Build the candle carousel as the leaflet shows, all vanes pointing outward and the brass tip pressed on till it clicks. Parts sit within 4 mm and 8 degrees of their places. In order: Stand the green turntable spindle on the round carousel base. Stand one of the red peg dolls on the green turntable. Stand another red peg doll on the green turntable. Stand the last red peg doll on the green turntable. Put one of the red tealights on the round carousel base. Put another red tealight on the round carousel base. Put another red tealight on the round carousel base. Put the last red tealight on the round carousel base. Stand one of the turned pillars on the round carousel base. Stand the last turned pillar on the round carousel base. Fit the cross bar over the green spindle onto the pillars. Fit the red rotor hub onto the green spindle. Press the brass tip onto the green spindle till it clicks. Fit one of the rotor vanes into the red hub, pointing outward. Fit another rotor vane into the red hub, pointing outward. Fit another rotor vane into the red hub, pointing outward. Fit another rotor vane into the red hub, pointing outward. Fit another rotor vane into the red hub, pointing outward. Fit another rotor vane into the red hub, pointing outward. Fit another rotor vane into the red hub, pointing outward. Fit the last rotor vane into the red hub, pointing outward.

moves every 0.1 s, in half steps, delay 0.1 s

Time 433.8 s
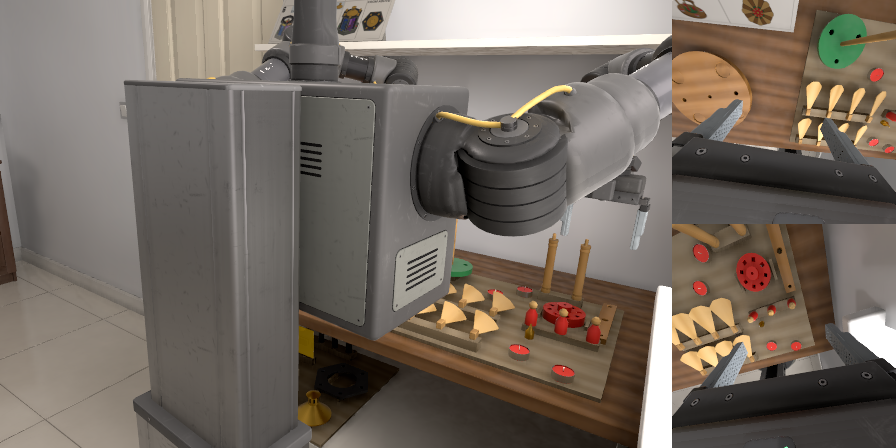C516 R628569472500600500577500436110e626484413 L540570552500600500577500436110e481485539

hold
R500496500 L500496500
R500484500e500484500 L500484500e500484500
R500468500e500468500 L500468500e500468500
R498454500e500456500 L500454498e500456500
R498444498e498450500 L498444498e500450498
R500444500e498450498 L498446500e500450498
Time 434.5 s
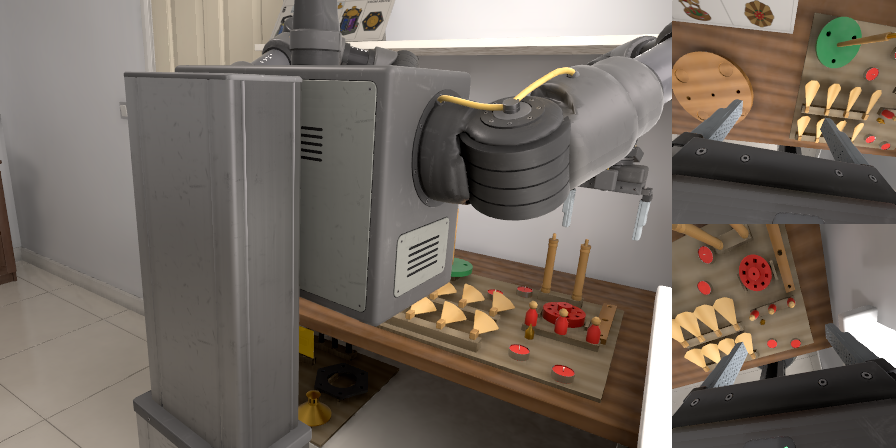C516 R628562472500600500577500436110e626475412 L540562552500600500577500436110e481477538

R500454500e500456500 L500454500e500456500
R500458500e500458500 L500458500e500458500
R500460500e500458500 L500458500e500458500
R500460500e500458500 L500458500e500458500
R500458498e500458500 L500456500e500458500
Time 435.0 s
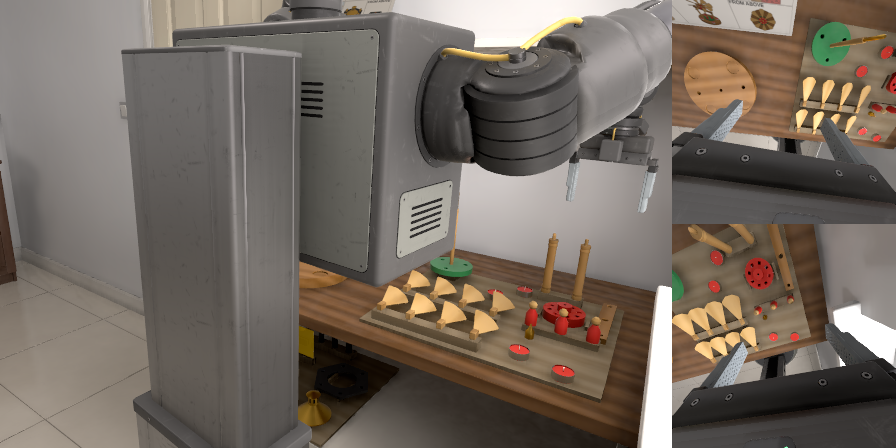C516 R628550472500600500577500436110e625464412 L540550552500600500577500436110e481465538

R500458498e500458500 L500458500e500458500
R500466500e502462500 L500468500e500462502
R500480500e502474502 L500482500e500474504
hold
hold
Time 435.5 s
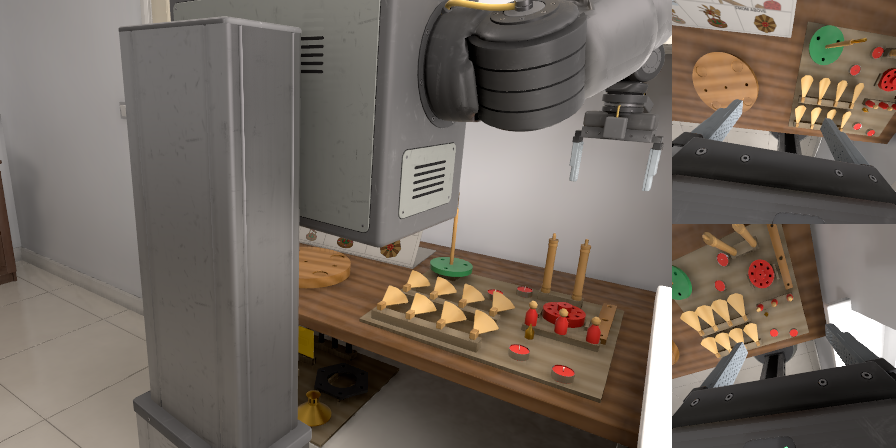C516 R628542472500600500577500436110e626456413 L540542552500600500577500436110e481458539

hold
hold
hold
B499500500
B494500500
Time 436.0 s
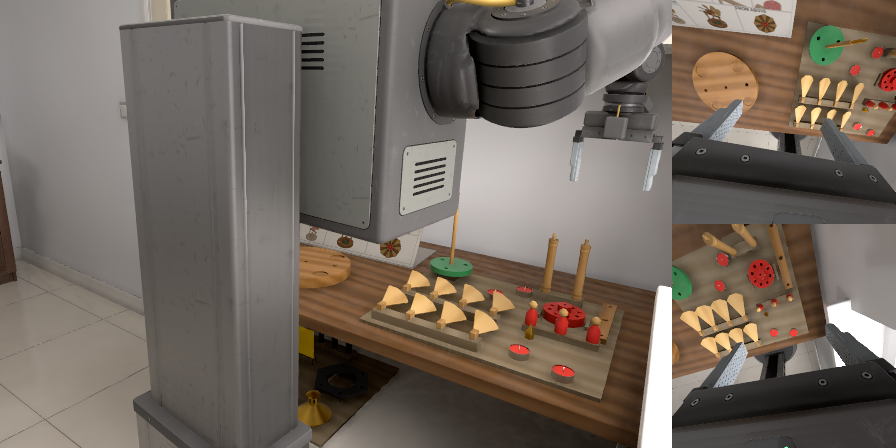C516 R628542472500600500577500436110e626456412 L540542552500600500577500436110e481458538

B484500500
B473500500
B464500500
B455500500
B448500500
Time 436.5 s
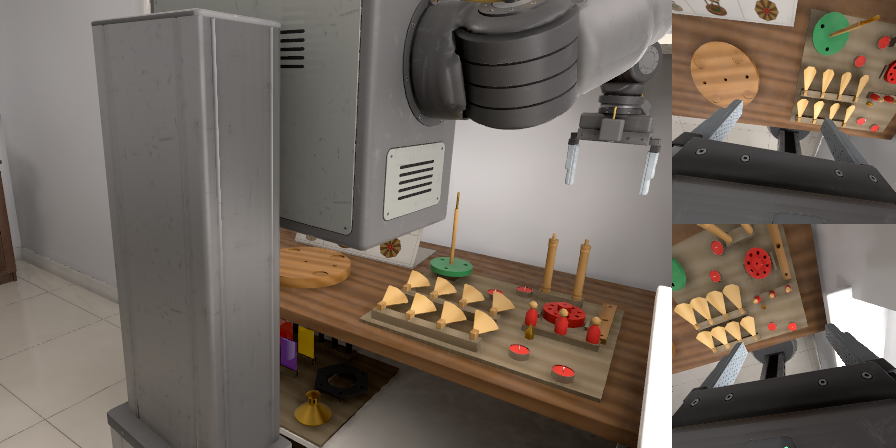C516 R620542462500600499577500436110e615456400 L532543542500600500577500436110e471458526

B442500500
B437500500
B434500500
B434500500
B435500500
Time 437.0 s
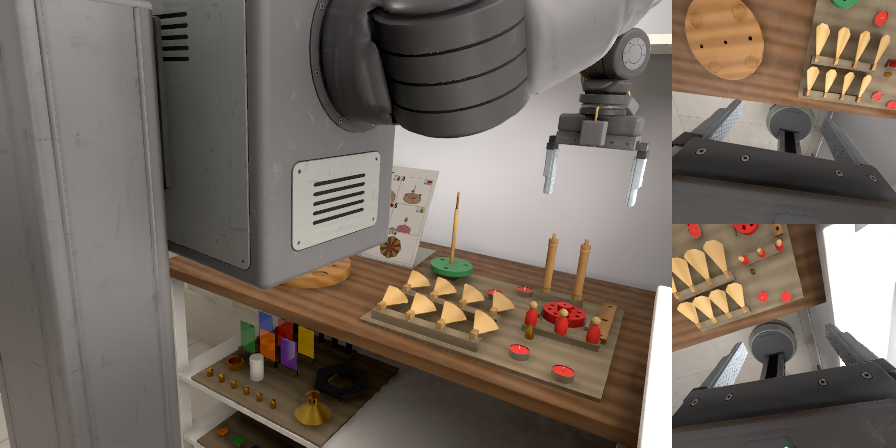C516 R598542436500600500577500436110e594456373 L510542516500600500577500436110e449458500

B438500500
B443500500
B449500500
B456500500
B466500500
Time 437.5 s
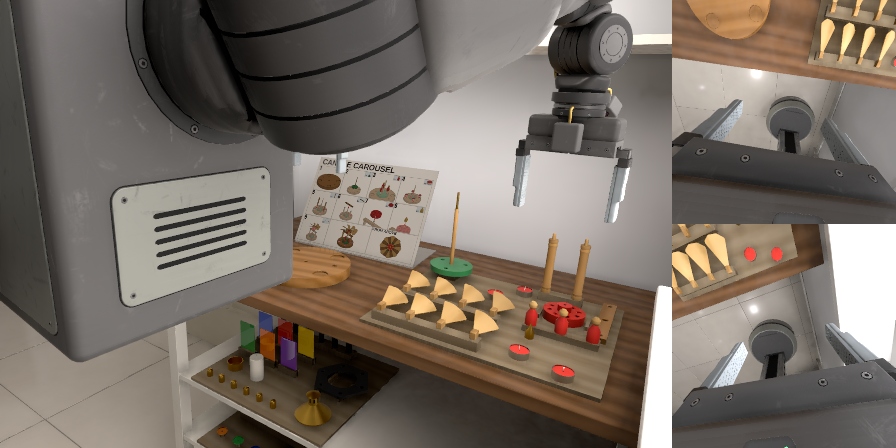C516 R578542411500600500577500436110e574456350 L489542491500600500577500436110e430458476

B475500500
B486500500
B495500502
B500500508
B501500517
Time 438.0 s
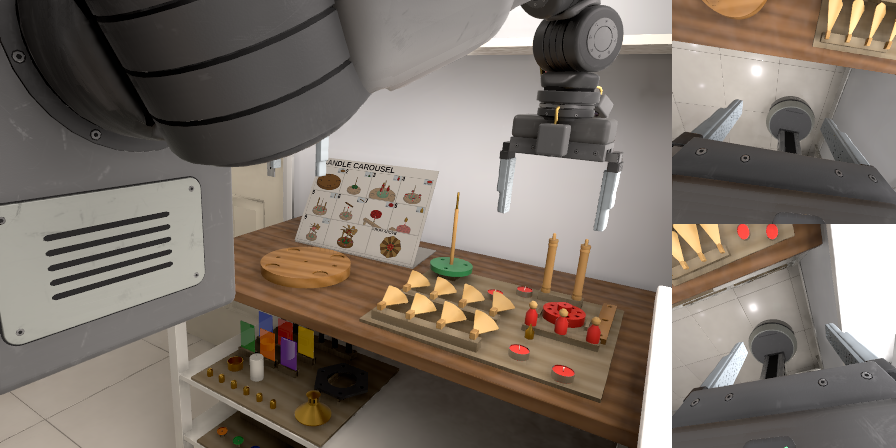C516 R572542404500600500577500437110e570456346 L483542484500600500577500437110e424458471

R498500502 B500500527
R492496501 L492498499 B500500536
R492496501 B500500545
B500500553
L498500502 B500500561
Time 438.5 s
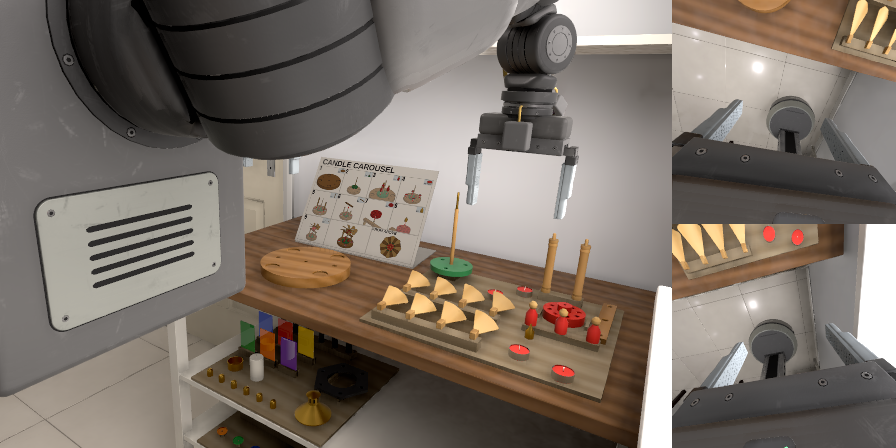C516 R561542423500600500585500447110e566456367 L463542490500600500585500447110e404458468

B500500566
R498500500 B499500571
R496498500 B499500575
L496498498 B499500578
B500500580
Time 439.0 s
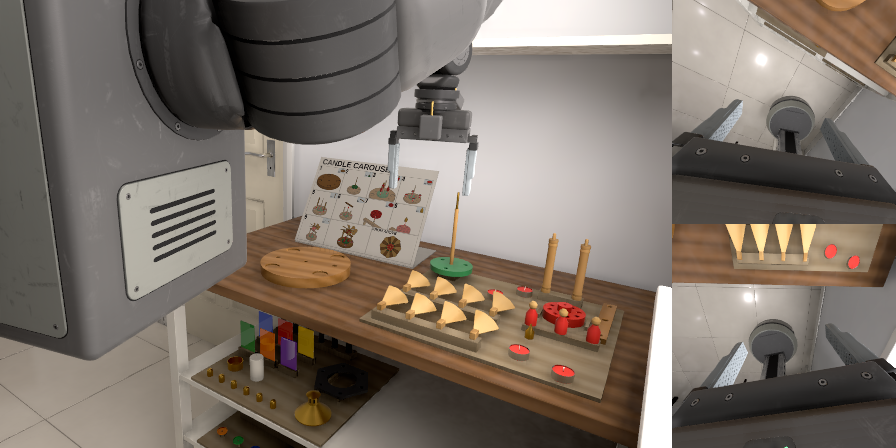C516 R533542455500600500596500472110e552456403 L421542493500600500596500472110e368457456

B500500580
B499500577
B499500575
B500500572
B500500568
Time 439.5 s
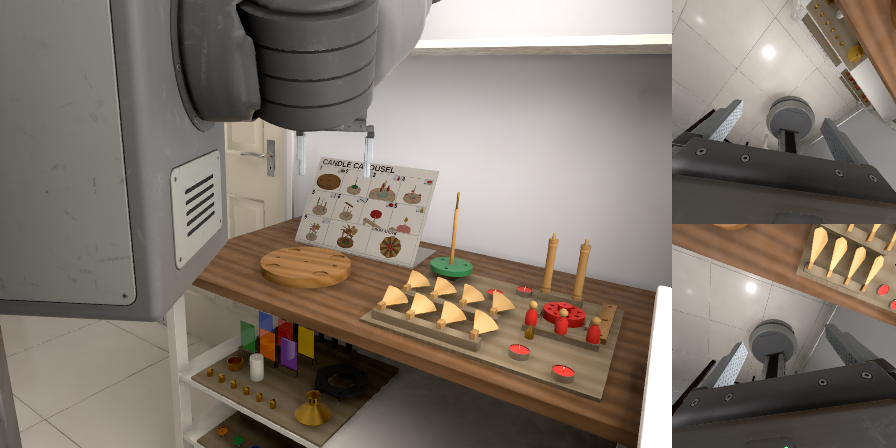C516 R493542480500600500600500501110e527456436 L374542483500600500600500501110e335458432

B499500560
R502500500 B499500554
L504500500 B500500546
B500500538
R504500500 B500500528
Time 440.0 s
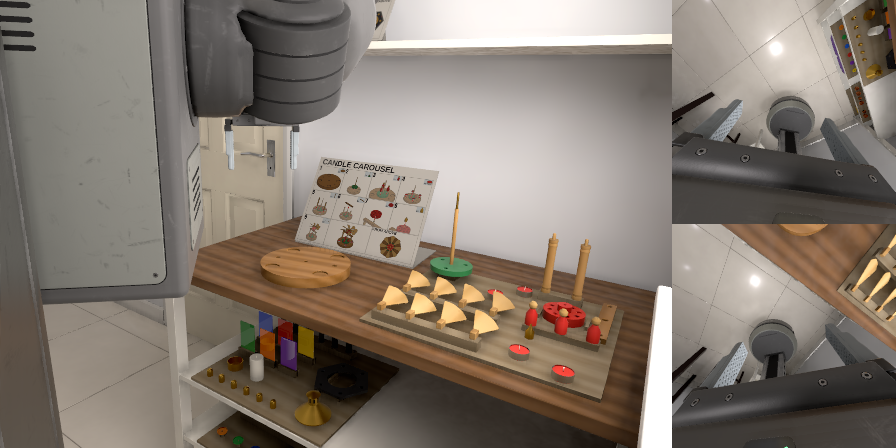C516 R461542490500600500598500522110e506456452 L344542468500600500598500522110e318458412

R504500500 L504498502 B500500519
R504500500 B500500509
hold
R504500500
L502500500
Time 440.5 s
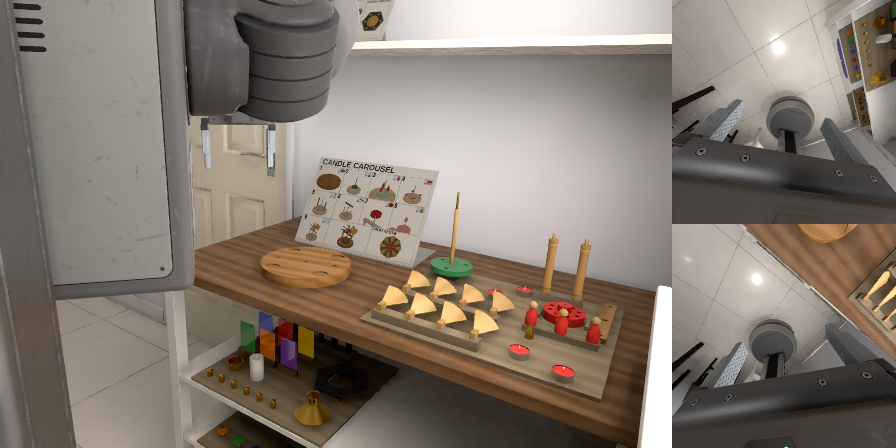C516 R454542491500600500596500527110e502456455 L338542464500600500596500527110e316458408

hold
hold
hold
hold
hold
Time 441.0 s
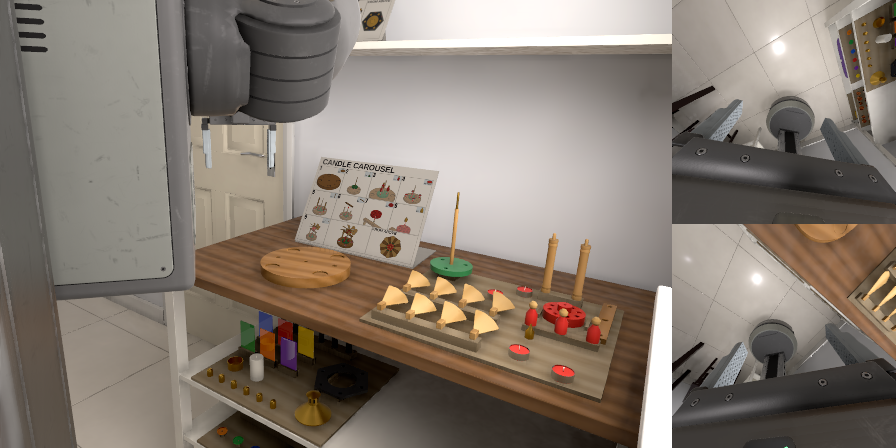C516 R454542491500600500596500527110e502456455 L338542464500600500596500527110e316458408

B503500498
B509500495
B516500489
B524500484
B532499479
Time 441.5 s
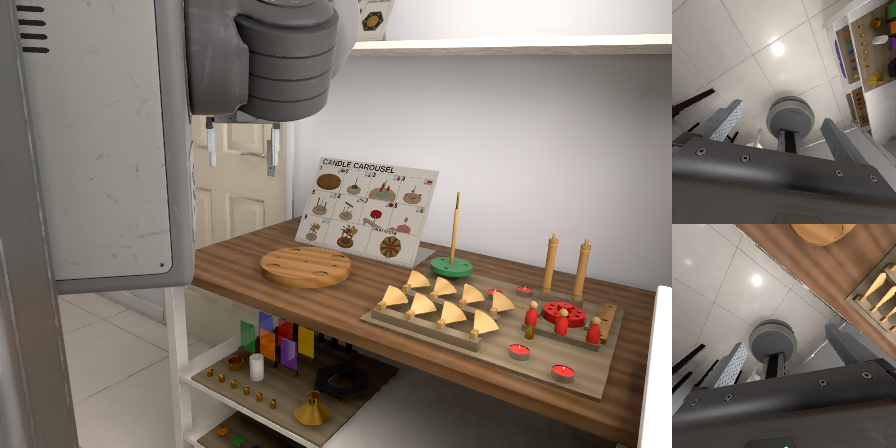C516 R457541496500600500597500524110e504456459 L340542472500600500597500524110e316458418

R503504506 L503502508 B538499474
B545499471
B551499468
B554498464
L500502502 B559498461
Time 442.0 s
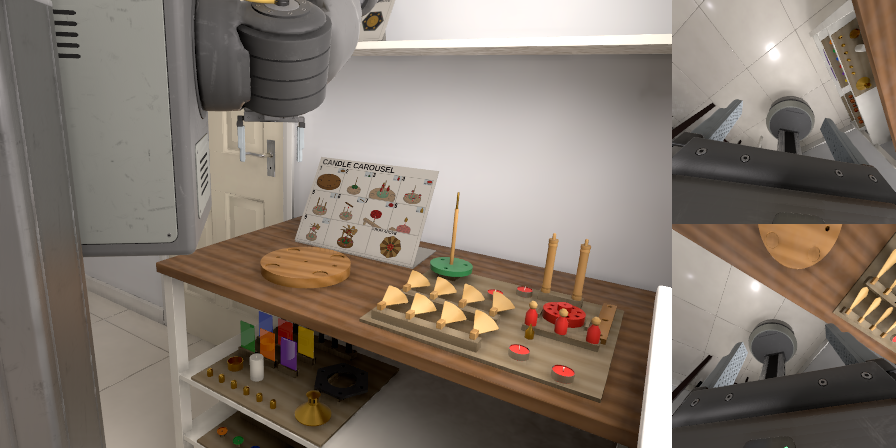C516 R471542516500600500599500512110e513456474 L352542507500600500599500512110e322458456

B562498460
B565497458
B565497457
B565497460
B564498460
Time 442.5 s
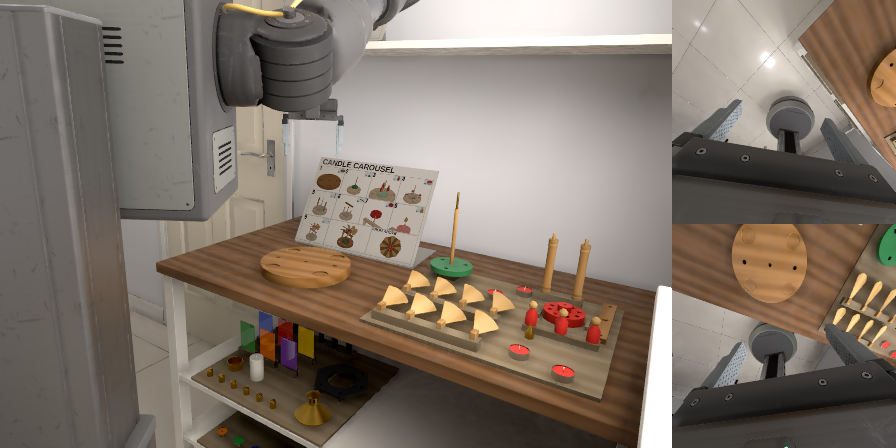C516 R493542543500600500600500496110e527456494 L374542553500600500600500496110e336458506

B561498461
B559498461
B555498464
B550498467
B545498471
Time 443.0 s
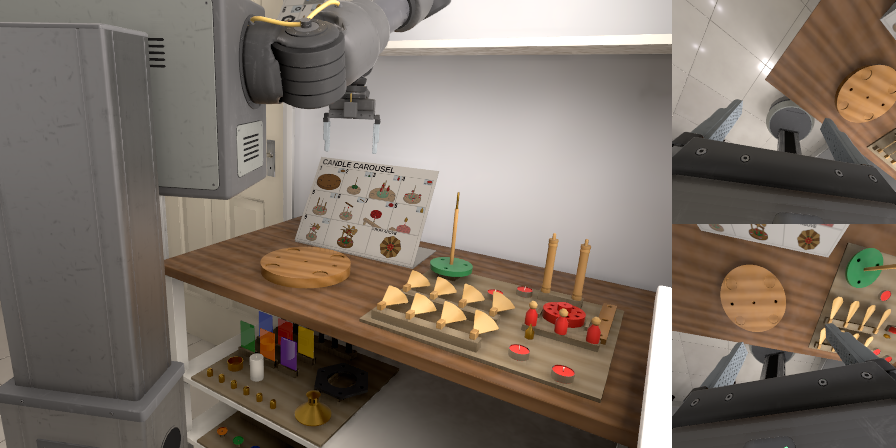C516 R516542563500600499598500482110e543456509 L400543589500600500598500482110e355458549

B539499476
B533499481
L496498496 B525499484
L496498496 B518499488
R498498496 B510499494
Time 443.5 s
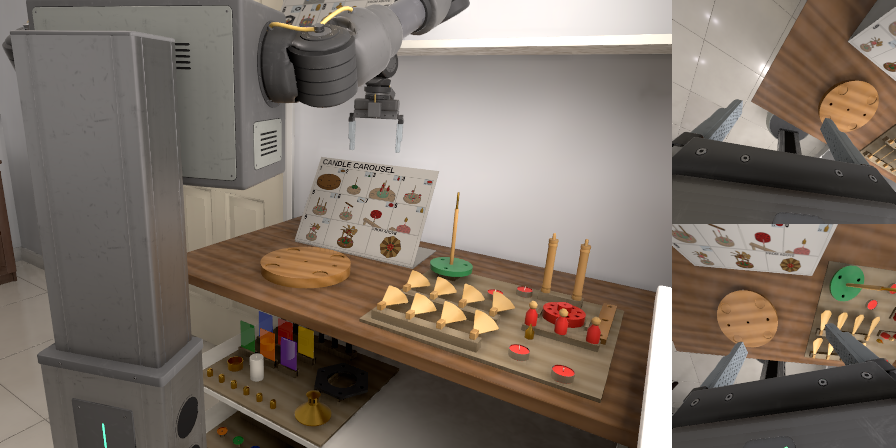C516 R529542572500600499597500475110e552456516 L415543607500600500597500475110e367458570

hold
hold
hold
R500498500
hold
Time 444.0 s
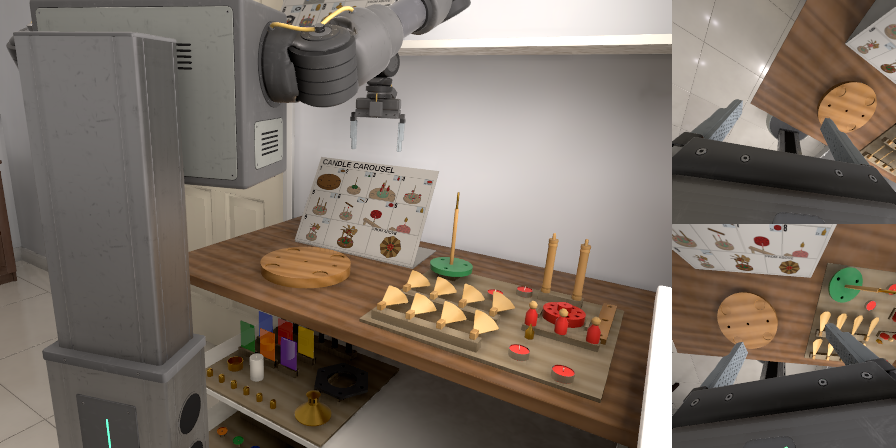C516 R528542572500600500597500475110e552456517 L415542607500600500597500475110e367458570

L502500502
hold
hold
hold
hold
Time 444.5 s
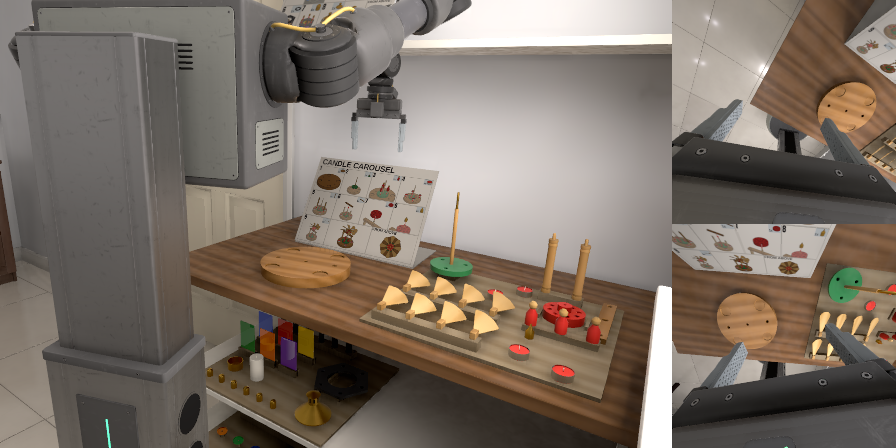C516 R529542572500600500597500475110e552456517 L415542607500600500597500475110e368458570

R513504493502500500490 B500500500
R529510485504500500464
R555520469506500499500
R580528455510502497460
R602536445514502497472e583524420
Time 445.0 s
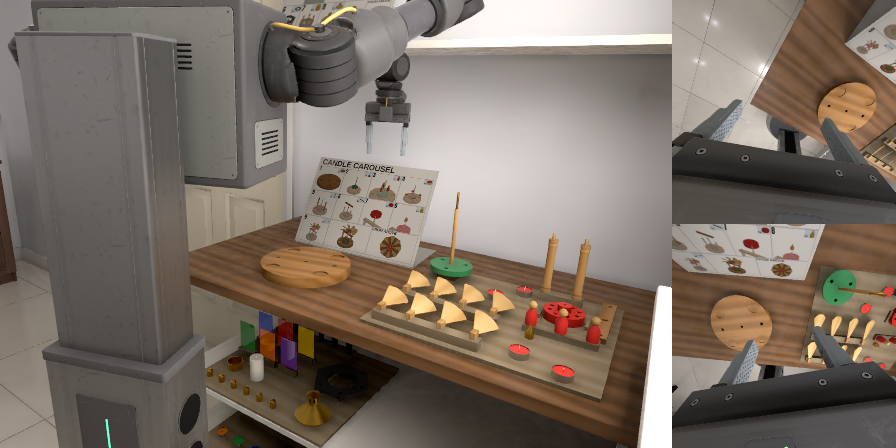C516 R539546566501600504597500474063e562459509 L415542607500600500597500475110e368458571

R613544442516502497479e586532408
R614552446520500494500e585548400
R612558452522502494500e581566396
R604564469522502494500e566584412
R591568488522502494500e548580429
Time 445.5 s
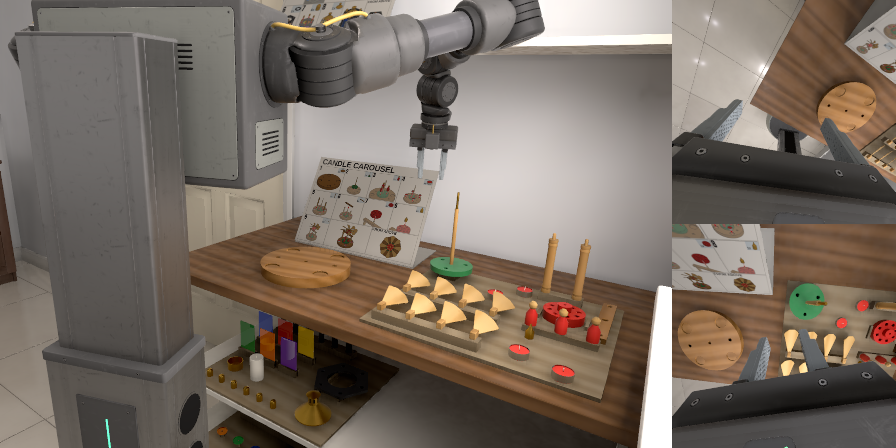C516 R568559554505598521596501473042e582473484 L415542607500600500597500475110e368458571

R572564502518502494500
R553552511516502495500
R531536513510502495500
R519524510508500497500
R509514507
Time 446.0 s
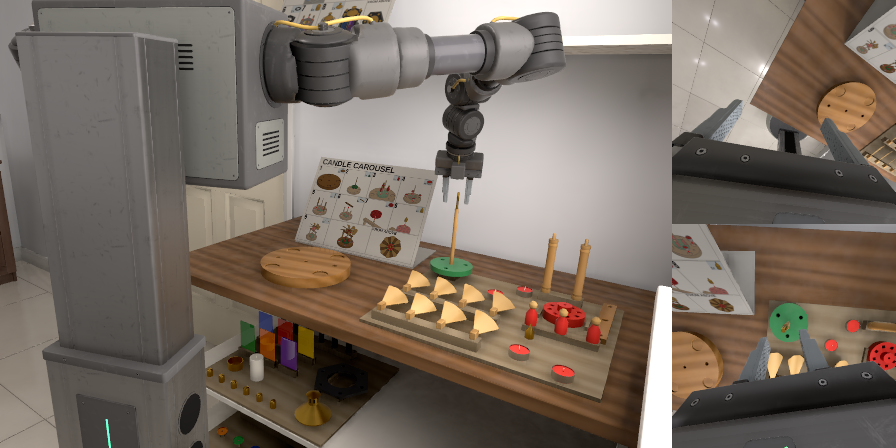C516 R580572555509594532596500472042e586484477 L415542607500600500597500475110e368458570

R506508501
hold
R500500500
hold
hold
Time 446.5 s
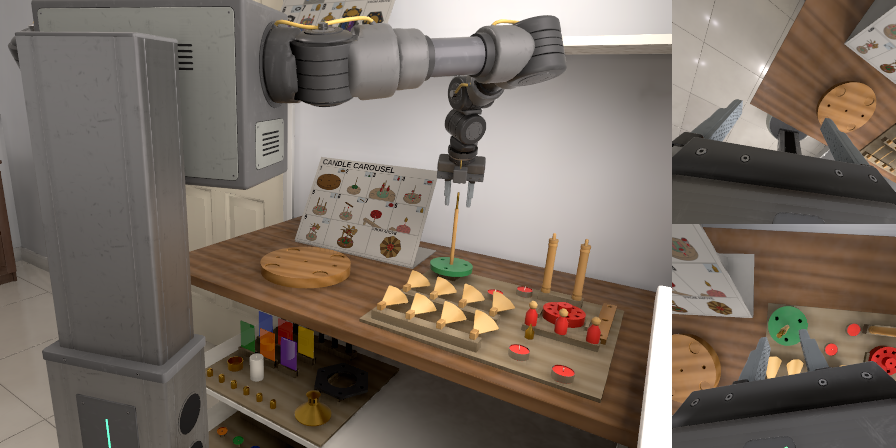C516 R581573555509594533596500472042e587485477 L415542607500600500597500475110e368458570

hold
hold
R500512504
R501524510
R501536514
R501542516
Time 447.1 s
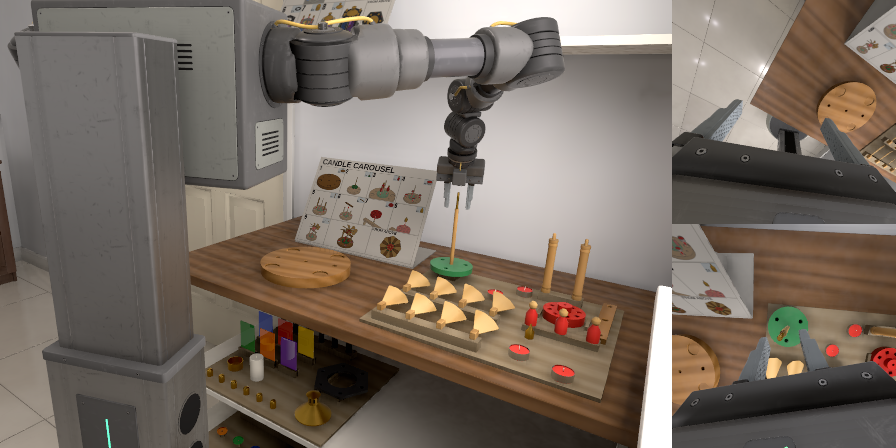C516 R581576557509594533596500472042e586487479 L415542607500600500597500475110e368458570

R503538514
R503528510502502498460
R500514504502500500460
R500504500500500500460
R500500500500500500471
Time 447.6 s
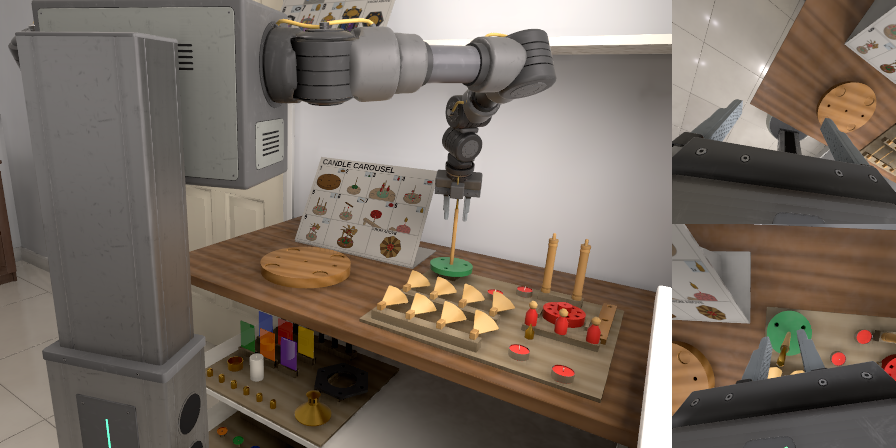C516 R582584559510594533596500472022e585490482 L415542607500600500597500475110e368458570

hold
R500500500
R500498500
R500486500
R500468500
R500448500e501472492
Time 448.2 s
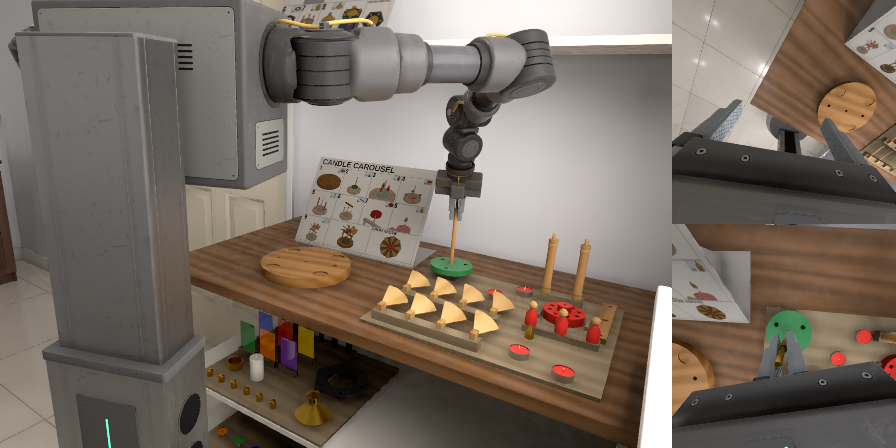C516 R582582559510594533596500472009e585489482 L415542607500600500597500475110e368458570

R494438501e499466494
R474444500500492500500e498466496
R448454501500484500500e496476502
R412464506500474500500e491478515
R382474508500466500500
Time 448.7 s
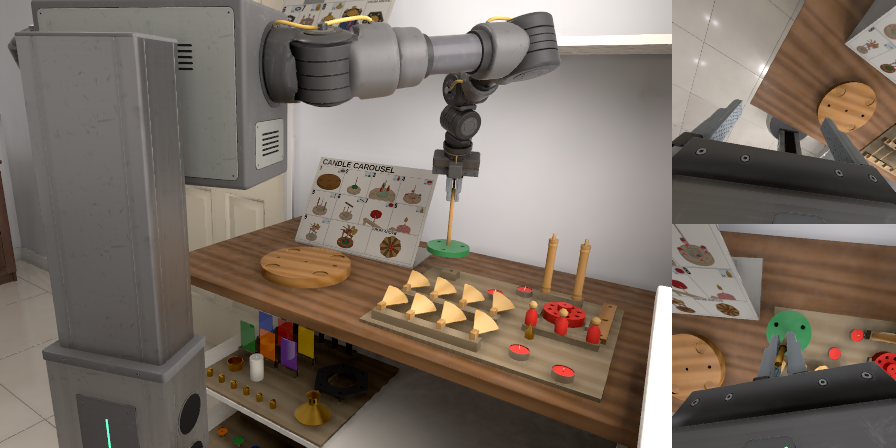C516 R575569559507594534598500479009e585481482 L415542607500600500597500475110e368458570

R364486510500462500500
R356496511500460500500
R354506511500458500500e464492569
R357512513500458500500e457490576
R357516513498458502500
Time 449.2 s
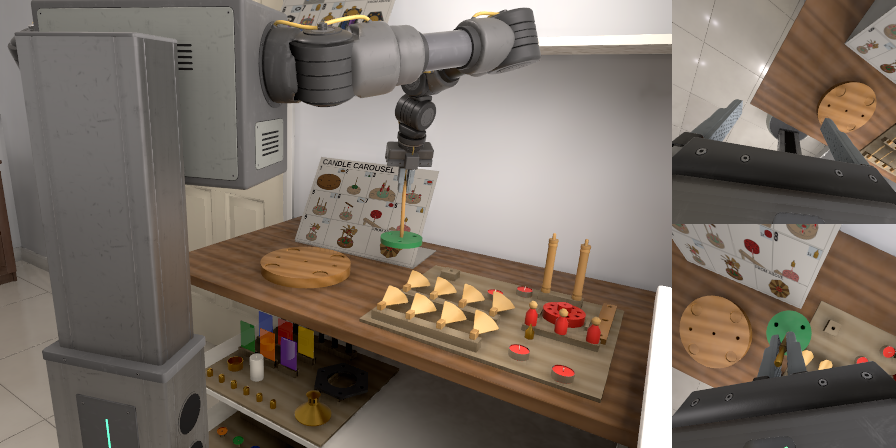C516 R540567563496594534599499514009e577479497 L415542607500600500597500475110e368458570

R359518513498460502500
R359516515500460500500e435508584
R359518513500458500500e429508583
R371516512500460502500e428506573
R384514508500464502500
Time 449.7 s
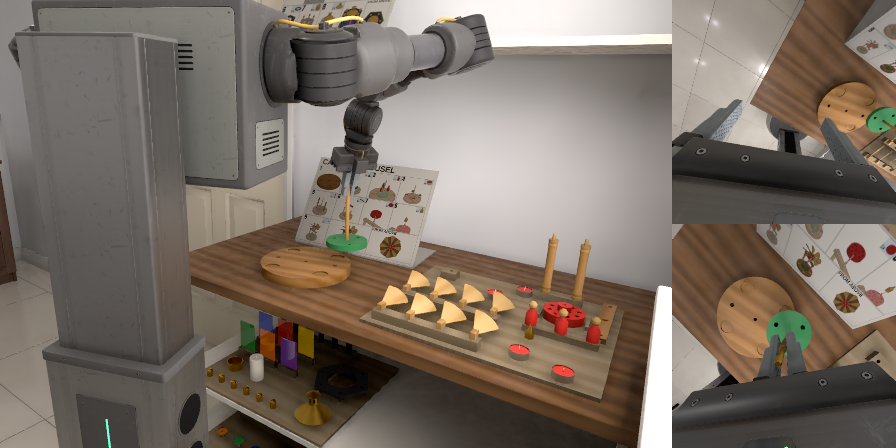C516 R503572567484594530587500549009e560481519 L415542607500600500597500475110e368458570

R410510506500472500500
R430508504500478500500
R454506502500484500500
R470502501502488502500
R484502499502492502500
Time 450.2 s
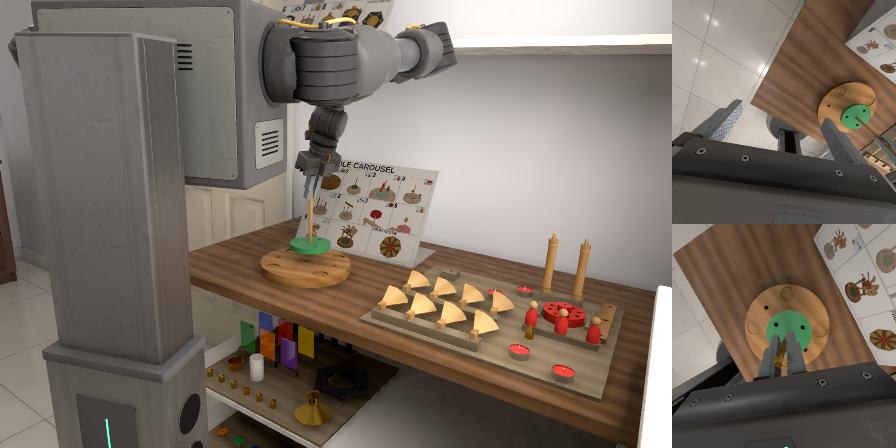C516 R483575569477594525574500567009e549483528 L415542607500600500597500475110e368458570

R494500501500496500500
R498500500
hold
hold
hold
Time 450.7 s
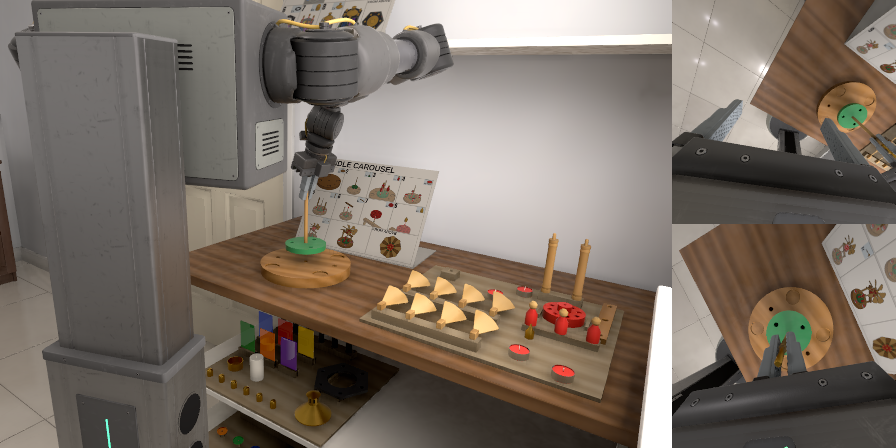C516 R482575569477594525573500569009e549483528 L415542607500600500597500475110e368458570

hold
R502508500
R502518502
R502522502
R502518500
R500514498
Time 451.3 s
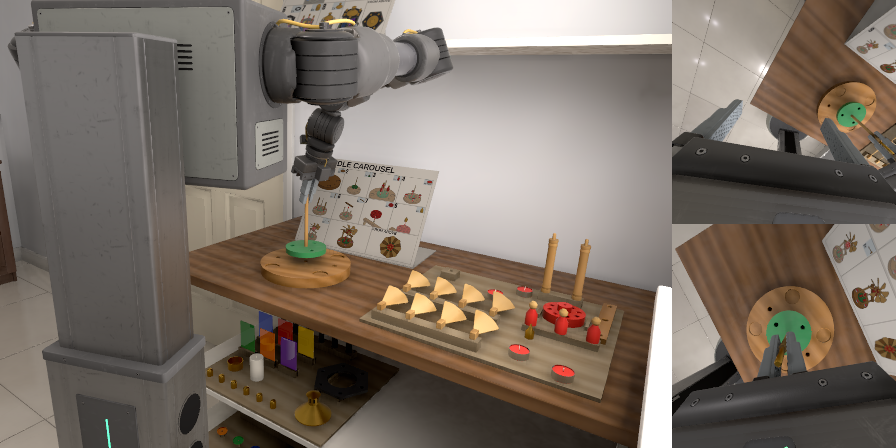C516 R482579569477594525573500569009e549486528 L415542607500600500597500475110e368458570

R500514498
R500514500
R500516500
R500516500
R500516500e494506505
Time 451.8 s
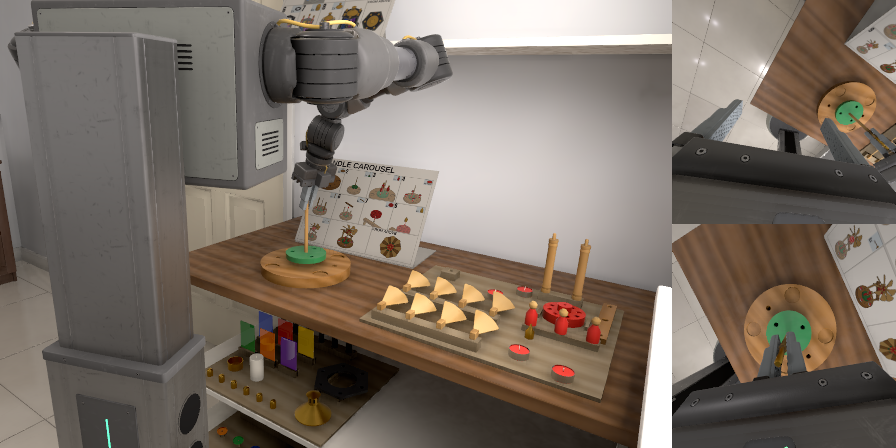C516 R482583569476594525573500569009e549490529 L415542607500600500597500475110e368458570

hold
R500502500
hold
hold
hold
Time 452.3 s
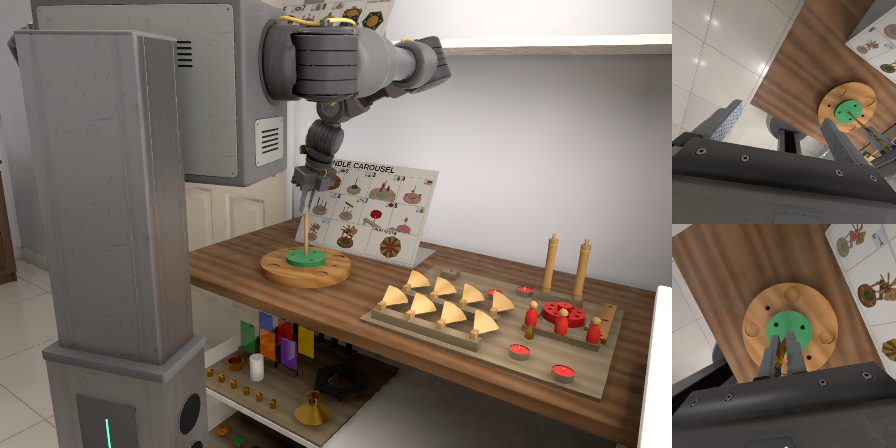C516 R482584569477594525573500569009e548490529 L415542607500600500597500475110e368457571

R500502500500500500525
hold
hold
R500500500
hold
hold
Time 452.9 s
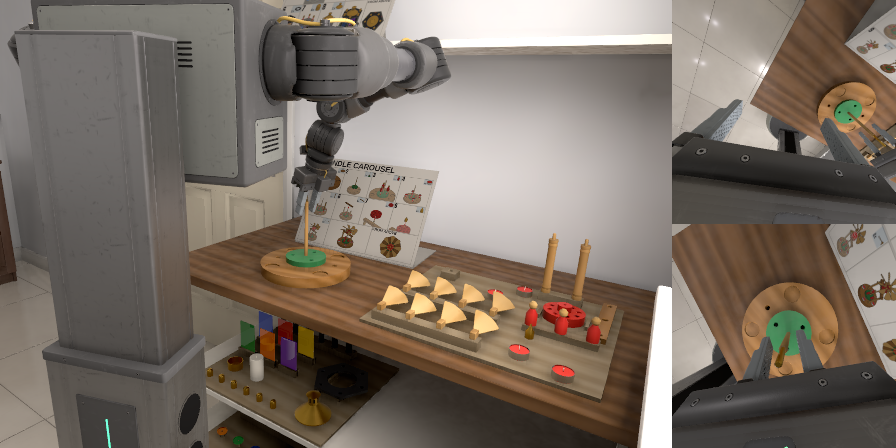C516 R482584569477594525573500569034e548490529 L415542607500600500597500475110e368457571

R502492498
R505480493
R511468489500502502506
R517460484502506502500
R528468479502508502510
R540484472504508504500
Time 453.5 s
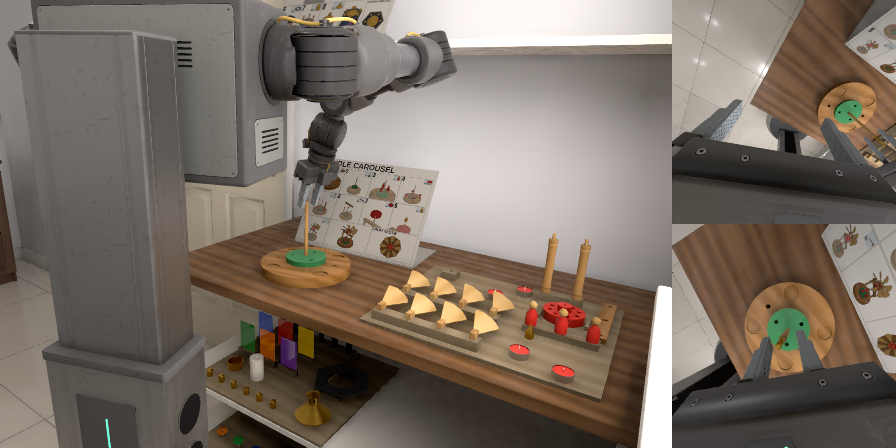C516 R485578566476593527574500567043e553485525 L415542607500600500597500475110e368457571

R559504461502508504500e560502450
R584514446502510504500
R603518435502510502500
R612520428504510502500
R614522424504510502500e591526371
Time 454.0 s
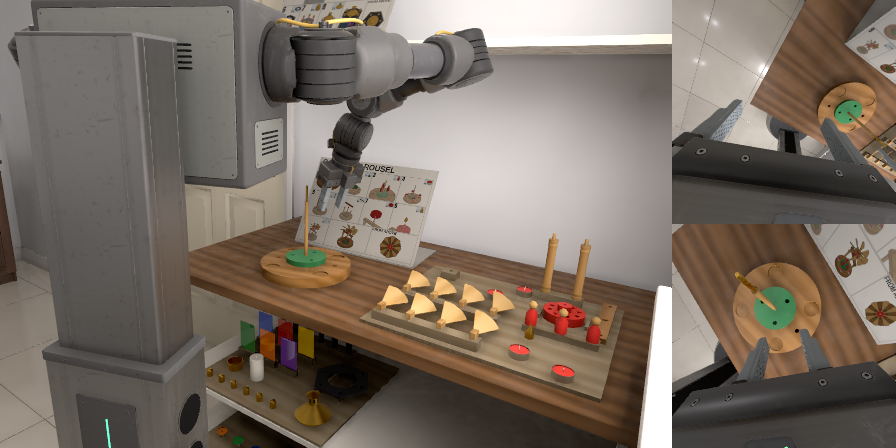C516 R505579554476592531580500560044e574489505 L415542607500600500597500475110e368458571

R616524423502510502500e582524358
R614522426502510502500e569522353
R612522428502510502500e555522349
R614524426502510502500e540518346
R614522428504510502500
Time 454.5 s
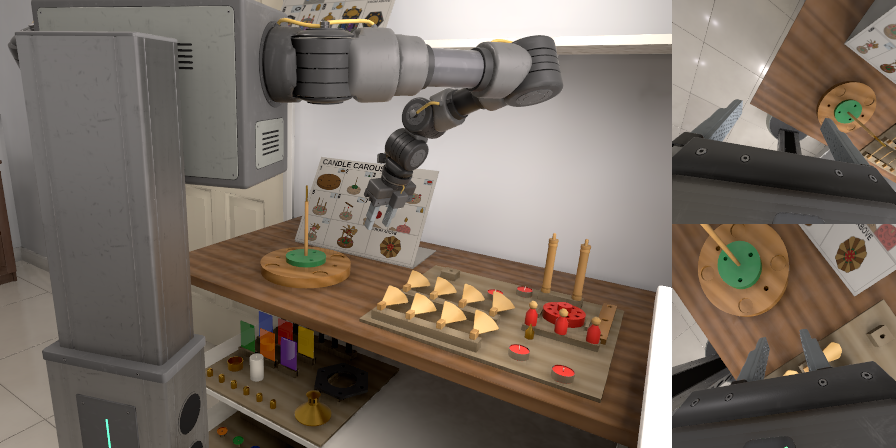C516 R534585534478591536585500553044e590494466 L415542607500600500597500475110e368458570

R614522426504510502500
R612522426502508502500
R612524428502508502500
R614524430504510502500
R614524426504510502500
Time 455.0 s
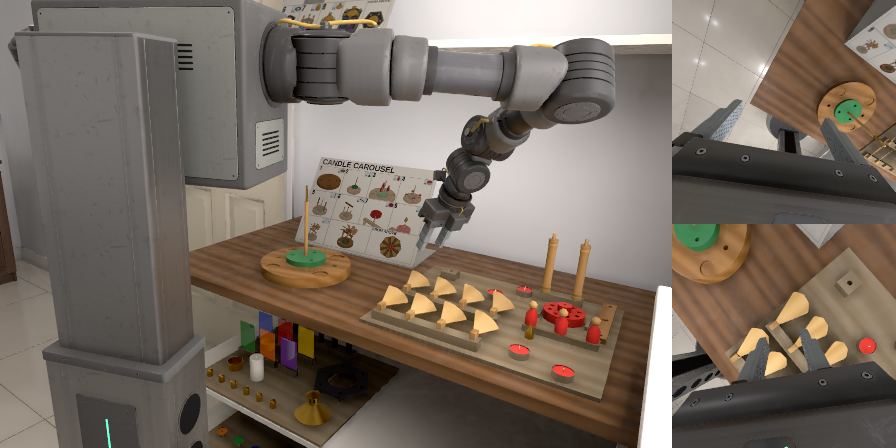C516 R563591515479589540589500546044e589498431 L415542607500600500597500475110e368458570

R612526426502510502500
R612532426502510500500
R610536428502510500500
R602540431504508500500
R595542435504508500500
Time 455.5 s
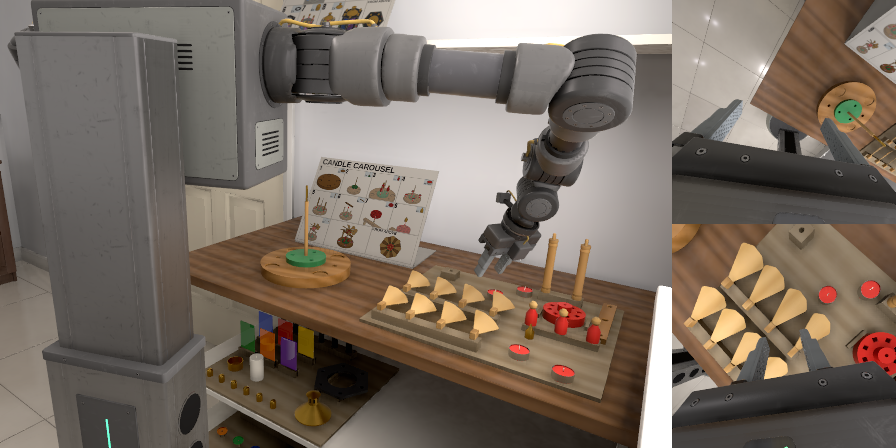C516 R592599495481588545592500538044e586498419 L415542607500600500597500475110e368458570

R577540445502506500500e505494516
R558534457500504500500e508496525
R540528470500504500500e508500525
R526520482
R515512489
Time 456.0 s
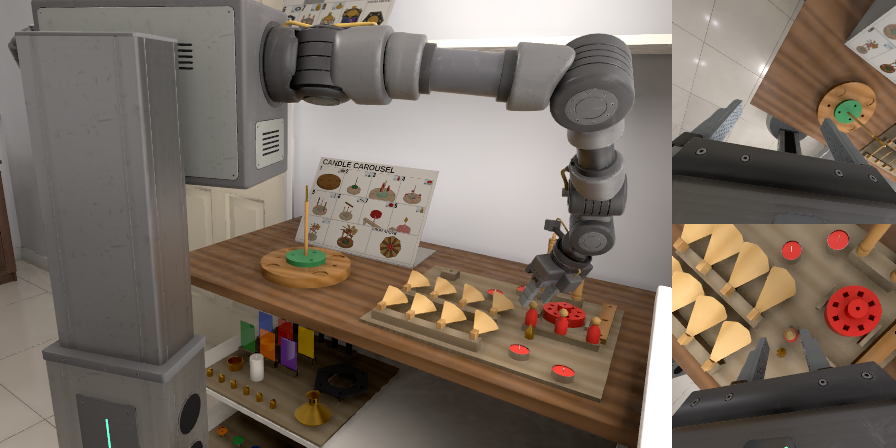C516 R608608483483587547594500534044e587498424 L415542607500600500597500475110e368457571

R509506491
R504504496
hold
hold
hold
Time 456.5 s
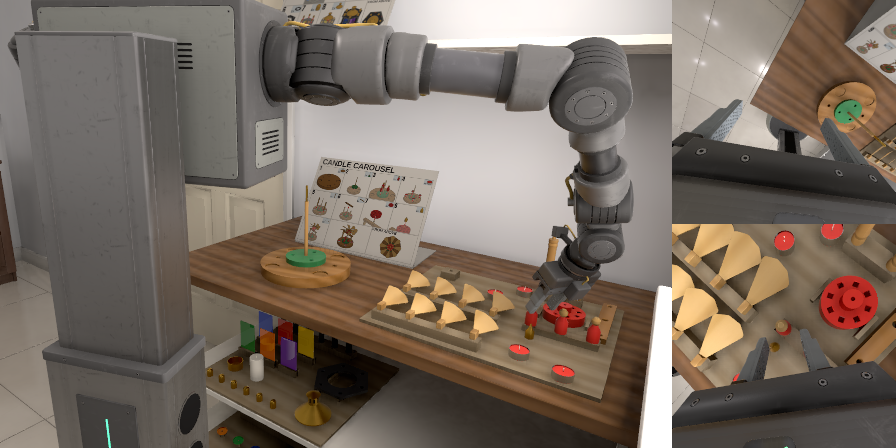C516 R610610482483587547594500534044e588499425 L415542607500600500597500475110e368458571

hold
R500498500
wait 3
R497510506
R495522514
R492534521498500500500
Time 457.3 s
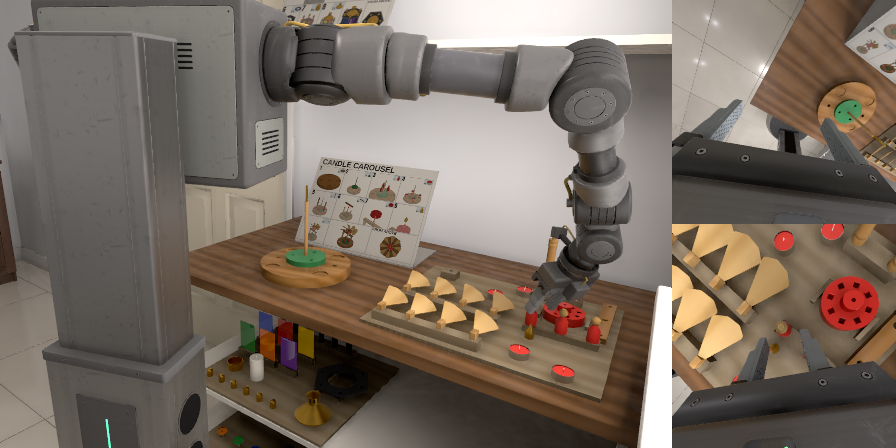C516 R610612483483587547594500534044e588500427 L415542607500600500597500475110e368458571

R492538523
R492534519
R493526513500502500460e500518520
R497514506500502500460e499512506
R498504500500500500460
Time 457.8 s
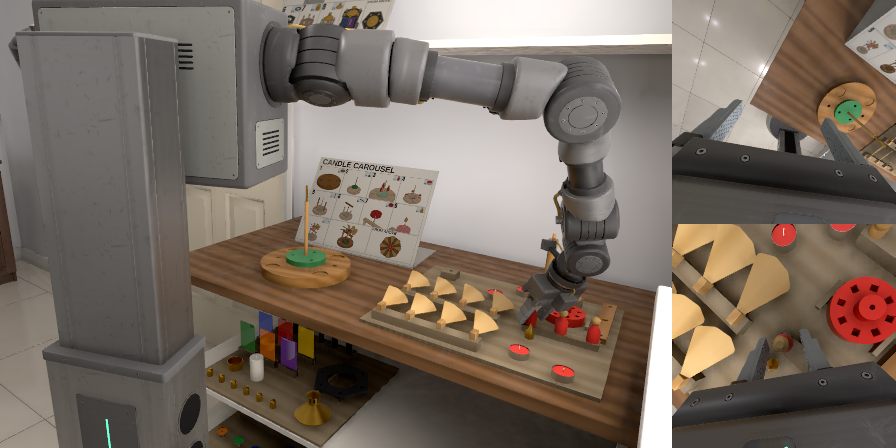C516 R608619487483587546594501533043e589504434 L415542607500600500597500475110e368458570

hold
R500500500500500500471
R500500500
R500498500
R500486500
R500472500
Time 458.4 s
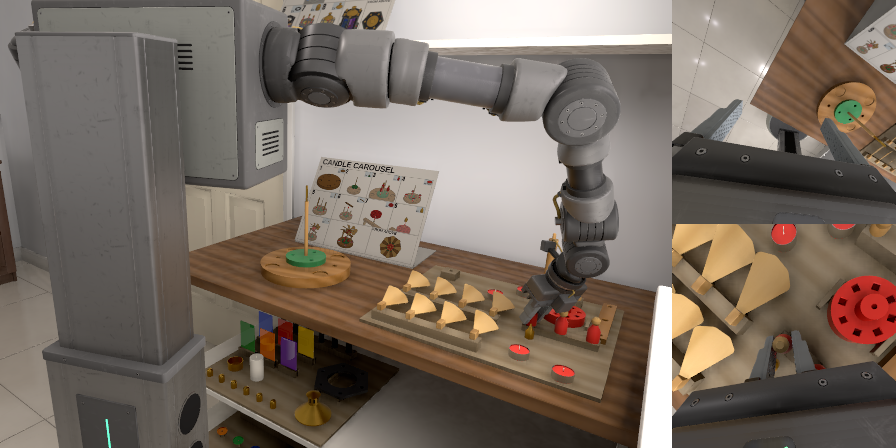C516 R608619487483587546594501534022e589504434 L415542607500600500597500475110e368458570

R496454502
R491444507500496500500
R468448521500486500500
R443460539500476500500
R419468559500468500500
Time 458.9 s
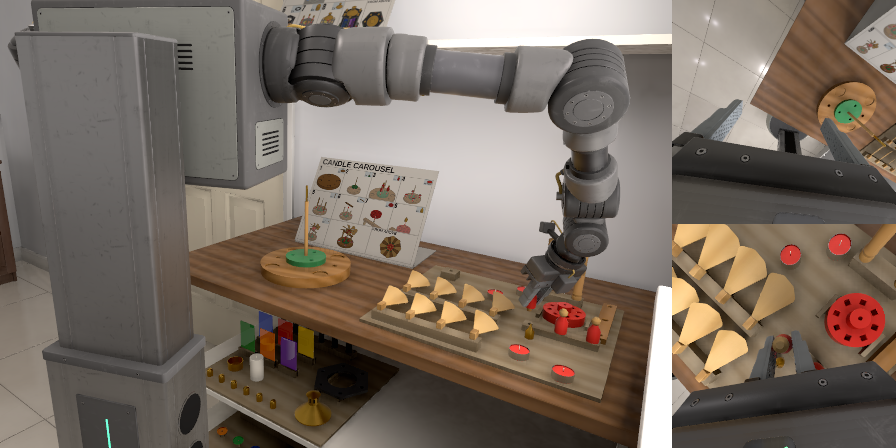C516 R604607490481587545592500539022e588498427 L415542607500600500597500475110e368458570

R402472571500464500500
R394480576500462500500
R390486578500460502500
R390494578500462502500
R390498576500462500500
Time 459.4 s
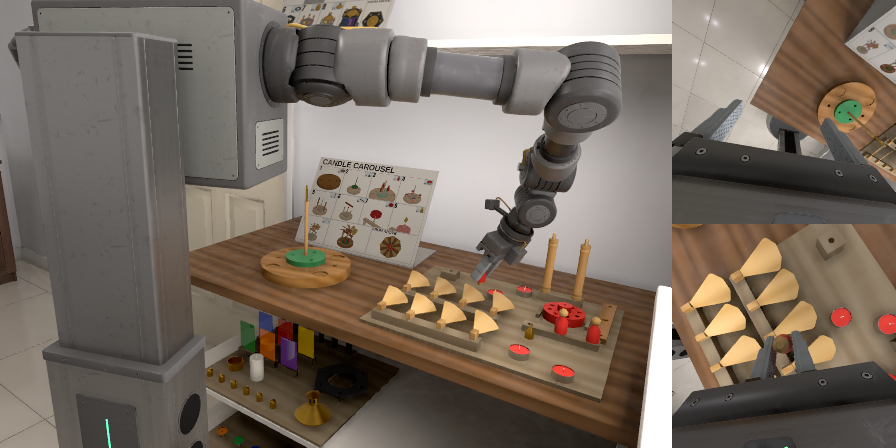C516 R578602509467587537574500567022e590501438 L415542607500600500597500475110e368458570

R390502576500464500500e505520596
R392504576500464500500
R392504578500464500500
R390508576500464500500
R392508576500466500500
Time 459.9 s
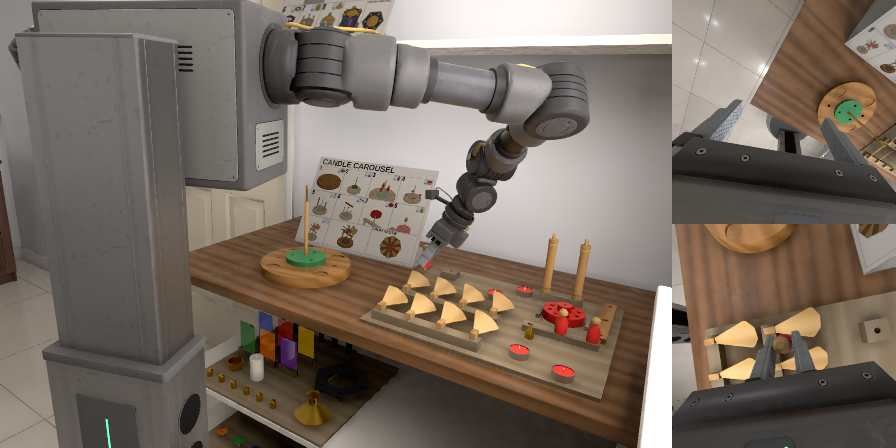C516 R551603529457587524549500587022e589507465 L415542607500600500597500475110e368458570

R394506576500466500500
R394506576500464500500
R392506576500464502500
R392506576500464500500e431512625
R392506576500466500500e419506626
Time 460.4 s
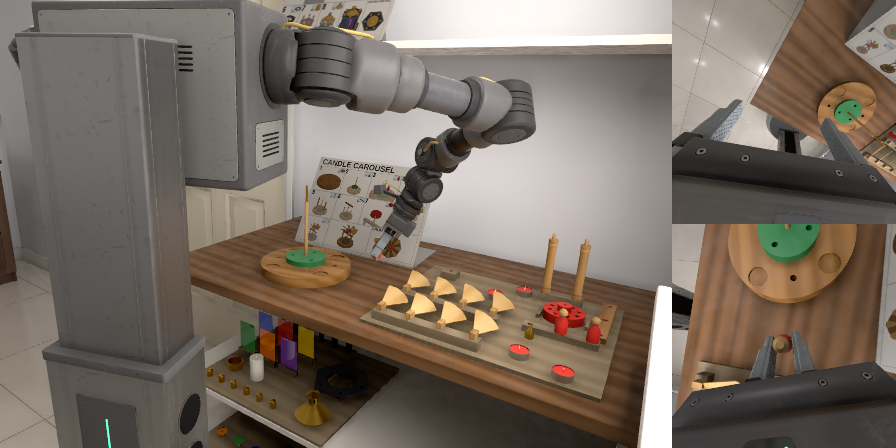C516 R523605549451587509519500598022e576512497 L415542607500600500597500475110e368458570

R394506576500466500500
R398506571502466500500
R407504564502468500500
R421504557502472500500
R440504544500480500500
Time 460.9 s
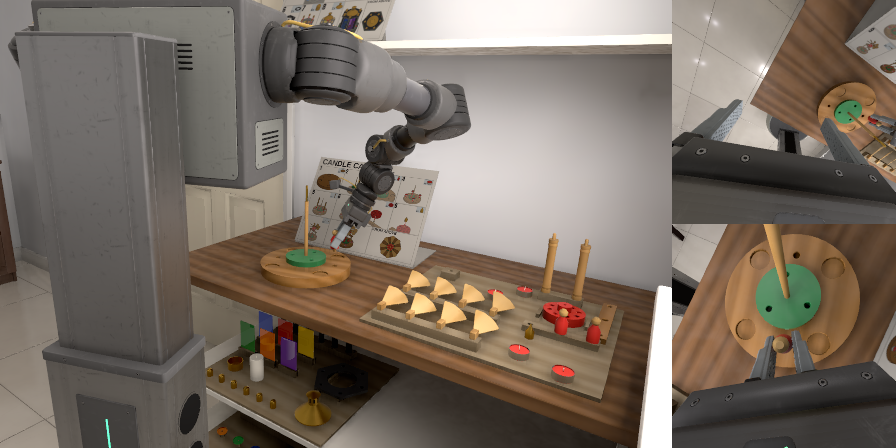C516 R497607568450586494488500599022e552514524 L415542607500600500597500475110e368458570

R455502532500484500500
R470502521500490500500
R479502514502494500500
R489502507502496500500
hold
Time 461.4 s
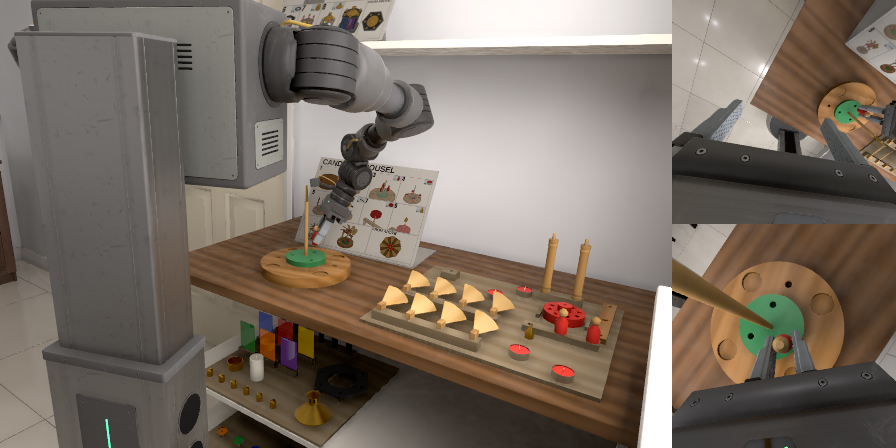C516 R488607575451586489477500597022e541514531 L415542607500600500597500475110e368458570

R498500502
hold
hold
hold
hold
R500508500
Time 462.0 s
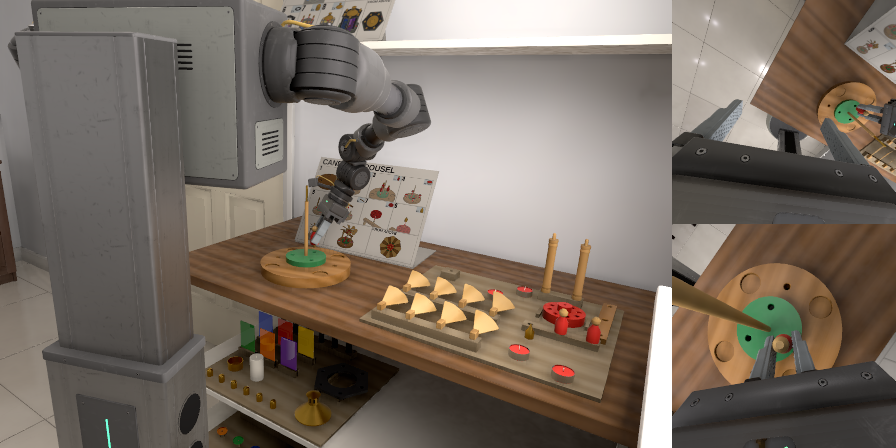C516 R487608576451586489477499597022e540514531 L415542607500600500597500475110e368458570

R500516500500500498500
R500520498
R500518500
R500518500
R500516500
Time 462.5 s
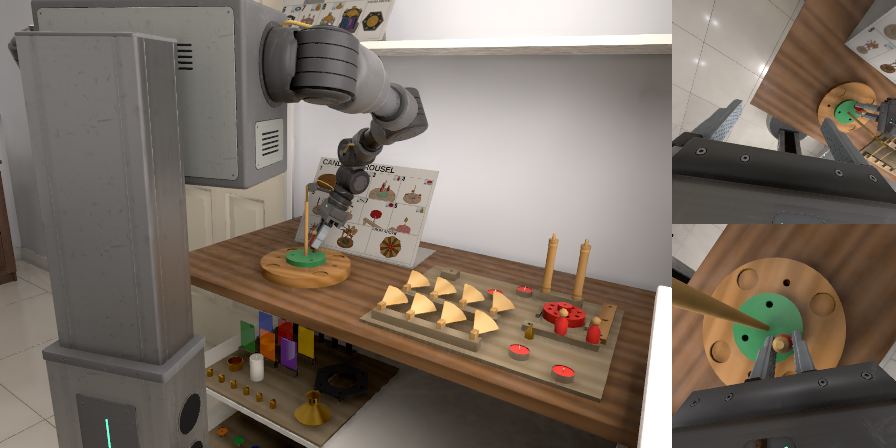C516 R487612576452587489477500597022e538517532 L415542607500600500597500475110e368458570

R500510500
R500504500
hold
hold
hold
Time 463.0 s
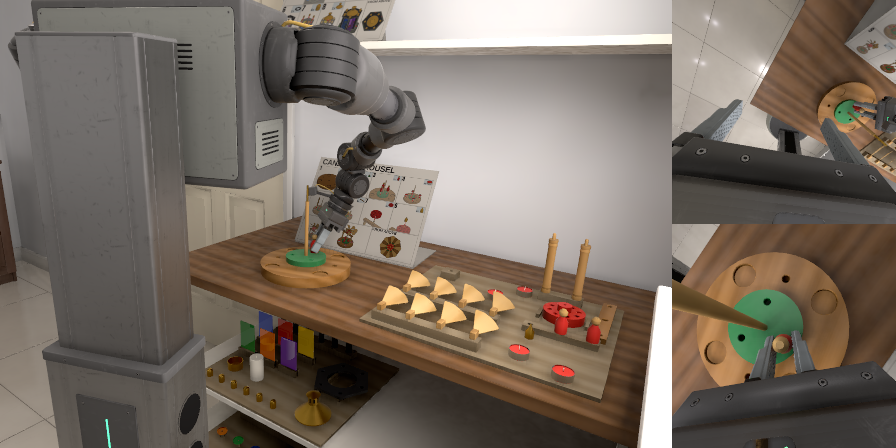C516 R487614575452587489477500597022e537518532 L415542607500600500597500475110e368458570

R500500500500500500510
R500500500500500500509
hold
hold
R504492500
R510480501
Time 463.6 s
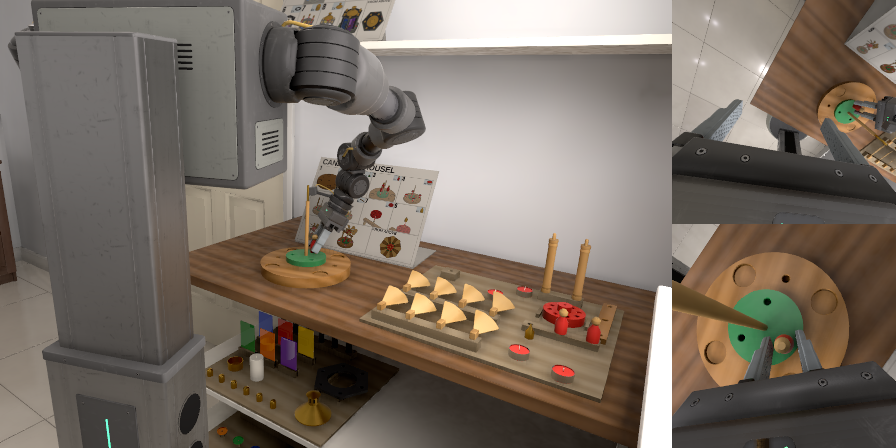C516 R487614575452587489477500597032e538518532 L415542607500600500597500475110e368458570

R530468499500492500503
R555460489500480500500
R586458476500466500511
R611466458498452500500e514442503
R621478441498446500500e516446499
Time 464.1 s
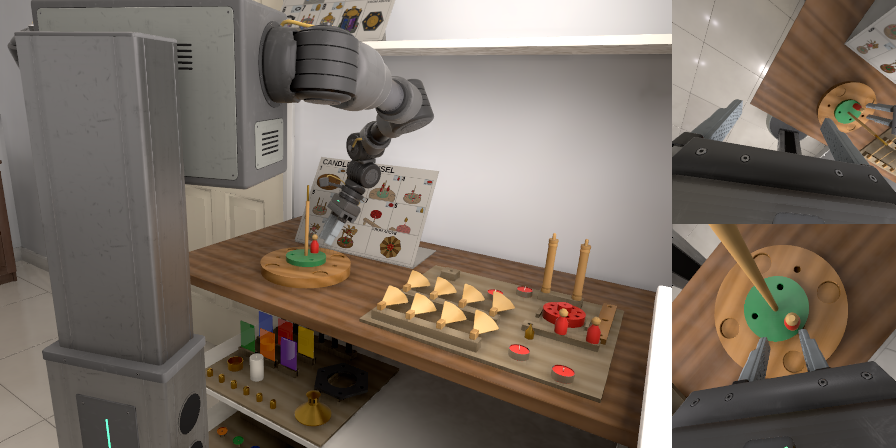C516 R501605572454587481460499592042e542508532 L415542607500600500597500475110e368458570

R624486429500448500500e531470489
R619494417500454500503e546490474
R615498413498458500500e547502468
R612502408498460498500e553502463
R610504406498462498500e553492461
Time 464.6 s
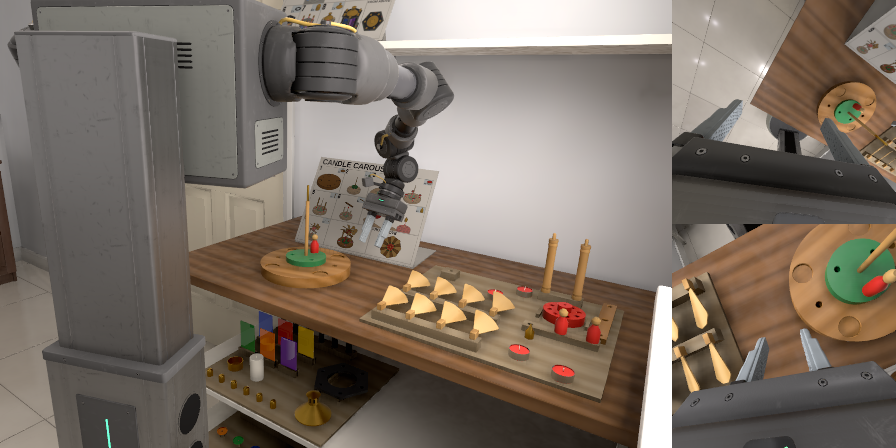C516 R532602552466587464426499567045e554504524 L415542607500600500597500475110e368458570

R608506408500464500500e554490457
R608506408500464500500e552490455
R608506406498466498500e548492454
R610506408498466498500e548500452
R610508410500466500500
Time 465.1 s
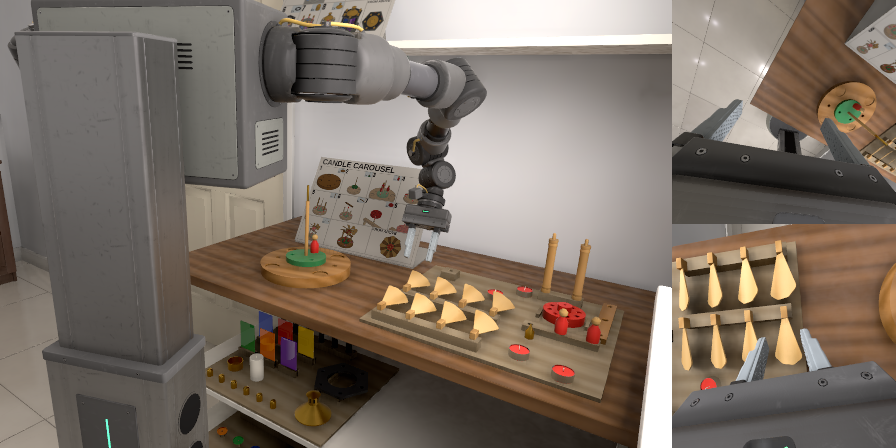C516 R560604528480587455409500541045e568501512 L415542607500600500597500475110e368458571

R609510414500468500500
R611508416500470498500e540502448
R611508418500470498500e539514444
R611510416500470498500e537514442
R613512418500472498500e533518443
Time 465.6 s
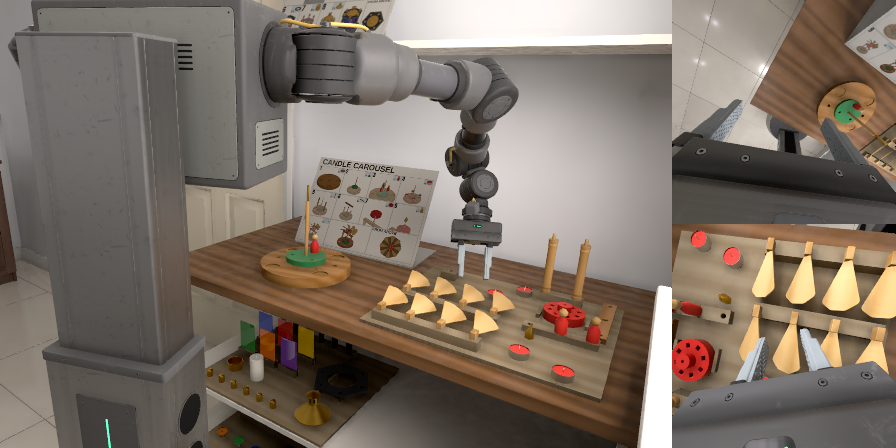C516 R588606506493587451401500514045e578503497 L415542607500600500597500475110e368457571

R610512422500474500500e527520447
R602510429500476500500e522520454
R587508440500478498500e517518460
R568506452500484498500e513522467
R547504468500488498500
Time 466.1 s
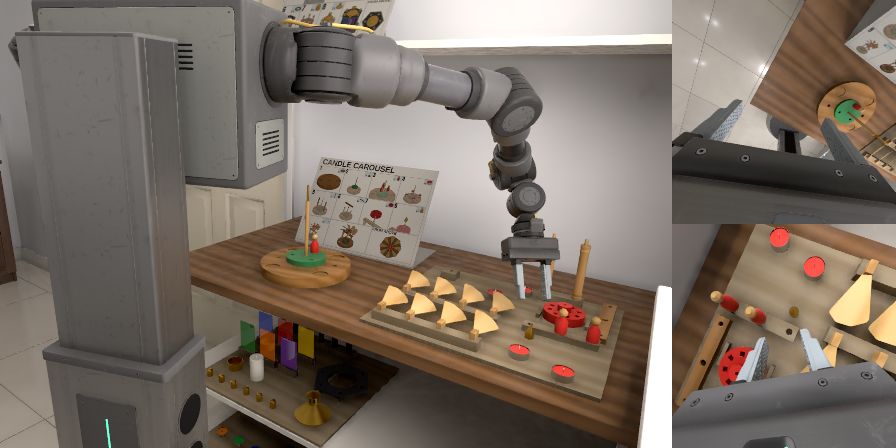C516 R614609487504587450400500492045e583508486 L415542607500600500597500475110e368458570

R532502477500492498500
R519502488500494500500
R511502493
hold
hold
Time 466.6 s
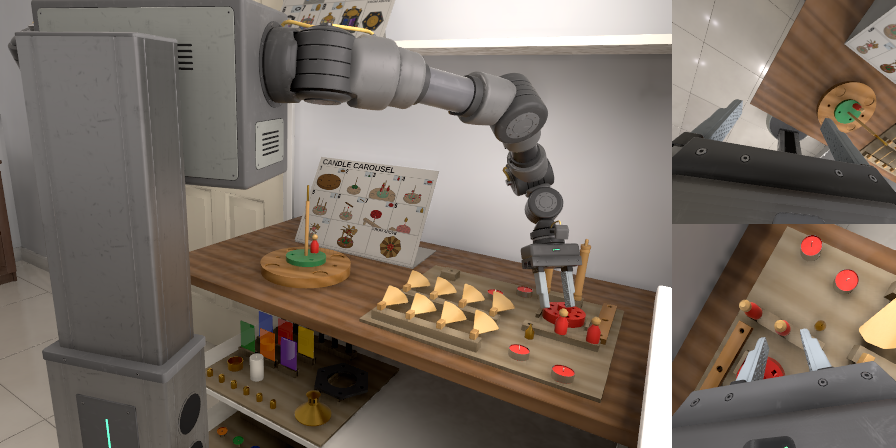C516 R620610482506587450401500487045e583509484 L415542607500600500597500475110e368458570

hold
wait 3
R501510494
R503522486502500500500
R504534480e500528482
R504538476e498534480
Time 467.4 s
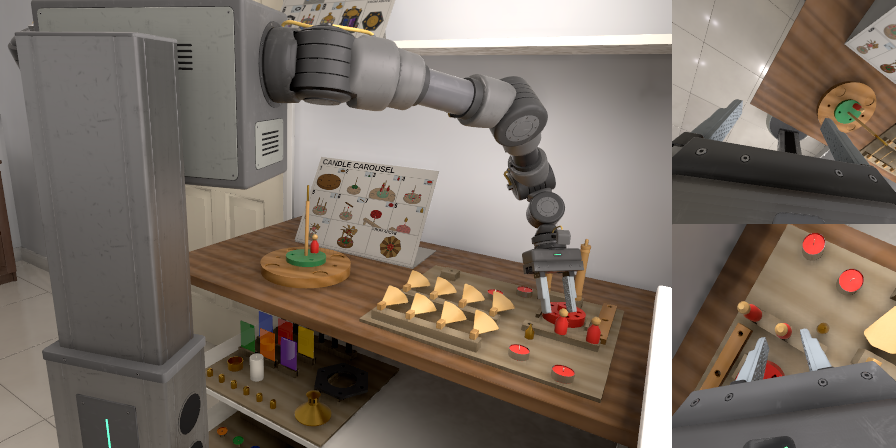C516 R621614480507587451401500487045e584512482 L415542607500600500597500475110e368458570

R504534478
R503526486502498500460
R499514494500498500460
R498504496500500500460
R498500500500500500472
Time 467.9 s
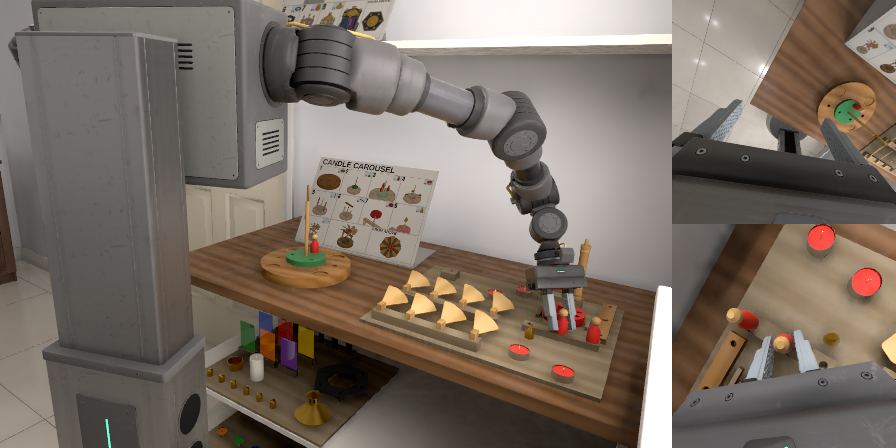C516 R621619477507587451401500486023e583517481 L415542607500600500597500475110e368458571

hold
hold
R500496500
R500484500
R500470500
R496454500
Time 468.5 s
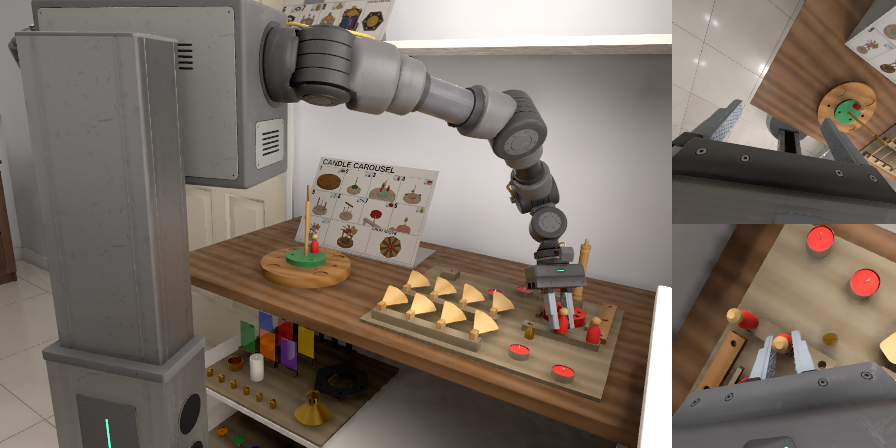C516 R621617477507587451401500486023e584514479 L415542607500600500597500475110e368458570

R486446503
R461454517
R433466534
R406472549
R391474558500496500500e496472522
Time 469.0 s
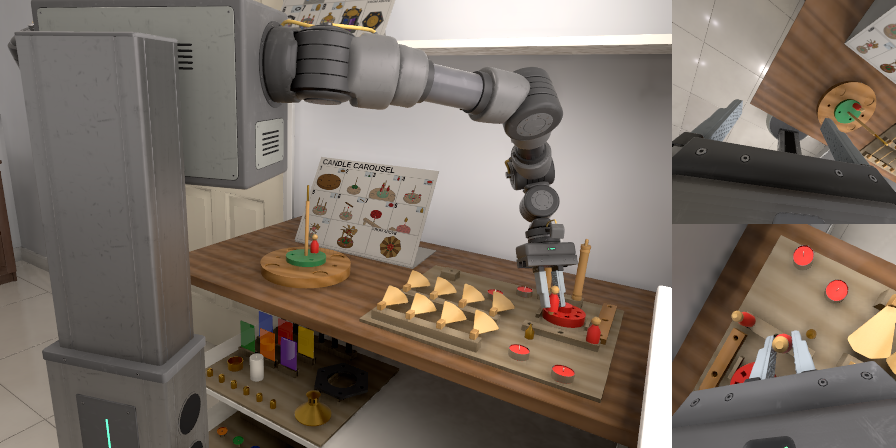C516 R611606481507587452401501486023e587505475 L415542607500600500597500475110e368458571

R383478559500486500500e490470543
R377482559498474502500e481474558
R379488557498464502500e472484573
R379494559498454502500e461490586
R379498559500446500500e445488605
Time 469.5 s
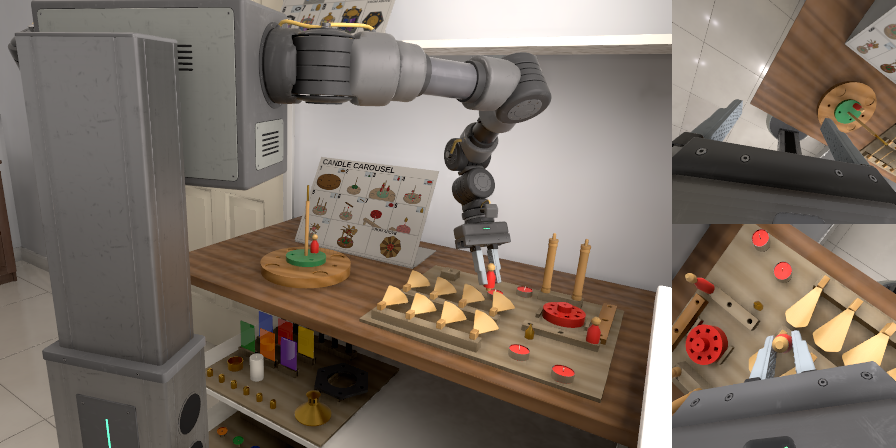C516 R581602497518587454406501465023e582499491 L415542607500600500597500475110e368457570

R379500559500442500500e432496613
R379500559498438500500e411494622
R377502559498436502500e393498624
R377502561500434502500e378498617
R379502561500434500500e363496609
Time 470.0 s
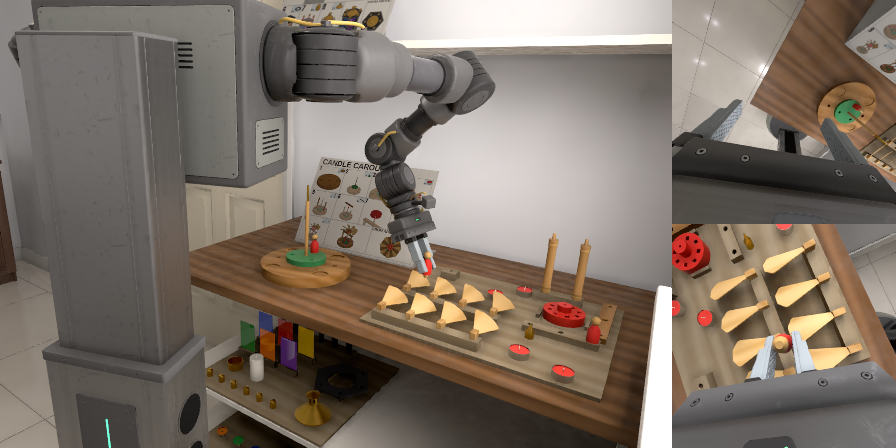C516 R550602513539587470439500421023e557498522 L415542607500600500597500475110e368458571

R379502561500434500500e358502593
R377502561500434500500e346496580
R377502563500434500500e343492564
R377502567500432500500e351498545
R378504571500430500500e368506528
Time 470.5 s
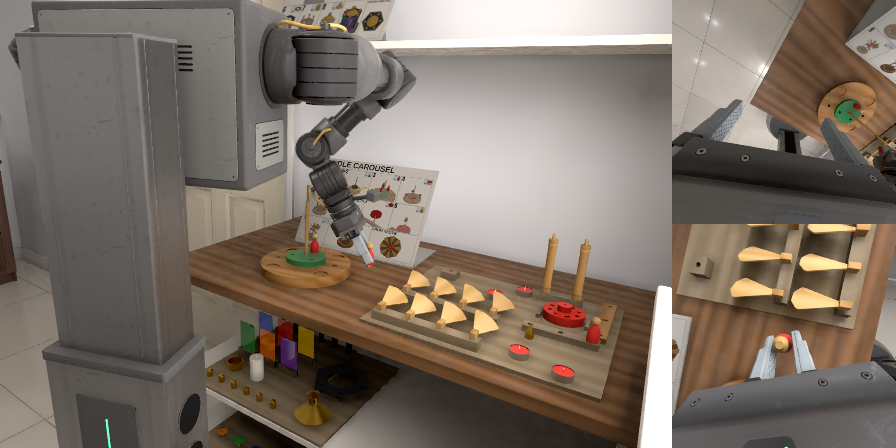C516 R519602530550587497494500400023e518497542 L415542607500600500597500475110e368458570

R380508577500428502500e387504516
R385510587502424502500
R392510592502422502500e432506502
R404512593502424500500e458510500
R416512590502430500500e488516499
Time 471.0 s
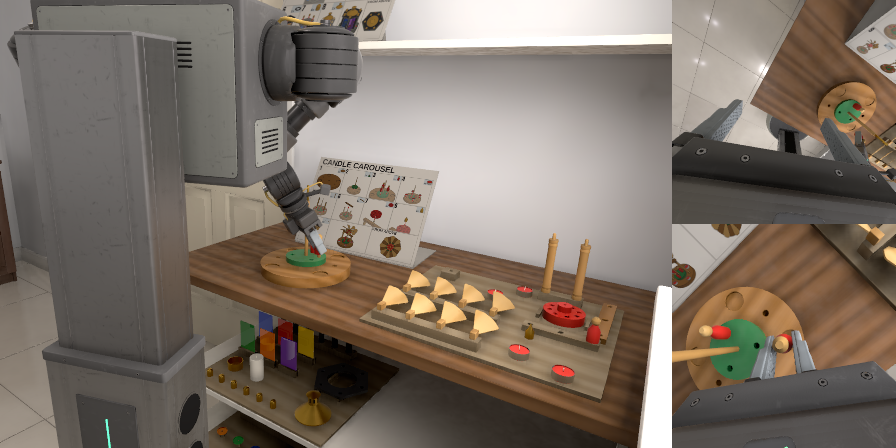C516 R489605552541587528558500418023e496499545 L415542607500600500597500475110e368457571

R436510576502442502500e514518499
R457508558502456502500e528518500
R474506543500470502500e528518498
R485504529500480500500e524516498
R491502517500488500500e516510499
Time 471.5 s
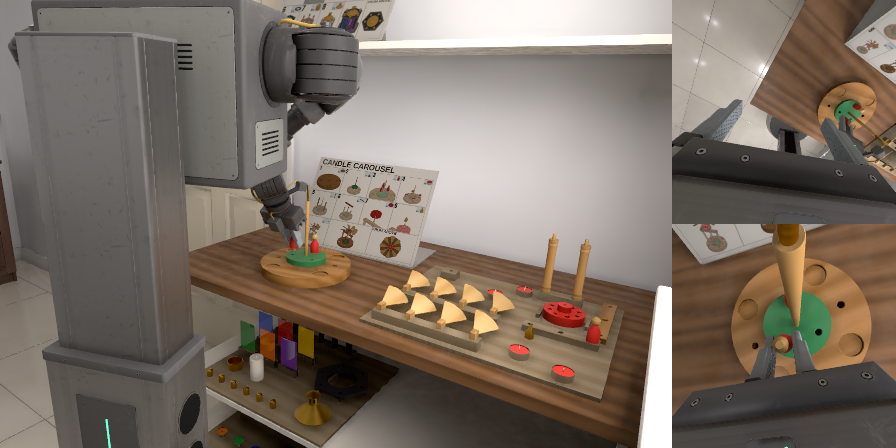C516 R475607568525587543586500449022e500503544 L415542607500600500597500475110e368458570

R495500509
R498500502500498500500
hold
R502500500
hold
hold
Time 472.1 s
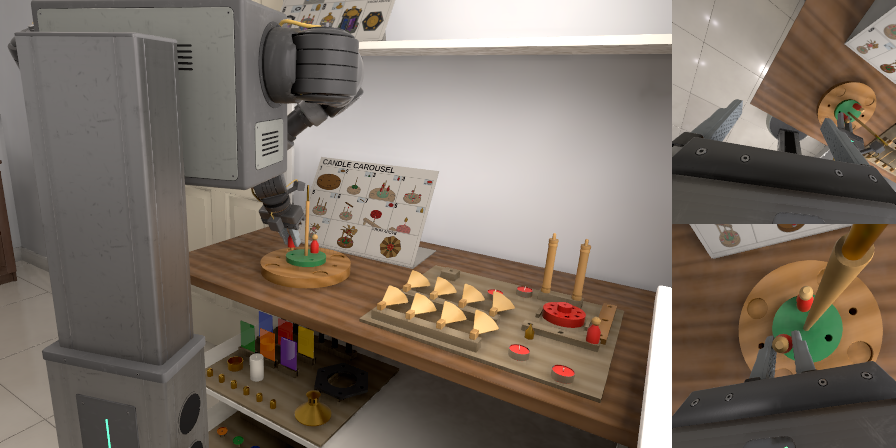C516 R474607570524587544588500453022e501504544 L415542607500600500597500475110e368458570

hold
R502508502500500502500
R502516502498500504500
R502516502498500504500
R500512500
R500512498
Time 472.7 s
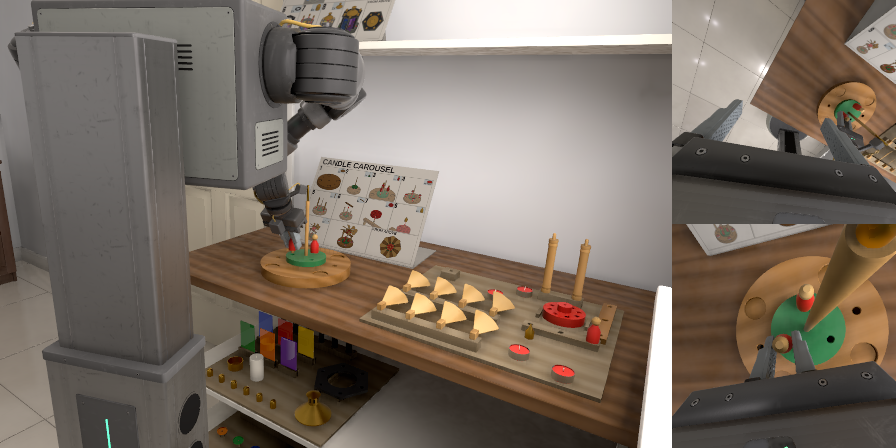C516 R475610570522588543588502453022e503506544 L415542607500600500597500475110e368458570

R500512498
R500512498
R500512500
R502512500498500500500
hold
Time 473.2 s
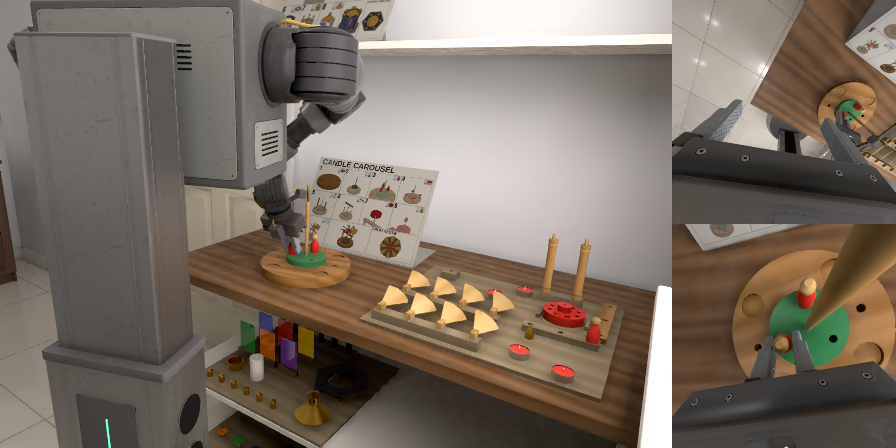C516 R475613570521588543588502453022e502508543 L415542607500600500597500475110e368458570

hold
hold
hold
R500500498500500500510
R500500500500500500508
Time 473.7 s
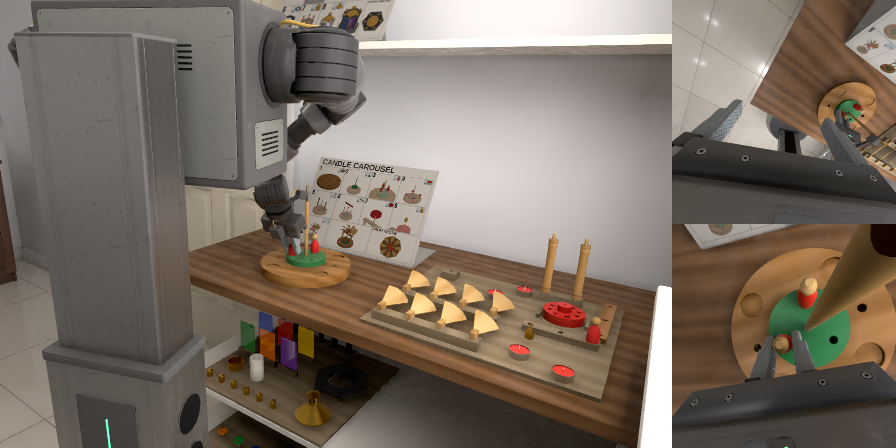C516 R475614570521588543588502453022e503508543 L415542607500600500597500475110e368458570

hold
hold
R500496498
R497488492
R497476486500500500507
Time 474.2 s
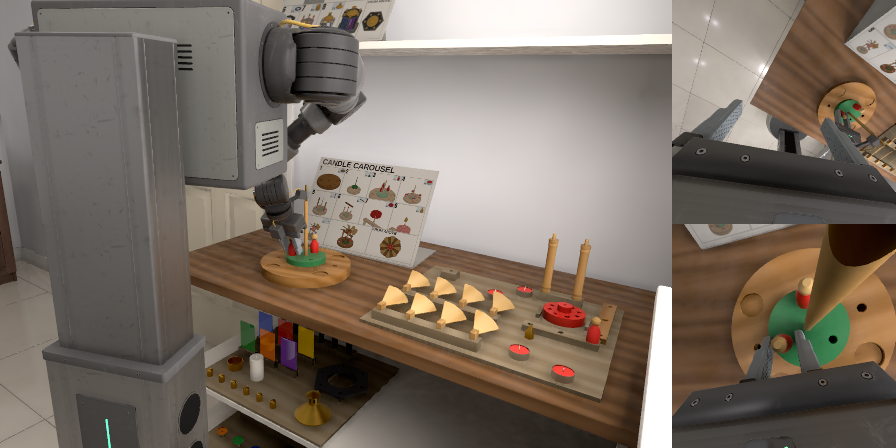C516 R474613569521588543588502453030e503507544 L415542607500600500597500475110e368458570

R497462470
R502454454500502500512
R519462446500510500500
R543478446500522498503
R577490445500542498500e506482501
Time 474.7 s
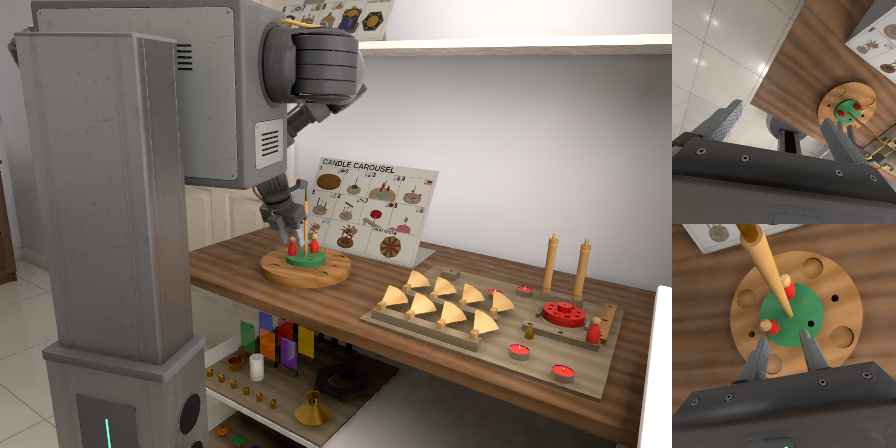C516 R478604558524588541584502447045e503502544 L415542607500600500597500475110e368458570

R607496442500560498500e520478502
R625498443500572498500e546486498
R629500442500576498500e552482495
R633502442500580498500e565482490
R632504444500580498500e589488484
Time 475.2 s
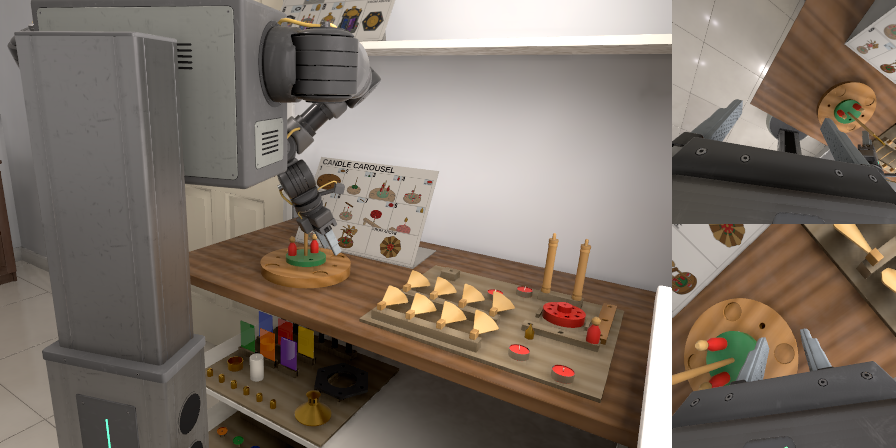C516 R508603543545587520538502408045e514497543 L415542607500600500597500475110e368457571

R630504444498580498500
R628504444498580500500e623500459
R629502442498580500500e630500446
R625504443500578498500
R623502441500576498500
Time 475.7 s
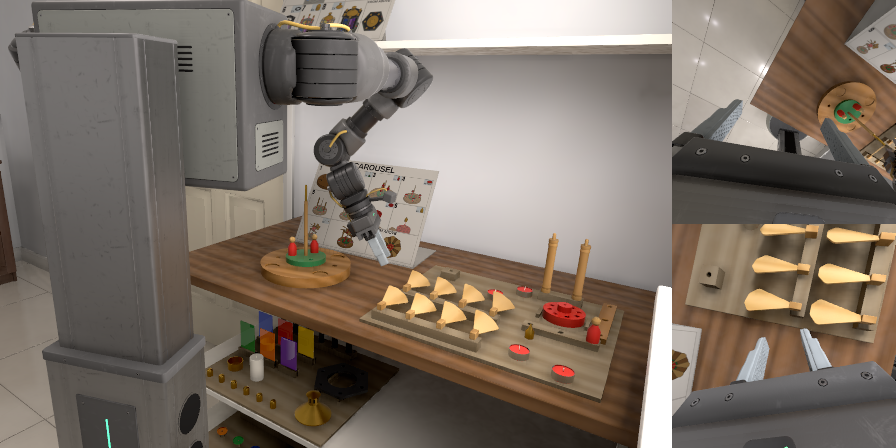C516 R541604528547587485468501405045e545496531 L415542607500600500597500475110e368458570

R619502441500570498500
R617504441498562500500
R615506440498552500500e594508409 Le500500502
R617506437500544500500e590518402
R617506433500536500500e576512405
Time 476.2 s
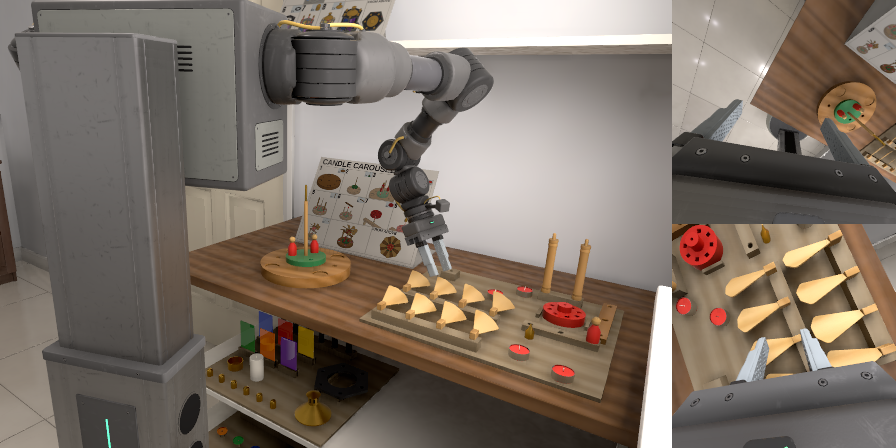C516 R572605513533587462424500435045e571498509 L415542607500600500597500475110e368458571

R614506432500526500500e566516404
R610506432500518498500e554514409
R612506428500512498500e548518407
R612508428e540514408
R612506426e534518411
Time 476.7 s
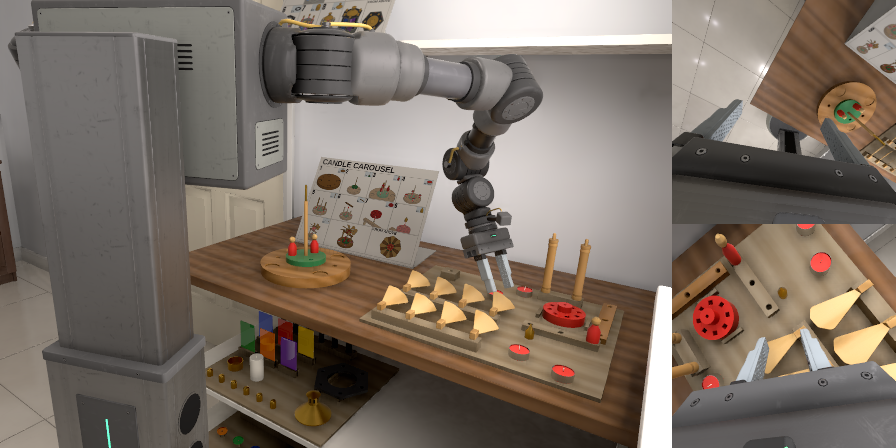C516 R601607494526587457415500448045e584502484 L415542607500600500597500475110e368458571

R608508428e525518421
R600506431e518514434
R589506442e512514449
R570504456e507514461
R553502465e504510476
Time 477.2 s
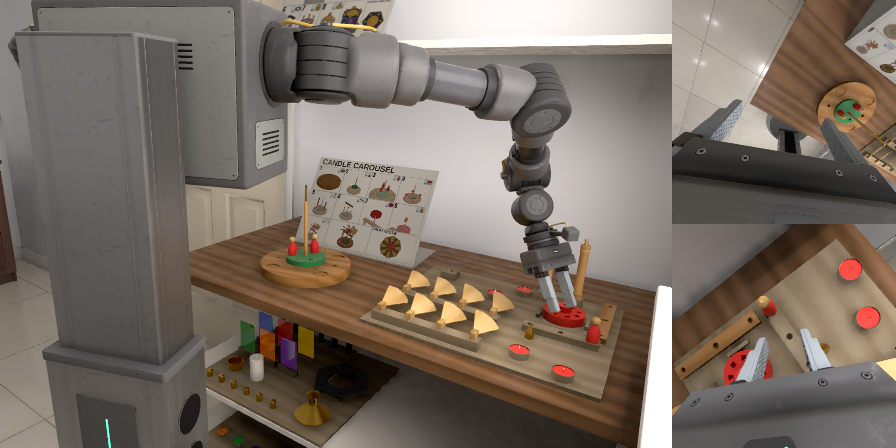C516 R625609477526587457415500447045e588506469 L415542607500600500597500475110e368458571

R536502477e503508488
R523502484
R513500491
hold
R502500500
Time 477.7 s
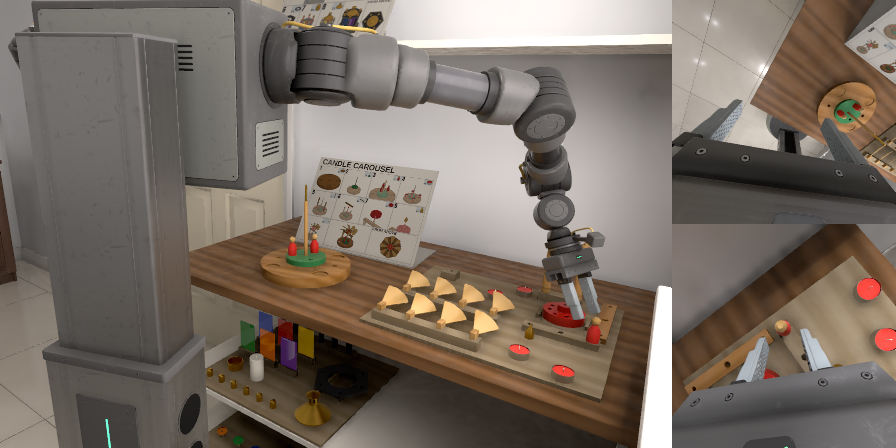C516 R631609473526587458415500447045e589507467 L415542607500600500597500475110e368458570

hold
R500500500
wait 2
R503510494
R507522489e496518498
R511534485e494526499
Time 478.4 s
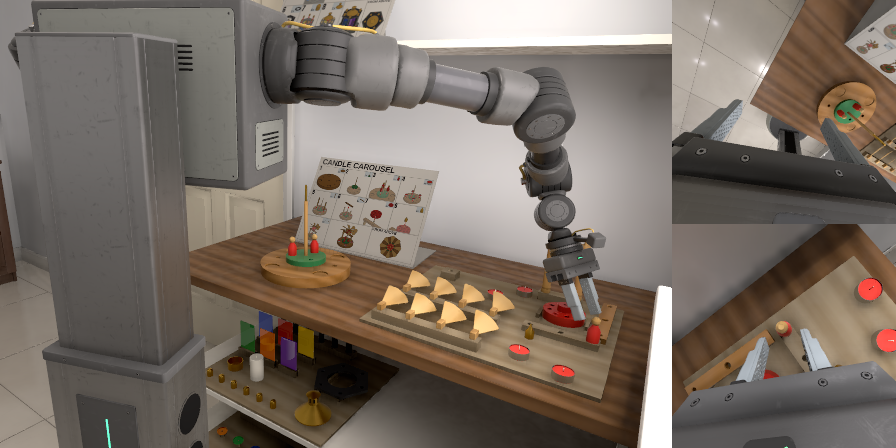C516 R632611472526587457415500447045e588509467 L415542607500600500597500475110e368458571

R510540481
R511534483
R507524487500500500460
R503512494502500500460
R500504498502500500460
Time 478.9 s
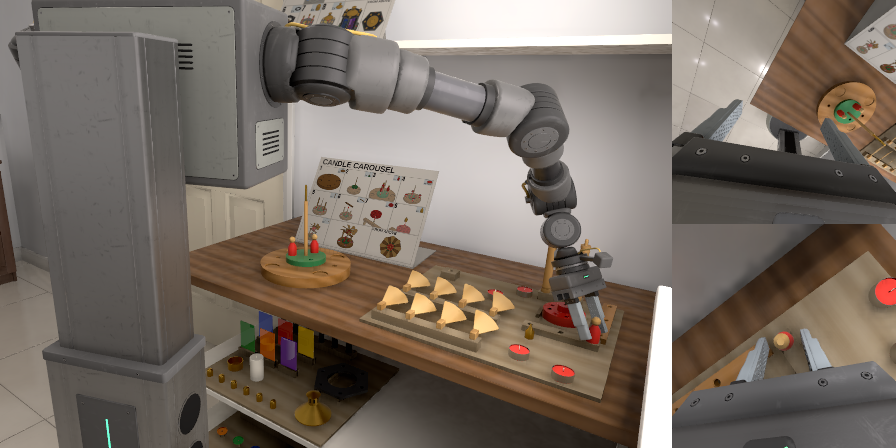C516 R634619468526587457415500447037e587514468 L415542607500600500597500475110e368458571

R500500500500500500470
hold
hold
R500498500
R500486500
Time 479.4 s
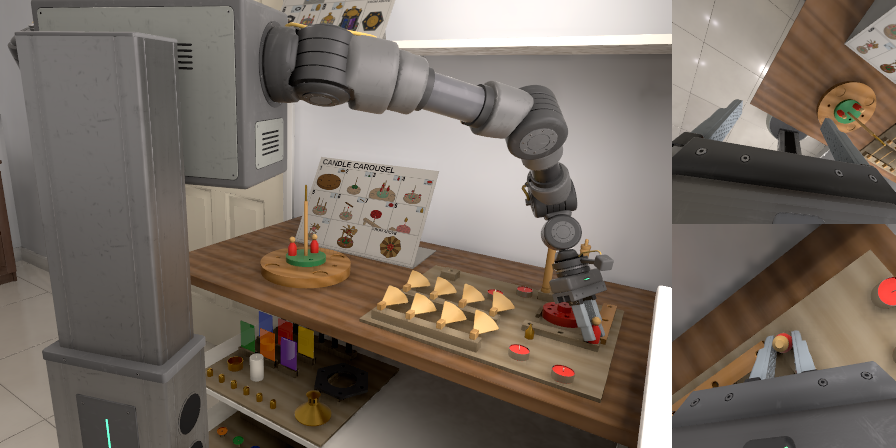C516 R634619468526587458415500447023e587514468 L415542607500600500597500475110e368458571

R498470500
R496450500
R490440505500502500500
R479448512500504500500
R462464519500510500500
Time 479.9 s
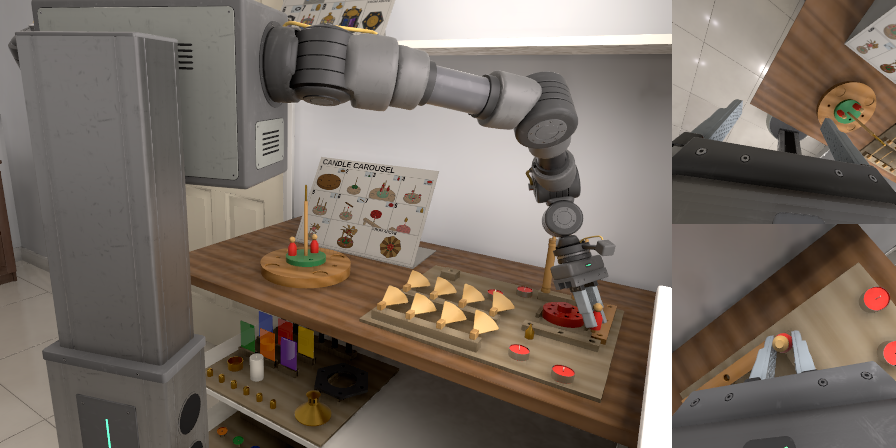C516 R633609469526587458415501448023e590506462 L415542607500600500597500475110e368458571

R435480536498526500500
R410488548498542500500
R391494560498554500500e486506568
R377498565500564502500e483496578
R372498570500568502500e477482582
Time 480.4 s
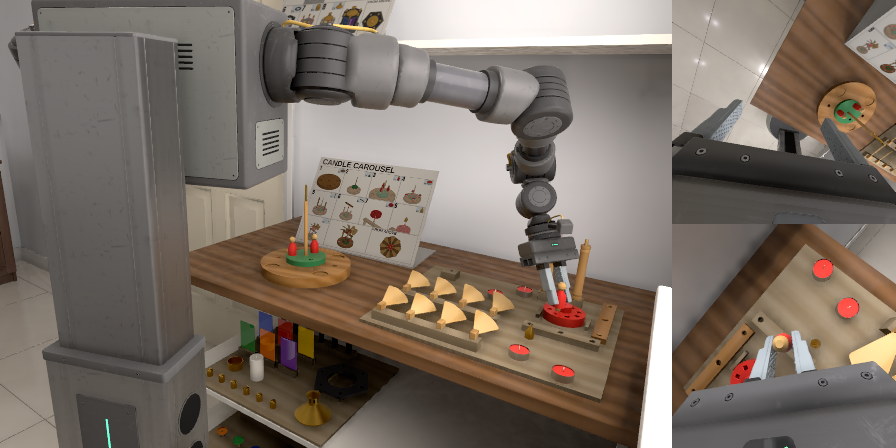C516 R612605481512587452403501478023e587506474 L415542607500600500597500475110e368458570

R370498572500570502500e476484572
R370498572500570502500e479490560
R370500572500570502500e484500542
R372500574500570502500e489508529
R372502574500570502500e492508521
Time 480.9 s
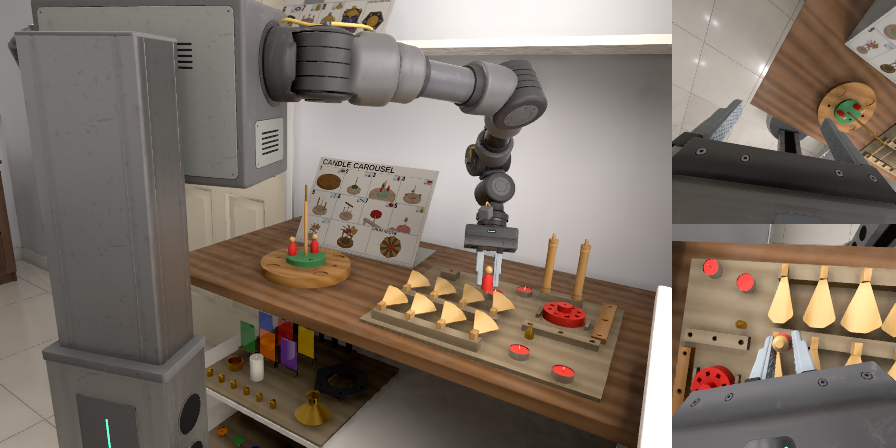C516 R580604499482587454407501538023e583504487 L415542607500600500597500475110e368458571

R372500576500570502500e495512510
R370500576500570502500e498518500
R372500578500570502500e497520494
R372500578502572502500e501532490
R377500579502570502500
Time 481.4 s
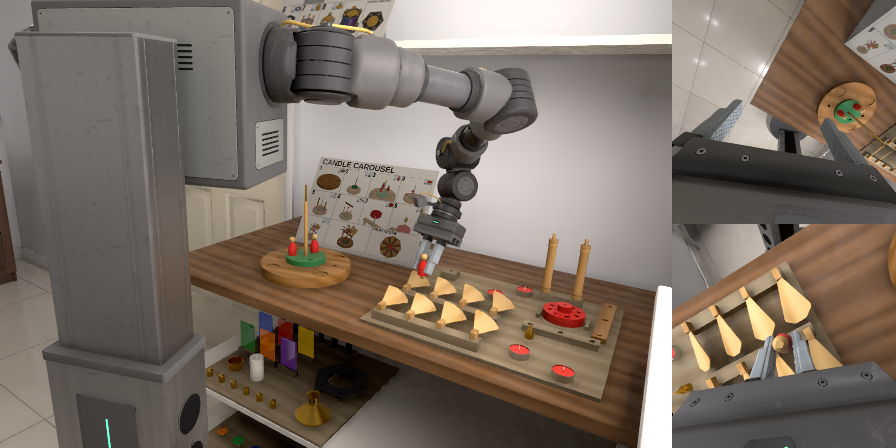C516 R547604519459587472446501584023e582508488 L415542607500600500597500475110e368458571

R377500579502570502500
R379500581502566502500
R377502581502564502500
R377504581502558502500
R380506577502552502500
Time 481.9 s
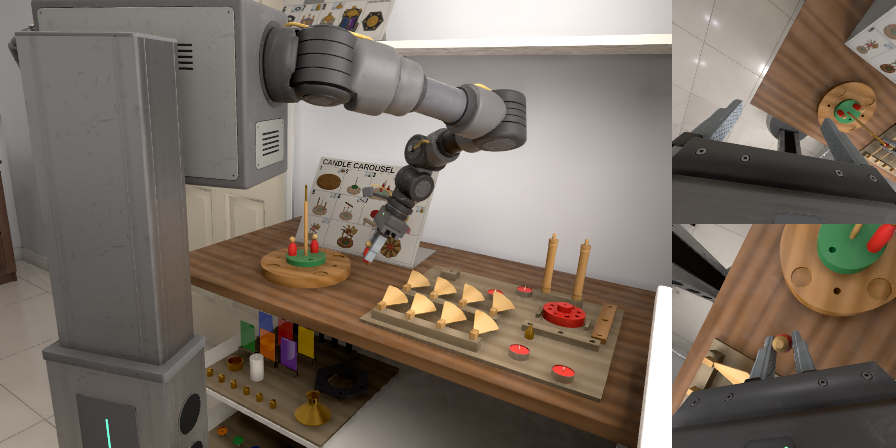C516 R517605540451587500501501600023e577519492 L415542607500600500597500475110e368458571

R390508572500544502500e455536554
R401508563500536502500e451534555
R420508551502528502500e456526546
R437506538502520500500e461522538
R458504526502512500500
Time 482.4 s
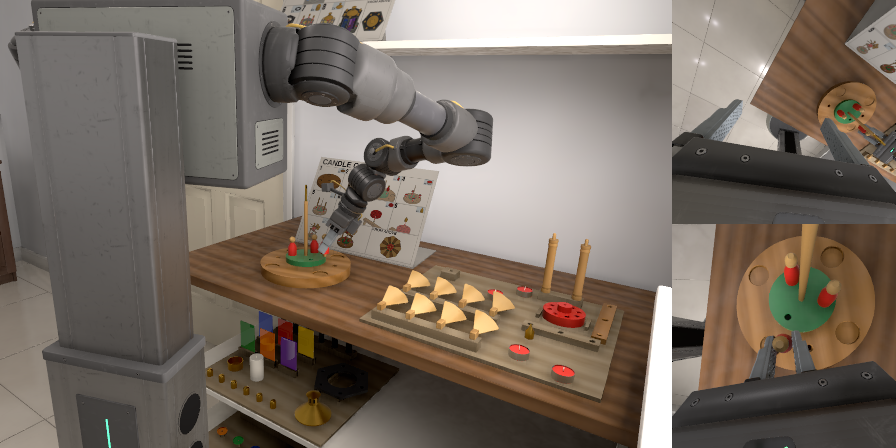C516 R492607556453587516534500594023e566527505 L415542607500600500597500475110e368458571

R473502516500506500500
R485502509
R492502505
hold
R498500500
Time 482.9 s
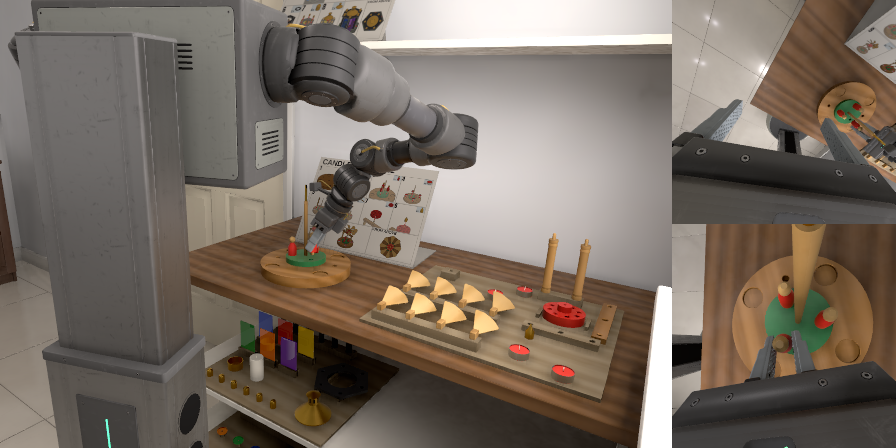C516 R487607560454587518538500593023e563528508 L415542607500600500597500475110e368458571

hold
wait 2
R498504500498500500500
R494508501496500498500
R494510499
R498510498
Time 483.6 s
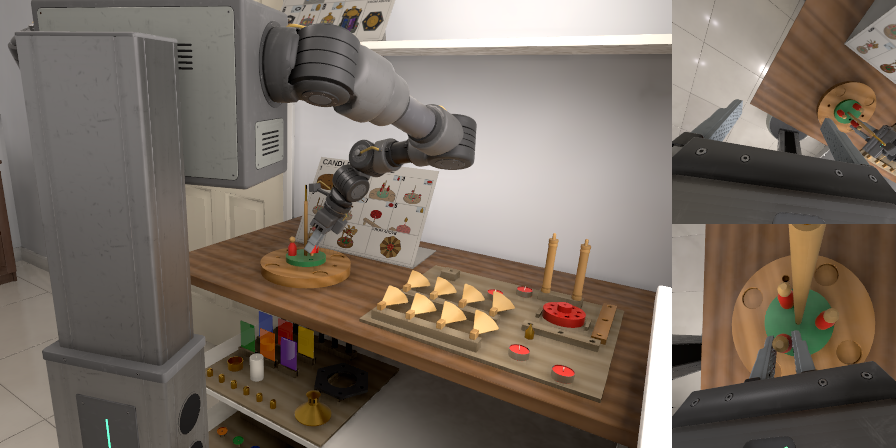C516 R486608560454587517537502593023e561529509 L415542607500600500597500475110e368458571

R502510498
R502510500
R500510500
R500512500
R500512500
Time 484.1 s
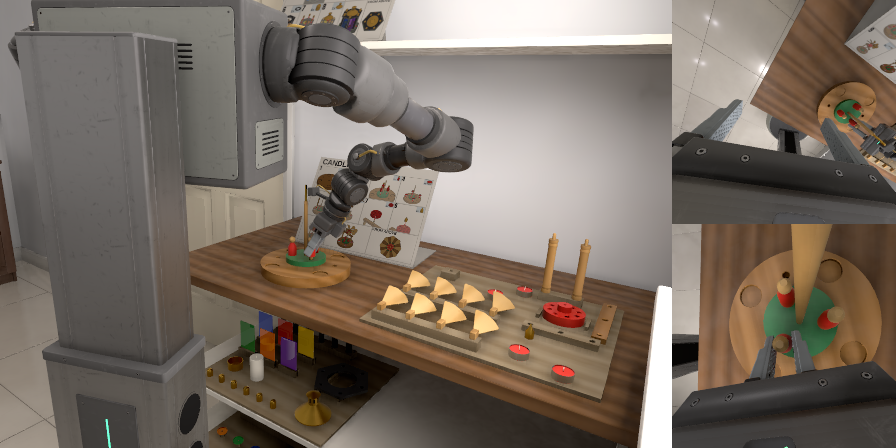C516 R486611560454587517537502593023e561530509 L415542607500600500597500475110e368458571

R500512500
hold
hold
hold
R500500500500500500510
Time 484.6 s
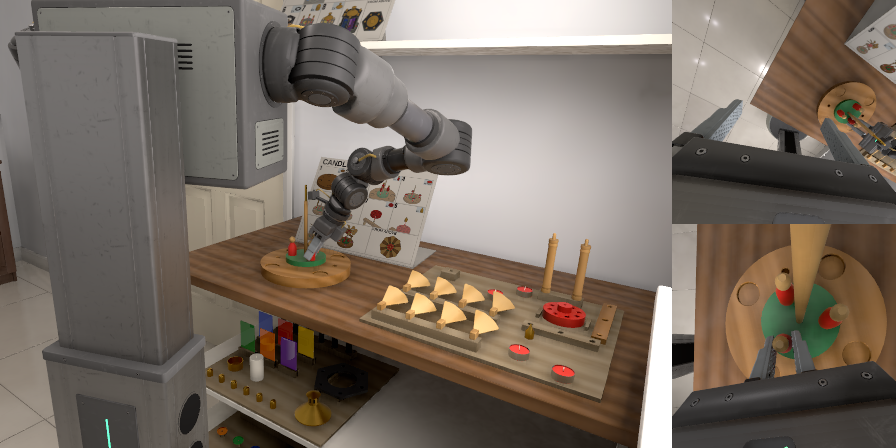C516 R486613560454587517537502593023e560531509 L415542607500600500597500475110e368458571

R500500500500500500508
hold
hold
R500498498
R506486497
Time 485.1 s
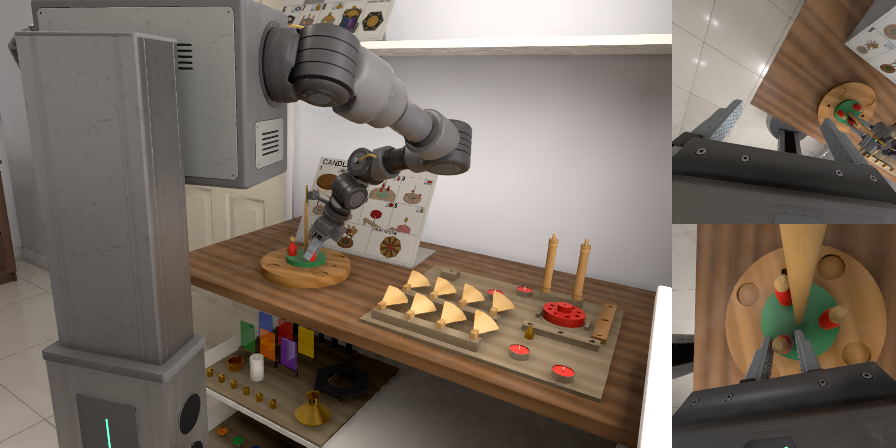C516 R486613560454587517537502593031e561531509 L415542607500600500597500475110e368458571

R515472493500500498515
R534458479500498496500
R553450463498494496524
R573458441497490494500
R586472426497490492508e563456436
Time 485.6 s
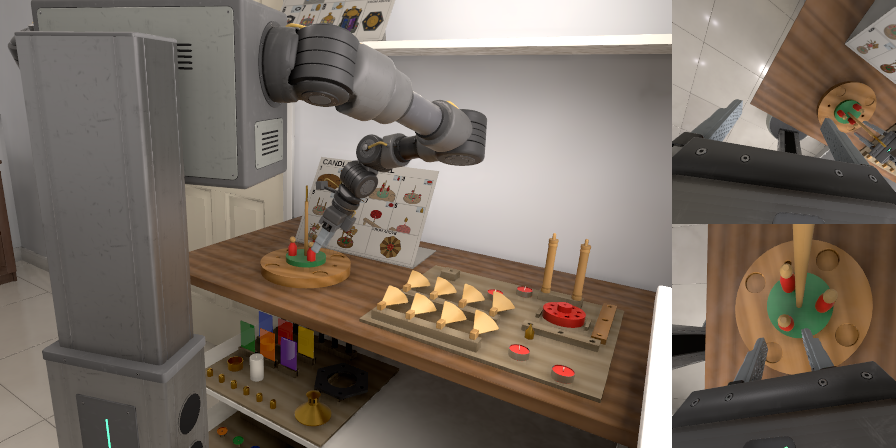C516 R496603552457589515534501594055e570524502 L415542607500600500597500475110e368458571

R595484413497490492500e563458422
R604488408497488492500
R606492404497488492500
R604494404497488492500
R604496402497488492500
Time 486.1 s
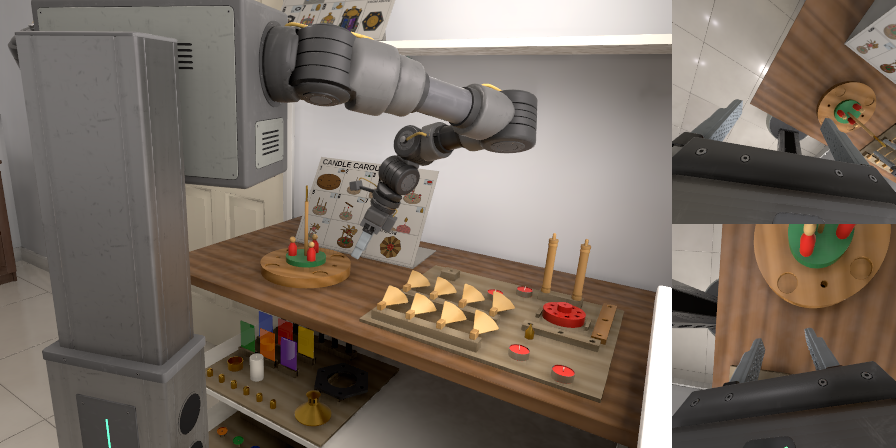C516 R522600529462592509525501597057e585514478 L415542607500600500597500475110e368458571

R606496402497490492500
R606500402497490490500
R604504402497490490500
R604508402499488490500
R602512405499488490500
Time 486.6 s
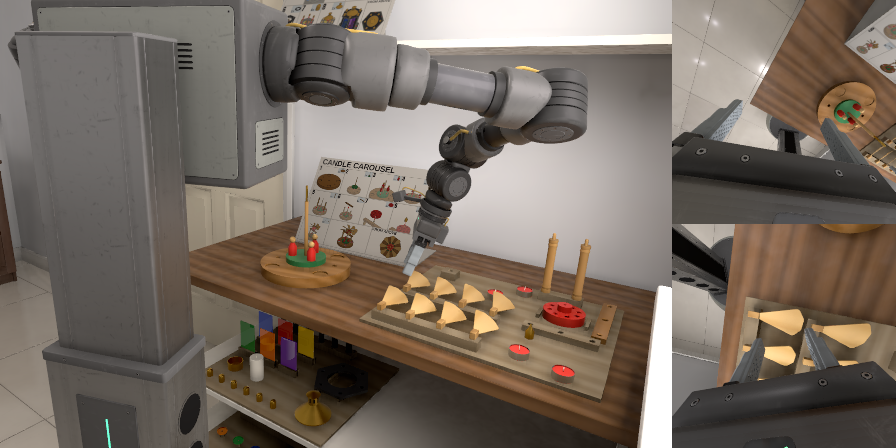C516 R549601503469595504516500599057e590505450 L415542607500600500597500475110e368458571

R600516403499488492500
R602520403499488492500
R602524403499488490500
R600526403499488488500
R594526407499490490500
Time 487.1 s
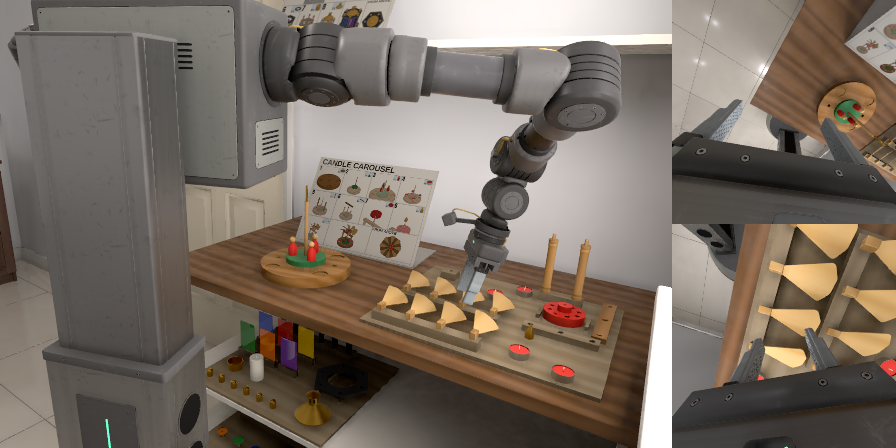C516 R575606477476597501505500600057e589498430 L415542607500600500597500475110e368458571

R585524416499490492500
R570520433501492492500
R552514449501494494500
R535510465500496496500e497500484 Le502500500
R524506478500498496500
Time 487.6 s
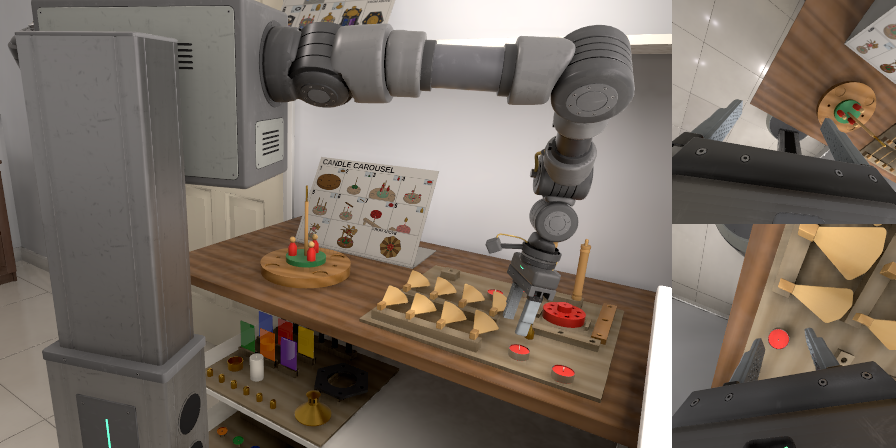C516 R592611461481598500498500600057e588495424 L415542607500600500597500475110e368458571

R515504489
R507502491500498498500
hold
R500500500
R500500500
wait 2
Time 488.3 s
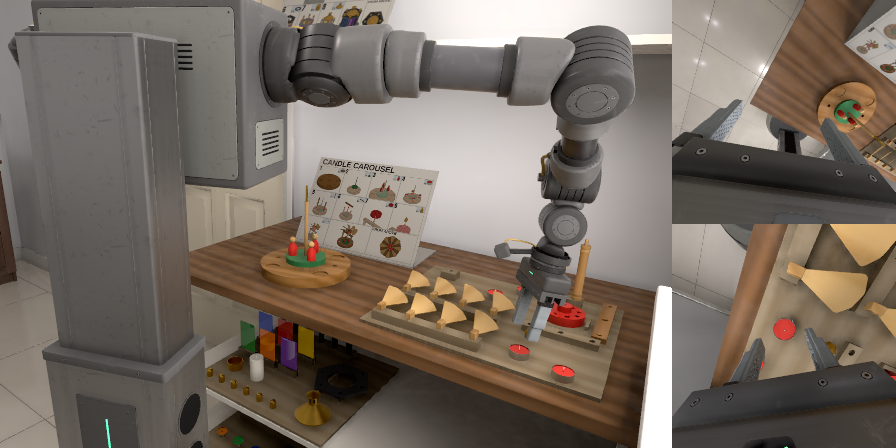C516 R594611459483598500497500600057e587495423 L415542607500600500597500475110e368458571

R498512500
R496526500
R492538501
R492542499
R494538501
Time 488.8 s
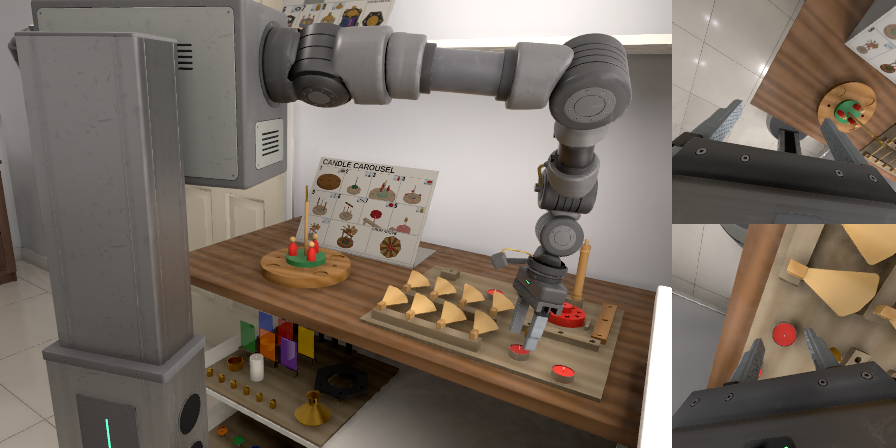C516 R593618459482598500497500600057e588499427 L415542607500600500597500475110e368458571

R494528499500500500460
R496516498500500500460
R498504498500500500460
R500500500
R500498500500500500460
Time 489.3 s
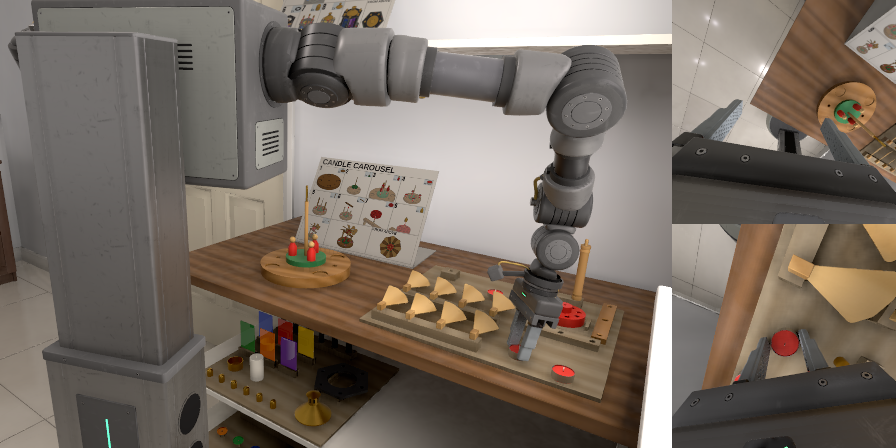C516 R592622459482598499497500600037e589501430 L415542607500600500597500475110e368458571

hold
R500498500
R500486502
R496472504
R486456519
R471446537
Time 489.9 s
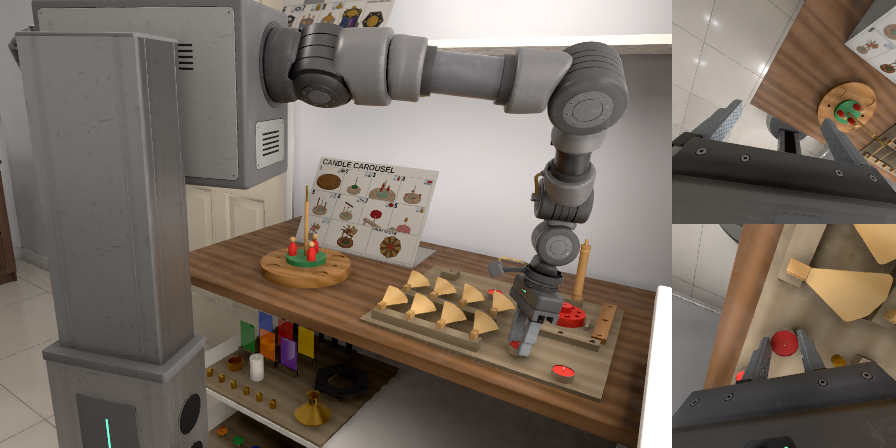C516 R591619460482598499497500600036e588498427 L415542607500600500597500475110e368458571

R456440564
R441440586
R433448600
R429460605
R425472609
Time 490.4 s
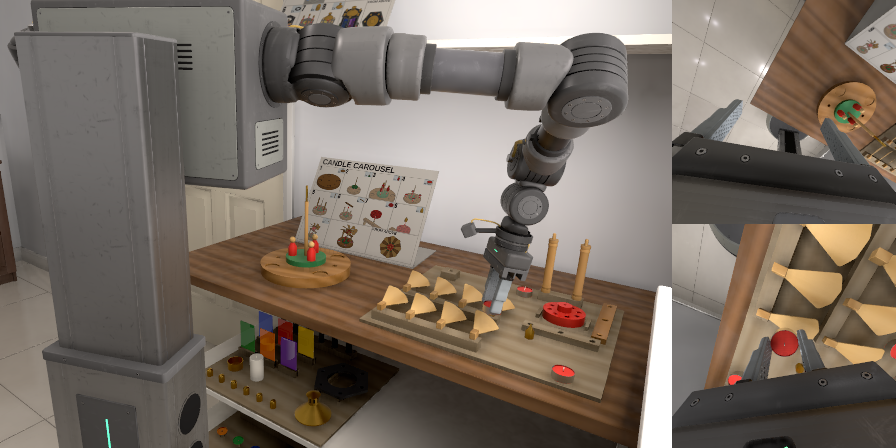C516 R578604480483598500497500600036e589499433 L415542607500600500597500475110e368458571

R424480611
R426488611e502530612
R426494613e496522617
R426498613
R424500613
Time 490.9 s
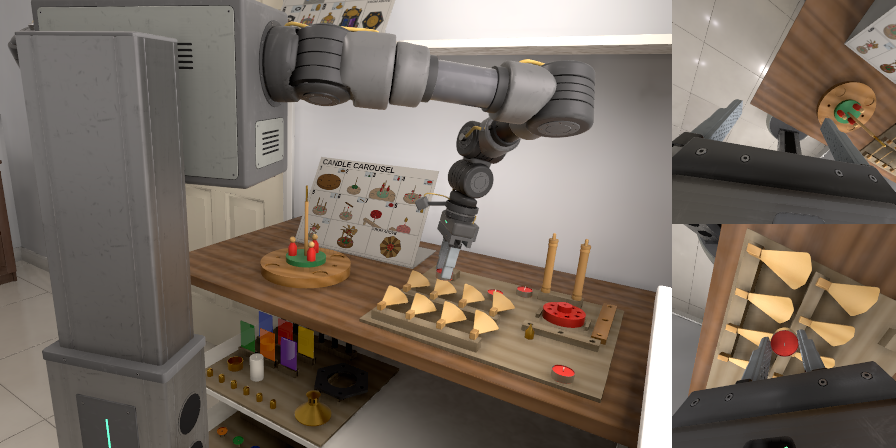C516 R559600509482598499497500600036e590506461 L415542607500600500597500475110e368458571

R424500613
R426500613
R426498613
R426498611
R424500611
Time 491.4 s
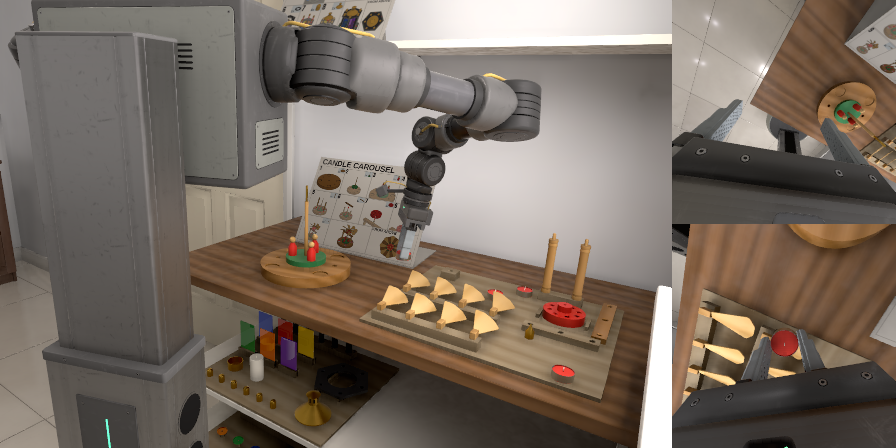C516 R540600538482598499497500600036e579512493 L415542607500600500597500475110e368458571

R426500611
R426498613e419502606
R426498613e411496602
R423500609
R419502608
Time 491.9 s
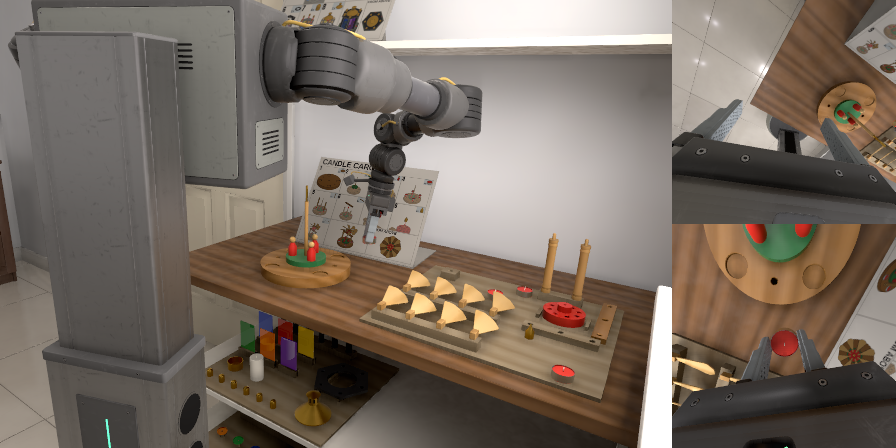C516 R521600568482598499497501600036e557513520 L415542607500600500597500475110e368458571

R410508598
R403516587
R389526566
R383532545
R388538522
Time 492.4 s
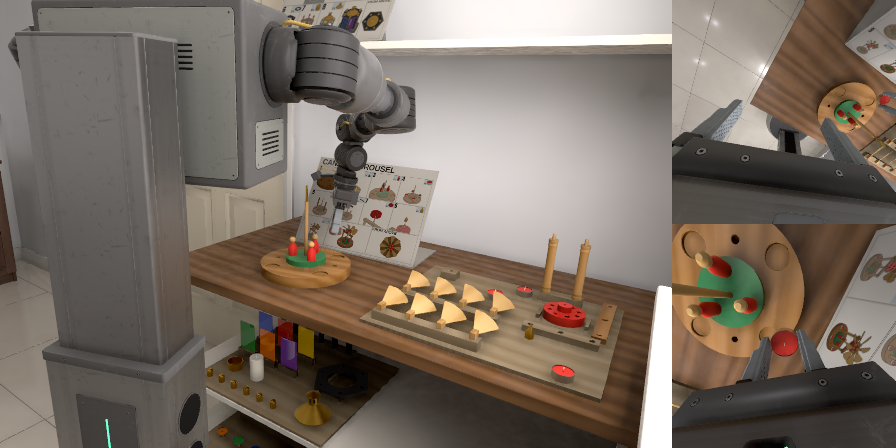C516 R496604590482598499497501600036e524516538 L415542607500600500597500475110e368458571

R400538505
R421532493
R441526487
R459518490
R473512492
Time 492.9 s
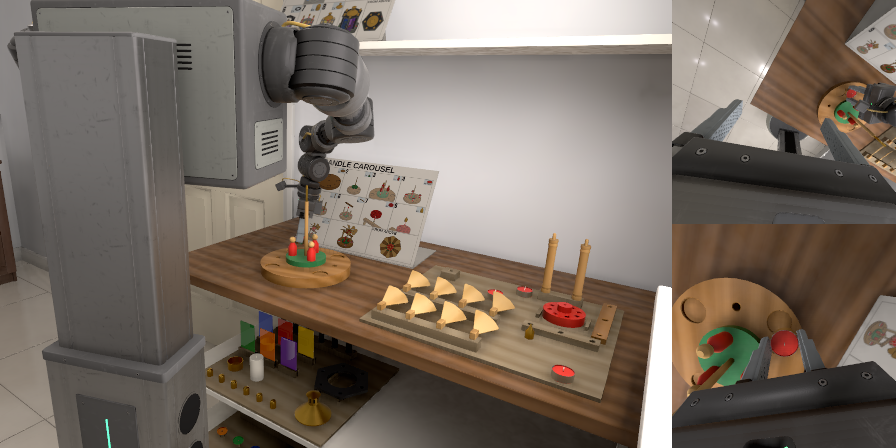C516 R474613591482598499497500600036e509522540 L415542607500600500597500475110e368458571

R486506495
R492502497
R496500498
R500500498
hold
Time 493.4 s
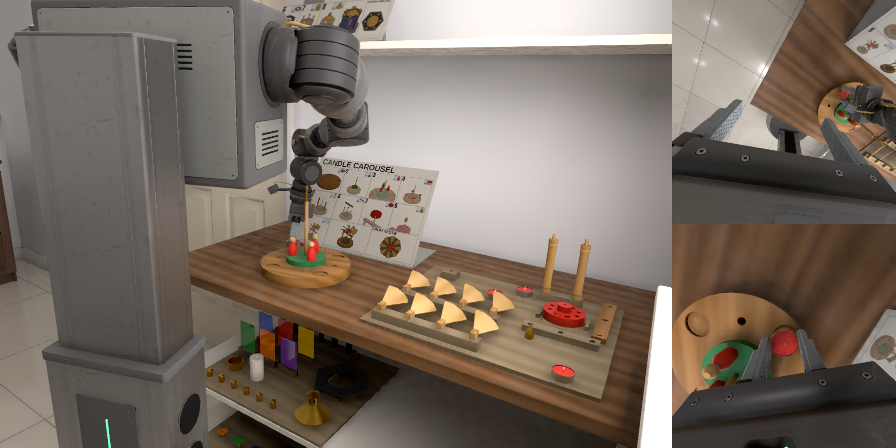C516 R471614590482598499497500600036e508523540 L415542607500600500597500475110e368458571

hold
hold
R502508500
R502516500500500498500
R502518500
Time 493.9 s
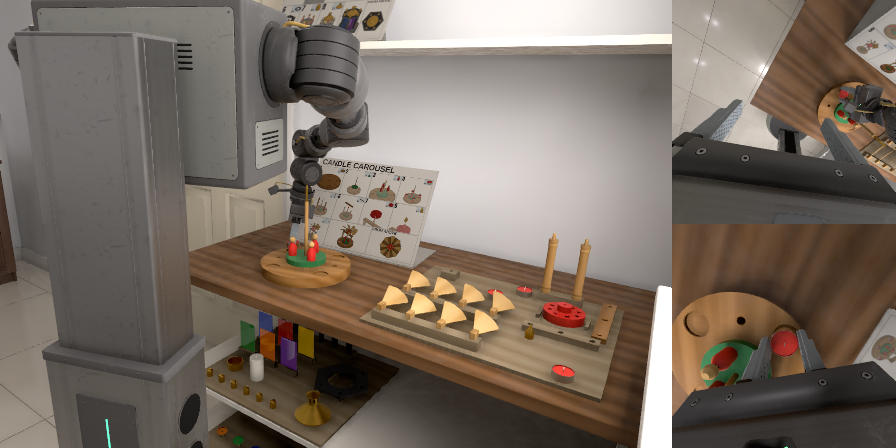C516 R472616590483598499497500600036e507523539 L415542607500600500597500475110e368458571

R500514500
R500512500
R500512500
R500510500
hold
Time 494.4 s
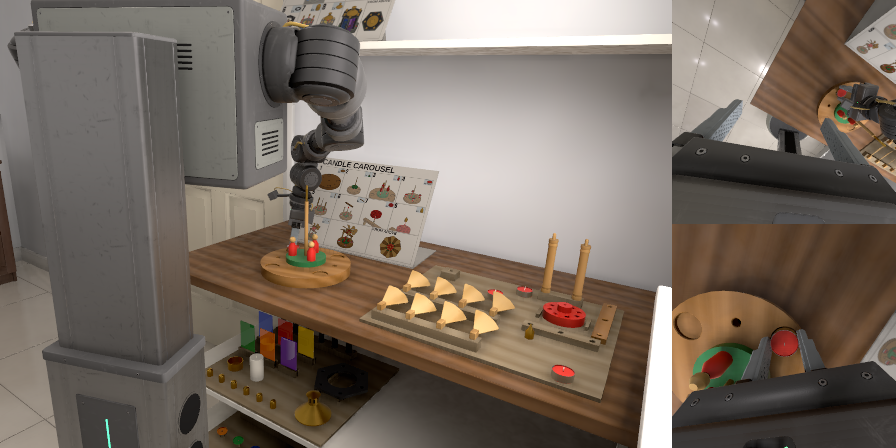C516 R472619590483599499497500600036e505525539 L415542607500600500597500475110e368458571

hold
hold
R500502500500500500512
hold
hold
hold
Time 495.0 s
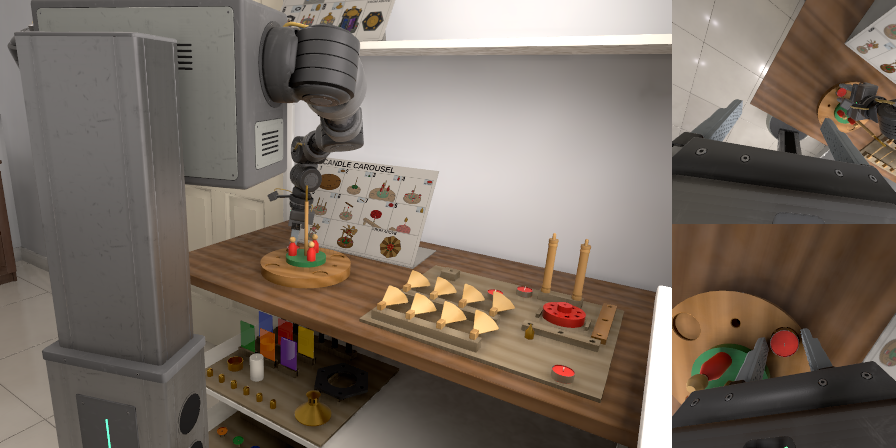C516 R472619590483599499497500600048e505525539 L415542607500600500597500475110e368458571

R502496500
R504484500
R510470501
R531456505500500498500
R557446511500500496506
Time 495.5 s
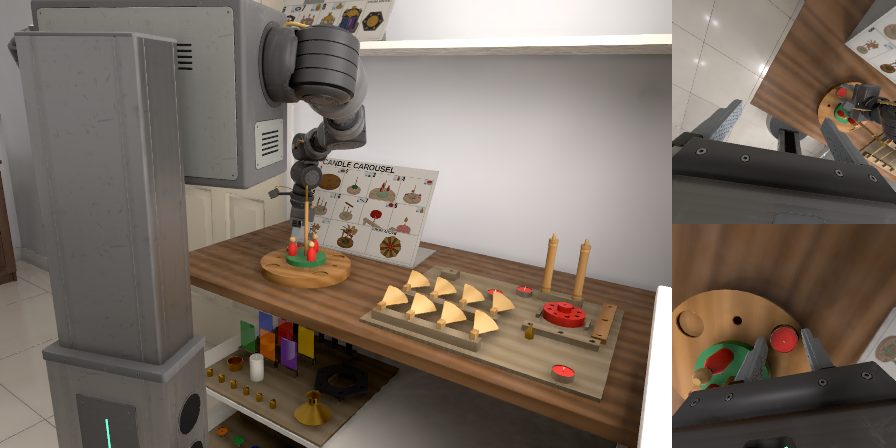C516 R473615590483599499497500600048e509522540 L415542607500600500597500475110e368458571

R588444516501500494500
R612452514499500494508
R624462491499500494500e589460488
R623470461499500494500e620464469
R614480430499500494500e636476450
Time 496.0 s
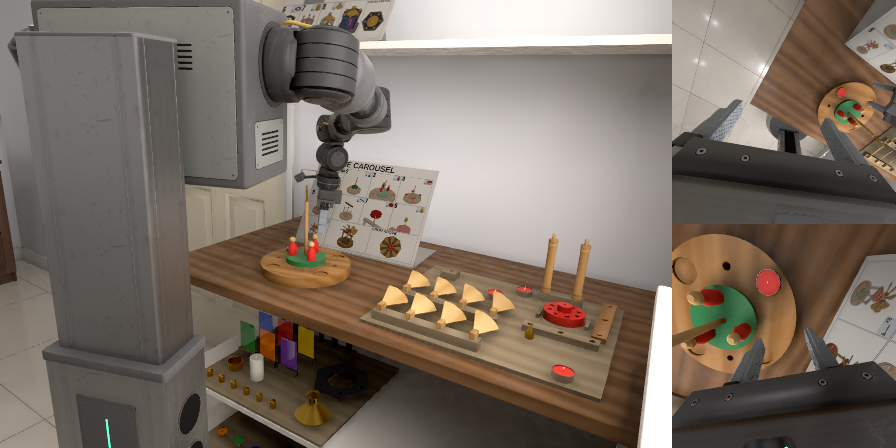C516 R499603591489599500497500600056e531512536 L415542607500600500597500475110e368458571

R600490409500500496500e633476436
R591496396500500496500e624480429
R583502390e612488422
R578506387500500498500
R578506387500500498500
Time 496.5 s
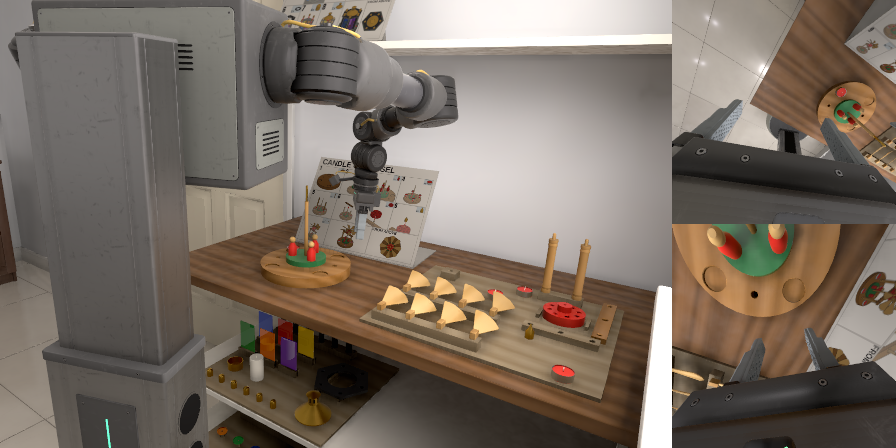C516 R523601566492600500497499600056e562508516 L415542607500600500597500475110e368458570

R576506387498500498500
R578506385498500498500
R578506385498500496500
R576504387
R576504387500500498500
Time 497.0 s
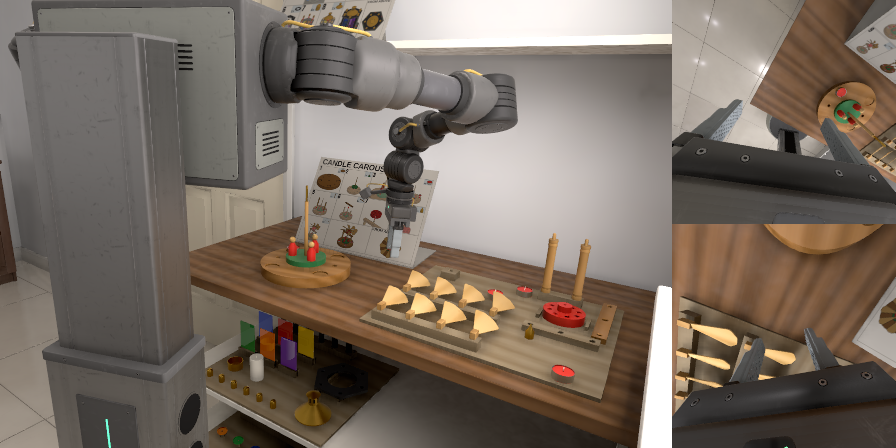C516 R543602536495600500497500600056e582508489 L415542607500600500597500475110e368458570

R576506387500500498500
R578506387
R578506389500500498500
R578504385
R576504385500500496500
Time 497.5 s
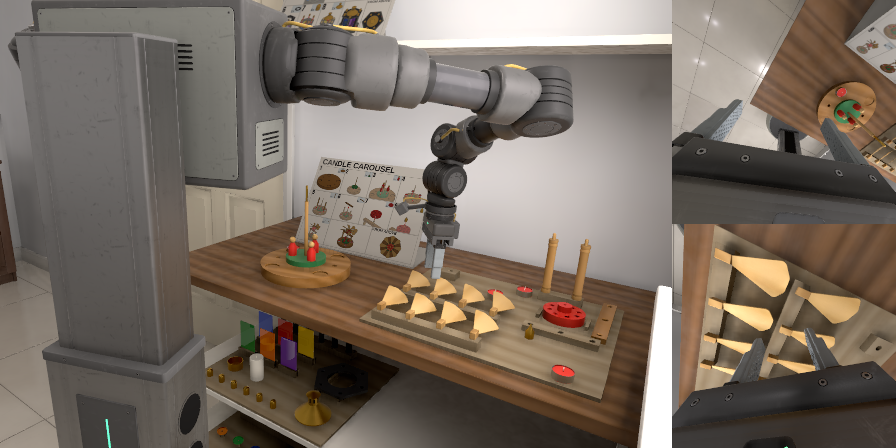C516 R563604506496600500497500600056e590504456 L415542607500600500597500475110e368458570

R578506387
R578506387
R578506387500500498500
R578510385
R578512387500500496500
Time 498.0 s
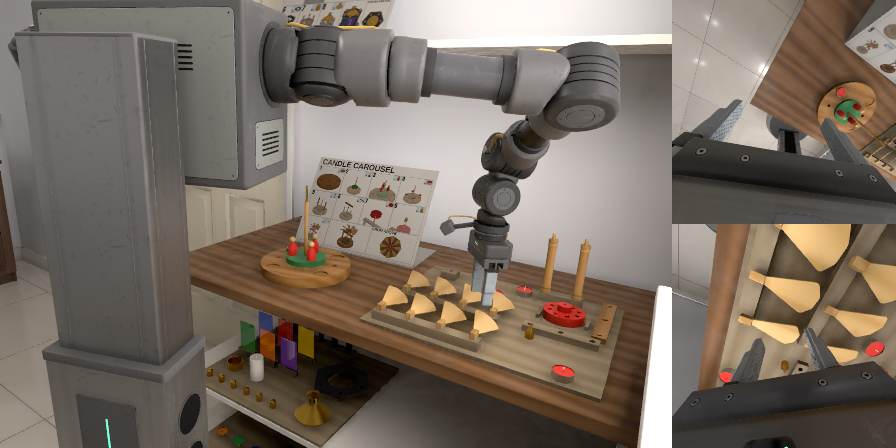C516 R583606476498600500497500600056e588497426 L415542607500600500597500475110e368458571

R576514389
R569516397e481482443 Le498500500
R564518406e486490453
R550516427
R537512444
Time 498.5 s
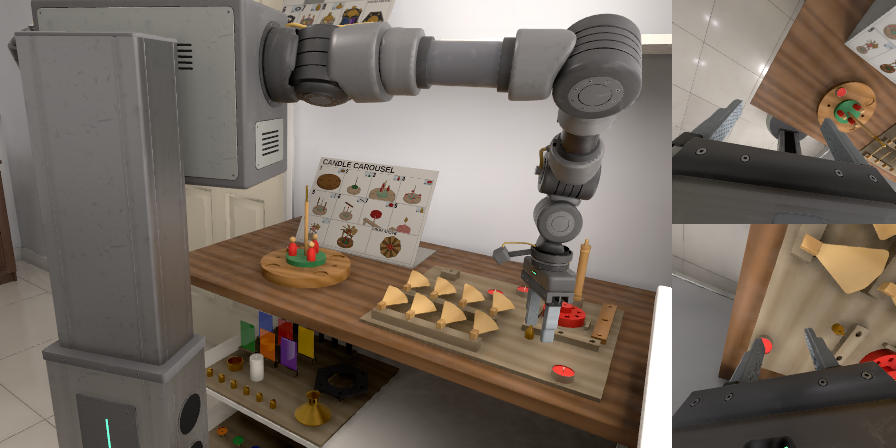C516 R601610450499600500497500600056e584493413 L415542607500600500597500475110e368458571

R527508461
R518506474
R509504485
R505502491
hold
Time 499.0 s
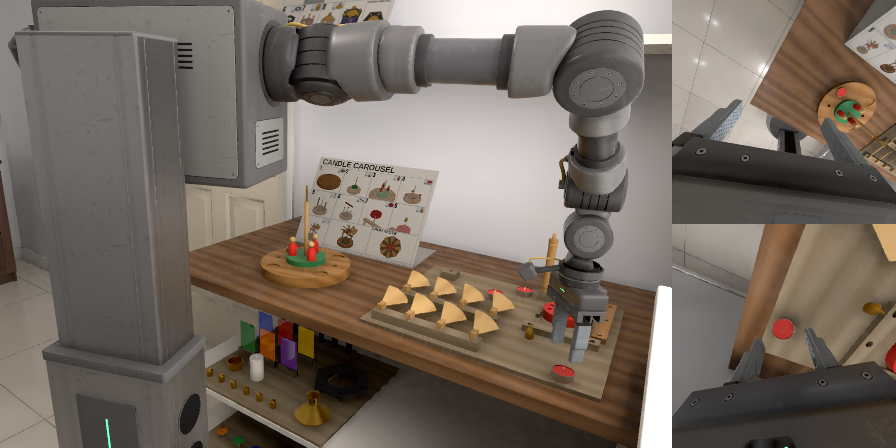C516 R606612441500600500497500600056e583492412 L415542607500600500597500475110e368458571

hold
hold
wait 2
R498512502
R498526502
R500538502
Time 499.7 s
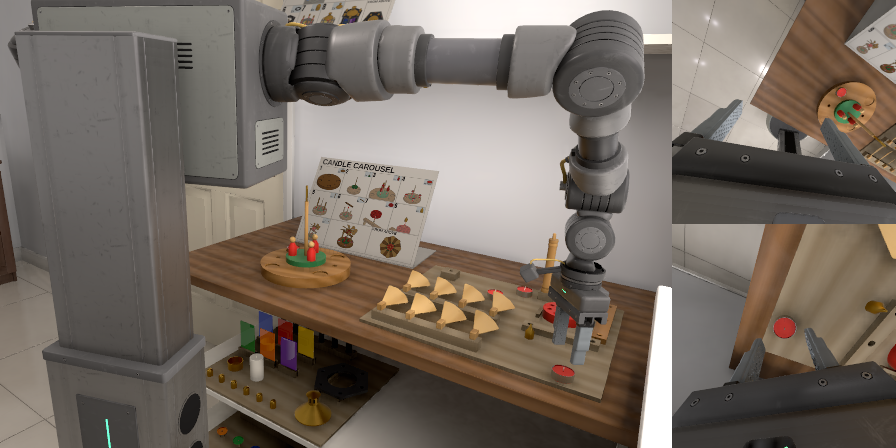C516 R606613441500600500497500600056e584493414 L415542607500600500597500475110e368458571

R500542502
R500538500
R500528498500500498460
R498514498500500498460
R498504500500500500460
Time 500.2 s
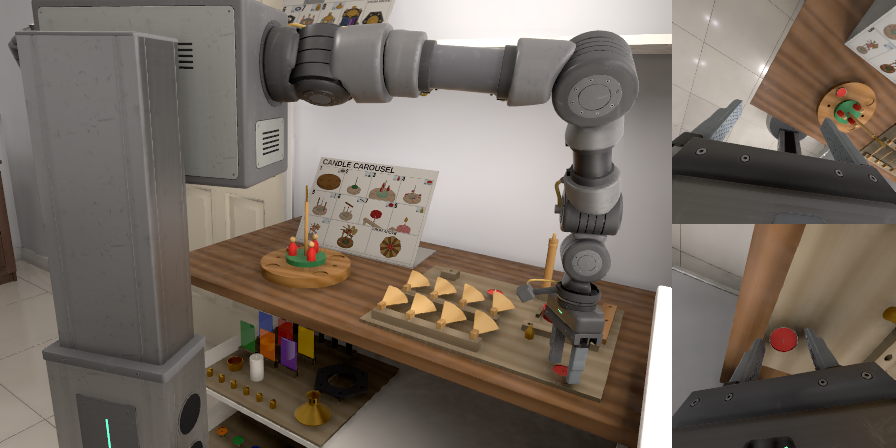C516 R606623442500600500497500600056e587497421 L415542607500600500597500475110e368458571

R498500500500500500460
R500500500500500500461
hold
R500498500
R500486500
R498472504
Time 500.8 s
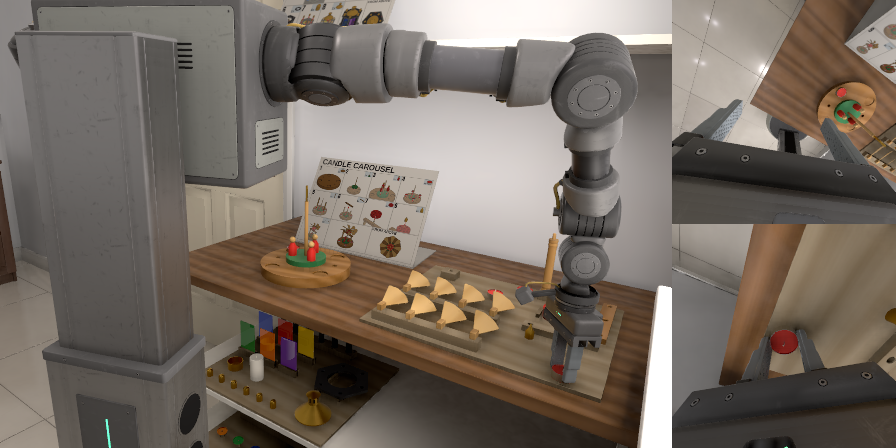C516 R606622442500600500497500600036e586497420 L415542607500600500597500475110e368458571

R484460520
R468458541
R448458571
R432460592
R425464603
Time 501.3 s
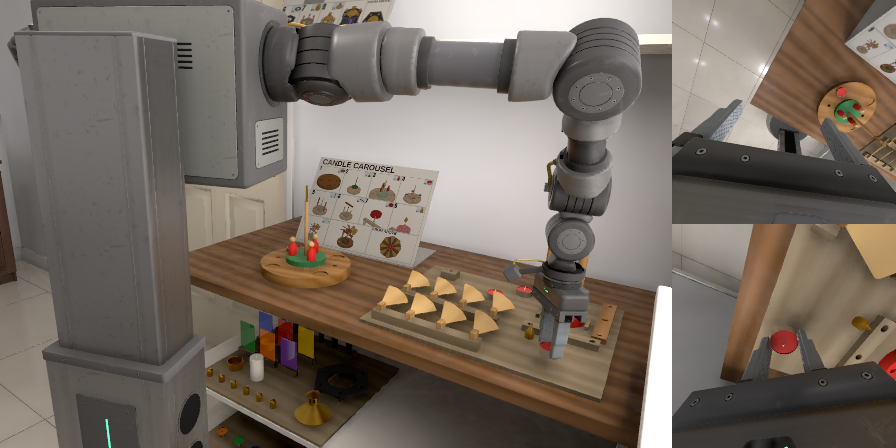C516 R598612453500600500497500600036e585494417 L415542607500600500597500475110e368458571

R421468607
R419472610
R417478610
R418486612
R416492612
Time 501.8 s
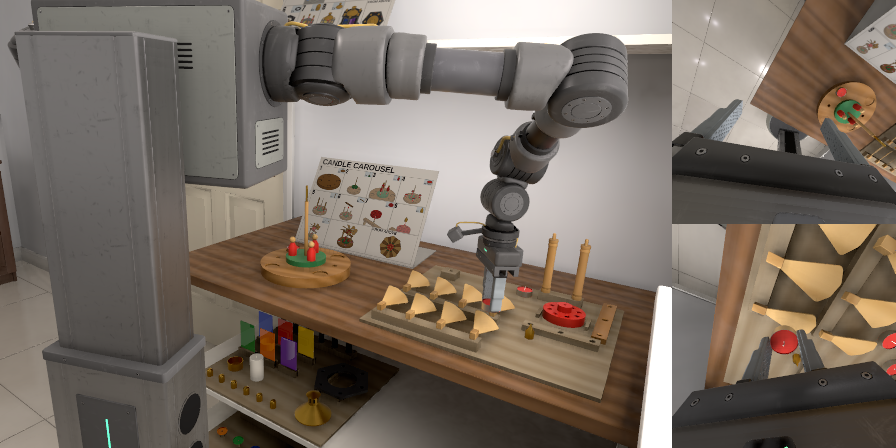C516 R578605481500600500497500600036e590500436 L415542607500600500597500475110e368458571

R417498610
R415502610
R416502612
R415504610e474526637
R415506610e464520636
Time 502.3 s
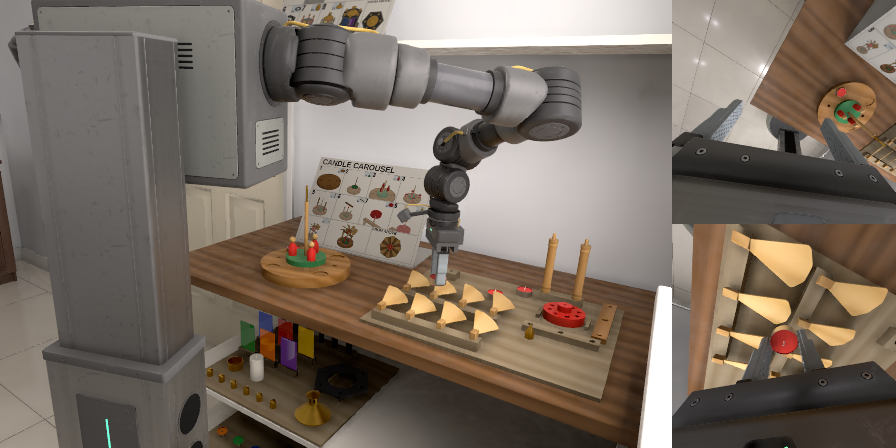C516 R557605510500600500497500600036e588509470 L415542607500600500597500475110e368458571

R417506610502500500500
R417508610
R415510610
R415512610
R415514610
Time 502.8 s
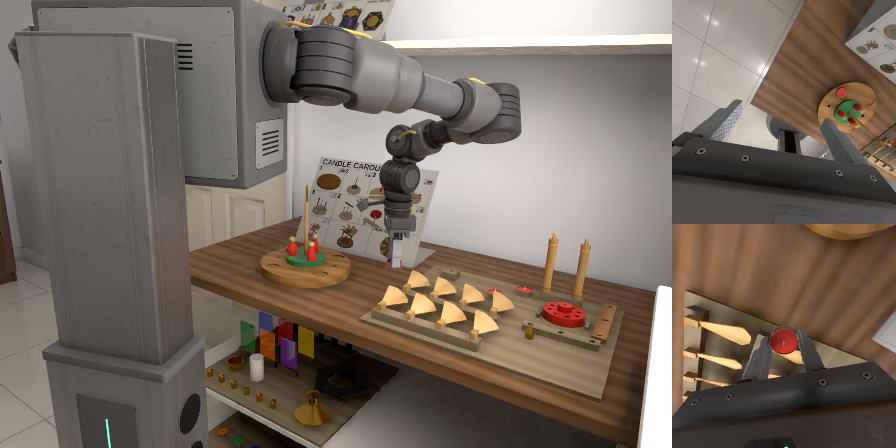C516 R535607539500600500497500600036e572514503 L415542607500600500597500475110e368458571

R415518608
R415518608e400512595
R422518599
R430516593
R446514571
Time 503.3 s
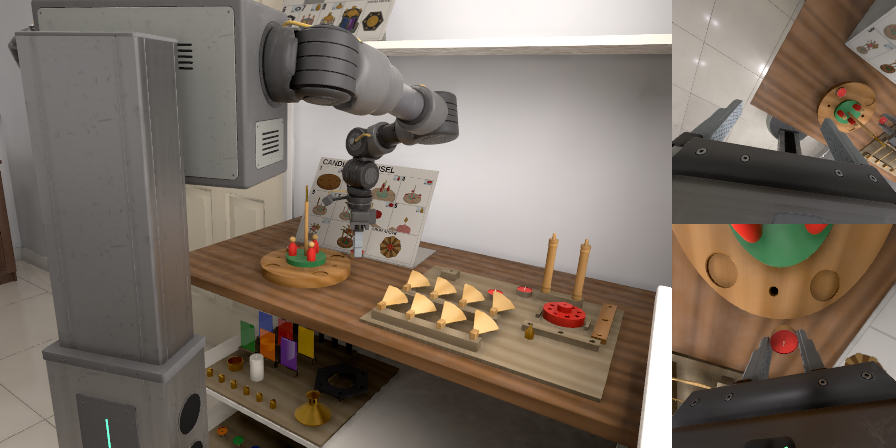C516 R514612566500600500497500600036e547518526 L415542607500600500597500475110e368458571

R459510554
R473508537
R482506524
R489502515
R495500509
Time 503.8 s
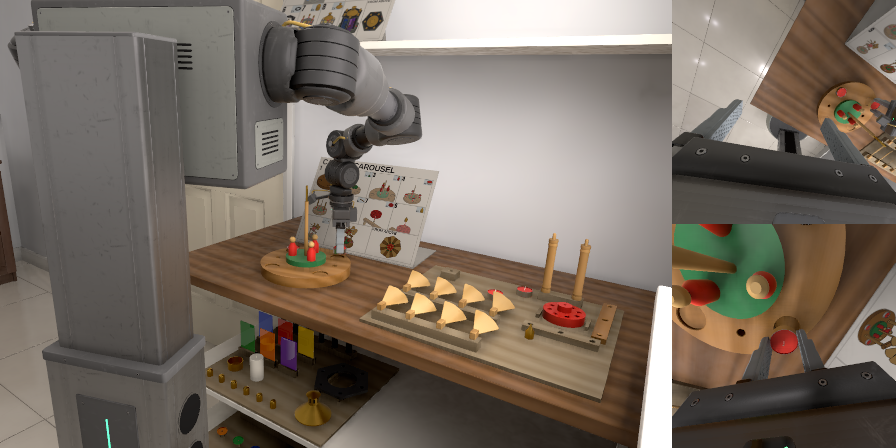C516 R506614578500600500497500600036e535520532 L415542607500600500597500475110e368458571

R498500504
hold
hold
hold
hold
R500508498
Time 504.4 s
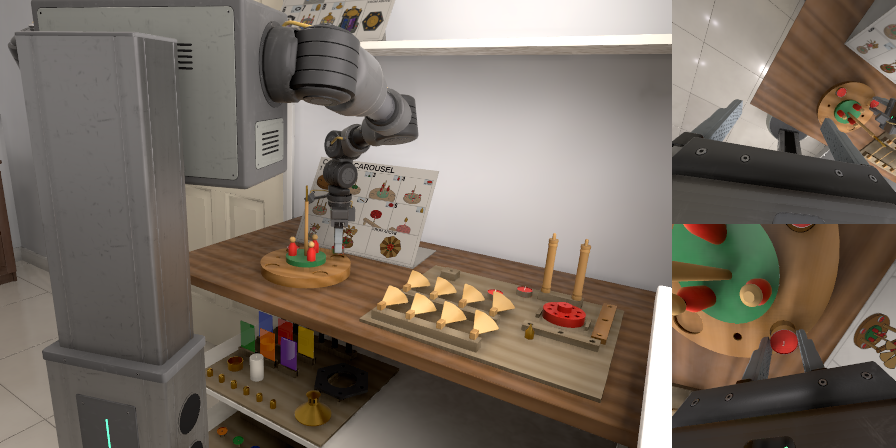C516 R505614579500600500497500600036e535520533 L415542607500600500597500475110e368458571

R498516496498500498500
R498516498
R498512500
R500512500
R502514498
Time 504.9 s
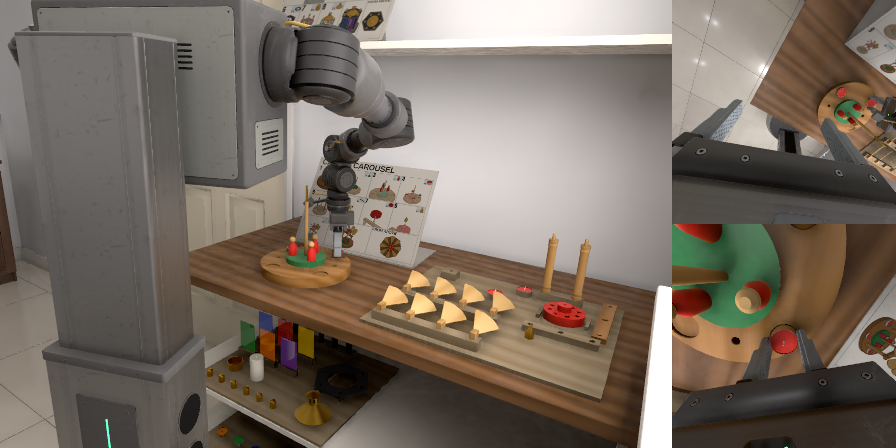C516 R505618579501600499497501600036e533522533 L415542607500600500597500475110e368458571

hold
R500504500
hold
hold
R500502500500500500512
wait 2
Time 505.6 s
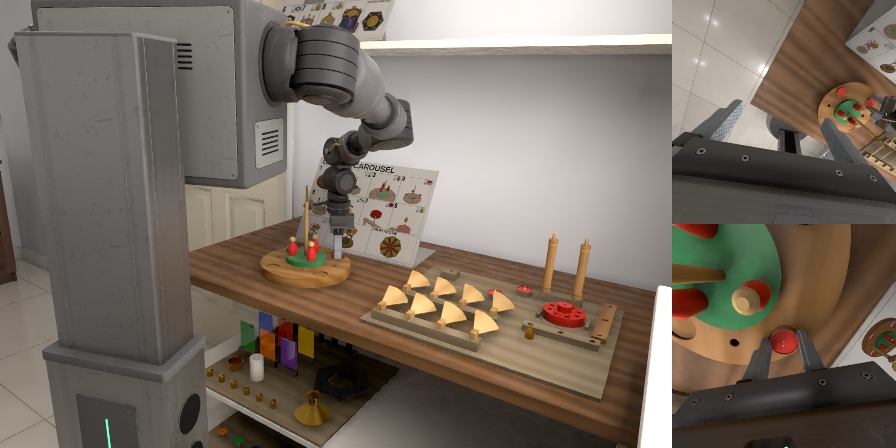C516 R505619578501600499497501600037e532522533 L415542607500600500597500475110e368458571

hold
hold
hold
R500492500
R500480500
R504464498500496500505
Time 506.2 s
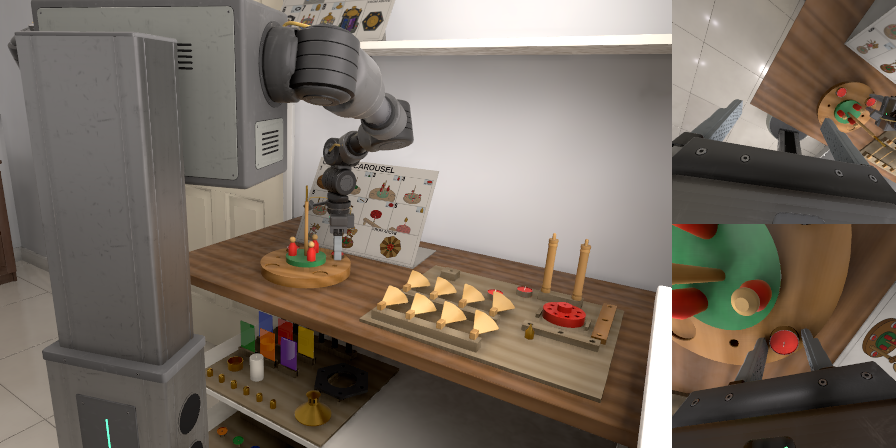C516 R505618578501600499497501600048e533522533 L415542607500600500597500475110e368458571

R512452495500492500500
R527454490500486500508
R544468480500482500500
R567484466500480500500
R590490454500478502500e582478457
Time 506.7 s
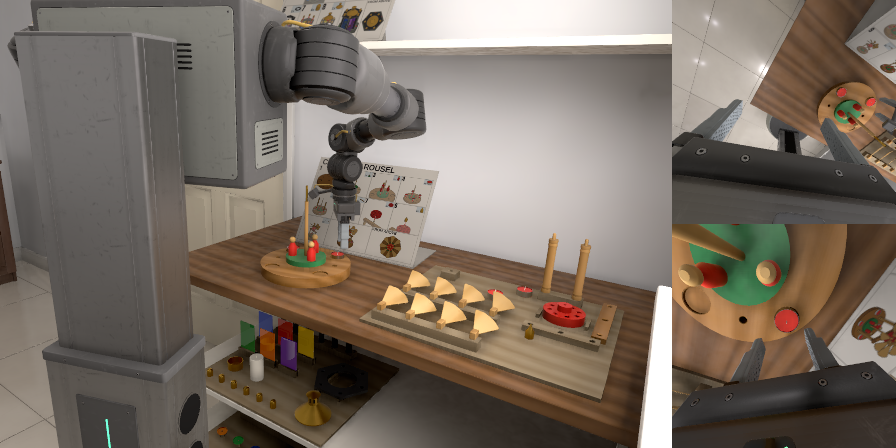C516 R512609575501600500486500599056e544515529 L415542607500600500597500475110e368458571

R607492444498476502500
R615492442500474500500
R617494439500474500500
R619496437500476500500
R617496439500478500500
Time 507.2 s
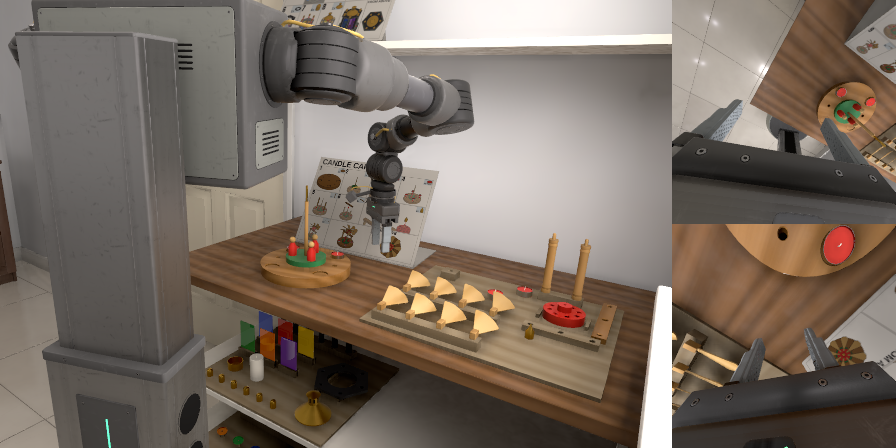C516 R540607561501600500464500593056e567510511 L415542607500600500597500475110e368458571

R619498439500480500500
R619502437498480500500e554480427
R617504437498482500500
R615506438500484500500
R617510437500486500500
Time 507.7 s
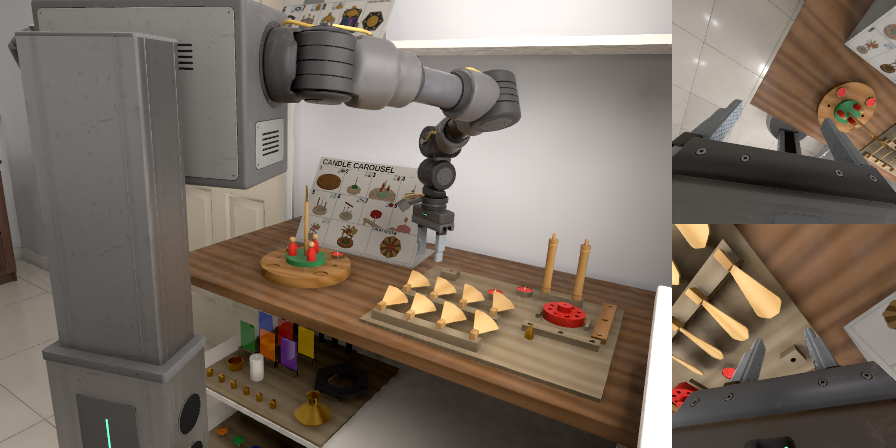C516 R570607544500600500448500586056e581506491 L415542607500600500597500475110e368458571

R611512438500486500500
R600512445500490500500
R584512454500492500500
R565510464
R546508476502496498500
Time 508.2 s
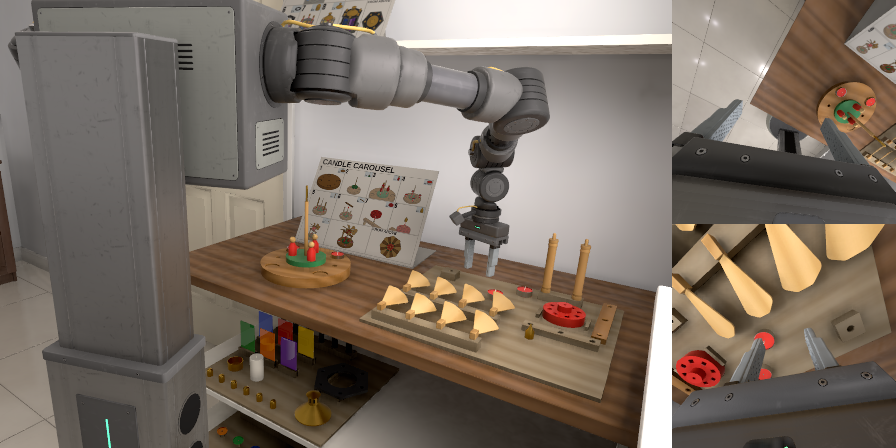C516 R596610530499600500440500580056e585506480 L415542607500600500597500475110e368458571

R531506483
R519504488
R509502493
R506500497
hold
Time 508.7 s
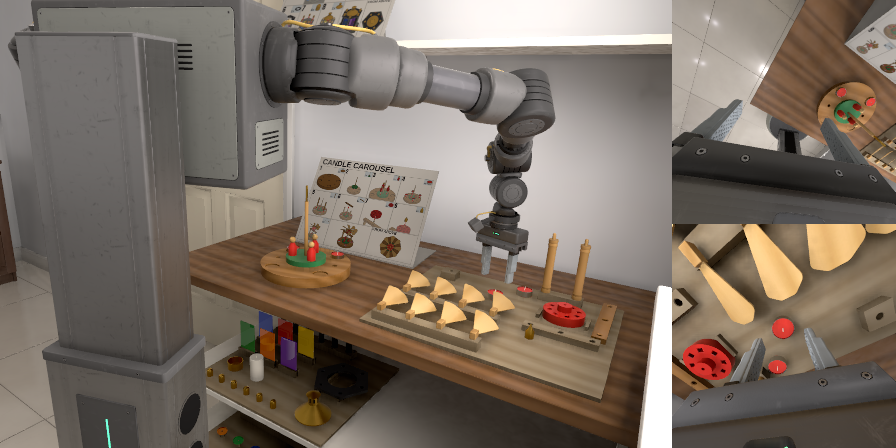C516 R602612526500600500439500579056e586507478 L415542607500600500597500475110e368458571

hold
hold
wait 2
R498512500
R498526500
R500540498498498502500
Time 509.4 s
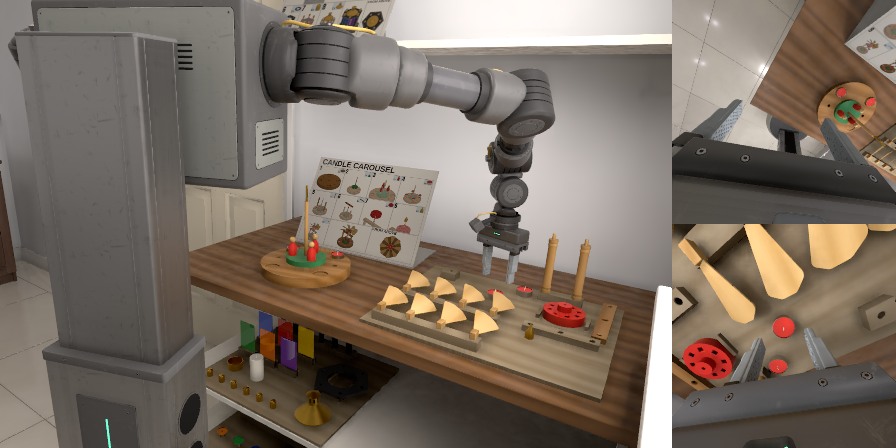C516 R602613526500600500439500579056e585508479 L415542607500600500597500475110e368458571

R500544500
R500540500500500500500
R500530500500500498460
R500514498500500500460
R498504500500500500460
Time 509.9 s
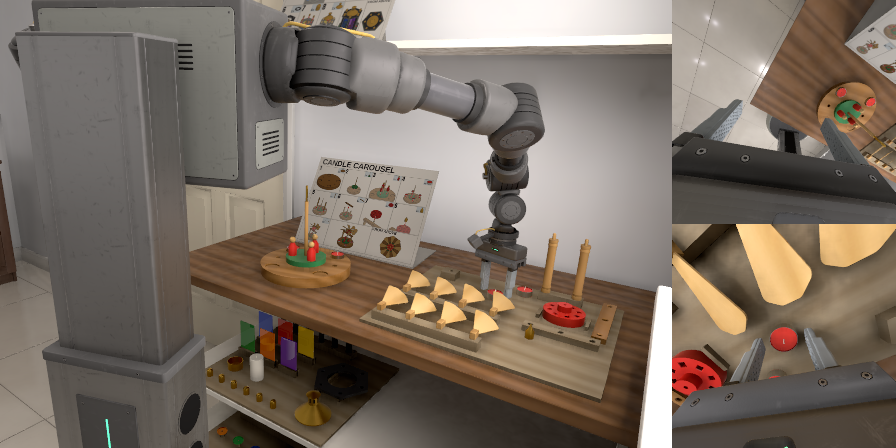C516 R602623526500600499439500579050e583514483 L415542607500600500597500475110e368458571

R500500500500500500460
R500500500500500500490
R500500500500500500490
R500498500500500500490
R500486500e504486498
R496470500e507472491
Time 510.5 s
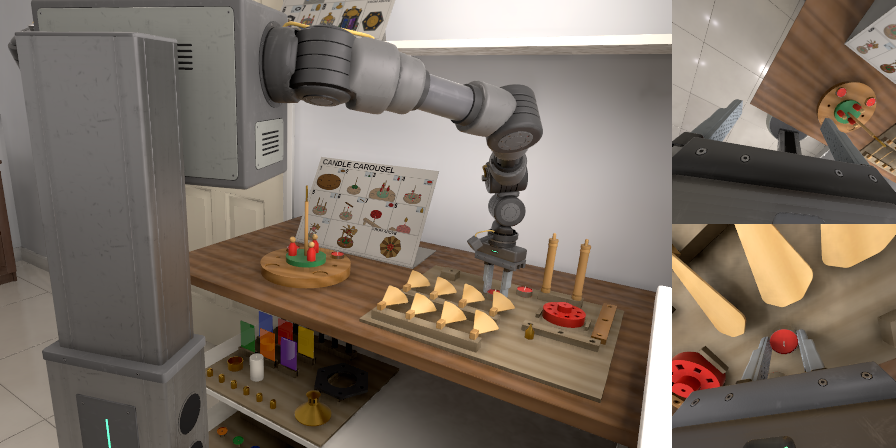C516 R602623526500600499439500579036e583513482 L415542607500600500597500475110e368458571

R478450502502498500500
R454436506500494500500
R426430509500490500500
R403432511498488500500
R384448510498488500500
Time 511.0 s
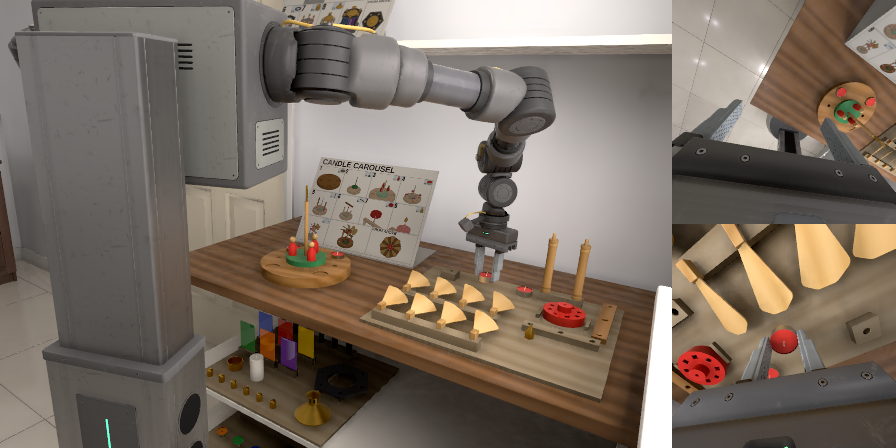C516 R591608528500600500435500576036e587503477 L415542607500600500597500475110e368458571

R372468509498488502500
R366486508500490502500e489498533
R366496508500490500500e482504548
R364504508500490500500e475510560
R364508506498490502500e466518571
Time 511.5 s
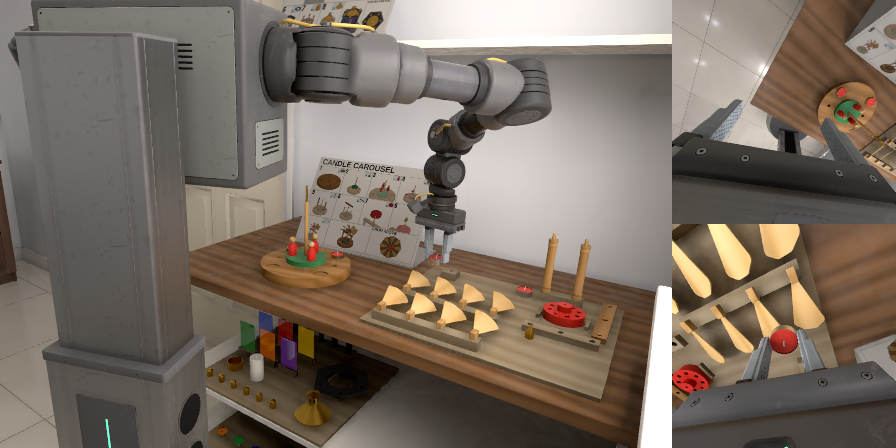C516 R558602530501600500428500569036e583503487 L415542607500600500597500475110e368458571

R366510504498490502500e459518578
R368512504500490500500e447524585
R366512506500490500500e438526590
R366512506500490502500e426528591
R366512506500490502500e414526592
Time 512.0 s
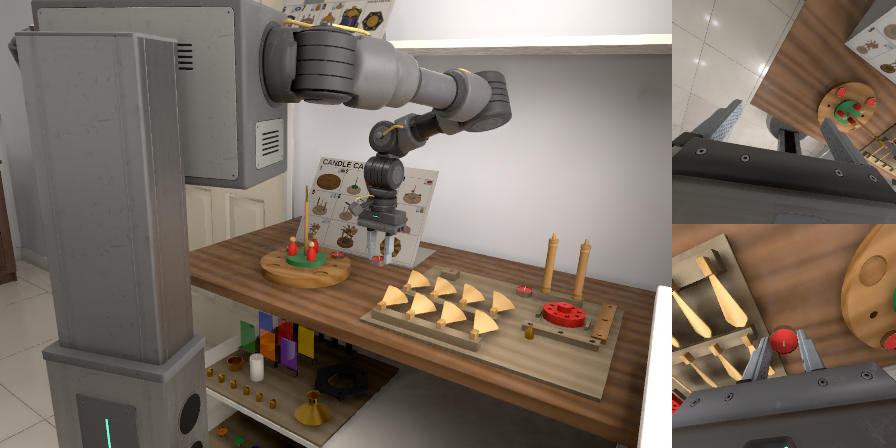C516 R524605532500600500422500562036e569509509 L415542607500600500597500475110e368458571

R368512504500490500500
R366510506500490500500e393520588
R366510506500492500500e379504587
R366512506500492500500e372504578
R370512510500490500500
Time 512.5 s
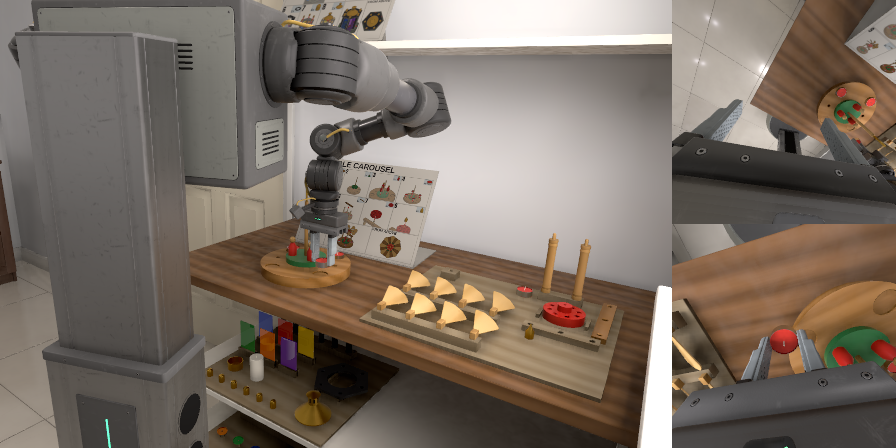C516 R489608534500600500417500556036e540513532 L415542607500600500597500475110e368458571

R373514521500490500500
R383514539500490502500
R411516558500492502500
R446516573500494502500
R480514570502496500500
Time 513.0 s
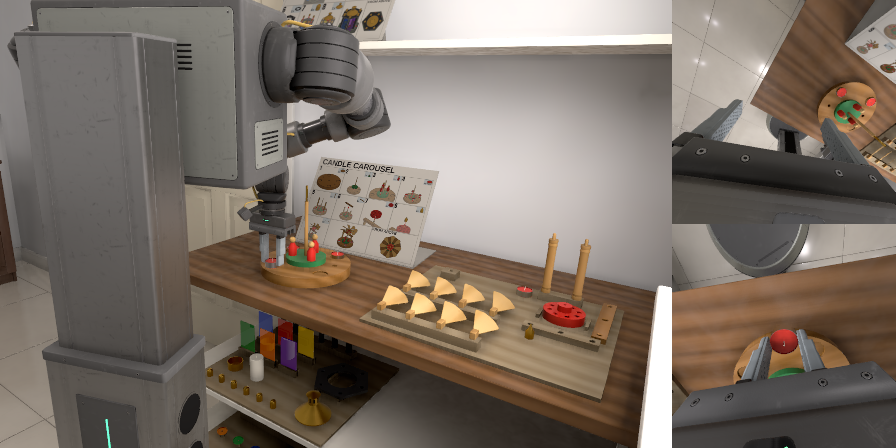C516 R461612544500600499413501549036e514517540 L415542607500600500597500475110e368458571

R501510560
R512506543
R513502529
R507502515
R505500508
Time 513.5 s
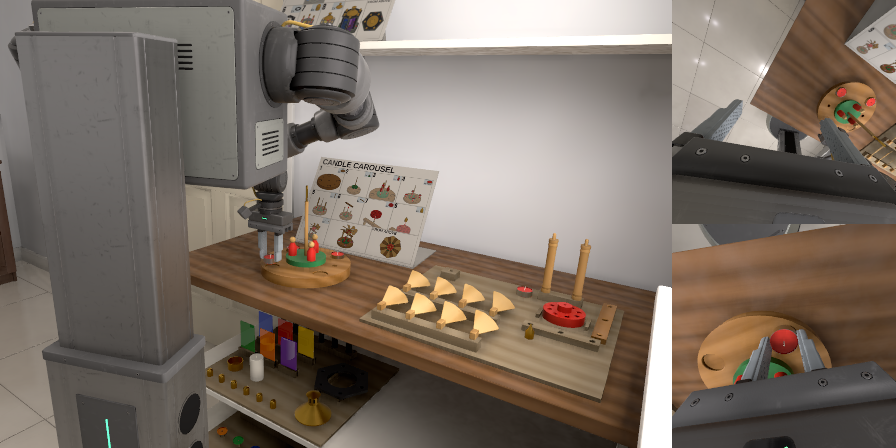C516 R461614556500600500412500547036e512517541 L415542607500600500597500475110e368458571

hold
hold
hold
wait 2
R500510500
R500518500
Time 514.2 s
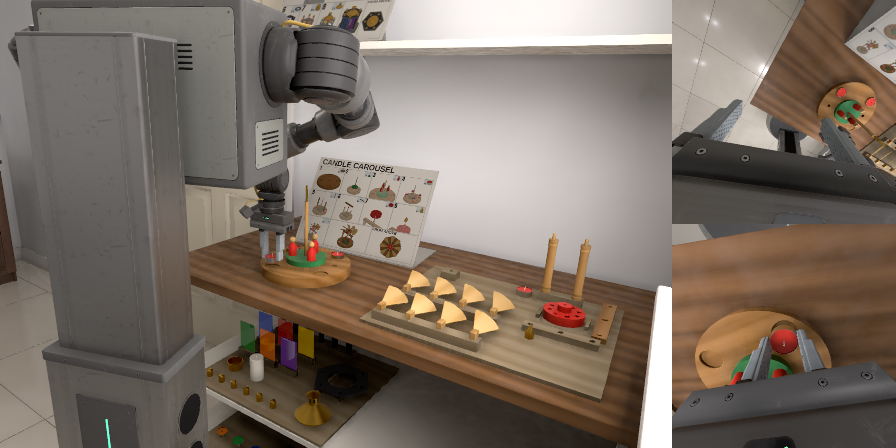C516 R461615557500600500412500547036e512517540 L415542607500600500597500475110e368458571

R500518500
R500512502
R498512500
R498512500
R500508500
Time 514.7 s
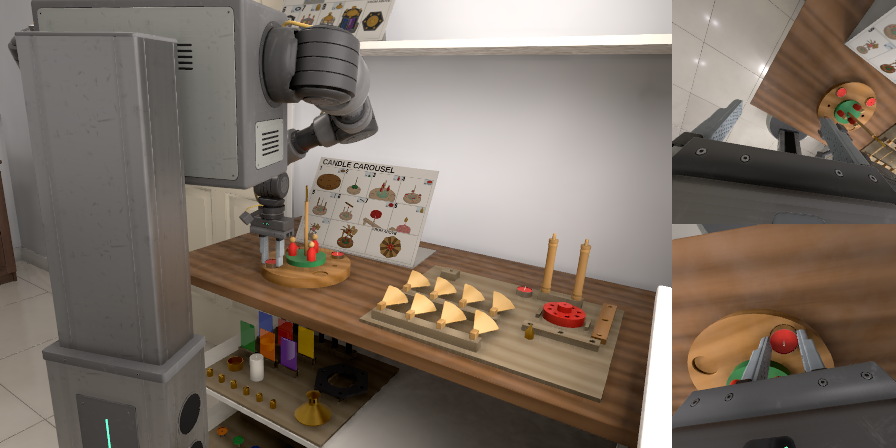C516 R461619557500600500412500547036e511520540 L415542607500600500597500475110e368458571

hold
hold
R502502500500500500512
hold
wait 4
R500502500
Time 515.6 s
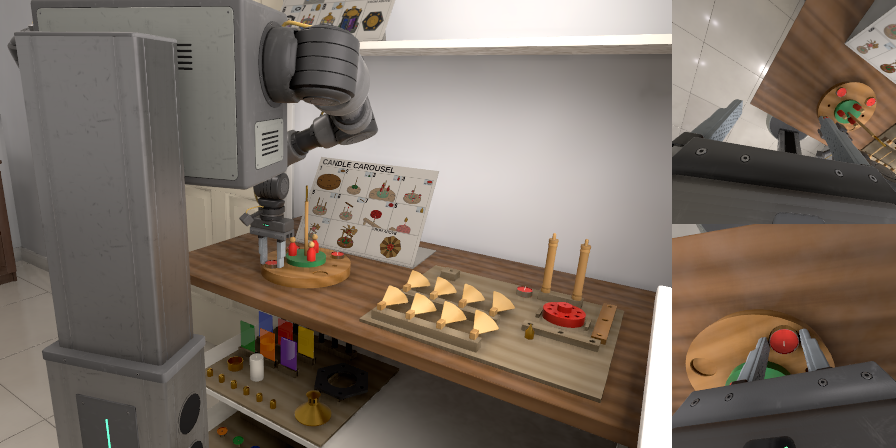C516 R461619557500600500412500547048e511520540 L415542607500600500597500475110e368458571

hold
R500492498
R500478498
R500452498500498500500e505460510
R499424494498494500503
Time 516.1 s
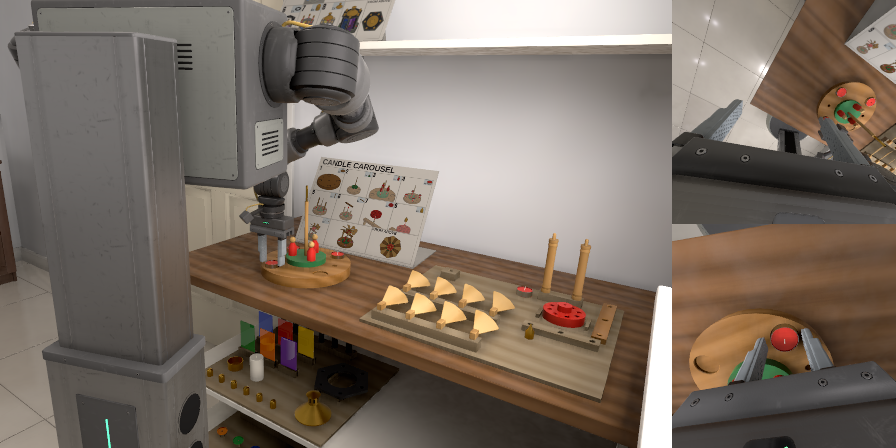C516 R461615557500600500412500547048e512517541 L415542607500600500597500475110e368458571

R503402488496488500506
R509390483496482502500e523410510
R530400479494476503503e538404503
R566426474492466503500e567420490
R600454471490458501500
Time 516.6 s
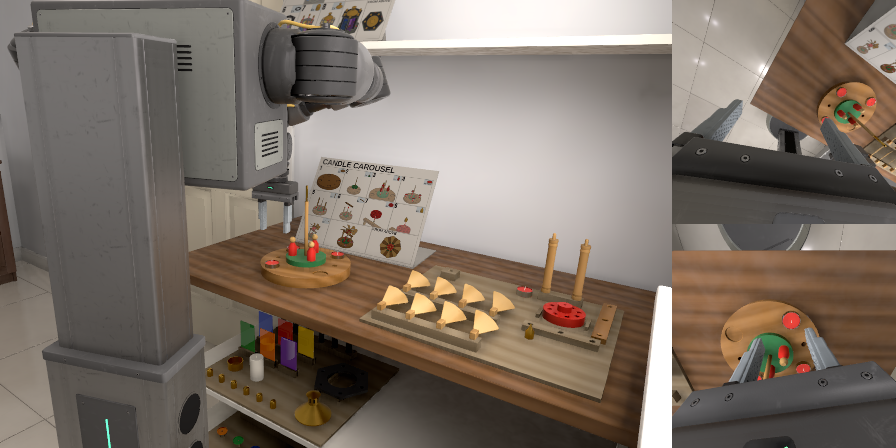C516 R467591552499600497404500530057e522496541 L415542607500600500597500475110e368458570

R624480471490454501500
R634502472488454501500
R636514474488454501500
R634518474490454499500
R634520474490454499500e578490453
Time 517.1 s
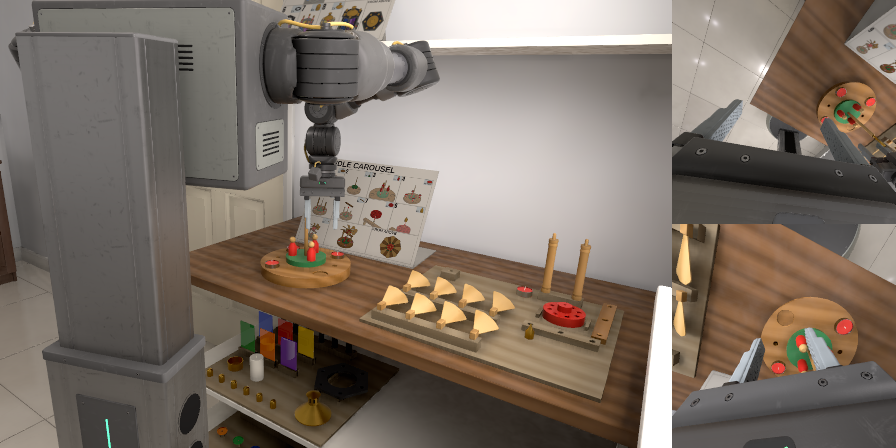C516 R501590545501599488401500489057e547491530 L415542607500600500597500475110e368458570

R636520476490454497500
R636522476492456497500
R638524476491456495500
R639520478491454495500
R635518478493454495500
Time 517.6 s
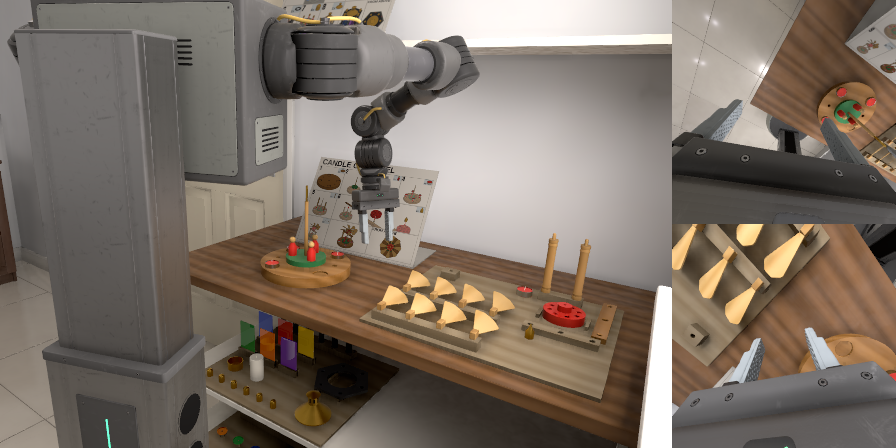C516 R537596538510598482413500450057e563490517 L415542607500600500597500475110e367457571

R635518478493456495500e546514450
R637520480493458493500e549526445
R637522482493460493500e544528448
R637522488495462492500e538526448 Le500500500
R638526490495464492500e532528451
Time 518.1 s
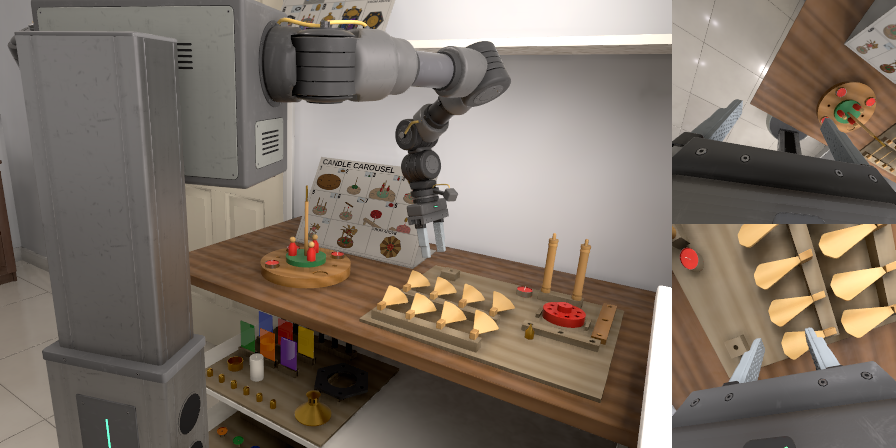C516 R572601533522596482437500422057e574495504 L415542607500600500597500475110e368458571

R636524496497468494500e528532455
R637526500497472494500e522542458
R631526502499476494500
R619526503500482496500
R603520507500486496500
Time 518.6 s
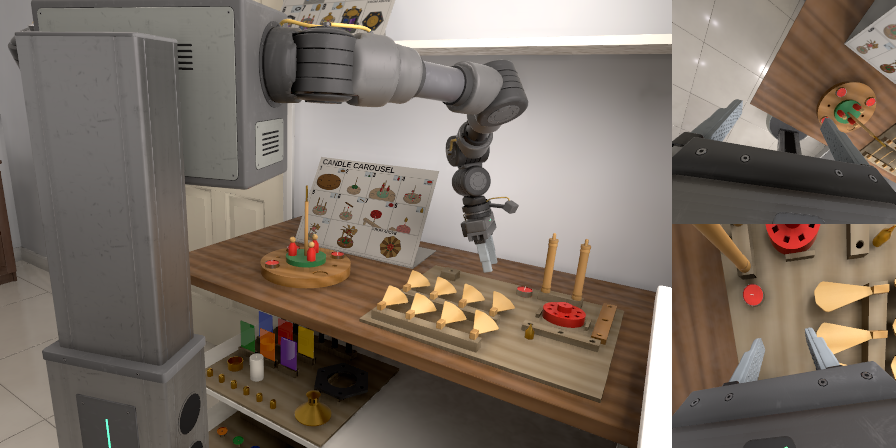C516 R606608532529594485456499410057e579504496 L415542607500600500597500475110e367458571

R579516507500490496500
R555512507502492498500
R535508507
R522504504
R512502503500498498500
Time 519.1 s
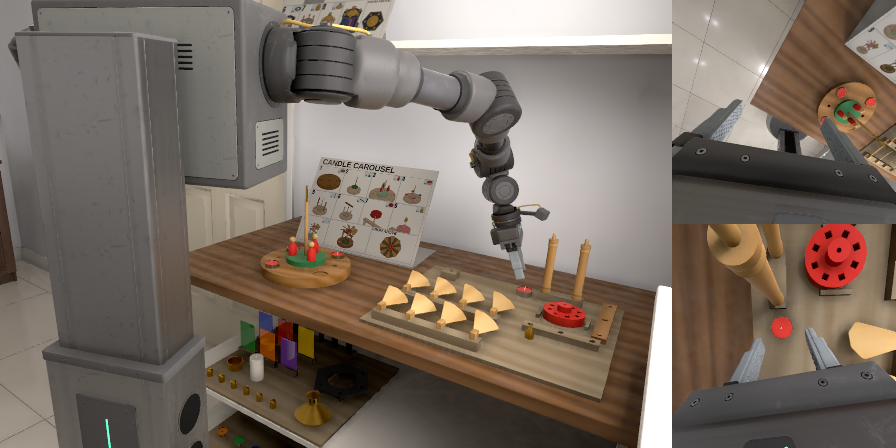C516 R620611533531594487462500408057e577509498 L415542607500600500597500475110e368458571

R506502503
hold
hold
hold
hold
hold
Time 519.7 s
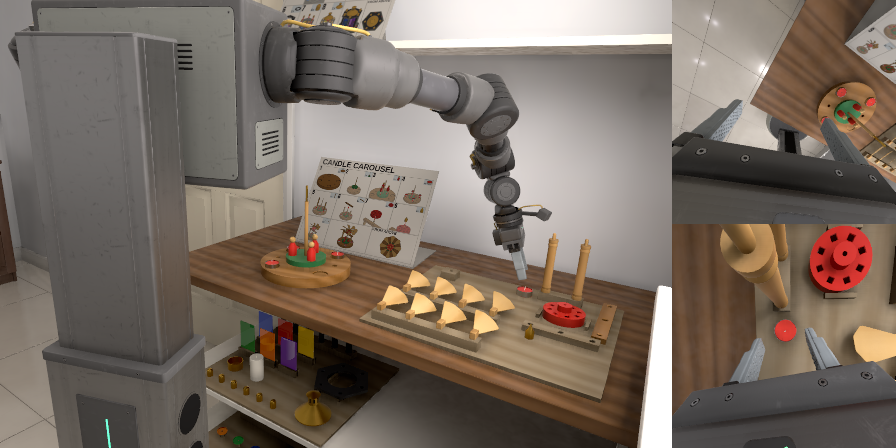C516 R621611533532594487462500407057e576509499 L415542607500600500597500475110e368458571

R502512498
R506524495
R509536493
R514540495
R511538493
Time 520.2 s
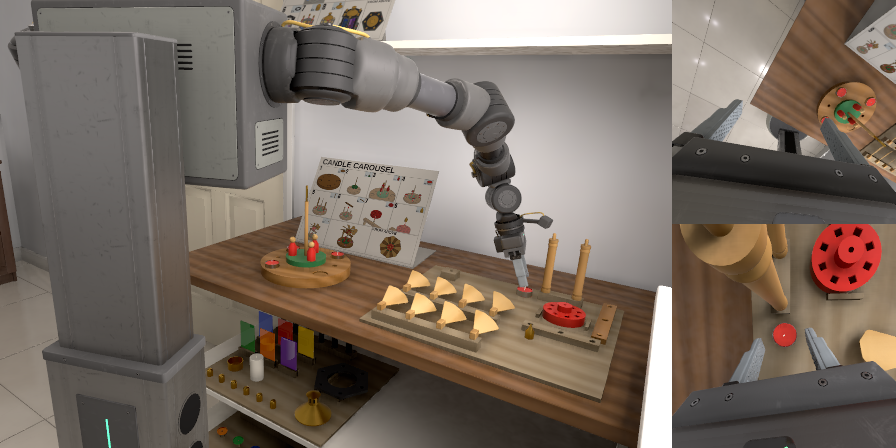C516 R623618532532594487462500407057e574515501 L415542607500600500597500475110e368458571

R508528497502500500460
R504514498502500500460
R502504500500500500460
R500500498500500500460
R500500500500500500490
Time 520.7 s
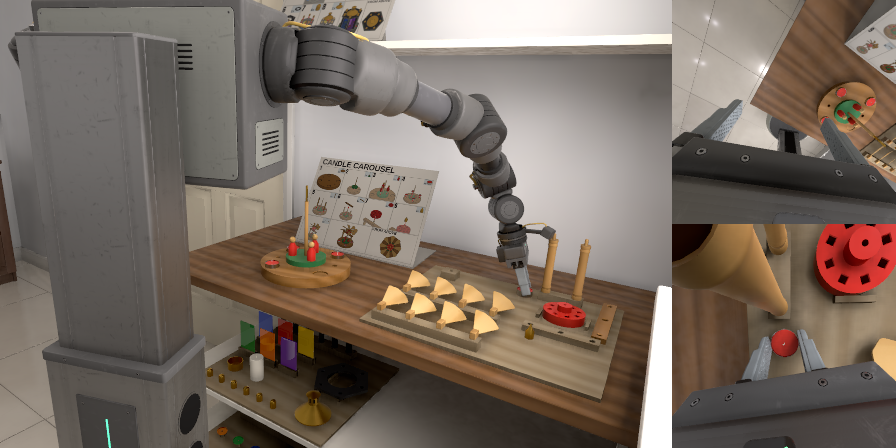C516 R624622532532594487462500407036e572519501 L415542607500600500597500475110e368458571

R500500500500500500490
R500498500500500500490
R500486500
R494470501
R472460502
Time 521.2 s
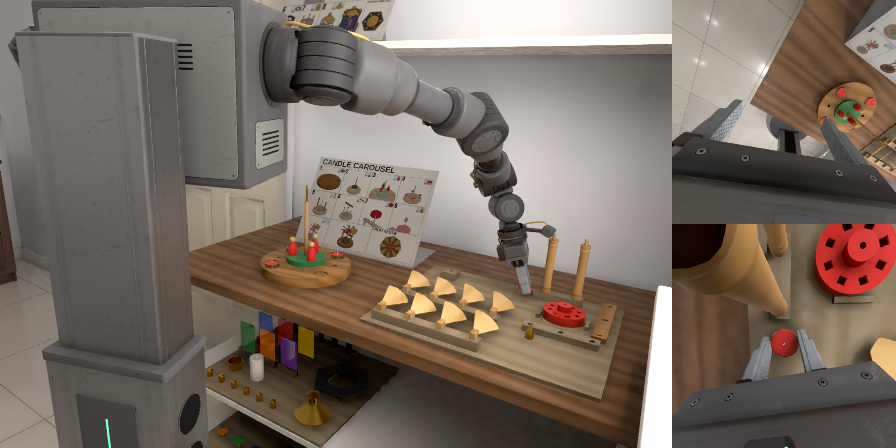C516 R624619532532594487462500407036e574516500 L415542607500600500597500475110e368458571

R446456505500498500500
R413456510500496500500
R385454514498494502500
R369458516498492502500
R365464516498488500500
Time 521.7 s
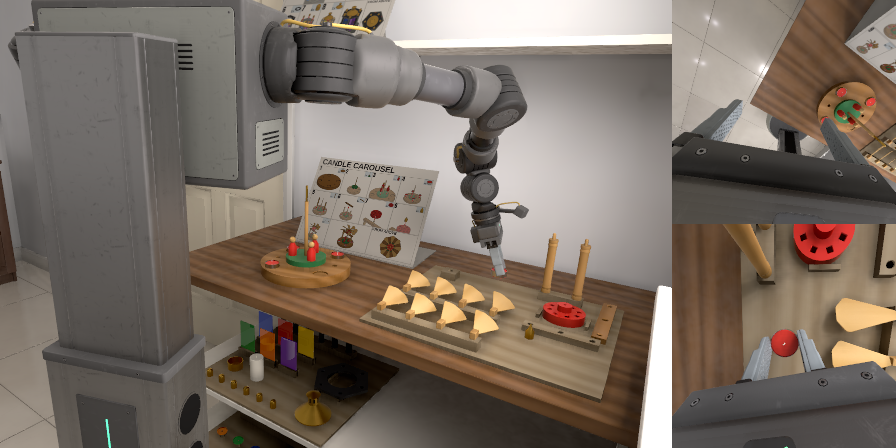C516 R601608535532594489466500406036e578503496 L415542607500600500597500475110e368458571

R361474516500482500500
R361482516500478500500
R359490517498474502500
R359496517498472502500e454498564
R359502515498468500500
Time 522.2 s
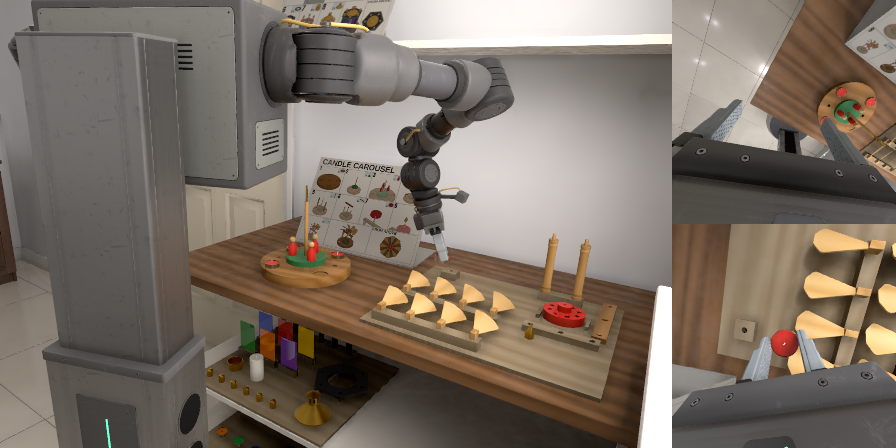C516 R565603539534594496486501401036e572501507 L415542607500600500597500475110e368458571

R357506515500466500500
R359512515500466500500e419506582
R359516515498466500500e401504587
R361520512498466500500e395514580
R360522510500466500500e392526568
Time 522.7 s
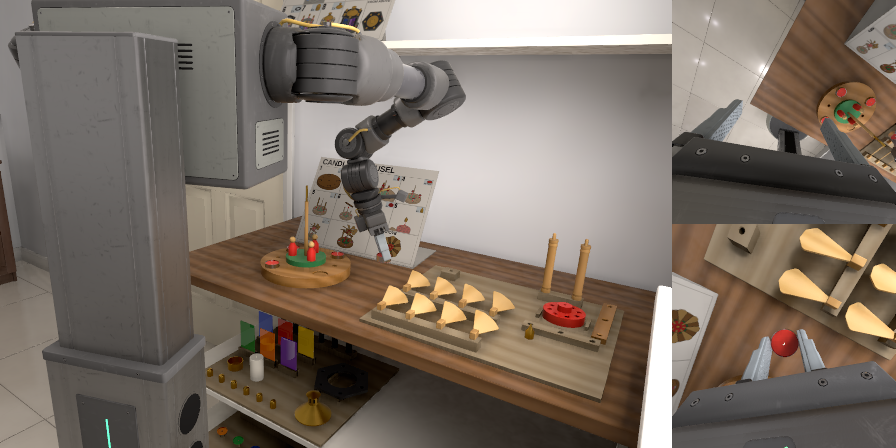C516 R528607544534594506517500401036e550504528 L415542607500600500597500475110e368458571

R370524508500468502500e383516561
R382524506500472502500e388512550
R404520507500478500500
R426516505500482500500
R450512504500488502500
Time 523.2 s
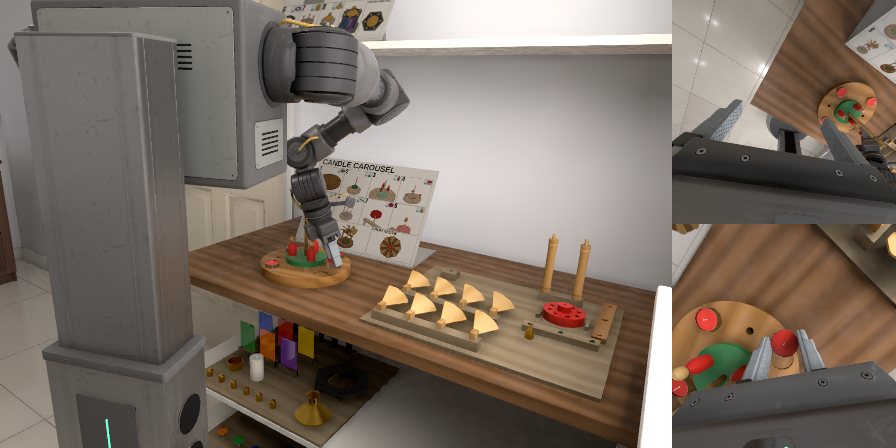C516 R500612546532594513539500408036e524508539 L415542607500600500597500475110e368458571

R466508501500492502500
R482504502
R492502501500498500500
R496502500500498500500
hold
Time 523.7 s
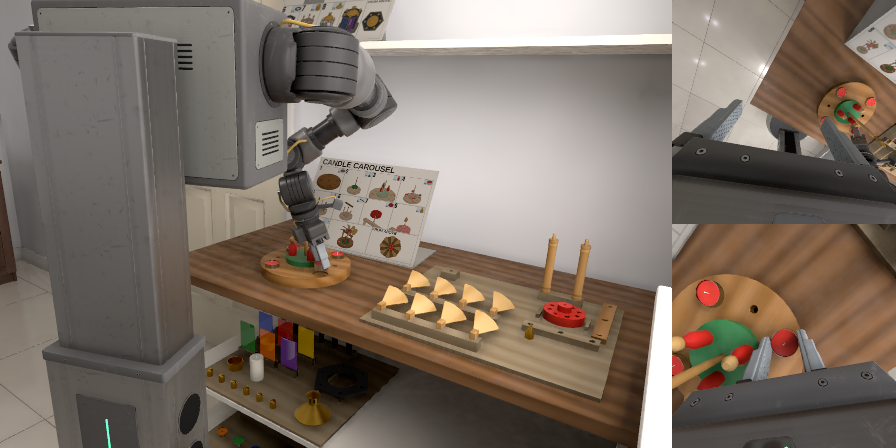C516 R495614546531594515543500410036e520510540 L415542607500600500597500475110e368458571

hold
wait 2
R498508498
R498516498
R498516498
R500512500
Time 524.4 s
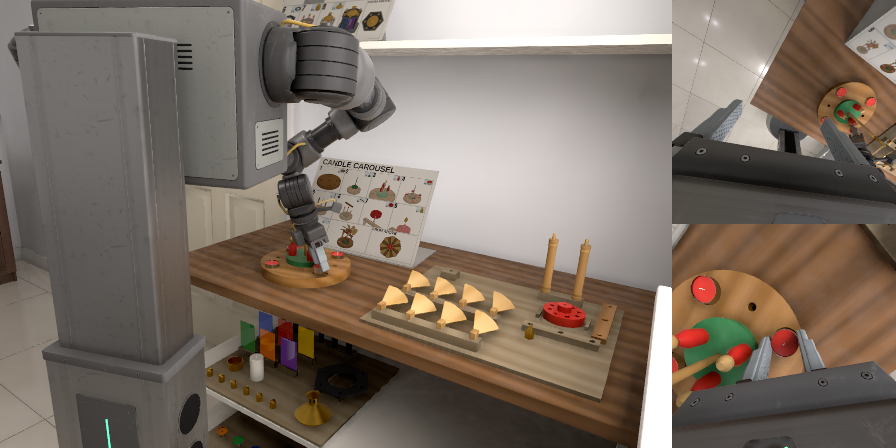C516 R495616546531594515543500410036e520512540 L415542607500600500597500475110e368458571

R500512500
R500512500
R500508500
R500504500
hold
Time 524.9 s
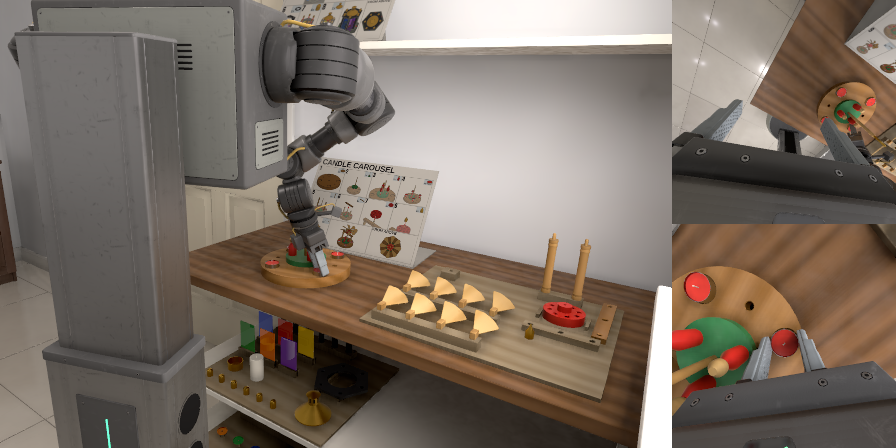C516 R495618546531594515544500410036e519514540 L415542607500600500597500475110e368458571

hold
R500502498500500502512
hold
R500502498500500500500
hold
R498498500
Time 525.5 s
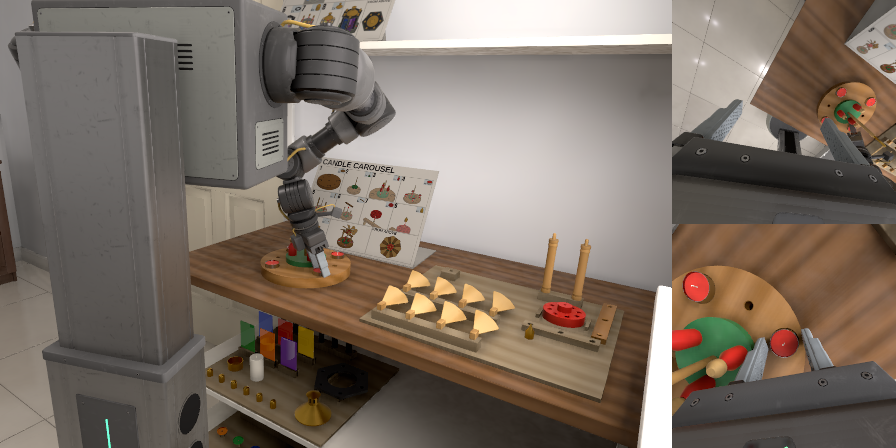C516 R495619546530594515544501410048e520514540 L415542607500600500597500475110e368458571

R496486498
R496474496
R509462493
R532454493500502500500
R568456496500504500500
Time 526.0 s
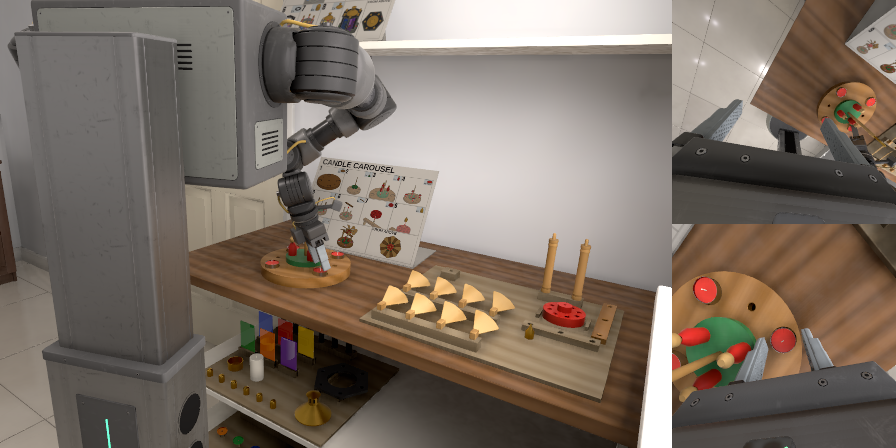C516 R497611545530594515543501410048e522508540 L415542607500600500597500475110e368458571

R602462497500506498497
R624470495502510496500
R632474492502516496500
R634476490501520494500e600466447
R635478486501524492500e587468444
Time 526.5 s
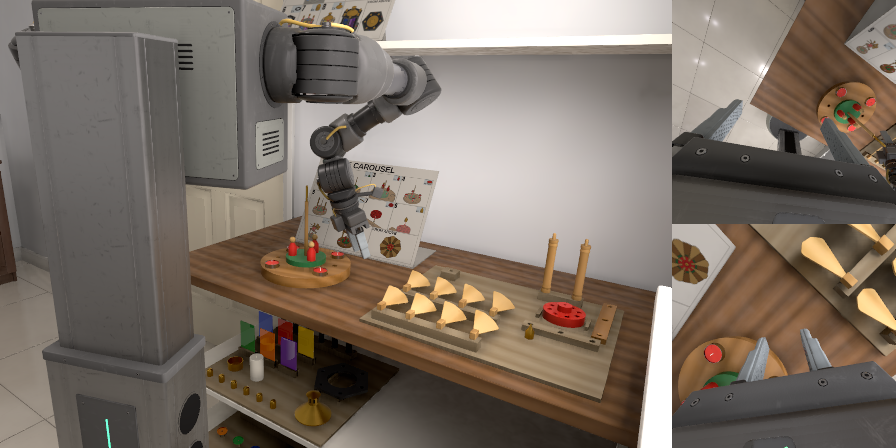C516 R528603543535593513533500406045e548499529 L415542607500600500597500475110e368458571

R635480486503526492500e583470440
R637484486503528492500
R639484486501528490500
R637484484501530490500
R635484482501530490500e559498437
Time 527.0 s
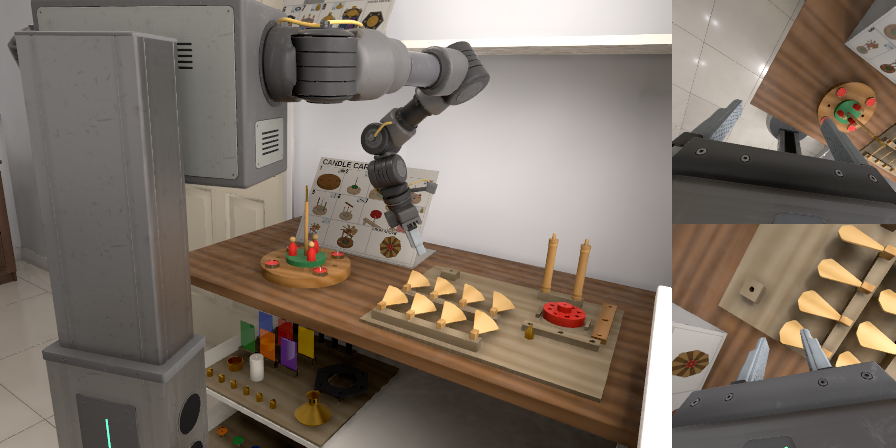C516 R563599539544590504509500400045e567493513 L415542607500600500597500475110e367458571

R635484482501530490500e552506435 Le500502500
R635484482499528490500
R637484482499528490500
R635484480499528490500
R631482480499526490500
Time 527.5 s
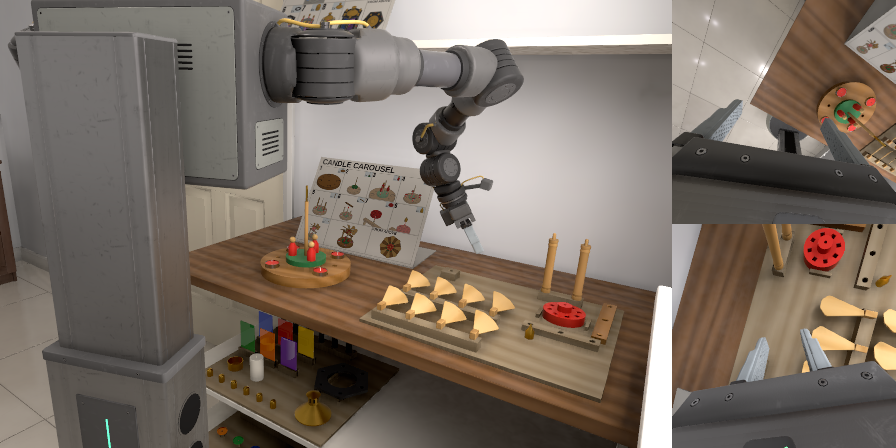C516 R598595534550586491483500402045e577494499 L415542607500600500597500475110e367458571

R623482483499524490500e514514477
R609484484499522492500
R587488484497518494500
R565490490499514494500
R544494496500508496500
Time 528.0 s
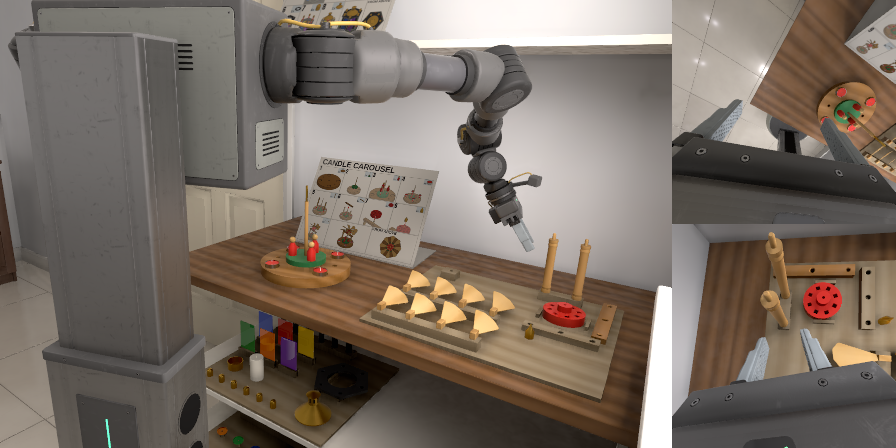C516 R624591529553583480465500406045e579497496 L415542607500600500597500475110e367458571

R528496498500506498500
R516498499
R508498499500502498500
hold
hold
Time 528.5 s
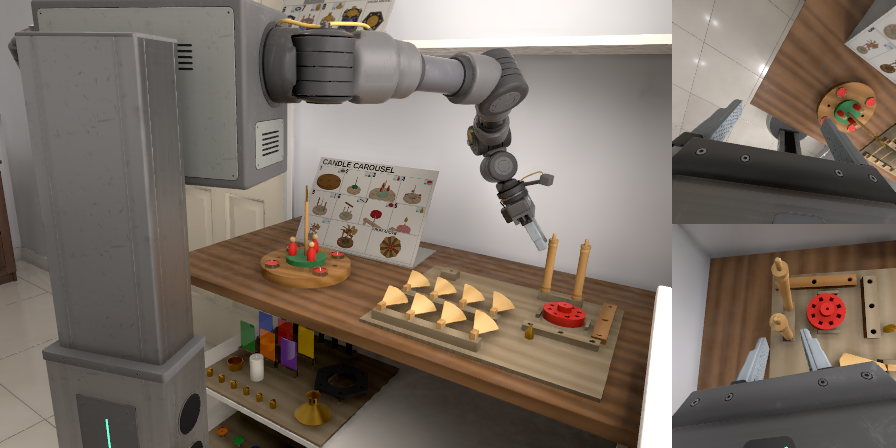C516 R629591529553582478462500408045e578498497 L415542607500600500597500475110e367458571

R500500500
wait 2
R506510497
R512522495
R519532492
R523536490
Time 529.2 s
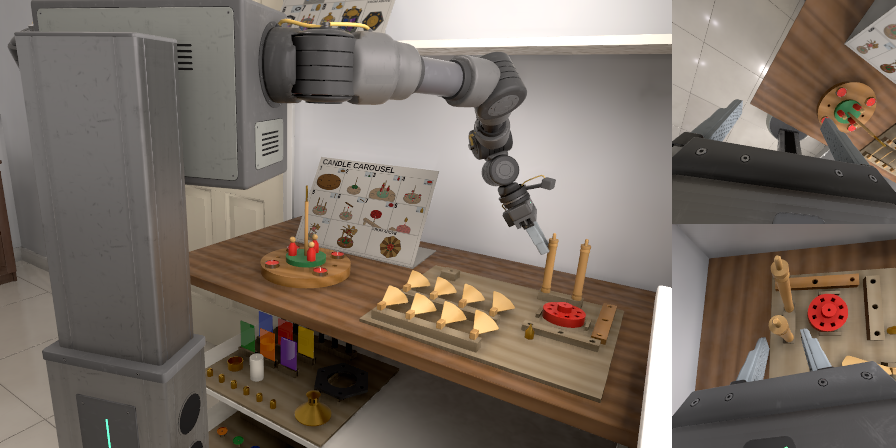C516 R631595528553582478462500408045e578501498 L415542607500600500597500475110e367458571

R521532492
R515524493500500500460
R508512495500500500460
R504502500500498500460
R500500500500498500469
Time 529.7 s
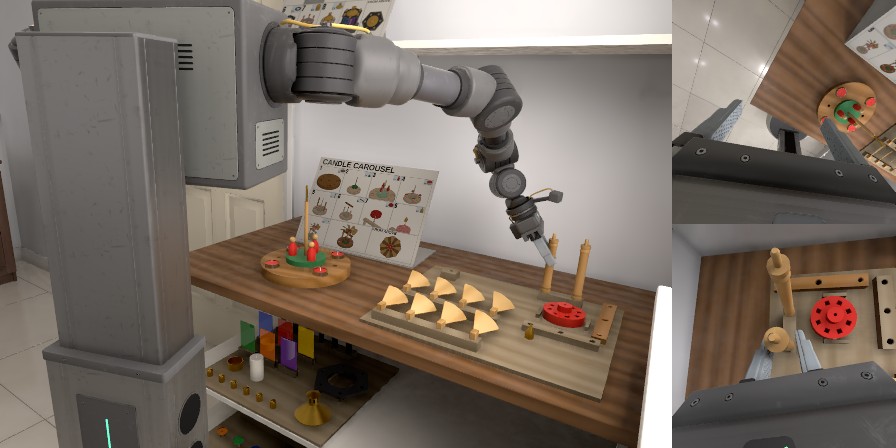C516 R635600526553582478462500407020e577505499 L415542607500600500597500475110e367458571

hold
hold
R500498500
R500486500
R500470500
R498450500
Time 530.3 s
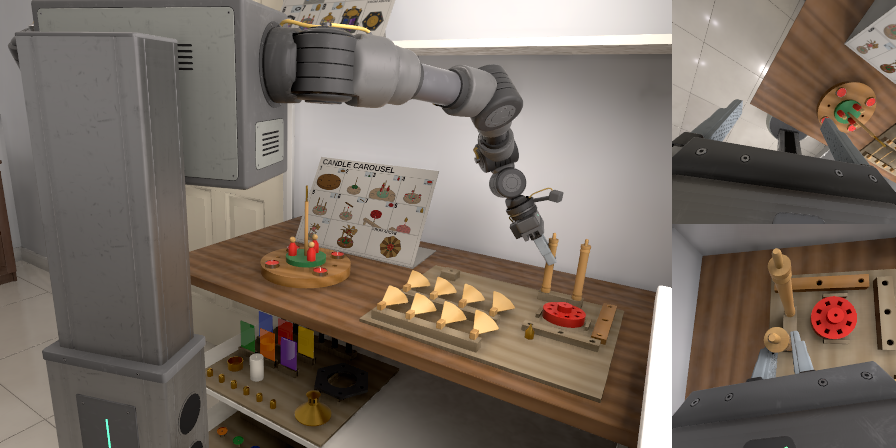C516 R635599526553582478463500407020e578503498 L415542607500600500597500475110e368458571

R492440505500498500500
R476442524500488500500
R456452544500478500500
R432456568500466500500
R415456584498458500500
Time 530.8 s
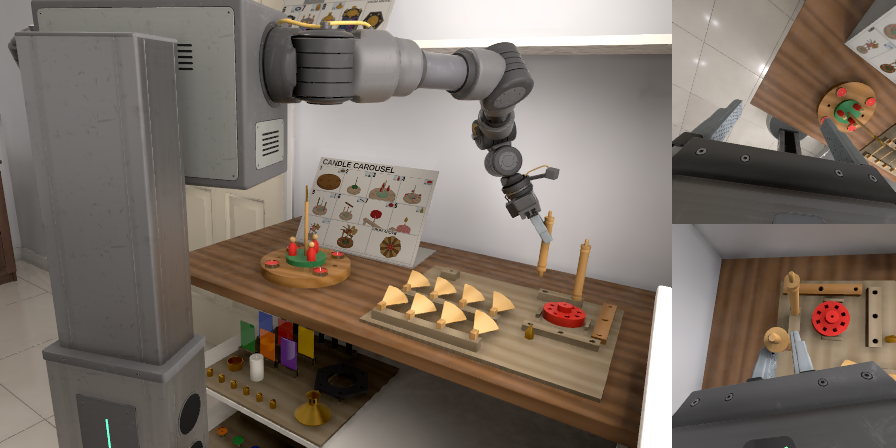C516 R628585533555582485473500404020e579492496 L415542607500600500597500475110e368458571

R400458589500454500500
R391462582500454500500
R384468569500456500500
R379474561500460500500
R374480551500462500500
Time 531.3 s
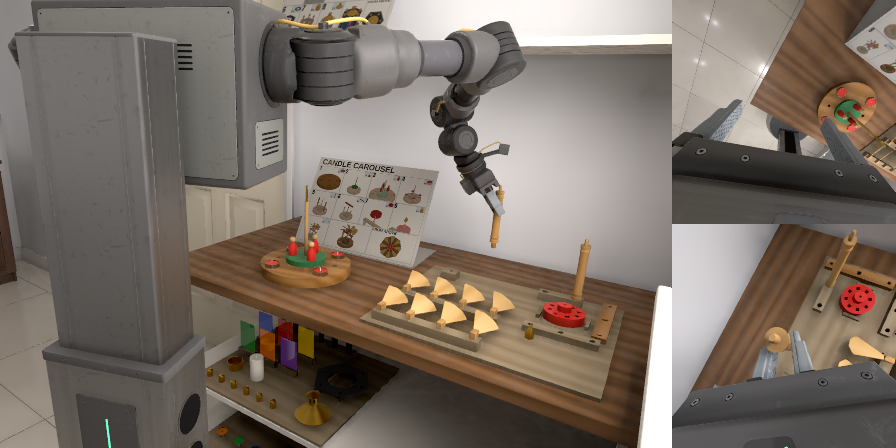C516 R601575554557582508513500401020e575484502 L415542607500600500597500475110e368458571

R369484544500464500500
R365486538500466500500
R363488536500468502500
R364488534498468502500e437472562
R364490532498468500500e427468565
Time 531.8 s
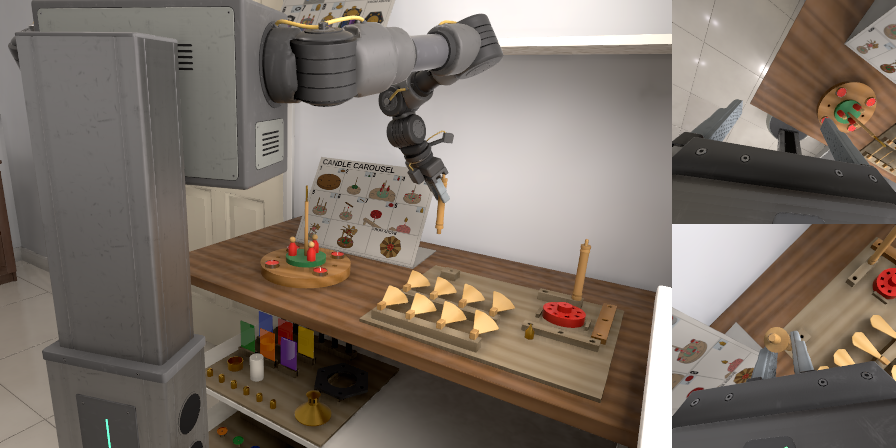C516 R567571565552582525543500410020e564479515 L415542607500600500597500475110e368458571

R364488530500470500500e425476561
R364490530500470500500e415476560
R364488532500468500500e407468557
R362488532500468500500e406474551
R362490530500468502500e413486542
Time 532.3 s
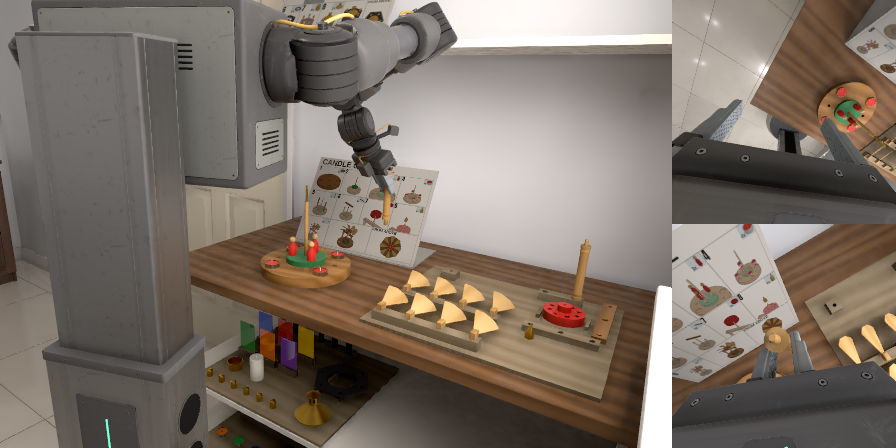C516 R532568574543582539567500426020e541472531 L415542607500600500597500475110e368458571

R362490530500468502500
R362488530500468500500
R364490528500468500500
R362496526500466500500
R361508522500468500500
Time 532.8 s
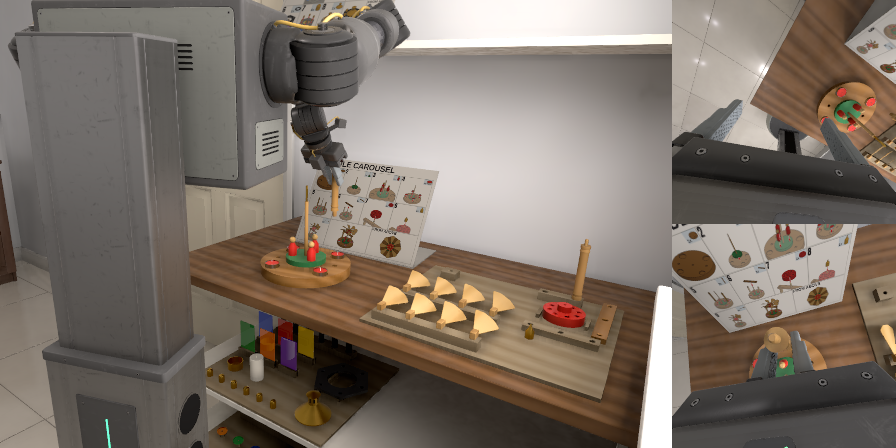C516 R496566582530582549585500448020e518471539 L415542607500600500597500475110e368458571

R366532508500470500500
R381558495500472502500
R410578480500478502500
R443588469500486502500
R471580466502492500500
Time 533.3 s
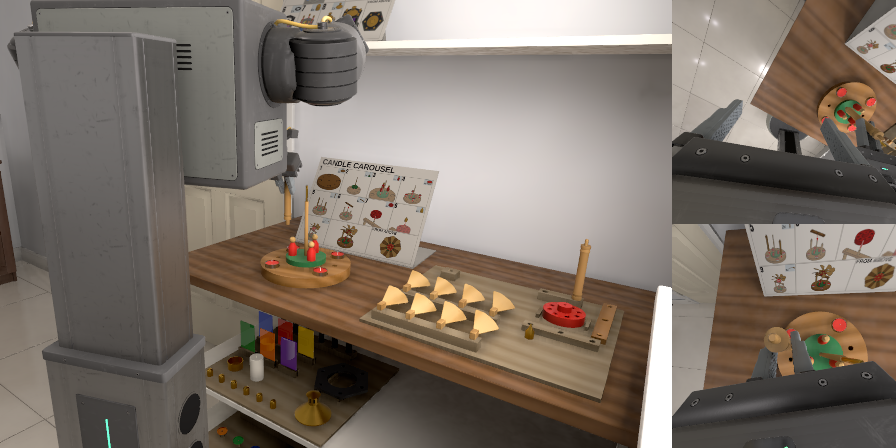C516 R466579582518582554595500469020e500484544 L415542607500600500597500475110e367458571

R487564471e484562503
R496544480500498500500e498544500
R499530486
R501516492
R501508494
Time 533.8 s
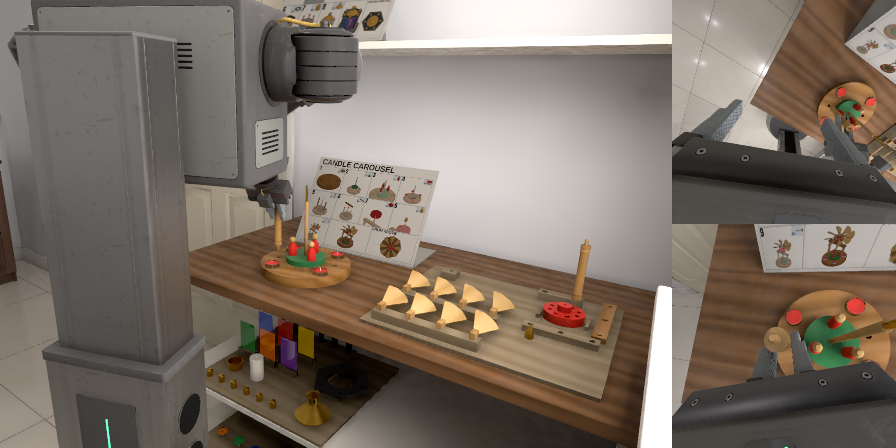C516 R463592576516582555596500472020e497495545 L415542607500600500597500475110e367458571

hold
hold
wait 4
R500508502
R500516502500500502500
R500516500
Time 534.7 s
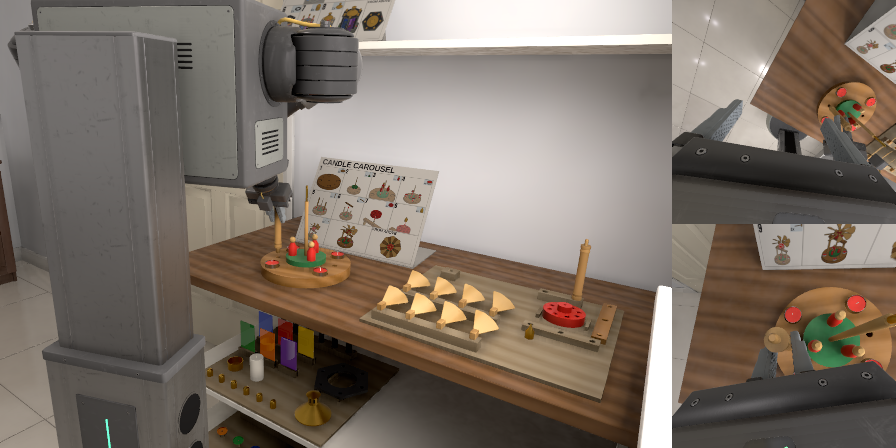C516 R464594576516582555596500472020e497496545 L415542607500600500597500475110e367458571

R500512500
R500514500
R500518498
R500520498
R500520500
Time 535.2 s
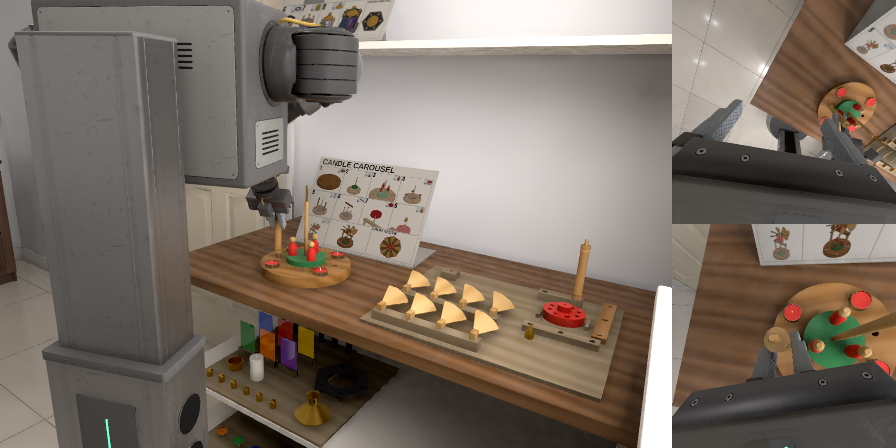C516 R464598576516582555596500472020e497500545 L415542607500600500597500475110e367458571

R500512500
R500504500
hold
hold
R500500500500500500518
hold
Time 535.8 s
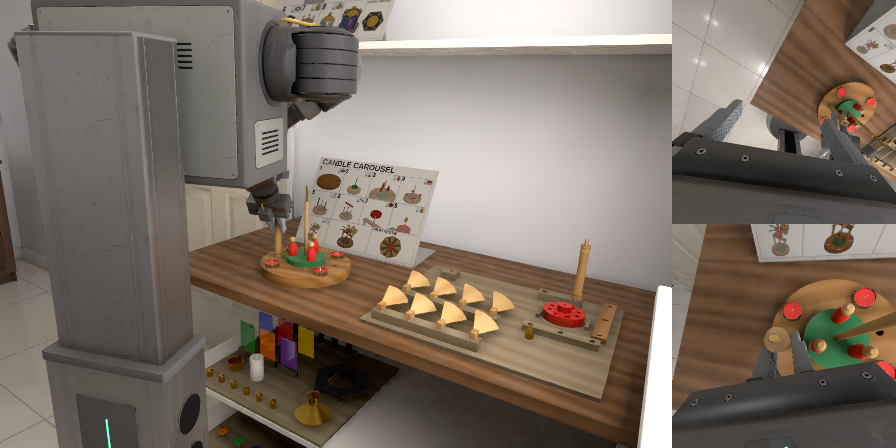C516 R464600576516582555596500472020e497501544 L415542607500600500597500475110e367458571

hold
hold
hold
hold
R499494494
R497482488
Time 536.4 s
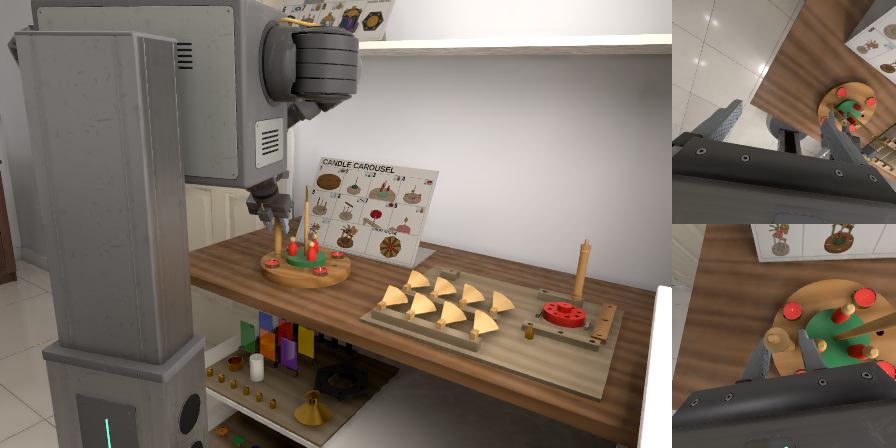C516 R464600576516582555596500472038e497501544 L415542607500600500597500475110e367458571

R501472470500500500503
R513466445
R536472427502502500507e498476500
R561484420502508500500e484468503
R592494428502520498500e490476501
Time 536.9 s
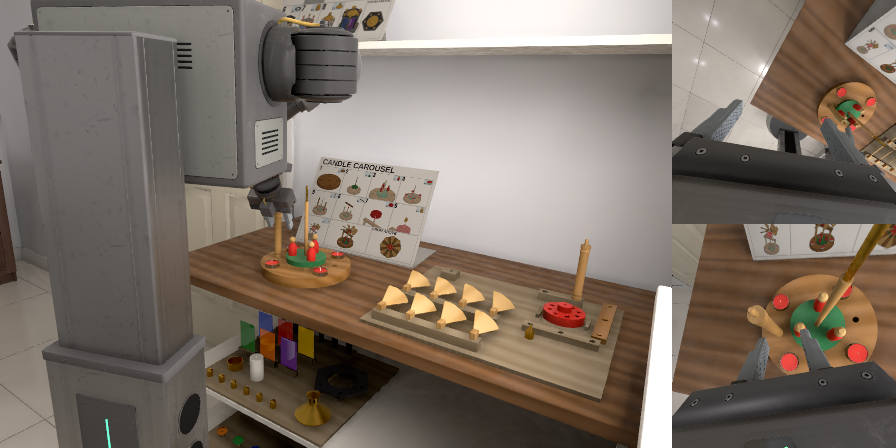C516 R470593562516581556595501470045e496494545 L415542607500600500597500475110e367458571

R620498445502534498500e496474500
R639502462502546498500e516480501
R648504471504552496500
R651502479504554496500
R651504481504554496500
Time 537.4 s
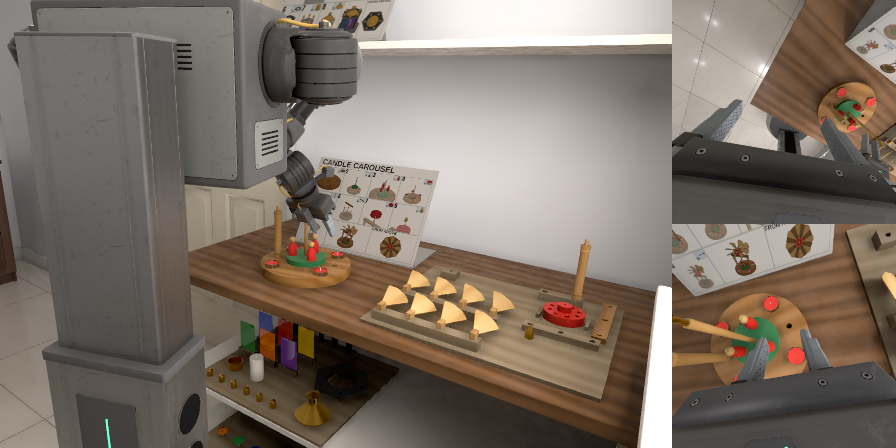C516 R504593551538579548577501437045e504491544 L415542607500600500597500475110e367458571

R651504483504556496500
R647504483503556494500
R645504483501554494500
R645504481501554494500e613498462
R645504481501554494500e611506456
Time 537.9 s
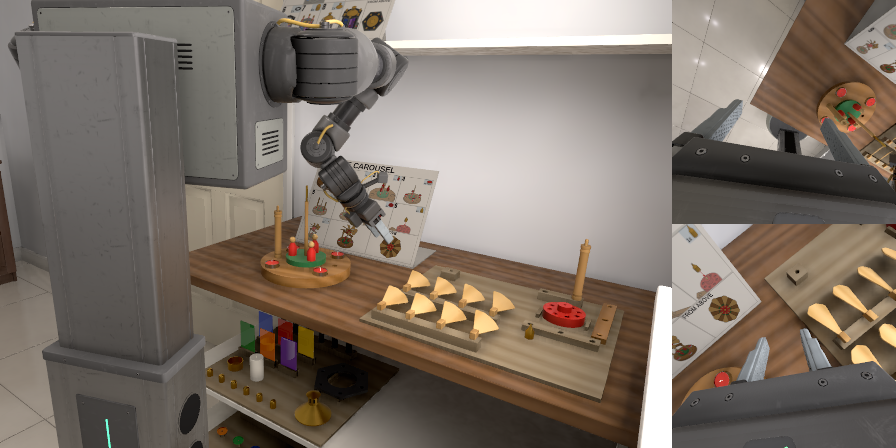C516 R542594546560576525538500408045e532491538 L415542607500600500597500475110e367458571

R643504481501554494500e602506451
R643502479501554494500
R641502479502552496500
R639500478500548496500e578514447
R638498474499544494500e573522445
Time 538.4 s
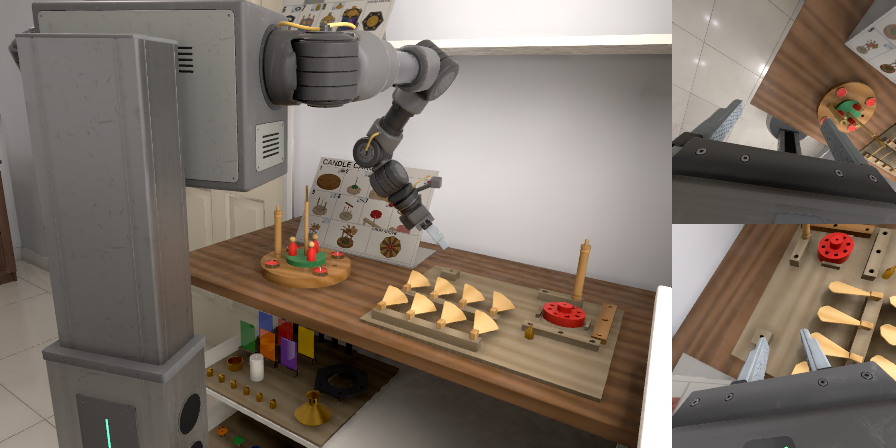C516 R579595541568573495492500400045e555493525 L415542607500600500597500475110e368458570

R638498468500538496500e569528440 Le500498502
R637496466500530496500e563526440 Le500502502
R635494460500524496500e559528437
R633492458500518496500e554528435
R626490455500512498500e549522437
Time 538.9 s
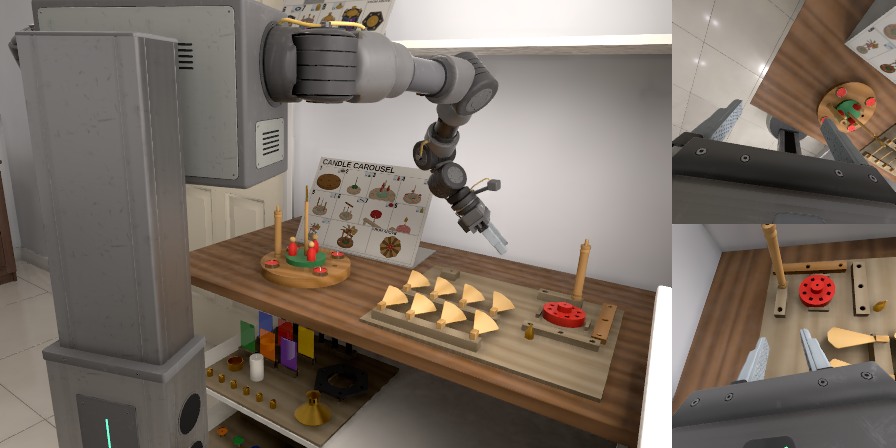C516 R614595531566571475465500406045e571500508 L415542607500600500597500475110e367458571

R617488455500506498500e541516442
R599488463e534510449
R580492469
R556494479
R537494487e512506479
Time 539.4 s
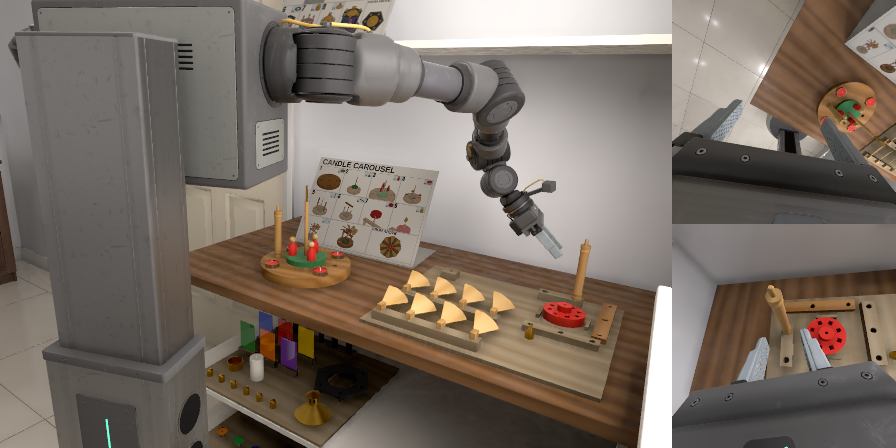C516 R638592521565571473462500408045e578503497 L415542607500600500597500475110e367458571

R521496492502500500500
R512498495
R506498497
hold
hold
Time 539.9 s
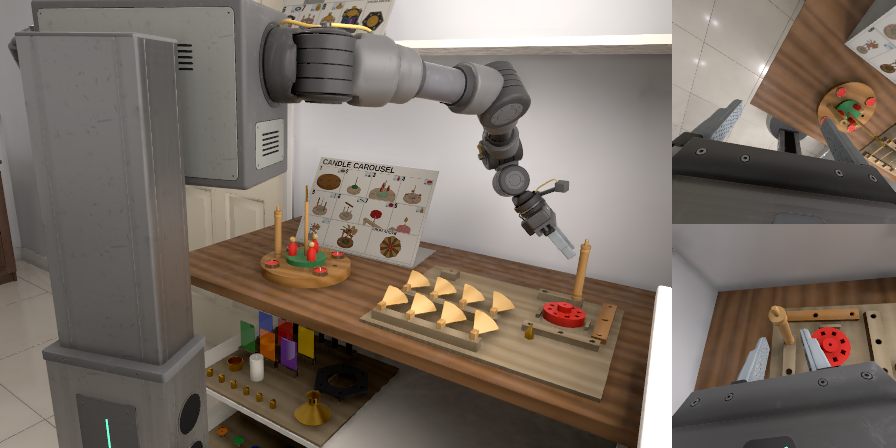C516 R642592519565571473462500408045e579503495 L415542607500600500597500475110e367458571

hold
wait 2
R508510497
R518520494
R525528492
R527530490
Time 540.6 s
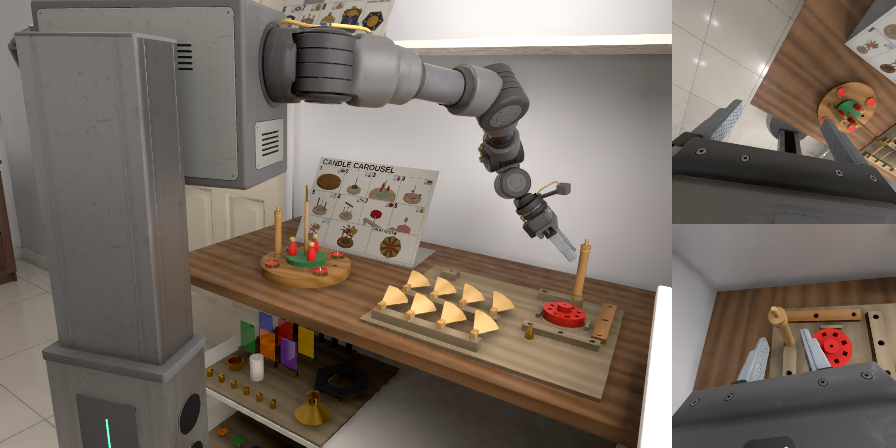C516 R644594519565571473462500408045e578507496 L415542607500600500597500475110e367458571

R525528490
R519520492498498500460
R510510495498498500460
R504502498500500498460
hold
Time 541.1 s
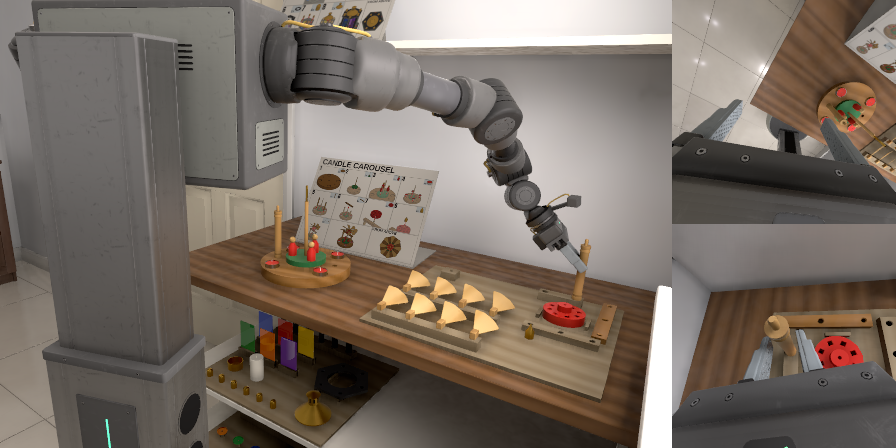C516 R649600517565571473462499407020e577512497 L415542607500600500597500475110e367458571

hold
hold
R500496500
R500486500
R500470500500500500500
R498452500
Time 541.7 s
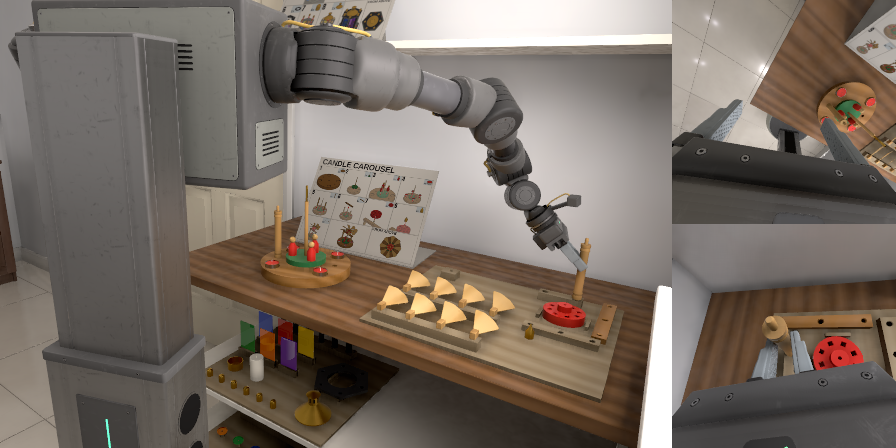C516 R649598517566570473462500407019e578509496 L415542607500600500597500475110e367458571

R492442501502502502500
R469454509503508506500
R442474521505514510500
R409490534509520513500
R381496545513526515500
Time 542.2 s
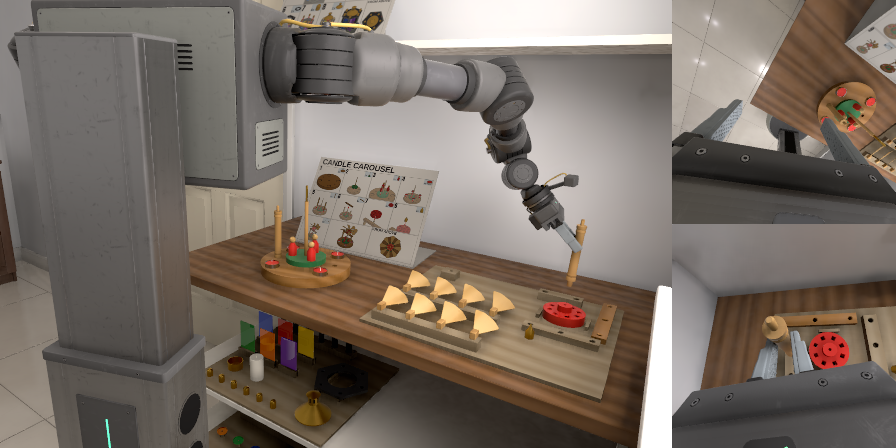C516 R641588520560574471456501410019e579500495 L415542607500600500597500475110e367458571

R368498548516528517500
R362498550516530519500e477484536
R362498548518532517500e470472547 Le500498500
R362500548515536515500e463466556
R362500546513542511500e455470562
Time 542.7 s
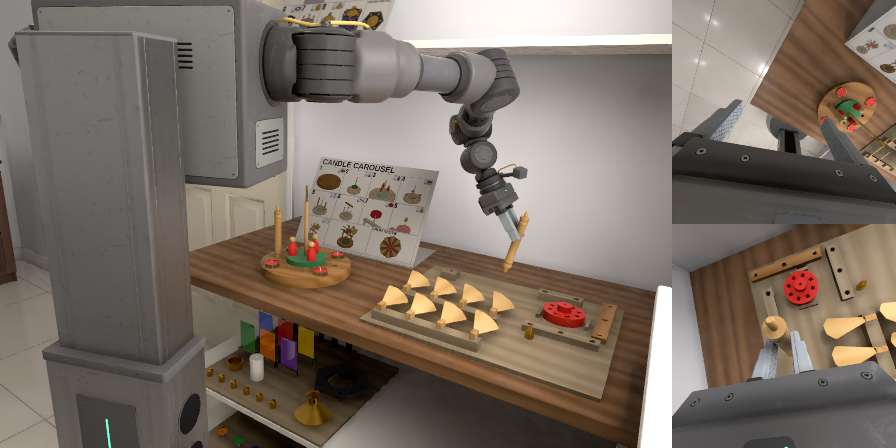C516 R607587533542586470434506425019e573495505 L415542607500600500597500475110e367458571

R359500545511548509500e442472569 Le500500500
R357504541505554506500e431478576
R357506537500562504500e421492577
R354506533494570503500e411506578
R354508529486576503500e400522577
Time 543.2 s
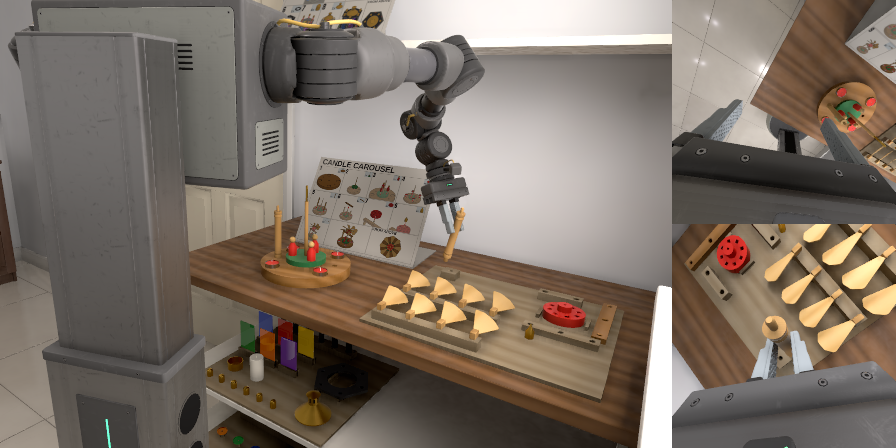C516 R571588544522589460407506463019e555491524 L415542607500600500597500475110e367458571

R350510527482582506500e394534570 Le502496498
R350512527479586508500e399542557
R350510531481586510500e419538541
R352512531481582512500e450534523
R360508533483574512500e477530508
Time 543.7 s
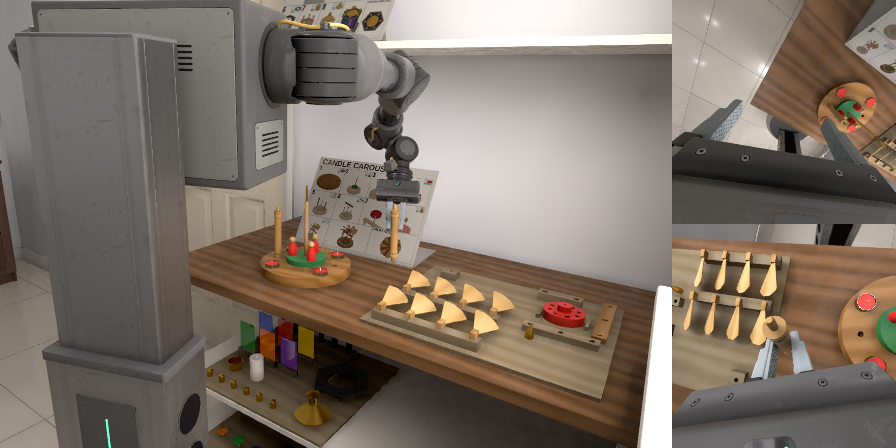C516 R533590552481581445406501535019e533499537 L415542607500600500597500475110e368458571

R372510531485566513500e504534496
R398508529489554511500e517532488
R424506523491542509500e521526488
R447504517495528507500e519518488
R463502511497518506500e515512491
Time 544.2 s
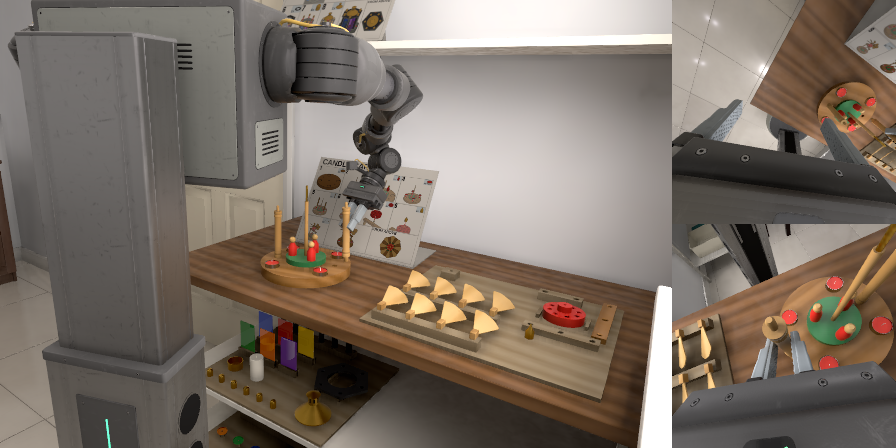C516 R506592559449572453433501575019e535506535 L415542607500600500597500475110e368458571

R479502508500510504500e511508493
R488500503500506502500
hold
hold
hold
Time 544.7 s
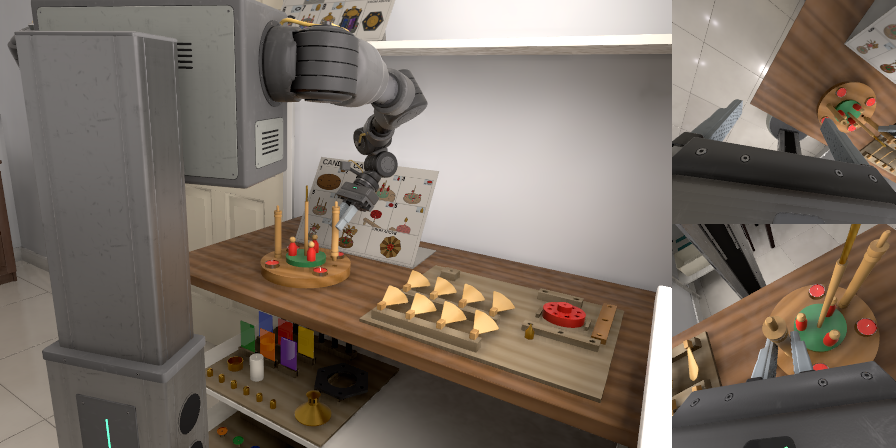C516 R502592560444571457439500579019e537507534 L415542607500600500597500475110e368458571

R500500500
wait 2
R500508500
R500516502
R500518502
R500512500
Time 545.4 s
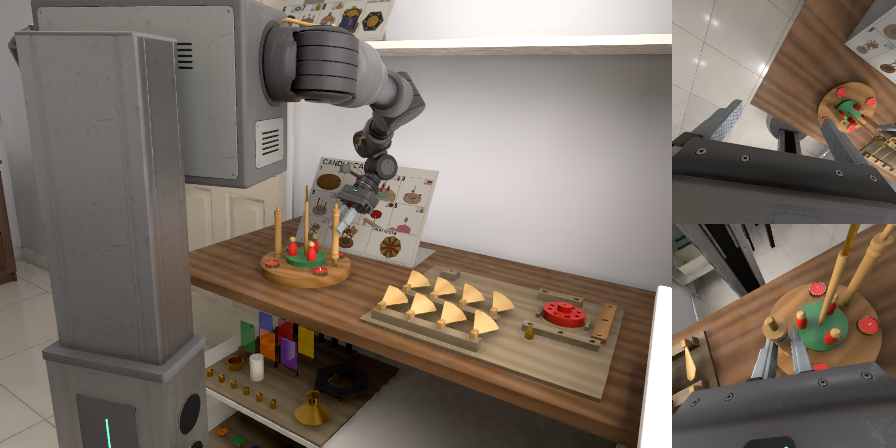C516 R502595561444571457439500579019e535509535 L415542607500600500597500475110e368458571

R500514498
R500518498
R500522500
R500520502500500500500
R500512502
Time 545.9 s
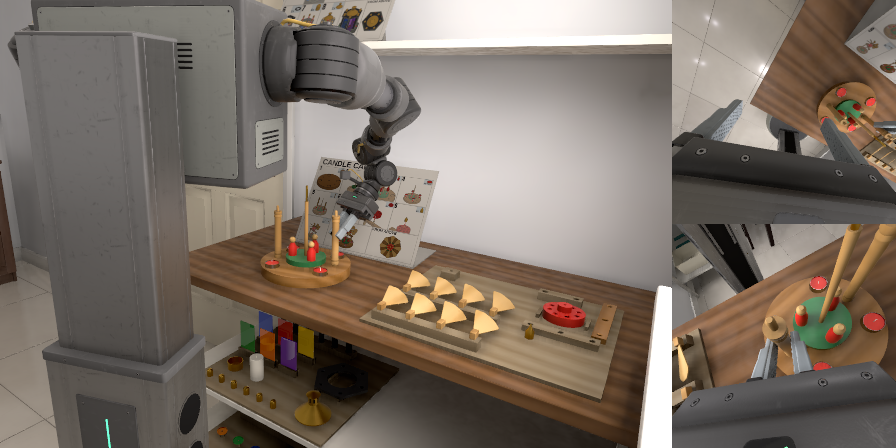C516 R502599560444570456439500579019e533512535 L415542607500600500597500475110e368458571

hold
R500502500
hold
hold
R500502500500500500519
hold
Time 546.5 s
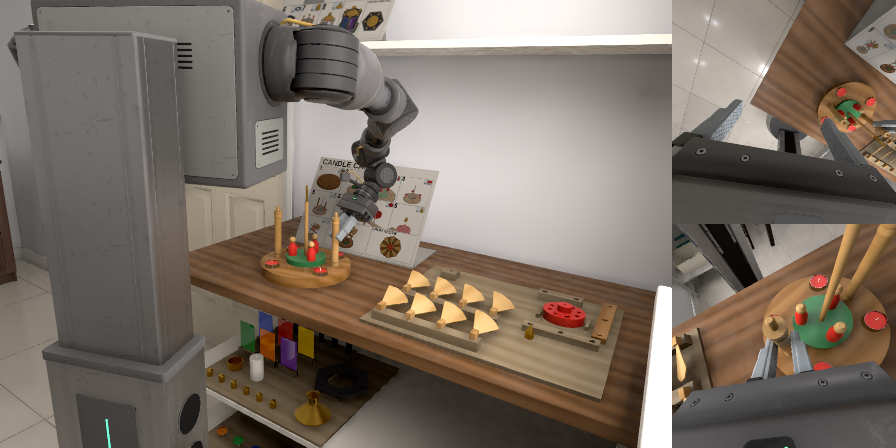C516 R503600560444570456439500579019e532513536 L415542607500600500597500475110e368458571

hold
hold
hold
hold
R504494502
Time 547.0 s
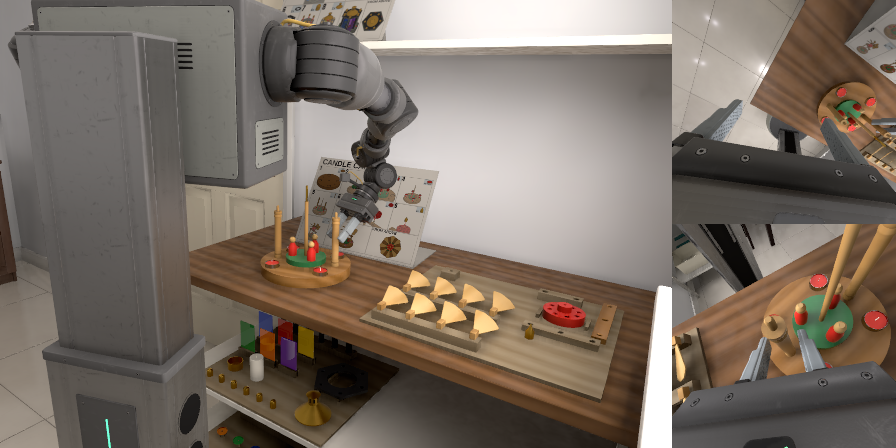C516 R502600560444570456439500579038e532513536 L415542607500600500597500475110e368458571

R511486509
R527478512500504500500
R551474510500508498500
R578478499500516498505
R603488483500524500500
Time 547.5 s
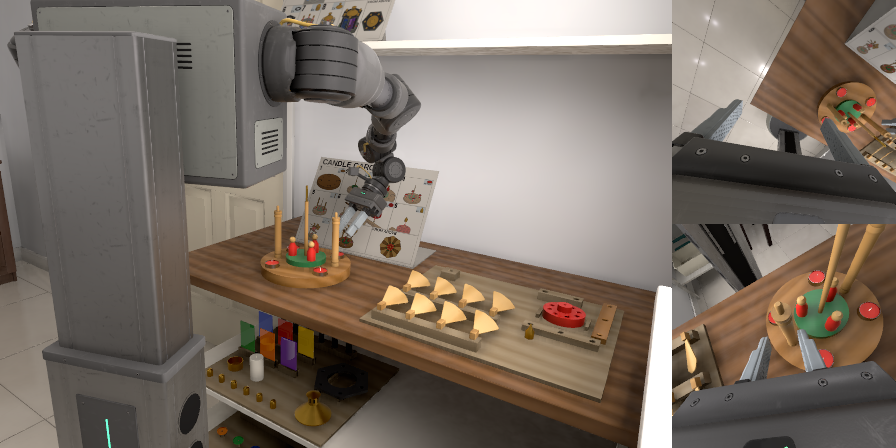C516 R512595562442571460444501583038e536509534 L415542607500600500597500475110e368458571

R618498471502532500507
R623502465502542498500
R621502461502552498500
R619502457500560496500
R617502455500566496500
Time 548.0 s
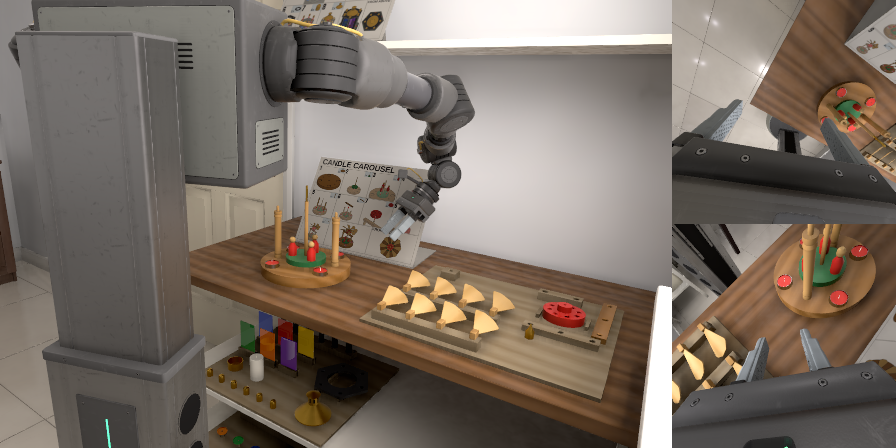C516 R543595553432572486481501598045e566510512 L415542607500600500597500475110e368458571

R618504453502572496500
R620504451501578494503
R622502449499582494500
R622502447500582496500
R622504447498584496500
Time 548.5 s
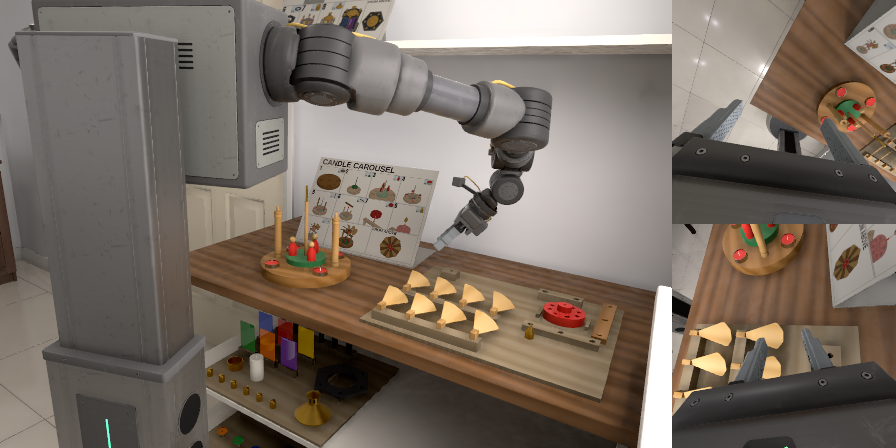C516 R574597540442576531548501588048e587514468 L415542607500600500597500475110e368458571

R624504445498584496500
R625506443498584496500
R623510441498582496500
R621516437498580498500
R619522433498576498500
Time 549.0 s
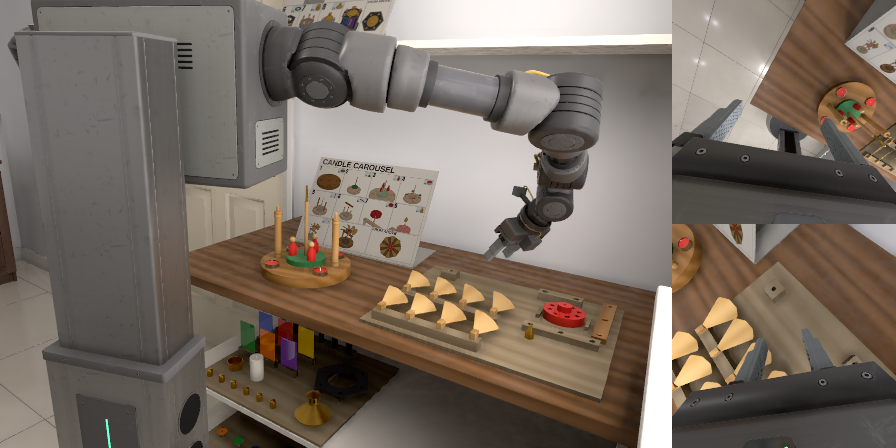C516 R607598524480579558595500532048e590507440 L415542607500600500597500475110e368458571

R618528431496572500500
R616534429496570500500
R612540426496568500500
R606542426496564500500
R594540431496554500500
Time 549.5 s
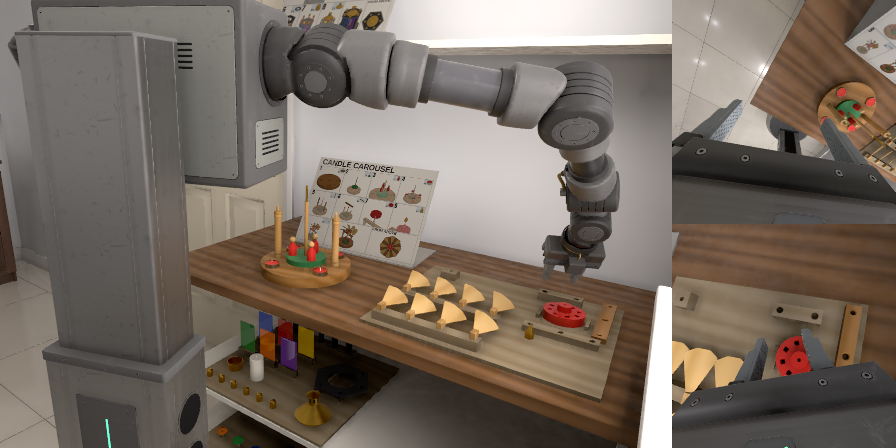C516 R637606506517581557596500471048e589507435 L415542607500600500597500475110e368458571

R575536443498544500500
R554532455498534500500
R537526467498524500500
R526518478498516500500e499512512
R517512484498510500500
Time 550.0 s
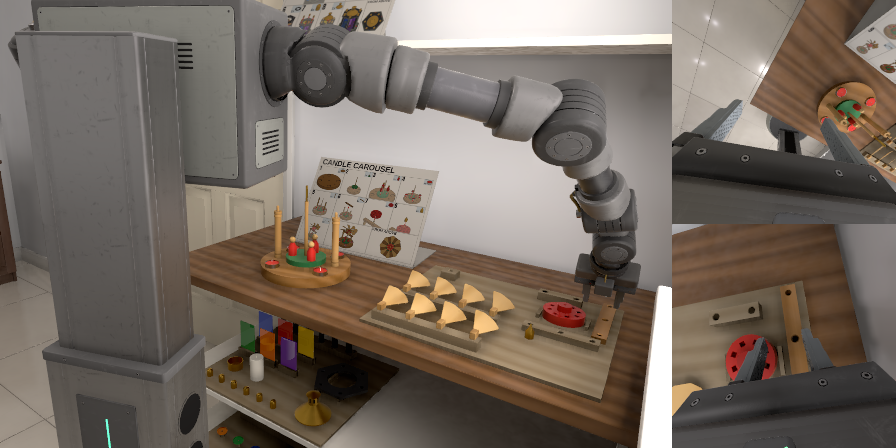C516 R651612494531582549584500446048e588513437 L415542607500600500597500475110e368458571

R509506493
R504504496498502500500
R500502498500502500500
R498500500
hold
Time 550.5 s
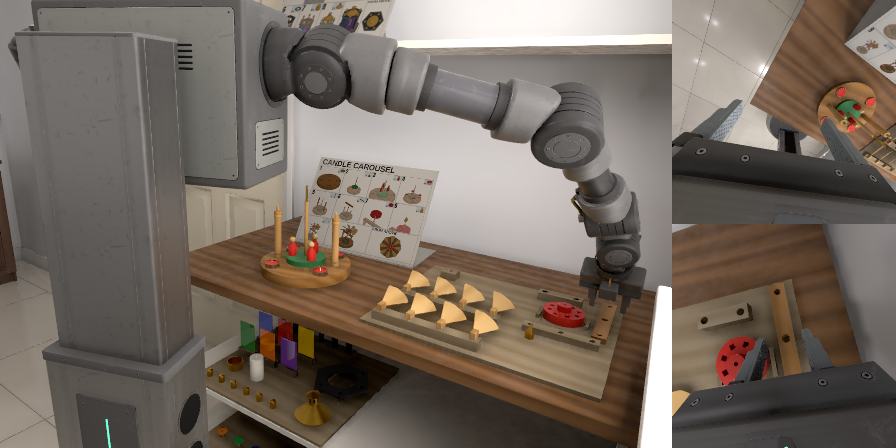C516 R652613493532582548582500443048e588513437 L415542607500600500597500475110e368458571

hold
hold
R505510506
R509522513
R512532519
R514536521498500500500
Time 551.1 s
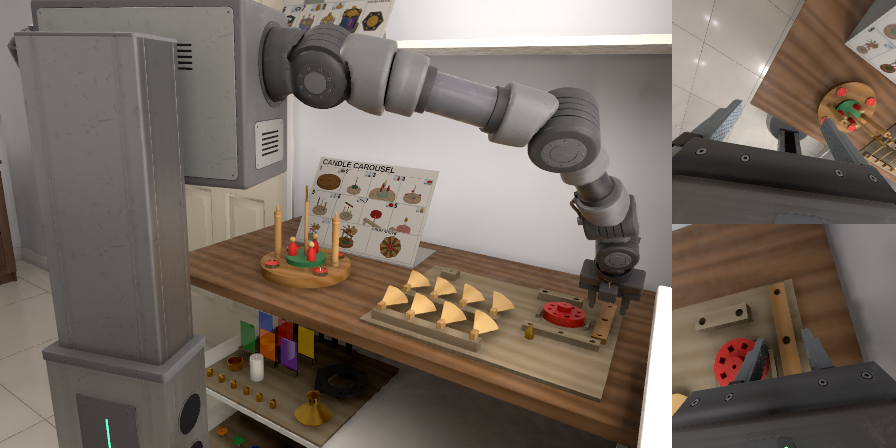C516 R654616495532582548582500443048e588519441 L415542607500600500597500475110e368458571

R512532519
R509524515500500500460
R505512508500500500460
R500504502500500500460
R500498498500502498460
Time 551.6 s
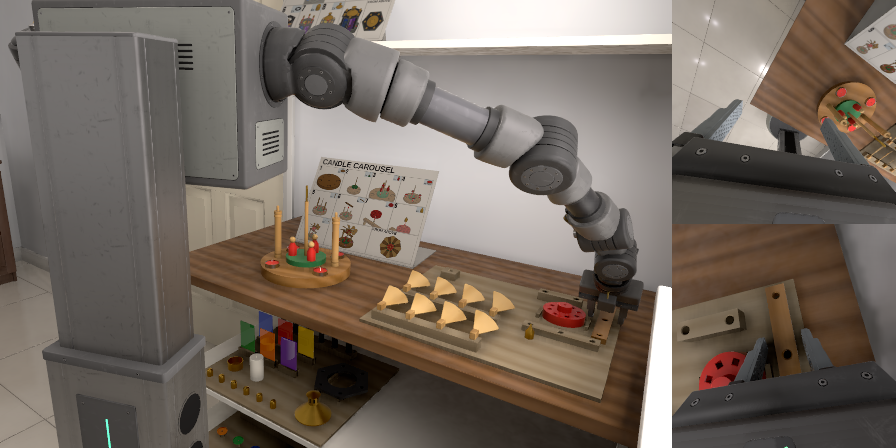C516 R656622499532582547583500444034e585526448 L415542607500600500597500475110e368458571

hold
R500500500500500500500
R500498500
R500486500
R496470504500496500500
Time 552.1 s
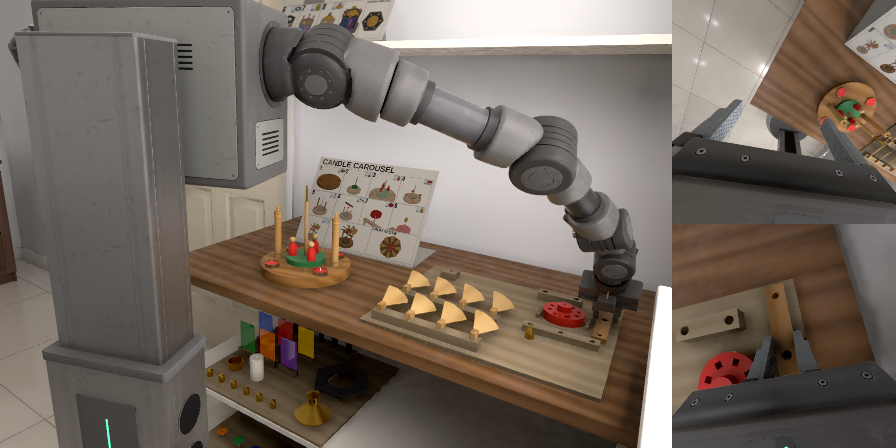C516 R656622499532582547582500443027e586525447 L415542607500600500597500475110e368458571

R484456520500482500500
R463448539500464500500
R442442565500444500500
R423440583500426500500
R407442587500424502500
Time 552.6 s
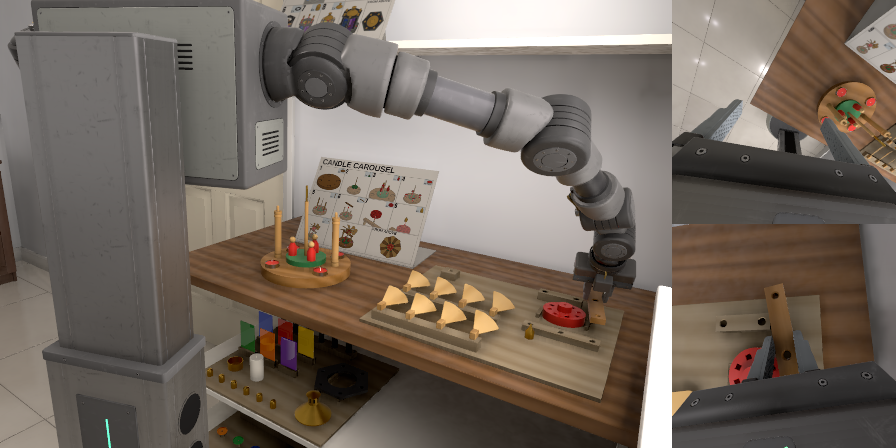C516 R648610509517582554596499471027e589515446 L415542607500600500597500475110e368458571

R393444584500428502500
R384448575500436502500
R379452567500444502500
R377454559500450502500
R372458556500456500500e503478510
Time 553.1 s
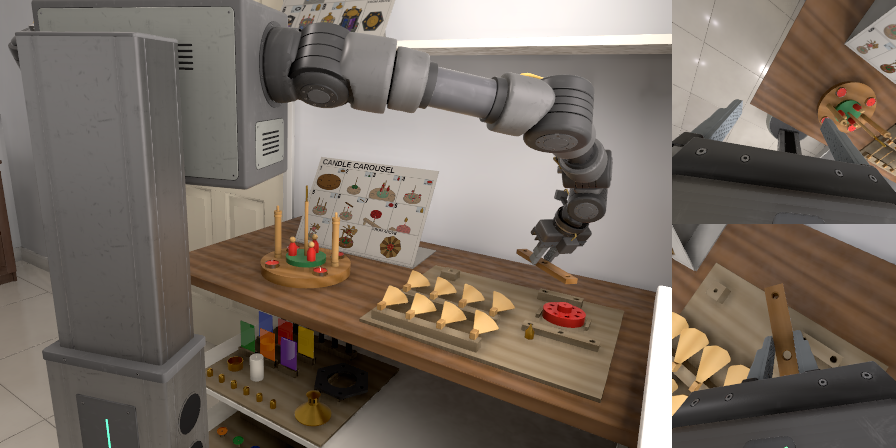C516 R620597528485582555596500527027e590508450 L415542607500600500597500475110e368458571

R370460554500460500500e503478516
R372462552500464502500
R372462550500464502500
R372464548500464500500
R372462548500464500500
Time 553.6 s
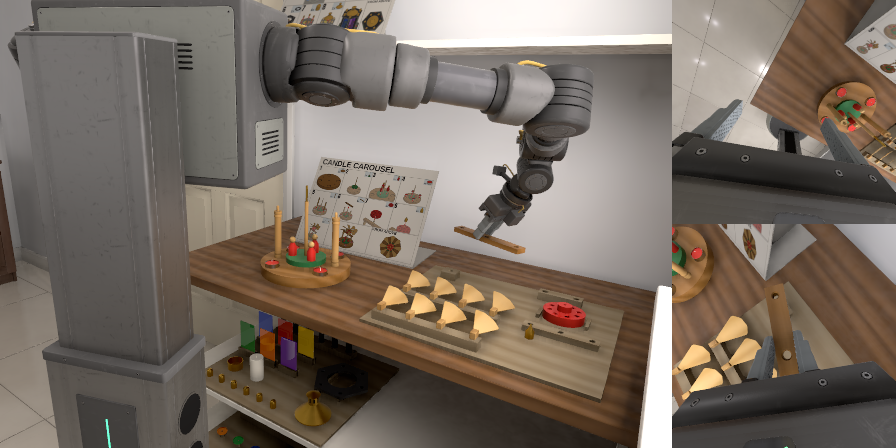C516 R587587542467582547582500558027e590505455 L415542607500600500597500475110e368458571

R372462548500464502500
R374462547500466502500
R374464547500466500500
R376464547500466500500e483494584
R376462547500468500500e478492588
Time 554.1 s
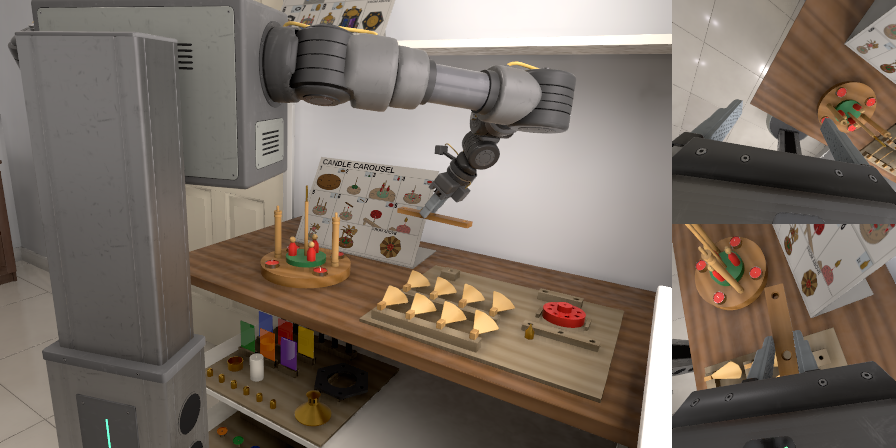C516 R555577555454582535560500580027e588505472 L415542607500600500597500475110e368458571

R374462545500470500500e472492591
R374462545500474500500e466492591
R374462545500476502500
R378462545500480502500
R385464542500486500500
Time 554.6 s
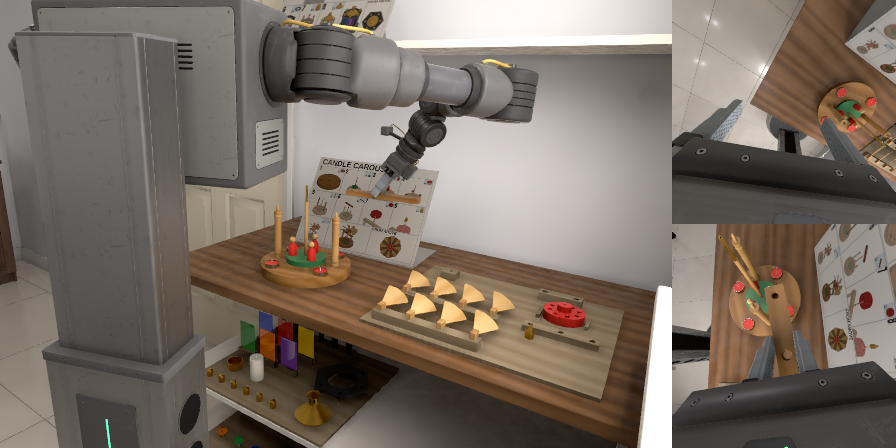C516 R522568567447582522538500592027e579503496 L415542607500600500597500475110e368458571

R399470535500490500500
R418474529
R438480522
R459486514500498500500
R473490508
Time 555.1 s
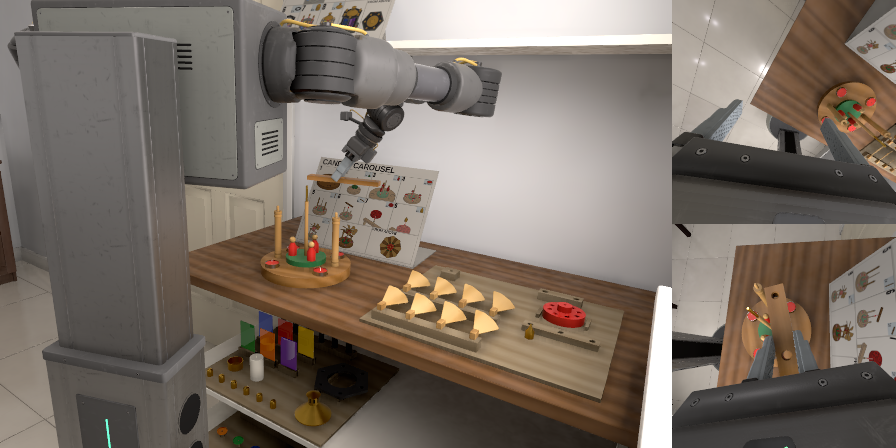C516 R500561575446582519533500595027e569502510 L415542607500600500597500475110e368458571

R484494505
R490496503
hold
hold
hold
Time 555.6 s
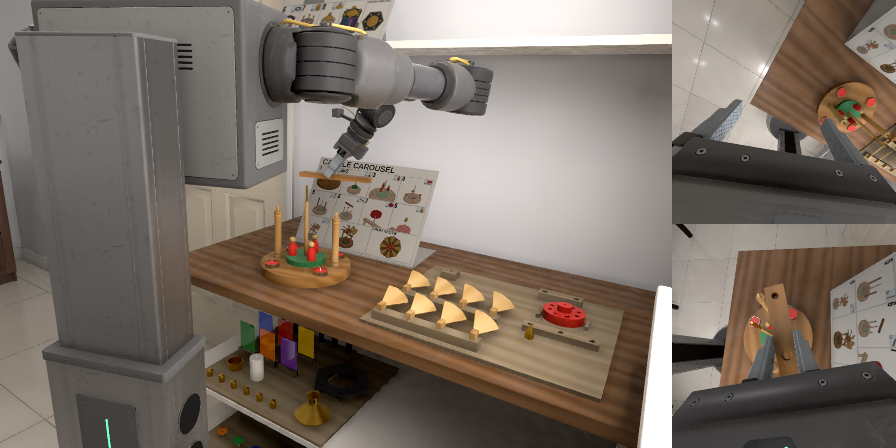C516 R497560576446582518532500595027e568502512 L415542607500600500597500475110e368458571

hold
R500500500
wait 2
R488500495e498492504
R473502488e496496504
R454502482
R442504477
R440502475
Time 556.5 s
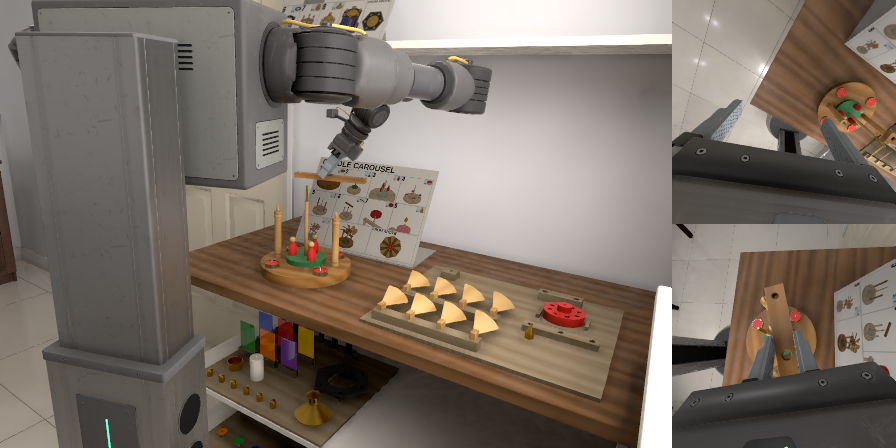C516 R490561574446582518532500595027e566502514 L415542607500600500597500475110e368458571

R446502477
R458502484
R471502489498500500500
R485502493
R494502497
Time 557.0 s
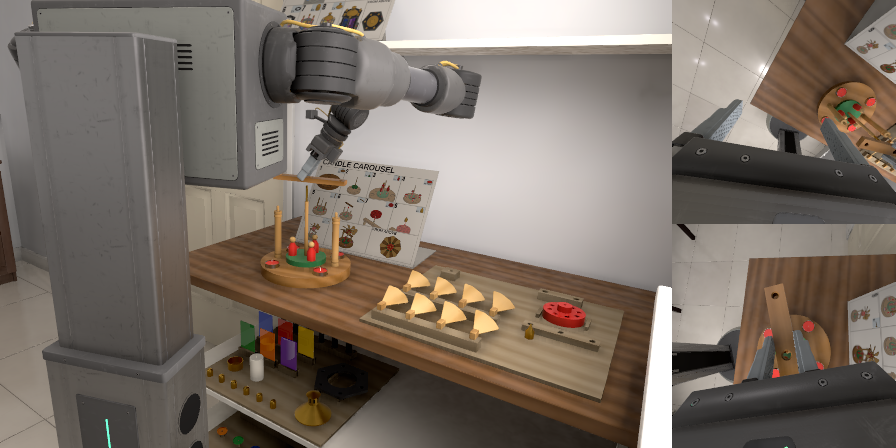C516 R479561570446582518532501595027e563504517 L415542607500600500597500475110e368458571

R496504498
R498508498
R500512500
R500514500
R500514500
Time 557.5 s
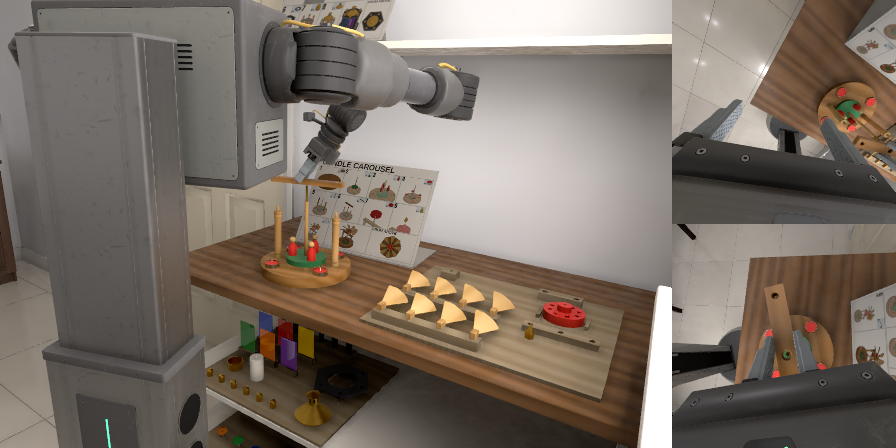C516 R479563570446582518532501595027e562505517 L415542607500600500597500475110e368458571

R500516500
R500526500
R500536498
R500540500
R500540500
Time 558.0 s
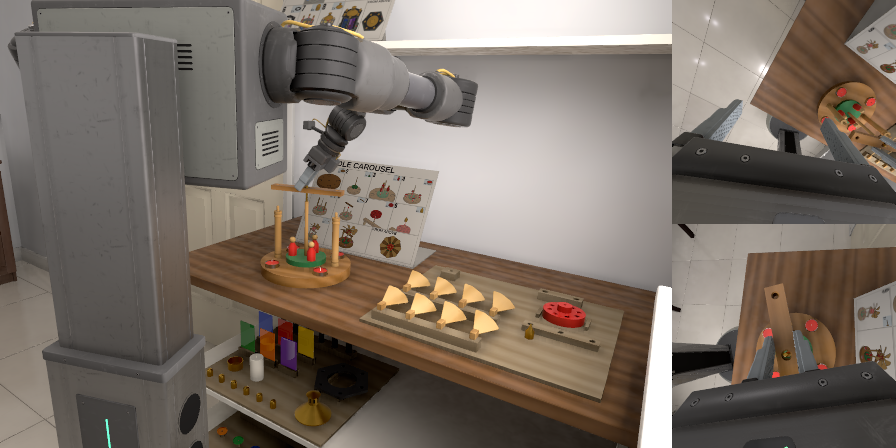C516 R478570570446582518532501595027e562510517 L415542607500600500597500475110e368458571

R500538500
R500538500
R500534500
R500532498
R500526500
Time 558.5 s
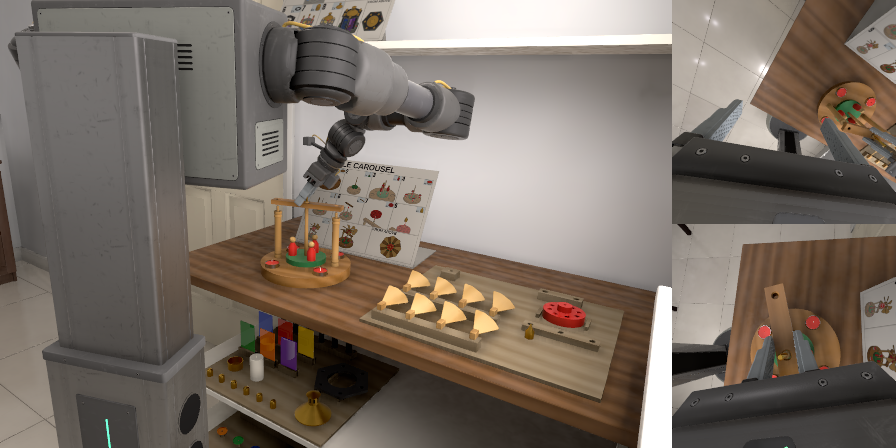C516 R478580570446582518532501595027e561516516 L415542607500600500597500475110e368458571

R500522500
hold
R500504500
hold
hold
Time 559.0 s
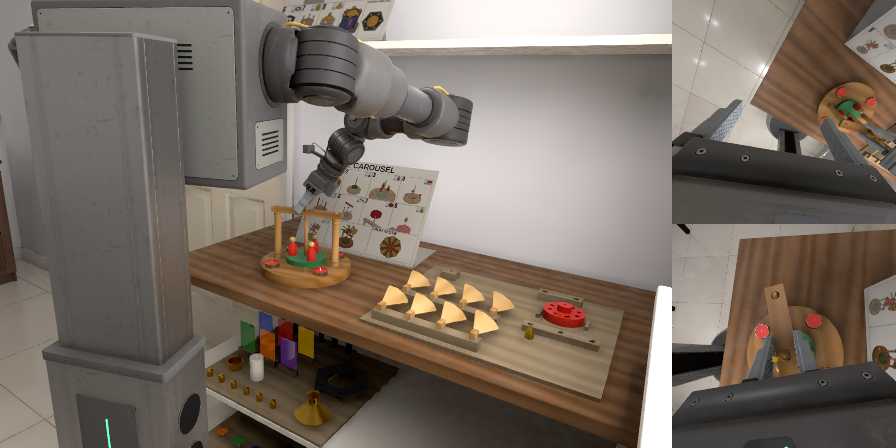C516 R478584570446582518532501595027e560518516 L415542607500600500597500475110e368458571

R500502500500500500513
hold
hold
hold
R504492498
R512482495
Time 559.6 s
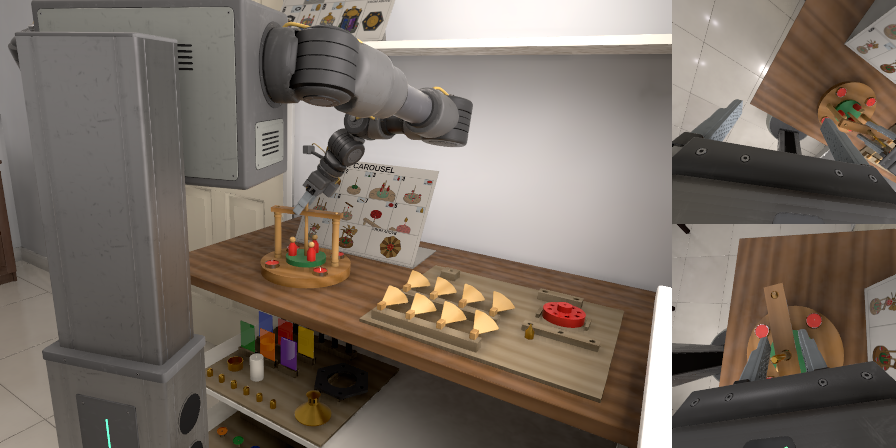C516 R478584570446582518532501595040e561518515 L415542607500600500597500475110e368458571

R531470489500494498504e521466490
R557462481499482494500
R586462470497468488507
R609472458496456482500
R624486451498450480500
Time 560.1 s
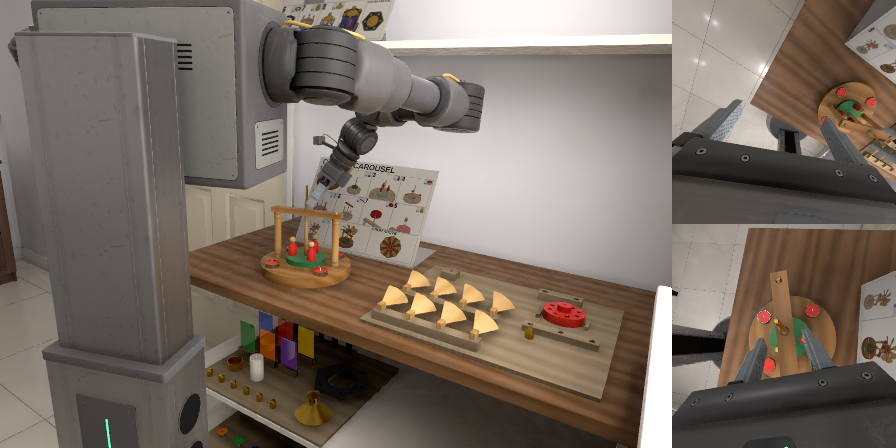C516 R492576565449585509517500599051e568506511 L415542607500600500597500475110e368458571

R628504446498452482500
R626518445499458484503
R623526443501464486500
R623532441503468488500e534478453
R621534441503470488500e532470457
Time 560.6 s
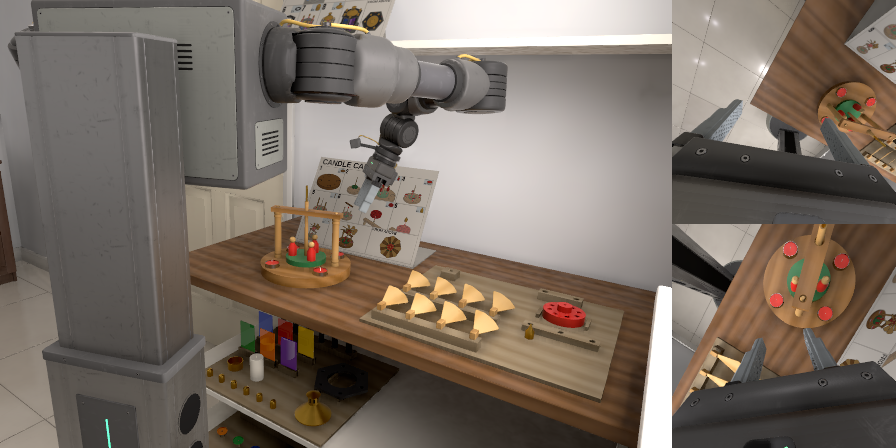C516 R524579550461592492479500598054e576499500 L415542607500600500597500475110e368457571

R621536443503470488500e526476457
R621538443503470488500e524490458
R620534445505470488500
R619536443505470488500
R621534443505468490500
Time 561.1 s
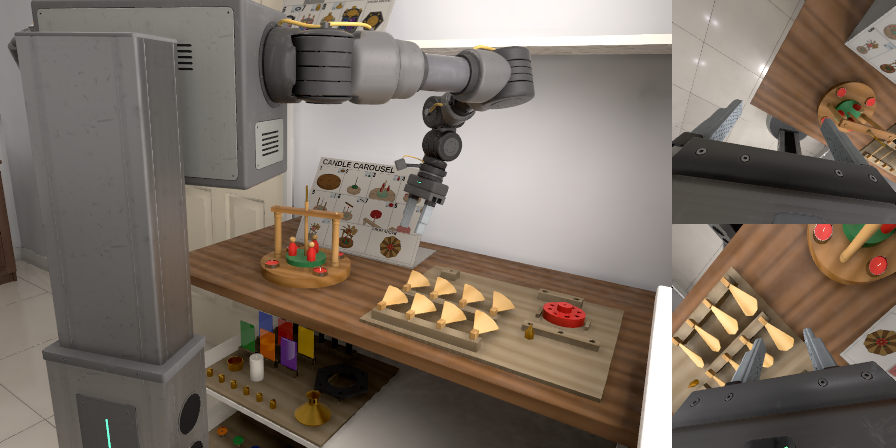C516 R556588535473595486454500589054e583496489 L415542607500600500597500475110e368458571

R621534443507466489500
R622532445509466489500
R620532447509466489500
R622530447509464489500
R622530447511462489500
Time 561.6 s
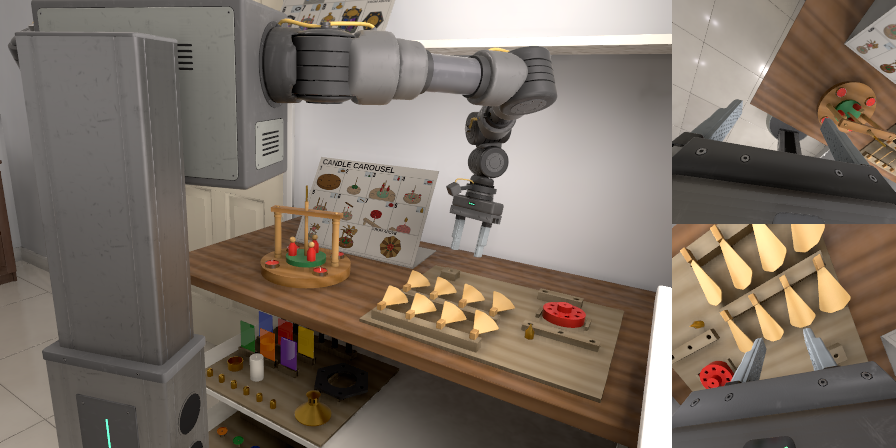C516 R587597521486598487429499571054e587498477 L415542607500600500597500475110e368458571

R622528447511462489500
R622528449511462491500
R614526454513464491500
R605524457513468493500
R587518464512472495500
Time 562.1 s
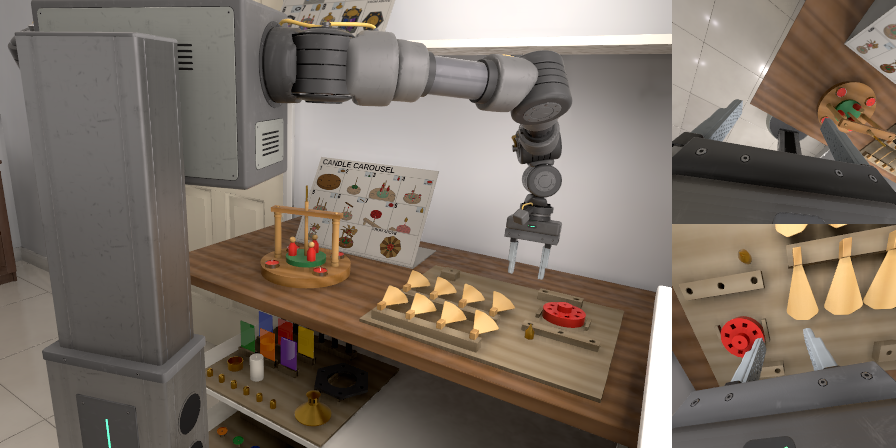C516 R618604507497600494410500544054e589501469 L415542607500600500597500475110e368458571

R568514474508478495500
R549510482506484495500
R531508489504490498500
R521504492504494498500
R512502495502496498500
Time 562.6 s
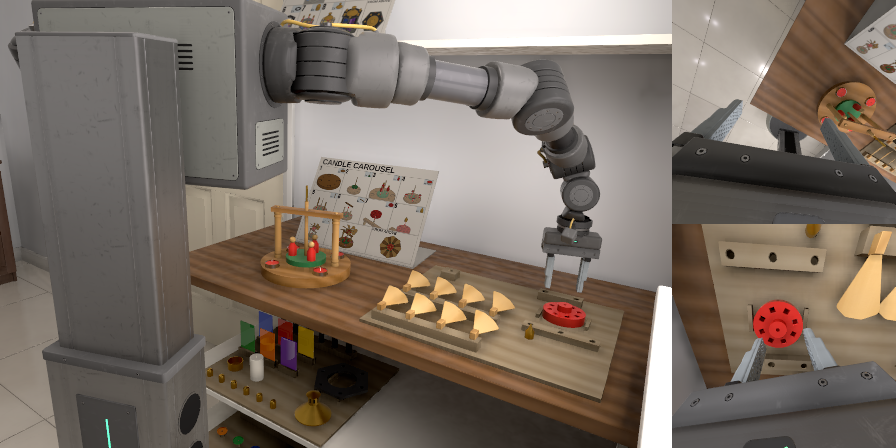C516 R632607501499600499404500529054e588505469 L415542607500600500597500475110e368458571

hold
R500500500
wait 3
R500500500
hold
hold
R500512500
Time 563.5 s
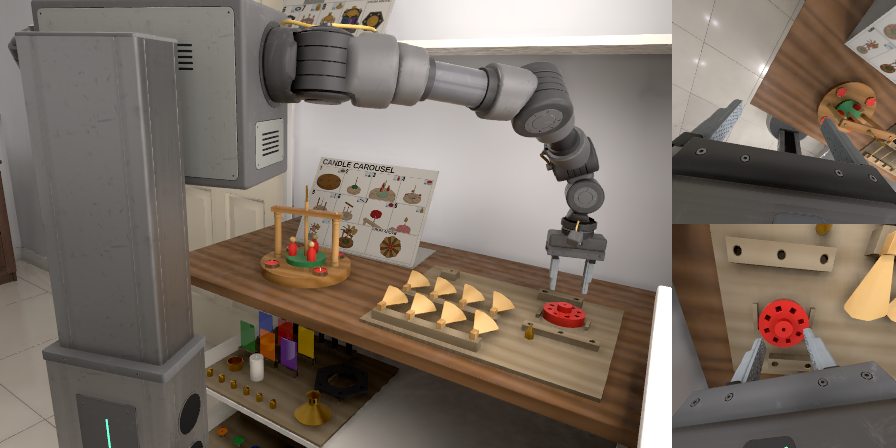C516 R633607501500600500404500528054e588505469 L415542607500600500597500475110e368458571

R500526500
R502540502
R502544502
R500540500
R500530498500500500460
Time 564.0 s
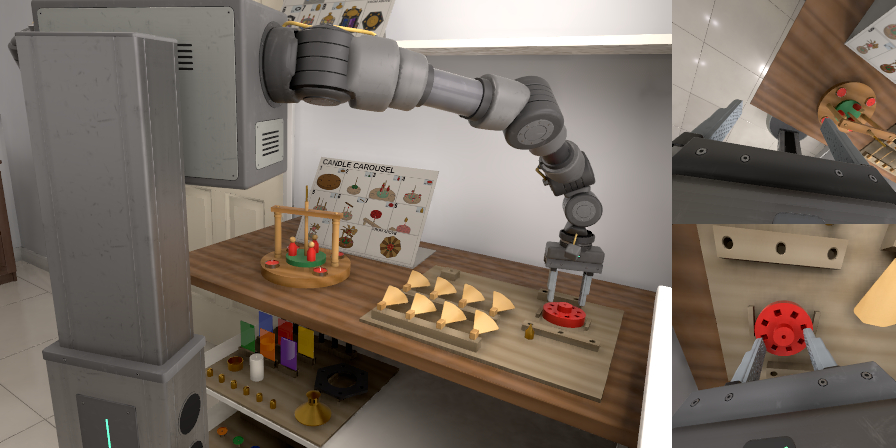C516 R633617501500600500404500528054e586512474 L415542607500600500597500475110e368458571

R500516500500498500460
R500504500502500500460
R498500498502500500460
R500500498500500500500
hold
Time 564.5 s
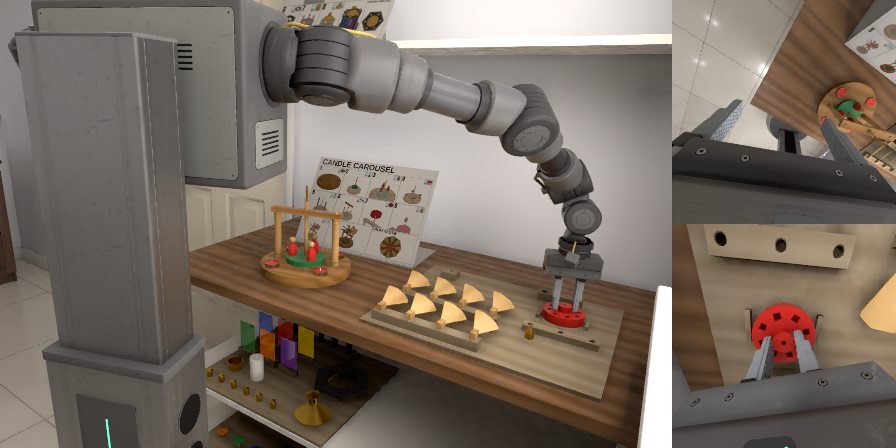C516 R633619501500600500404500528029e586514474 L415542607500600500597500475110e368458571

R500498500
R500484500
R496468502
R477450512
R452438524
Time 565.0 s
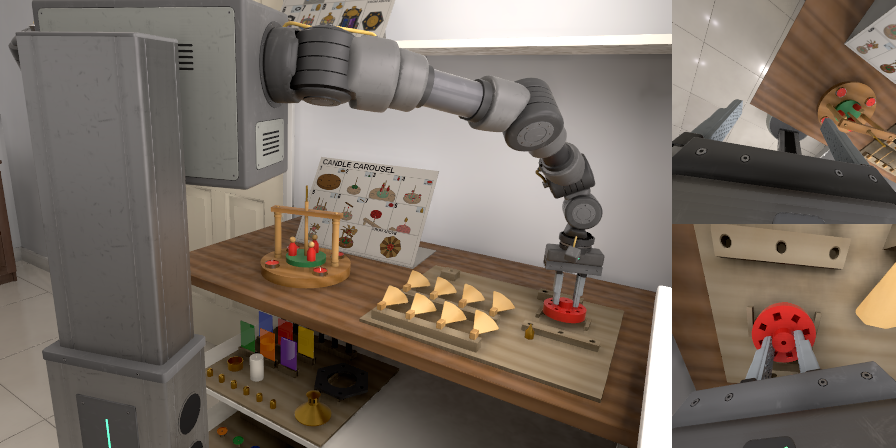C516 R632613502500600500404500528029e588509471 L415542607500600500597500475110e368458571

R425430539500496500500
R404432549500492502500
R391436556500488502500
R387444556498486502500
R383450559498484502500
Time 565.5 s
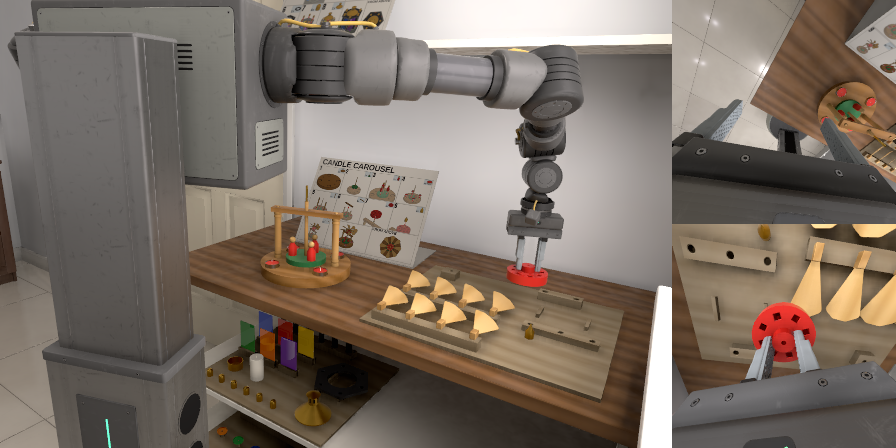C516 R608597514500600500402500520029e590497464 L415542607500600500597500475110e368458571

R381454561500482502500
R381456559500482500500
R379458559498482500500
R377458559498482502500
R377458559500482502500
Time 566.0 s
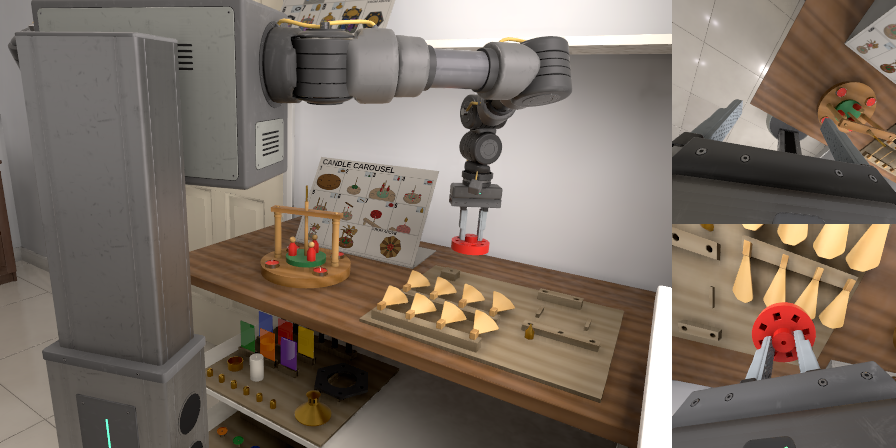C516 R577585530500600500400500505029e588493475 L415542607500600500597500475110e368458571

R379458557500482502500e469466581
R379456557500484502500e460452590
R380454555498488500500e454454592
R378454555500488500500e444450593
R378458553500490500500e438454590
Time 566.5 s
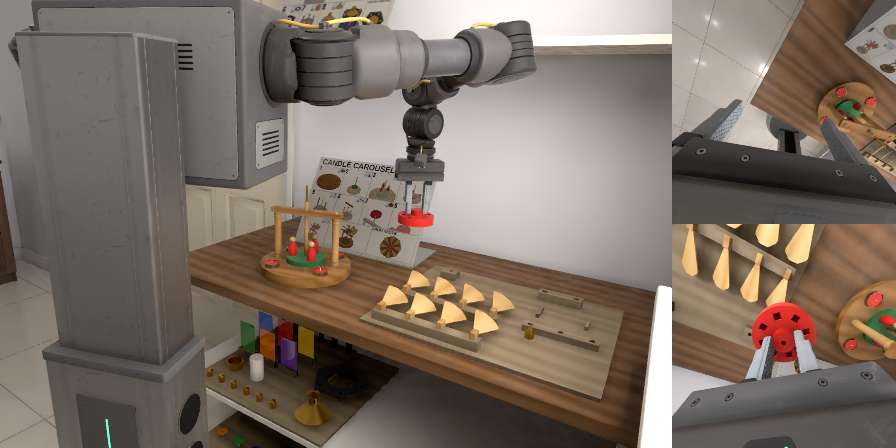C516 R546574545500600500400500491029e577482498 L415542607500600500597500475110e368457571

R378456553500492500500e431464586
R376452551e421452583
R382456549498498502500e411446578
R386456546500498502500
R397462541
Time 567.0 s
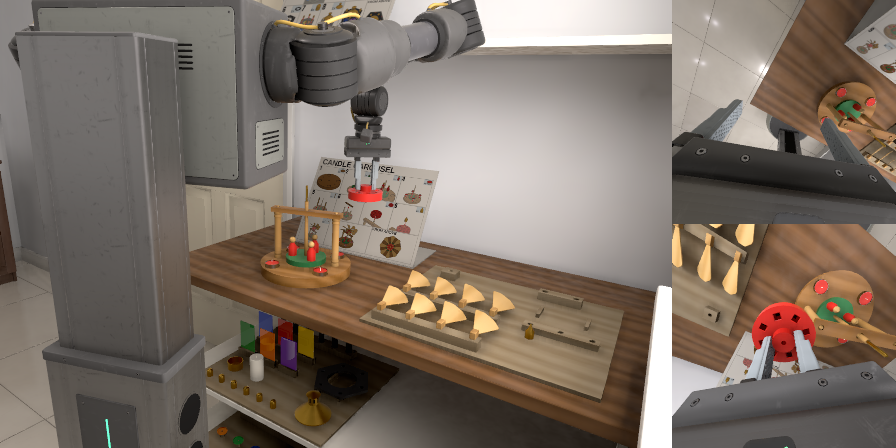C516 R516563558500600500401500487029e556470519 L415542607500600500597500475110e368458571

R418468531
R438476526
R457484518
R473488510500498500500
R484492505
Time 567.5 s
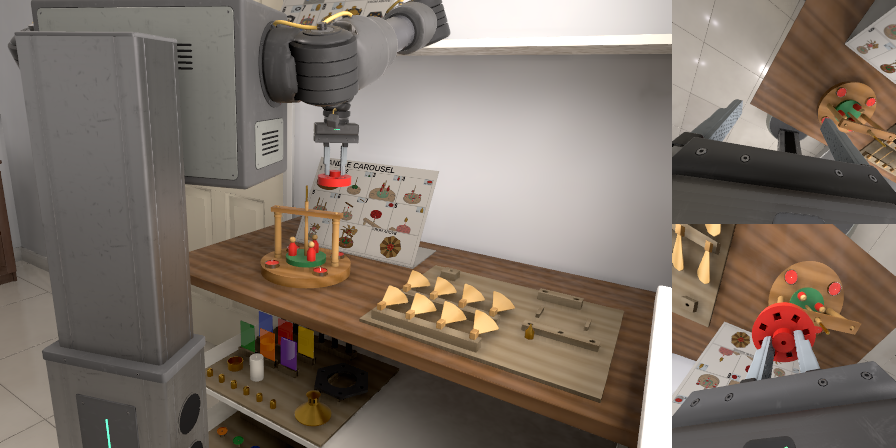C516 R500557565500600500401500487029e544467527 L415542607500600500597500475110e368458571

R490496503
hold
hold
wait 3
R490500501
R476500504
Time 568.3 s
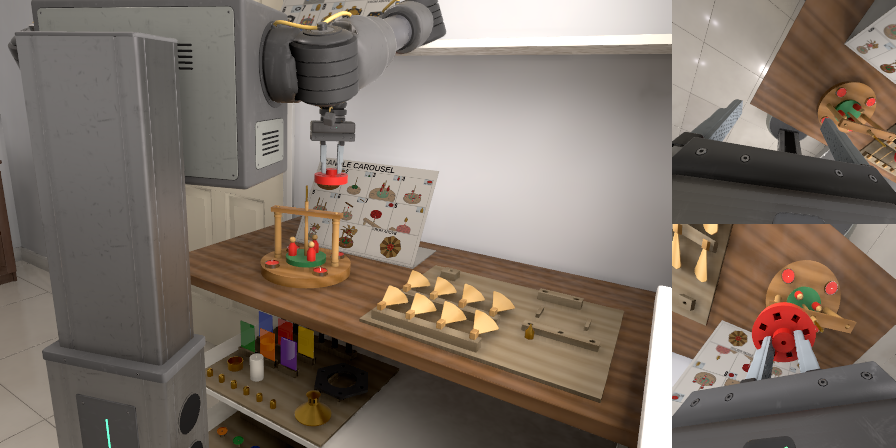C516 R499557565500600500401500486029e543467528 L415542607500600500597500475110e368458571

R459502508
R445502511
R445502509
R452502506
R468502505
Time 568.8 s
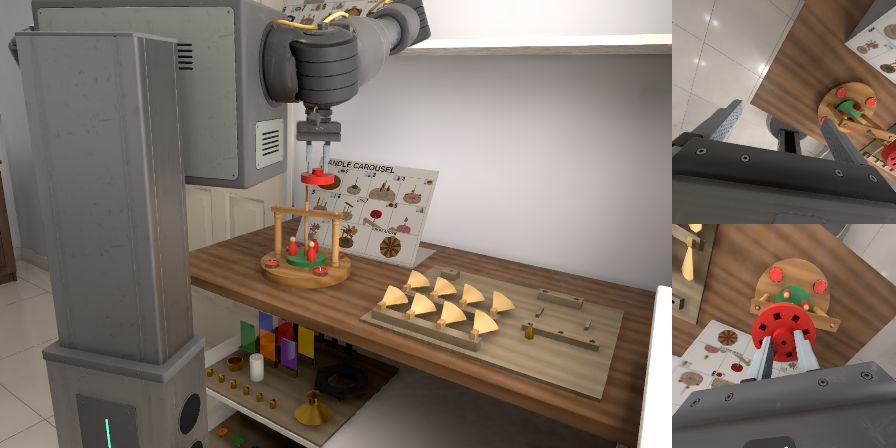C516 R488557567500600500401500486029e533468533 L415542607500600500597500475110e368458571

R480500504
R488500501
R492500501
R496504500
R498508500e496496500
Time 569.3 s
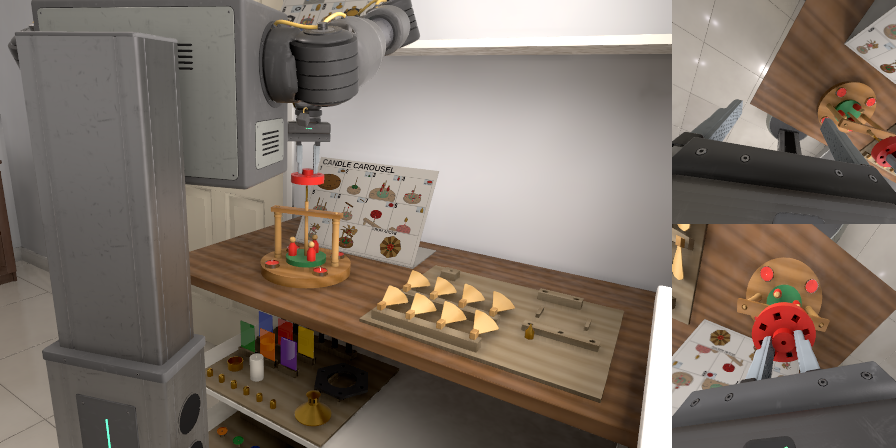C516 R483558568500600500401500486029e530469535 L415542607500600500597500475110e368458571

R500512500e498504502
R502512500e500506502
R502514500
R502514500
hold
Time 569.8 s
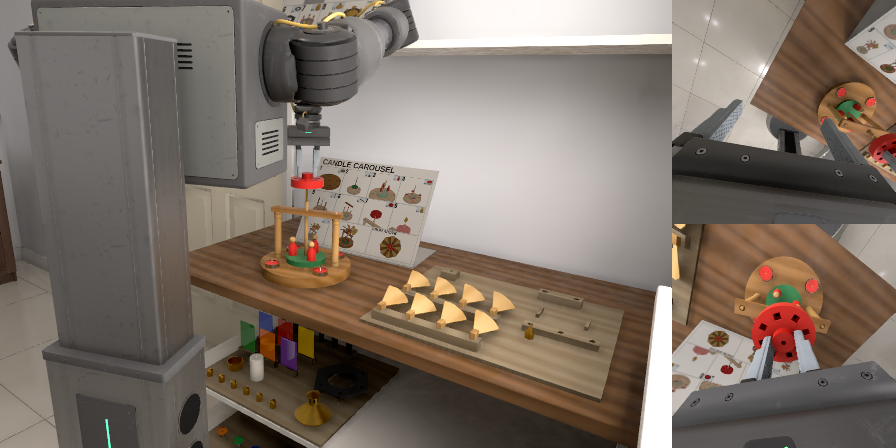C516 R483561568500600500401500486029e530470535 L415542607500600500597500475110e368458571

R498502498
hold
hold
hold
R500510500
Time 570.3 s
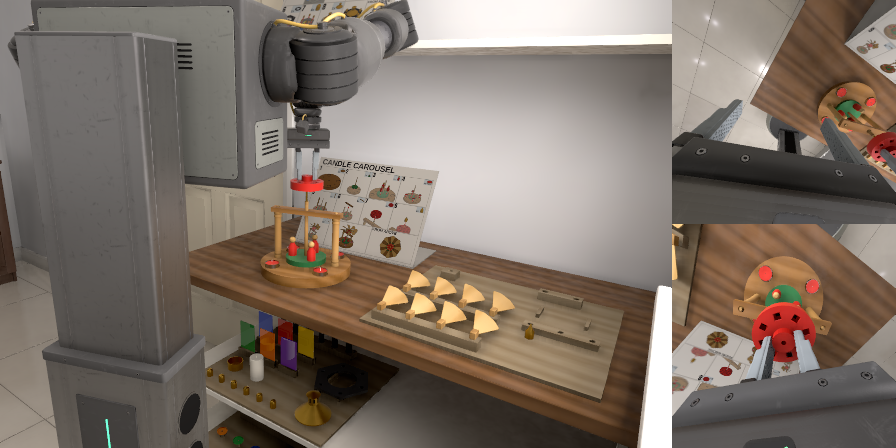C516 R483562568500600500401500486029e530471535 L415542607500600500597500475110e368458571

R500522500
R500530500
R500528500
R502530498
R502526500
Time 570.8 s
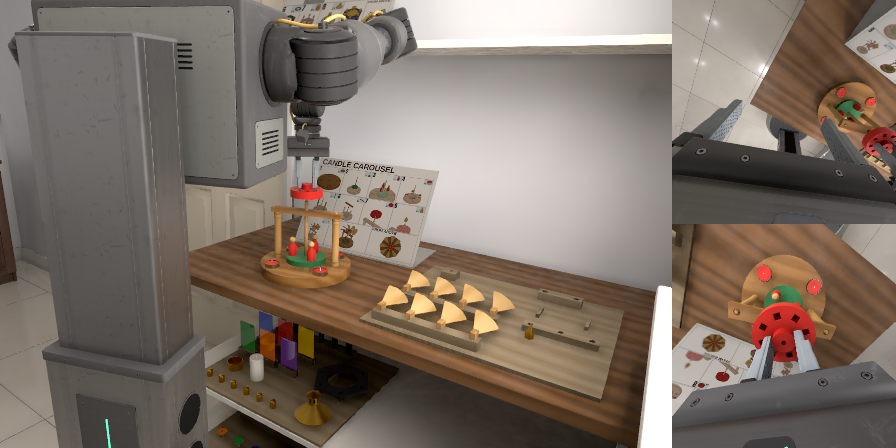C516 R483569568500600500401500486029e530476537 L415542607500600500597500475110e368458571

R500516500
hold
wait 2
R500500498500500500517
hold
hold
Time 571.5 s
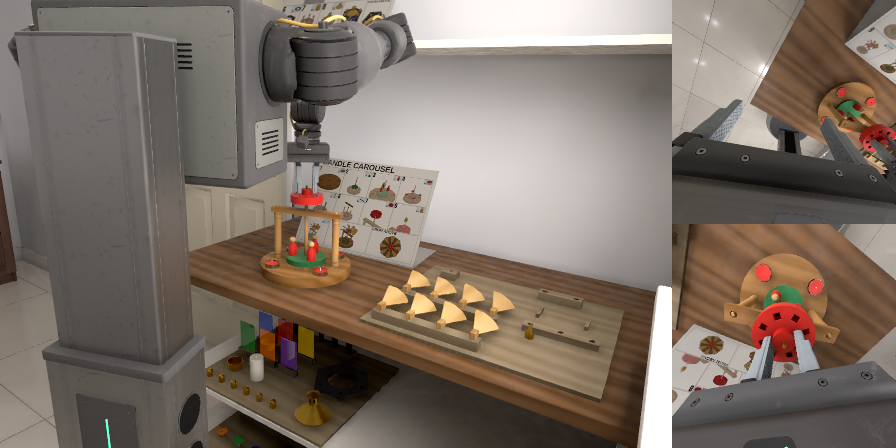C516 R483571568500600500401500486029e530477537 L415542607500600500597500475110e368458571

hold
hold
hold
R500492500
R500478500
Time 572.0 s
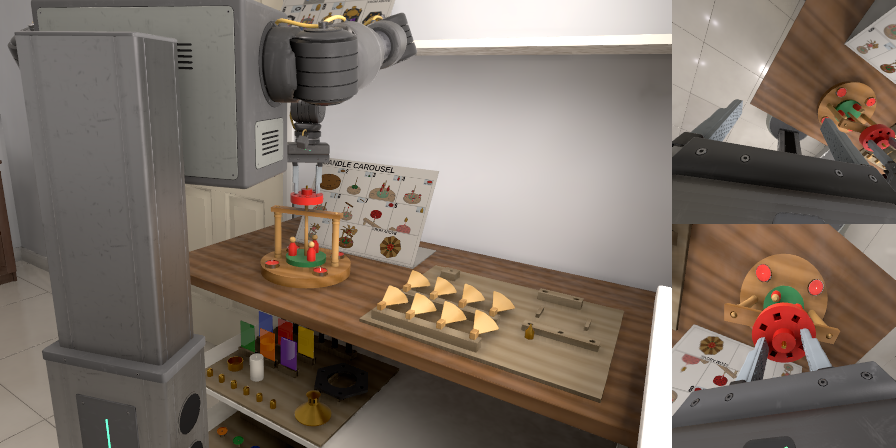C516 R483571568500600500401500486046e530477537 L415542607500600500597500475110e368458571

R506464495500500500497
R515454489500502500500
R530460477500504500500
R545482466500508500500
R564508452500514500497
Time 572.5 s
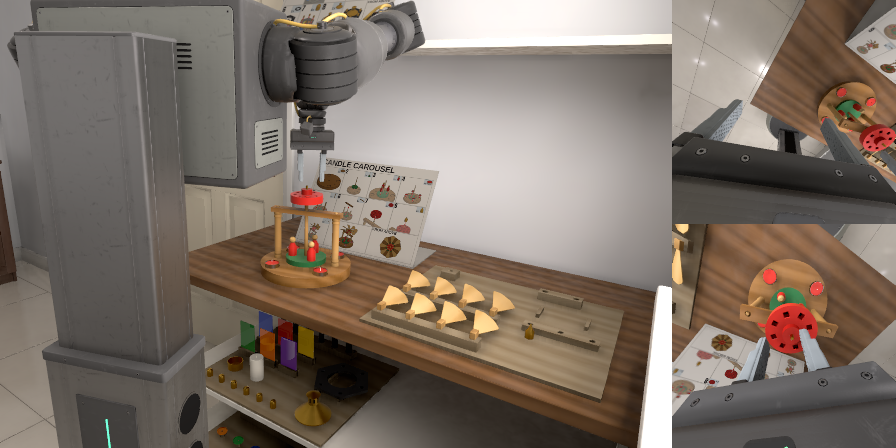C516 R489562564500600501401500489043e537471532 L415542607500600500597500475110e368458571

R585526438498520500500e584512456
R600536429498524500500e597518443
R606540422500524500500e602528433
R605544420500524500500e600532425
R605546420500526500500
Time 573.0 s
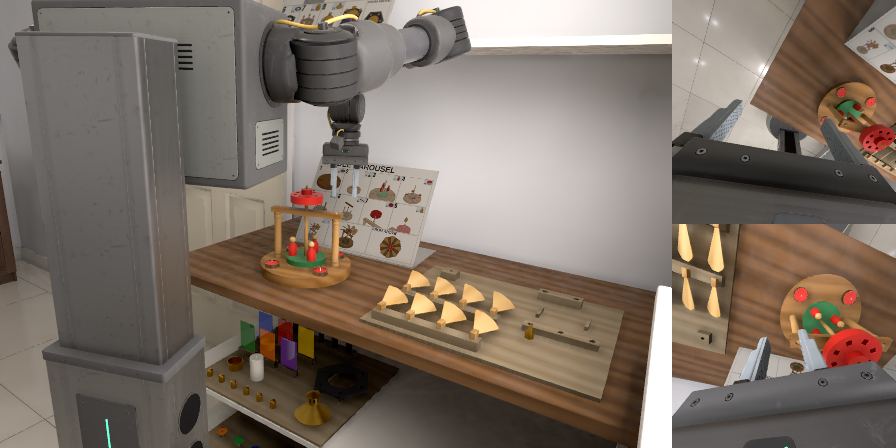C516 R513571546500600501400500509040e561477517 L415542607500600500597500475110e368458571

R606546422498526500500
R604544425498524500500
R604544425500524498500
R604544423500524498500e566530390
R604544423500526500500e558526382
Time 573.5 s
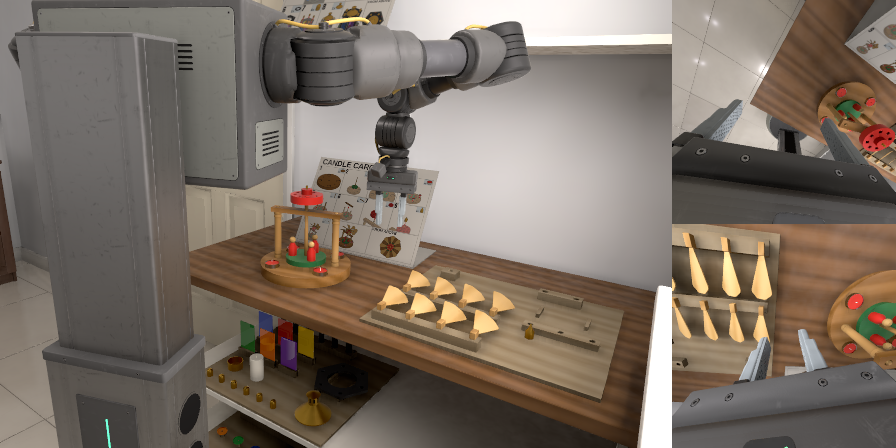C516 R540583525500600500405500531040e582486490 L415542607500600500597500475110e368458571

R604544425500526500500
R606546422500524500500
R606546424500524498500
R606546422500524498500
R604544425500522498500
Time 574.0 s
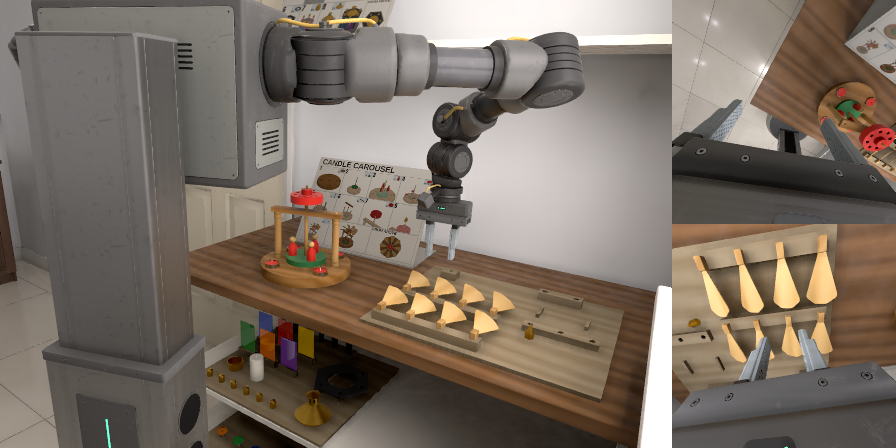C516 R567595505500600500414500552040e591494458 L415542607500600500597500475110e368458571

R604544425500518500500
R604546425500516500500
R600546429500514498500
R592542434500510498500
R579536445502508498500
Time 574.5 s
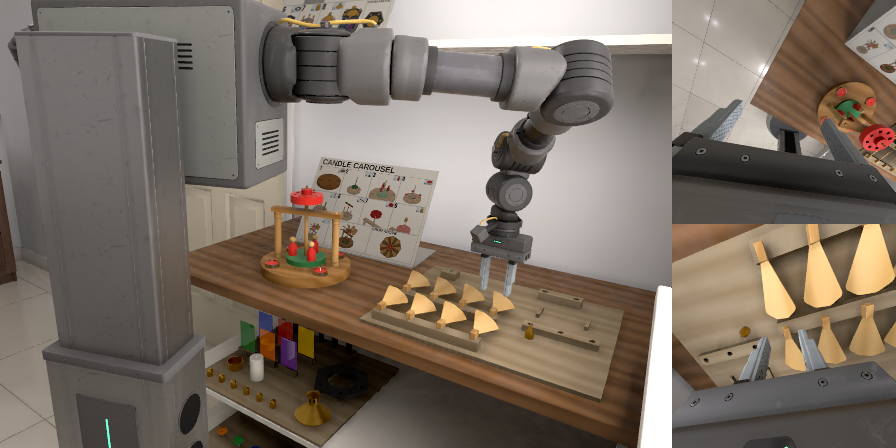C516 R593607486499600500422500563040e590499439 L415542607500600500597500475110e368458571

R562528456
R544520470
R528512479
R517506488
R509504493500502500500
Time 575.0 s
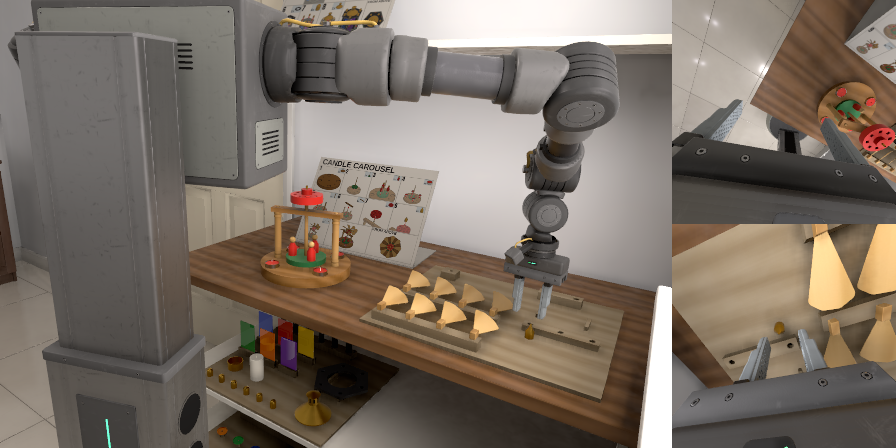C516 R604612478500600500423500564040e590499436 L415542607500600500597500475110e368458571

R504502498
hold
R500500500
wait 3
R502512500
R502526500
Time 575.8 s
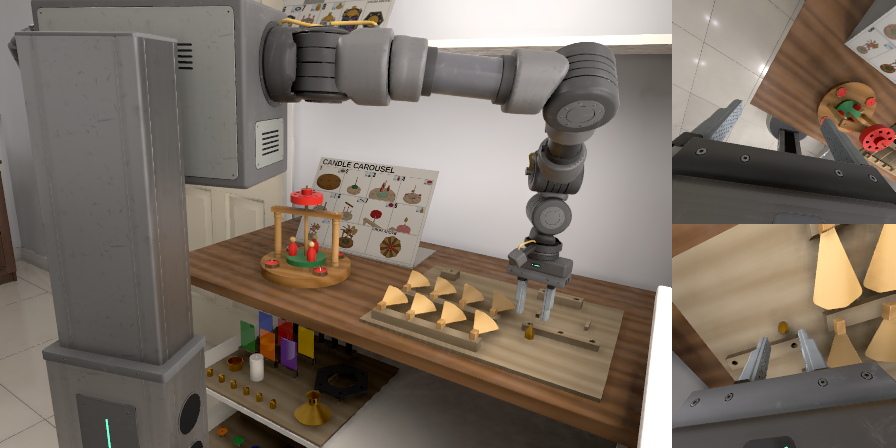C516 R605612478500600501424500565040e590500436 L415542607500600500597500475110e368458571

R502540498e500516524
R500544498e502520528
R500540498e500520522
R498530500500500500460
R498516498
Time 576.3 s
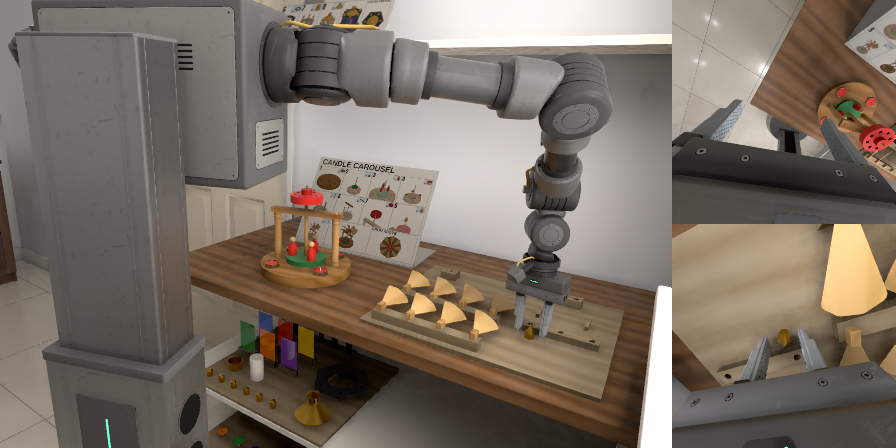C516 R605622478500600500424500565040e590504442 L415542607500600500597500475110e368458571

hold
hold
hold
hold
R500498500
R500486500
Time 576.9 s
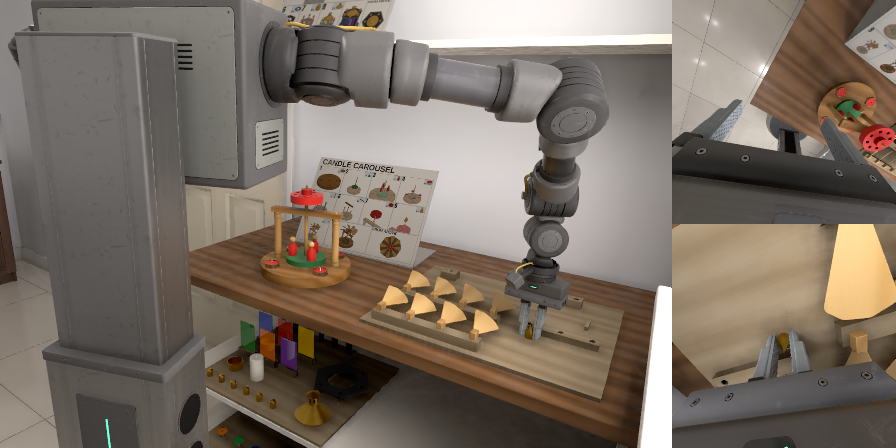C516 R605624477500600500424500565017e590504443 L415542607500600500597500475110e368458571

R498470502
R483454514
R464442527
R440438544
R421440557
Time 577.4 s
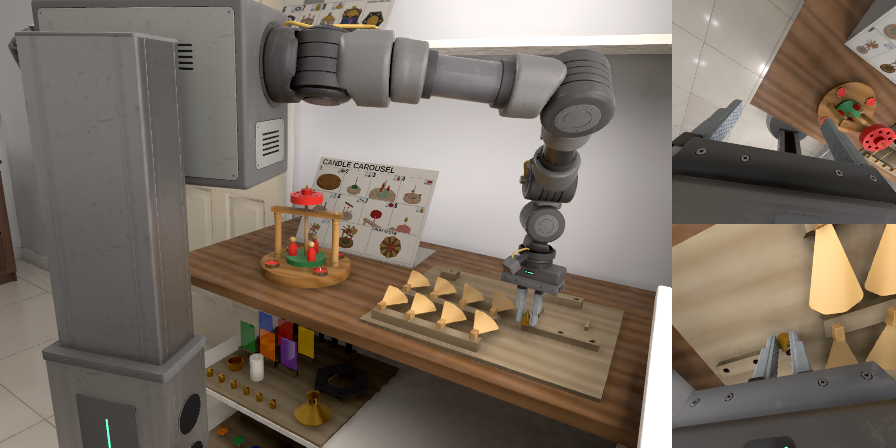C516 R600613481500600501424500565017e590500438 L415542607500600500597500475110e368458571

R408446568
R400450573
R398454573e504494570
R398456571
R398454573
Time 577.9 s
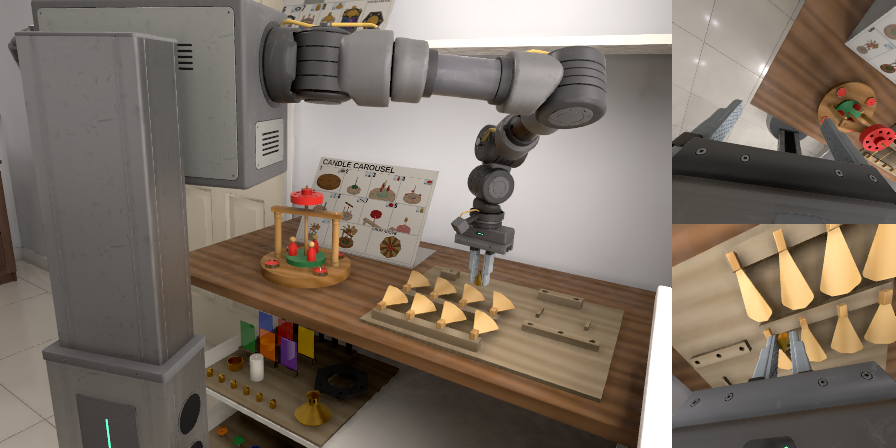C516 R576600499500600500424500565017e591499451 L415542607500600500597500475110e368458570

R396454574
R398454573
R396454574e475480621
R396456574e465470624
R396456574e453460627
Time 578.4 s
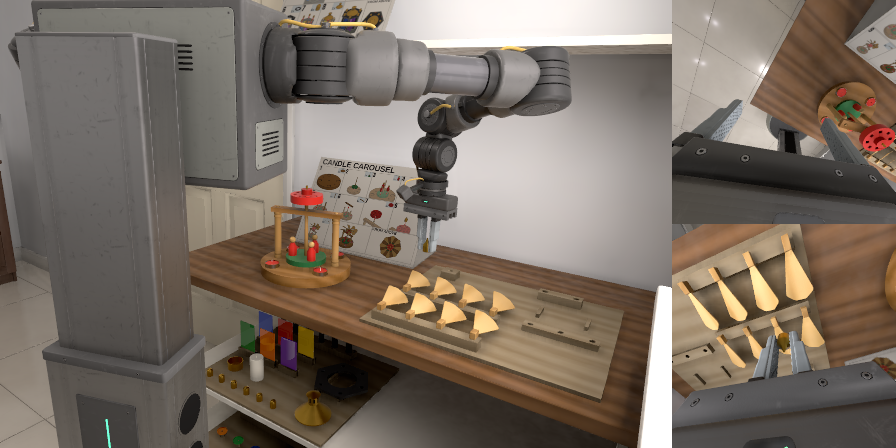C516 R550588518500600500424500565017e586495481 L415542607500600500597500475110e368458570

R398454571e441452624
R400454571e432442616
R398454571e423448609
R398454571e420456597
R398456571e410448590
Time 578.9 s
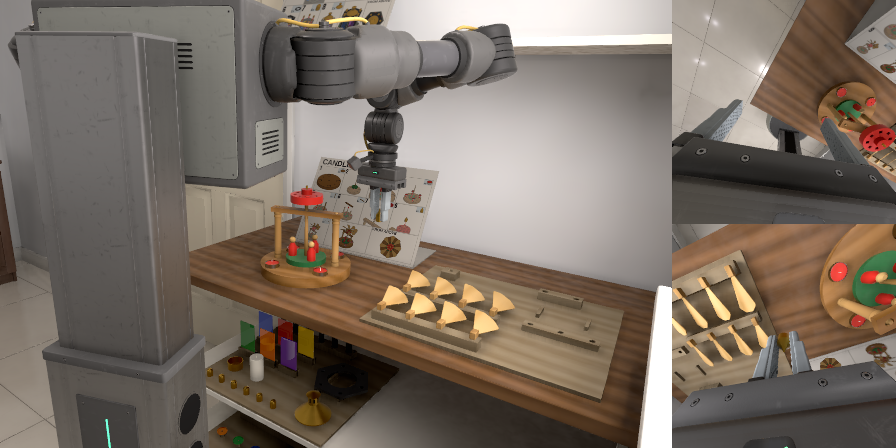C516 R524577537500600500424500565017e568482510 L415542607500600500597500475110e368458571

R398456573e401448583
R398458573e402460573
R398460573e401472565
R408466566
R421470559
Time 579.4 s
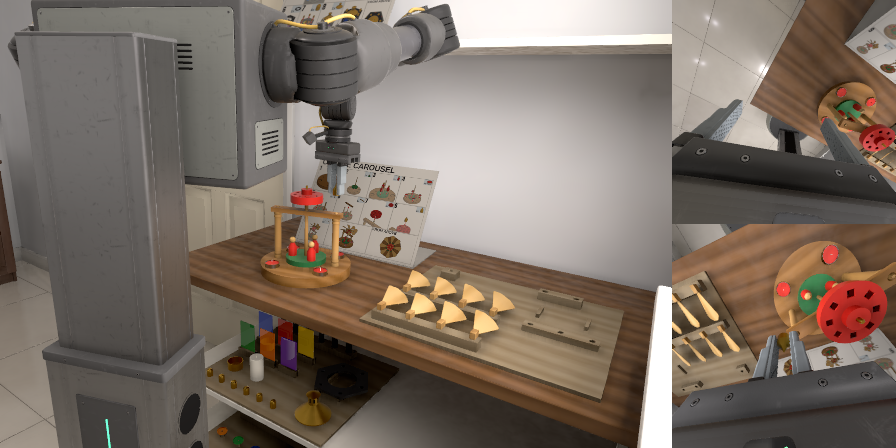C516 R498566557500600500424501565017e543472529 L415542607500600500597500475110e368458571

R438478546
R451486534
R468492525
R479494516
R489496509
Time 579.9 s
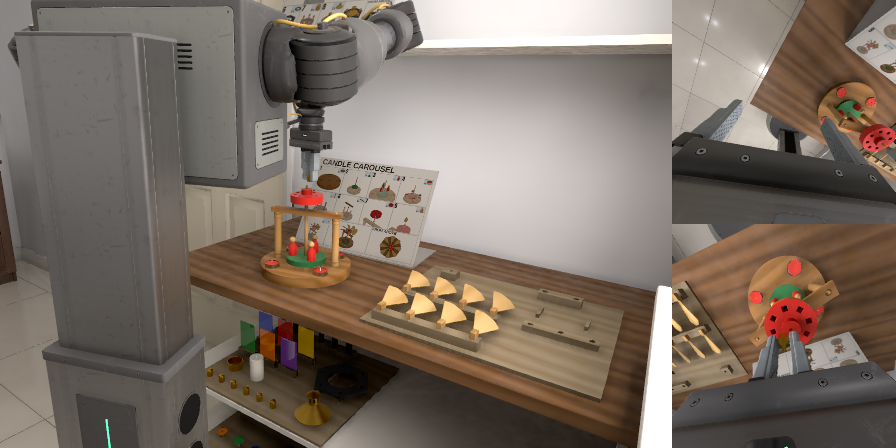C516 R484562567500600500424500565017e531471535 L415542607500600500597500475110e368458571

R494498505
hold
hold
hold
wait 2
R500508500
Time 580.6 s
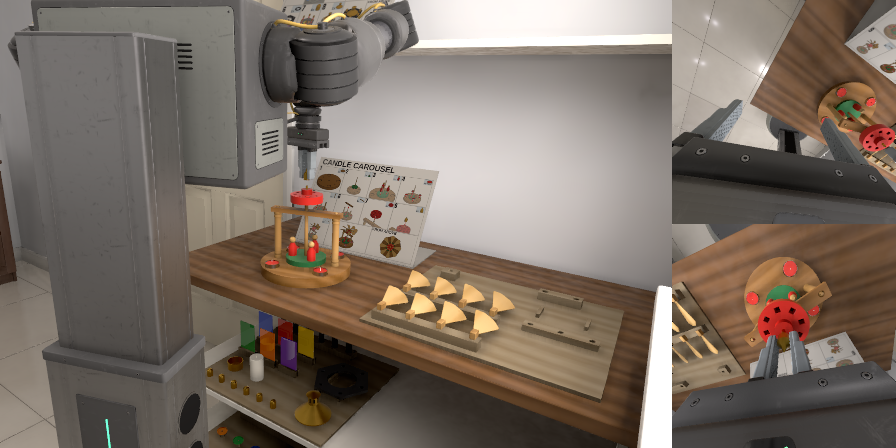C516 R483561568500600500424500565017e530471535 L415542607500600500597500475110e368458571

R500516500
R502520500
R502516500
R500512500
R498510498
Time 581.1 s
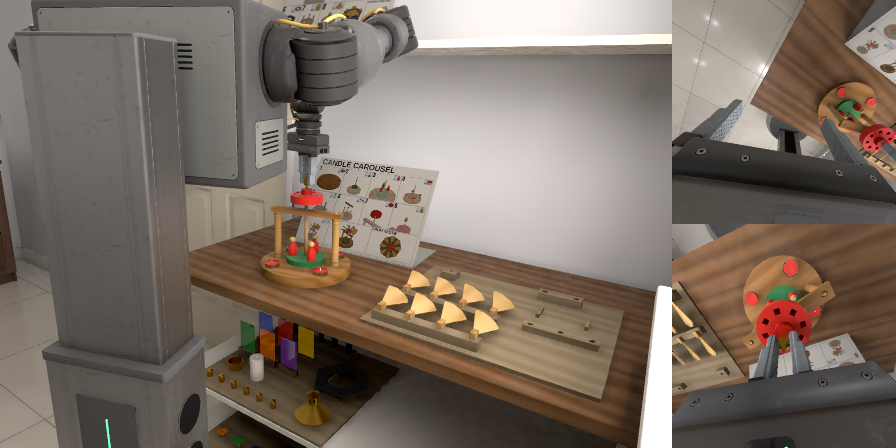C516 R484565568500600500424500565017e530474536 L415542607500600500597500475110e368458571

R500512498
R500518500
R502522500
R502526500
R502522502
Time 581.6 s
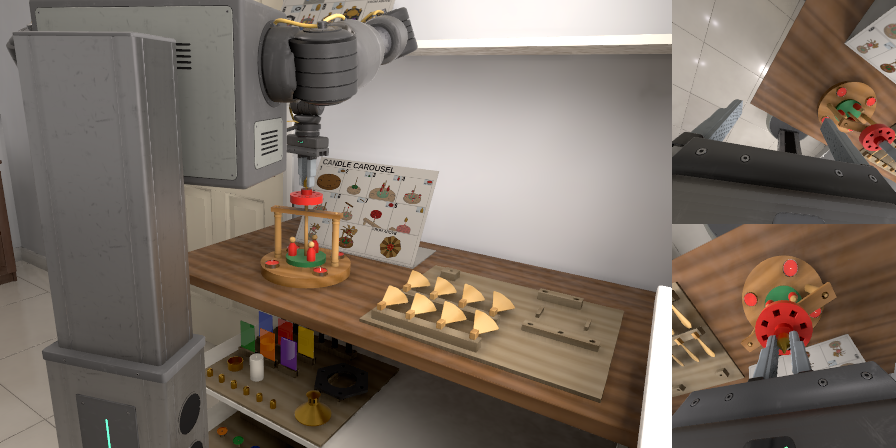C516 R483567568500600501424500565017e530475536 L415542607500600500597500475110e368458571

R500522500
R500516498
hold
hold
hold
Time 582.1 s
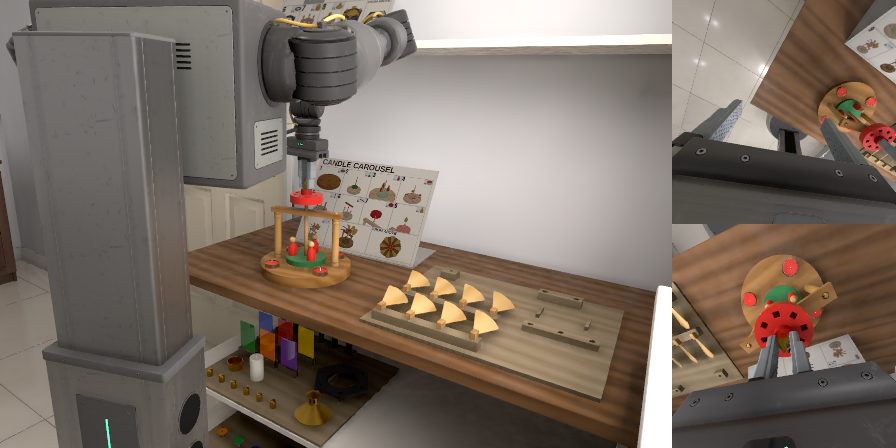C516 R483568568500600501424500565017e530476537 L415542607500600500597500475110e368458571

hold
R502516498
hold
hold
hold
R502512500
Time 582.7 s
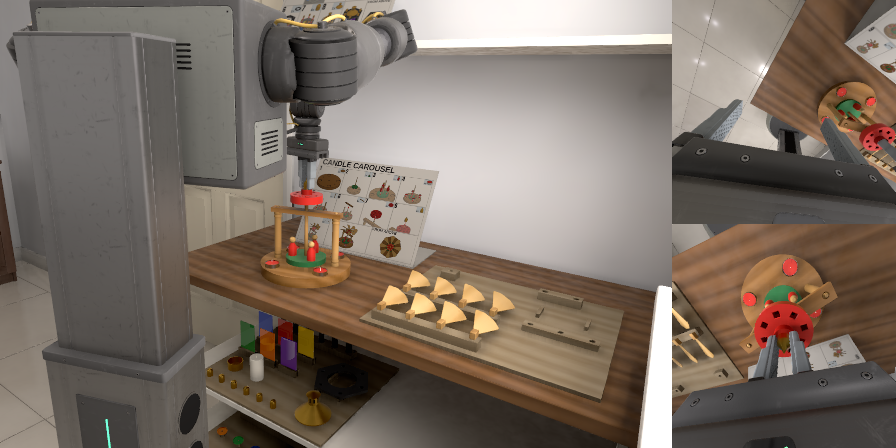C516 R483568568500600501424500565017e530476536 L415542607500600500597500475110e368458571

R502508500
R500504500
R500500498
R500496498
R500490498
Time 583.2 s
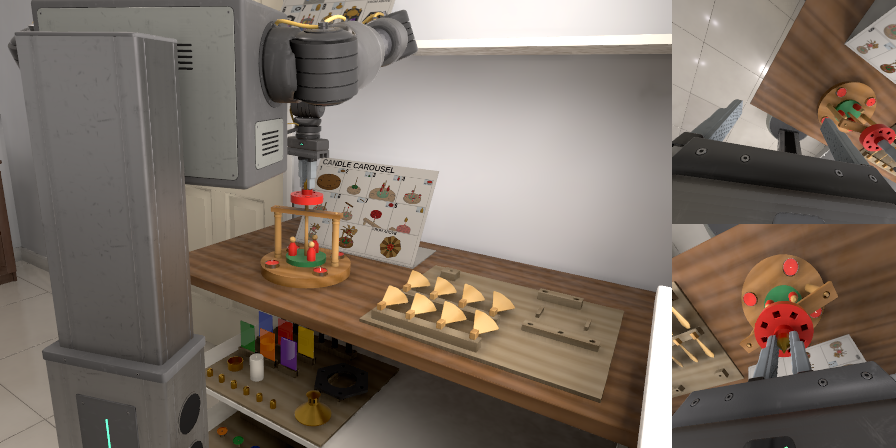C516 R484568568500600500424500565017e530476536 L415542607500600500597500475110e368458571

hold
hold
hold
hold
R500504500
R500508500
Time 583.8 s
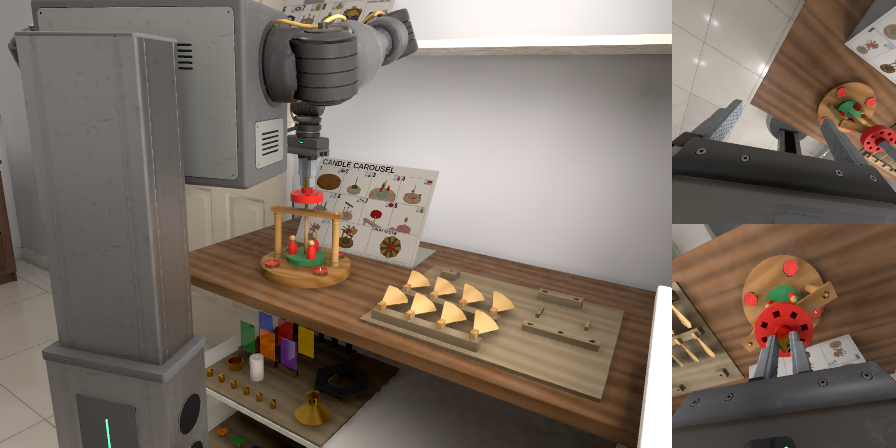C516 R484567568500600500424500565017e530475536 L415542607500600500597500475110e368458571

hold
hold
R500500498500500500515
hold
hold
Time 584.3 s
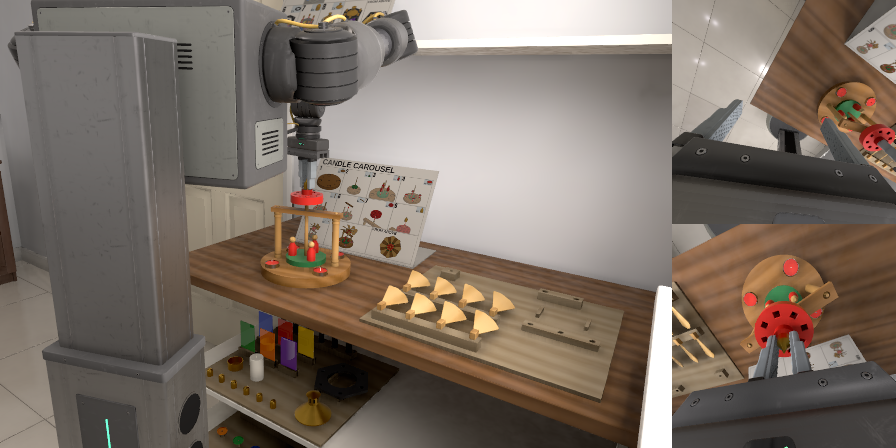C516 R483568568500600500424500565025e530476536 L415542607500600500597500475110e368458571

hold
R500498500
R500486500
R500472498
R505454490500498500500e507462487
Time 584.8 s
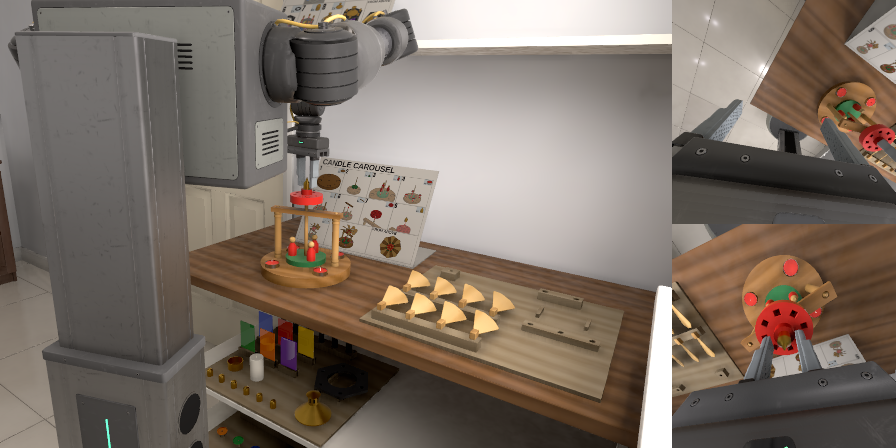C516 R483565568500600500424500565032e531474536 L415542607500600500597500475110e368458571

R510446479e514444479
R521464466500498500500
R530494455500496500500
R545528438498496500500
R560554424498496500500
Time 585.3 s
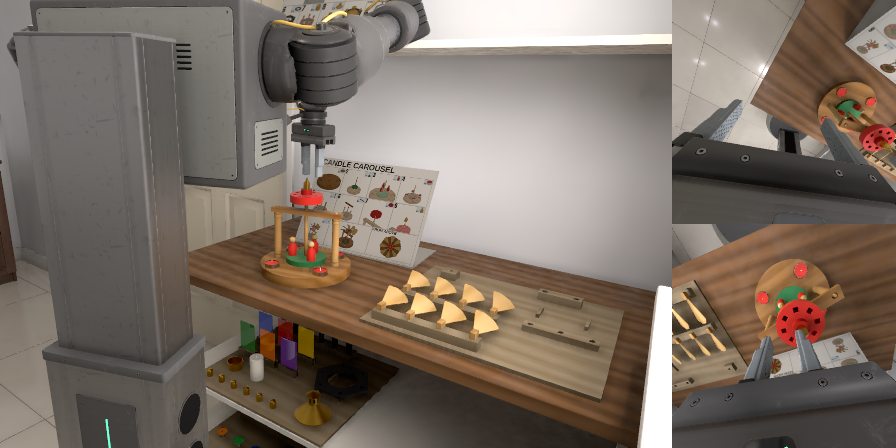C516 R489560558500600500422500563032e539468530 L415542607500600500597500475110e368458571

R567572416
R569578414498496502500e573552465
R568580412
R568582412498496500500
R566584412
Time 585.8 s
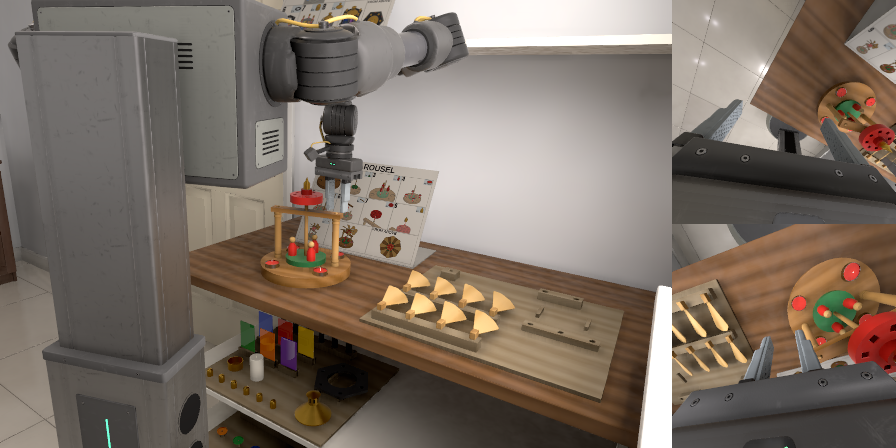C516 R507580536499600499420500560032e558482520 L415542607500600500597500475110e368458571

R567580414500496500500
R566578408
R564574404500496500500e566562424
R556566407498496500500e559562418
R547552414e554562411
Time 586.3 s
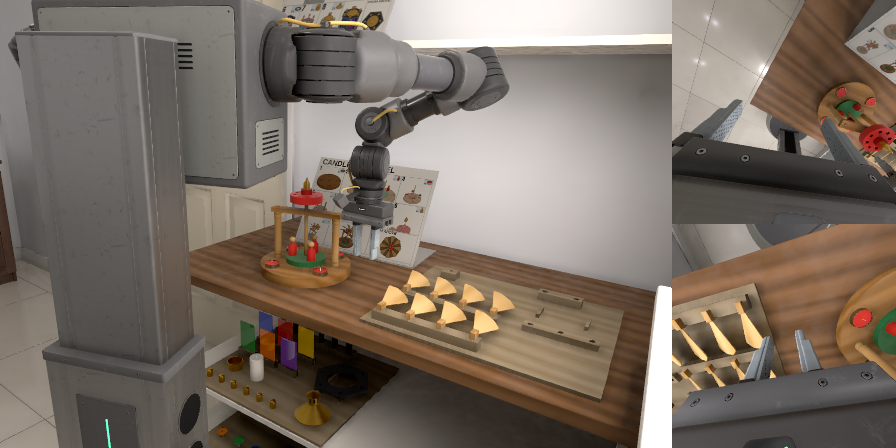C516 R523600512499600499418500557032e575499502 L415542607500600500597500475110e368458571

R536540427500498500500e541546422
R527528443500498500500e531528437
R517516460e519512460
R510508473e511510471
R505504484e507506483
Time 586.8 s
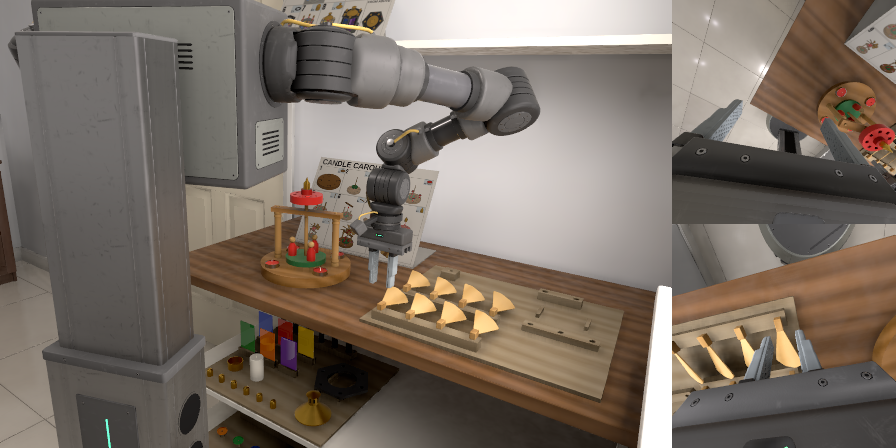C516 R529607498499600498417500556032e582507487 L415542607500600500597500475110e368458571

R503502492
hold
hold
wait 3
R500514500
R500528500500498500500
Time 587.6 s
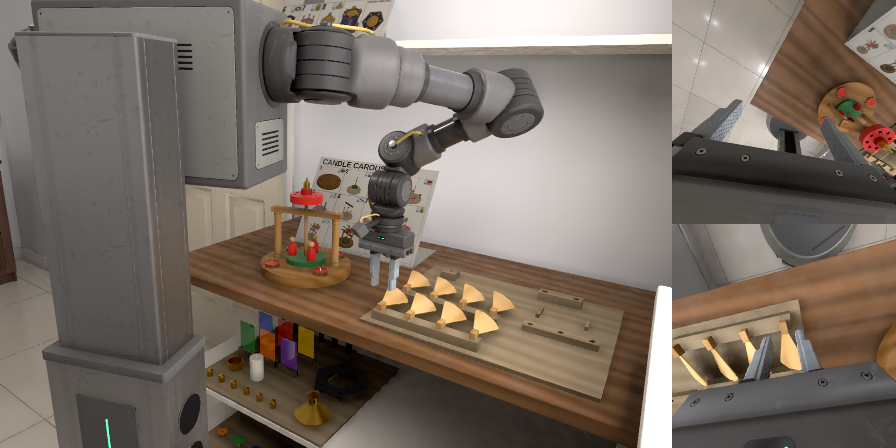C516 R530607497499600498417500556032e583508486 L415542607500600500597500475110e368458571

R500540500
R500542500
R500538498
R500530498500500500468
hold
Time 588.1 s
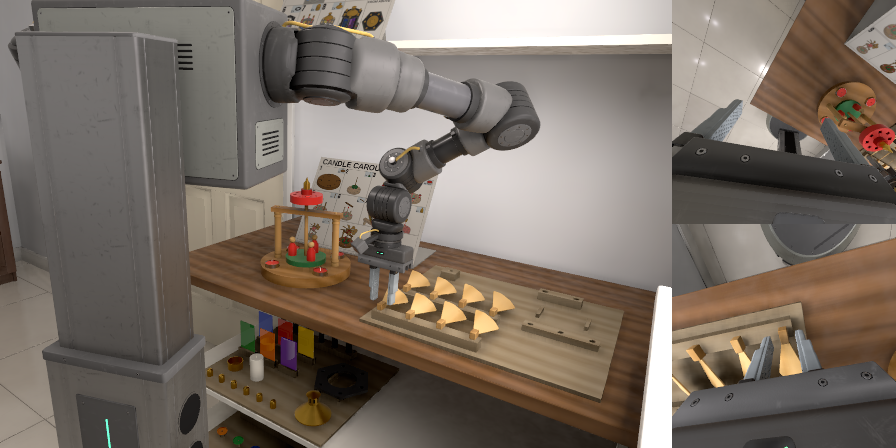C516 R530617497499600498417500556032e582515486 L415542607500600500597500475110e368458571

R500504500
hold
hold
hold
R500498500
R500488500
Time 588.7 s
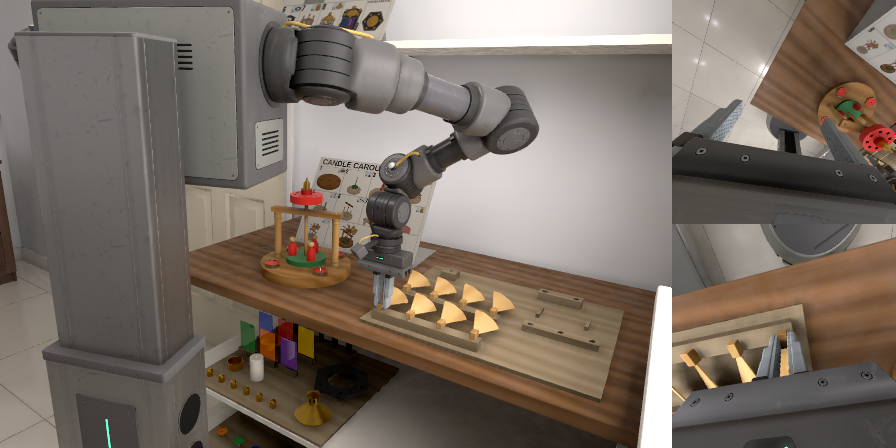C516 R530618497499600498417500556011e582515486 L415542607500600500597500475110e368458571

R500472500
R500452502
R499440508500494500500e505456510
R495438531500476500500e495450531
R491440557500456500500
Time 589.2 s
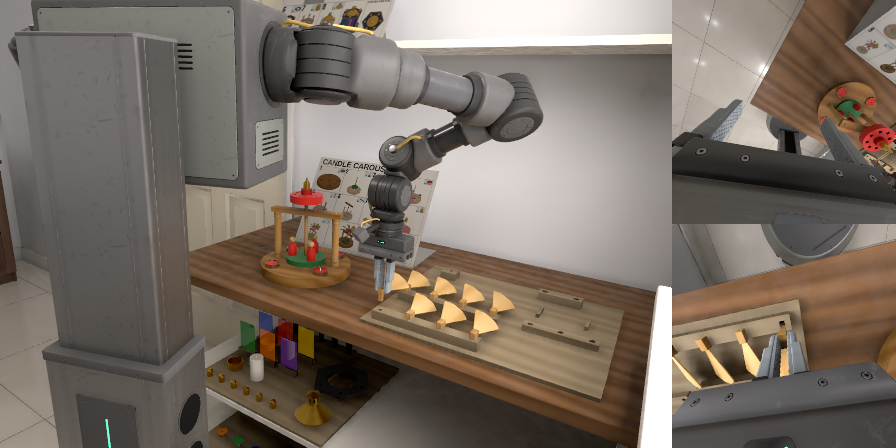C516 R529606499498600498413499550011e582506488 L415542607500600500597500475110e368458571

R487440577500436500500
R480440586500422498500
R473444579500416498500
R466448567500416500500e460454564
R461452556500414500500e459456558
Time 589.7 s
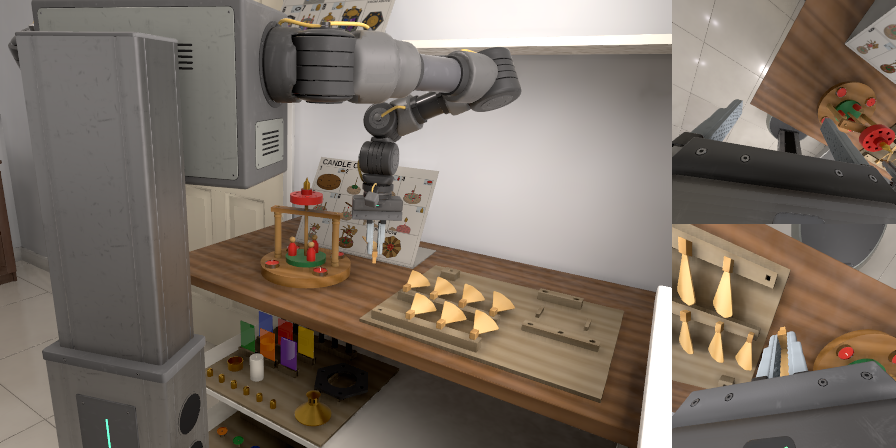C516 R524591519500600498401500485011e575494503 L415542607500600500597500475110e368458571

R458454550502414500500e458462552
R458458546502414500500e460464546
R456458544500414500500e460464544
R456458542500416500500e459462540
R456458542500416502500
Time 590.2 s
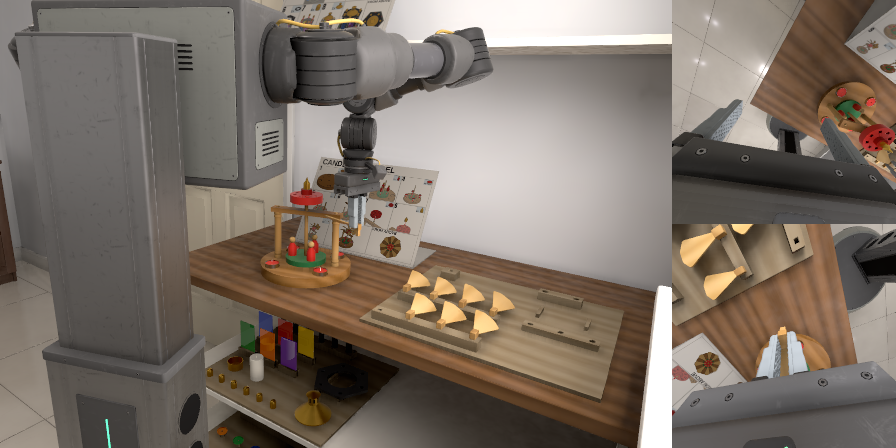C516 R513580531501600499440500420011e564484516 L415542607500600500597500475110e368458571

R454458542500414502500
R454458542500412500500
R452460544500414500500
R448462545500414502500e449466531
R442466549500414502500e445466531
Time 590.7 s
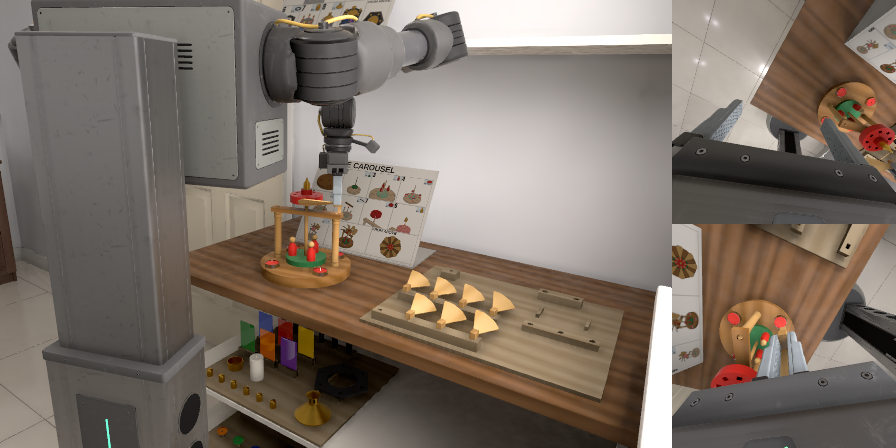C516 R501569543501600500514500401011e552476524 L415542607500600500597500475110e368458571

R436470552500414500500
R432478552500420500500
R432484552500430502500
R438492546500444502500
R449496537502458500500
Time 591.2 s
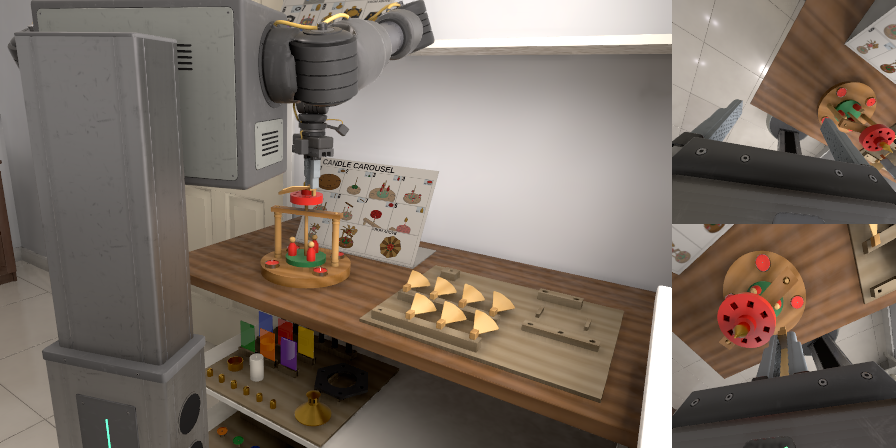C516 R484564556500600500572500430011e535471533 L415542607500600500597500475110e368458570

R464498525502472500500
R477498516502482500500
R487500509500490500500
R492500505500494500500
hold
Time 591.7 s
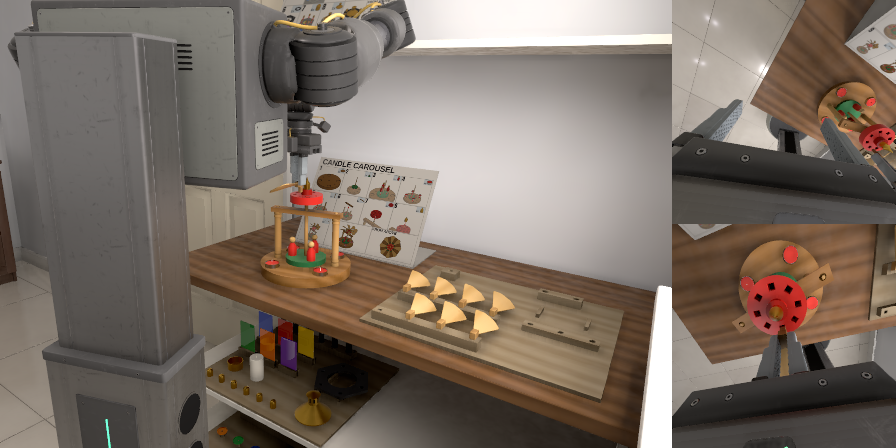C516 R478564560500600500582500443011e528470536 L415542607500600500597500475110e368458570

R500500500
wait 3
R498504498498500500500
R498510498
R498512498498498498500
R500510500
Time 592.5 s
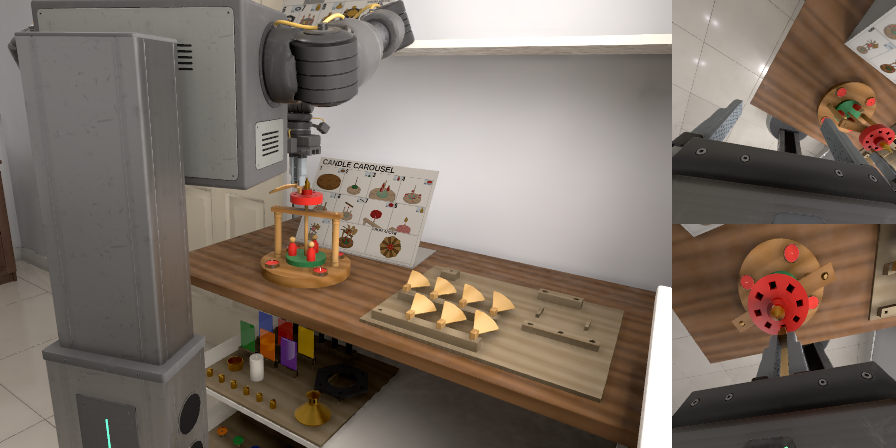C516 R478565560500600499582499443011e527472536 L415542607500600500597500475110e368458571

R500514500
R500518500
R500520498
R500520500
R500512500
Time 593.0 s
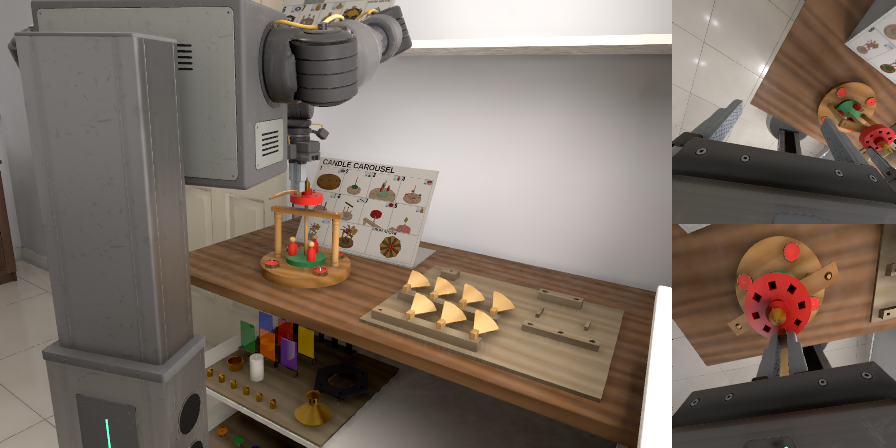C516 R478570560501600499583498444011e527475537 L415542607500600500597500475110e368458571

R500504500
hold
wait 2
R502502500500500500510
R502502500500500500504
hold
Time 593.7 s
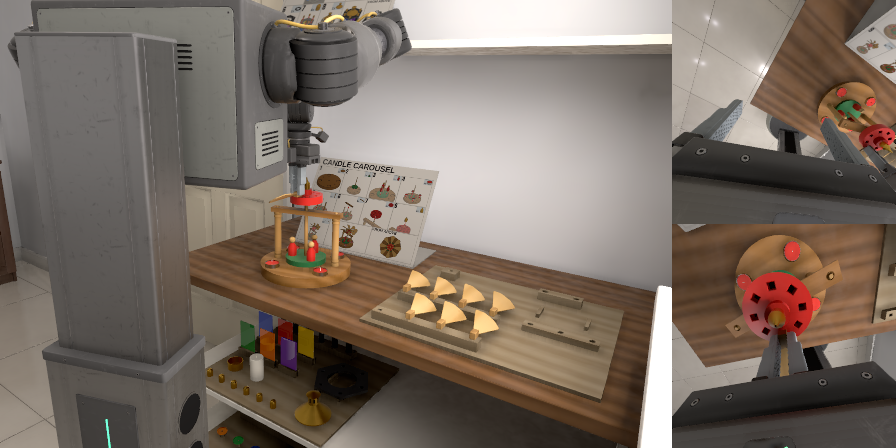C516 R478571560501600499583499444012e527475537 L415542607500600500597500475110e368458571

R500500500
R500490500500502500500
R500478498
R511468491500512500508
R528464479500528500500
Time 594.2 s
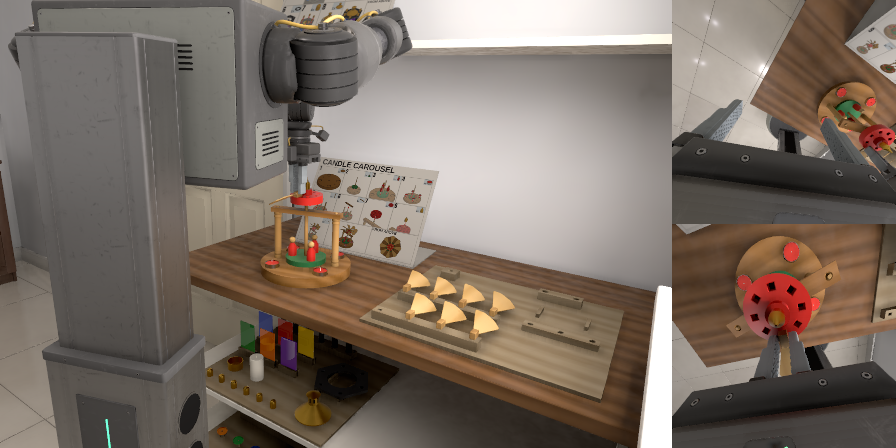C516 R478568560501600499582499443015e528473537 L415542607500600500597500475110e368458571

R549474467500546500513
R562494456500560500500e568496470
R572516449500572500500e573512467
R575532445500582500500e579526463
R577542443500586500500e581538459
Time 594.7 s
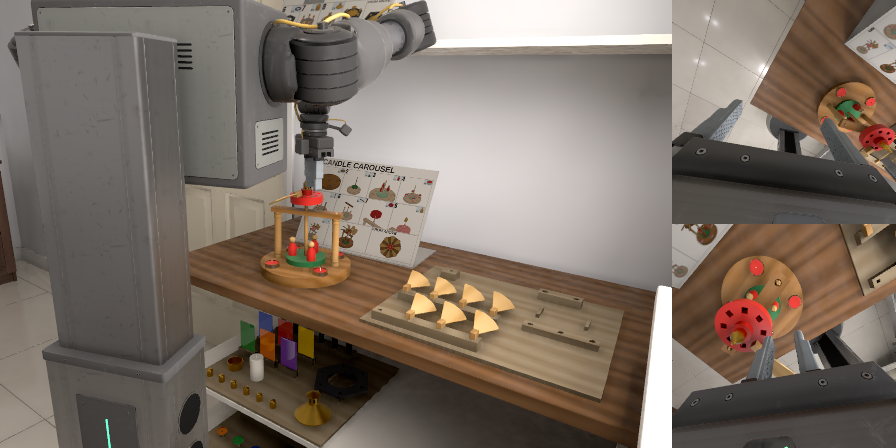C516 R492566550501600499544499410028e545474528 L415542607500600500597500475110e368458571

R579548441500588500500e576544455
R577550441500588500500e572542451
R577552441500588500500
R577552441500588498500
R577552441500586498500
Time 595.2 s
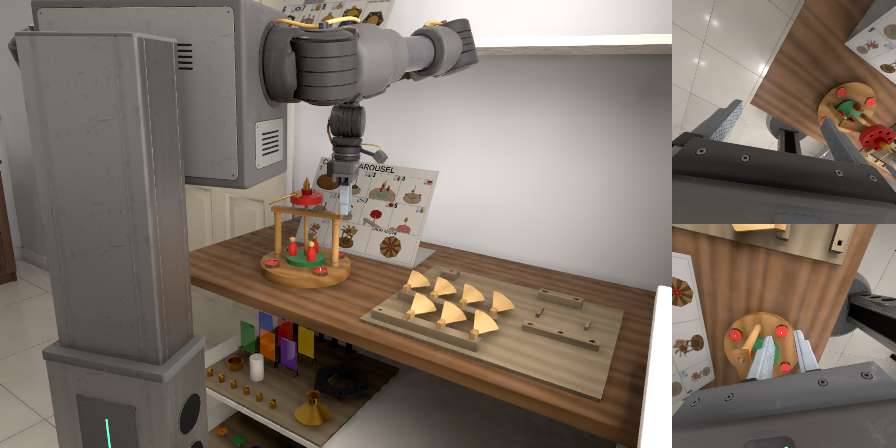C516 R513579535500600499466499406028e565485514 L415542607500600500597500475110e368458571

R575552439500588498500
R571550437500588500500
R566548432500588500500e557532421
R562548426500588498500
R553546423500586498500
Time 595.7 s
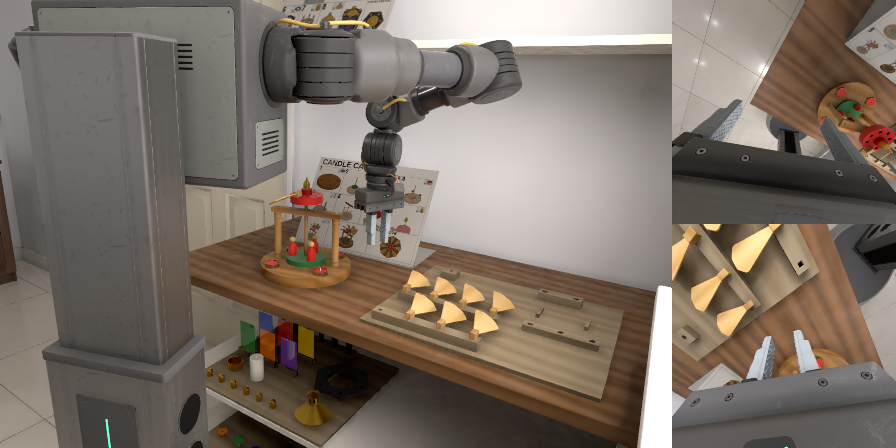C516 R531592518500600499409500458028e580495494 L415542607500600500597500475110e368458571

R549544417500586500500
R543542416498584500500
R535538419498578500500
R525532425500566500500
R517524440500552500500
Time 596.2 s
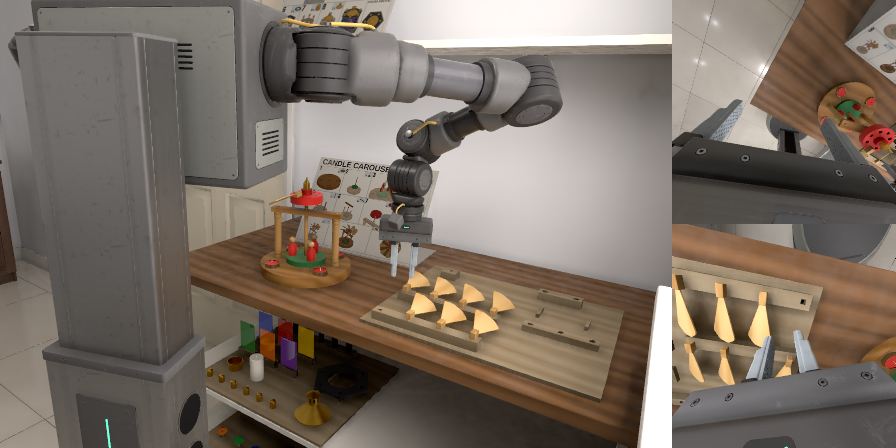C516 R542603497499600498405500531028e588503470 L415542607500600500597500475110e368458571

R510516455500538500500
R507510471500526500500
R504506482500516500500
R503504490500508500500
R500502496500504500500
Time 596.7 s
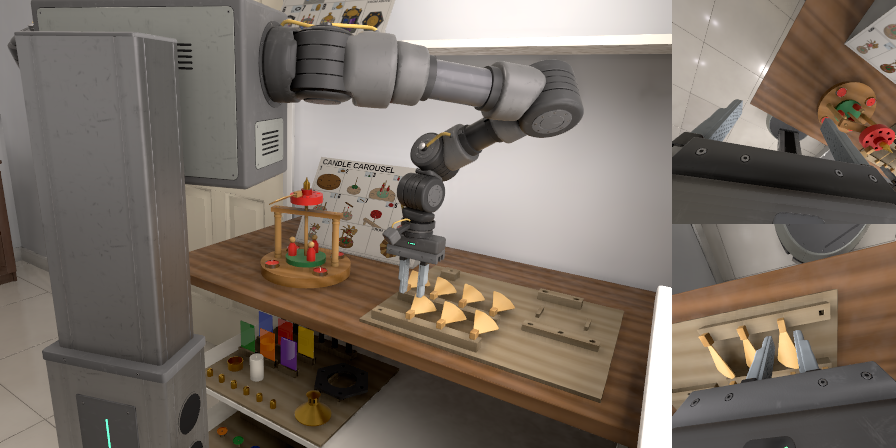C516 R544607487499600498417500555028e590504461 L415542607500600500597500475110e368458571

hold
R500500500
R500500500
hold
hold
R500512500
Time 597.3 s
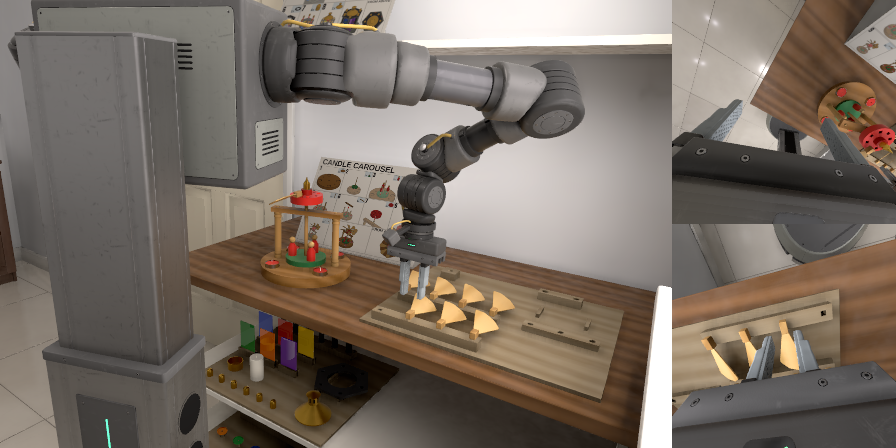C516 R544607487499600498417500556028e590504461 L415542607500600500597500475110e368458571

R500526500
R500538498498498500500
R500544498
R500540498
R500530500500500500472
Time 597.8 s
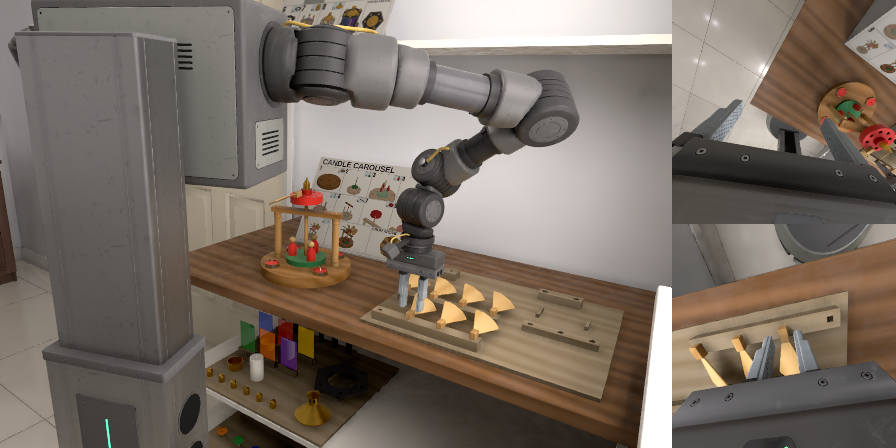C516 R544616487498600497417500556028e589509464 L415542607500600500597500475110e368458571

R500516500
hold
hold
hold
hold
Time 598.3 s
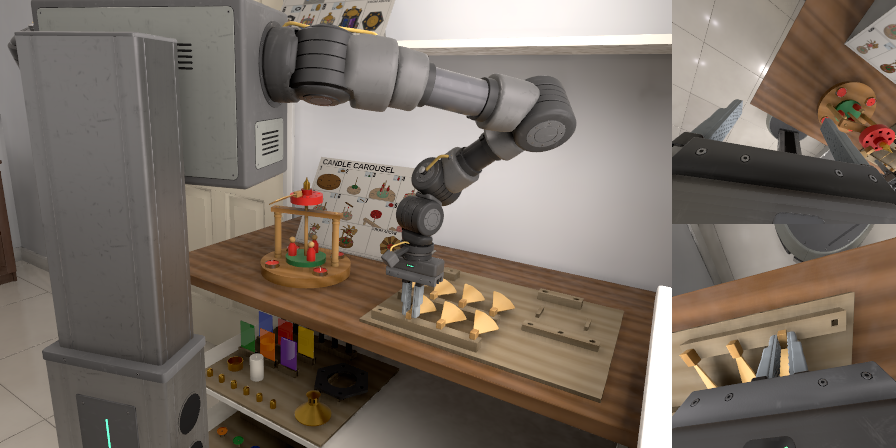C516 R544618487498600497417500556011e589511464 L415542607500600500597500475110e368458571

R500496500
R500484500
R500470500
R500450502
R499438508502500500500
R495438533
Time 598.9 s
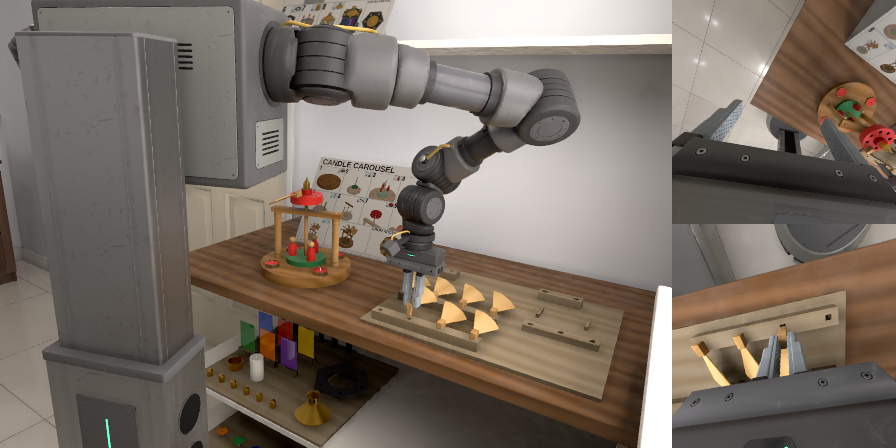C516 R544609488498600498417500556011e590506462 L415542607500600500597500475110e368458571

R489444561
R478444590
R463440606
R449438609
R437434604e453452623
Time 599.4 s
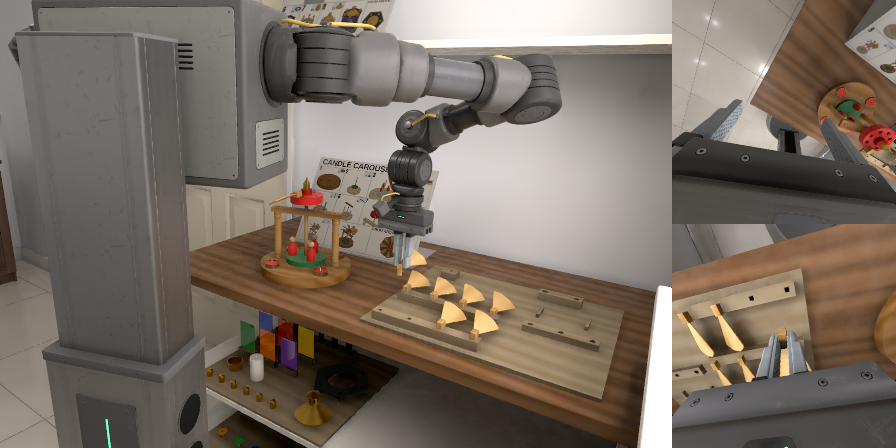C516 R538594510499600498417500556011e585499483 L415542607500600500597500475110e368458571

R431434601
R428434599e434438610
R426434597502502500500e428434599
R426436597e427436587
R424438597e421446579
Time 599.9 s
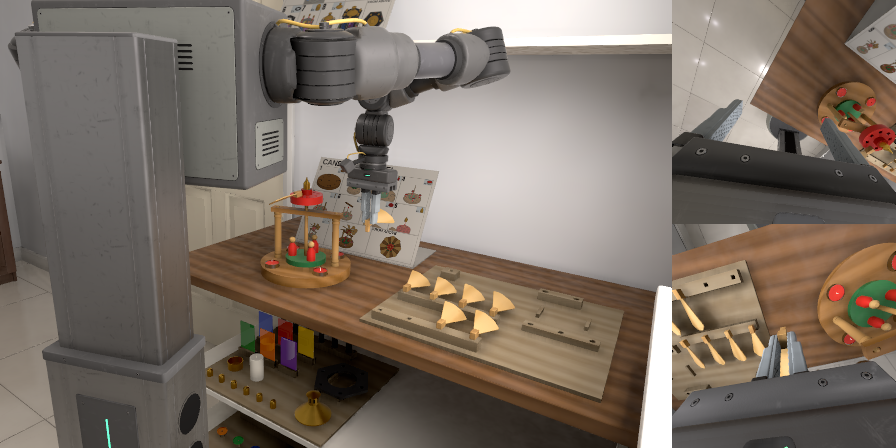C516 R519577536499600499417500556011e569483510 L415542607500600500597500475110e368458571

R422442599e412436574
R422448599e404440569
R421456599502500500500e405460563
R422468595
R429480587502500500500
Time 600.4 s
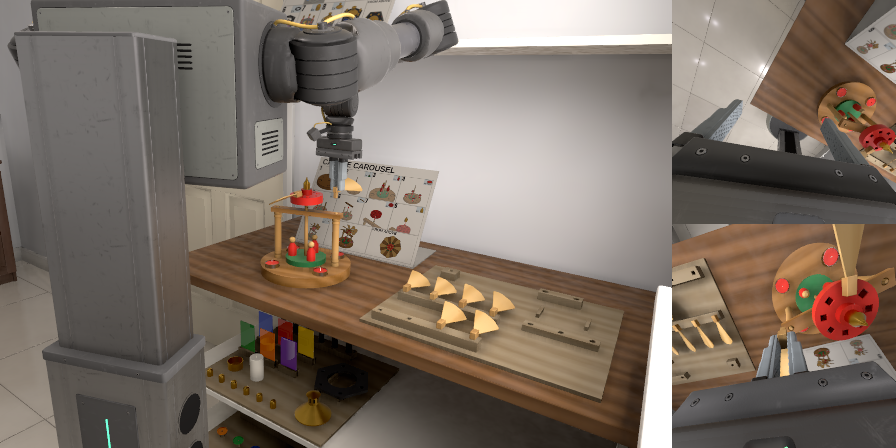C516 R499564562499600499418500557011e545471528 L415542607500600500597500475110e368458571

R444494569
R458500550
R471502535502500500500
R480502522
R489504513502500500500
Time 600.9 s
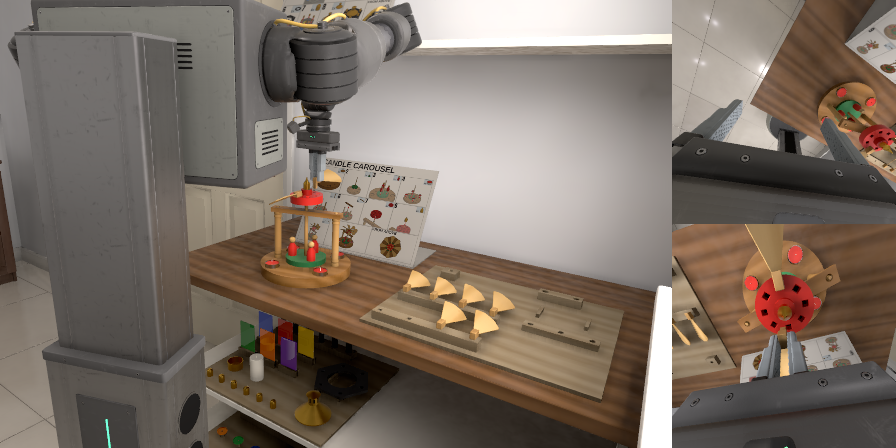C516 R489564574500600499418500557011e531473536 L415542607500600500597500475110e368458571

R497502506
hold
R500500500
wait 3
R500504498500502498500
R500510498500502496500
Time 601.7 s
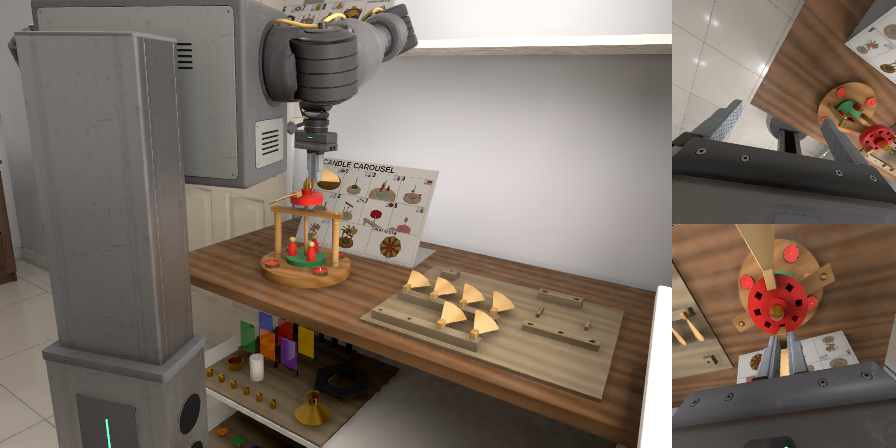C516 R488564575500600500418500557011e530473536 L415542607500600500597500475110e368458571

R500514500
R500516500
R502516500
R502516500
R502516500
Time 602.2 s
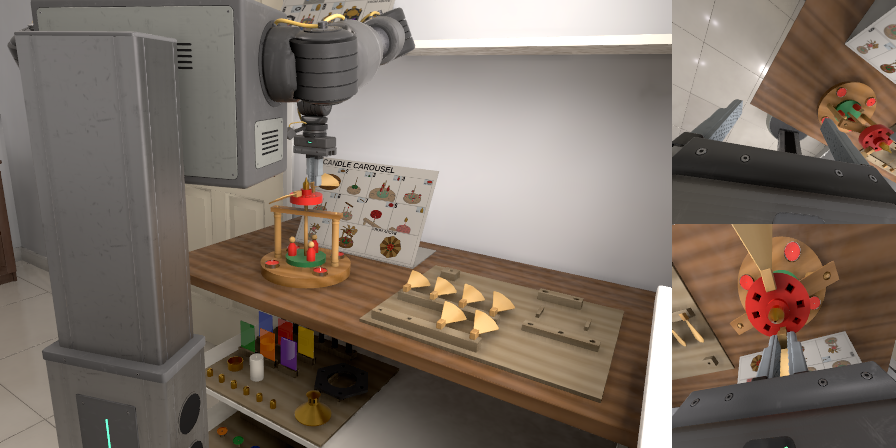C516 R488568575502600500418501557011e529476537 L415542607500600500597500475110e368458571

R500516500
R500510500
R500504500
hold
hold
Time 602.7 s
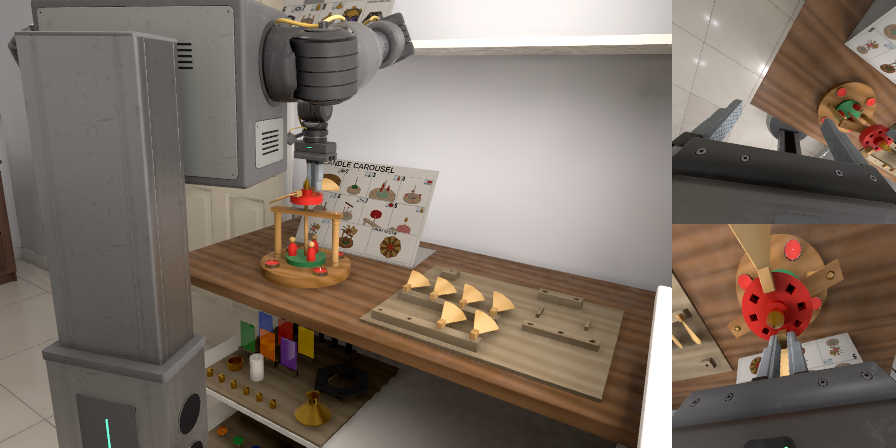C516 R488571575502600500418501557011e529477537 L415542607500600500597500475110e368458571

R500500500500500500510
R500500500500500500504
hold
hold
R500492498
R502478498
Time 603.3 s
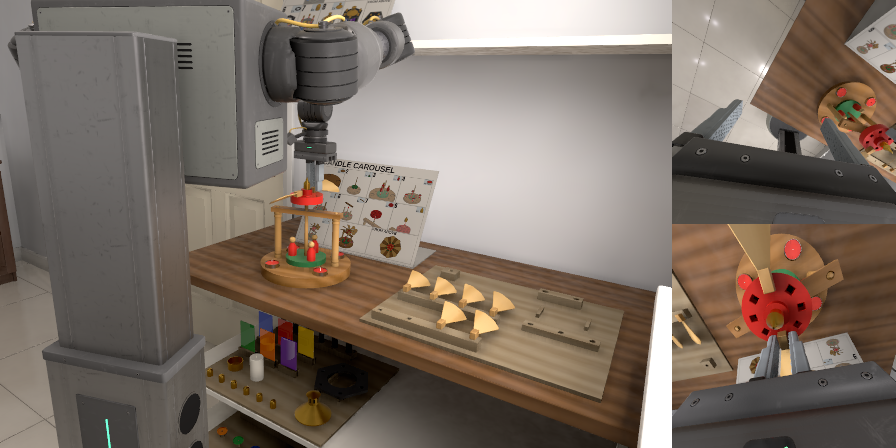C516 R488570575502600500418501557015e529477537 L415542607500600500597500475110e368458571

R513468487500500500507
R533468469
R553482445500500500510
R571502423e586490454
R584524408e598504445
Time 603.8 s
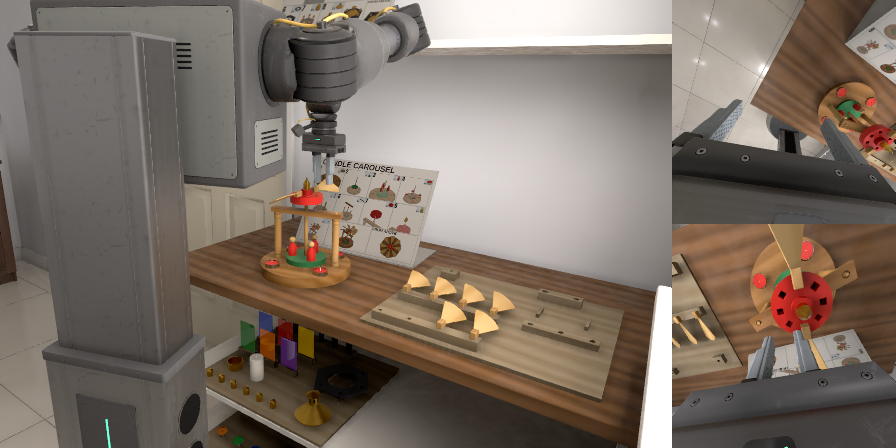C516 R498565565502600500418501557028e542472530 L415542607500600500597500475110e368458571

R586536402498500502500e599518439
R583544400e597528435
R581548398498498502500e590532430
R577550399
R579552397
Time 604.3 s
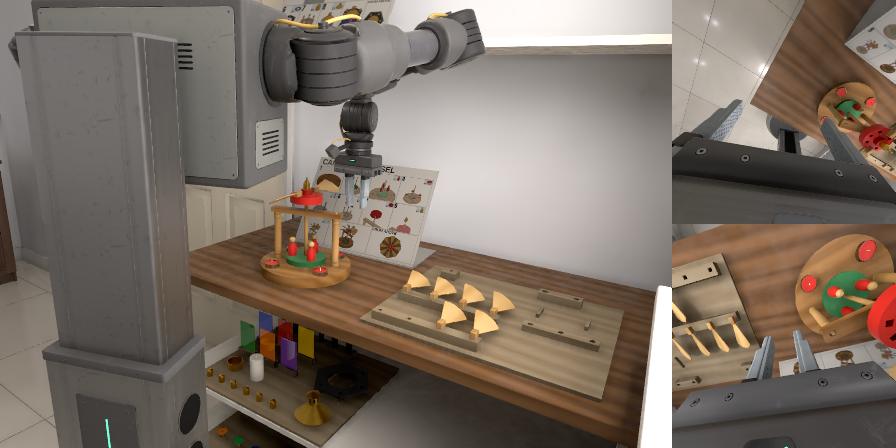C516 R520577539500600500418500557028e566479512 L415542607500600500597500475110e368458571

R577550397498500500500
R577552397
R575552397498500500500
R571552393498500502500
R569552391e554552365 Le500500500
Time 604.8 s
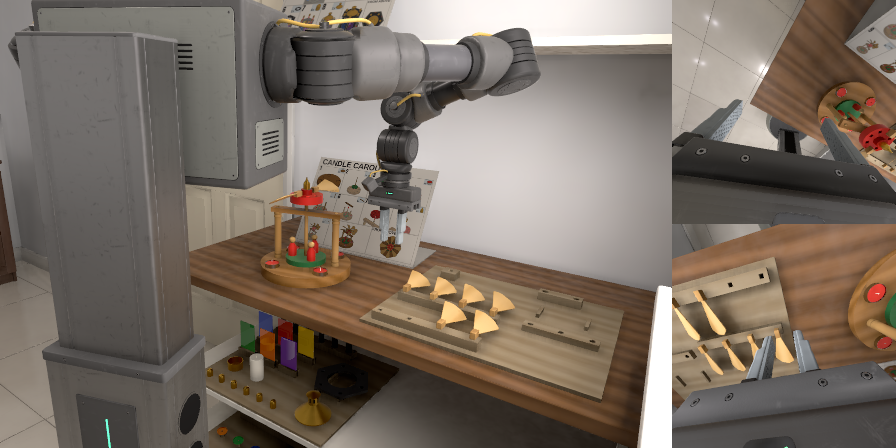C516 R539590512499600498417500556028e584491485 L415542607500600500597500475110e368458571

R569554391e540550358
R565552394e529544355
R557548401
R549540415
R536532433
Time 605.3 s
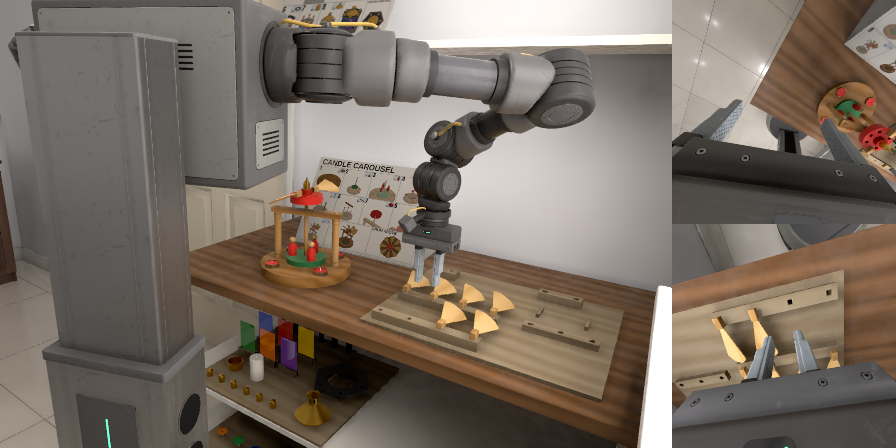C516 R554603485499600498417500556028e591501450 L415542607500600500597500475110e368458571

R526522454
R517514468
R510510481
R505506490
R504502496
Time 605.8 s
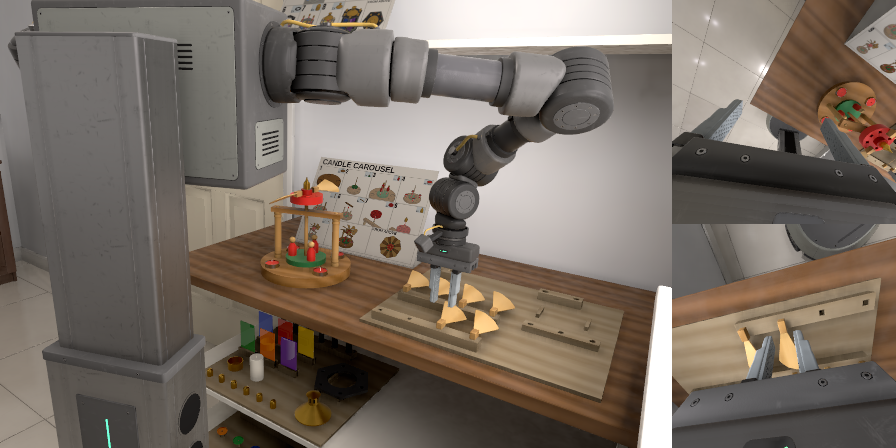C516 R559607477499600498417500556028e590501440 L415542607500600500597500475110e368458571

hold
hold
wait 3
R498512500
R498526498500498500500
R498538498
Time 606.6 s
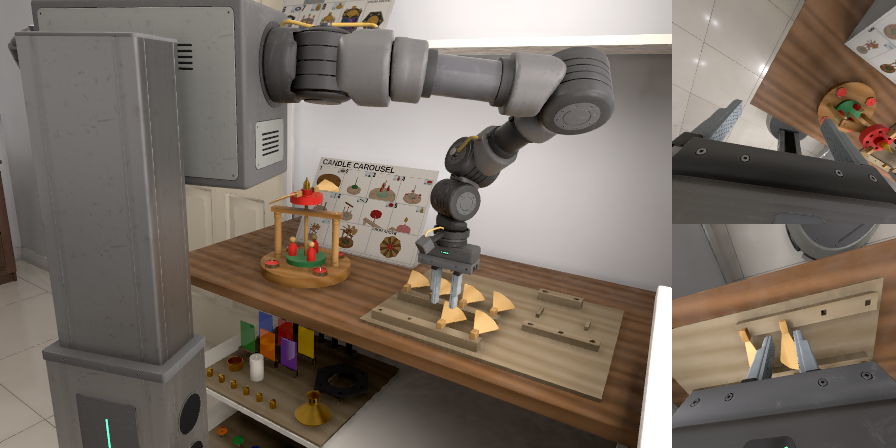C516 R559609477499600498417500556028e590502441 L415542607500600500597500475110e368458571

R500544498
R500540500
R500530498500500500472
hold
R498504500
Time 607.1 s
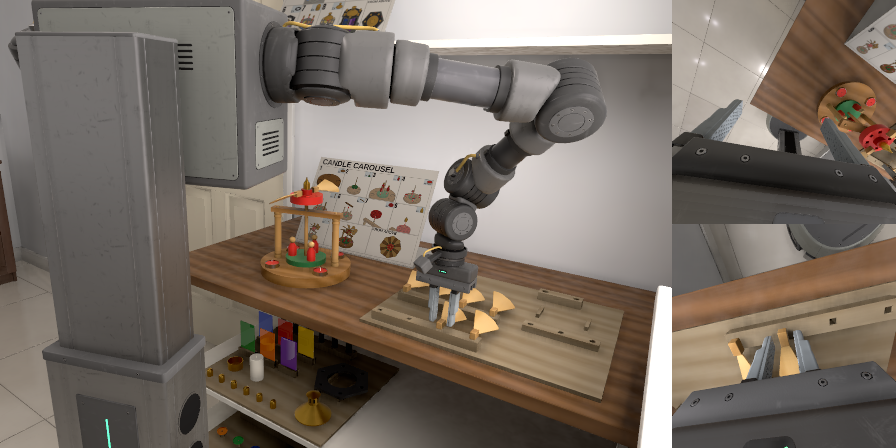C516 R559618477499600498417500556028e590505446 L415542607500600500597500475110e368458571

R500500500
hold
hold
R500498500
R500486500
R500472500
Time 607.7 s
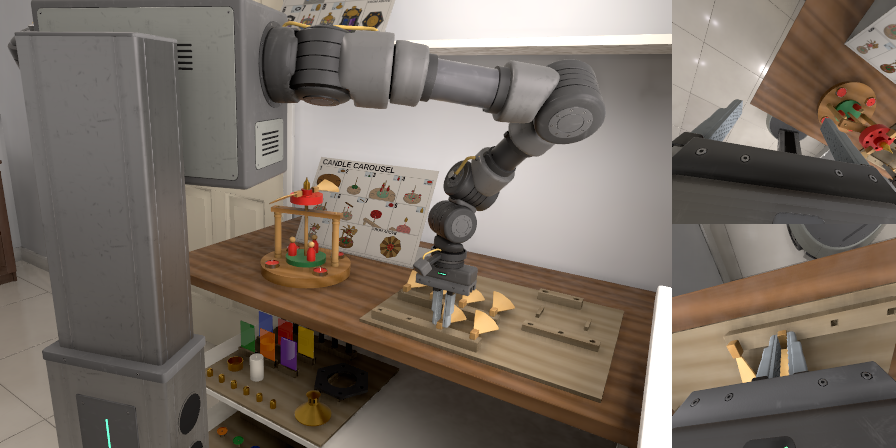C516 R559618477499600498417500556011e590504445 L415542607500600500597500475110e368458571

R500452502
R497440508500496500500
R489442529500480500500
R479450554500464500500
R465450583500444500500
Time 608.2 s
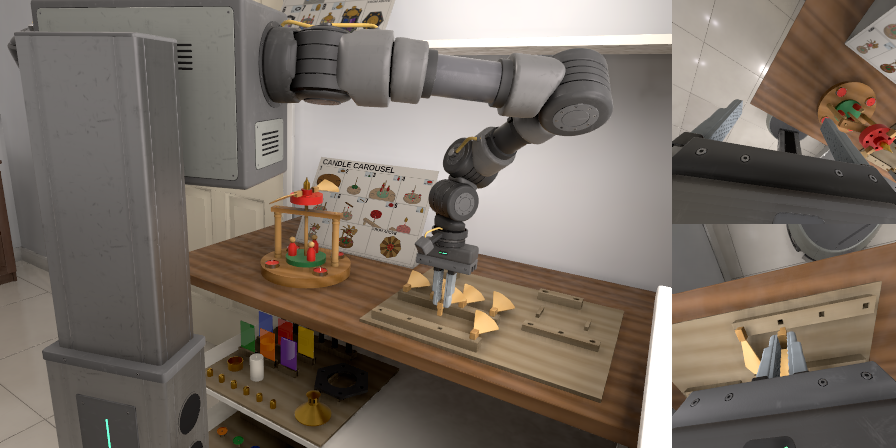C516 R557605481499600499412500548011e591501445 L415542607500600500597500475110e368458571

R455448602498430500500
R445444607498426498500
R439442604500426498500
R430438599502428500500e468466631
R424436591502430502500e455444628
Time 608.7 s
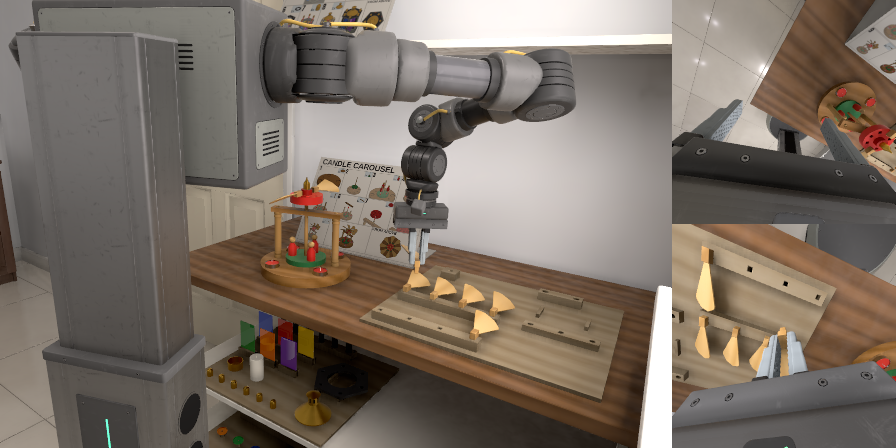C516 R544591507501600498401500488011e587496478 L415542607500600500597500475110e368458571

R419434582500432500500e443432628
R415434578500434500500e436428616
R410434574500438500500e429430605
R406432571500438502500e426438591
R404430567500438502500e415424582
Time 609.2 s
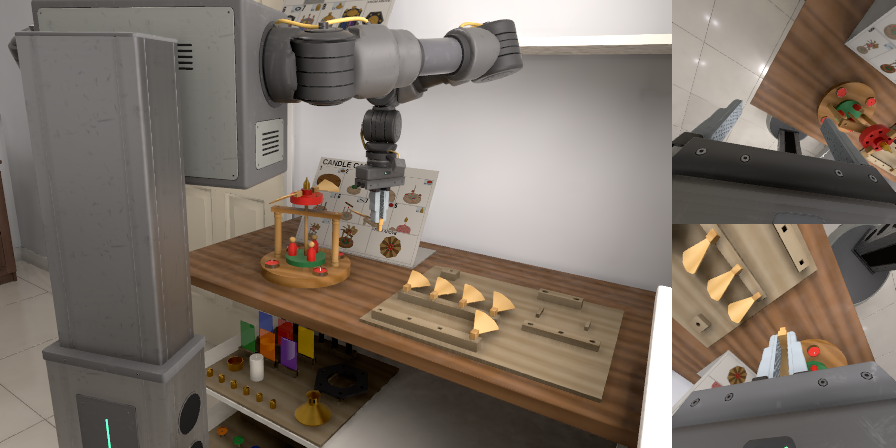C516 R523574528501600499425500434011e570479507 L415542607500600500597500475110e368458571

R405432565500440502500e410420570
R404436569502440500500e407432564
R402444571500440500500e409452558
R398460575500438502500e403468557
R398478577500440502500
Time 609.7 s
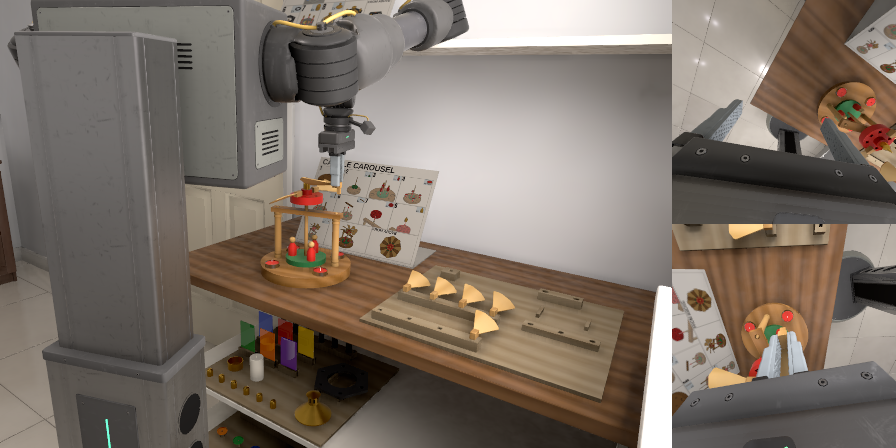C516 R498558546501600500471500404011e545463525 L415542607500600500597500475110e368458571

R406502575500446502500
R419522565502456502500
R440532550502468502500
R459532536502478500500
R476526524502486500500
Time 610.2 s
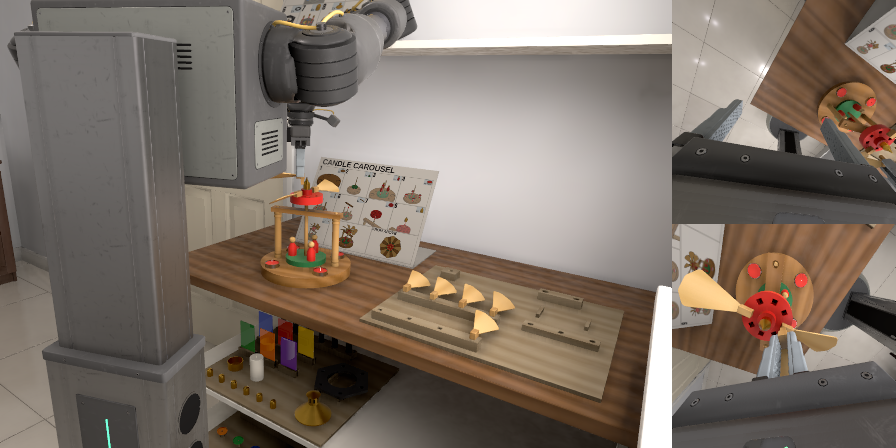C516 R477560563500600500511500401011e525467536 L415542607500600500597500475110e368458571

R485520515502492500500
R493512507500496500500
R496506504500498500500
hold
hold
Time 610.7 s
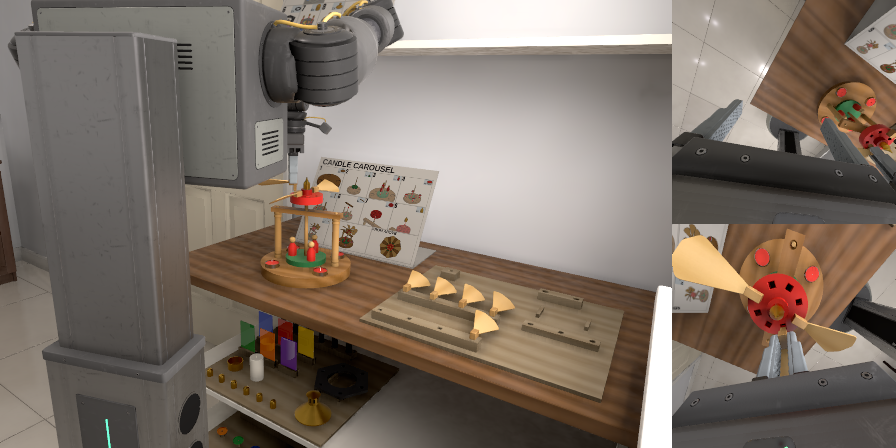C516 R474564566500600500517500402011e522469538 L415542607500600500597500475110e368458571

hold
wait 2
R502504500500498500500
R502508498500496500500
R502512498
R500512500
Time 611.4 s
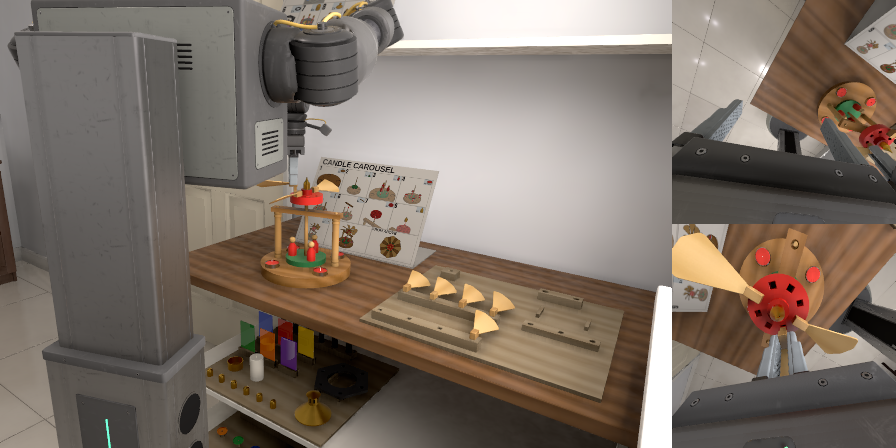C516 R474566566500600500519500402011e522470538 L415542607500600500597500475110e368458571

R500514500
R500518500
R500520498
R500520500
R500512500
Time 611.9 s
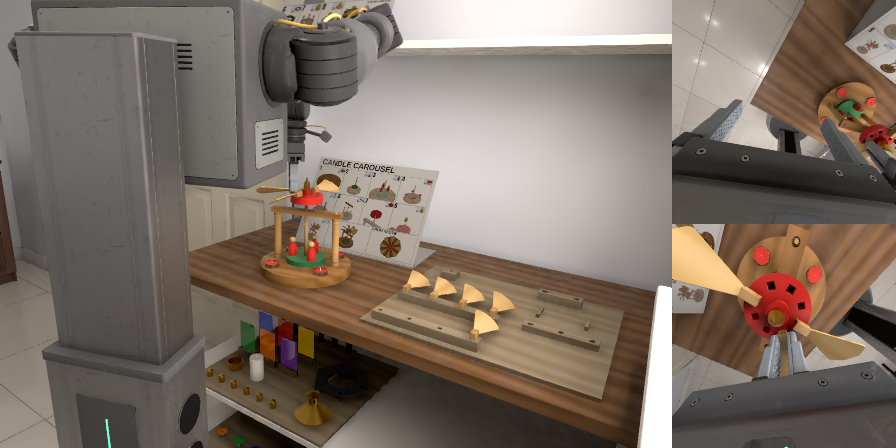C516 R474570566500600500519500402011e522473539 L415542607500600500597500475110e368458571

hold
hold
R500502500500500500510
R500502500500500500505
hold
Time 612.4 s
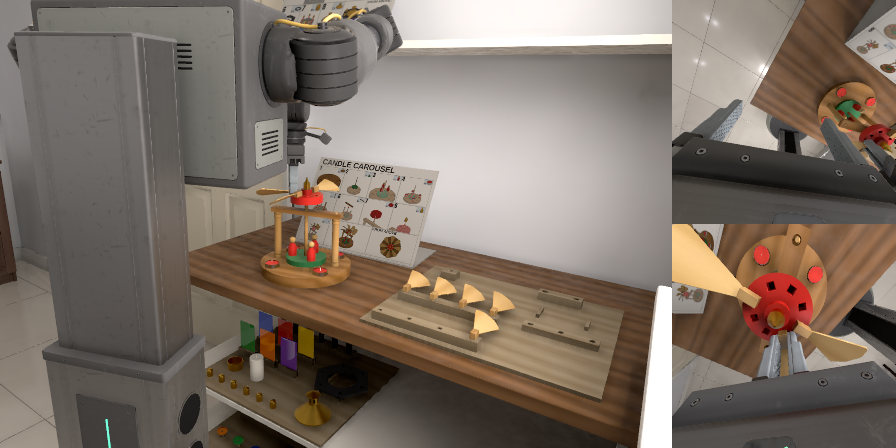C516 R474571566500600500519500402021e522474539 L415542607500600500597500475110e368458571

hold
hold
hold
R500492498
R502478498
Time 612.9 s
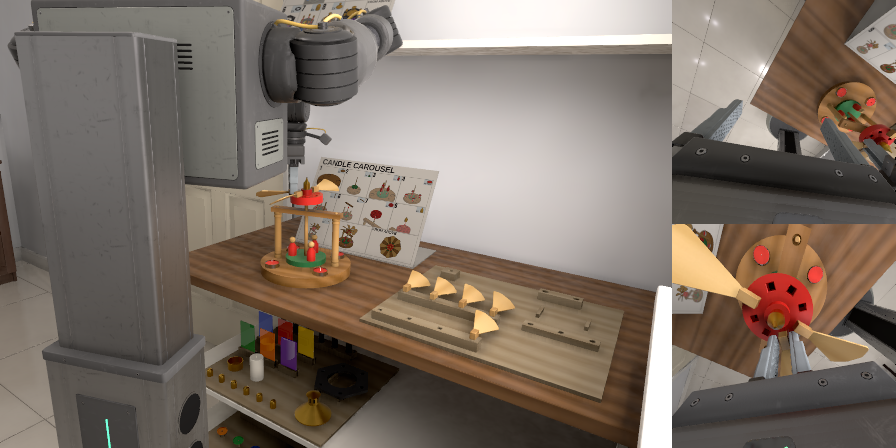C516 R474570566500600500519500402016e522473539 L415542607500600500597500475110e368458571

R507464489500506500507
R516452473500514500500
R532458455500526500512
R551478443500540500500
R571502435500556500500e575498467
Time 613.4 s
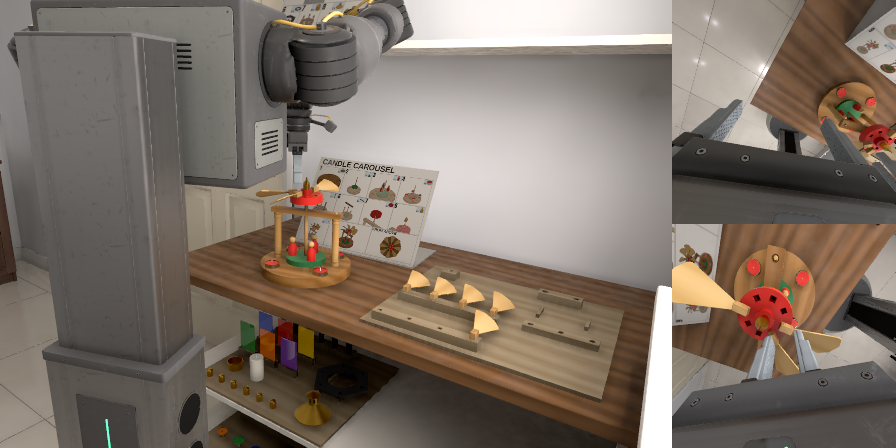C516 R480561558500600501501501400028e531467534 L415542607500600500597500475110e368458571

R590522428498572498500
R602536425498582498500
R608542424498586498500
R608544424498588498500
R608546424498588498500e596534429
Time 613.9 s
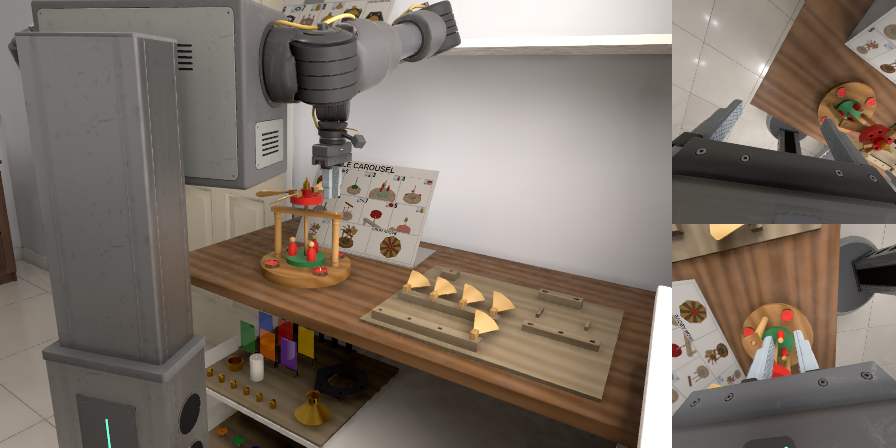C516 R506570539501600499435500424028e556474521 L415542607500600500597500475110e368458571

R604546426500586498500
R604546426498584498500
R602548423498582500500
R599546421500576500500
R597546417500570500500e571536375
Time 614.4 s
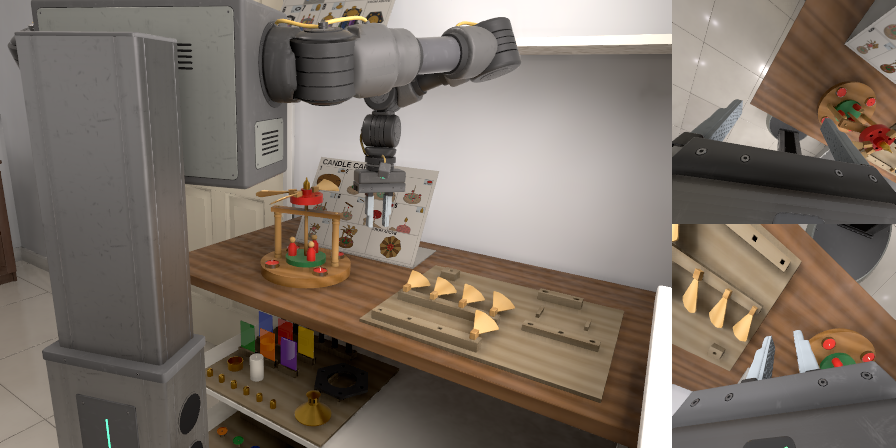C516 R532582519500600497401500489028e579485495 L415542607500600500597500475110e368458571

R593546413498562500500
R588548410498556500500e550548359
R584548404500550498500e540550346
R582546402502542498500e522542343
R579546399500534498500e512528346
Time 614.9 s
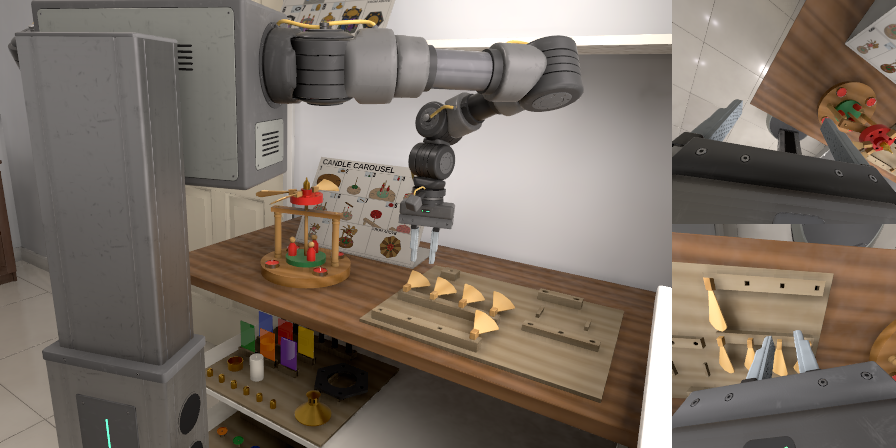C516 R555595495499600497407500537028e591496457 L415542607500600500597500475110e368458571

R571546399500526498500
R562540408502520498500
R553534421502516500500
R541526438500512500500
R528520455500510500500
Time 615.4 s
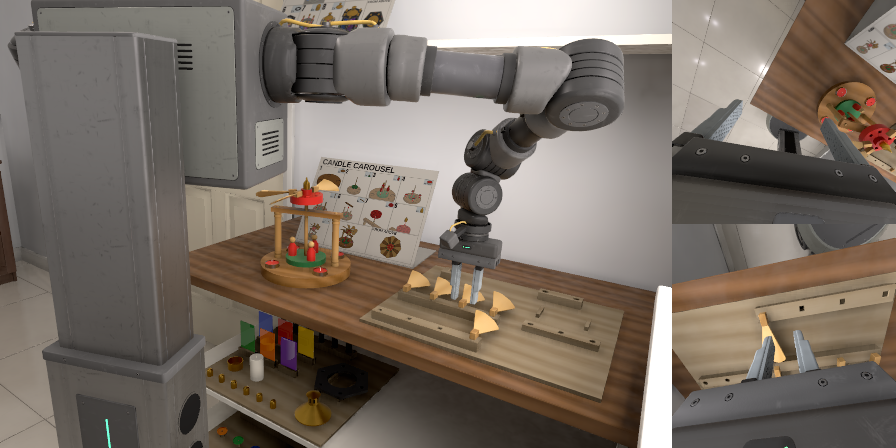C516 R570605472498600498415500553028e588499428 L415542607500600500597500475110e368458571

R519514470
R512508481500504498500
R507504489
hold
hold
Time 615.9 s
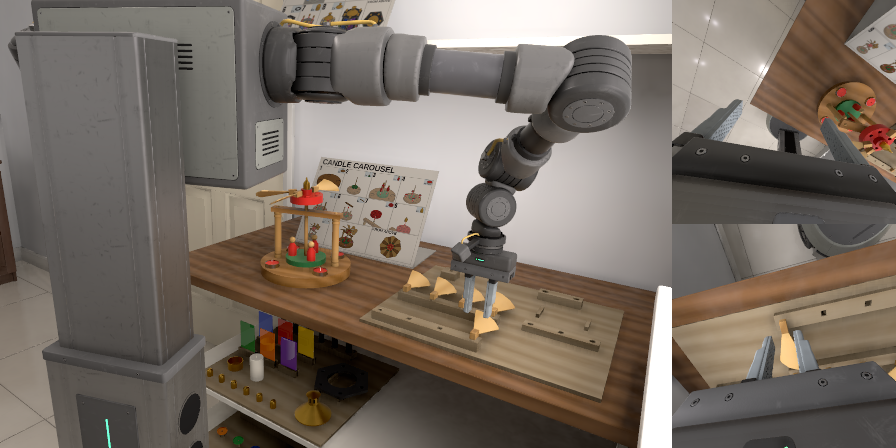C516 R573607467499600498417501556028e587498423 L415542607500600500597500475110e368458571

hold
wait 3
R500512500
R500526500500500502500
R500538500
R498542500
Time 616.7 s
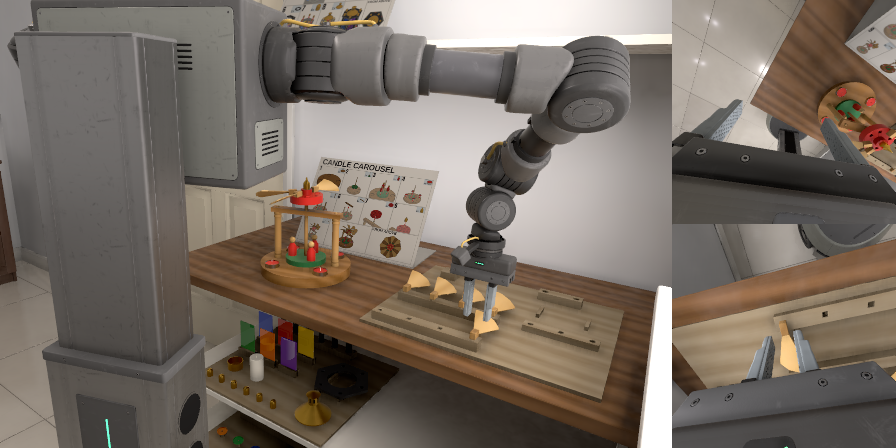C516 R573611467498600498417500556028e588499427 L415542607500600500597500475110e368458571

R498540498
R498530498500500500472
R500516498
hold
hold
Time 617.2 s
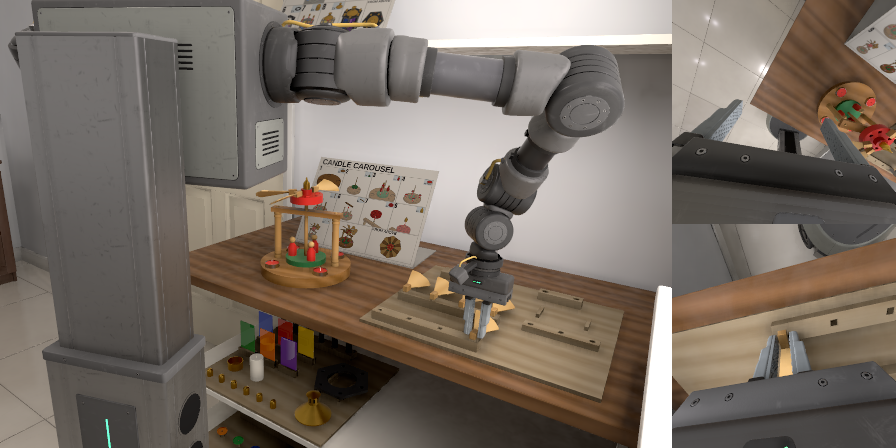C516 R573618467498600497417500556012e589501432 L415542607500600500597500475110e368458571

R500496500
R500486502
R500472502
R500454502
R497442508
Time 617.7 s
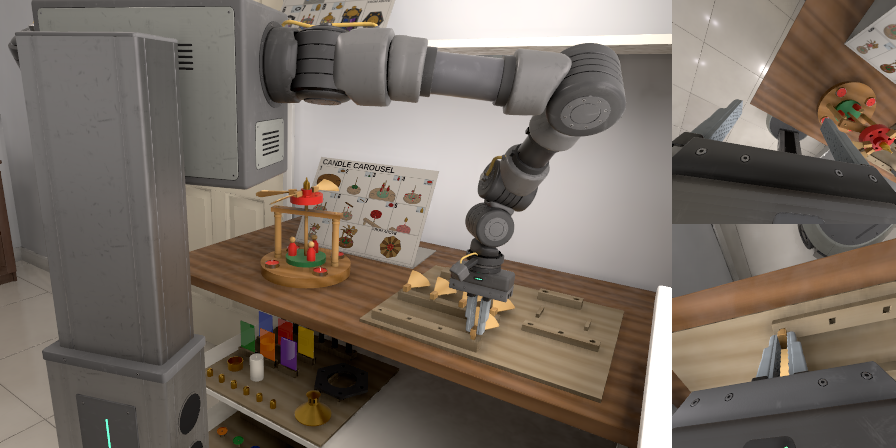C516 R573614467498600497417500556011e588499427 L415542607500600500597500475110e368458571

R484444524500504500500
R470448547500508500500
R452450575500514500500
R440450594500518500500
R433450602498518500500
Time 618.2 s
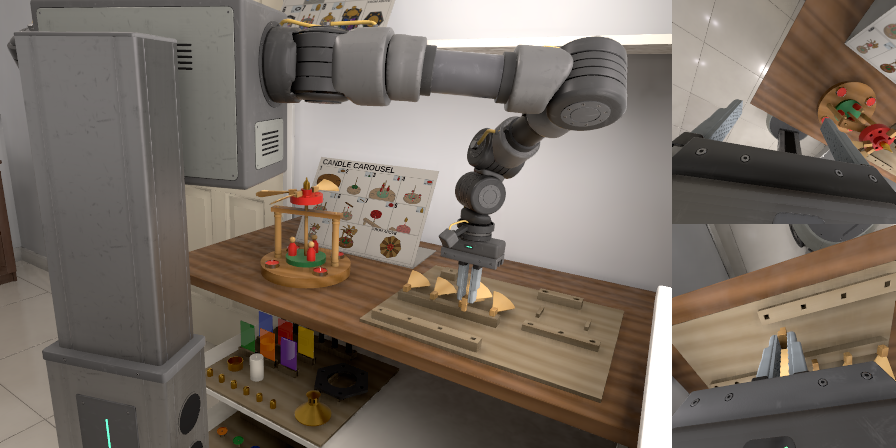C516 R566600479498600499422499562011e590499436 L415542607500600500597500475110e368458571

R429450603500518500500
R427452601500518500500e496502633
R424454599500518500500e486494638
R420456597500518500500e475474647
R421456599500516500500e461448648 Le500500500
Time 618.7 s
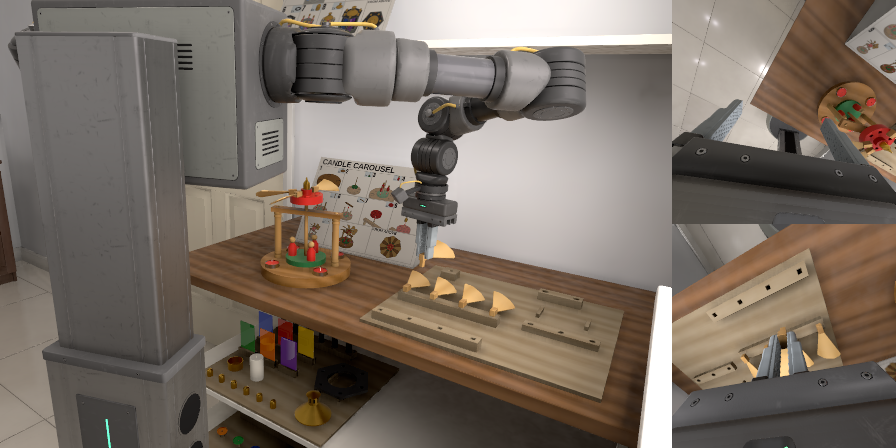C516 R548588505499600499433500574011e588496472 L415542607500600500597500475110e368458571

R420458597500516500500e448446639
R416456598500516500500e439446630
R416458596500516500500e428446621
R418460596502514500500e423452607
R418462594502516500500
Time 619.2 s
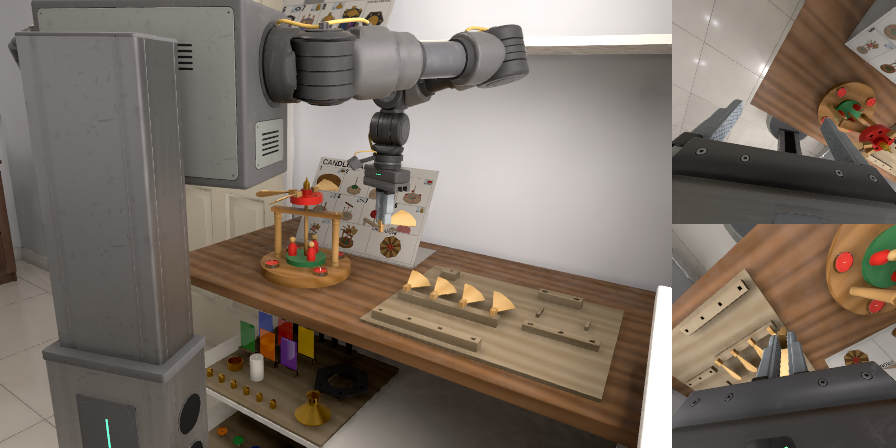C516 R527577531499600499444500583011e572482505 L415542607500600500597500475110e368458571

R416462594500518500500
R414462596500520500500e407458583
R414466594502524500500e404454573
R419470587502526500500e411468560
R428476575502526500500
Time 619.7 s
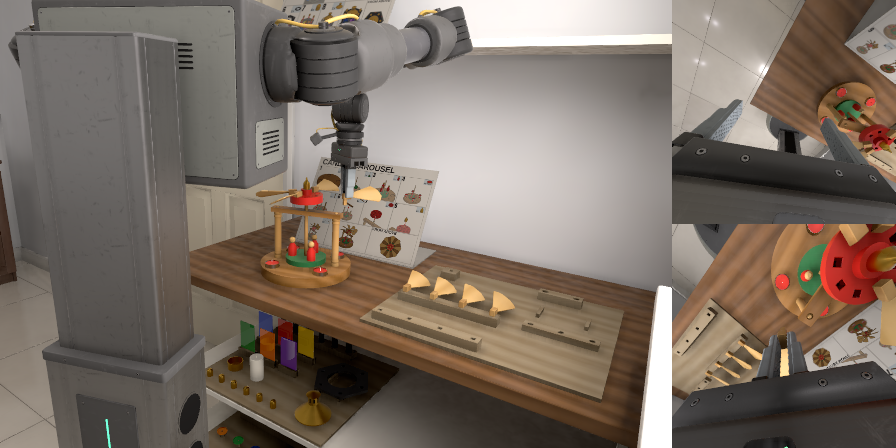C516 R505567556500600499460500592011e549473526 L415542607500600500597500475110e368458571

R445482557502524500500
R460490542502522500500
R470496529500518500500
R480498520500512500500
R489498511502508500500
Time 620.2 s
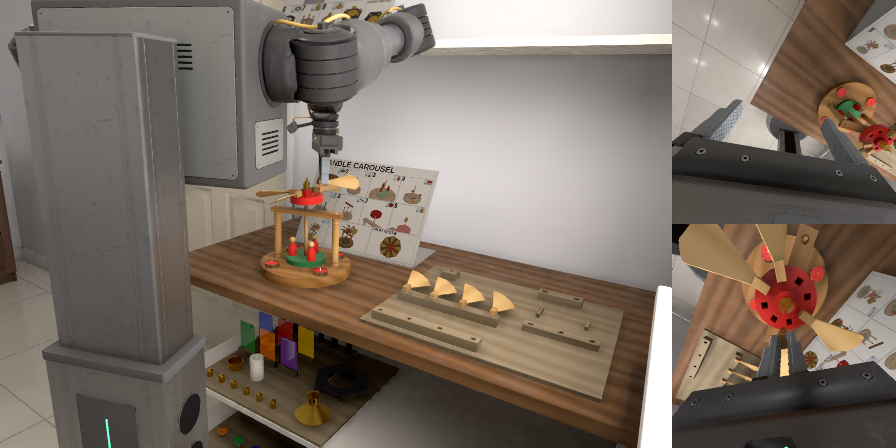C516 R493564568500600500479500598011e537473533 L415542607500600500597500475110e368458571

R494498505
R498500500500502500500
hold
hold
hold
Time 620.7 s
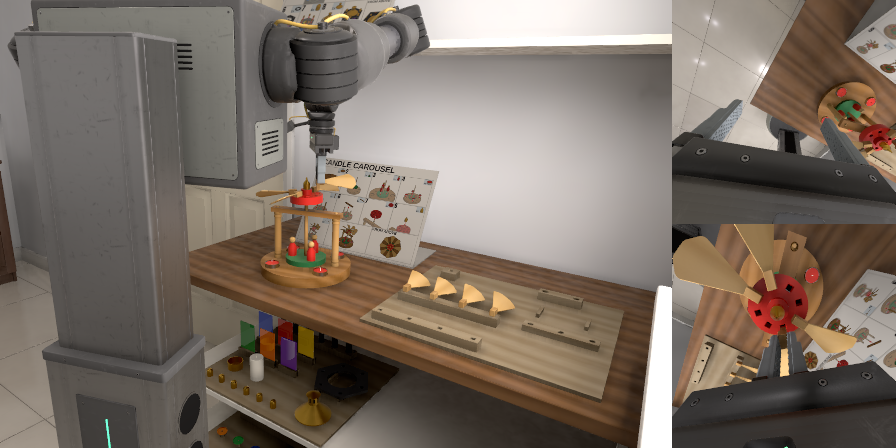C516 R492564570500600500481500598011e536473533 L415542607500600500597500475110e368458571

hold
R500504500500498496500
R500508500499496494500
R498512500499498494500
R500516500
R500518500
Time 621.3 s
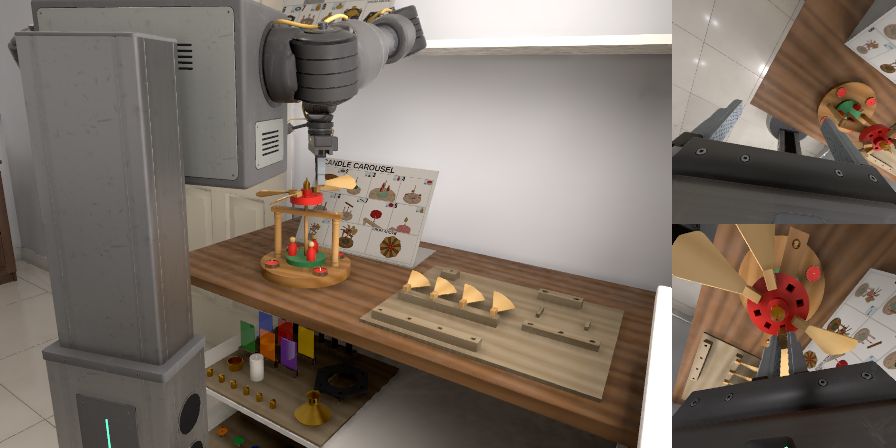C516 R492566570503600500480501598011e534474535 L415542607500600500597500475110e368458571

R500518500
R500516498
R502516498
hold
R500504500
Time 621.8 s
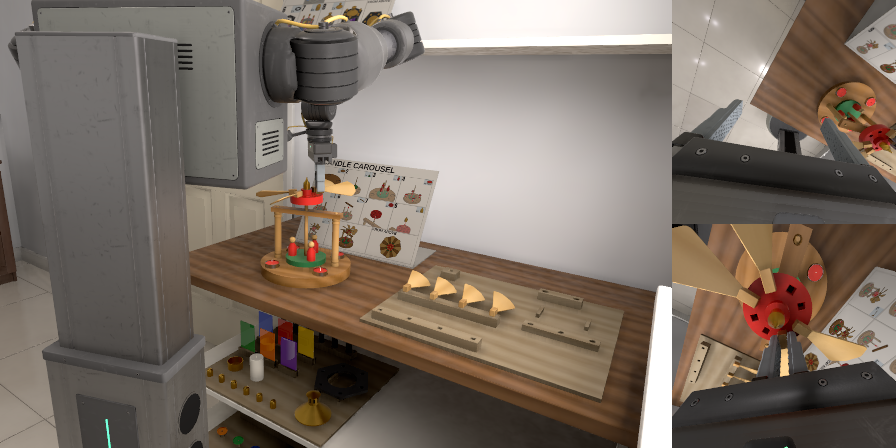C516 R492570569503600500480501598011e534477535 L415542607500600500597500475110e368458571

hold
hold
R500500500500500500510
R500500500500500500504
hold
hold
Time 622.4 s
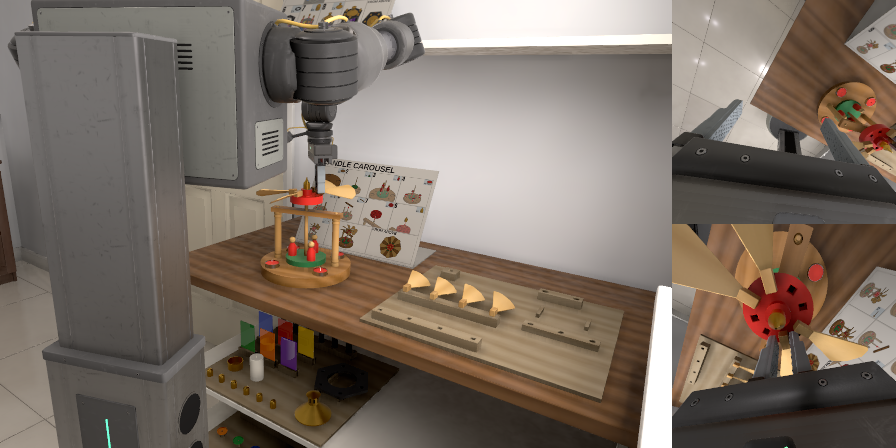C516 R492571570503600500480501598015e534477535 L415542607500600500597500475110e368458571

R500492500
R500478498500498500500
R511468487500488502510
R529468469500474502500
R552484451500460502509e561476462
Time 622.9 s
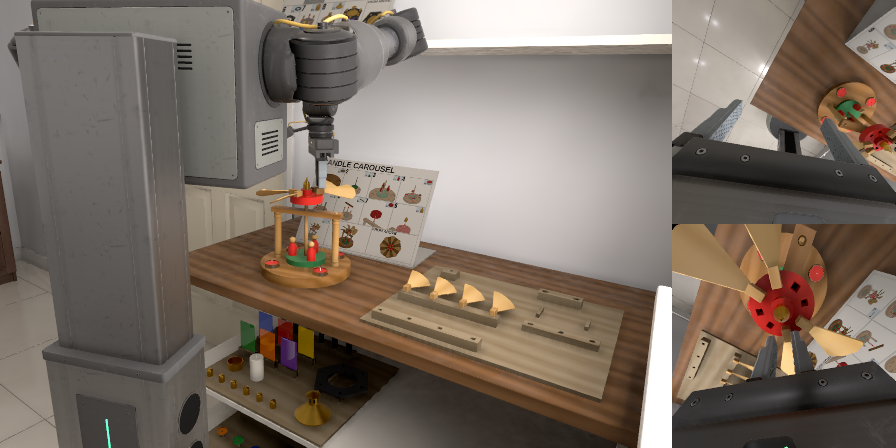C516 R494565567502600500472501596025e538473532 L415542607500600500597500475110e368458571

R572510433498452502500e580492453
R587538422498450504500e591512444
R593556419498454504500
R593566419498460502500
R590572424498466502500
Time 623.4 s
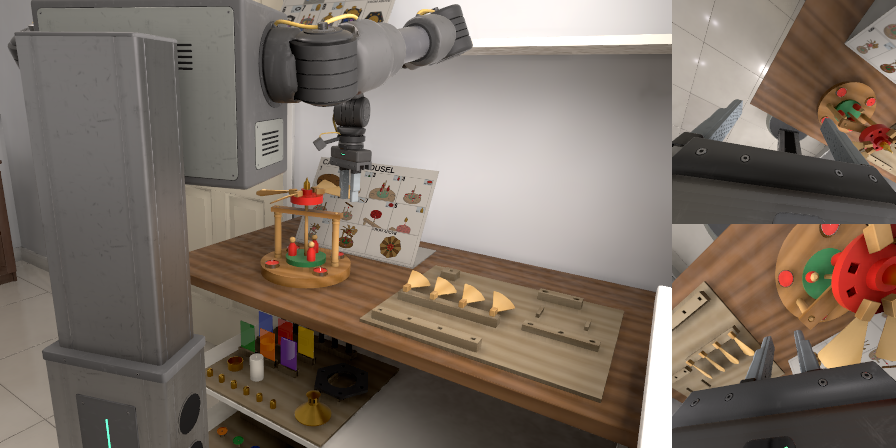C516 R516575548500600500435500576030e561477517 L415542607500600500597500475110e368458571

R588580430498472500500
R586584432498476500500
R583584436498480500500e566568424
R579582441500484500500
R568572450500488500500
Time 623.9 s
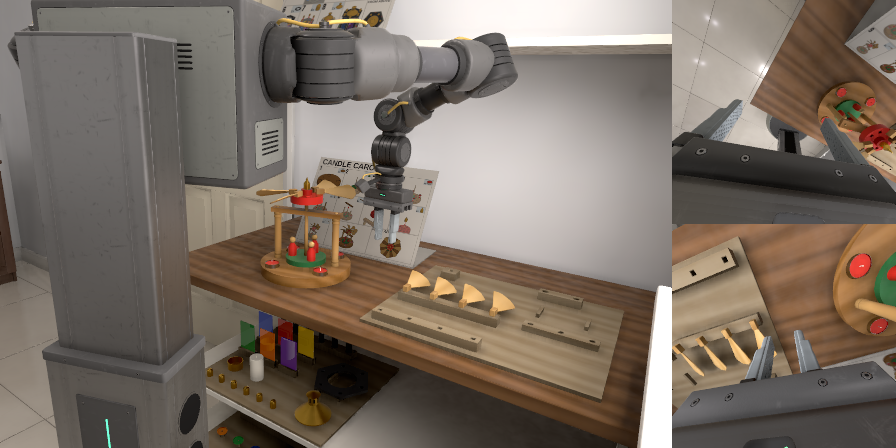C516 R538596530499600498421500561030e577494499 L415542607500600500597500475110e368458571

R553556461500490500500
R536538475
R524526482500496500500
R515516489e510520477
R509508493e508516481
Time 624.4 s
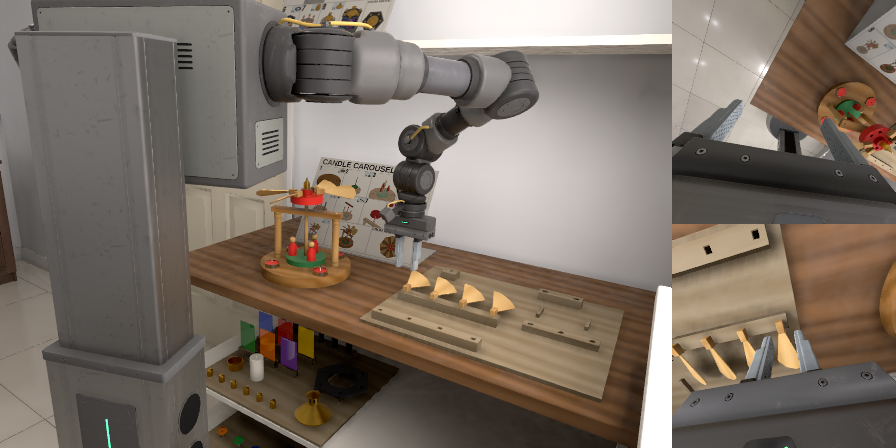C516 R547606523499600498418500557030e582500490 L415542607500600500597500475110e368458571

R504504496e505514488
Re502506496
R500500500
hold
hold
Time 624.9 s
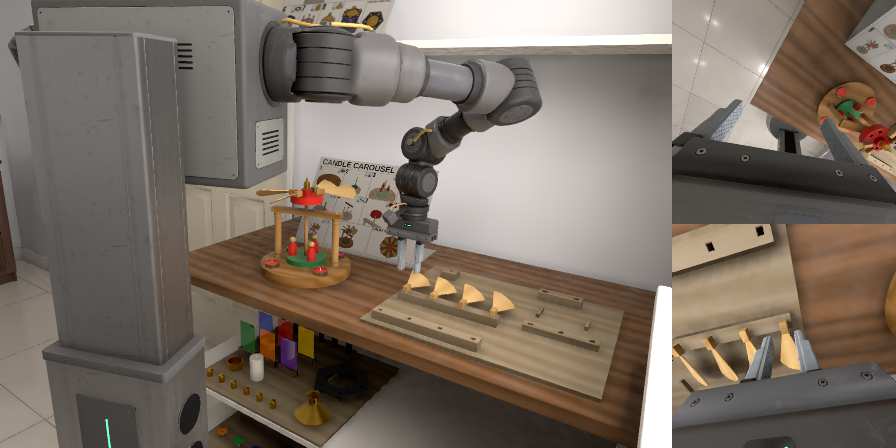C516 R547607523499600498418500557030e583502488 L415542607500600500597500475110e368458571

hold
R500512500500498500500
R500526500
R500540498
R500544500
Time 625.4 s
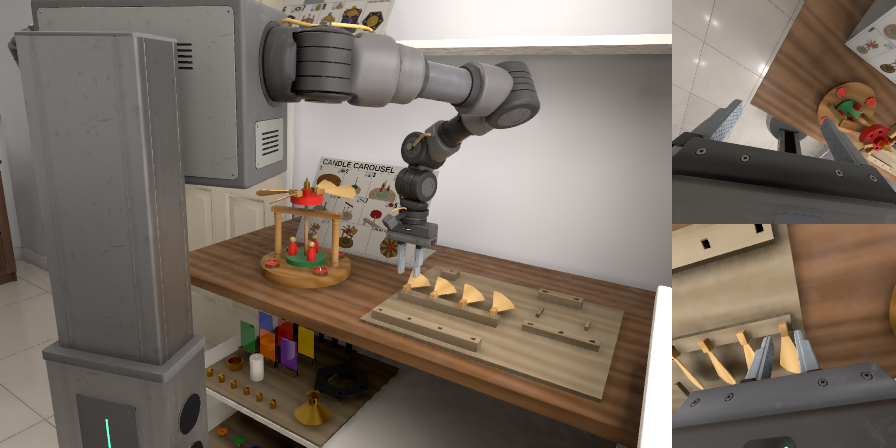C516 R547612523499600498417500556030e582505489 L415542607500600500597500475110e368458571

R498540500
R498530500500498500470
R500516498
hold
hold
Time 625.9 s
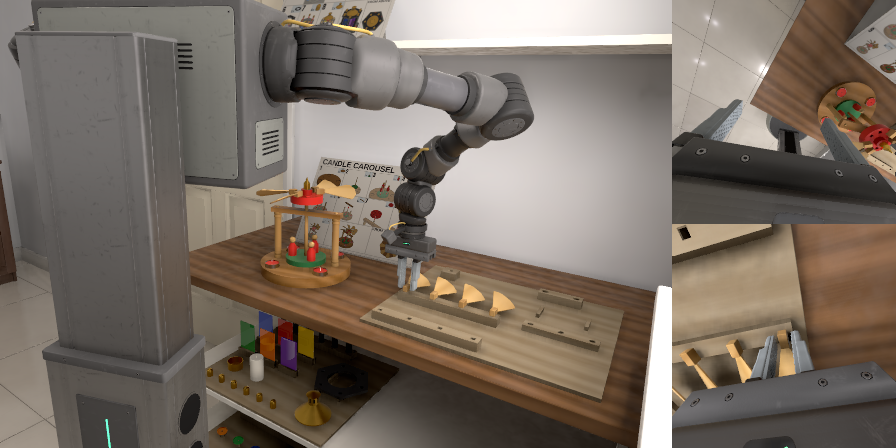C516 R547618523499600497417500555012e581509491 L415542607500600500597500475110e368458571

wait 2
R500496500
R500484500
R500468502
R500450502
R497436506e508460495
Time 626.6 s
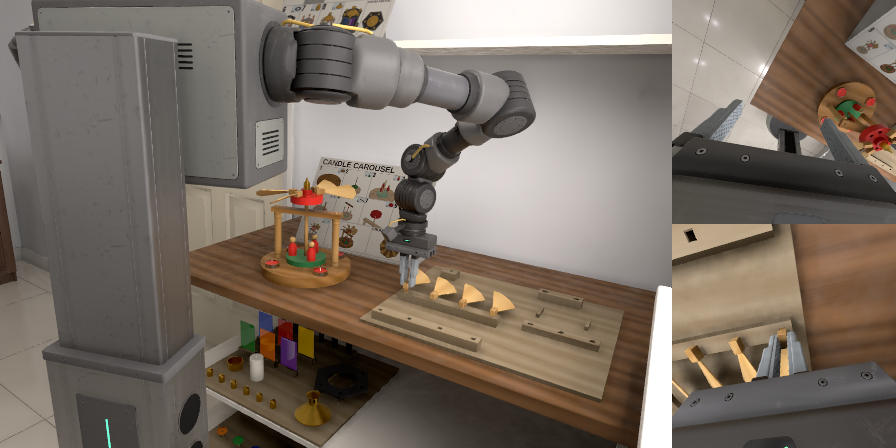C516 R548614523499600498417500555011e582506489 L415542607500600500597500475110e368458571

R486420525500494500500e499450512
R474410546500490500500e487442533 Le500500500
R461398564500486500500
R456396570498482500500
R450394575498478500500
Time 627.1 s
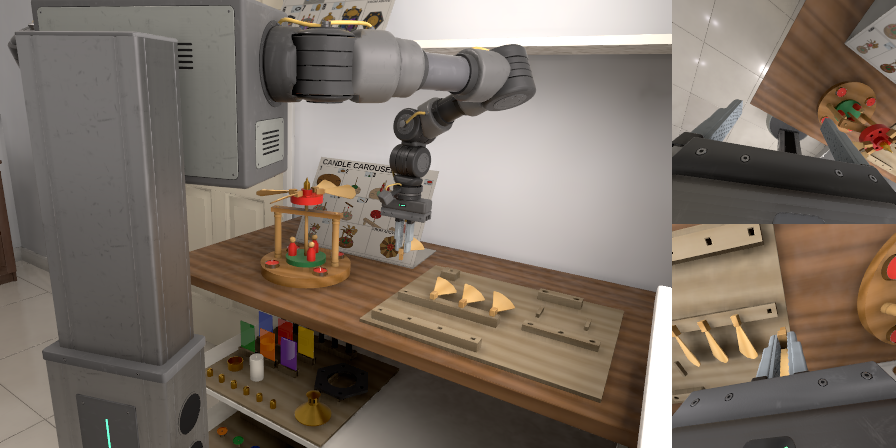C516 R542591533499600499413499549011e578491497 L415542607500600500597500475110e368458571

R447398577500474500500
R439406578500466500500e440428568
R431414580500458500500e424416571
R423420583502450498500e414420570
R415428584502444498500
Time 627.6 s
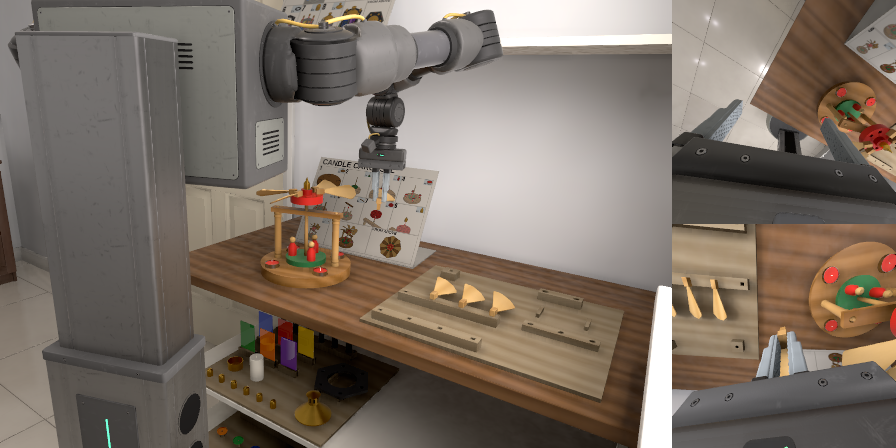C516 R527567554499600498402500520011e562472515 L415542607500600500597500475110e368458571

R407438581502436500500
R400450577502428502500
R389470566502422502500
R380490551502418500500
R382516525502422500500
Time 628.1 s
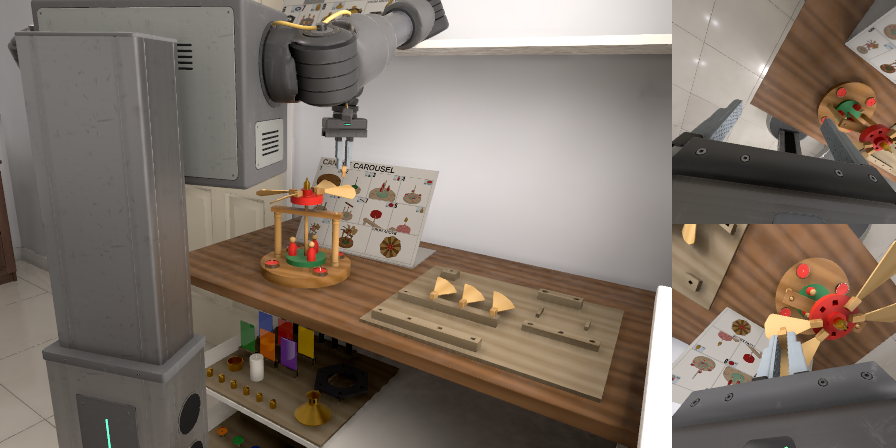C516 R501554573500600499409500459011e535464531 L415542607500600500597500475110e368458571

R392534506502430502500
R417540493502446502500
R443536487500462502500
R463526487500476502500
R477518490500486502500
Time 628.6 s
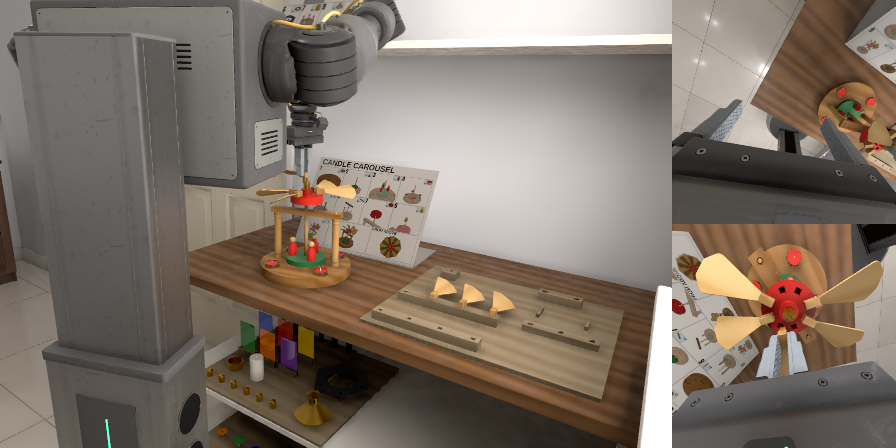C516 R478562574500600500440500420011e521468538 L415542607500600500597500475110e368458571

R485512493500492500500
R492506497500496500500
R498502498
hold
hold
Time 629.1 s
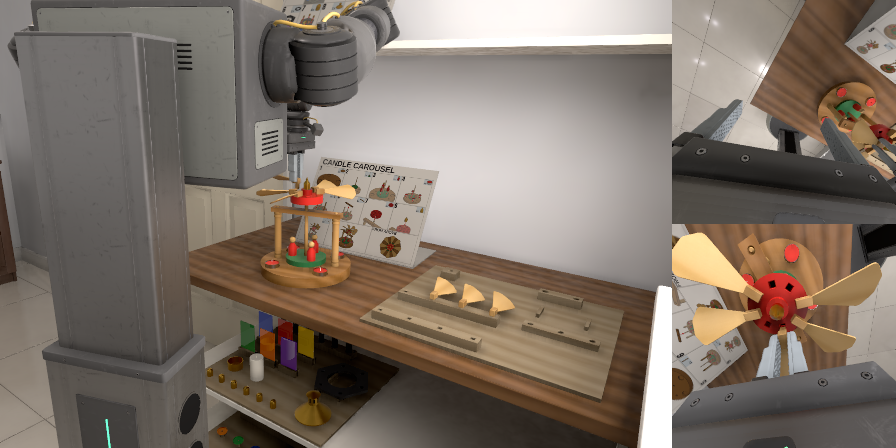C516 R475564573500600500445500417011e520469538 L415542607500600500597500475110e368458571

hold
hold
hold
R500504500500498498500
R500508502
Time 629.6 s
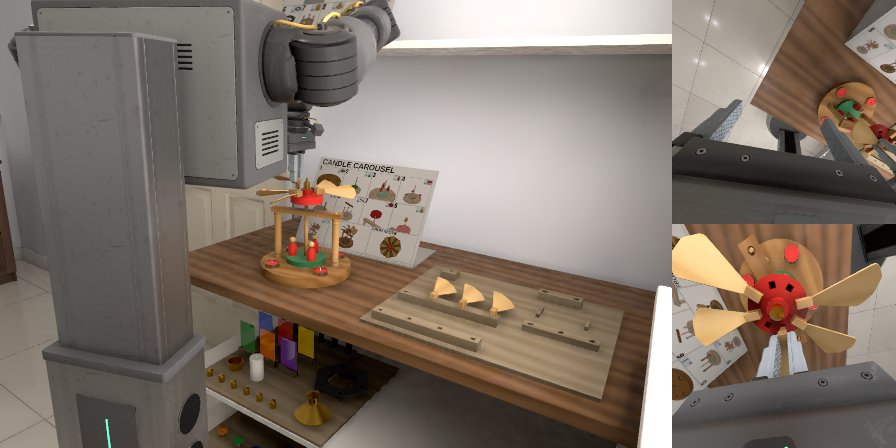C516 R476564573500600500445500416011e520469538 L415542607500600500597500475110e368458571

R500510500500500498500
R500510500
R500514500
R500520500
R500522498
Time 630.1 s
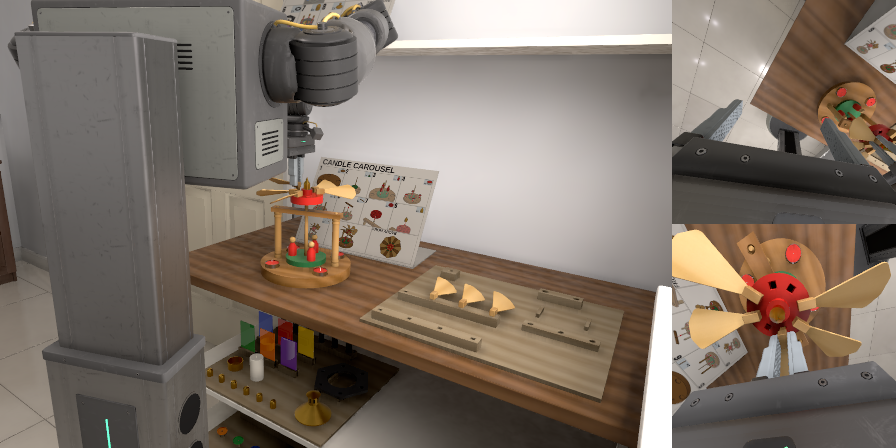C516 R476568573501600500445500416011e519472539 L415542607500600500597500475110e368458571

R500520500
R500512500
hold
hold
R500500498500500500510
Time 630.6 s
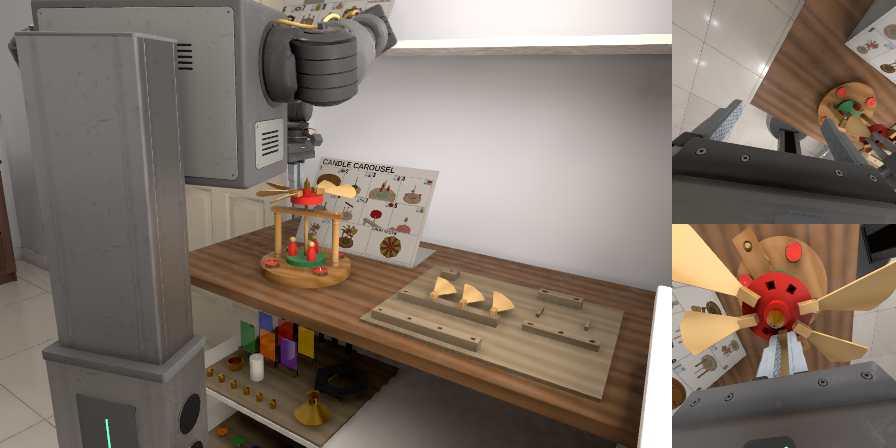C516 R476571573501600500445500416011e518473540 L415542607500600500597500475110e368458571

R500500500500500500504
hold
hold
R500492498
R502480498
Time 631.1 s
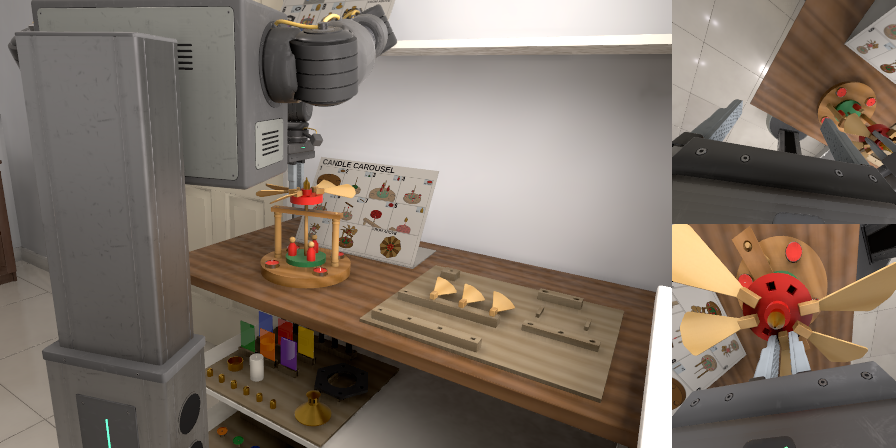C516 R476570573501600500445500416015e518473540 L415542607500600500597500475110e368458571

R509458493500510500506
R523436484500524500500
R538432473500536500507
R555448463500546500500
R572478449498556500500
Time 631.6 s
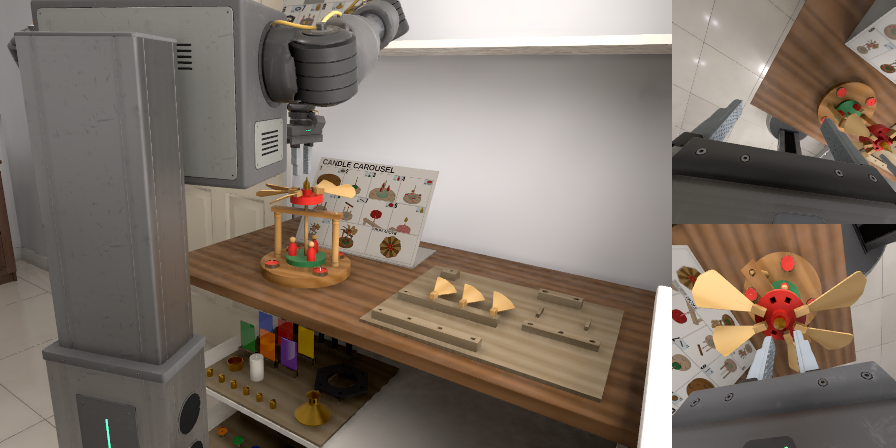C516 R483557568501600500427501432028e528465534 L415542607500600500597500475110e368458571

R591510438498564500500
R604536430498568500500
R604552428498568500500e604536449
R602558429498566500503
R598562429500562500500
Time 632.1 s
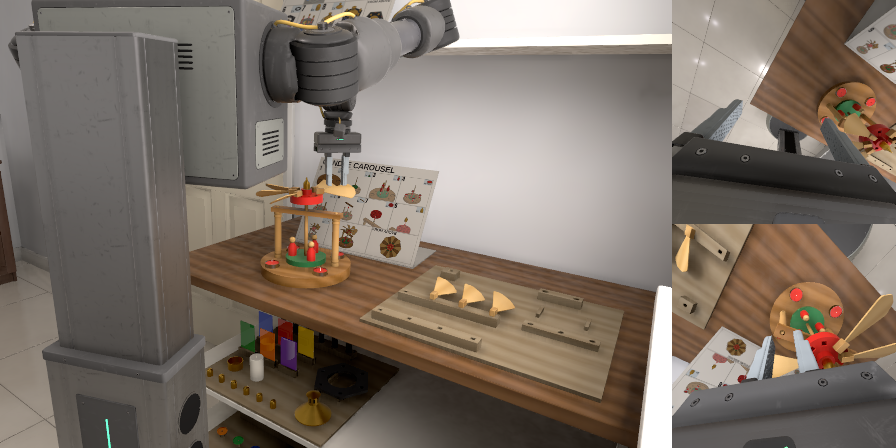C516 R508566550500600498401500484028e555472521 L415542607500600500597500475110e368458571

R598564431500560500500
R598566431498560500500
R598566433498554498500e571548423
R598570433500548498500e571546413
R595570435500542500500e562546410
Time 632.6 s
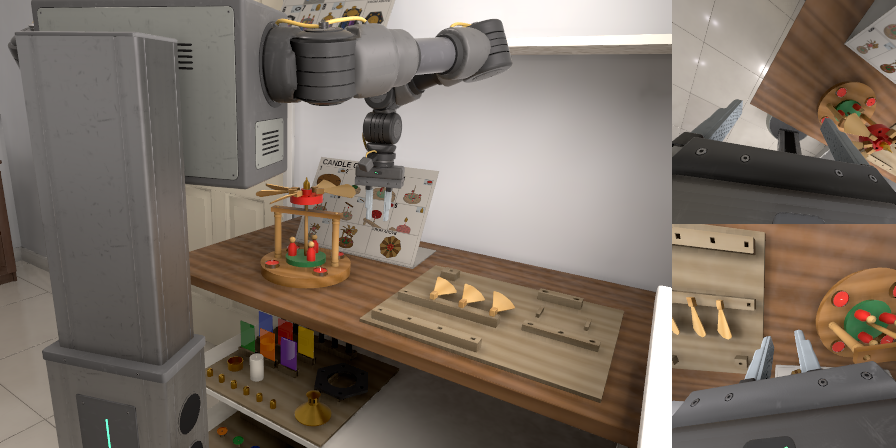C516 R533583532499600498406500534031e576485501 L415542607500600500597500475110e368458571

R595572435500536500500
R591572440500526500500
R583568444500518500500
R570560454500512500500e526544427
R553546465500508498500
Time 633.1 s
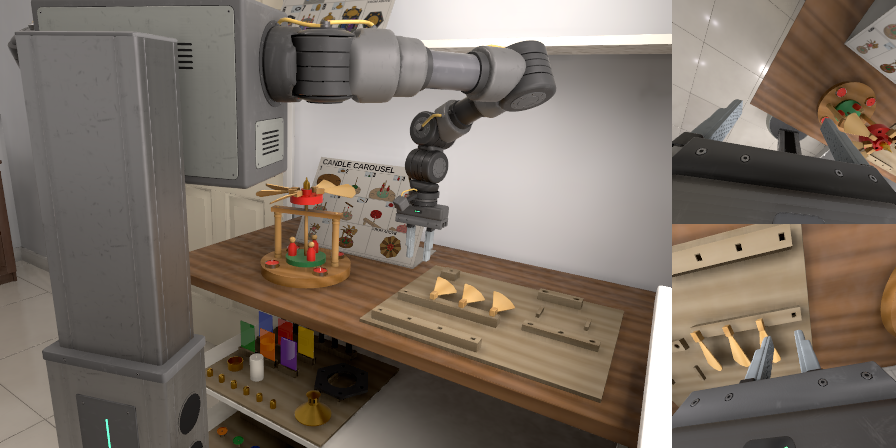C516 R555601517498600498416500555031e587497478 L415542607500600500597500475110e368458571

R538532477
R525522484
R515514491
R507508493
R504504498
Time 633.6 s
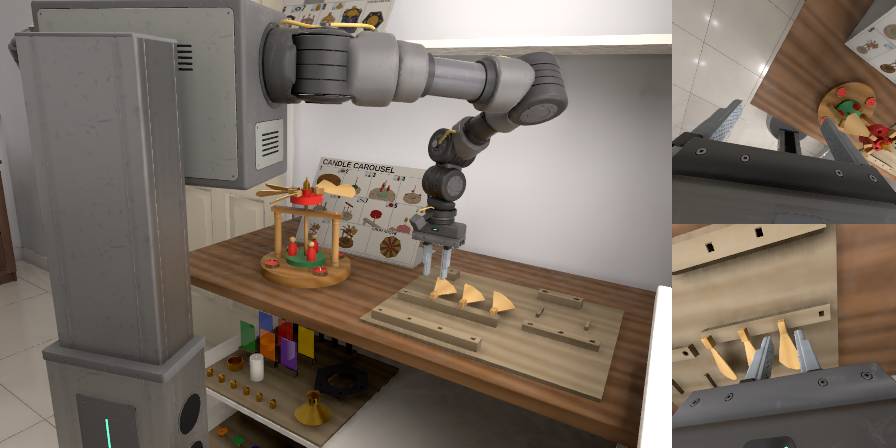C516 R562607513499600498417500556031e588501473 L415542607500600500597500475110e368458570

hold
hold
hold
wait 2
R500512500
R500526500
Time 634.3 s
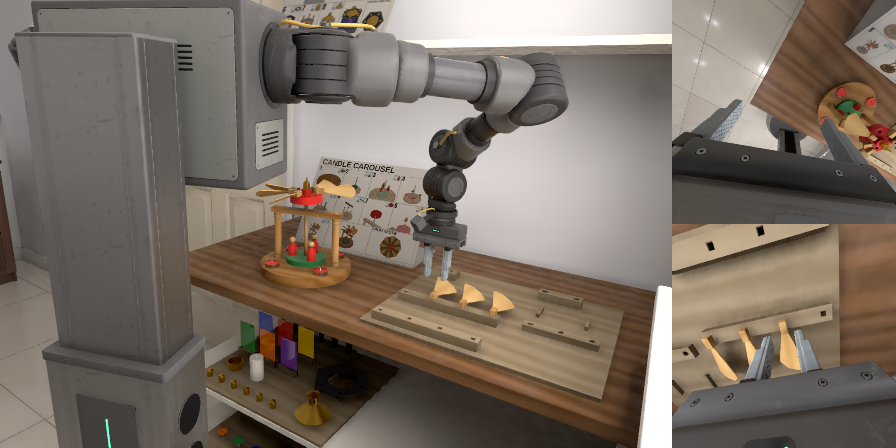C516 R562608513499600498417501556031e588501473 L415542607500600500597500475110e368458570

R500540498500500502500
R500544498
R500540498
R500528500500500500469
R500514500
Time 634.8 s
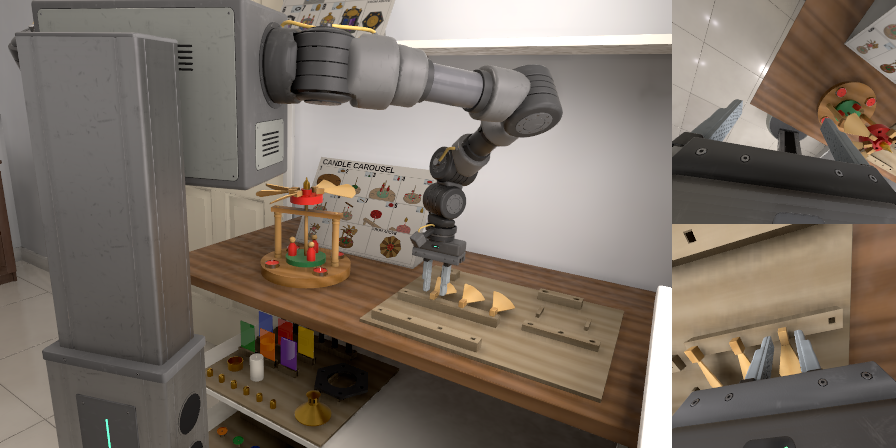C516 R562617513498600498417500556025e587506476 L415542607500600500597500475110e368458570

hold
R500500498
R500498498
R500486500
R500472500
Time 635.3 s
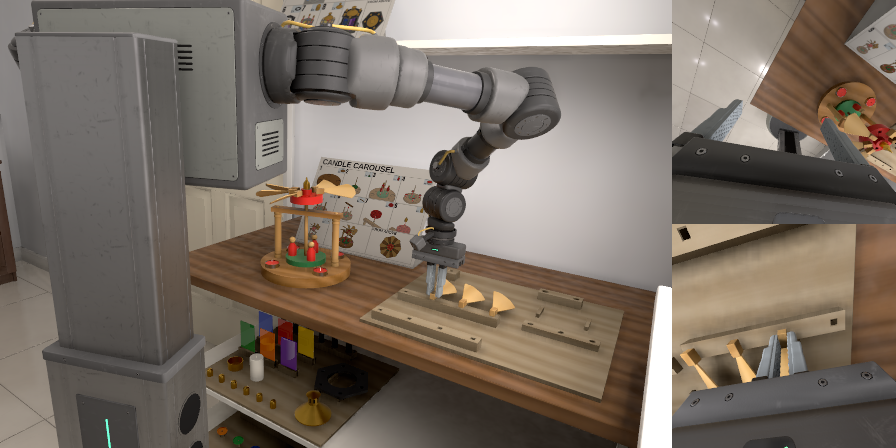C516 R562617513498600498417500556011e587506475 L415542607500600500597500475110e368458570

R498452500
R496440504
R481430516
R462426529500504500500e494464527
R438426548500520500500e483464558
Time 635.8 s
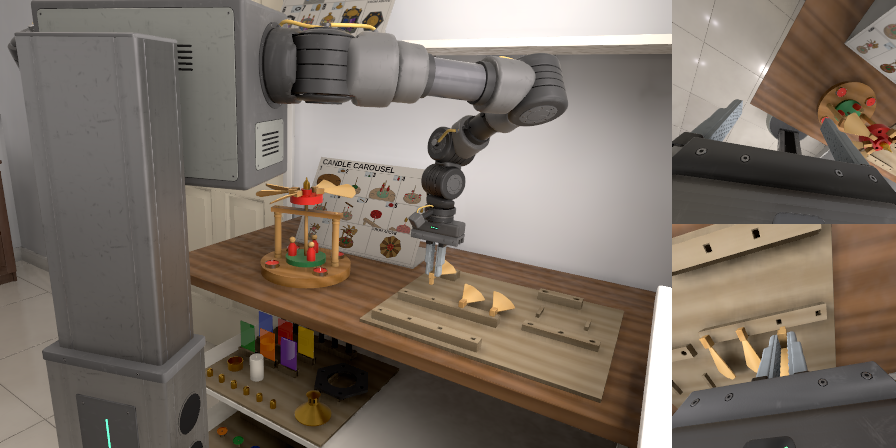C516 R558602516498600498418500557011e588499475 L415542607500600500597500475110e368458570

R419430559500538500500e475466579
R408434566500552500500
R403436565500562500500
R402436567500566500500
R402438567500568500500e435456600
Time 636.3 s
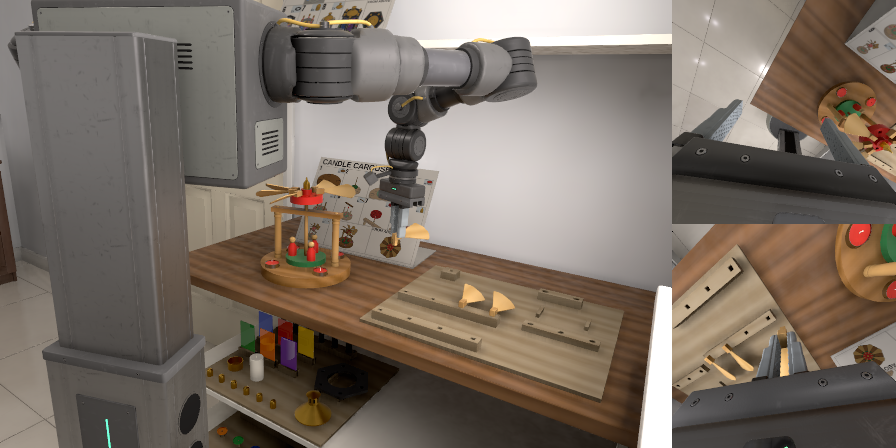C516 R535584533498600500452499588011e578491497 L415542607500600500597500475110e368458571

R400442567498570500500e424442599
R398442569500570500500e418442592
R398446567500570498500e407444587
R398450567500572498500e405450579
R405460561500568500500e408466566
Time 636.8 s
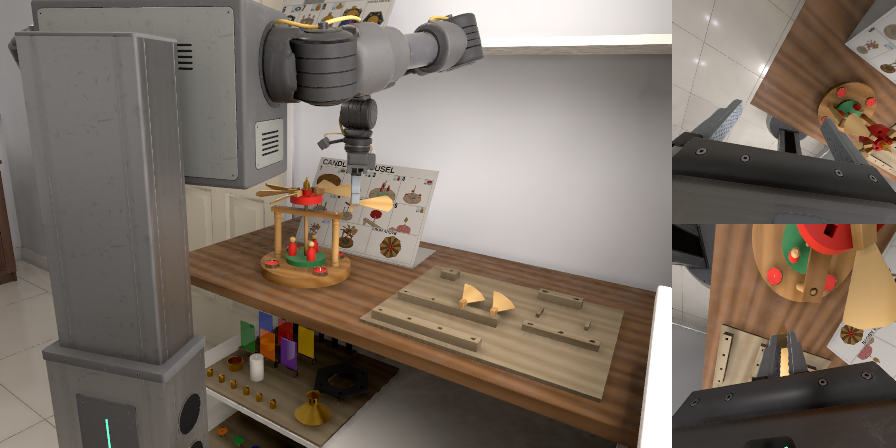C516 R509570551500600500512500599011e556476521 L415542607500600500597500475110e368458571

R415468556500560500500e418478553
R432478544500548500500e435480538
R449486533500538500500e444476527
R466492521500526500500e459482518
R477494514502516500500
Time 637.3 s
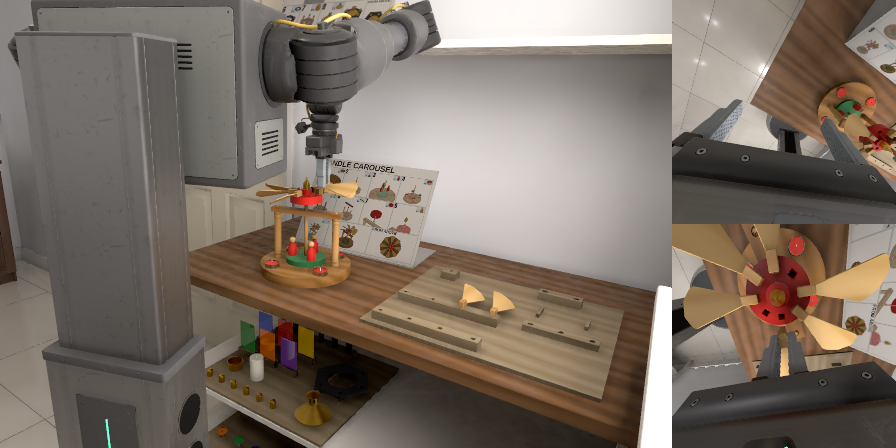C516 R493564562501600499551500586011e539471531 L415542607500600500597500475110e368458571

R487498507502510502500
R494500505
R498500502500502500500
hold
hold
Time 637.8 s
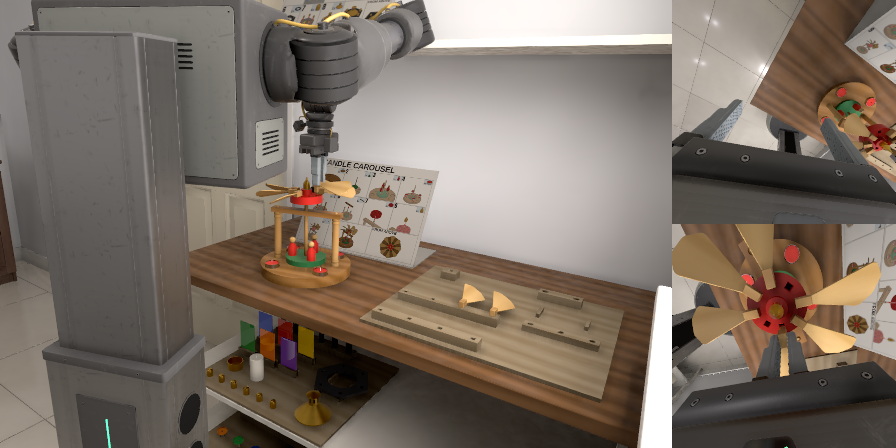C516 R491564563500600500555500583011e538471532 L415542607500600500597500475110e368458571

hold
hold
hold
R498502500498498496500
R496506500497496494500
R498508500
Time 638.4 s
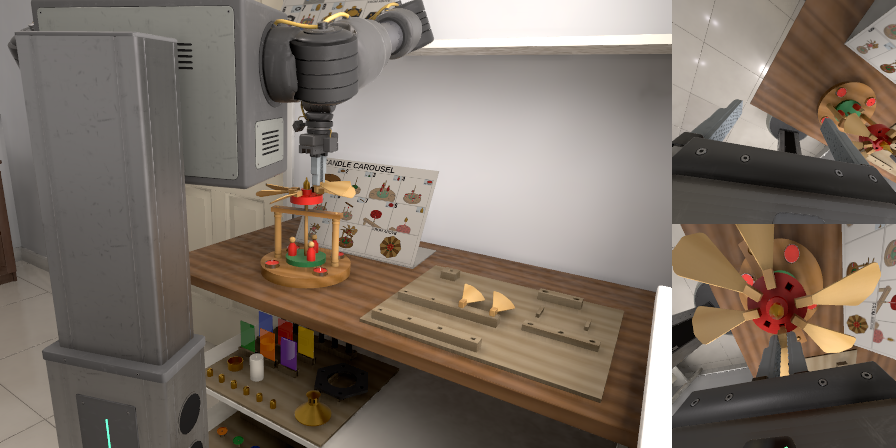C516 R491564563502600499554500584011e536471533 L415542607500600500597500475110e368458571

R500510500
R502514498500500498500
R502520498
R502520500
R500520500
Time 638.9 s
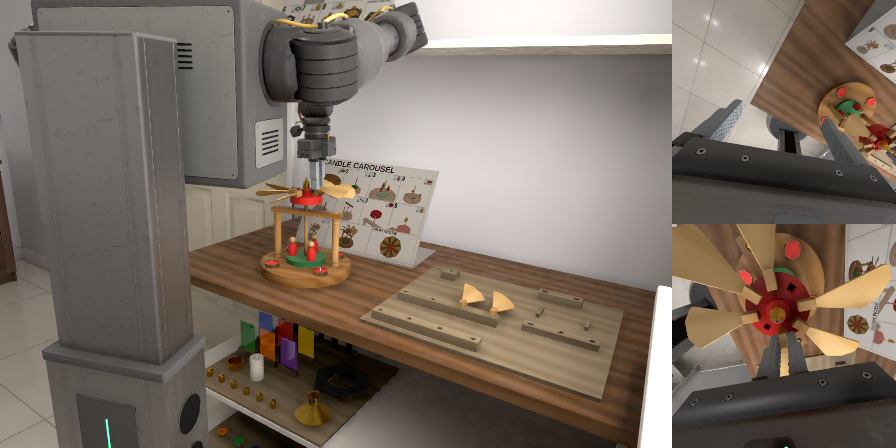C516 R491568563504600499554499584011e535473534 L415542607500600500597500475110e368458571

hold
hold
R500500500
hold
hold
hold
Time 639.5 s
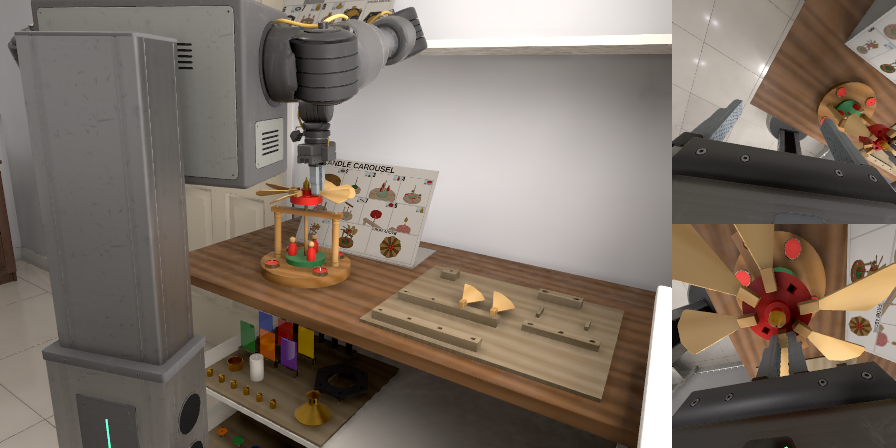C516 R491570563504600499554499584011e535475534 L415542607500600500597500475110e368458571

R500500500500500500510
R500500500500500500504
hold
hold
R500500498
hold
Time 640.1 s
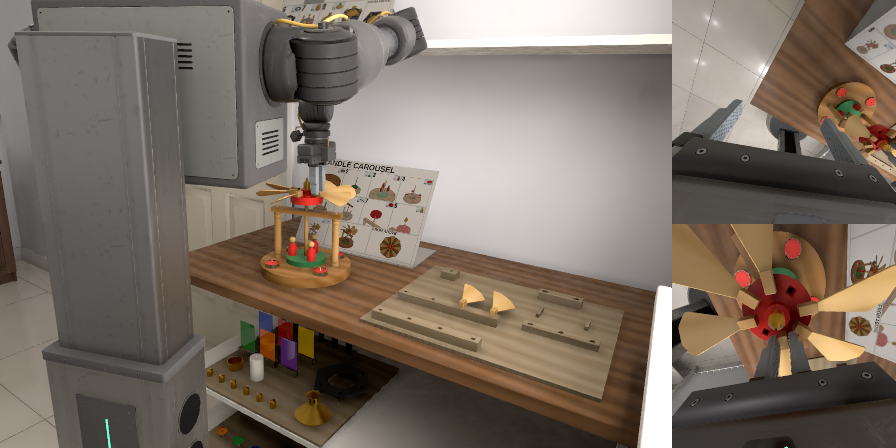C516 R491570563504600499554499584015e535475534 L415542607500600500597500475110e368458571

R500492498
R502478498500498500500
R511464485500490500506
R529456461500476502500
R552460435500460502513e566460452
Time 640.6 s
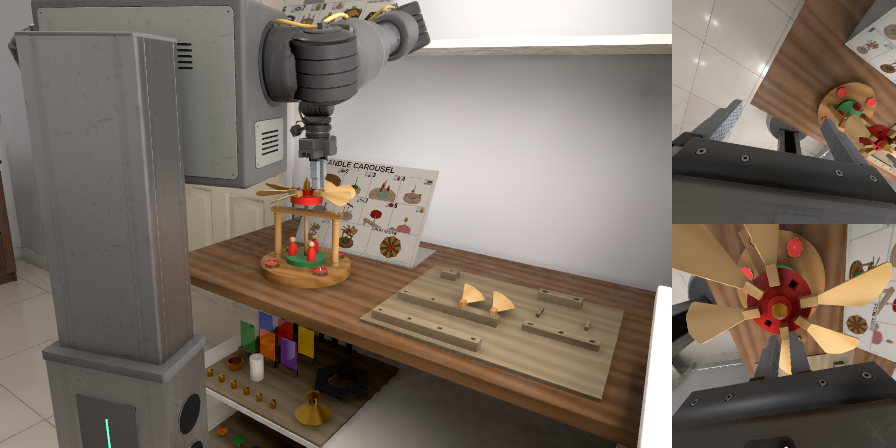C516 R493564559503600499547499588018e539470531 L415542607500600500597500475110e368458571

R575474415500448502500e587468436
R592498405500444502500e602488425
R600522409498446502500
R603542417498450502500
R606556422498454502500
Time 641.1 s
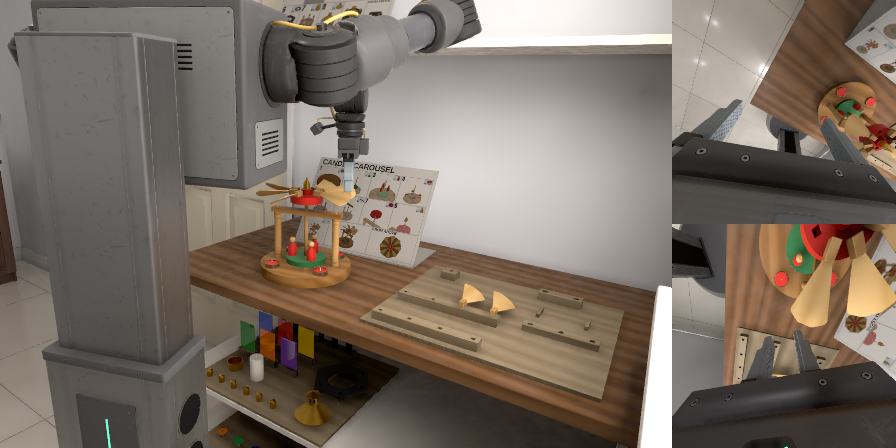C516 R516565537501600501502499600028e564469512 L415542607500600500597500475110e368458571

R604562428498456500500
R604566432500454500500e579552401
R603568439500452500500e569550397
R605570440500450500500e562560390
R607574444498450500500e552568389
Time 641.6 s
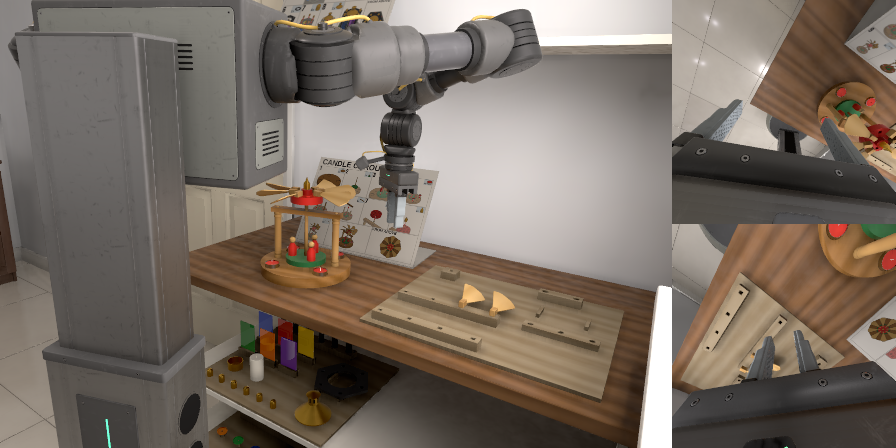C516 R543582520499600500461499592028e584484485 L415542607500600500597500475110e368458571

R608576448498450500500e541568392
R602574451498450500500e528558403 Le502502500
R596568453500452500500e517540418
R583558462500458500500
R566546470500466500500
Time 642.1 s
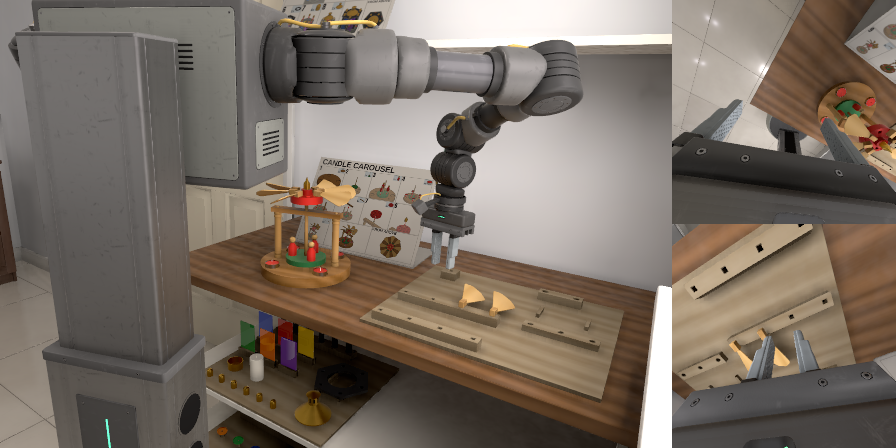C516 R568601507498600498427500568028e590497462 L415542607500600500597500475110e368458571

R548534480500476500500e502520474
R533524485500484500500
R519514492500490500500
R510506497
R504502500500498498500
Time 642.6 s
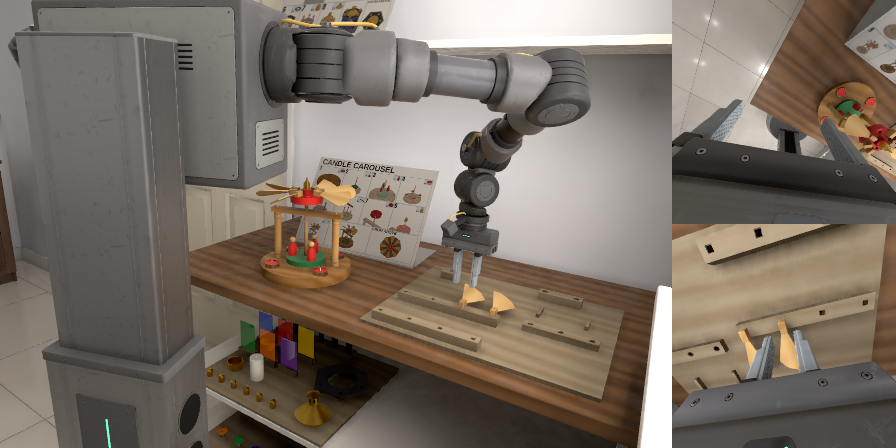C516 R576607503498600498418500557028e591500458 L415542607500600500597500475110e368458571

hold
R498500500
hold
hold
hold
R500512500
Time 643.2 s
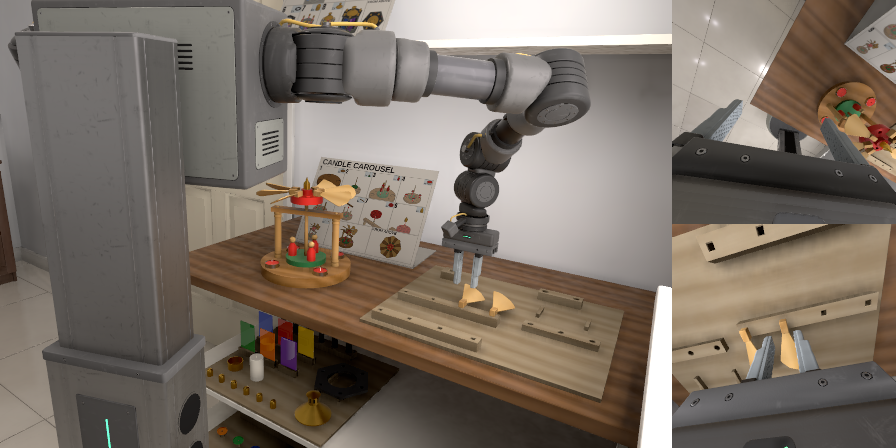C516 R576607503499600498418501557028e590500458 L415542607500600500597500475110e368458571

R498526500500498502500
R498540498
R500544498
R500540498
R500530498502500500472
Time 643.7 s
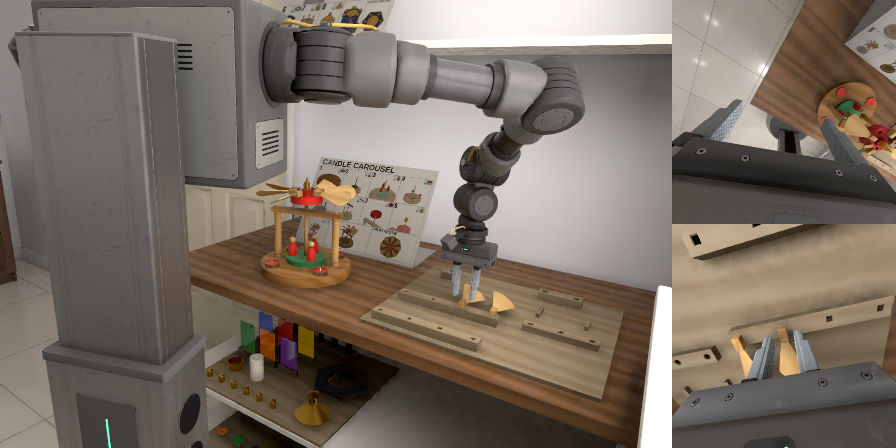C516 R576616503498600497417500556028e590504462 L415542607500600500597500475110e368458571

R500516498
hold
hold
R498498500
R500486500
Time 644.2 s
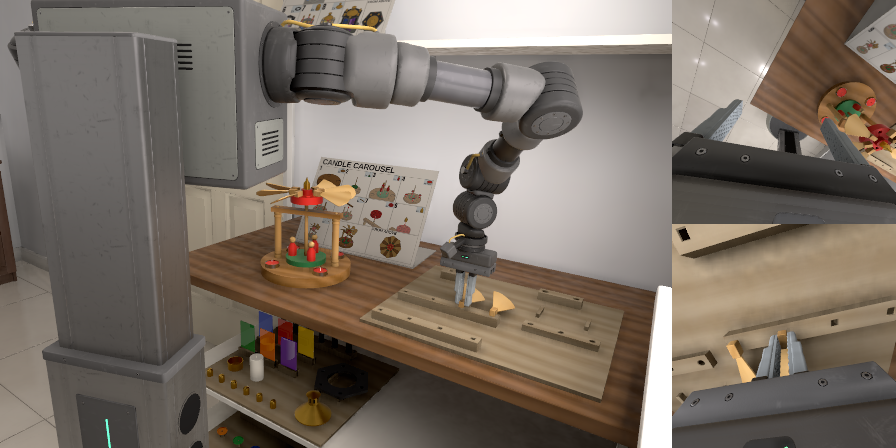C516 R576618503498600498417500556011e590505462 L415542607500600500597500475110e368458571

R500470500
R498450502
R495438507500498500500
R482436524500494500500
R466438543498490500500
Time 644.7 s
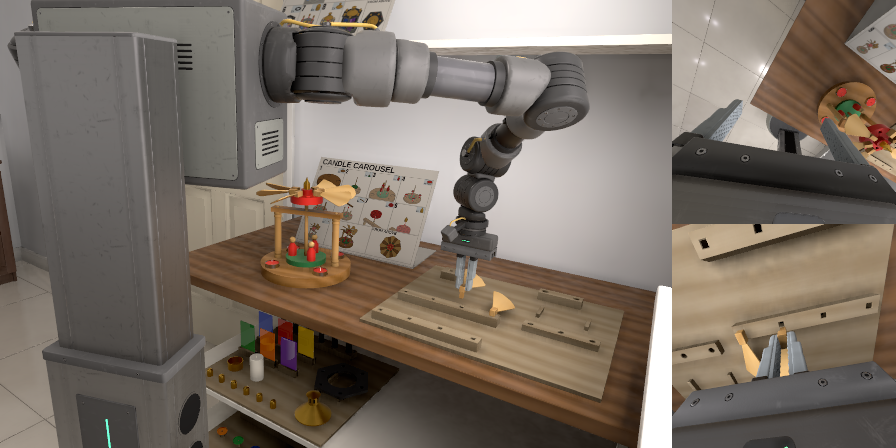C516 R575606505498600499416499554011e590500459 L415542607500600500597500475110e368458571

R446436567498486500500
R433430580500482500500e487468581
R427428587500482498500
R425428587500482498500
R421430587500480500500
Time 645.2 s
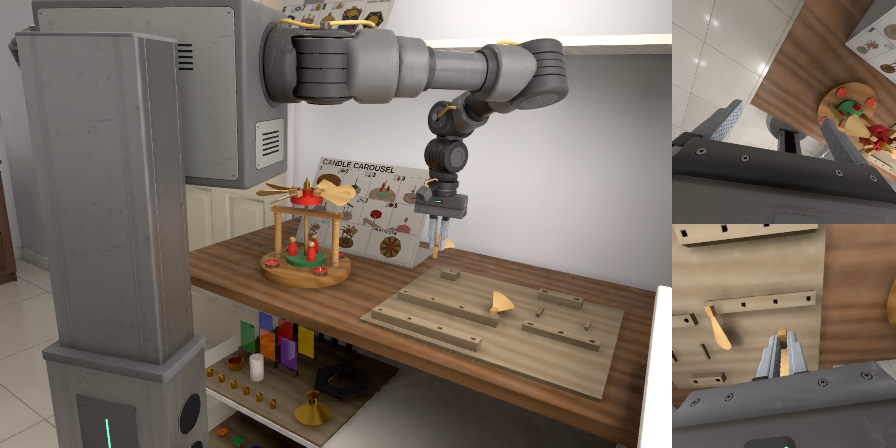C516 R559588525499600498409500542011e586493479 L415542607500600500597500475110e368458571

R421432585500480502500e455458598
R419436584500482500500e447440599
R415438586500484500500e438440598
R413440584500484500500e430440593
R411442582500484500500e423440585
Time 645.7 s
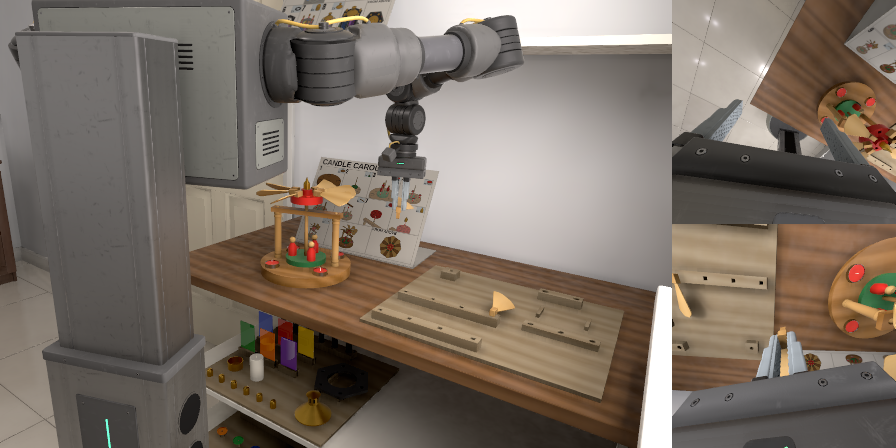C516 R538572547499600498404500526011e572479504 L415542607500600500597500475110e368458571

R409440582502482500500e417446580
R409444580502484500500e416458572
R405448581502482500500e412466568
R400454577502480500500e404474567
R392468570502476500500e397480563
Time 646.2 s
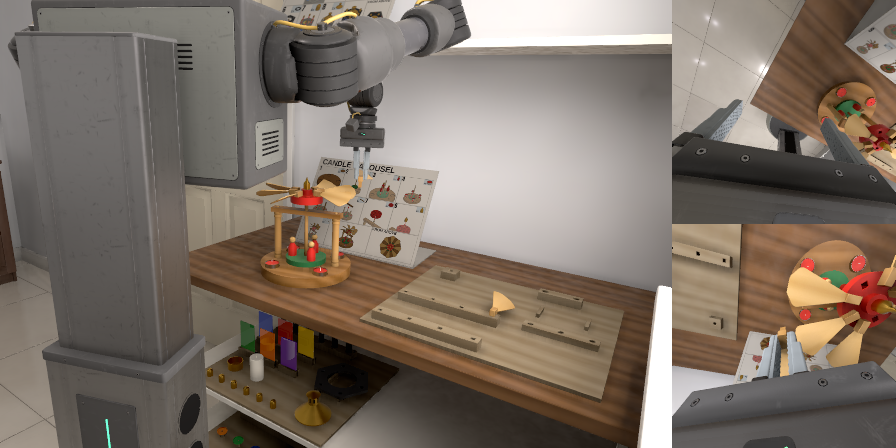C516 R513558569500600499401500510011e549468524 L415542607500600500597500475110e368458571

R387486558502474500500e397492557
R387506540502472502500e406504549
R399524519502472502500
R424532505502476500500
R446532497500482500500
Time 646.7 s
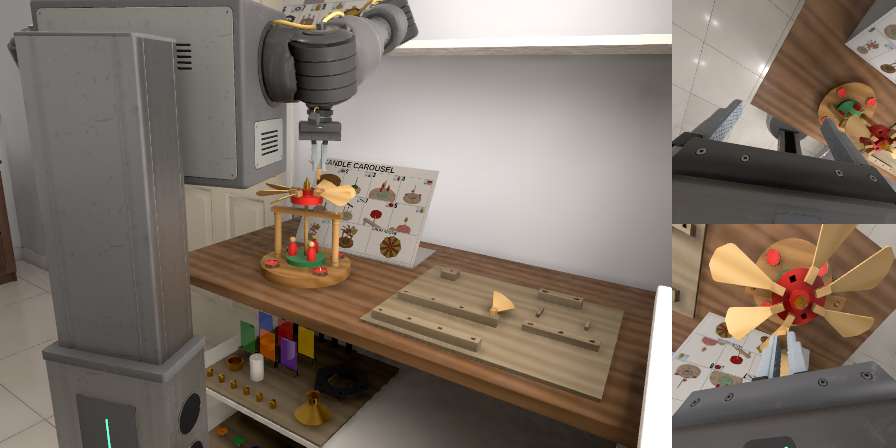C516 R487560578500600500401500487011e527469536 L415542607500600500597500475110e368458571

R465524493500488502500
R477518494500492502500
R488510495502494500500
R494506499
R498502498
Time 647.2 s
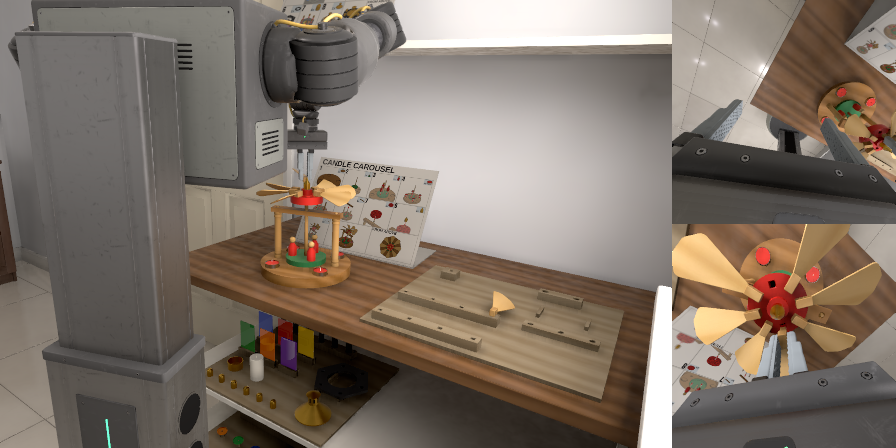C516 R481564577500600501402500479011e523472538 L415542607500600500597500475110e368458571

hold
hold
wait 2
R502504500
R502508500
R502510500500498500500
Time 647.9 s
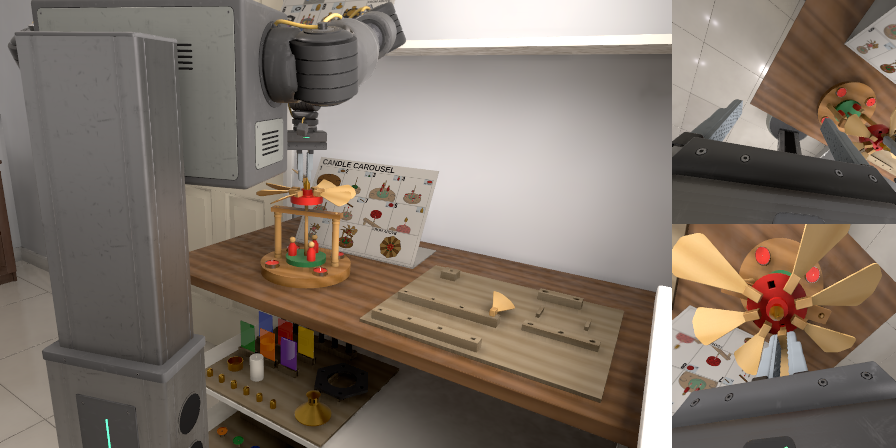C516 R481565577500600501402500479011e523472538 L415542607500600500597500475110e368458571

R502510500
R502514500
R500518500
R500522500
R500520500
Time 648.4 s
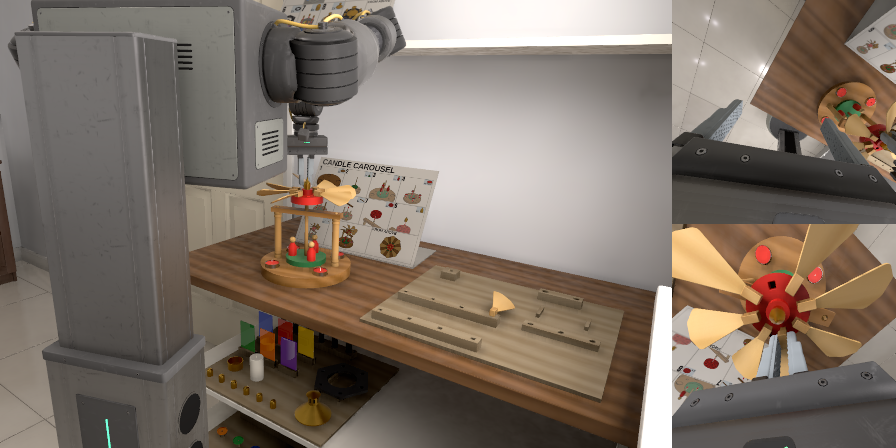C516 R482568577500600500402500479011e523475539 L415542607500600500597500475110e368458571

R500512500
hold
hold
R500500498500500500510
R500500498500500500504
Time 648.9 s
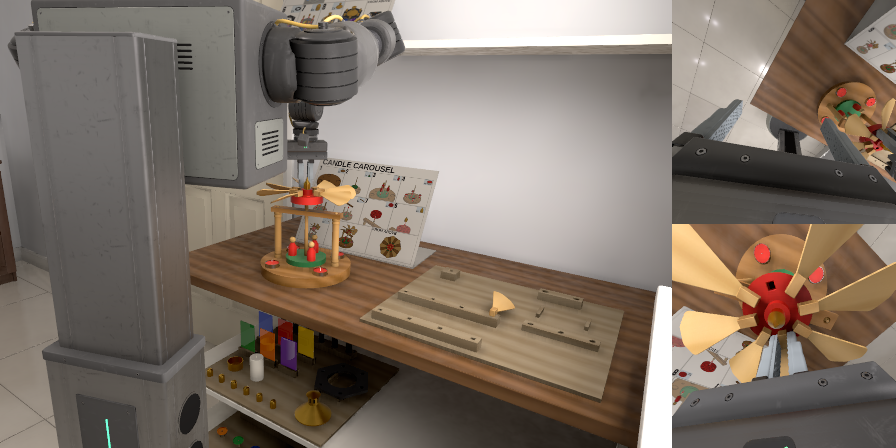C516 R482571577500600501402500479011e523476539 L415542607500600500597500475110e368458571

hold
hold
R500498500
R500486500
R506472499500502500504
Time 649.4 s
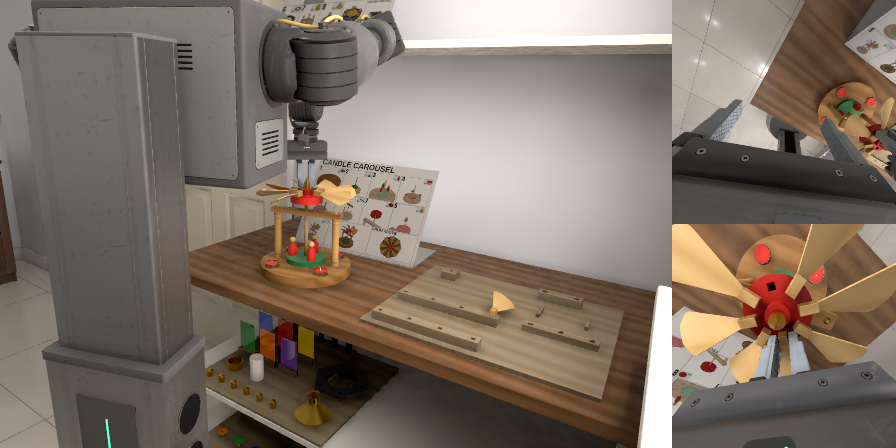C516 R482570577500600501402500479015e523476539 L415542607500600500597500475110e368458571

R530456495500508500500
R557446489500516500510
R587444482500524500500
R610450474498528500504
R619472459498530500500e595478443
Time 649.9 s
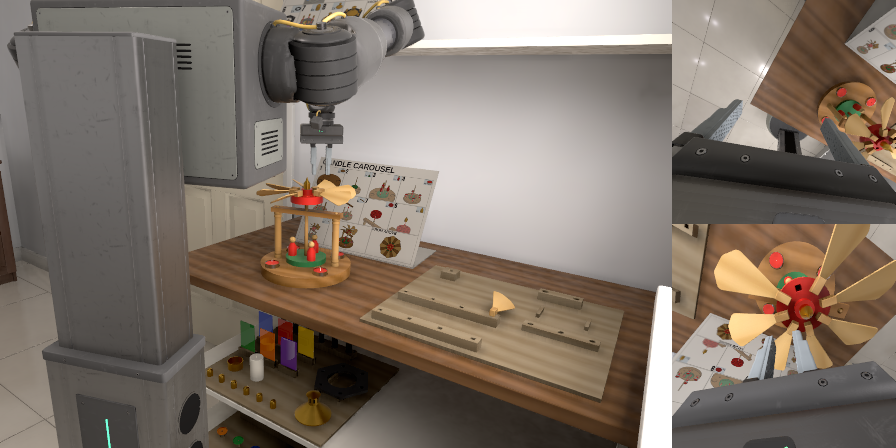C516 R498557573500600501400500494029e538468531 L415542607500600500597500475110e368458571

R617496443498532500500e601492437
R610520430498530500500e600510433
R604534423498526500500
R599544417498524500500
R593550417498524500500
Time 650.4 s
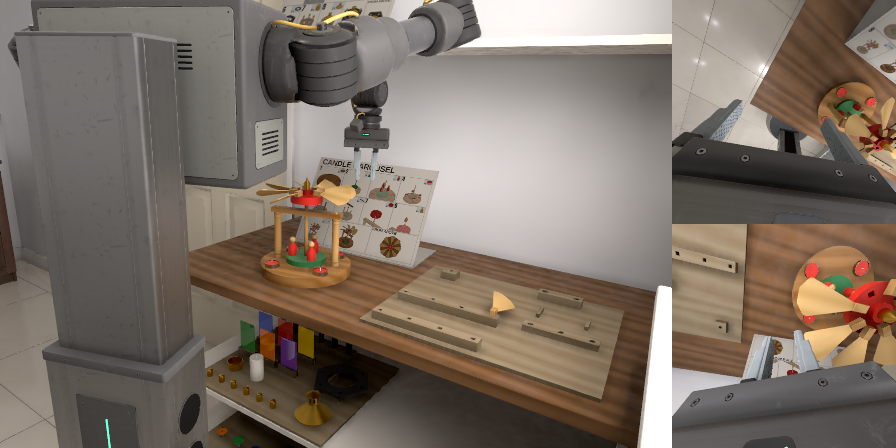C516 R526562555500600500402500520029e564471512 L415542607500600500597500475110e368458571

R589554418498524500500
R589556416498522500500
R589556416498520500500e564536410
R589556416500520500500e556534407
R587558418500518500500
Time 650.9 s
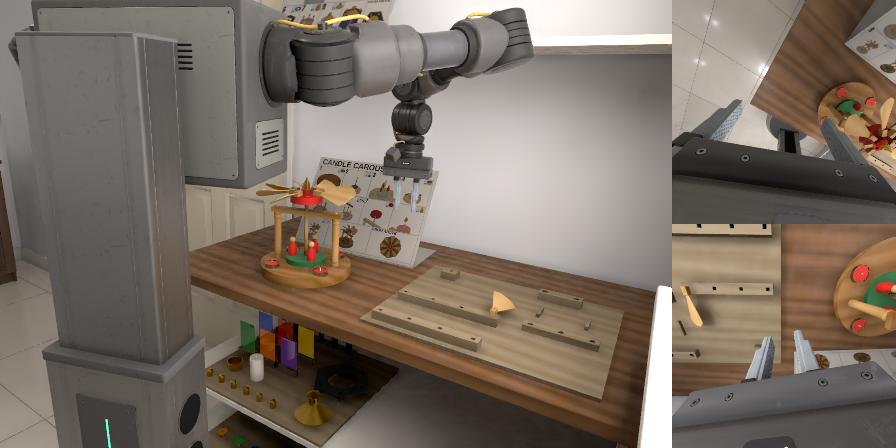C516 R549577533499600499408499538029e581481489 L415542607500600500597500475110e368458571

R587558418500516500500
R587560418500514500500
R587560418498514498500e529550399 Le500500500
R585562418498512498500
R583562420500510500500
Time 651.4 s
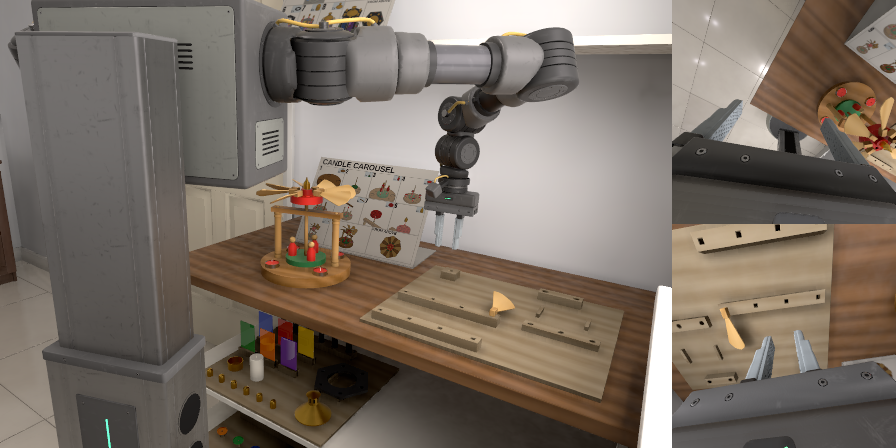C516 R572593512499600498413500550029e590493464 L415542607500600500597500475110e368458571

R578556427500508500500
R570550433500508500500
R556540447500506498500
R543532460500504498500
R528520473
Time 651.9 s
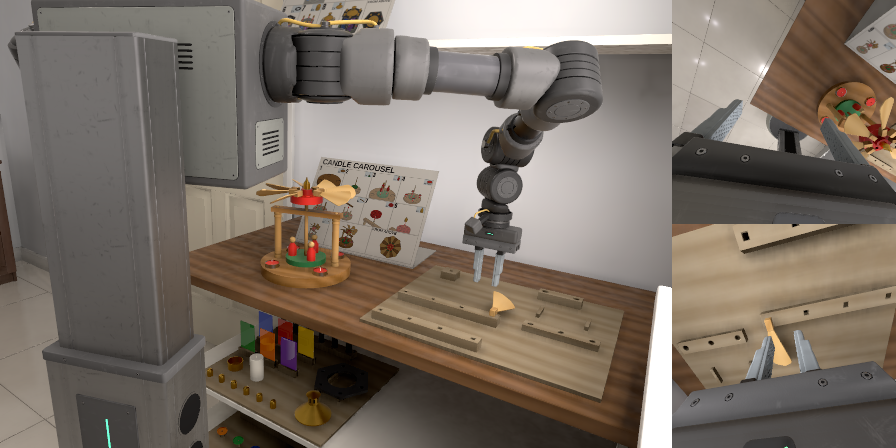C516 R588605496498600498417500555029e591498449 L415542607500600500597500475110e368458571

R519512482502502500500
R511508491502502500500
R505504493500502500500
hold
R500500500
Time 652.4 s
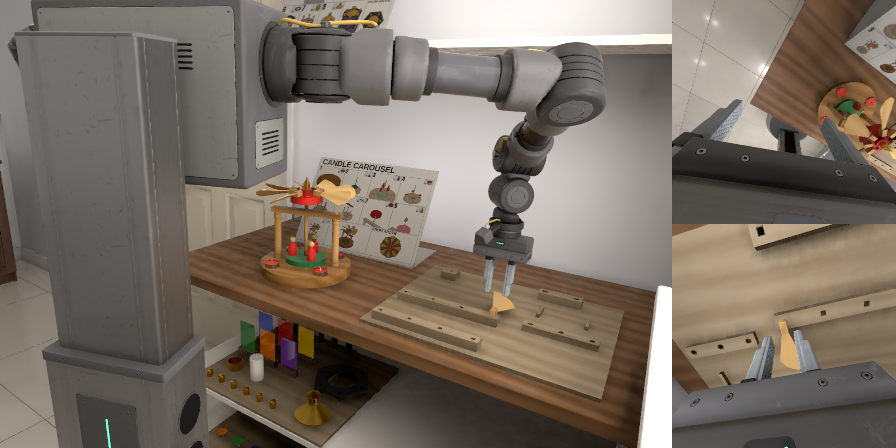C516 R591607493498600498417500556029e591499447 L415542607500600500597500475110e368458571

hold
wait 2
R500512500
R500526500
R500538500e497522516
R500544500500498500500
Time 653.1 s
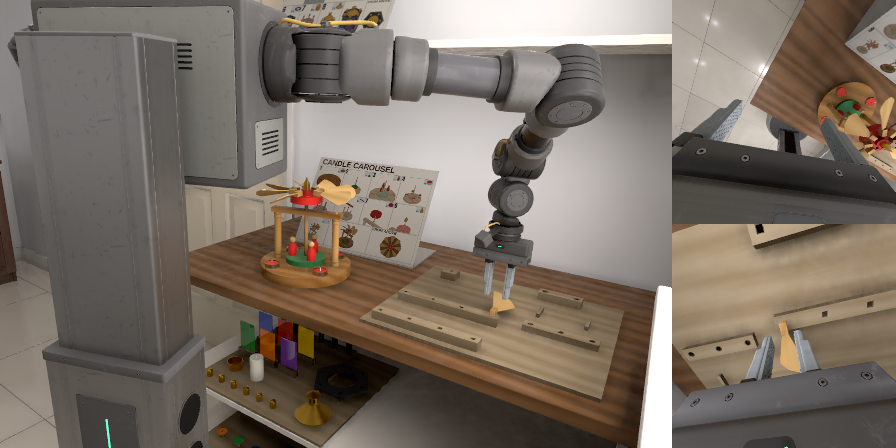C516 R591610493498600498417500556029e591501449 L415542607500600500597500475110e368457571

R498540498
R498530500500500500471
R500516498
hold
hold
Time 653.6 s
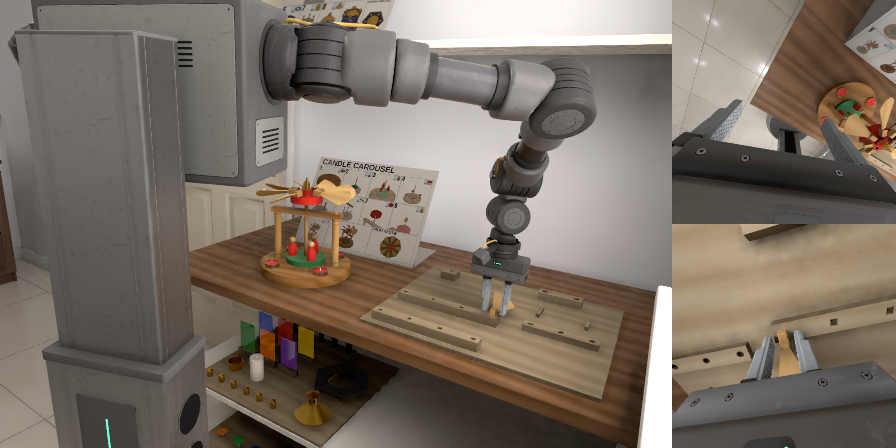C516 R591618493498600498417500556021e590504452 L415542607500600500597500475110e368457571

hold
hold
R498496500
R498486500
R500470500
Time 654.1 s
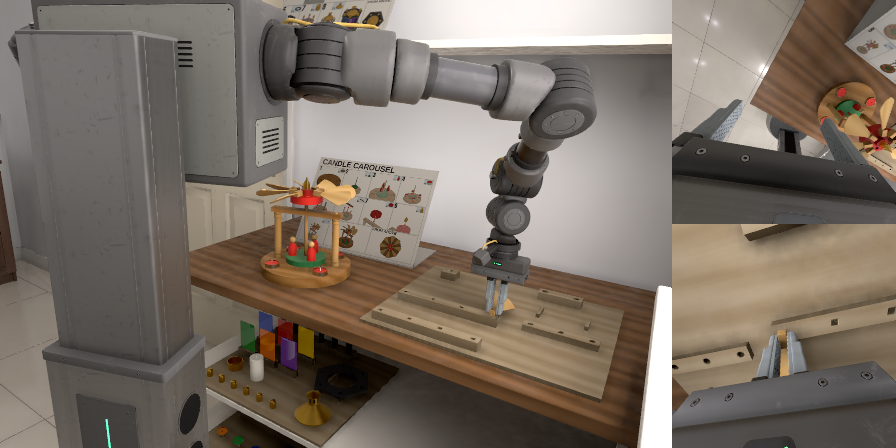C516 R591618493499600498417500556011e591504452 L415542607500600500597500475110e368457571

R498450502
R494438505
R475440510500506500500
R452448520500512500500
R425452535500516500500
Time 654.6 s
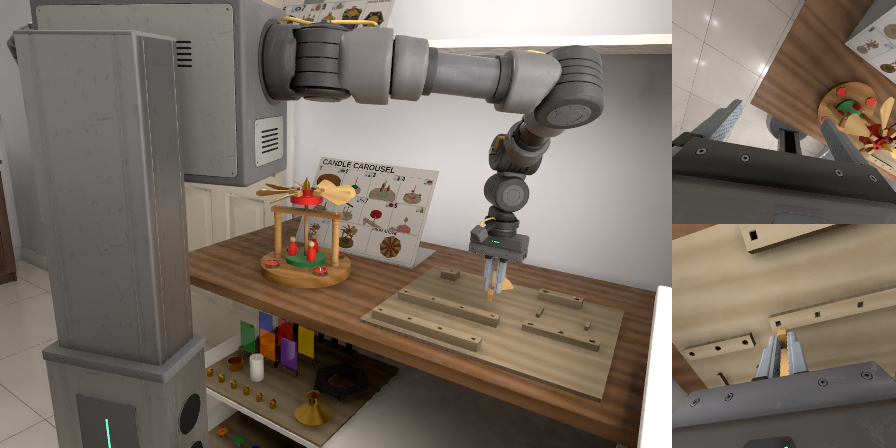C516 R586604495499600498419500559011e591499447 L415542607500600500597500475110e368457571

R404448547500522500500
R394444550498532500500e500488562
R392442552498542502500e497480577
R392442554500552502500
R394442554500558500500
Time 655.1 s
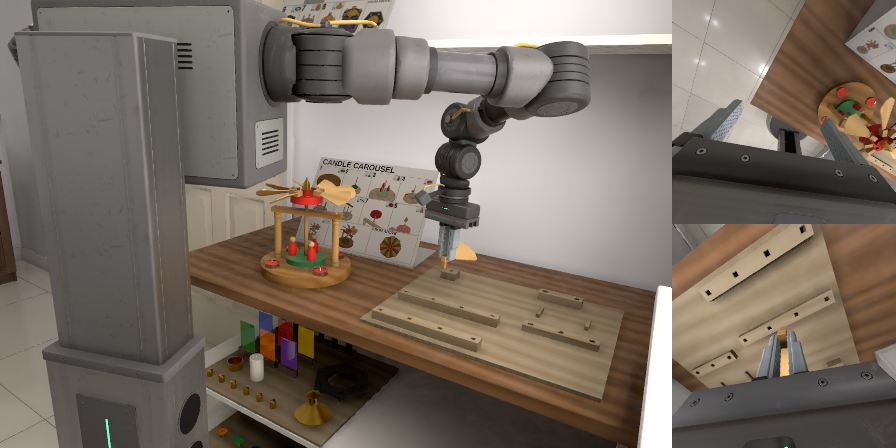C516 R560589509498600499442499581011e590496462 L415542607500600500597500475110e368458571

R395442556500566500500e476464609 Le498500500
R395440558498574502500e464446618
R397440557498578502500e454432617
R397438557498582500500e442434616
R399438557500584500500e431440609
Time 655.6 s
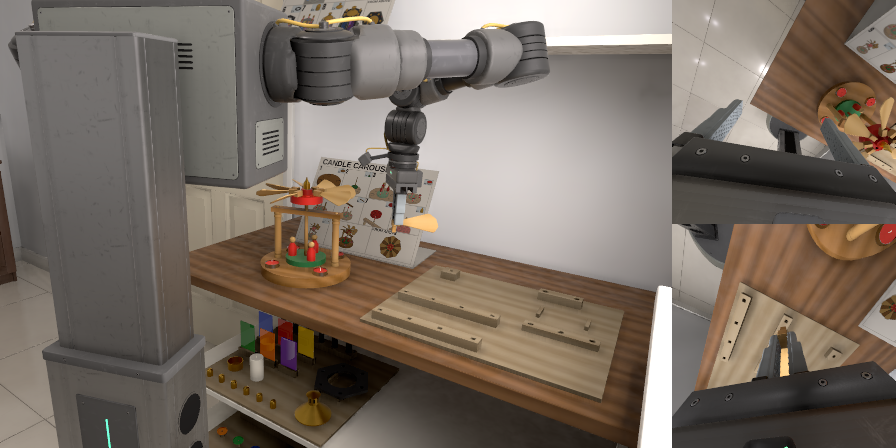C516 R533574524499600500504500600011e580482492 L415542607500600500597500475110e368458571

R397440559500584500500e421430603
R397446561500584500500e410432598
R397454565498584500500e406448591
R394466572498586500500e403470585
R396478574500582500500e403484579
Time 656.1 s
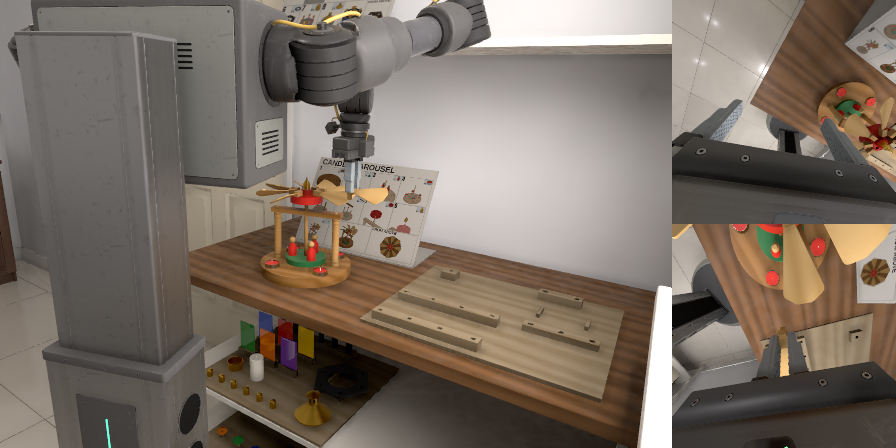C516 R507561541500600500572500570011e557468517 L415542607500600500597500475110e368458571

R408496570500572500500e412500568
R419506565500560502500e419512557
R440514551502546502500e437520542
R457516540502534500500e454518530
R472514529502522500500e472512519
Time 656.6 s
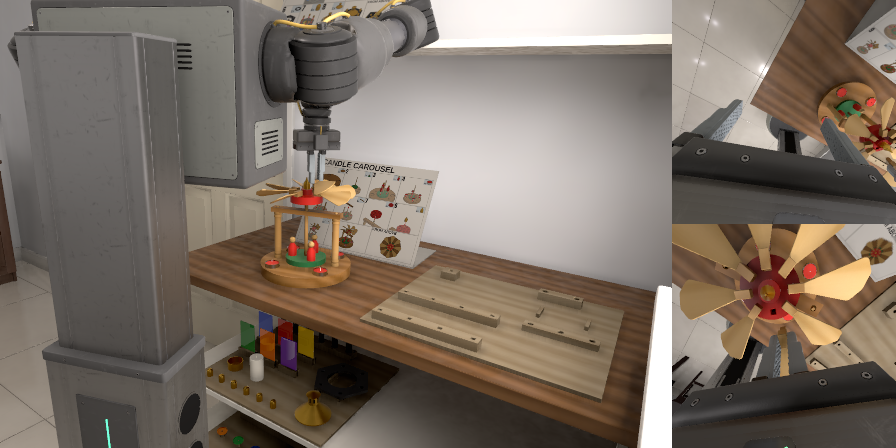C516 R488562556500600500596500527011e538470531 L415542607500600500597500475110e368458571

R483510518500512500500
R491508509500506500500
R496504504500504500500
R498502502
hold
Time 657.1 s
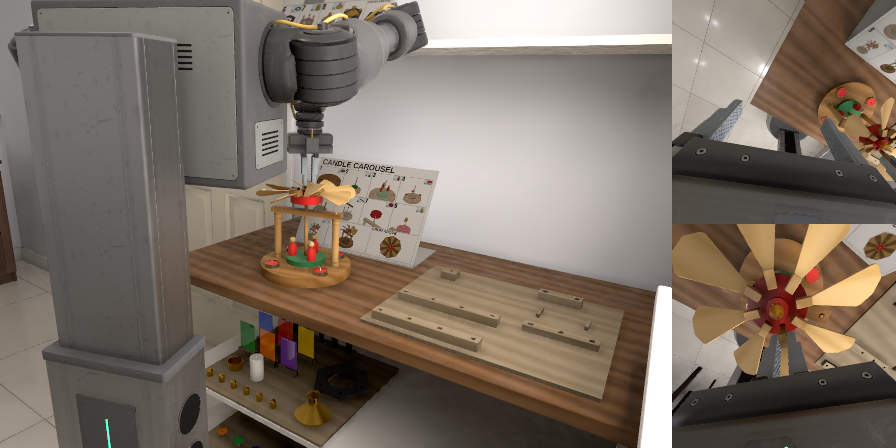C516 R485564559500600500598500521011e535472533 L415542607500600500597500475110e368458571

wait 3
R500504500500500502500
R500508498498498504500
R500510498
R500510500
R500514500
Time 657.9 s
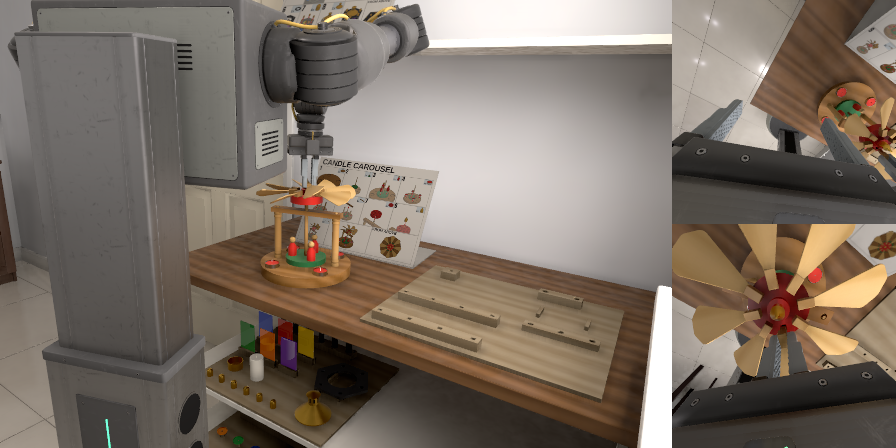C516 R485566559498600499598502522011e536473533 L415542607500600500597500475110e368458571

R500518498
R500522498
R500520500
R500512500
hold
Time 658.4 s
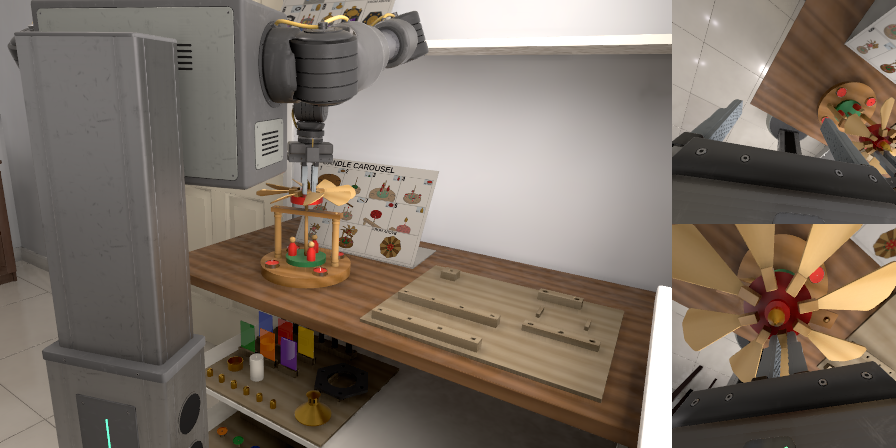C516 R485570559499600499598502522011e536477534 L415542607500600500597500475110e368458571

hold
R500500498500500500510
R500500500500500500504
hold
hold
R500492498
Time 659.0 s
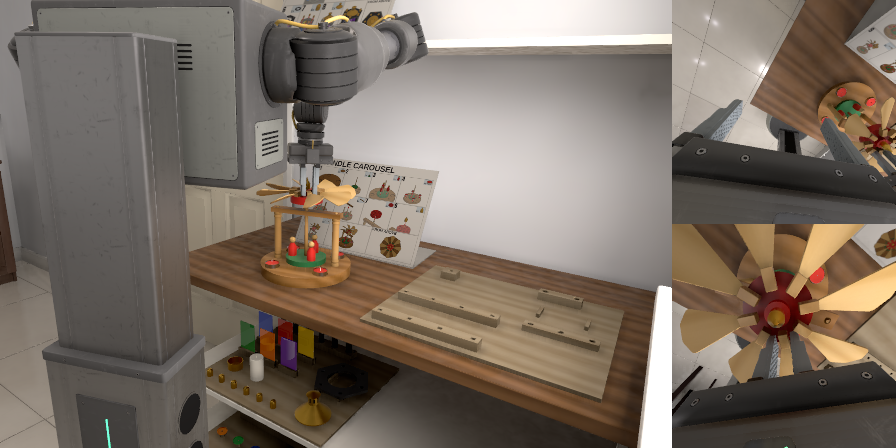C516 R485571559499600499598502522015e536477534 L415542607500600500597500475110e368458571

R500480498
R501460492500492500540
R504440478500478500540
R506430457500464500540e516438474
R508430435500450500528
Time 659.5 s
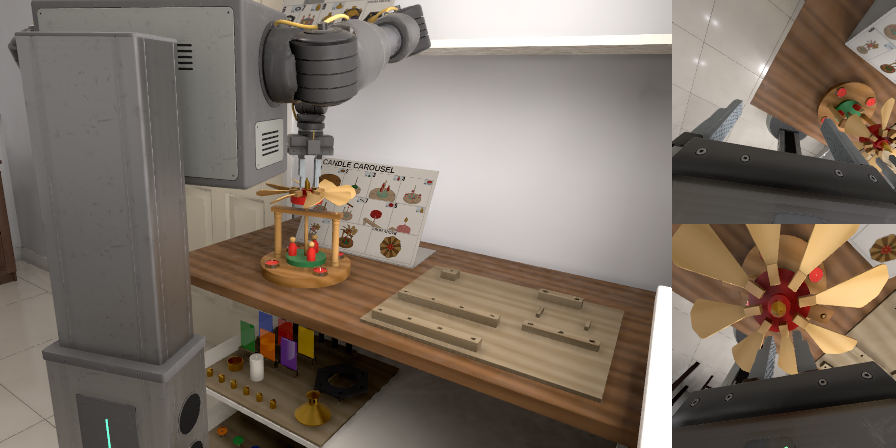C516 R486561556499600499595502532040e538468531 L415542607500600500597500475110e368458571

R510440429500448500500
R509454439498458500500
R504468455498472498500
R501480470498482498500
R500488480498490500500
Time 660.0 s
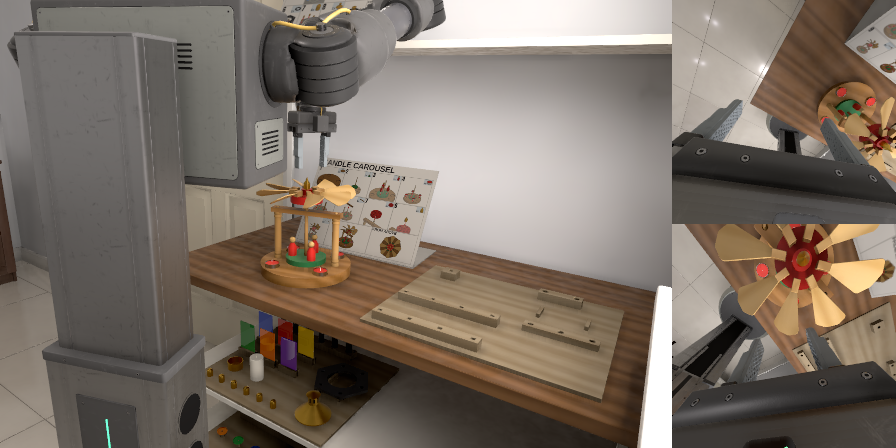C516 R487549541500600499578501563060e542458525 L415542607500600500597500475110e368458571

R501492490
R501496494500498500500
hold
hold
hold
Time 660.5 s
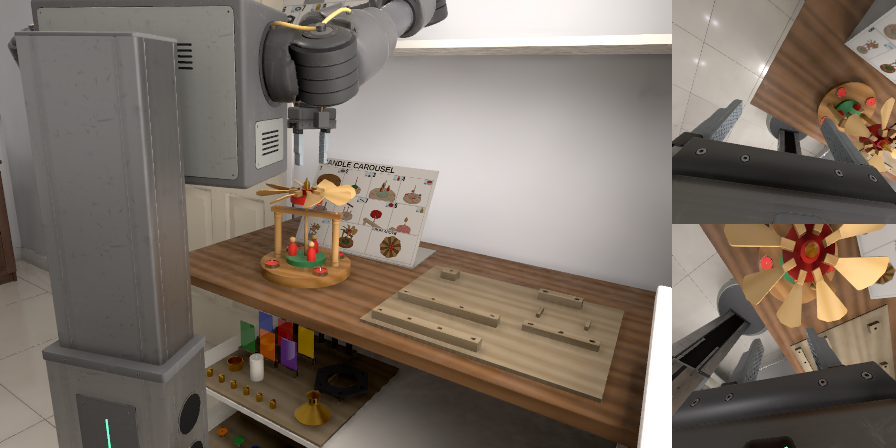C516 R487547539499600499576501566060e543457524 L415542607500600500597500475110e368458571

hold
hold
hold
hold
hold
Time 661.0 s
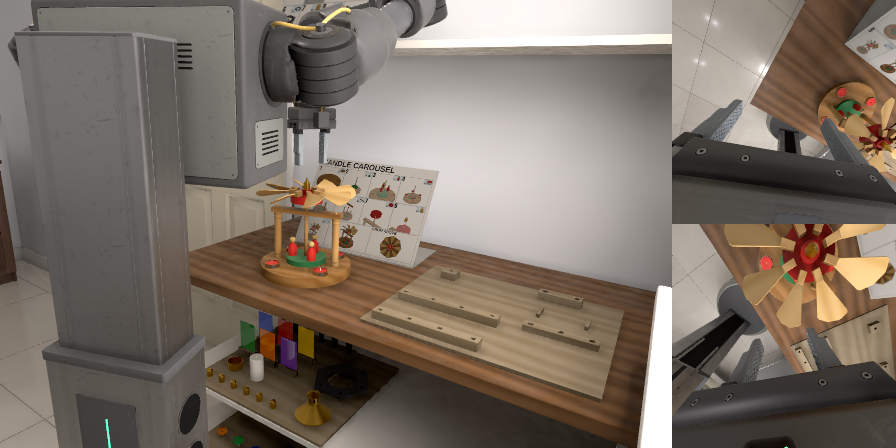C516 R487547539499600498576501565060e543458524 L415542607500600500597500475110e368458571

hold
hold
hold
hold
hold
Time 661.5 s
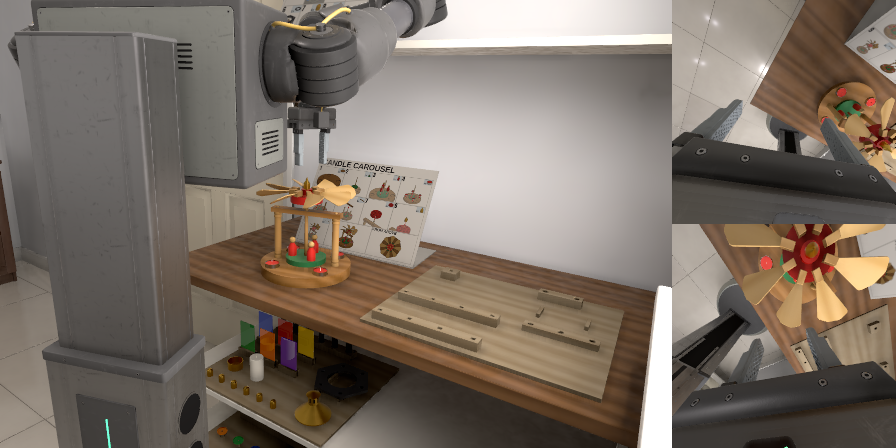C516 R487547539499600498576501565060e543458524 L415542607500600500597500475110e368458571

done
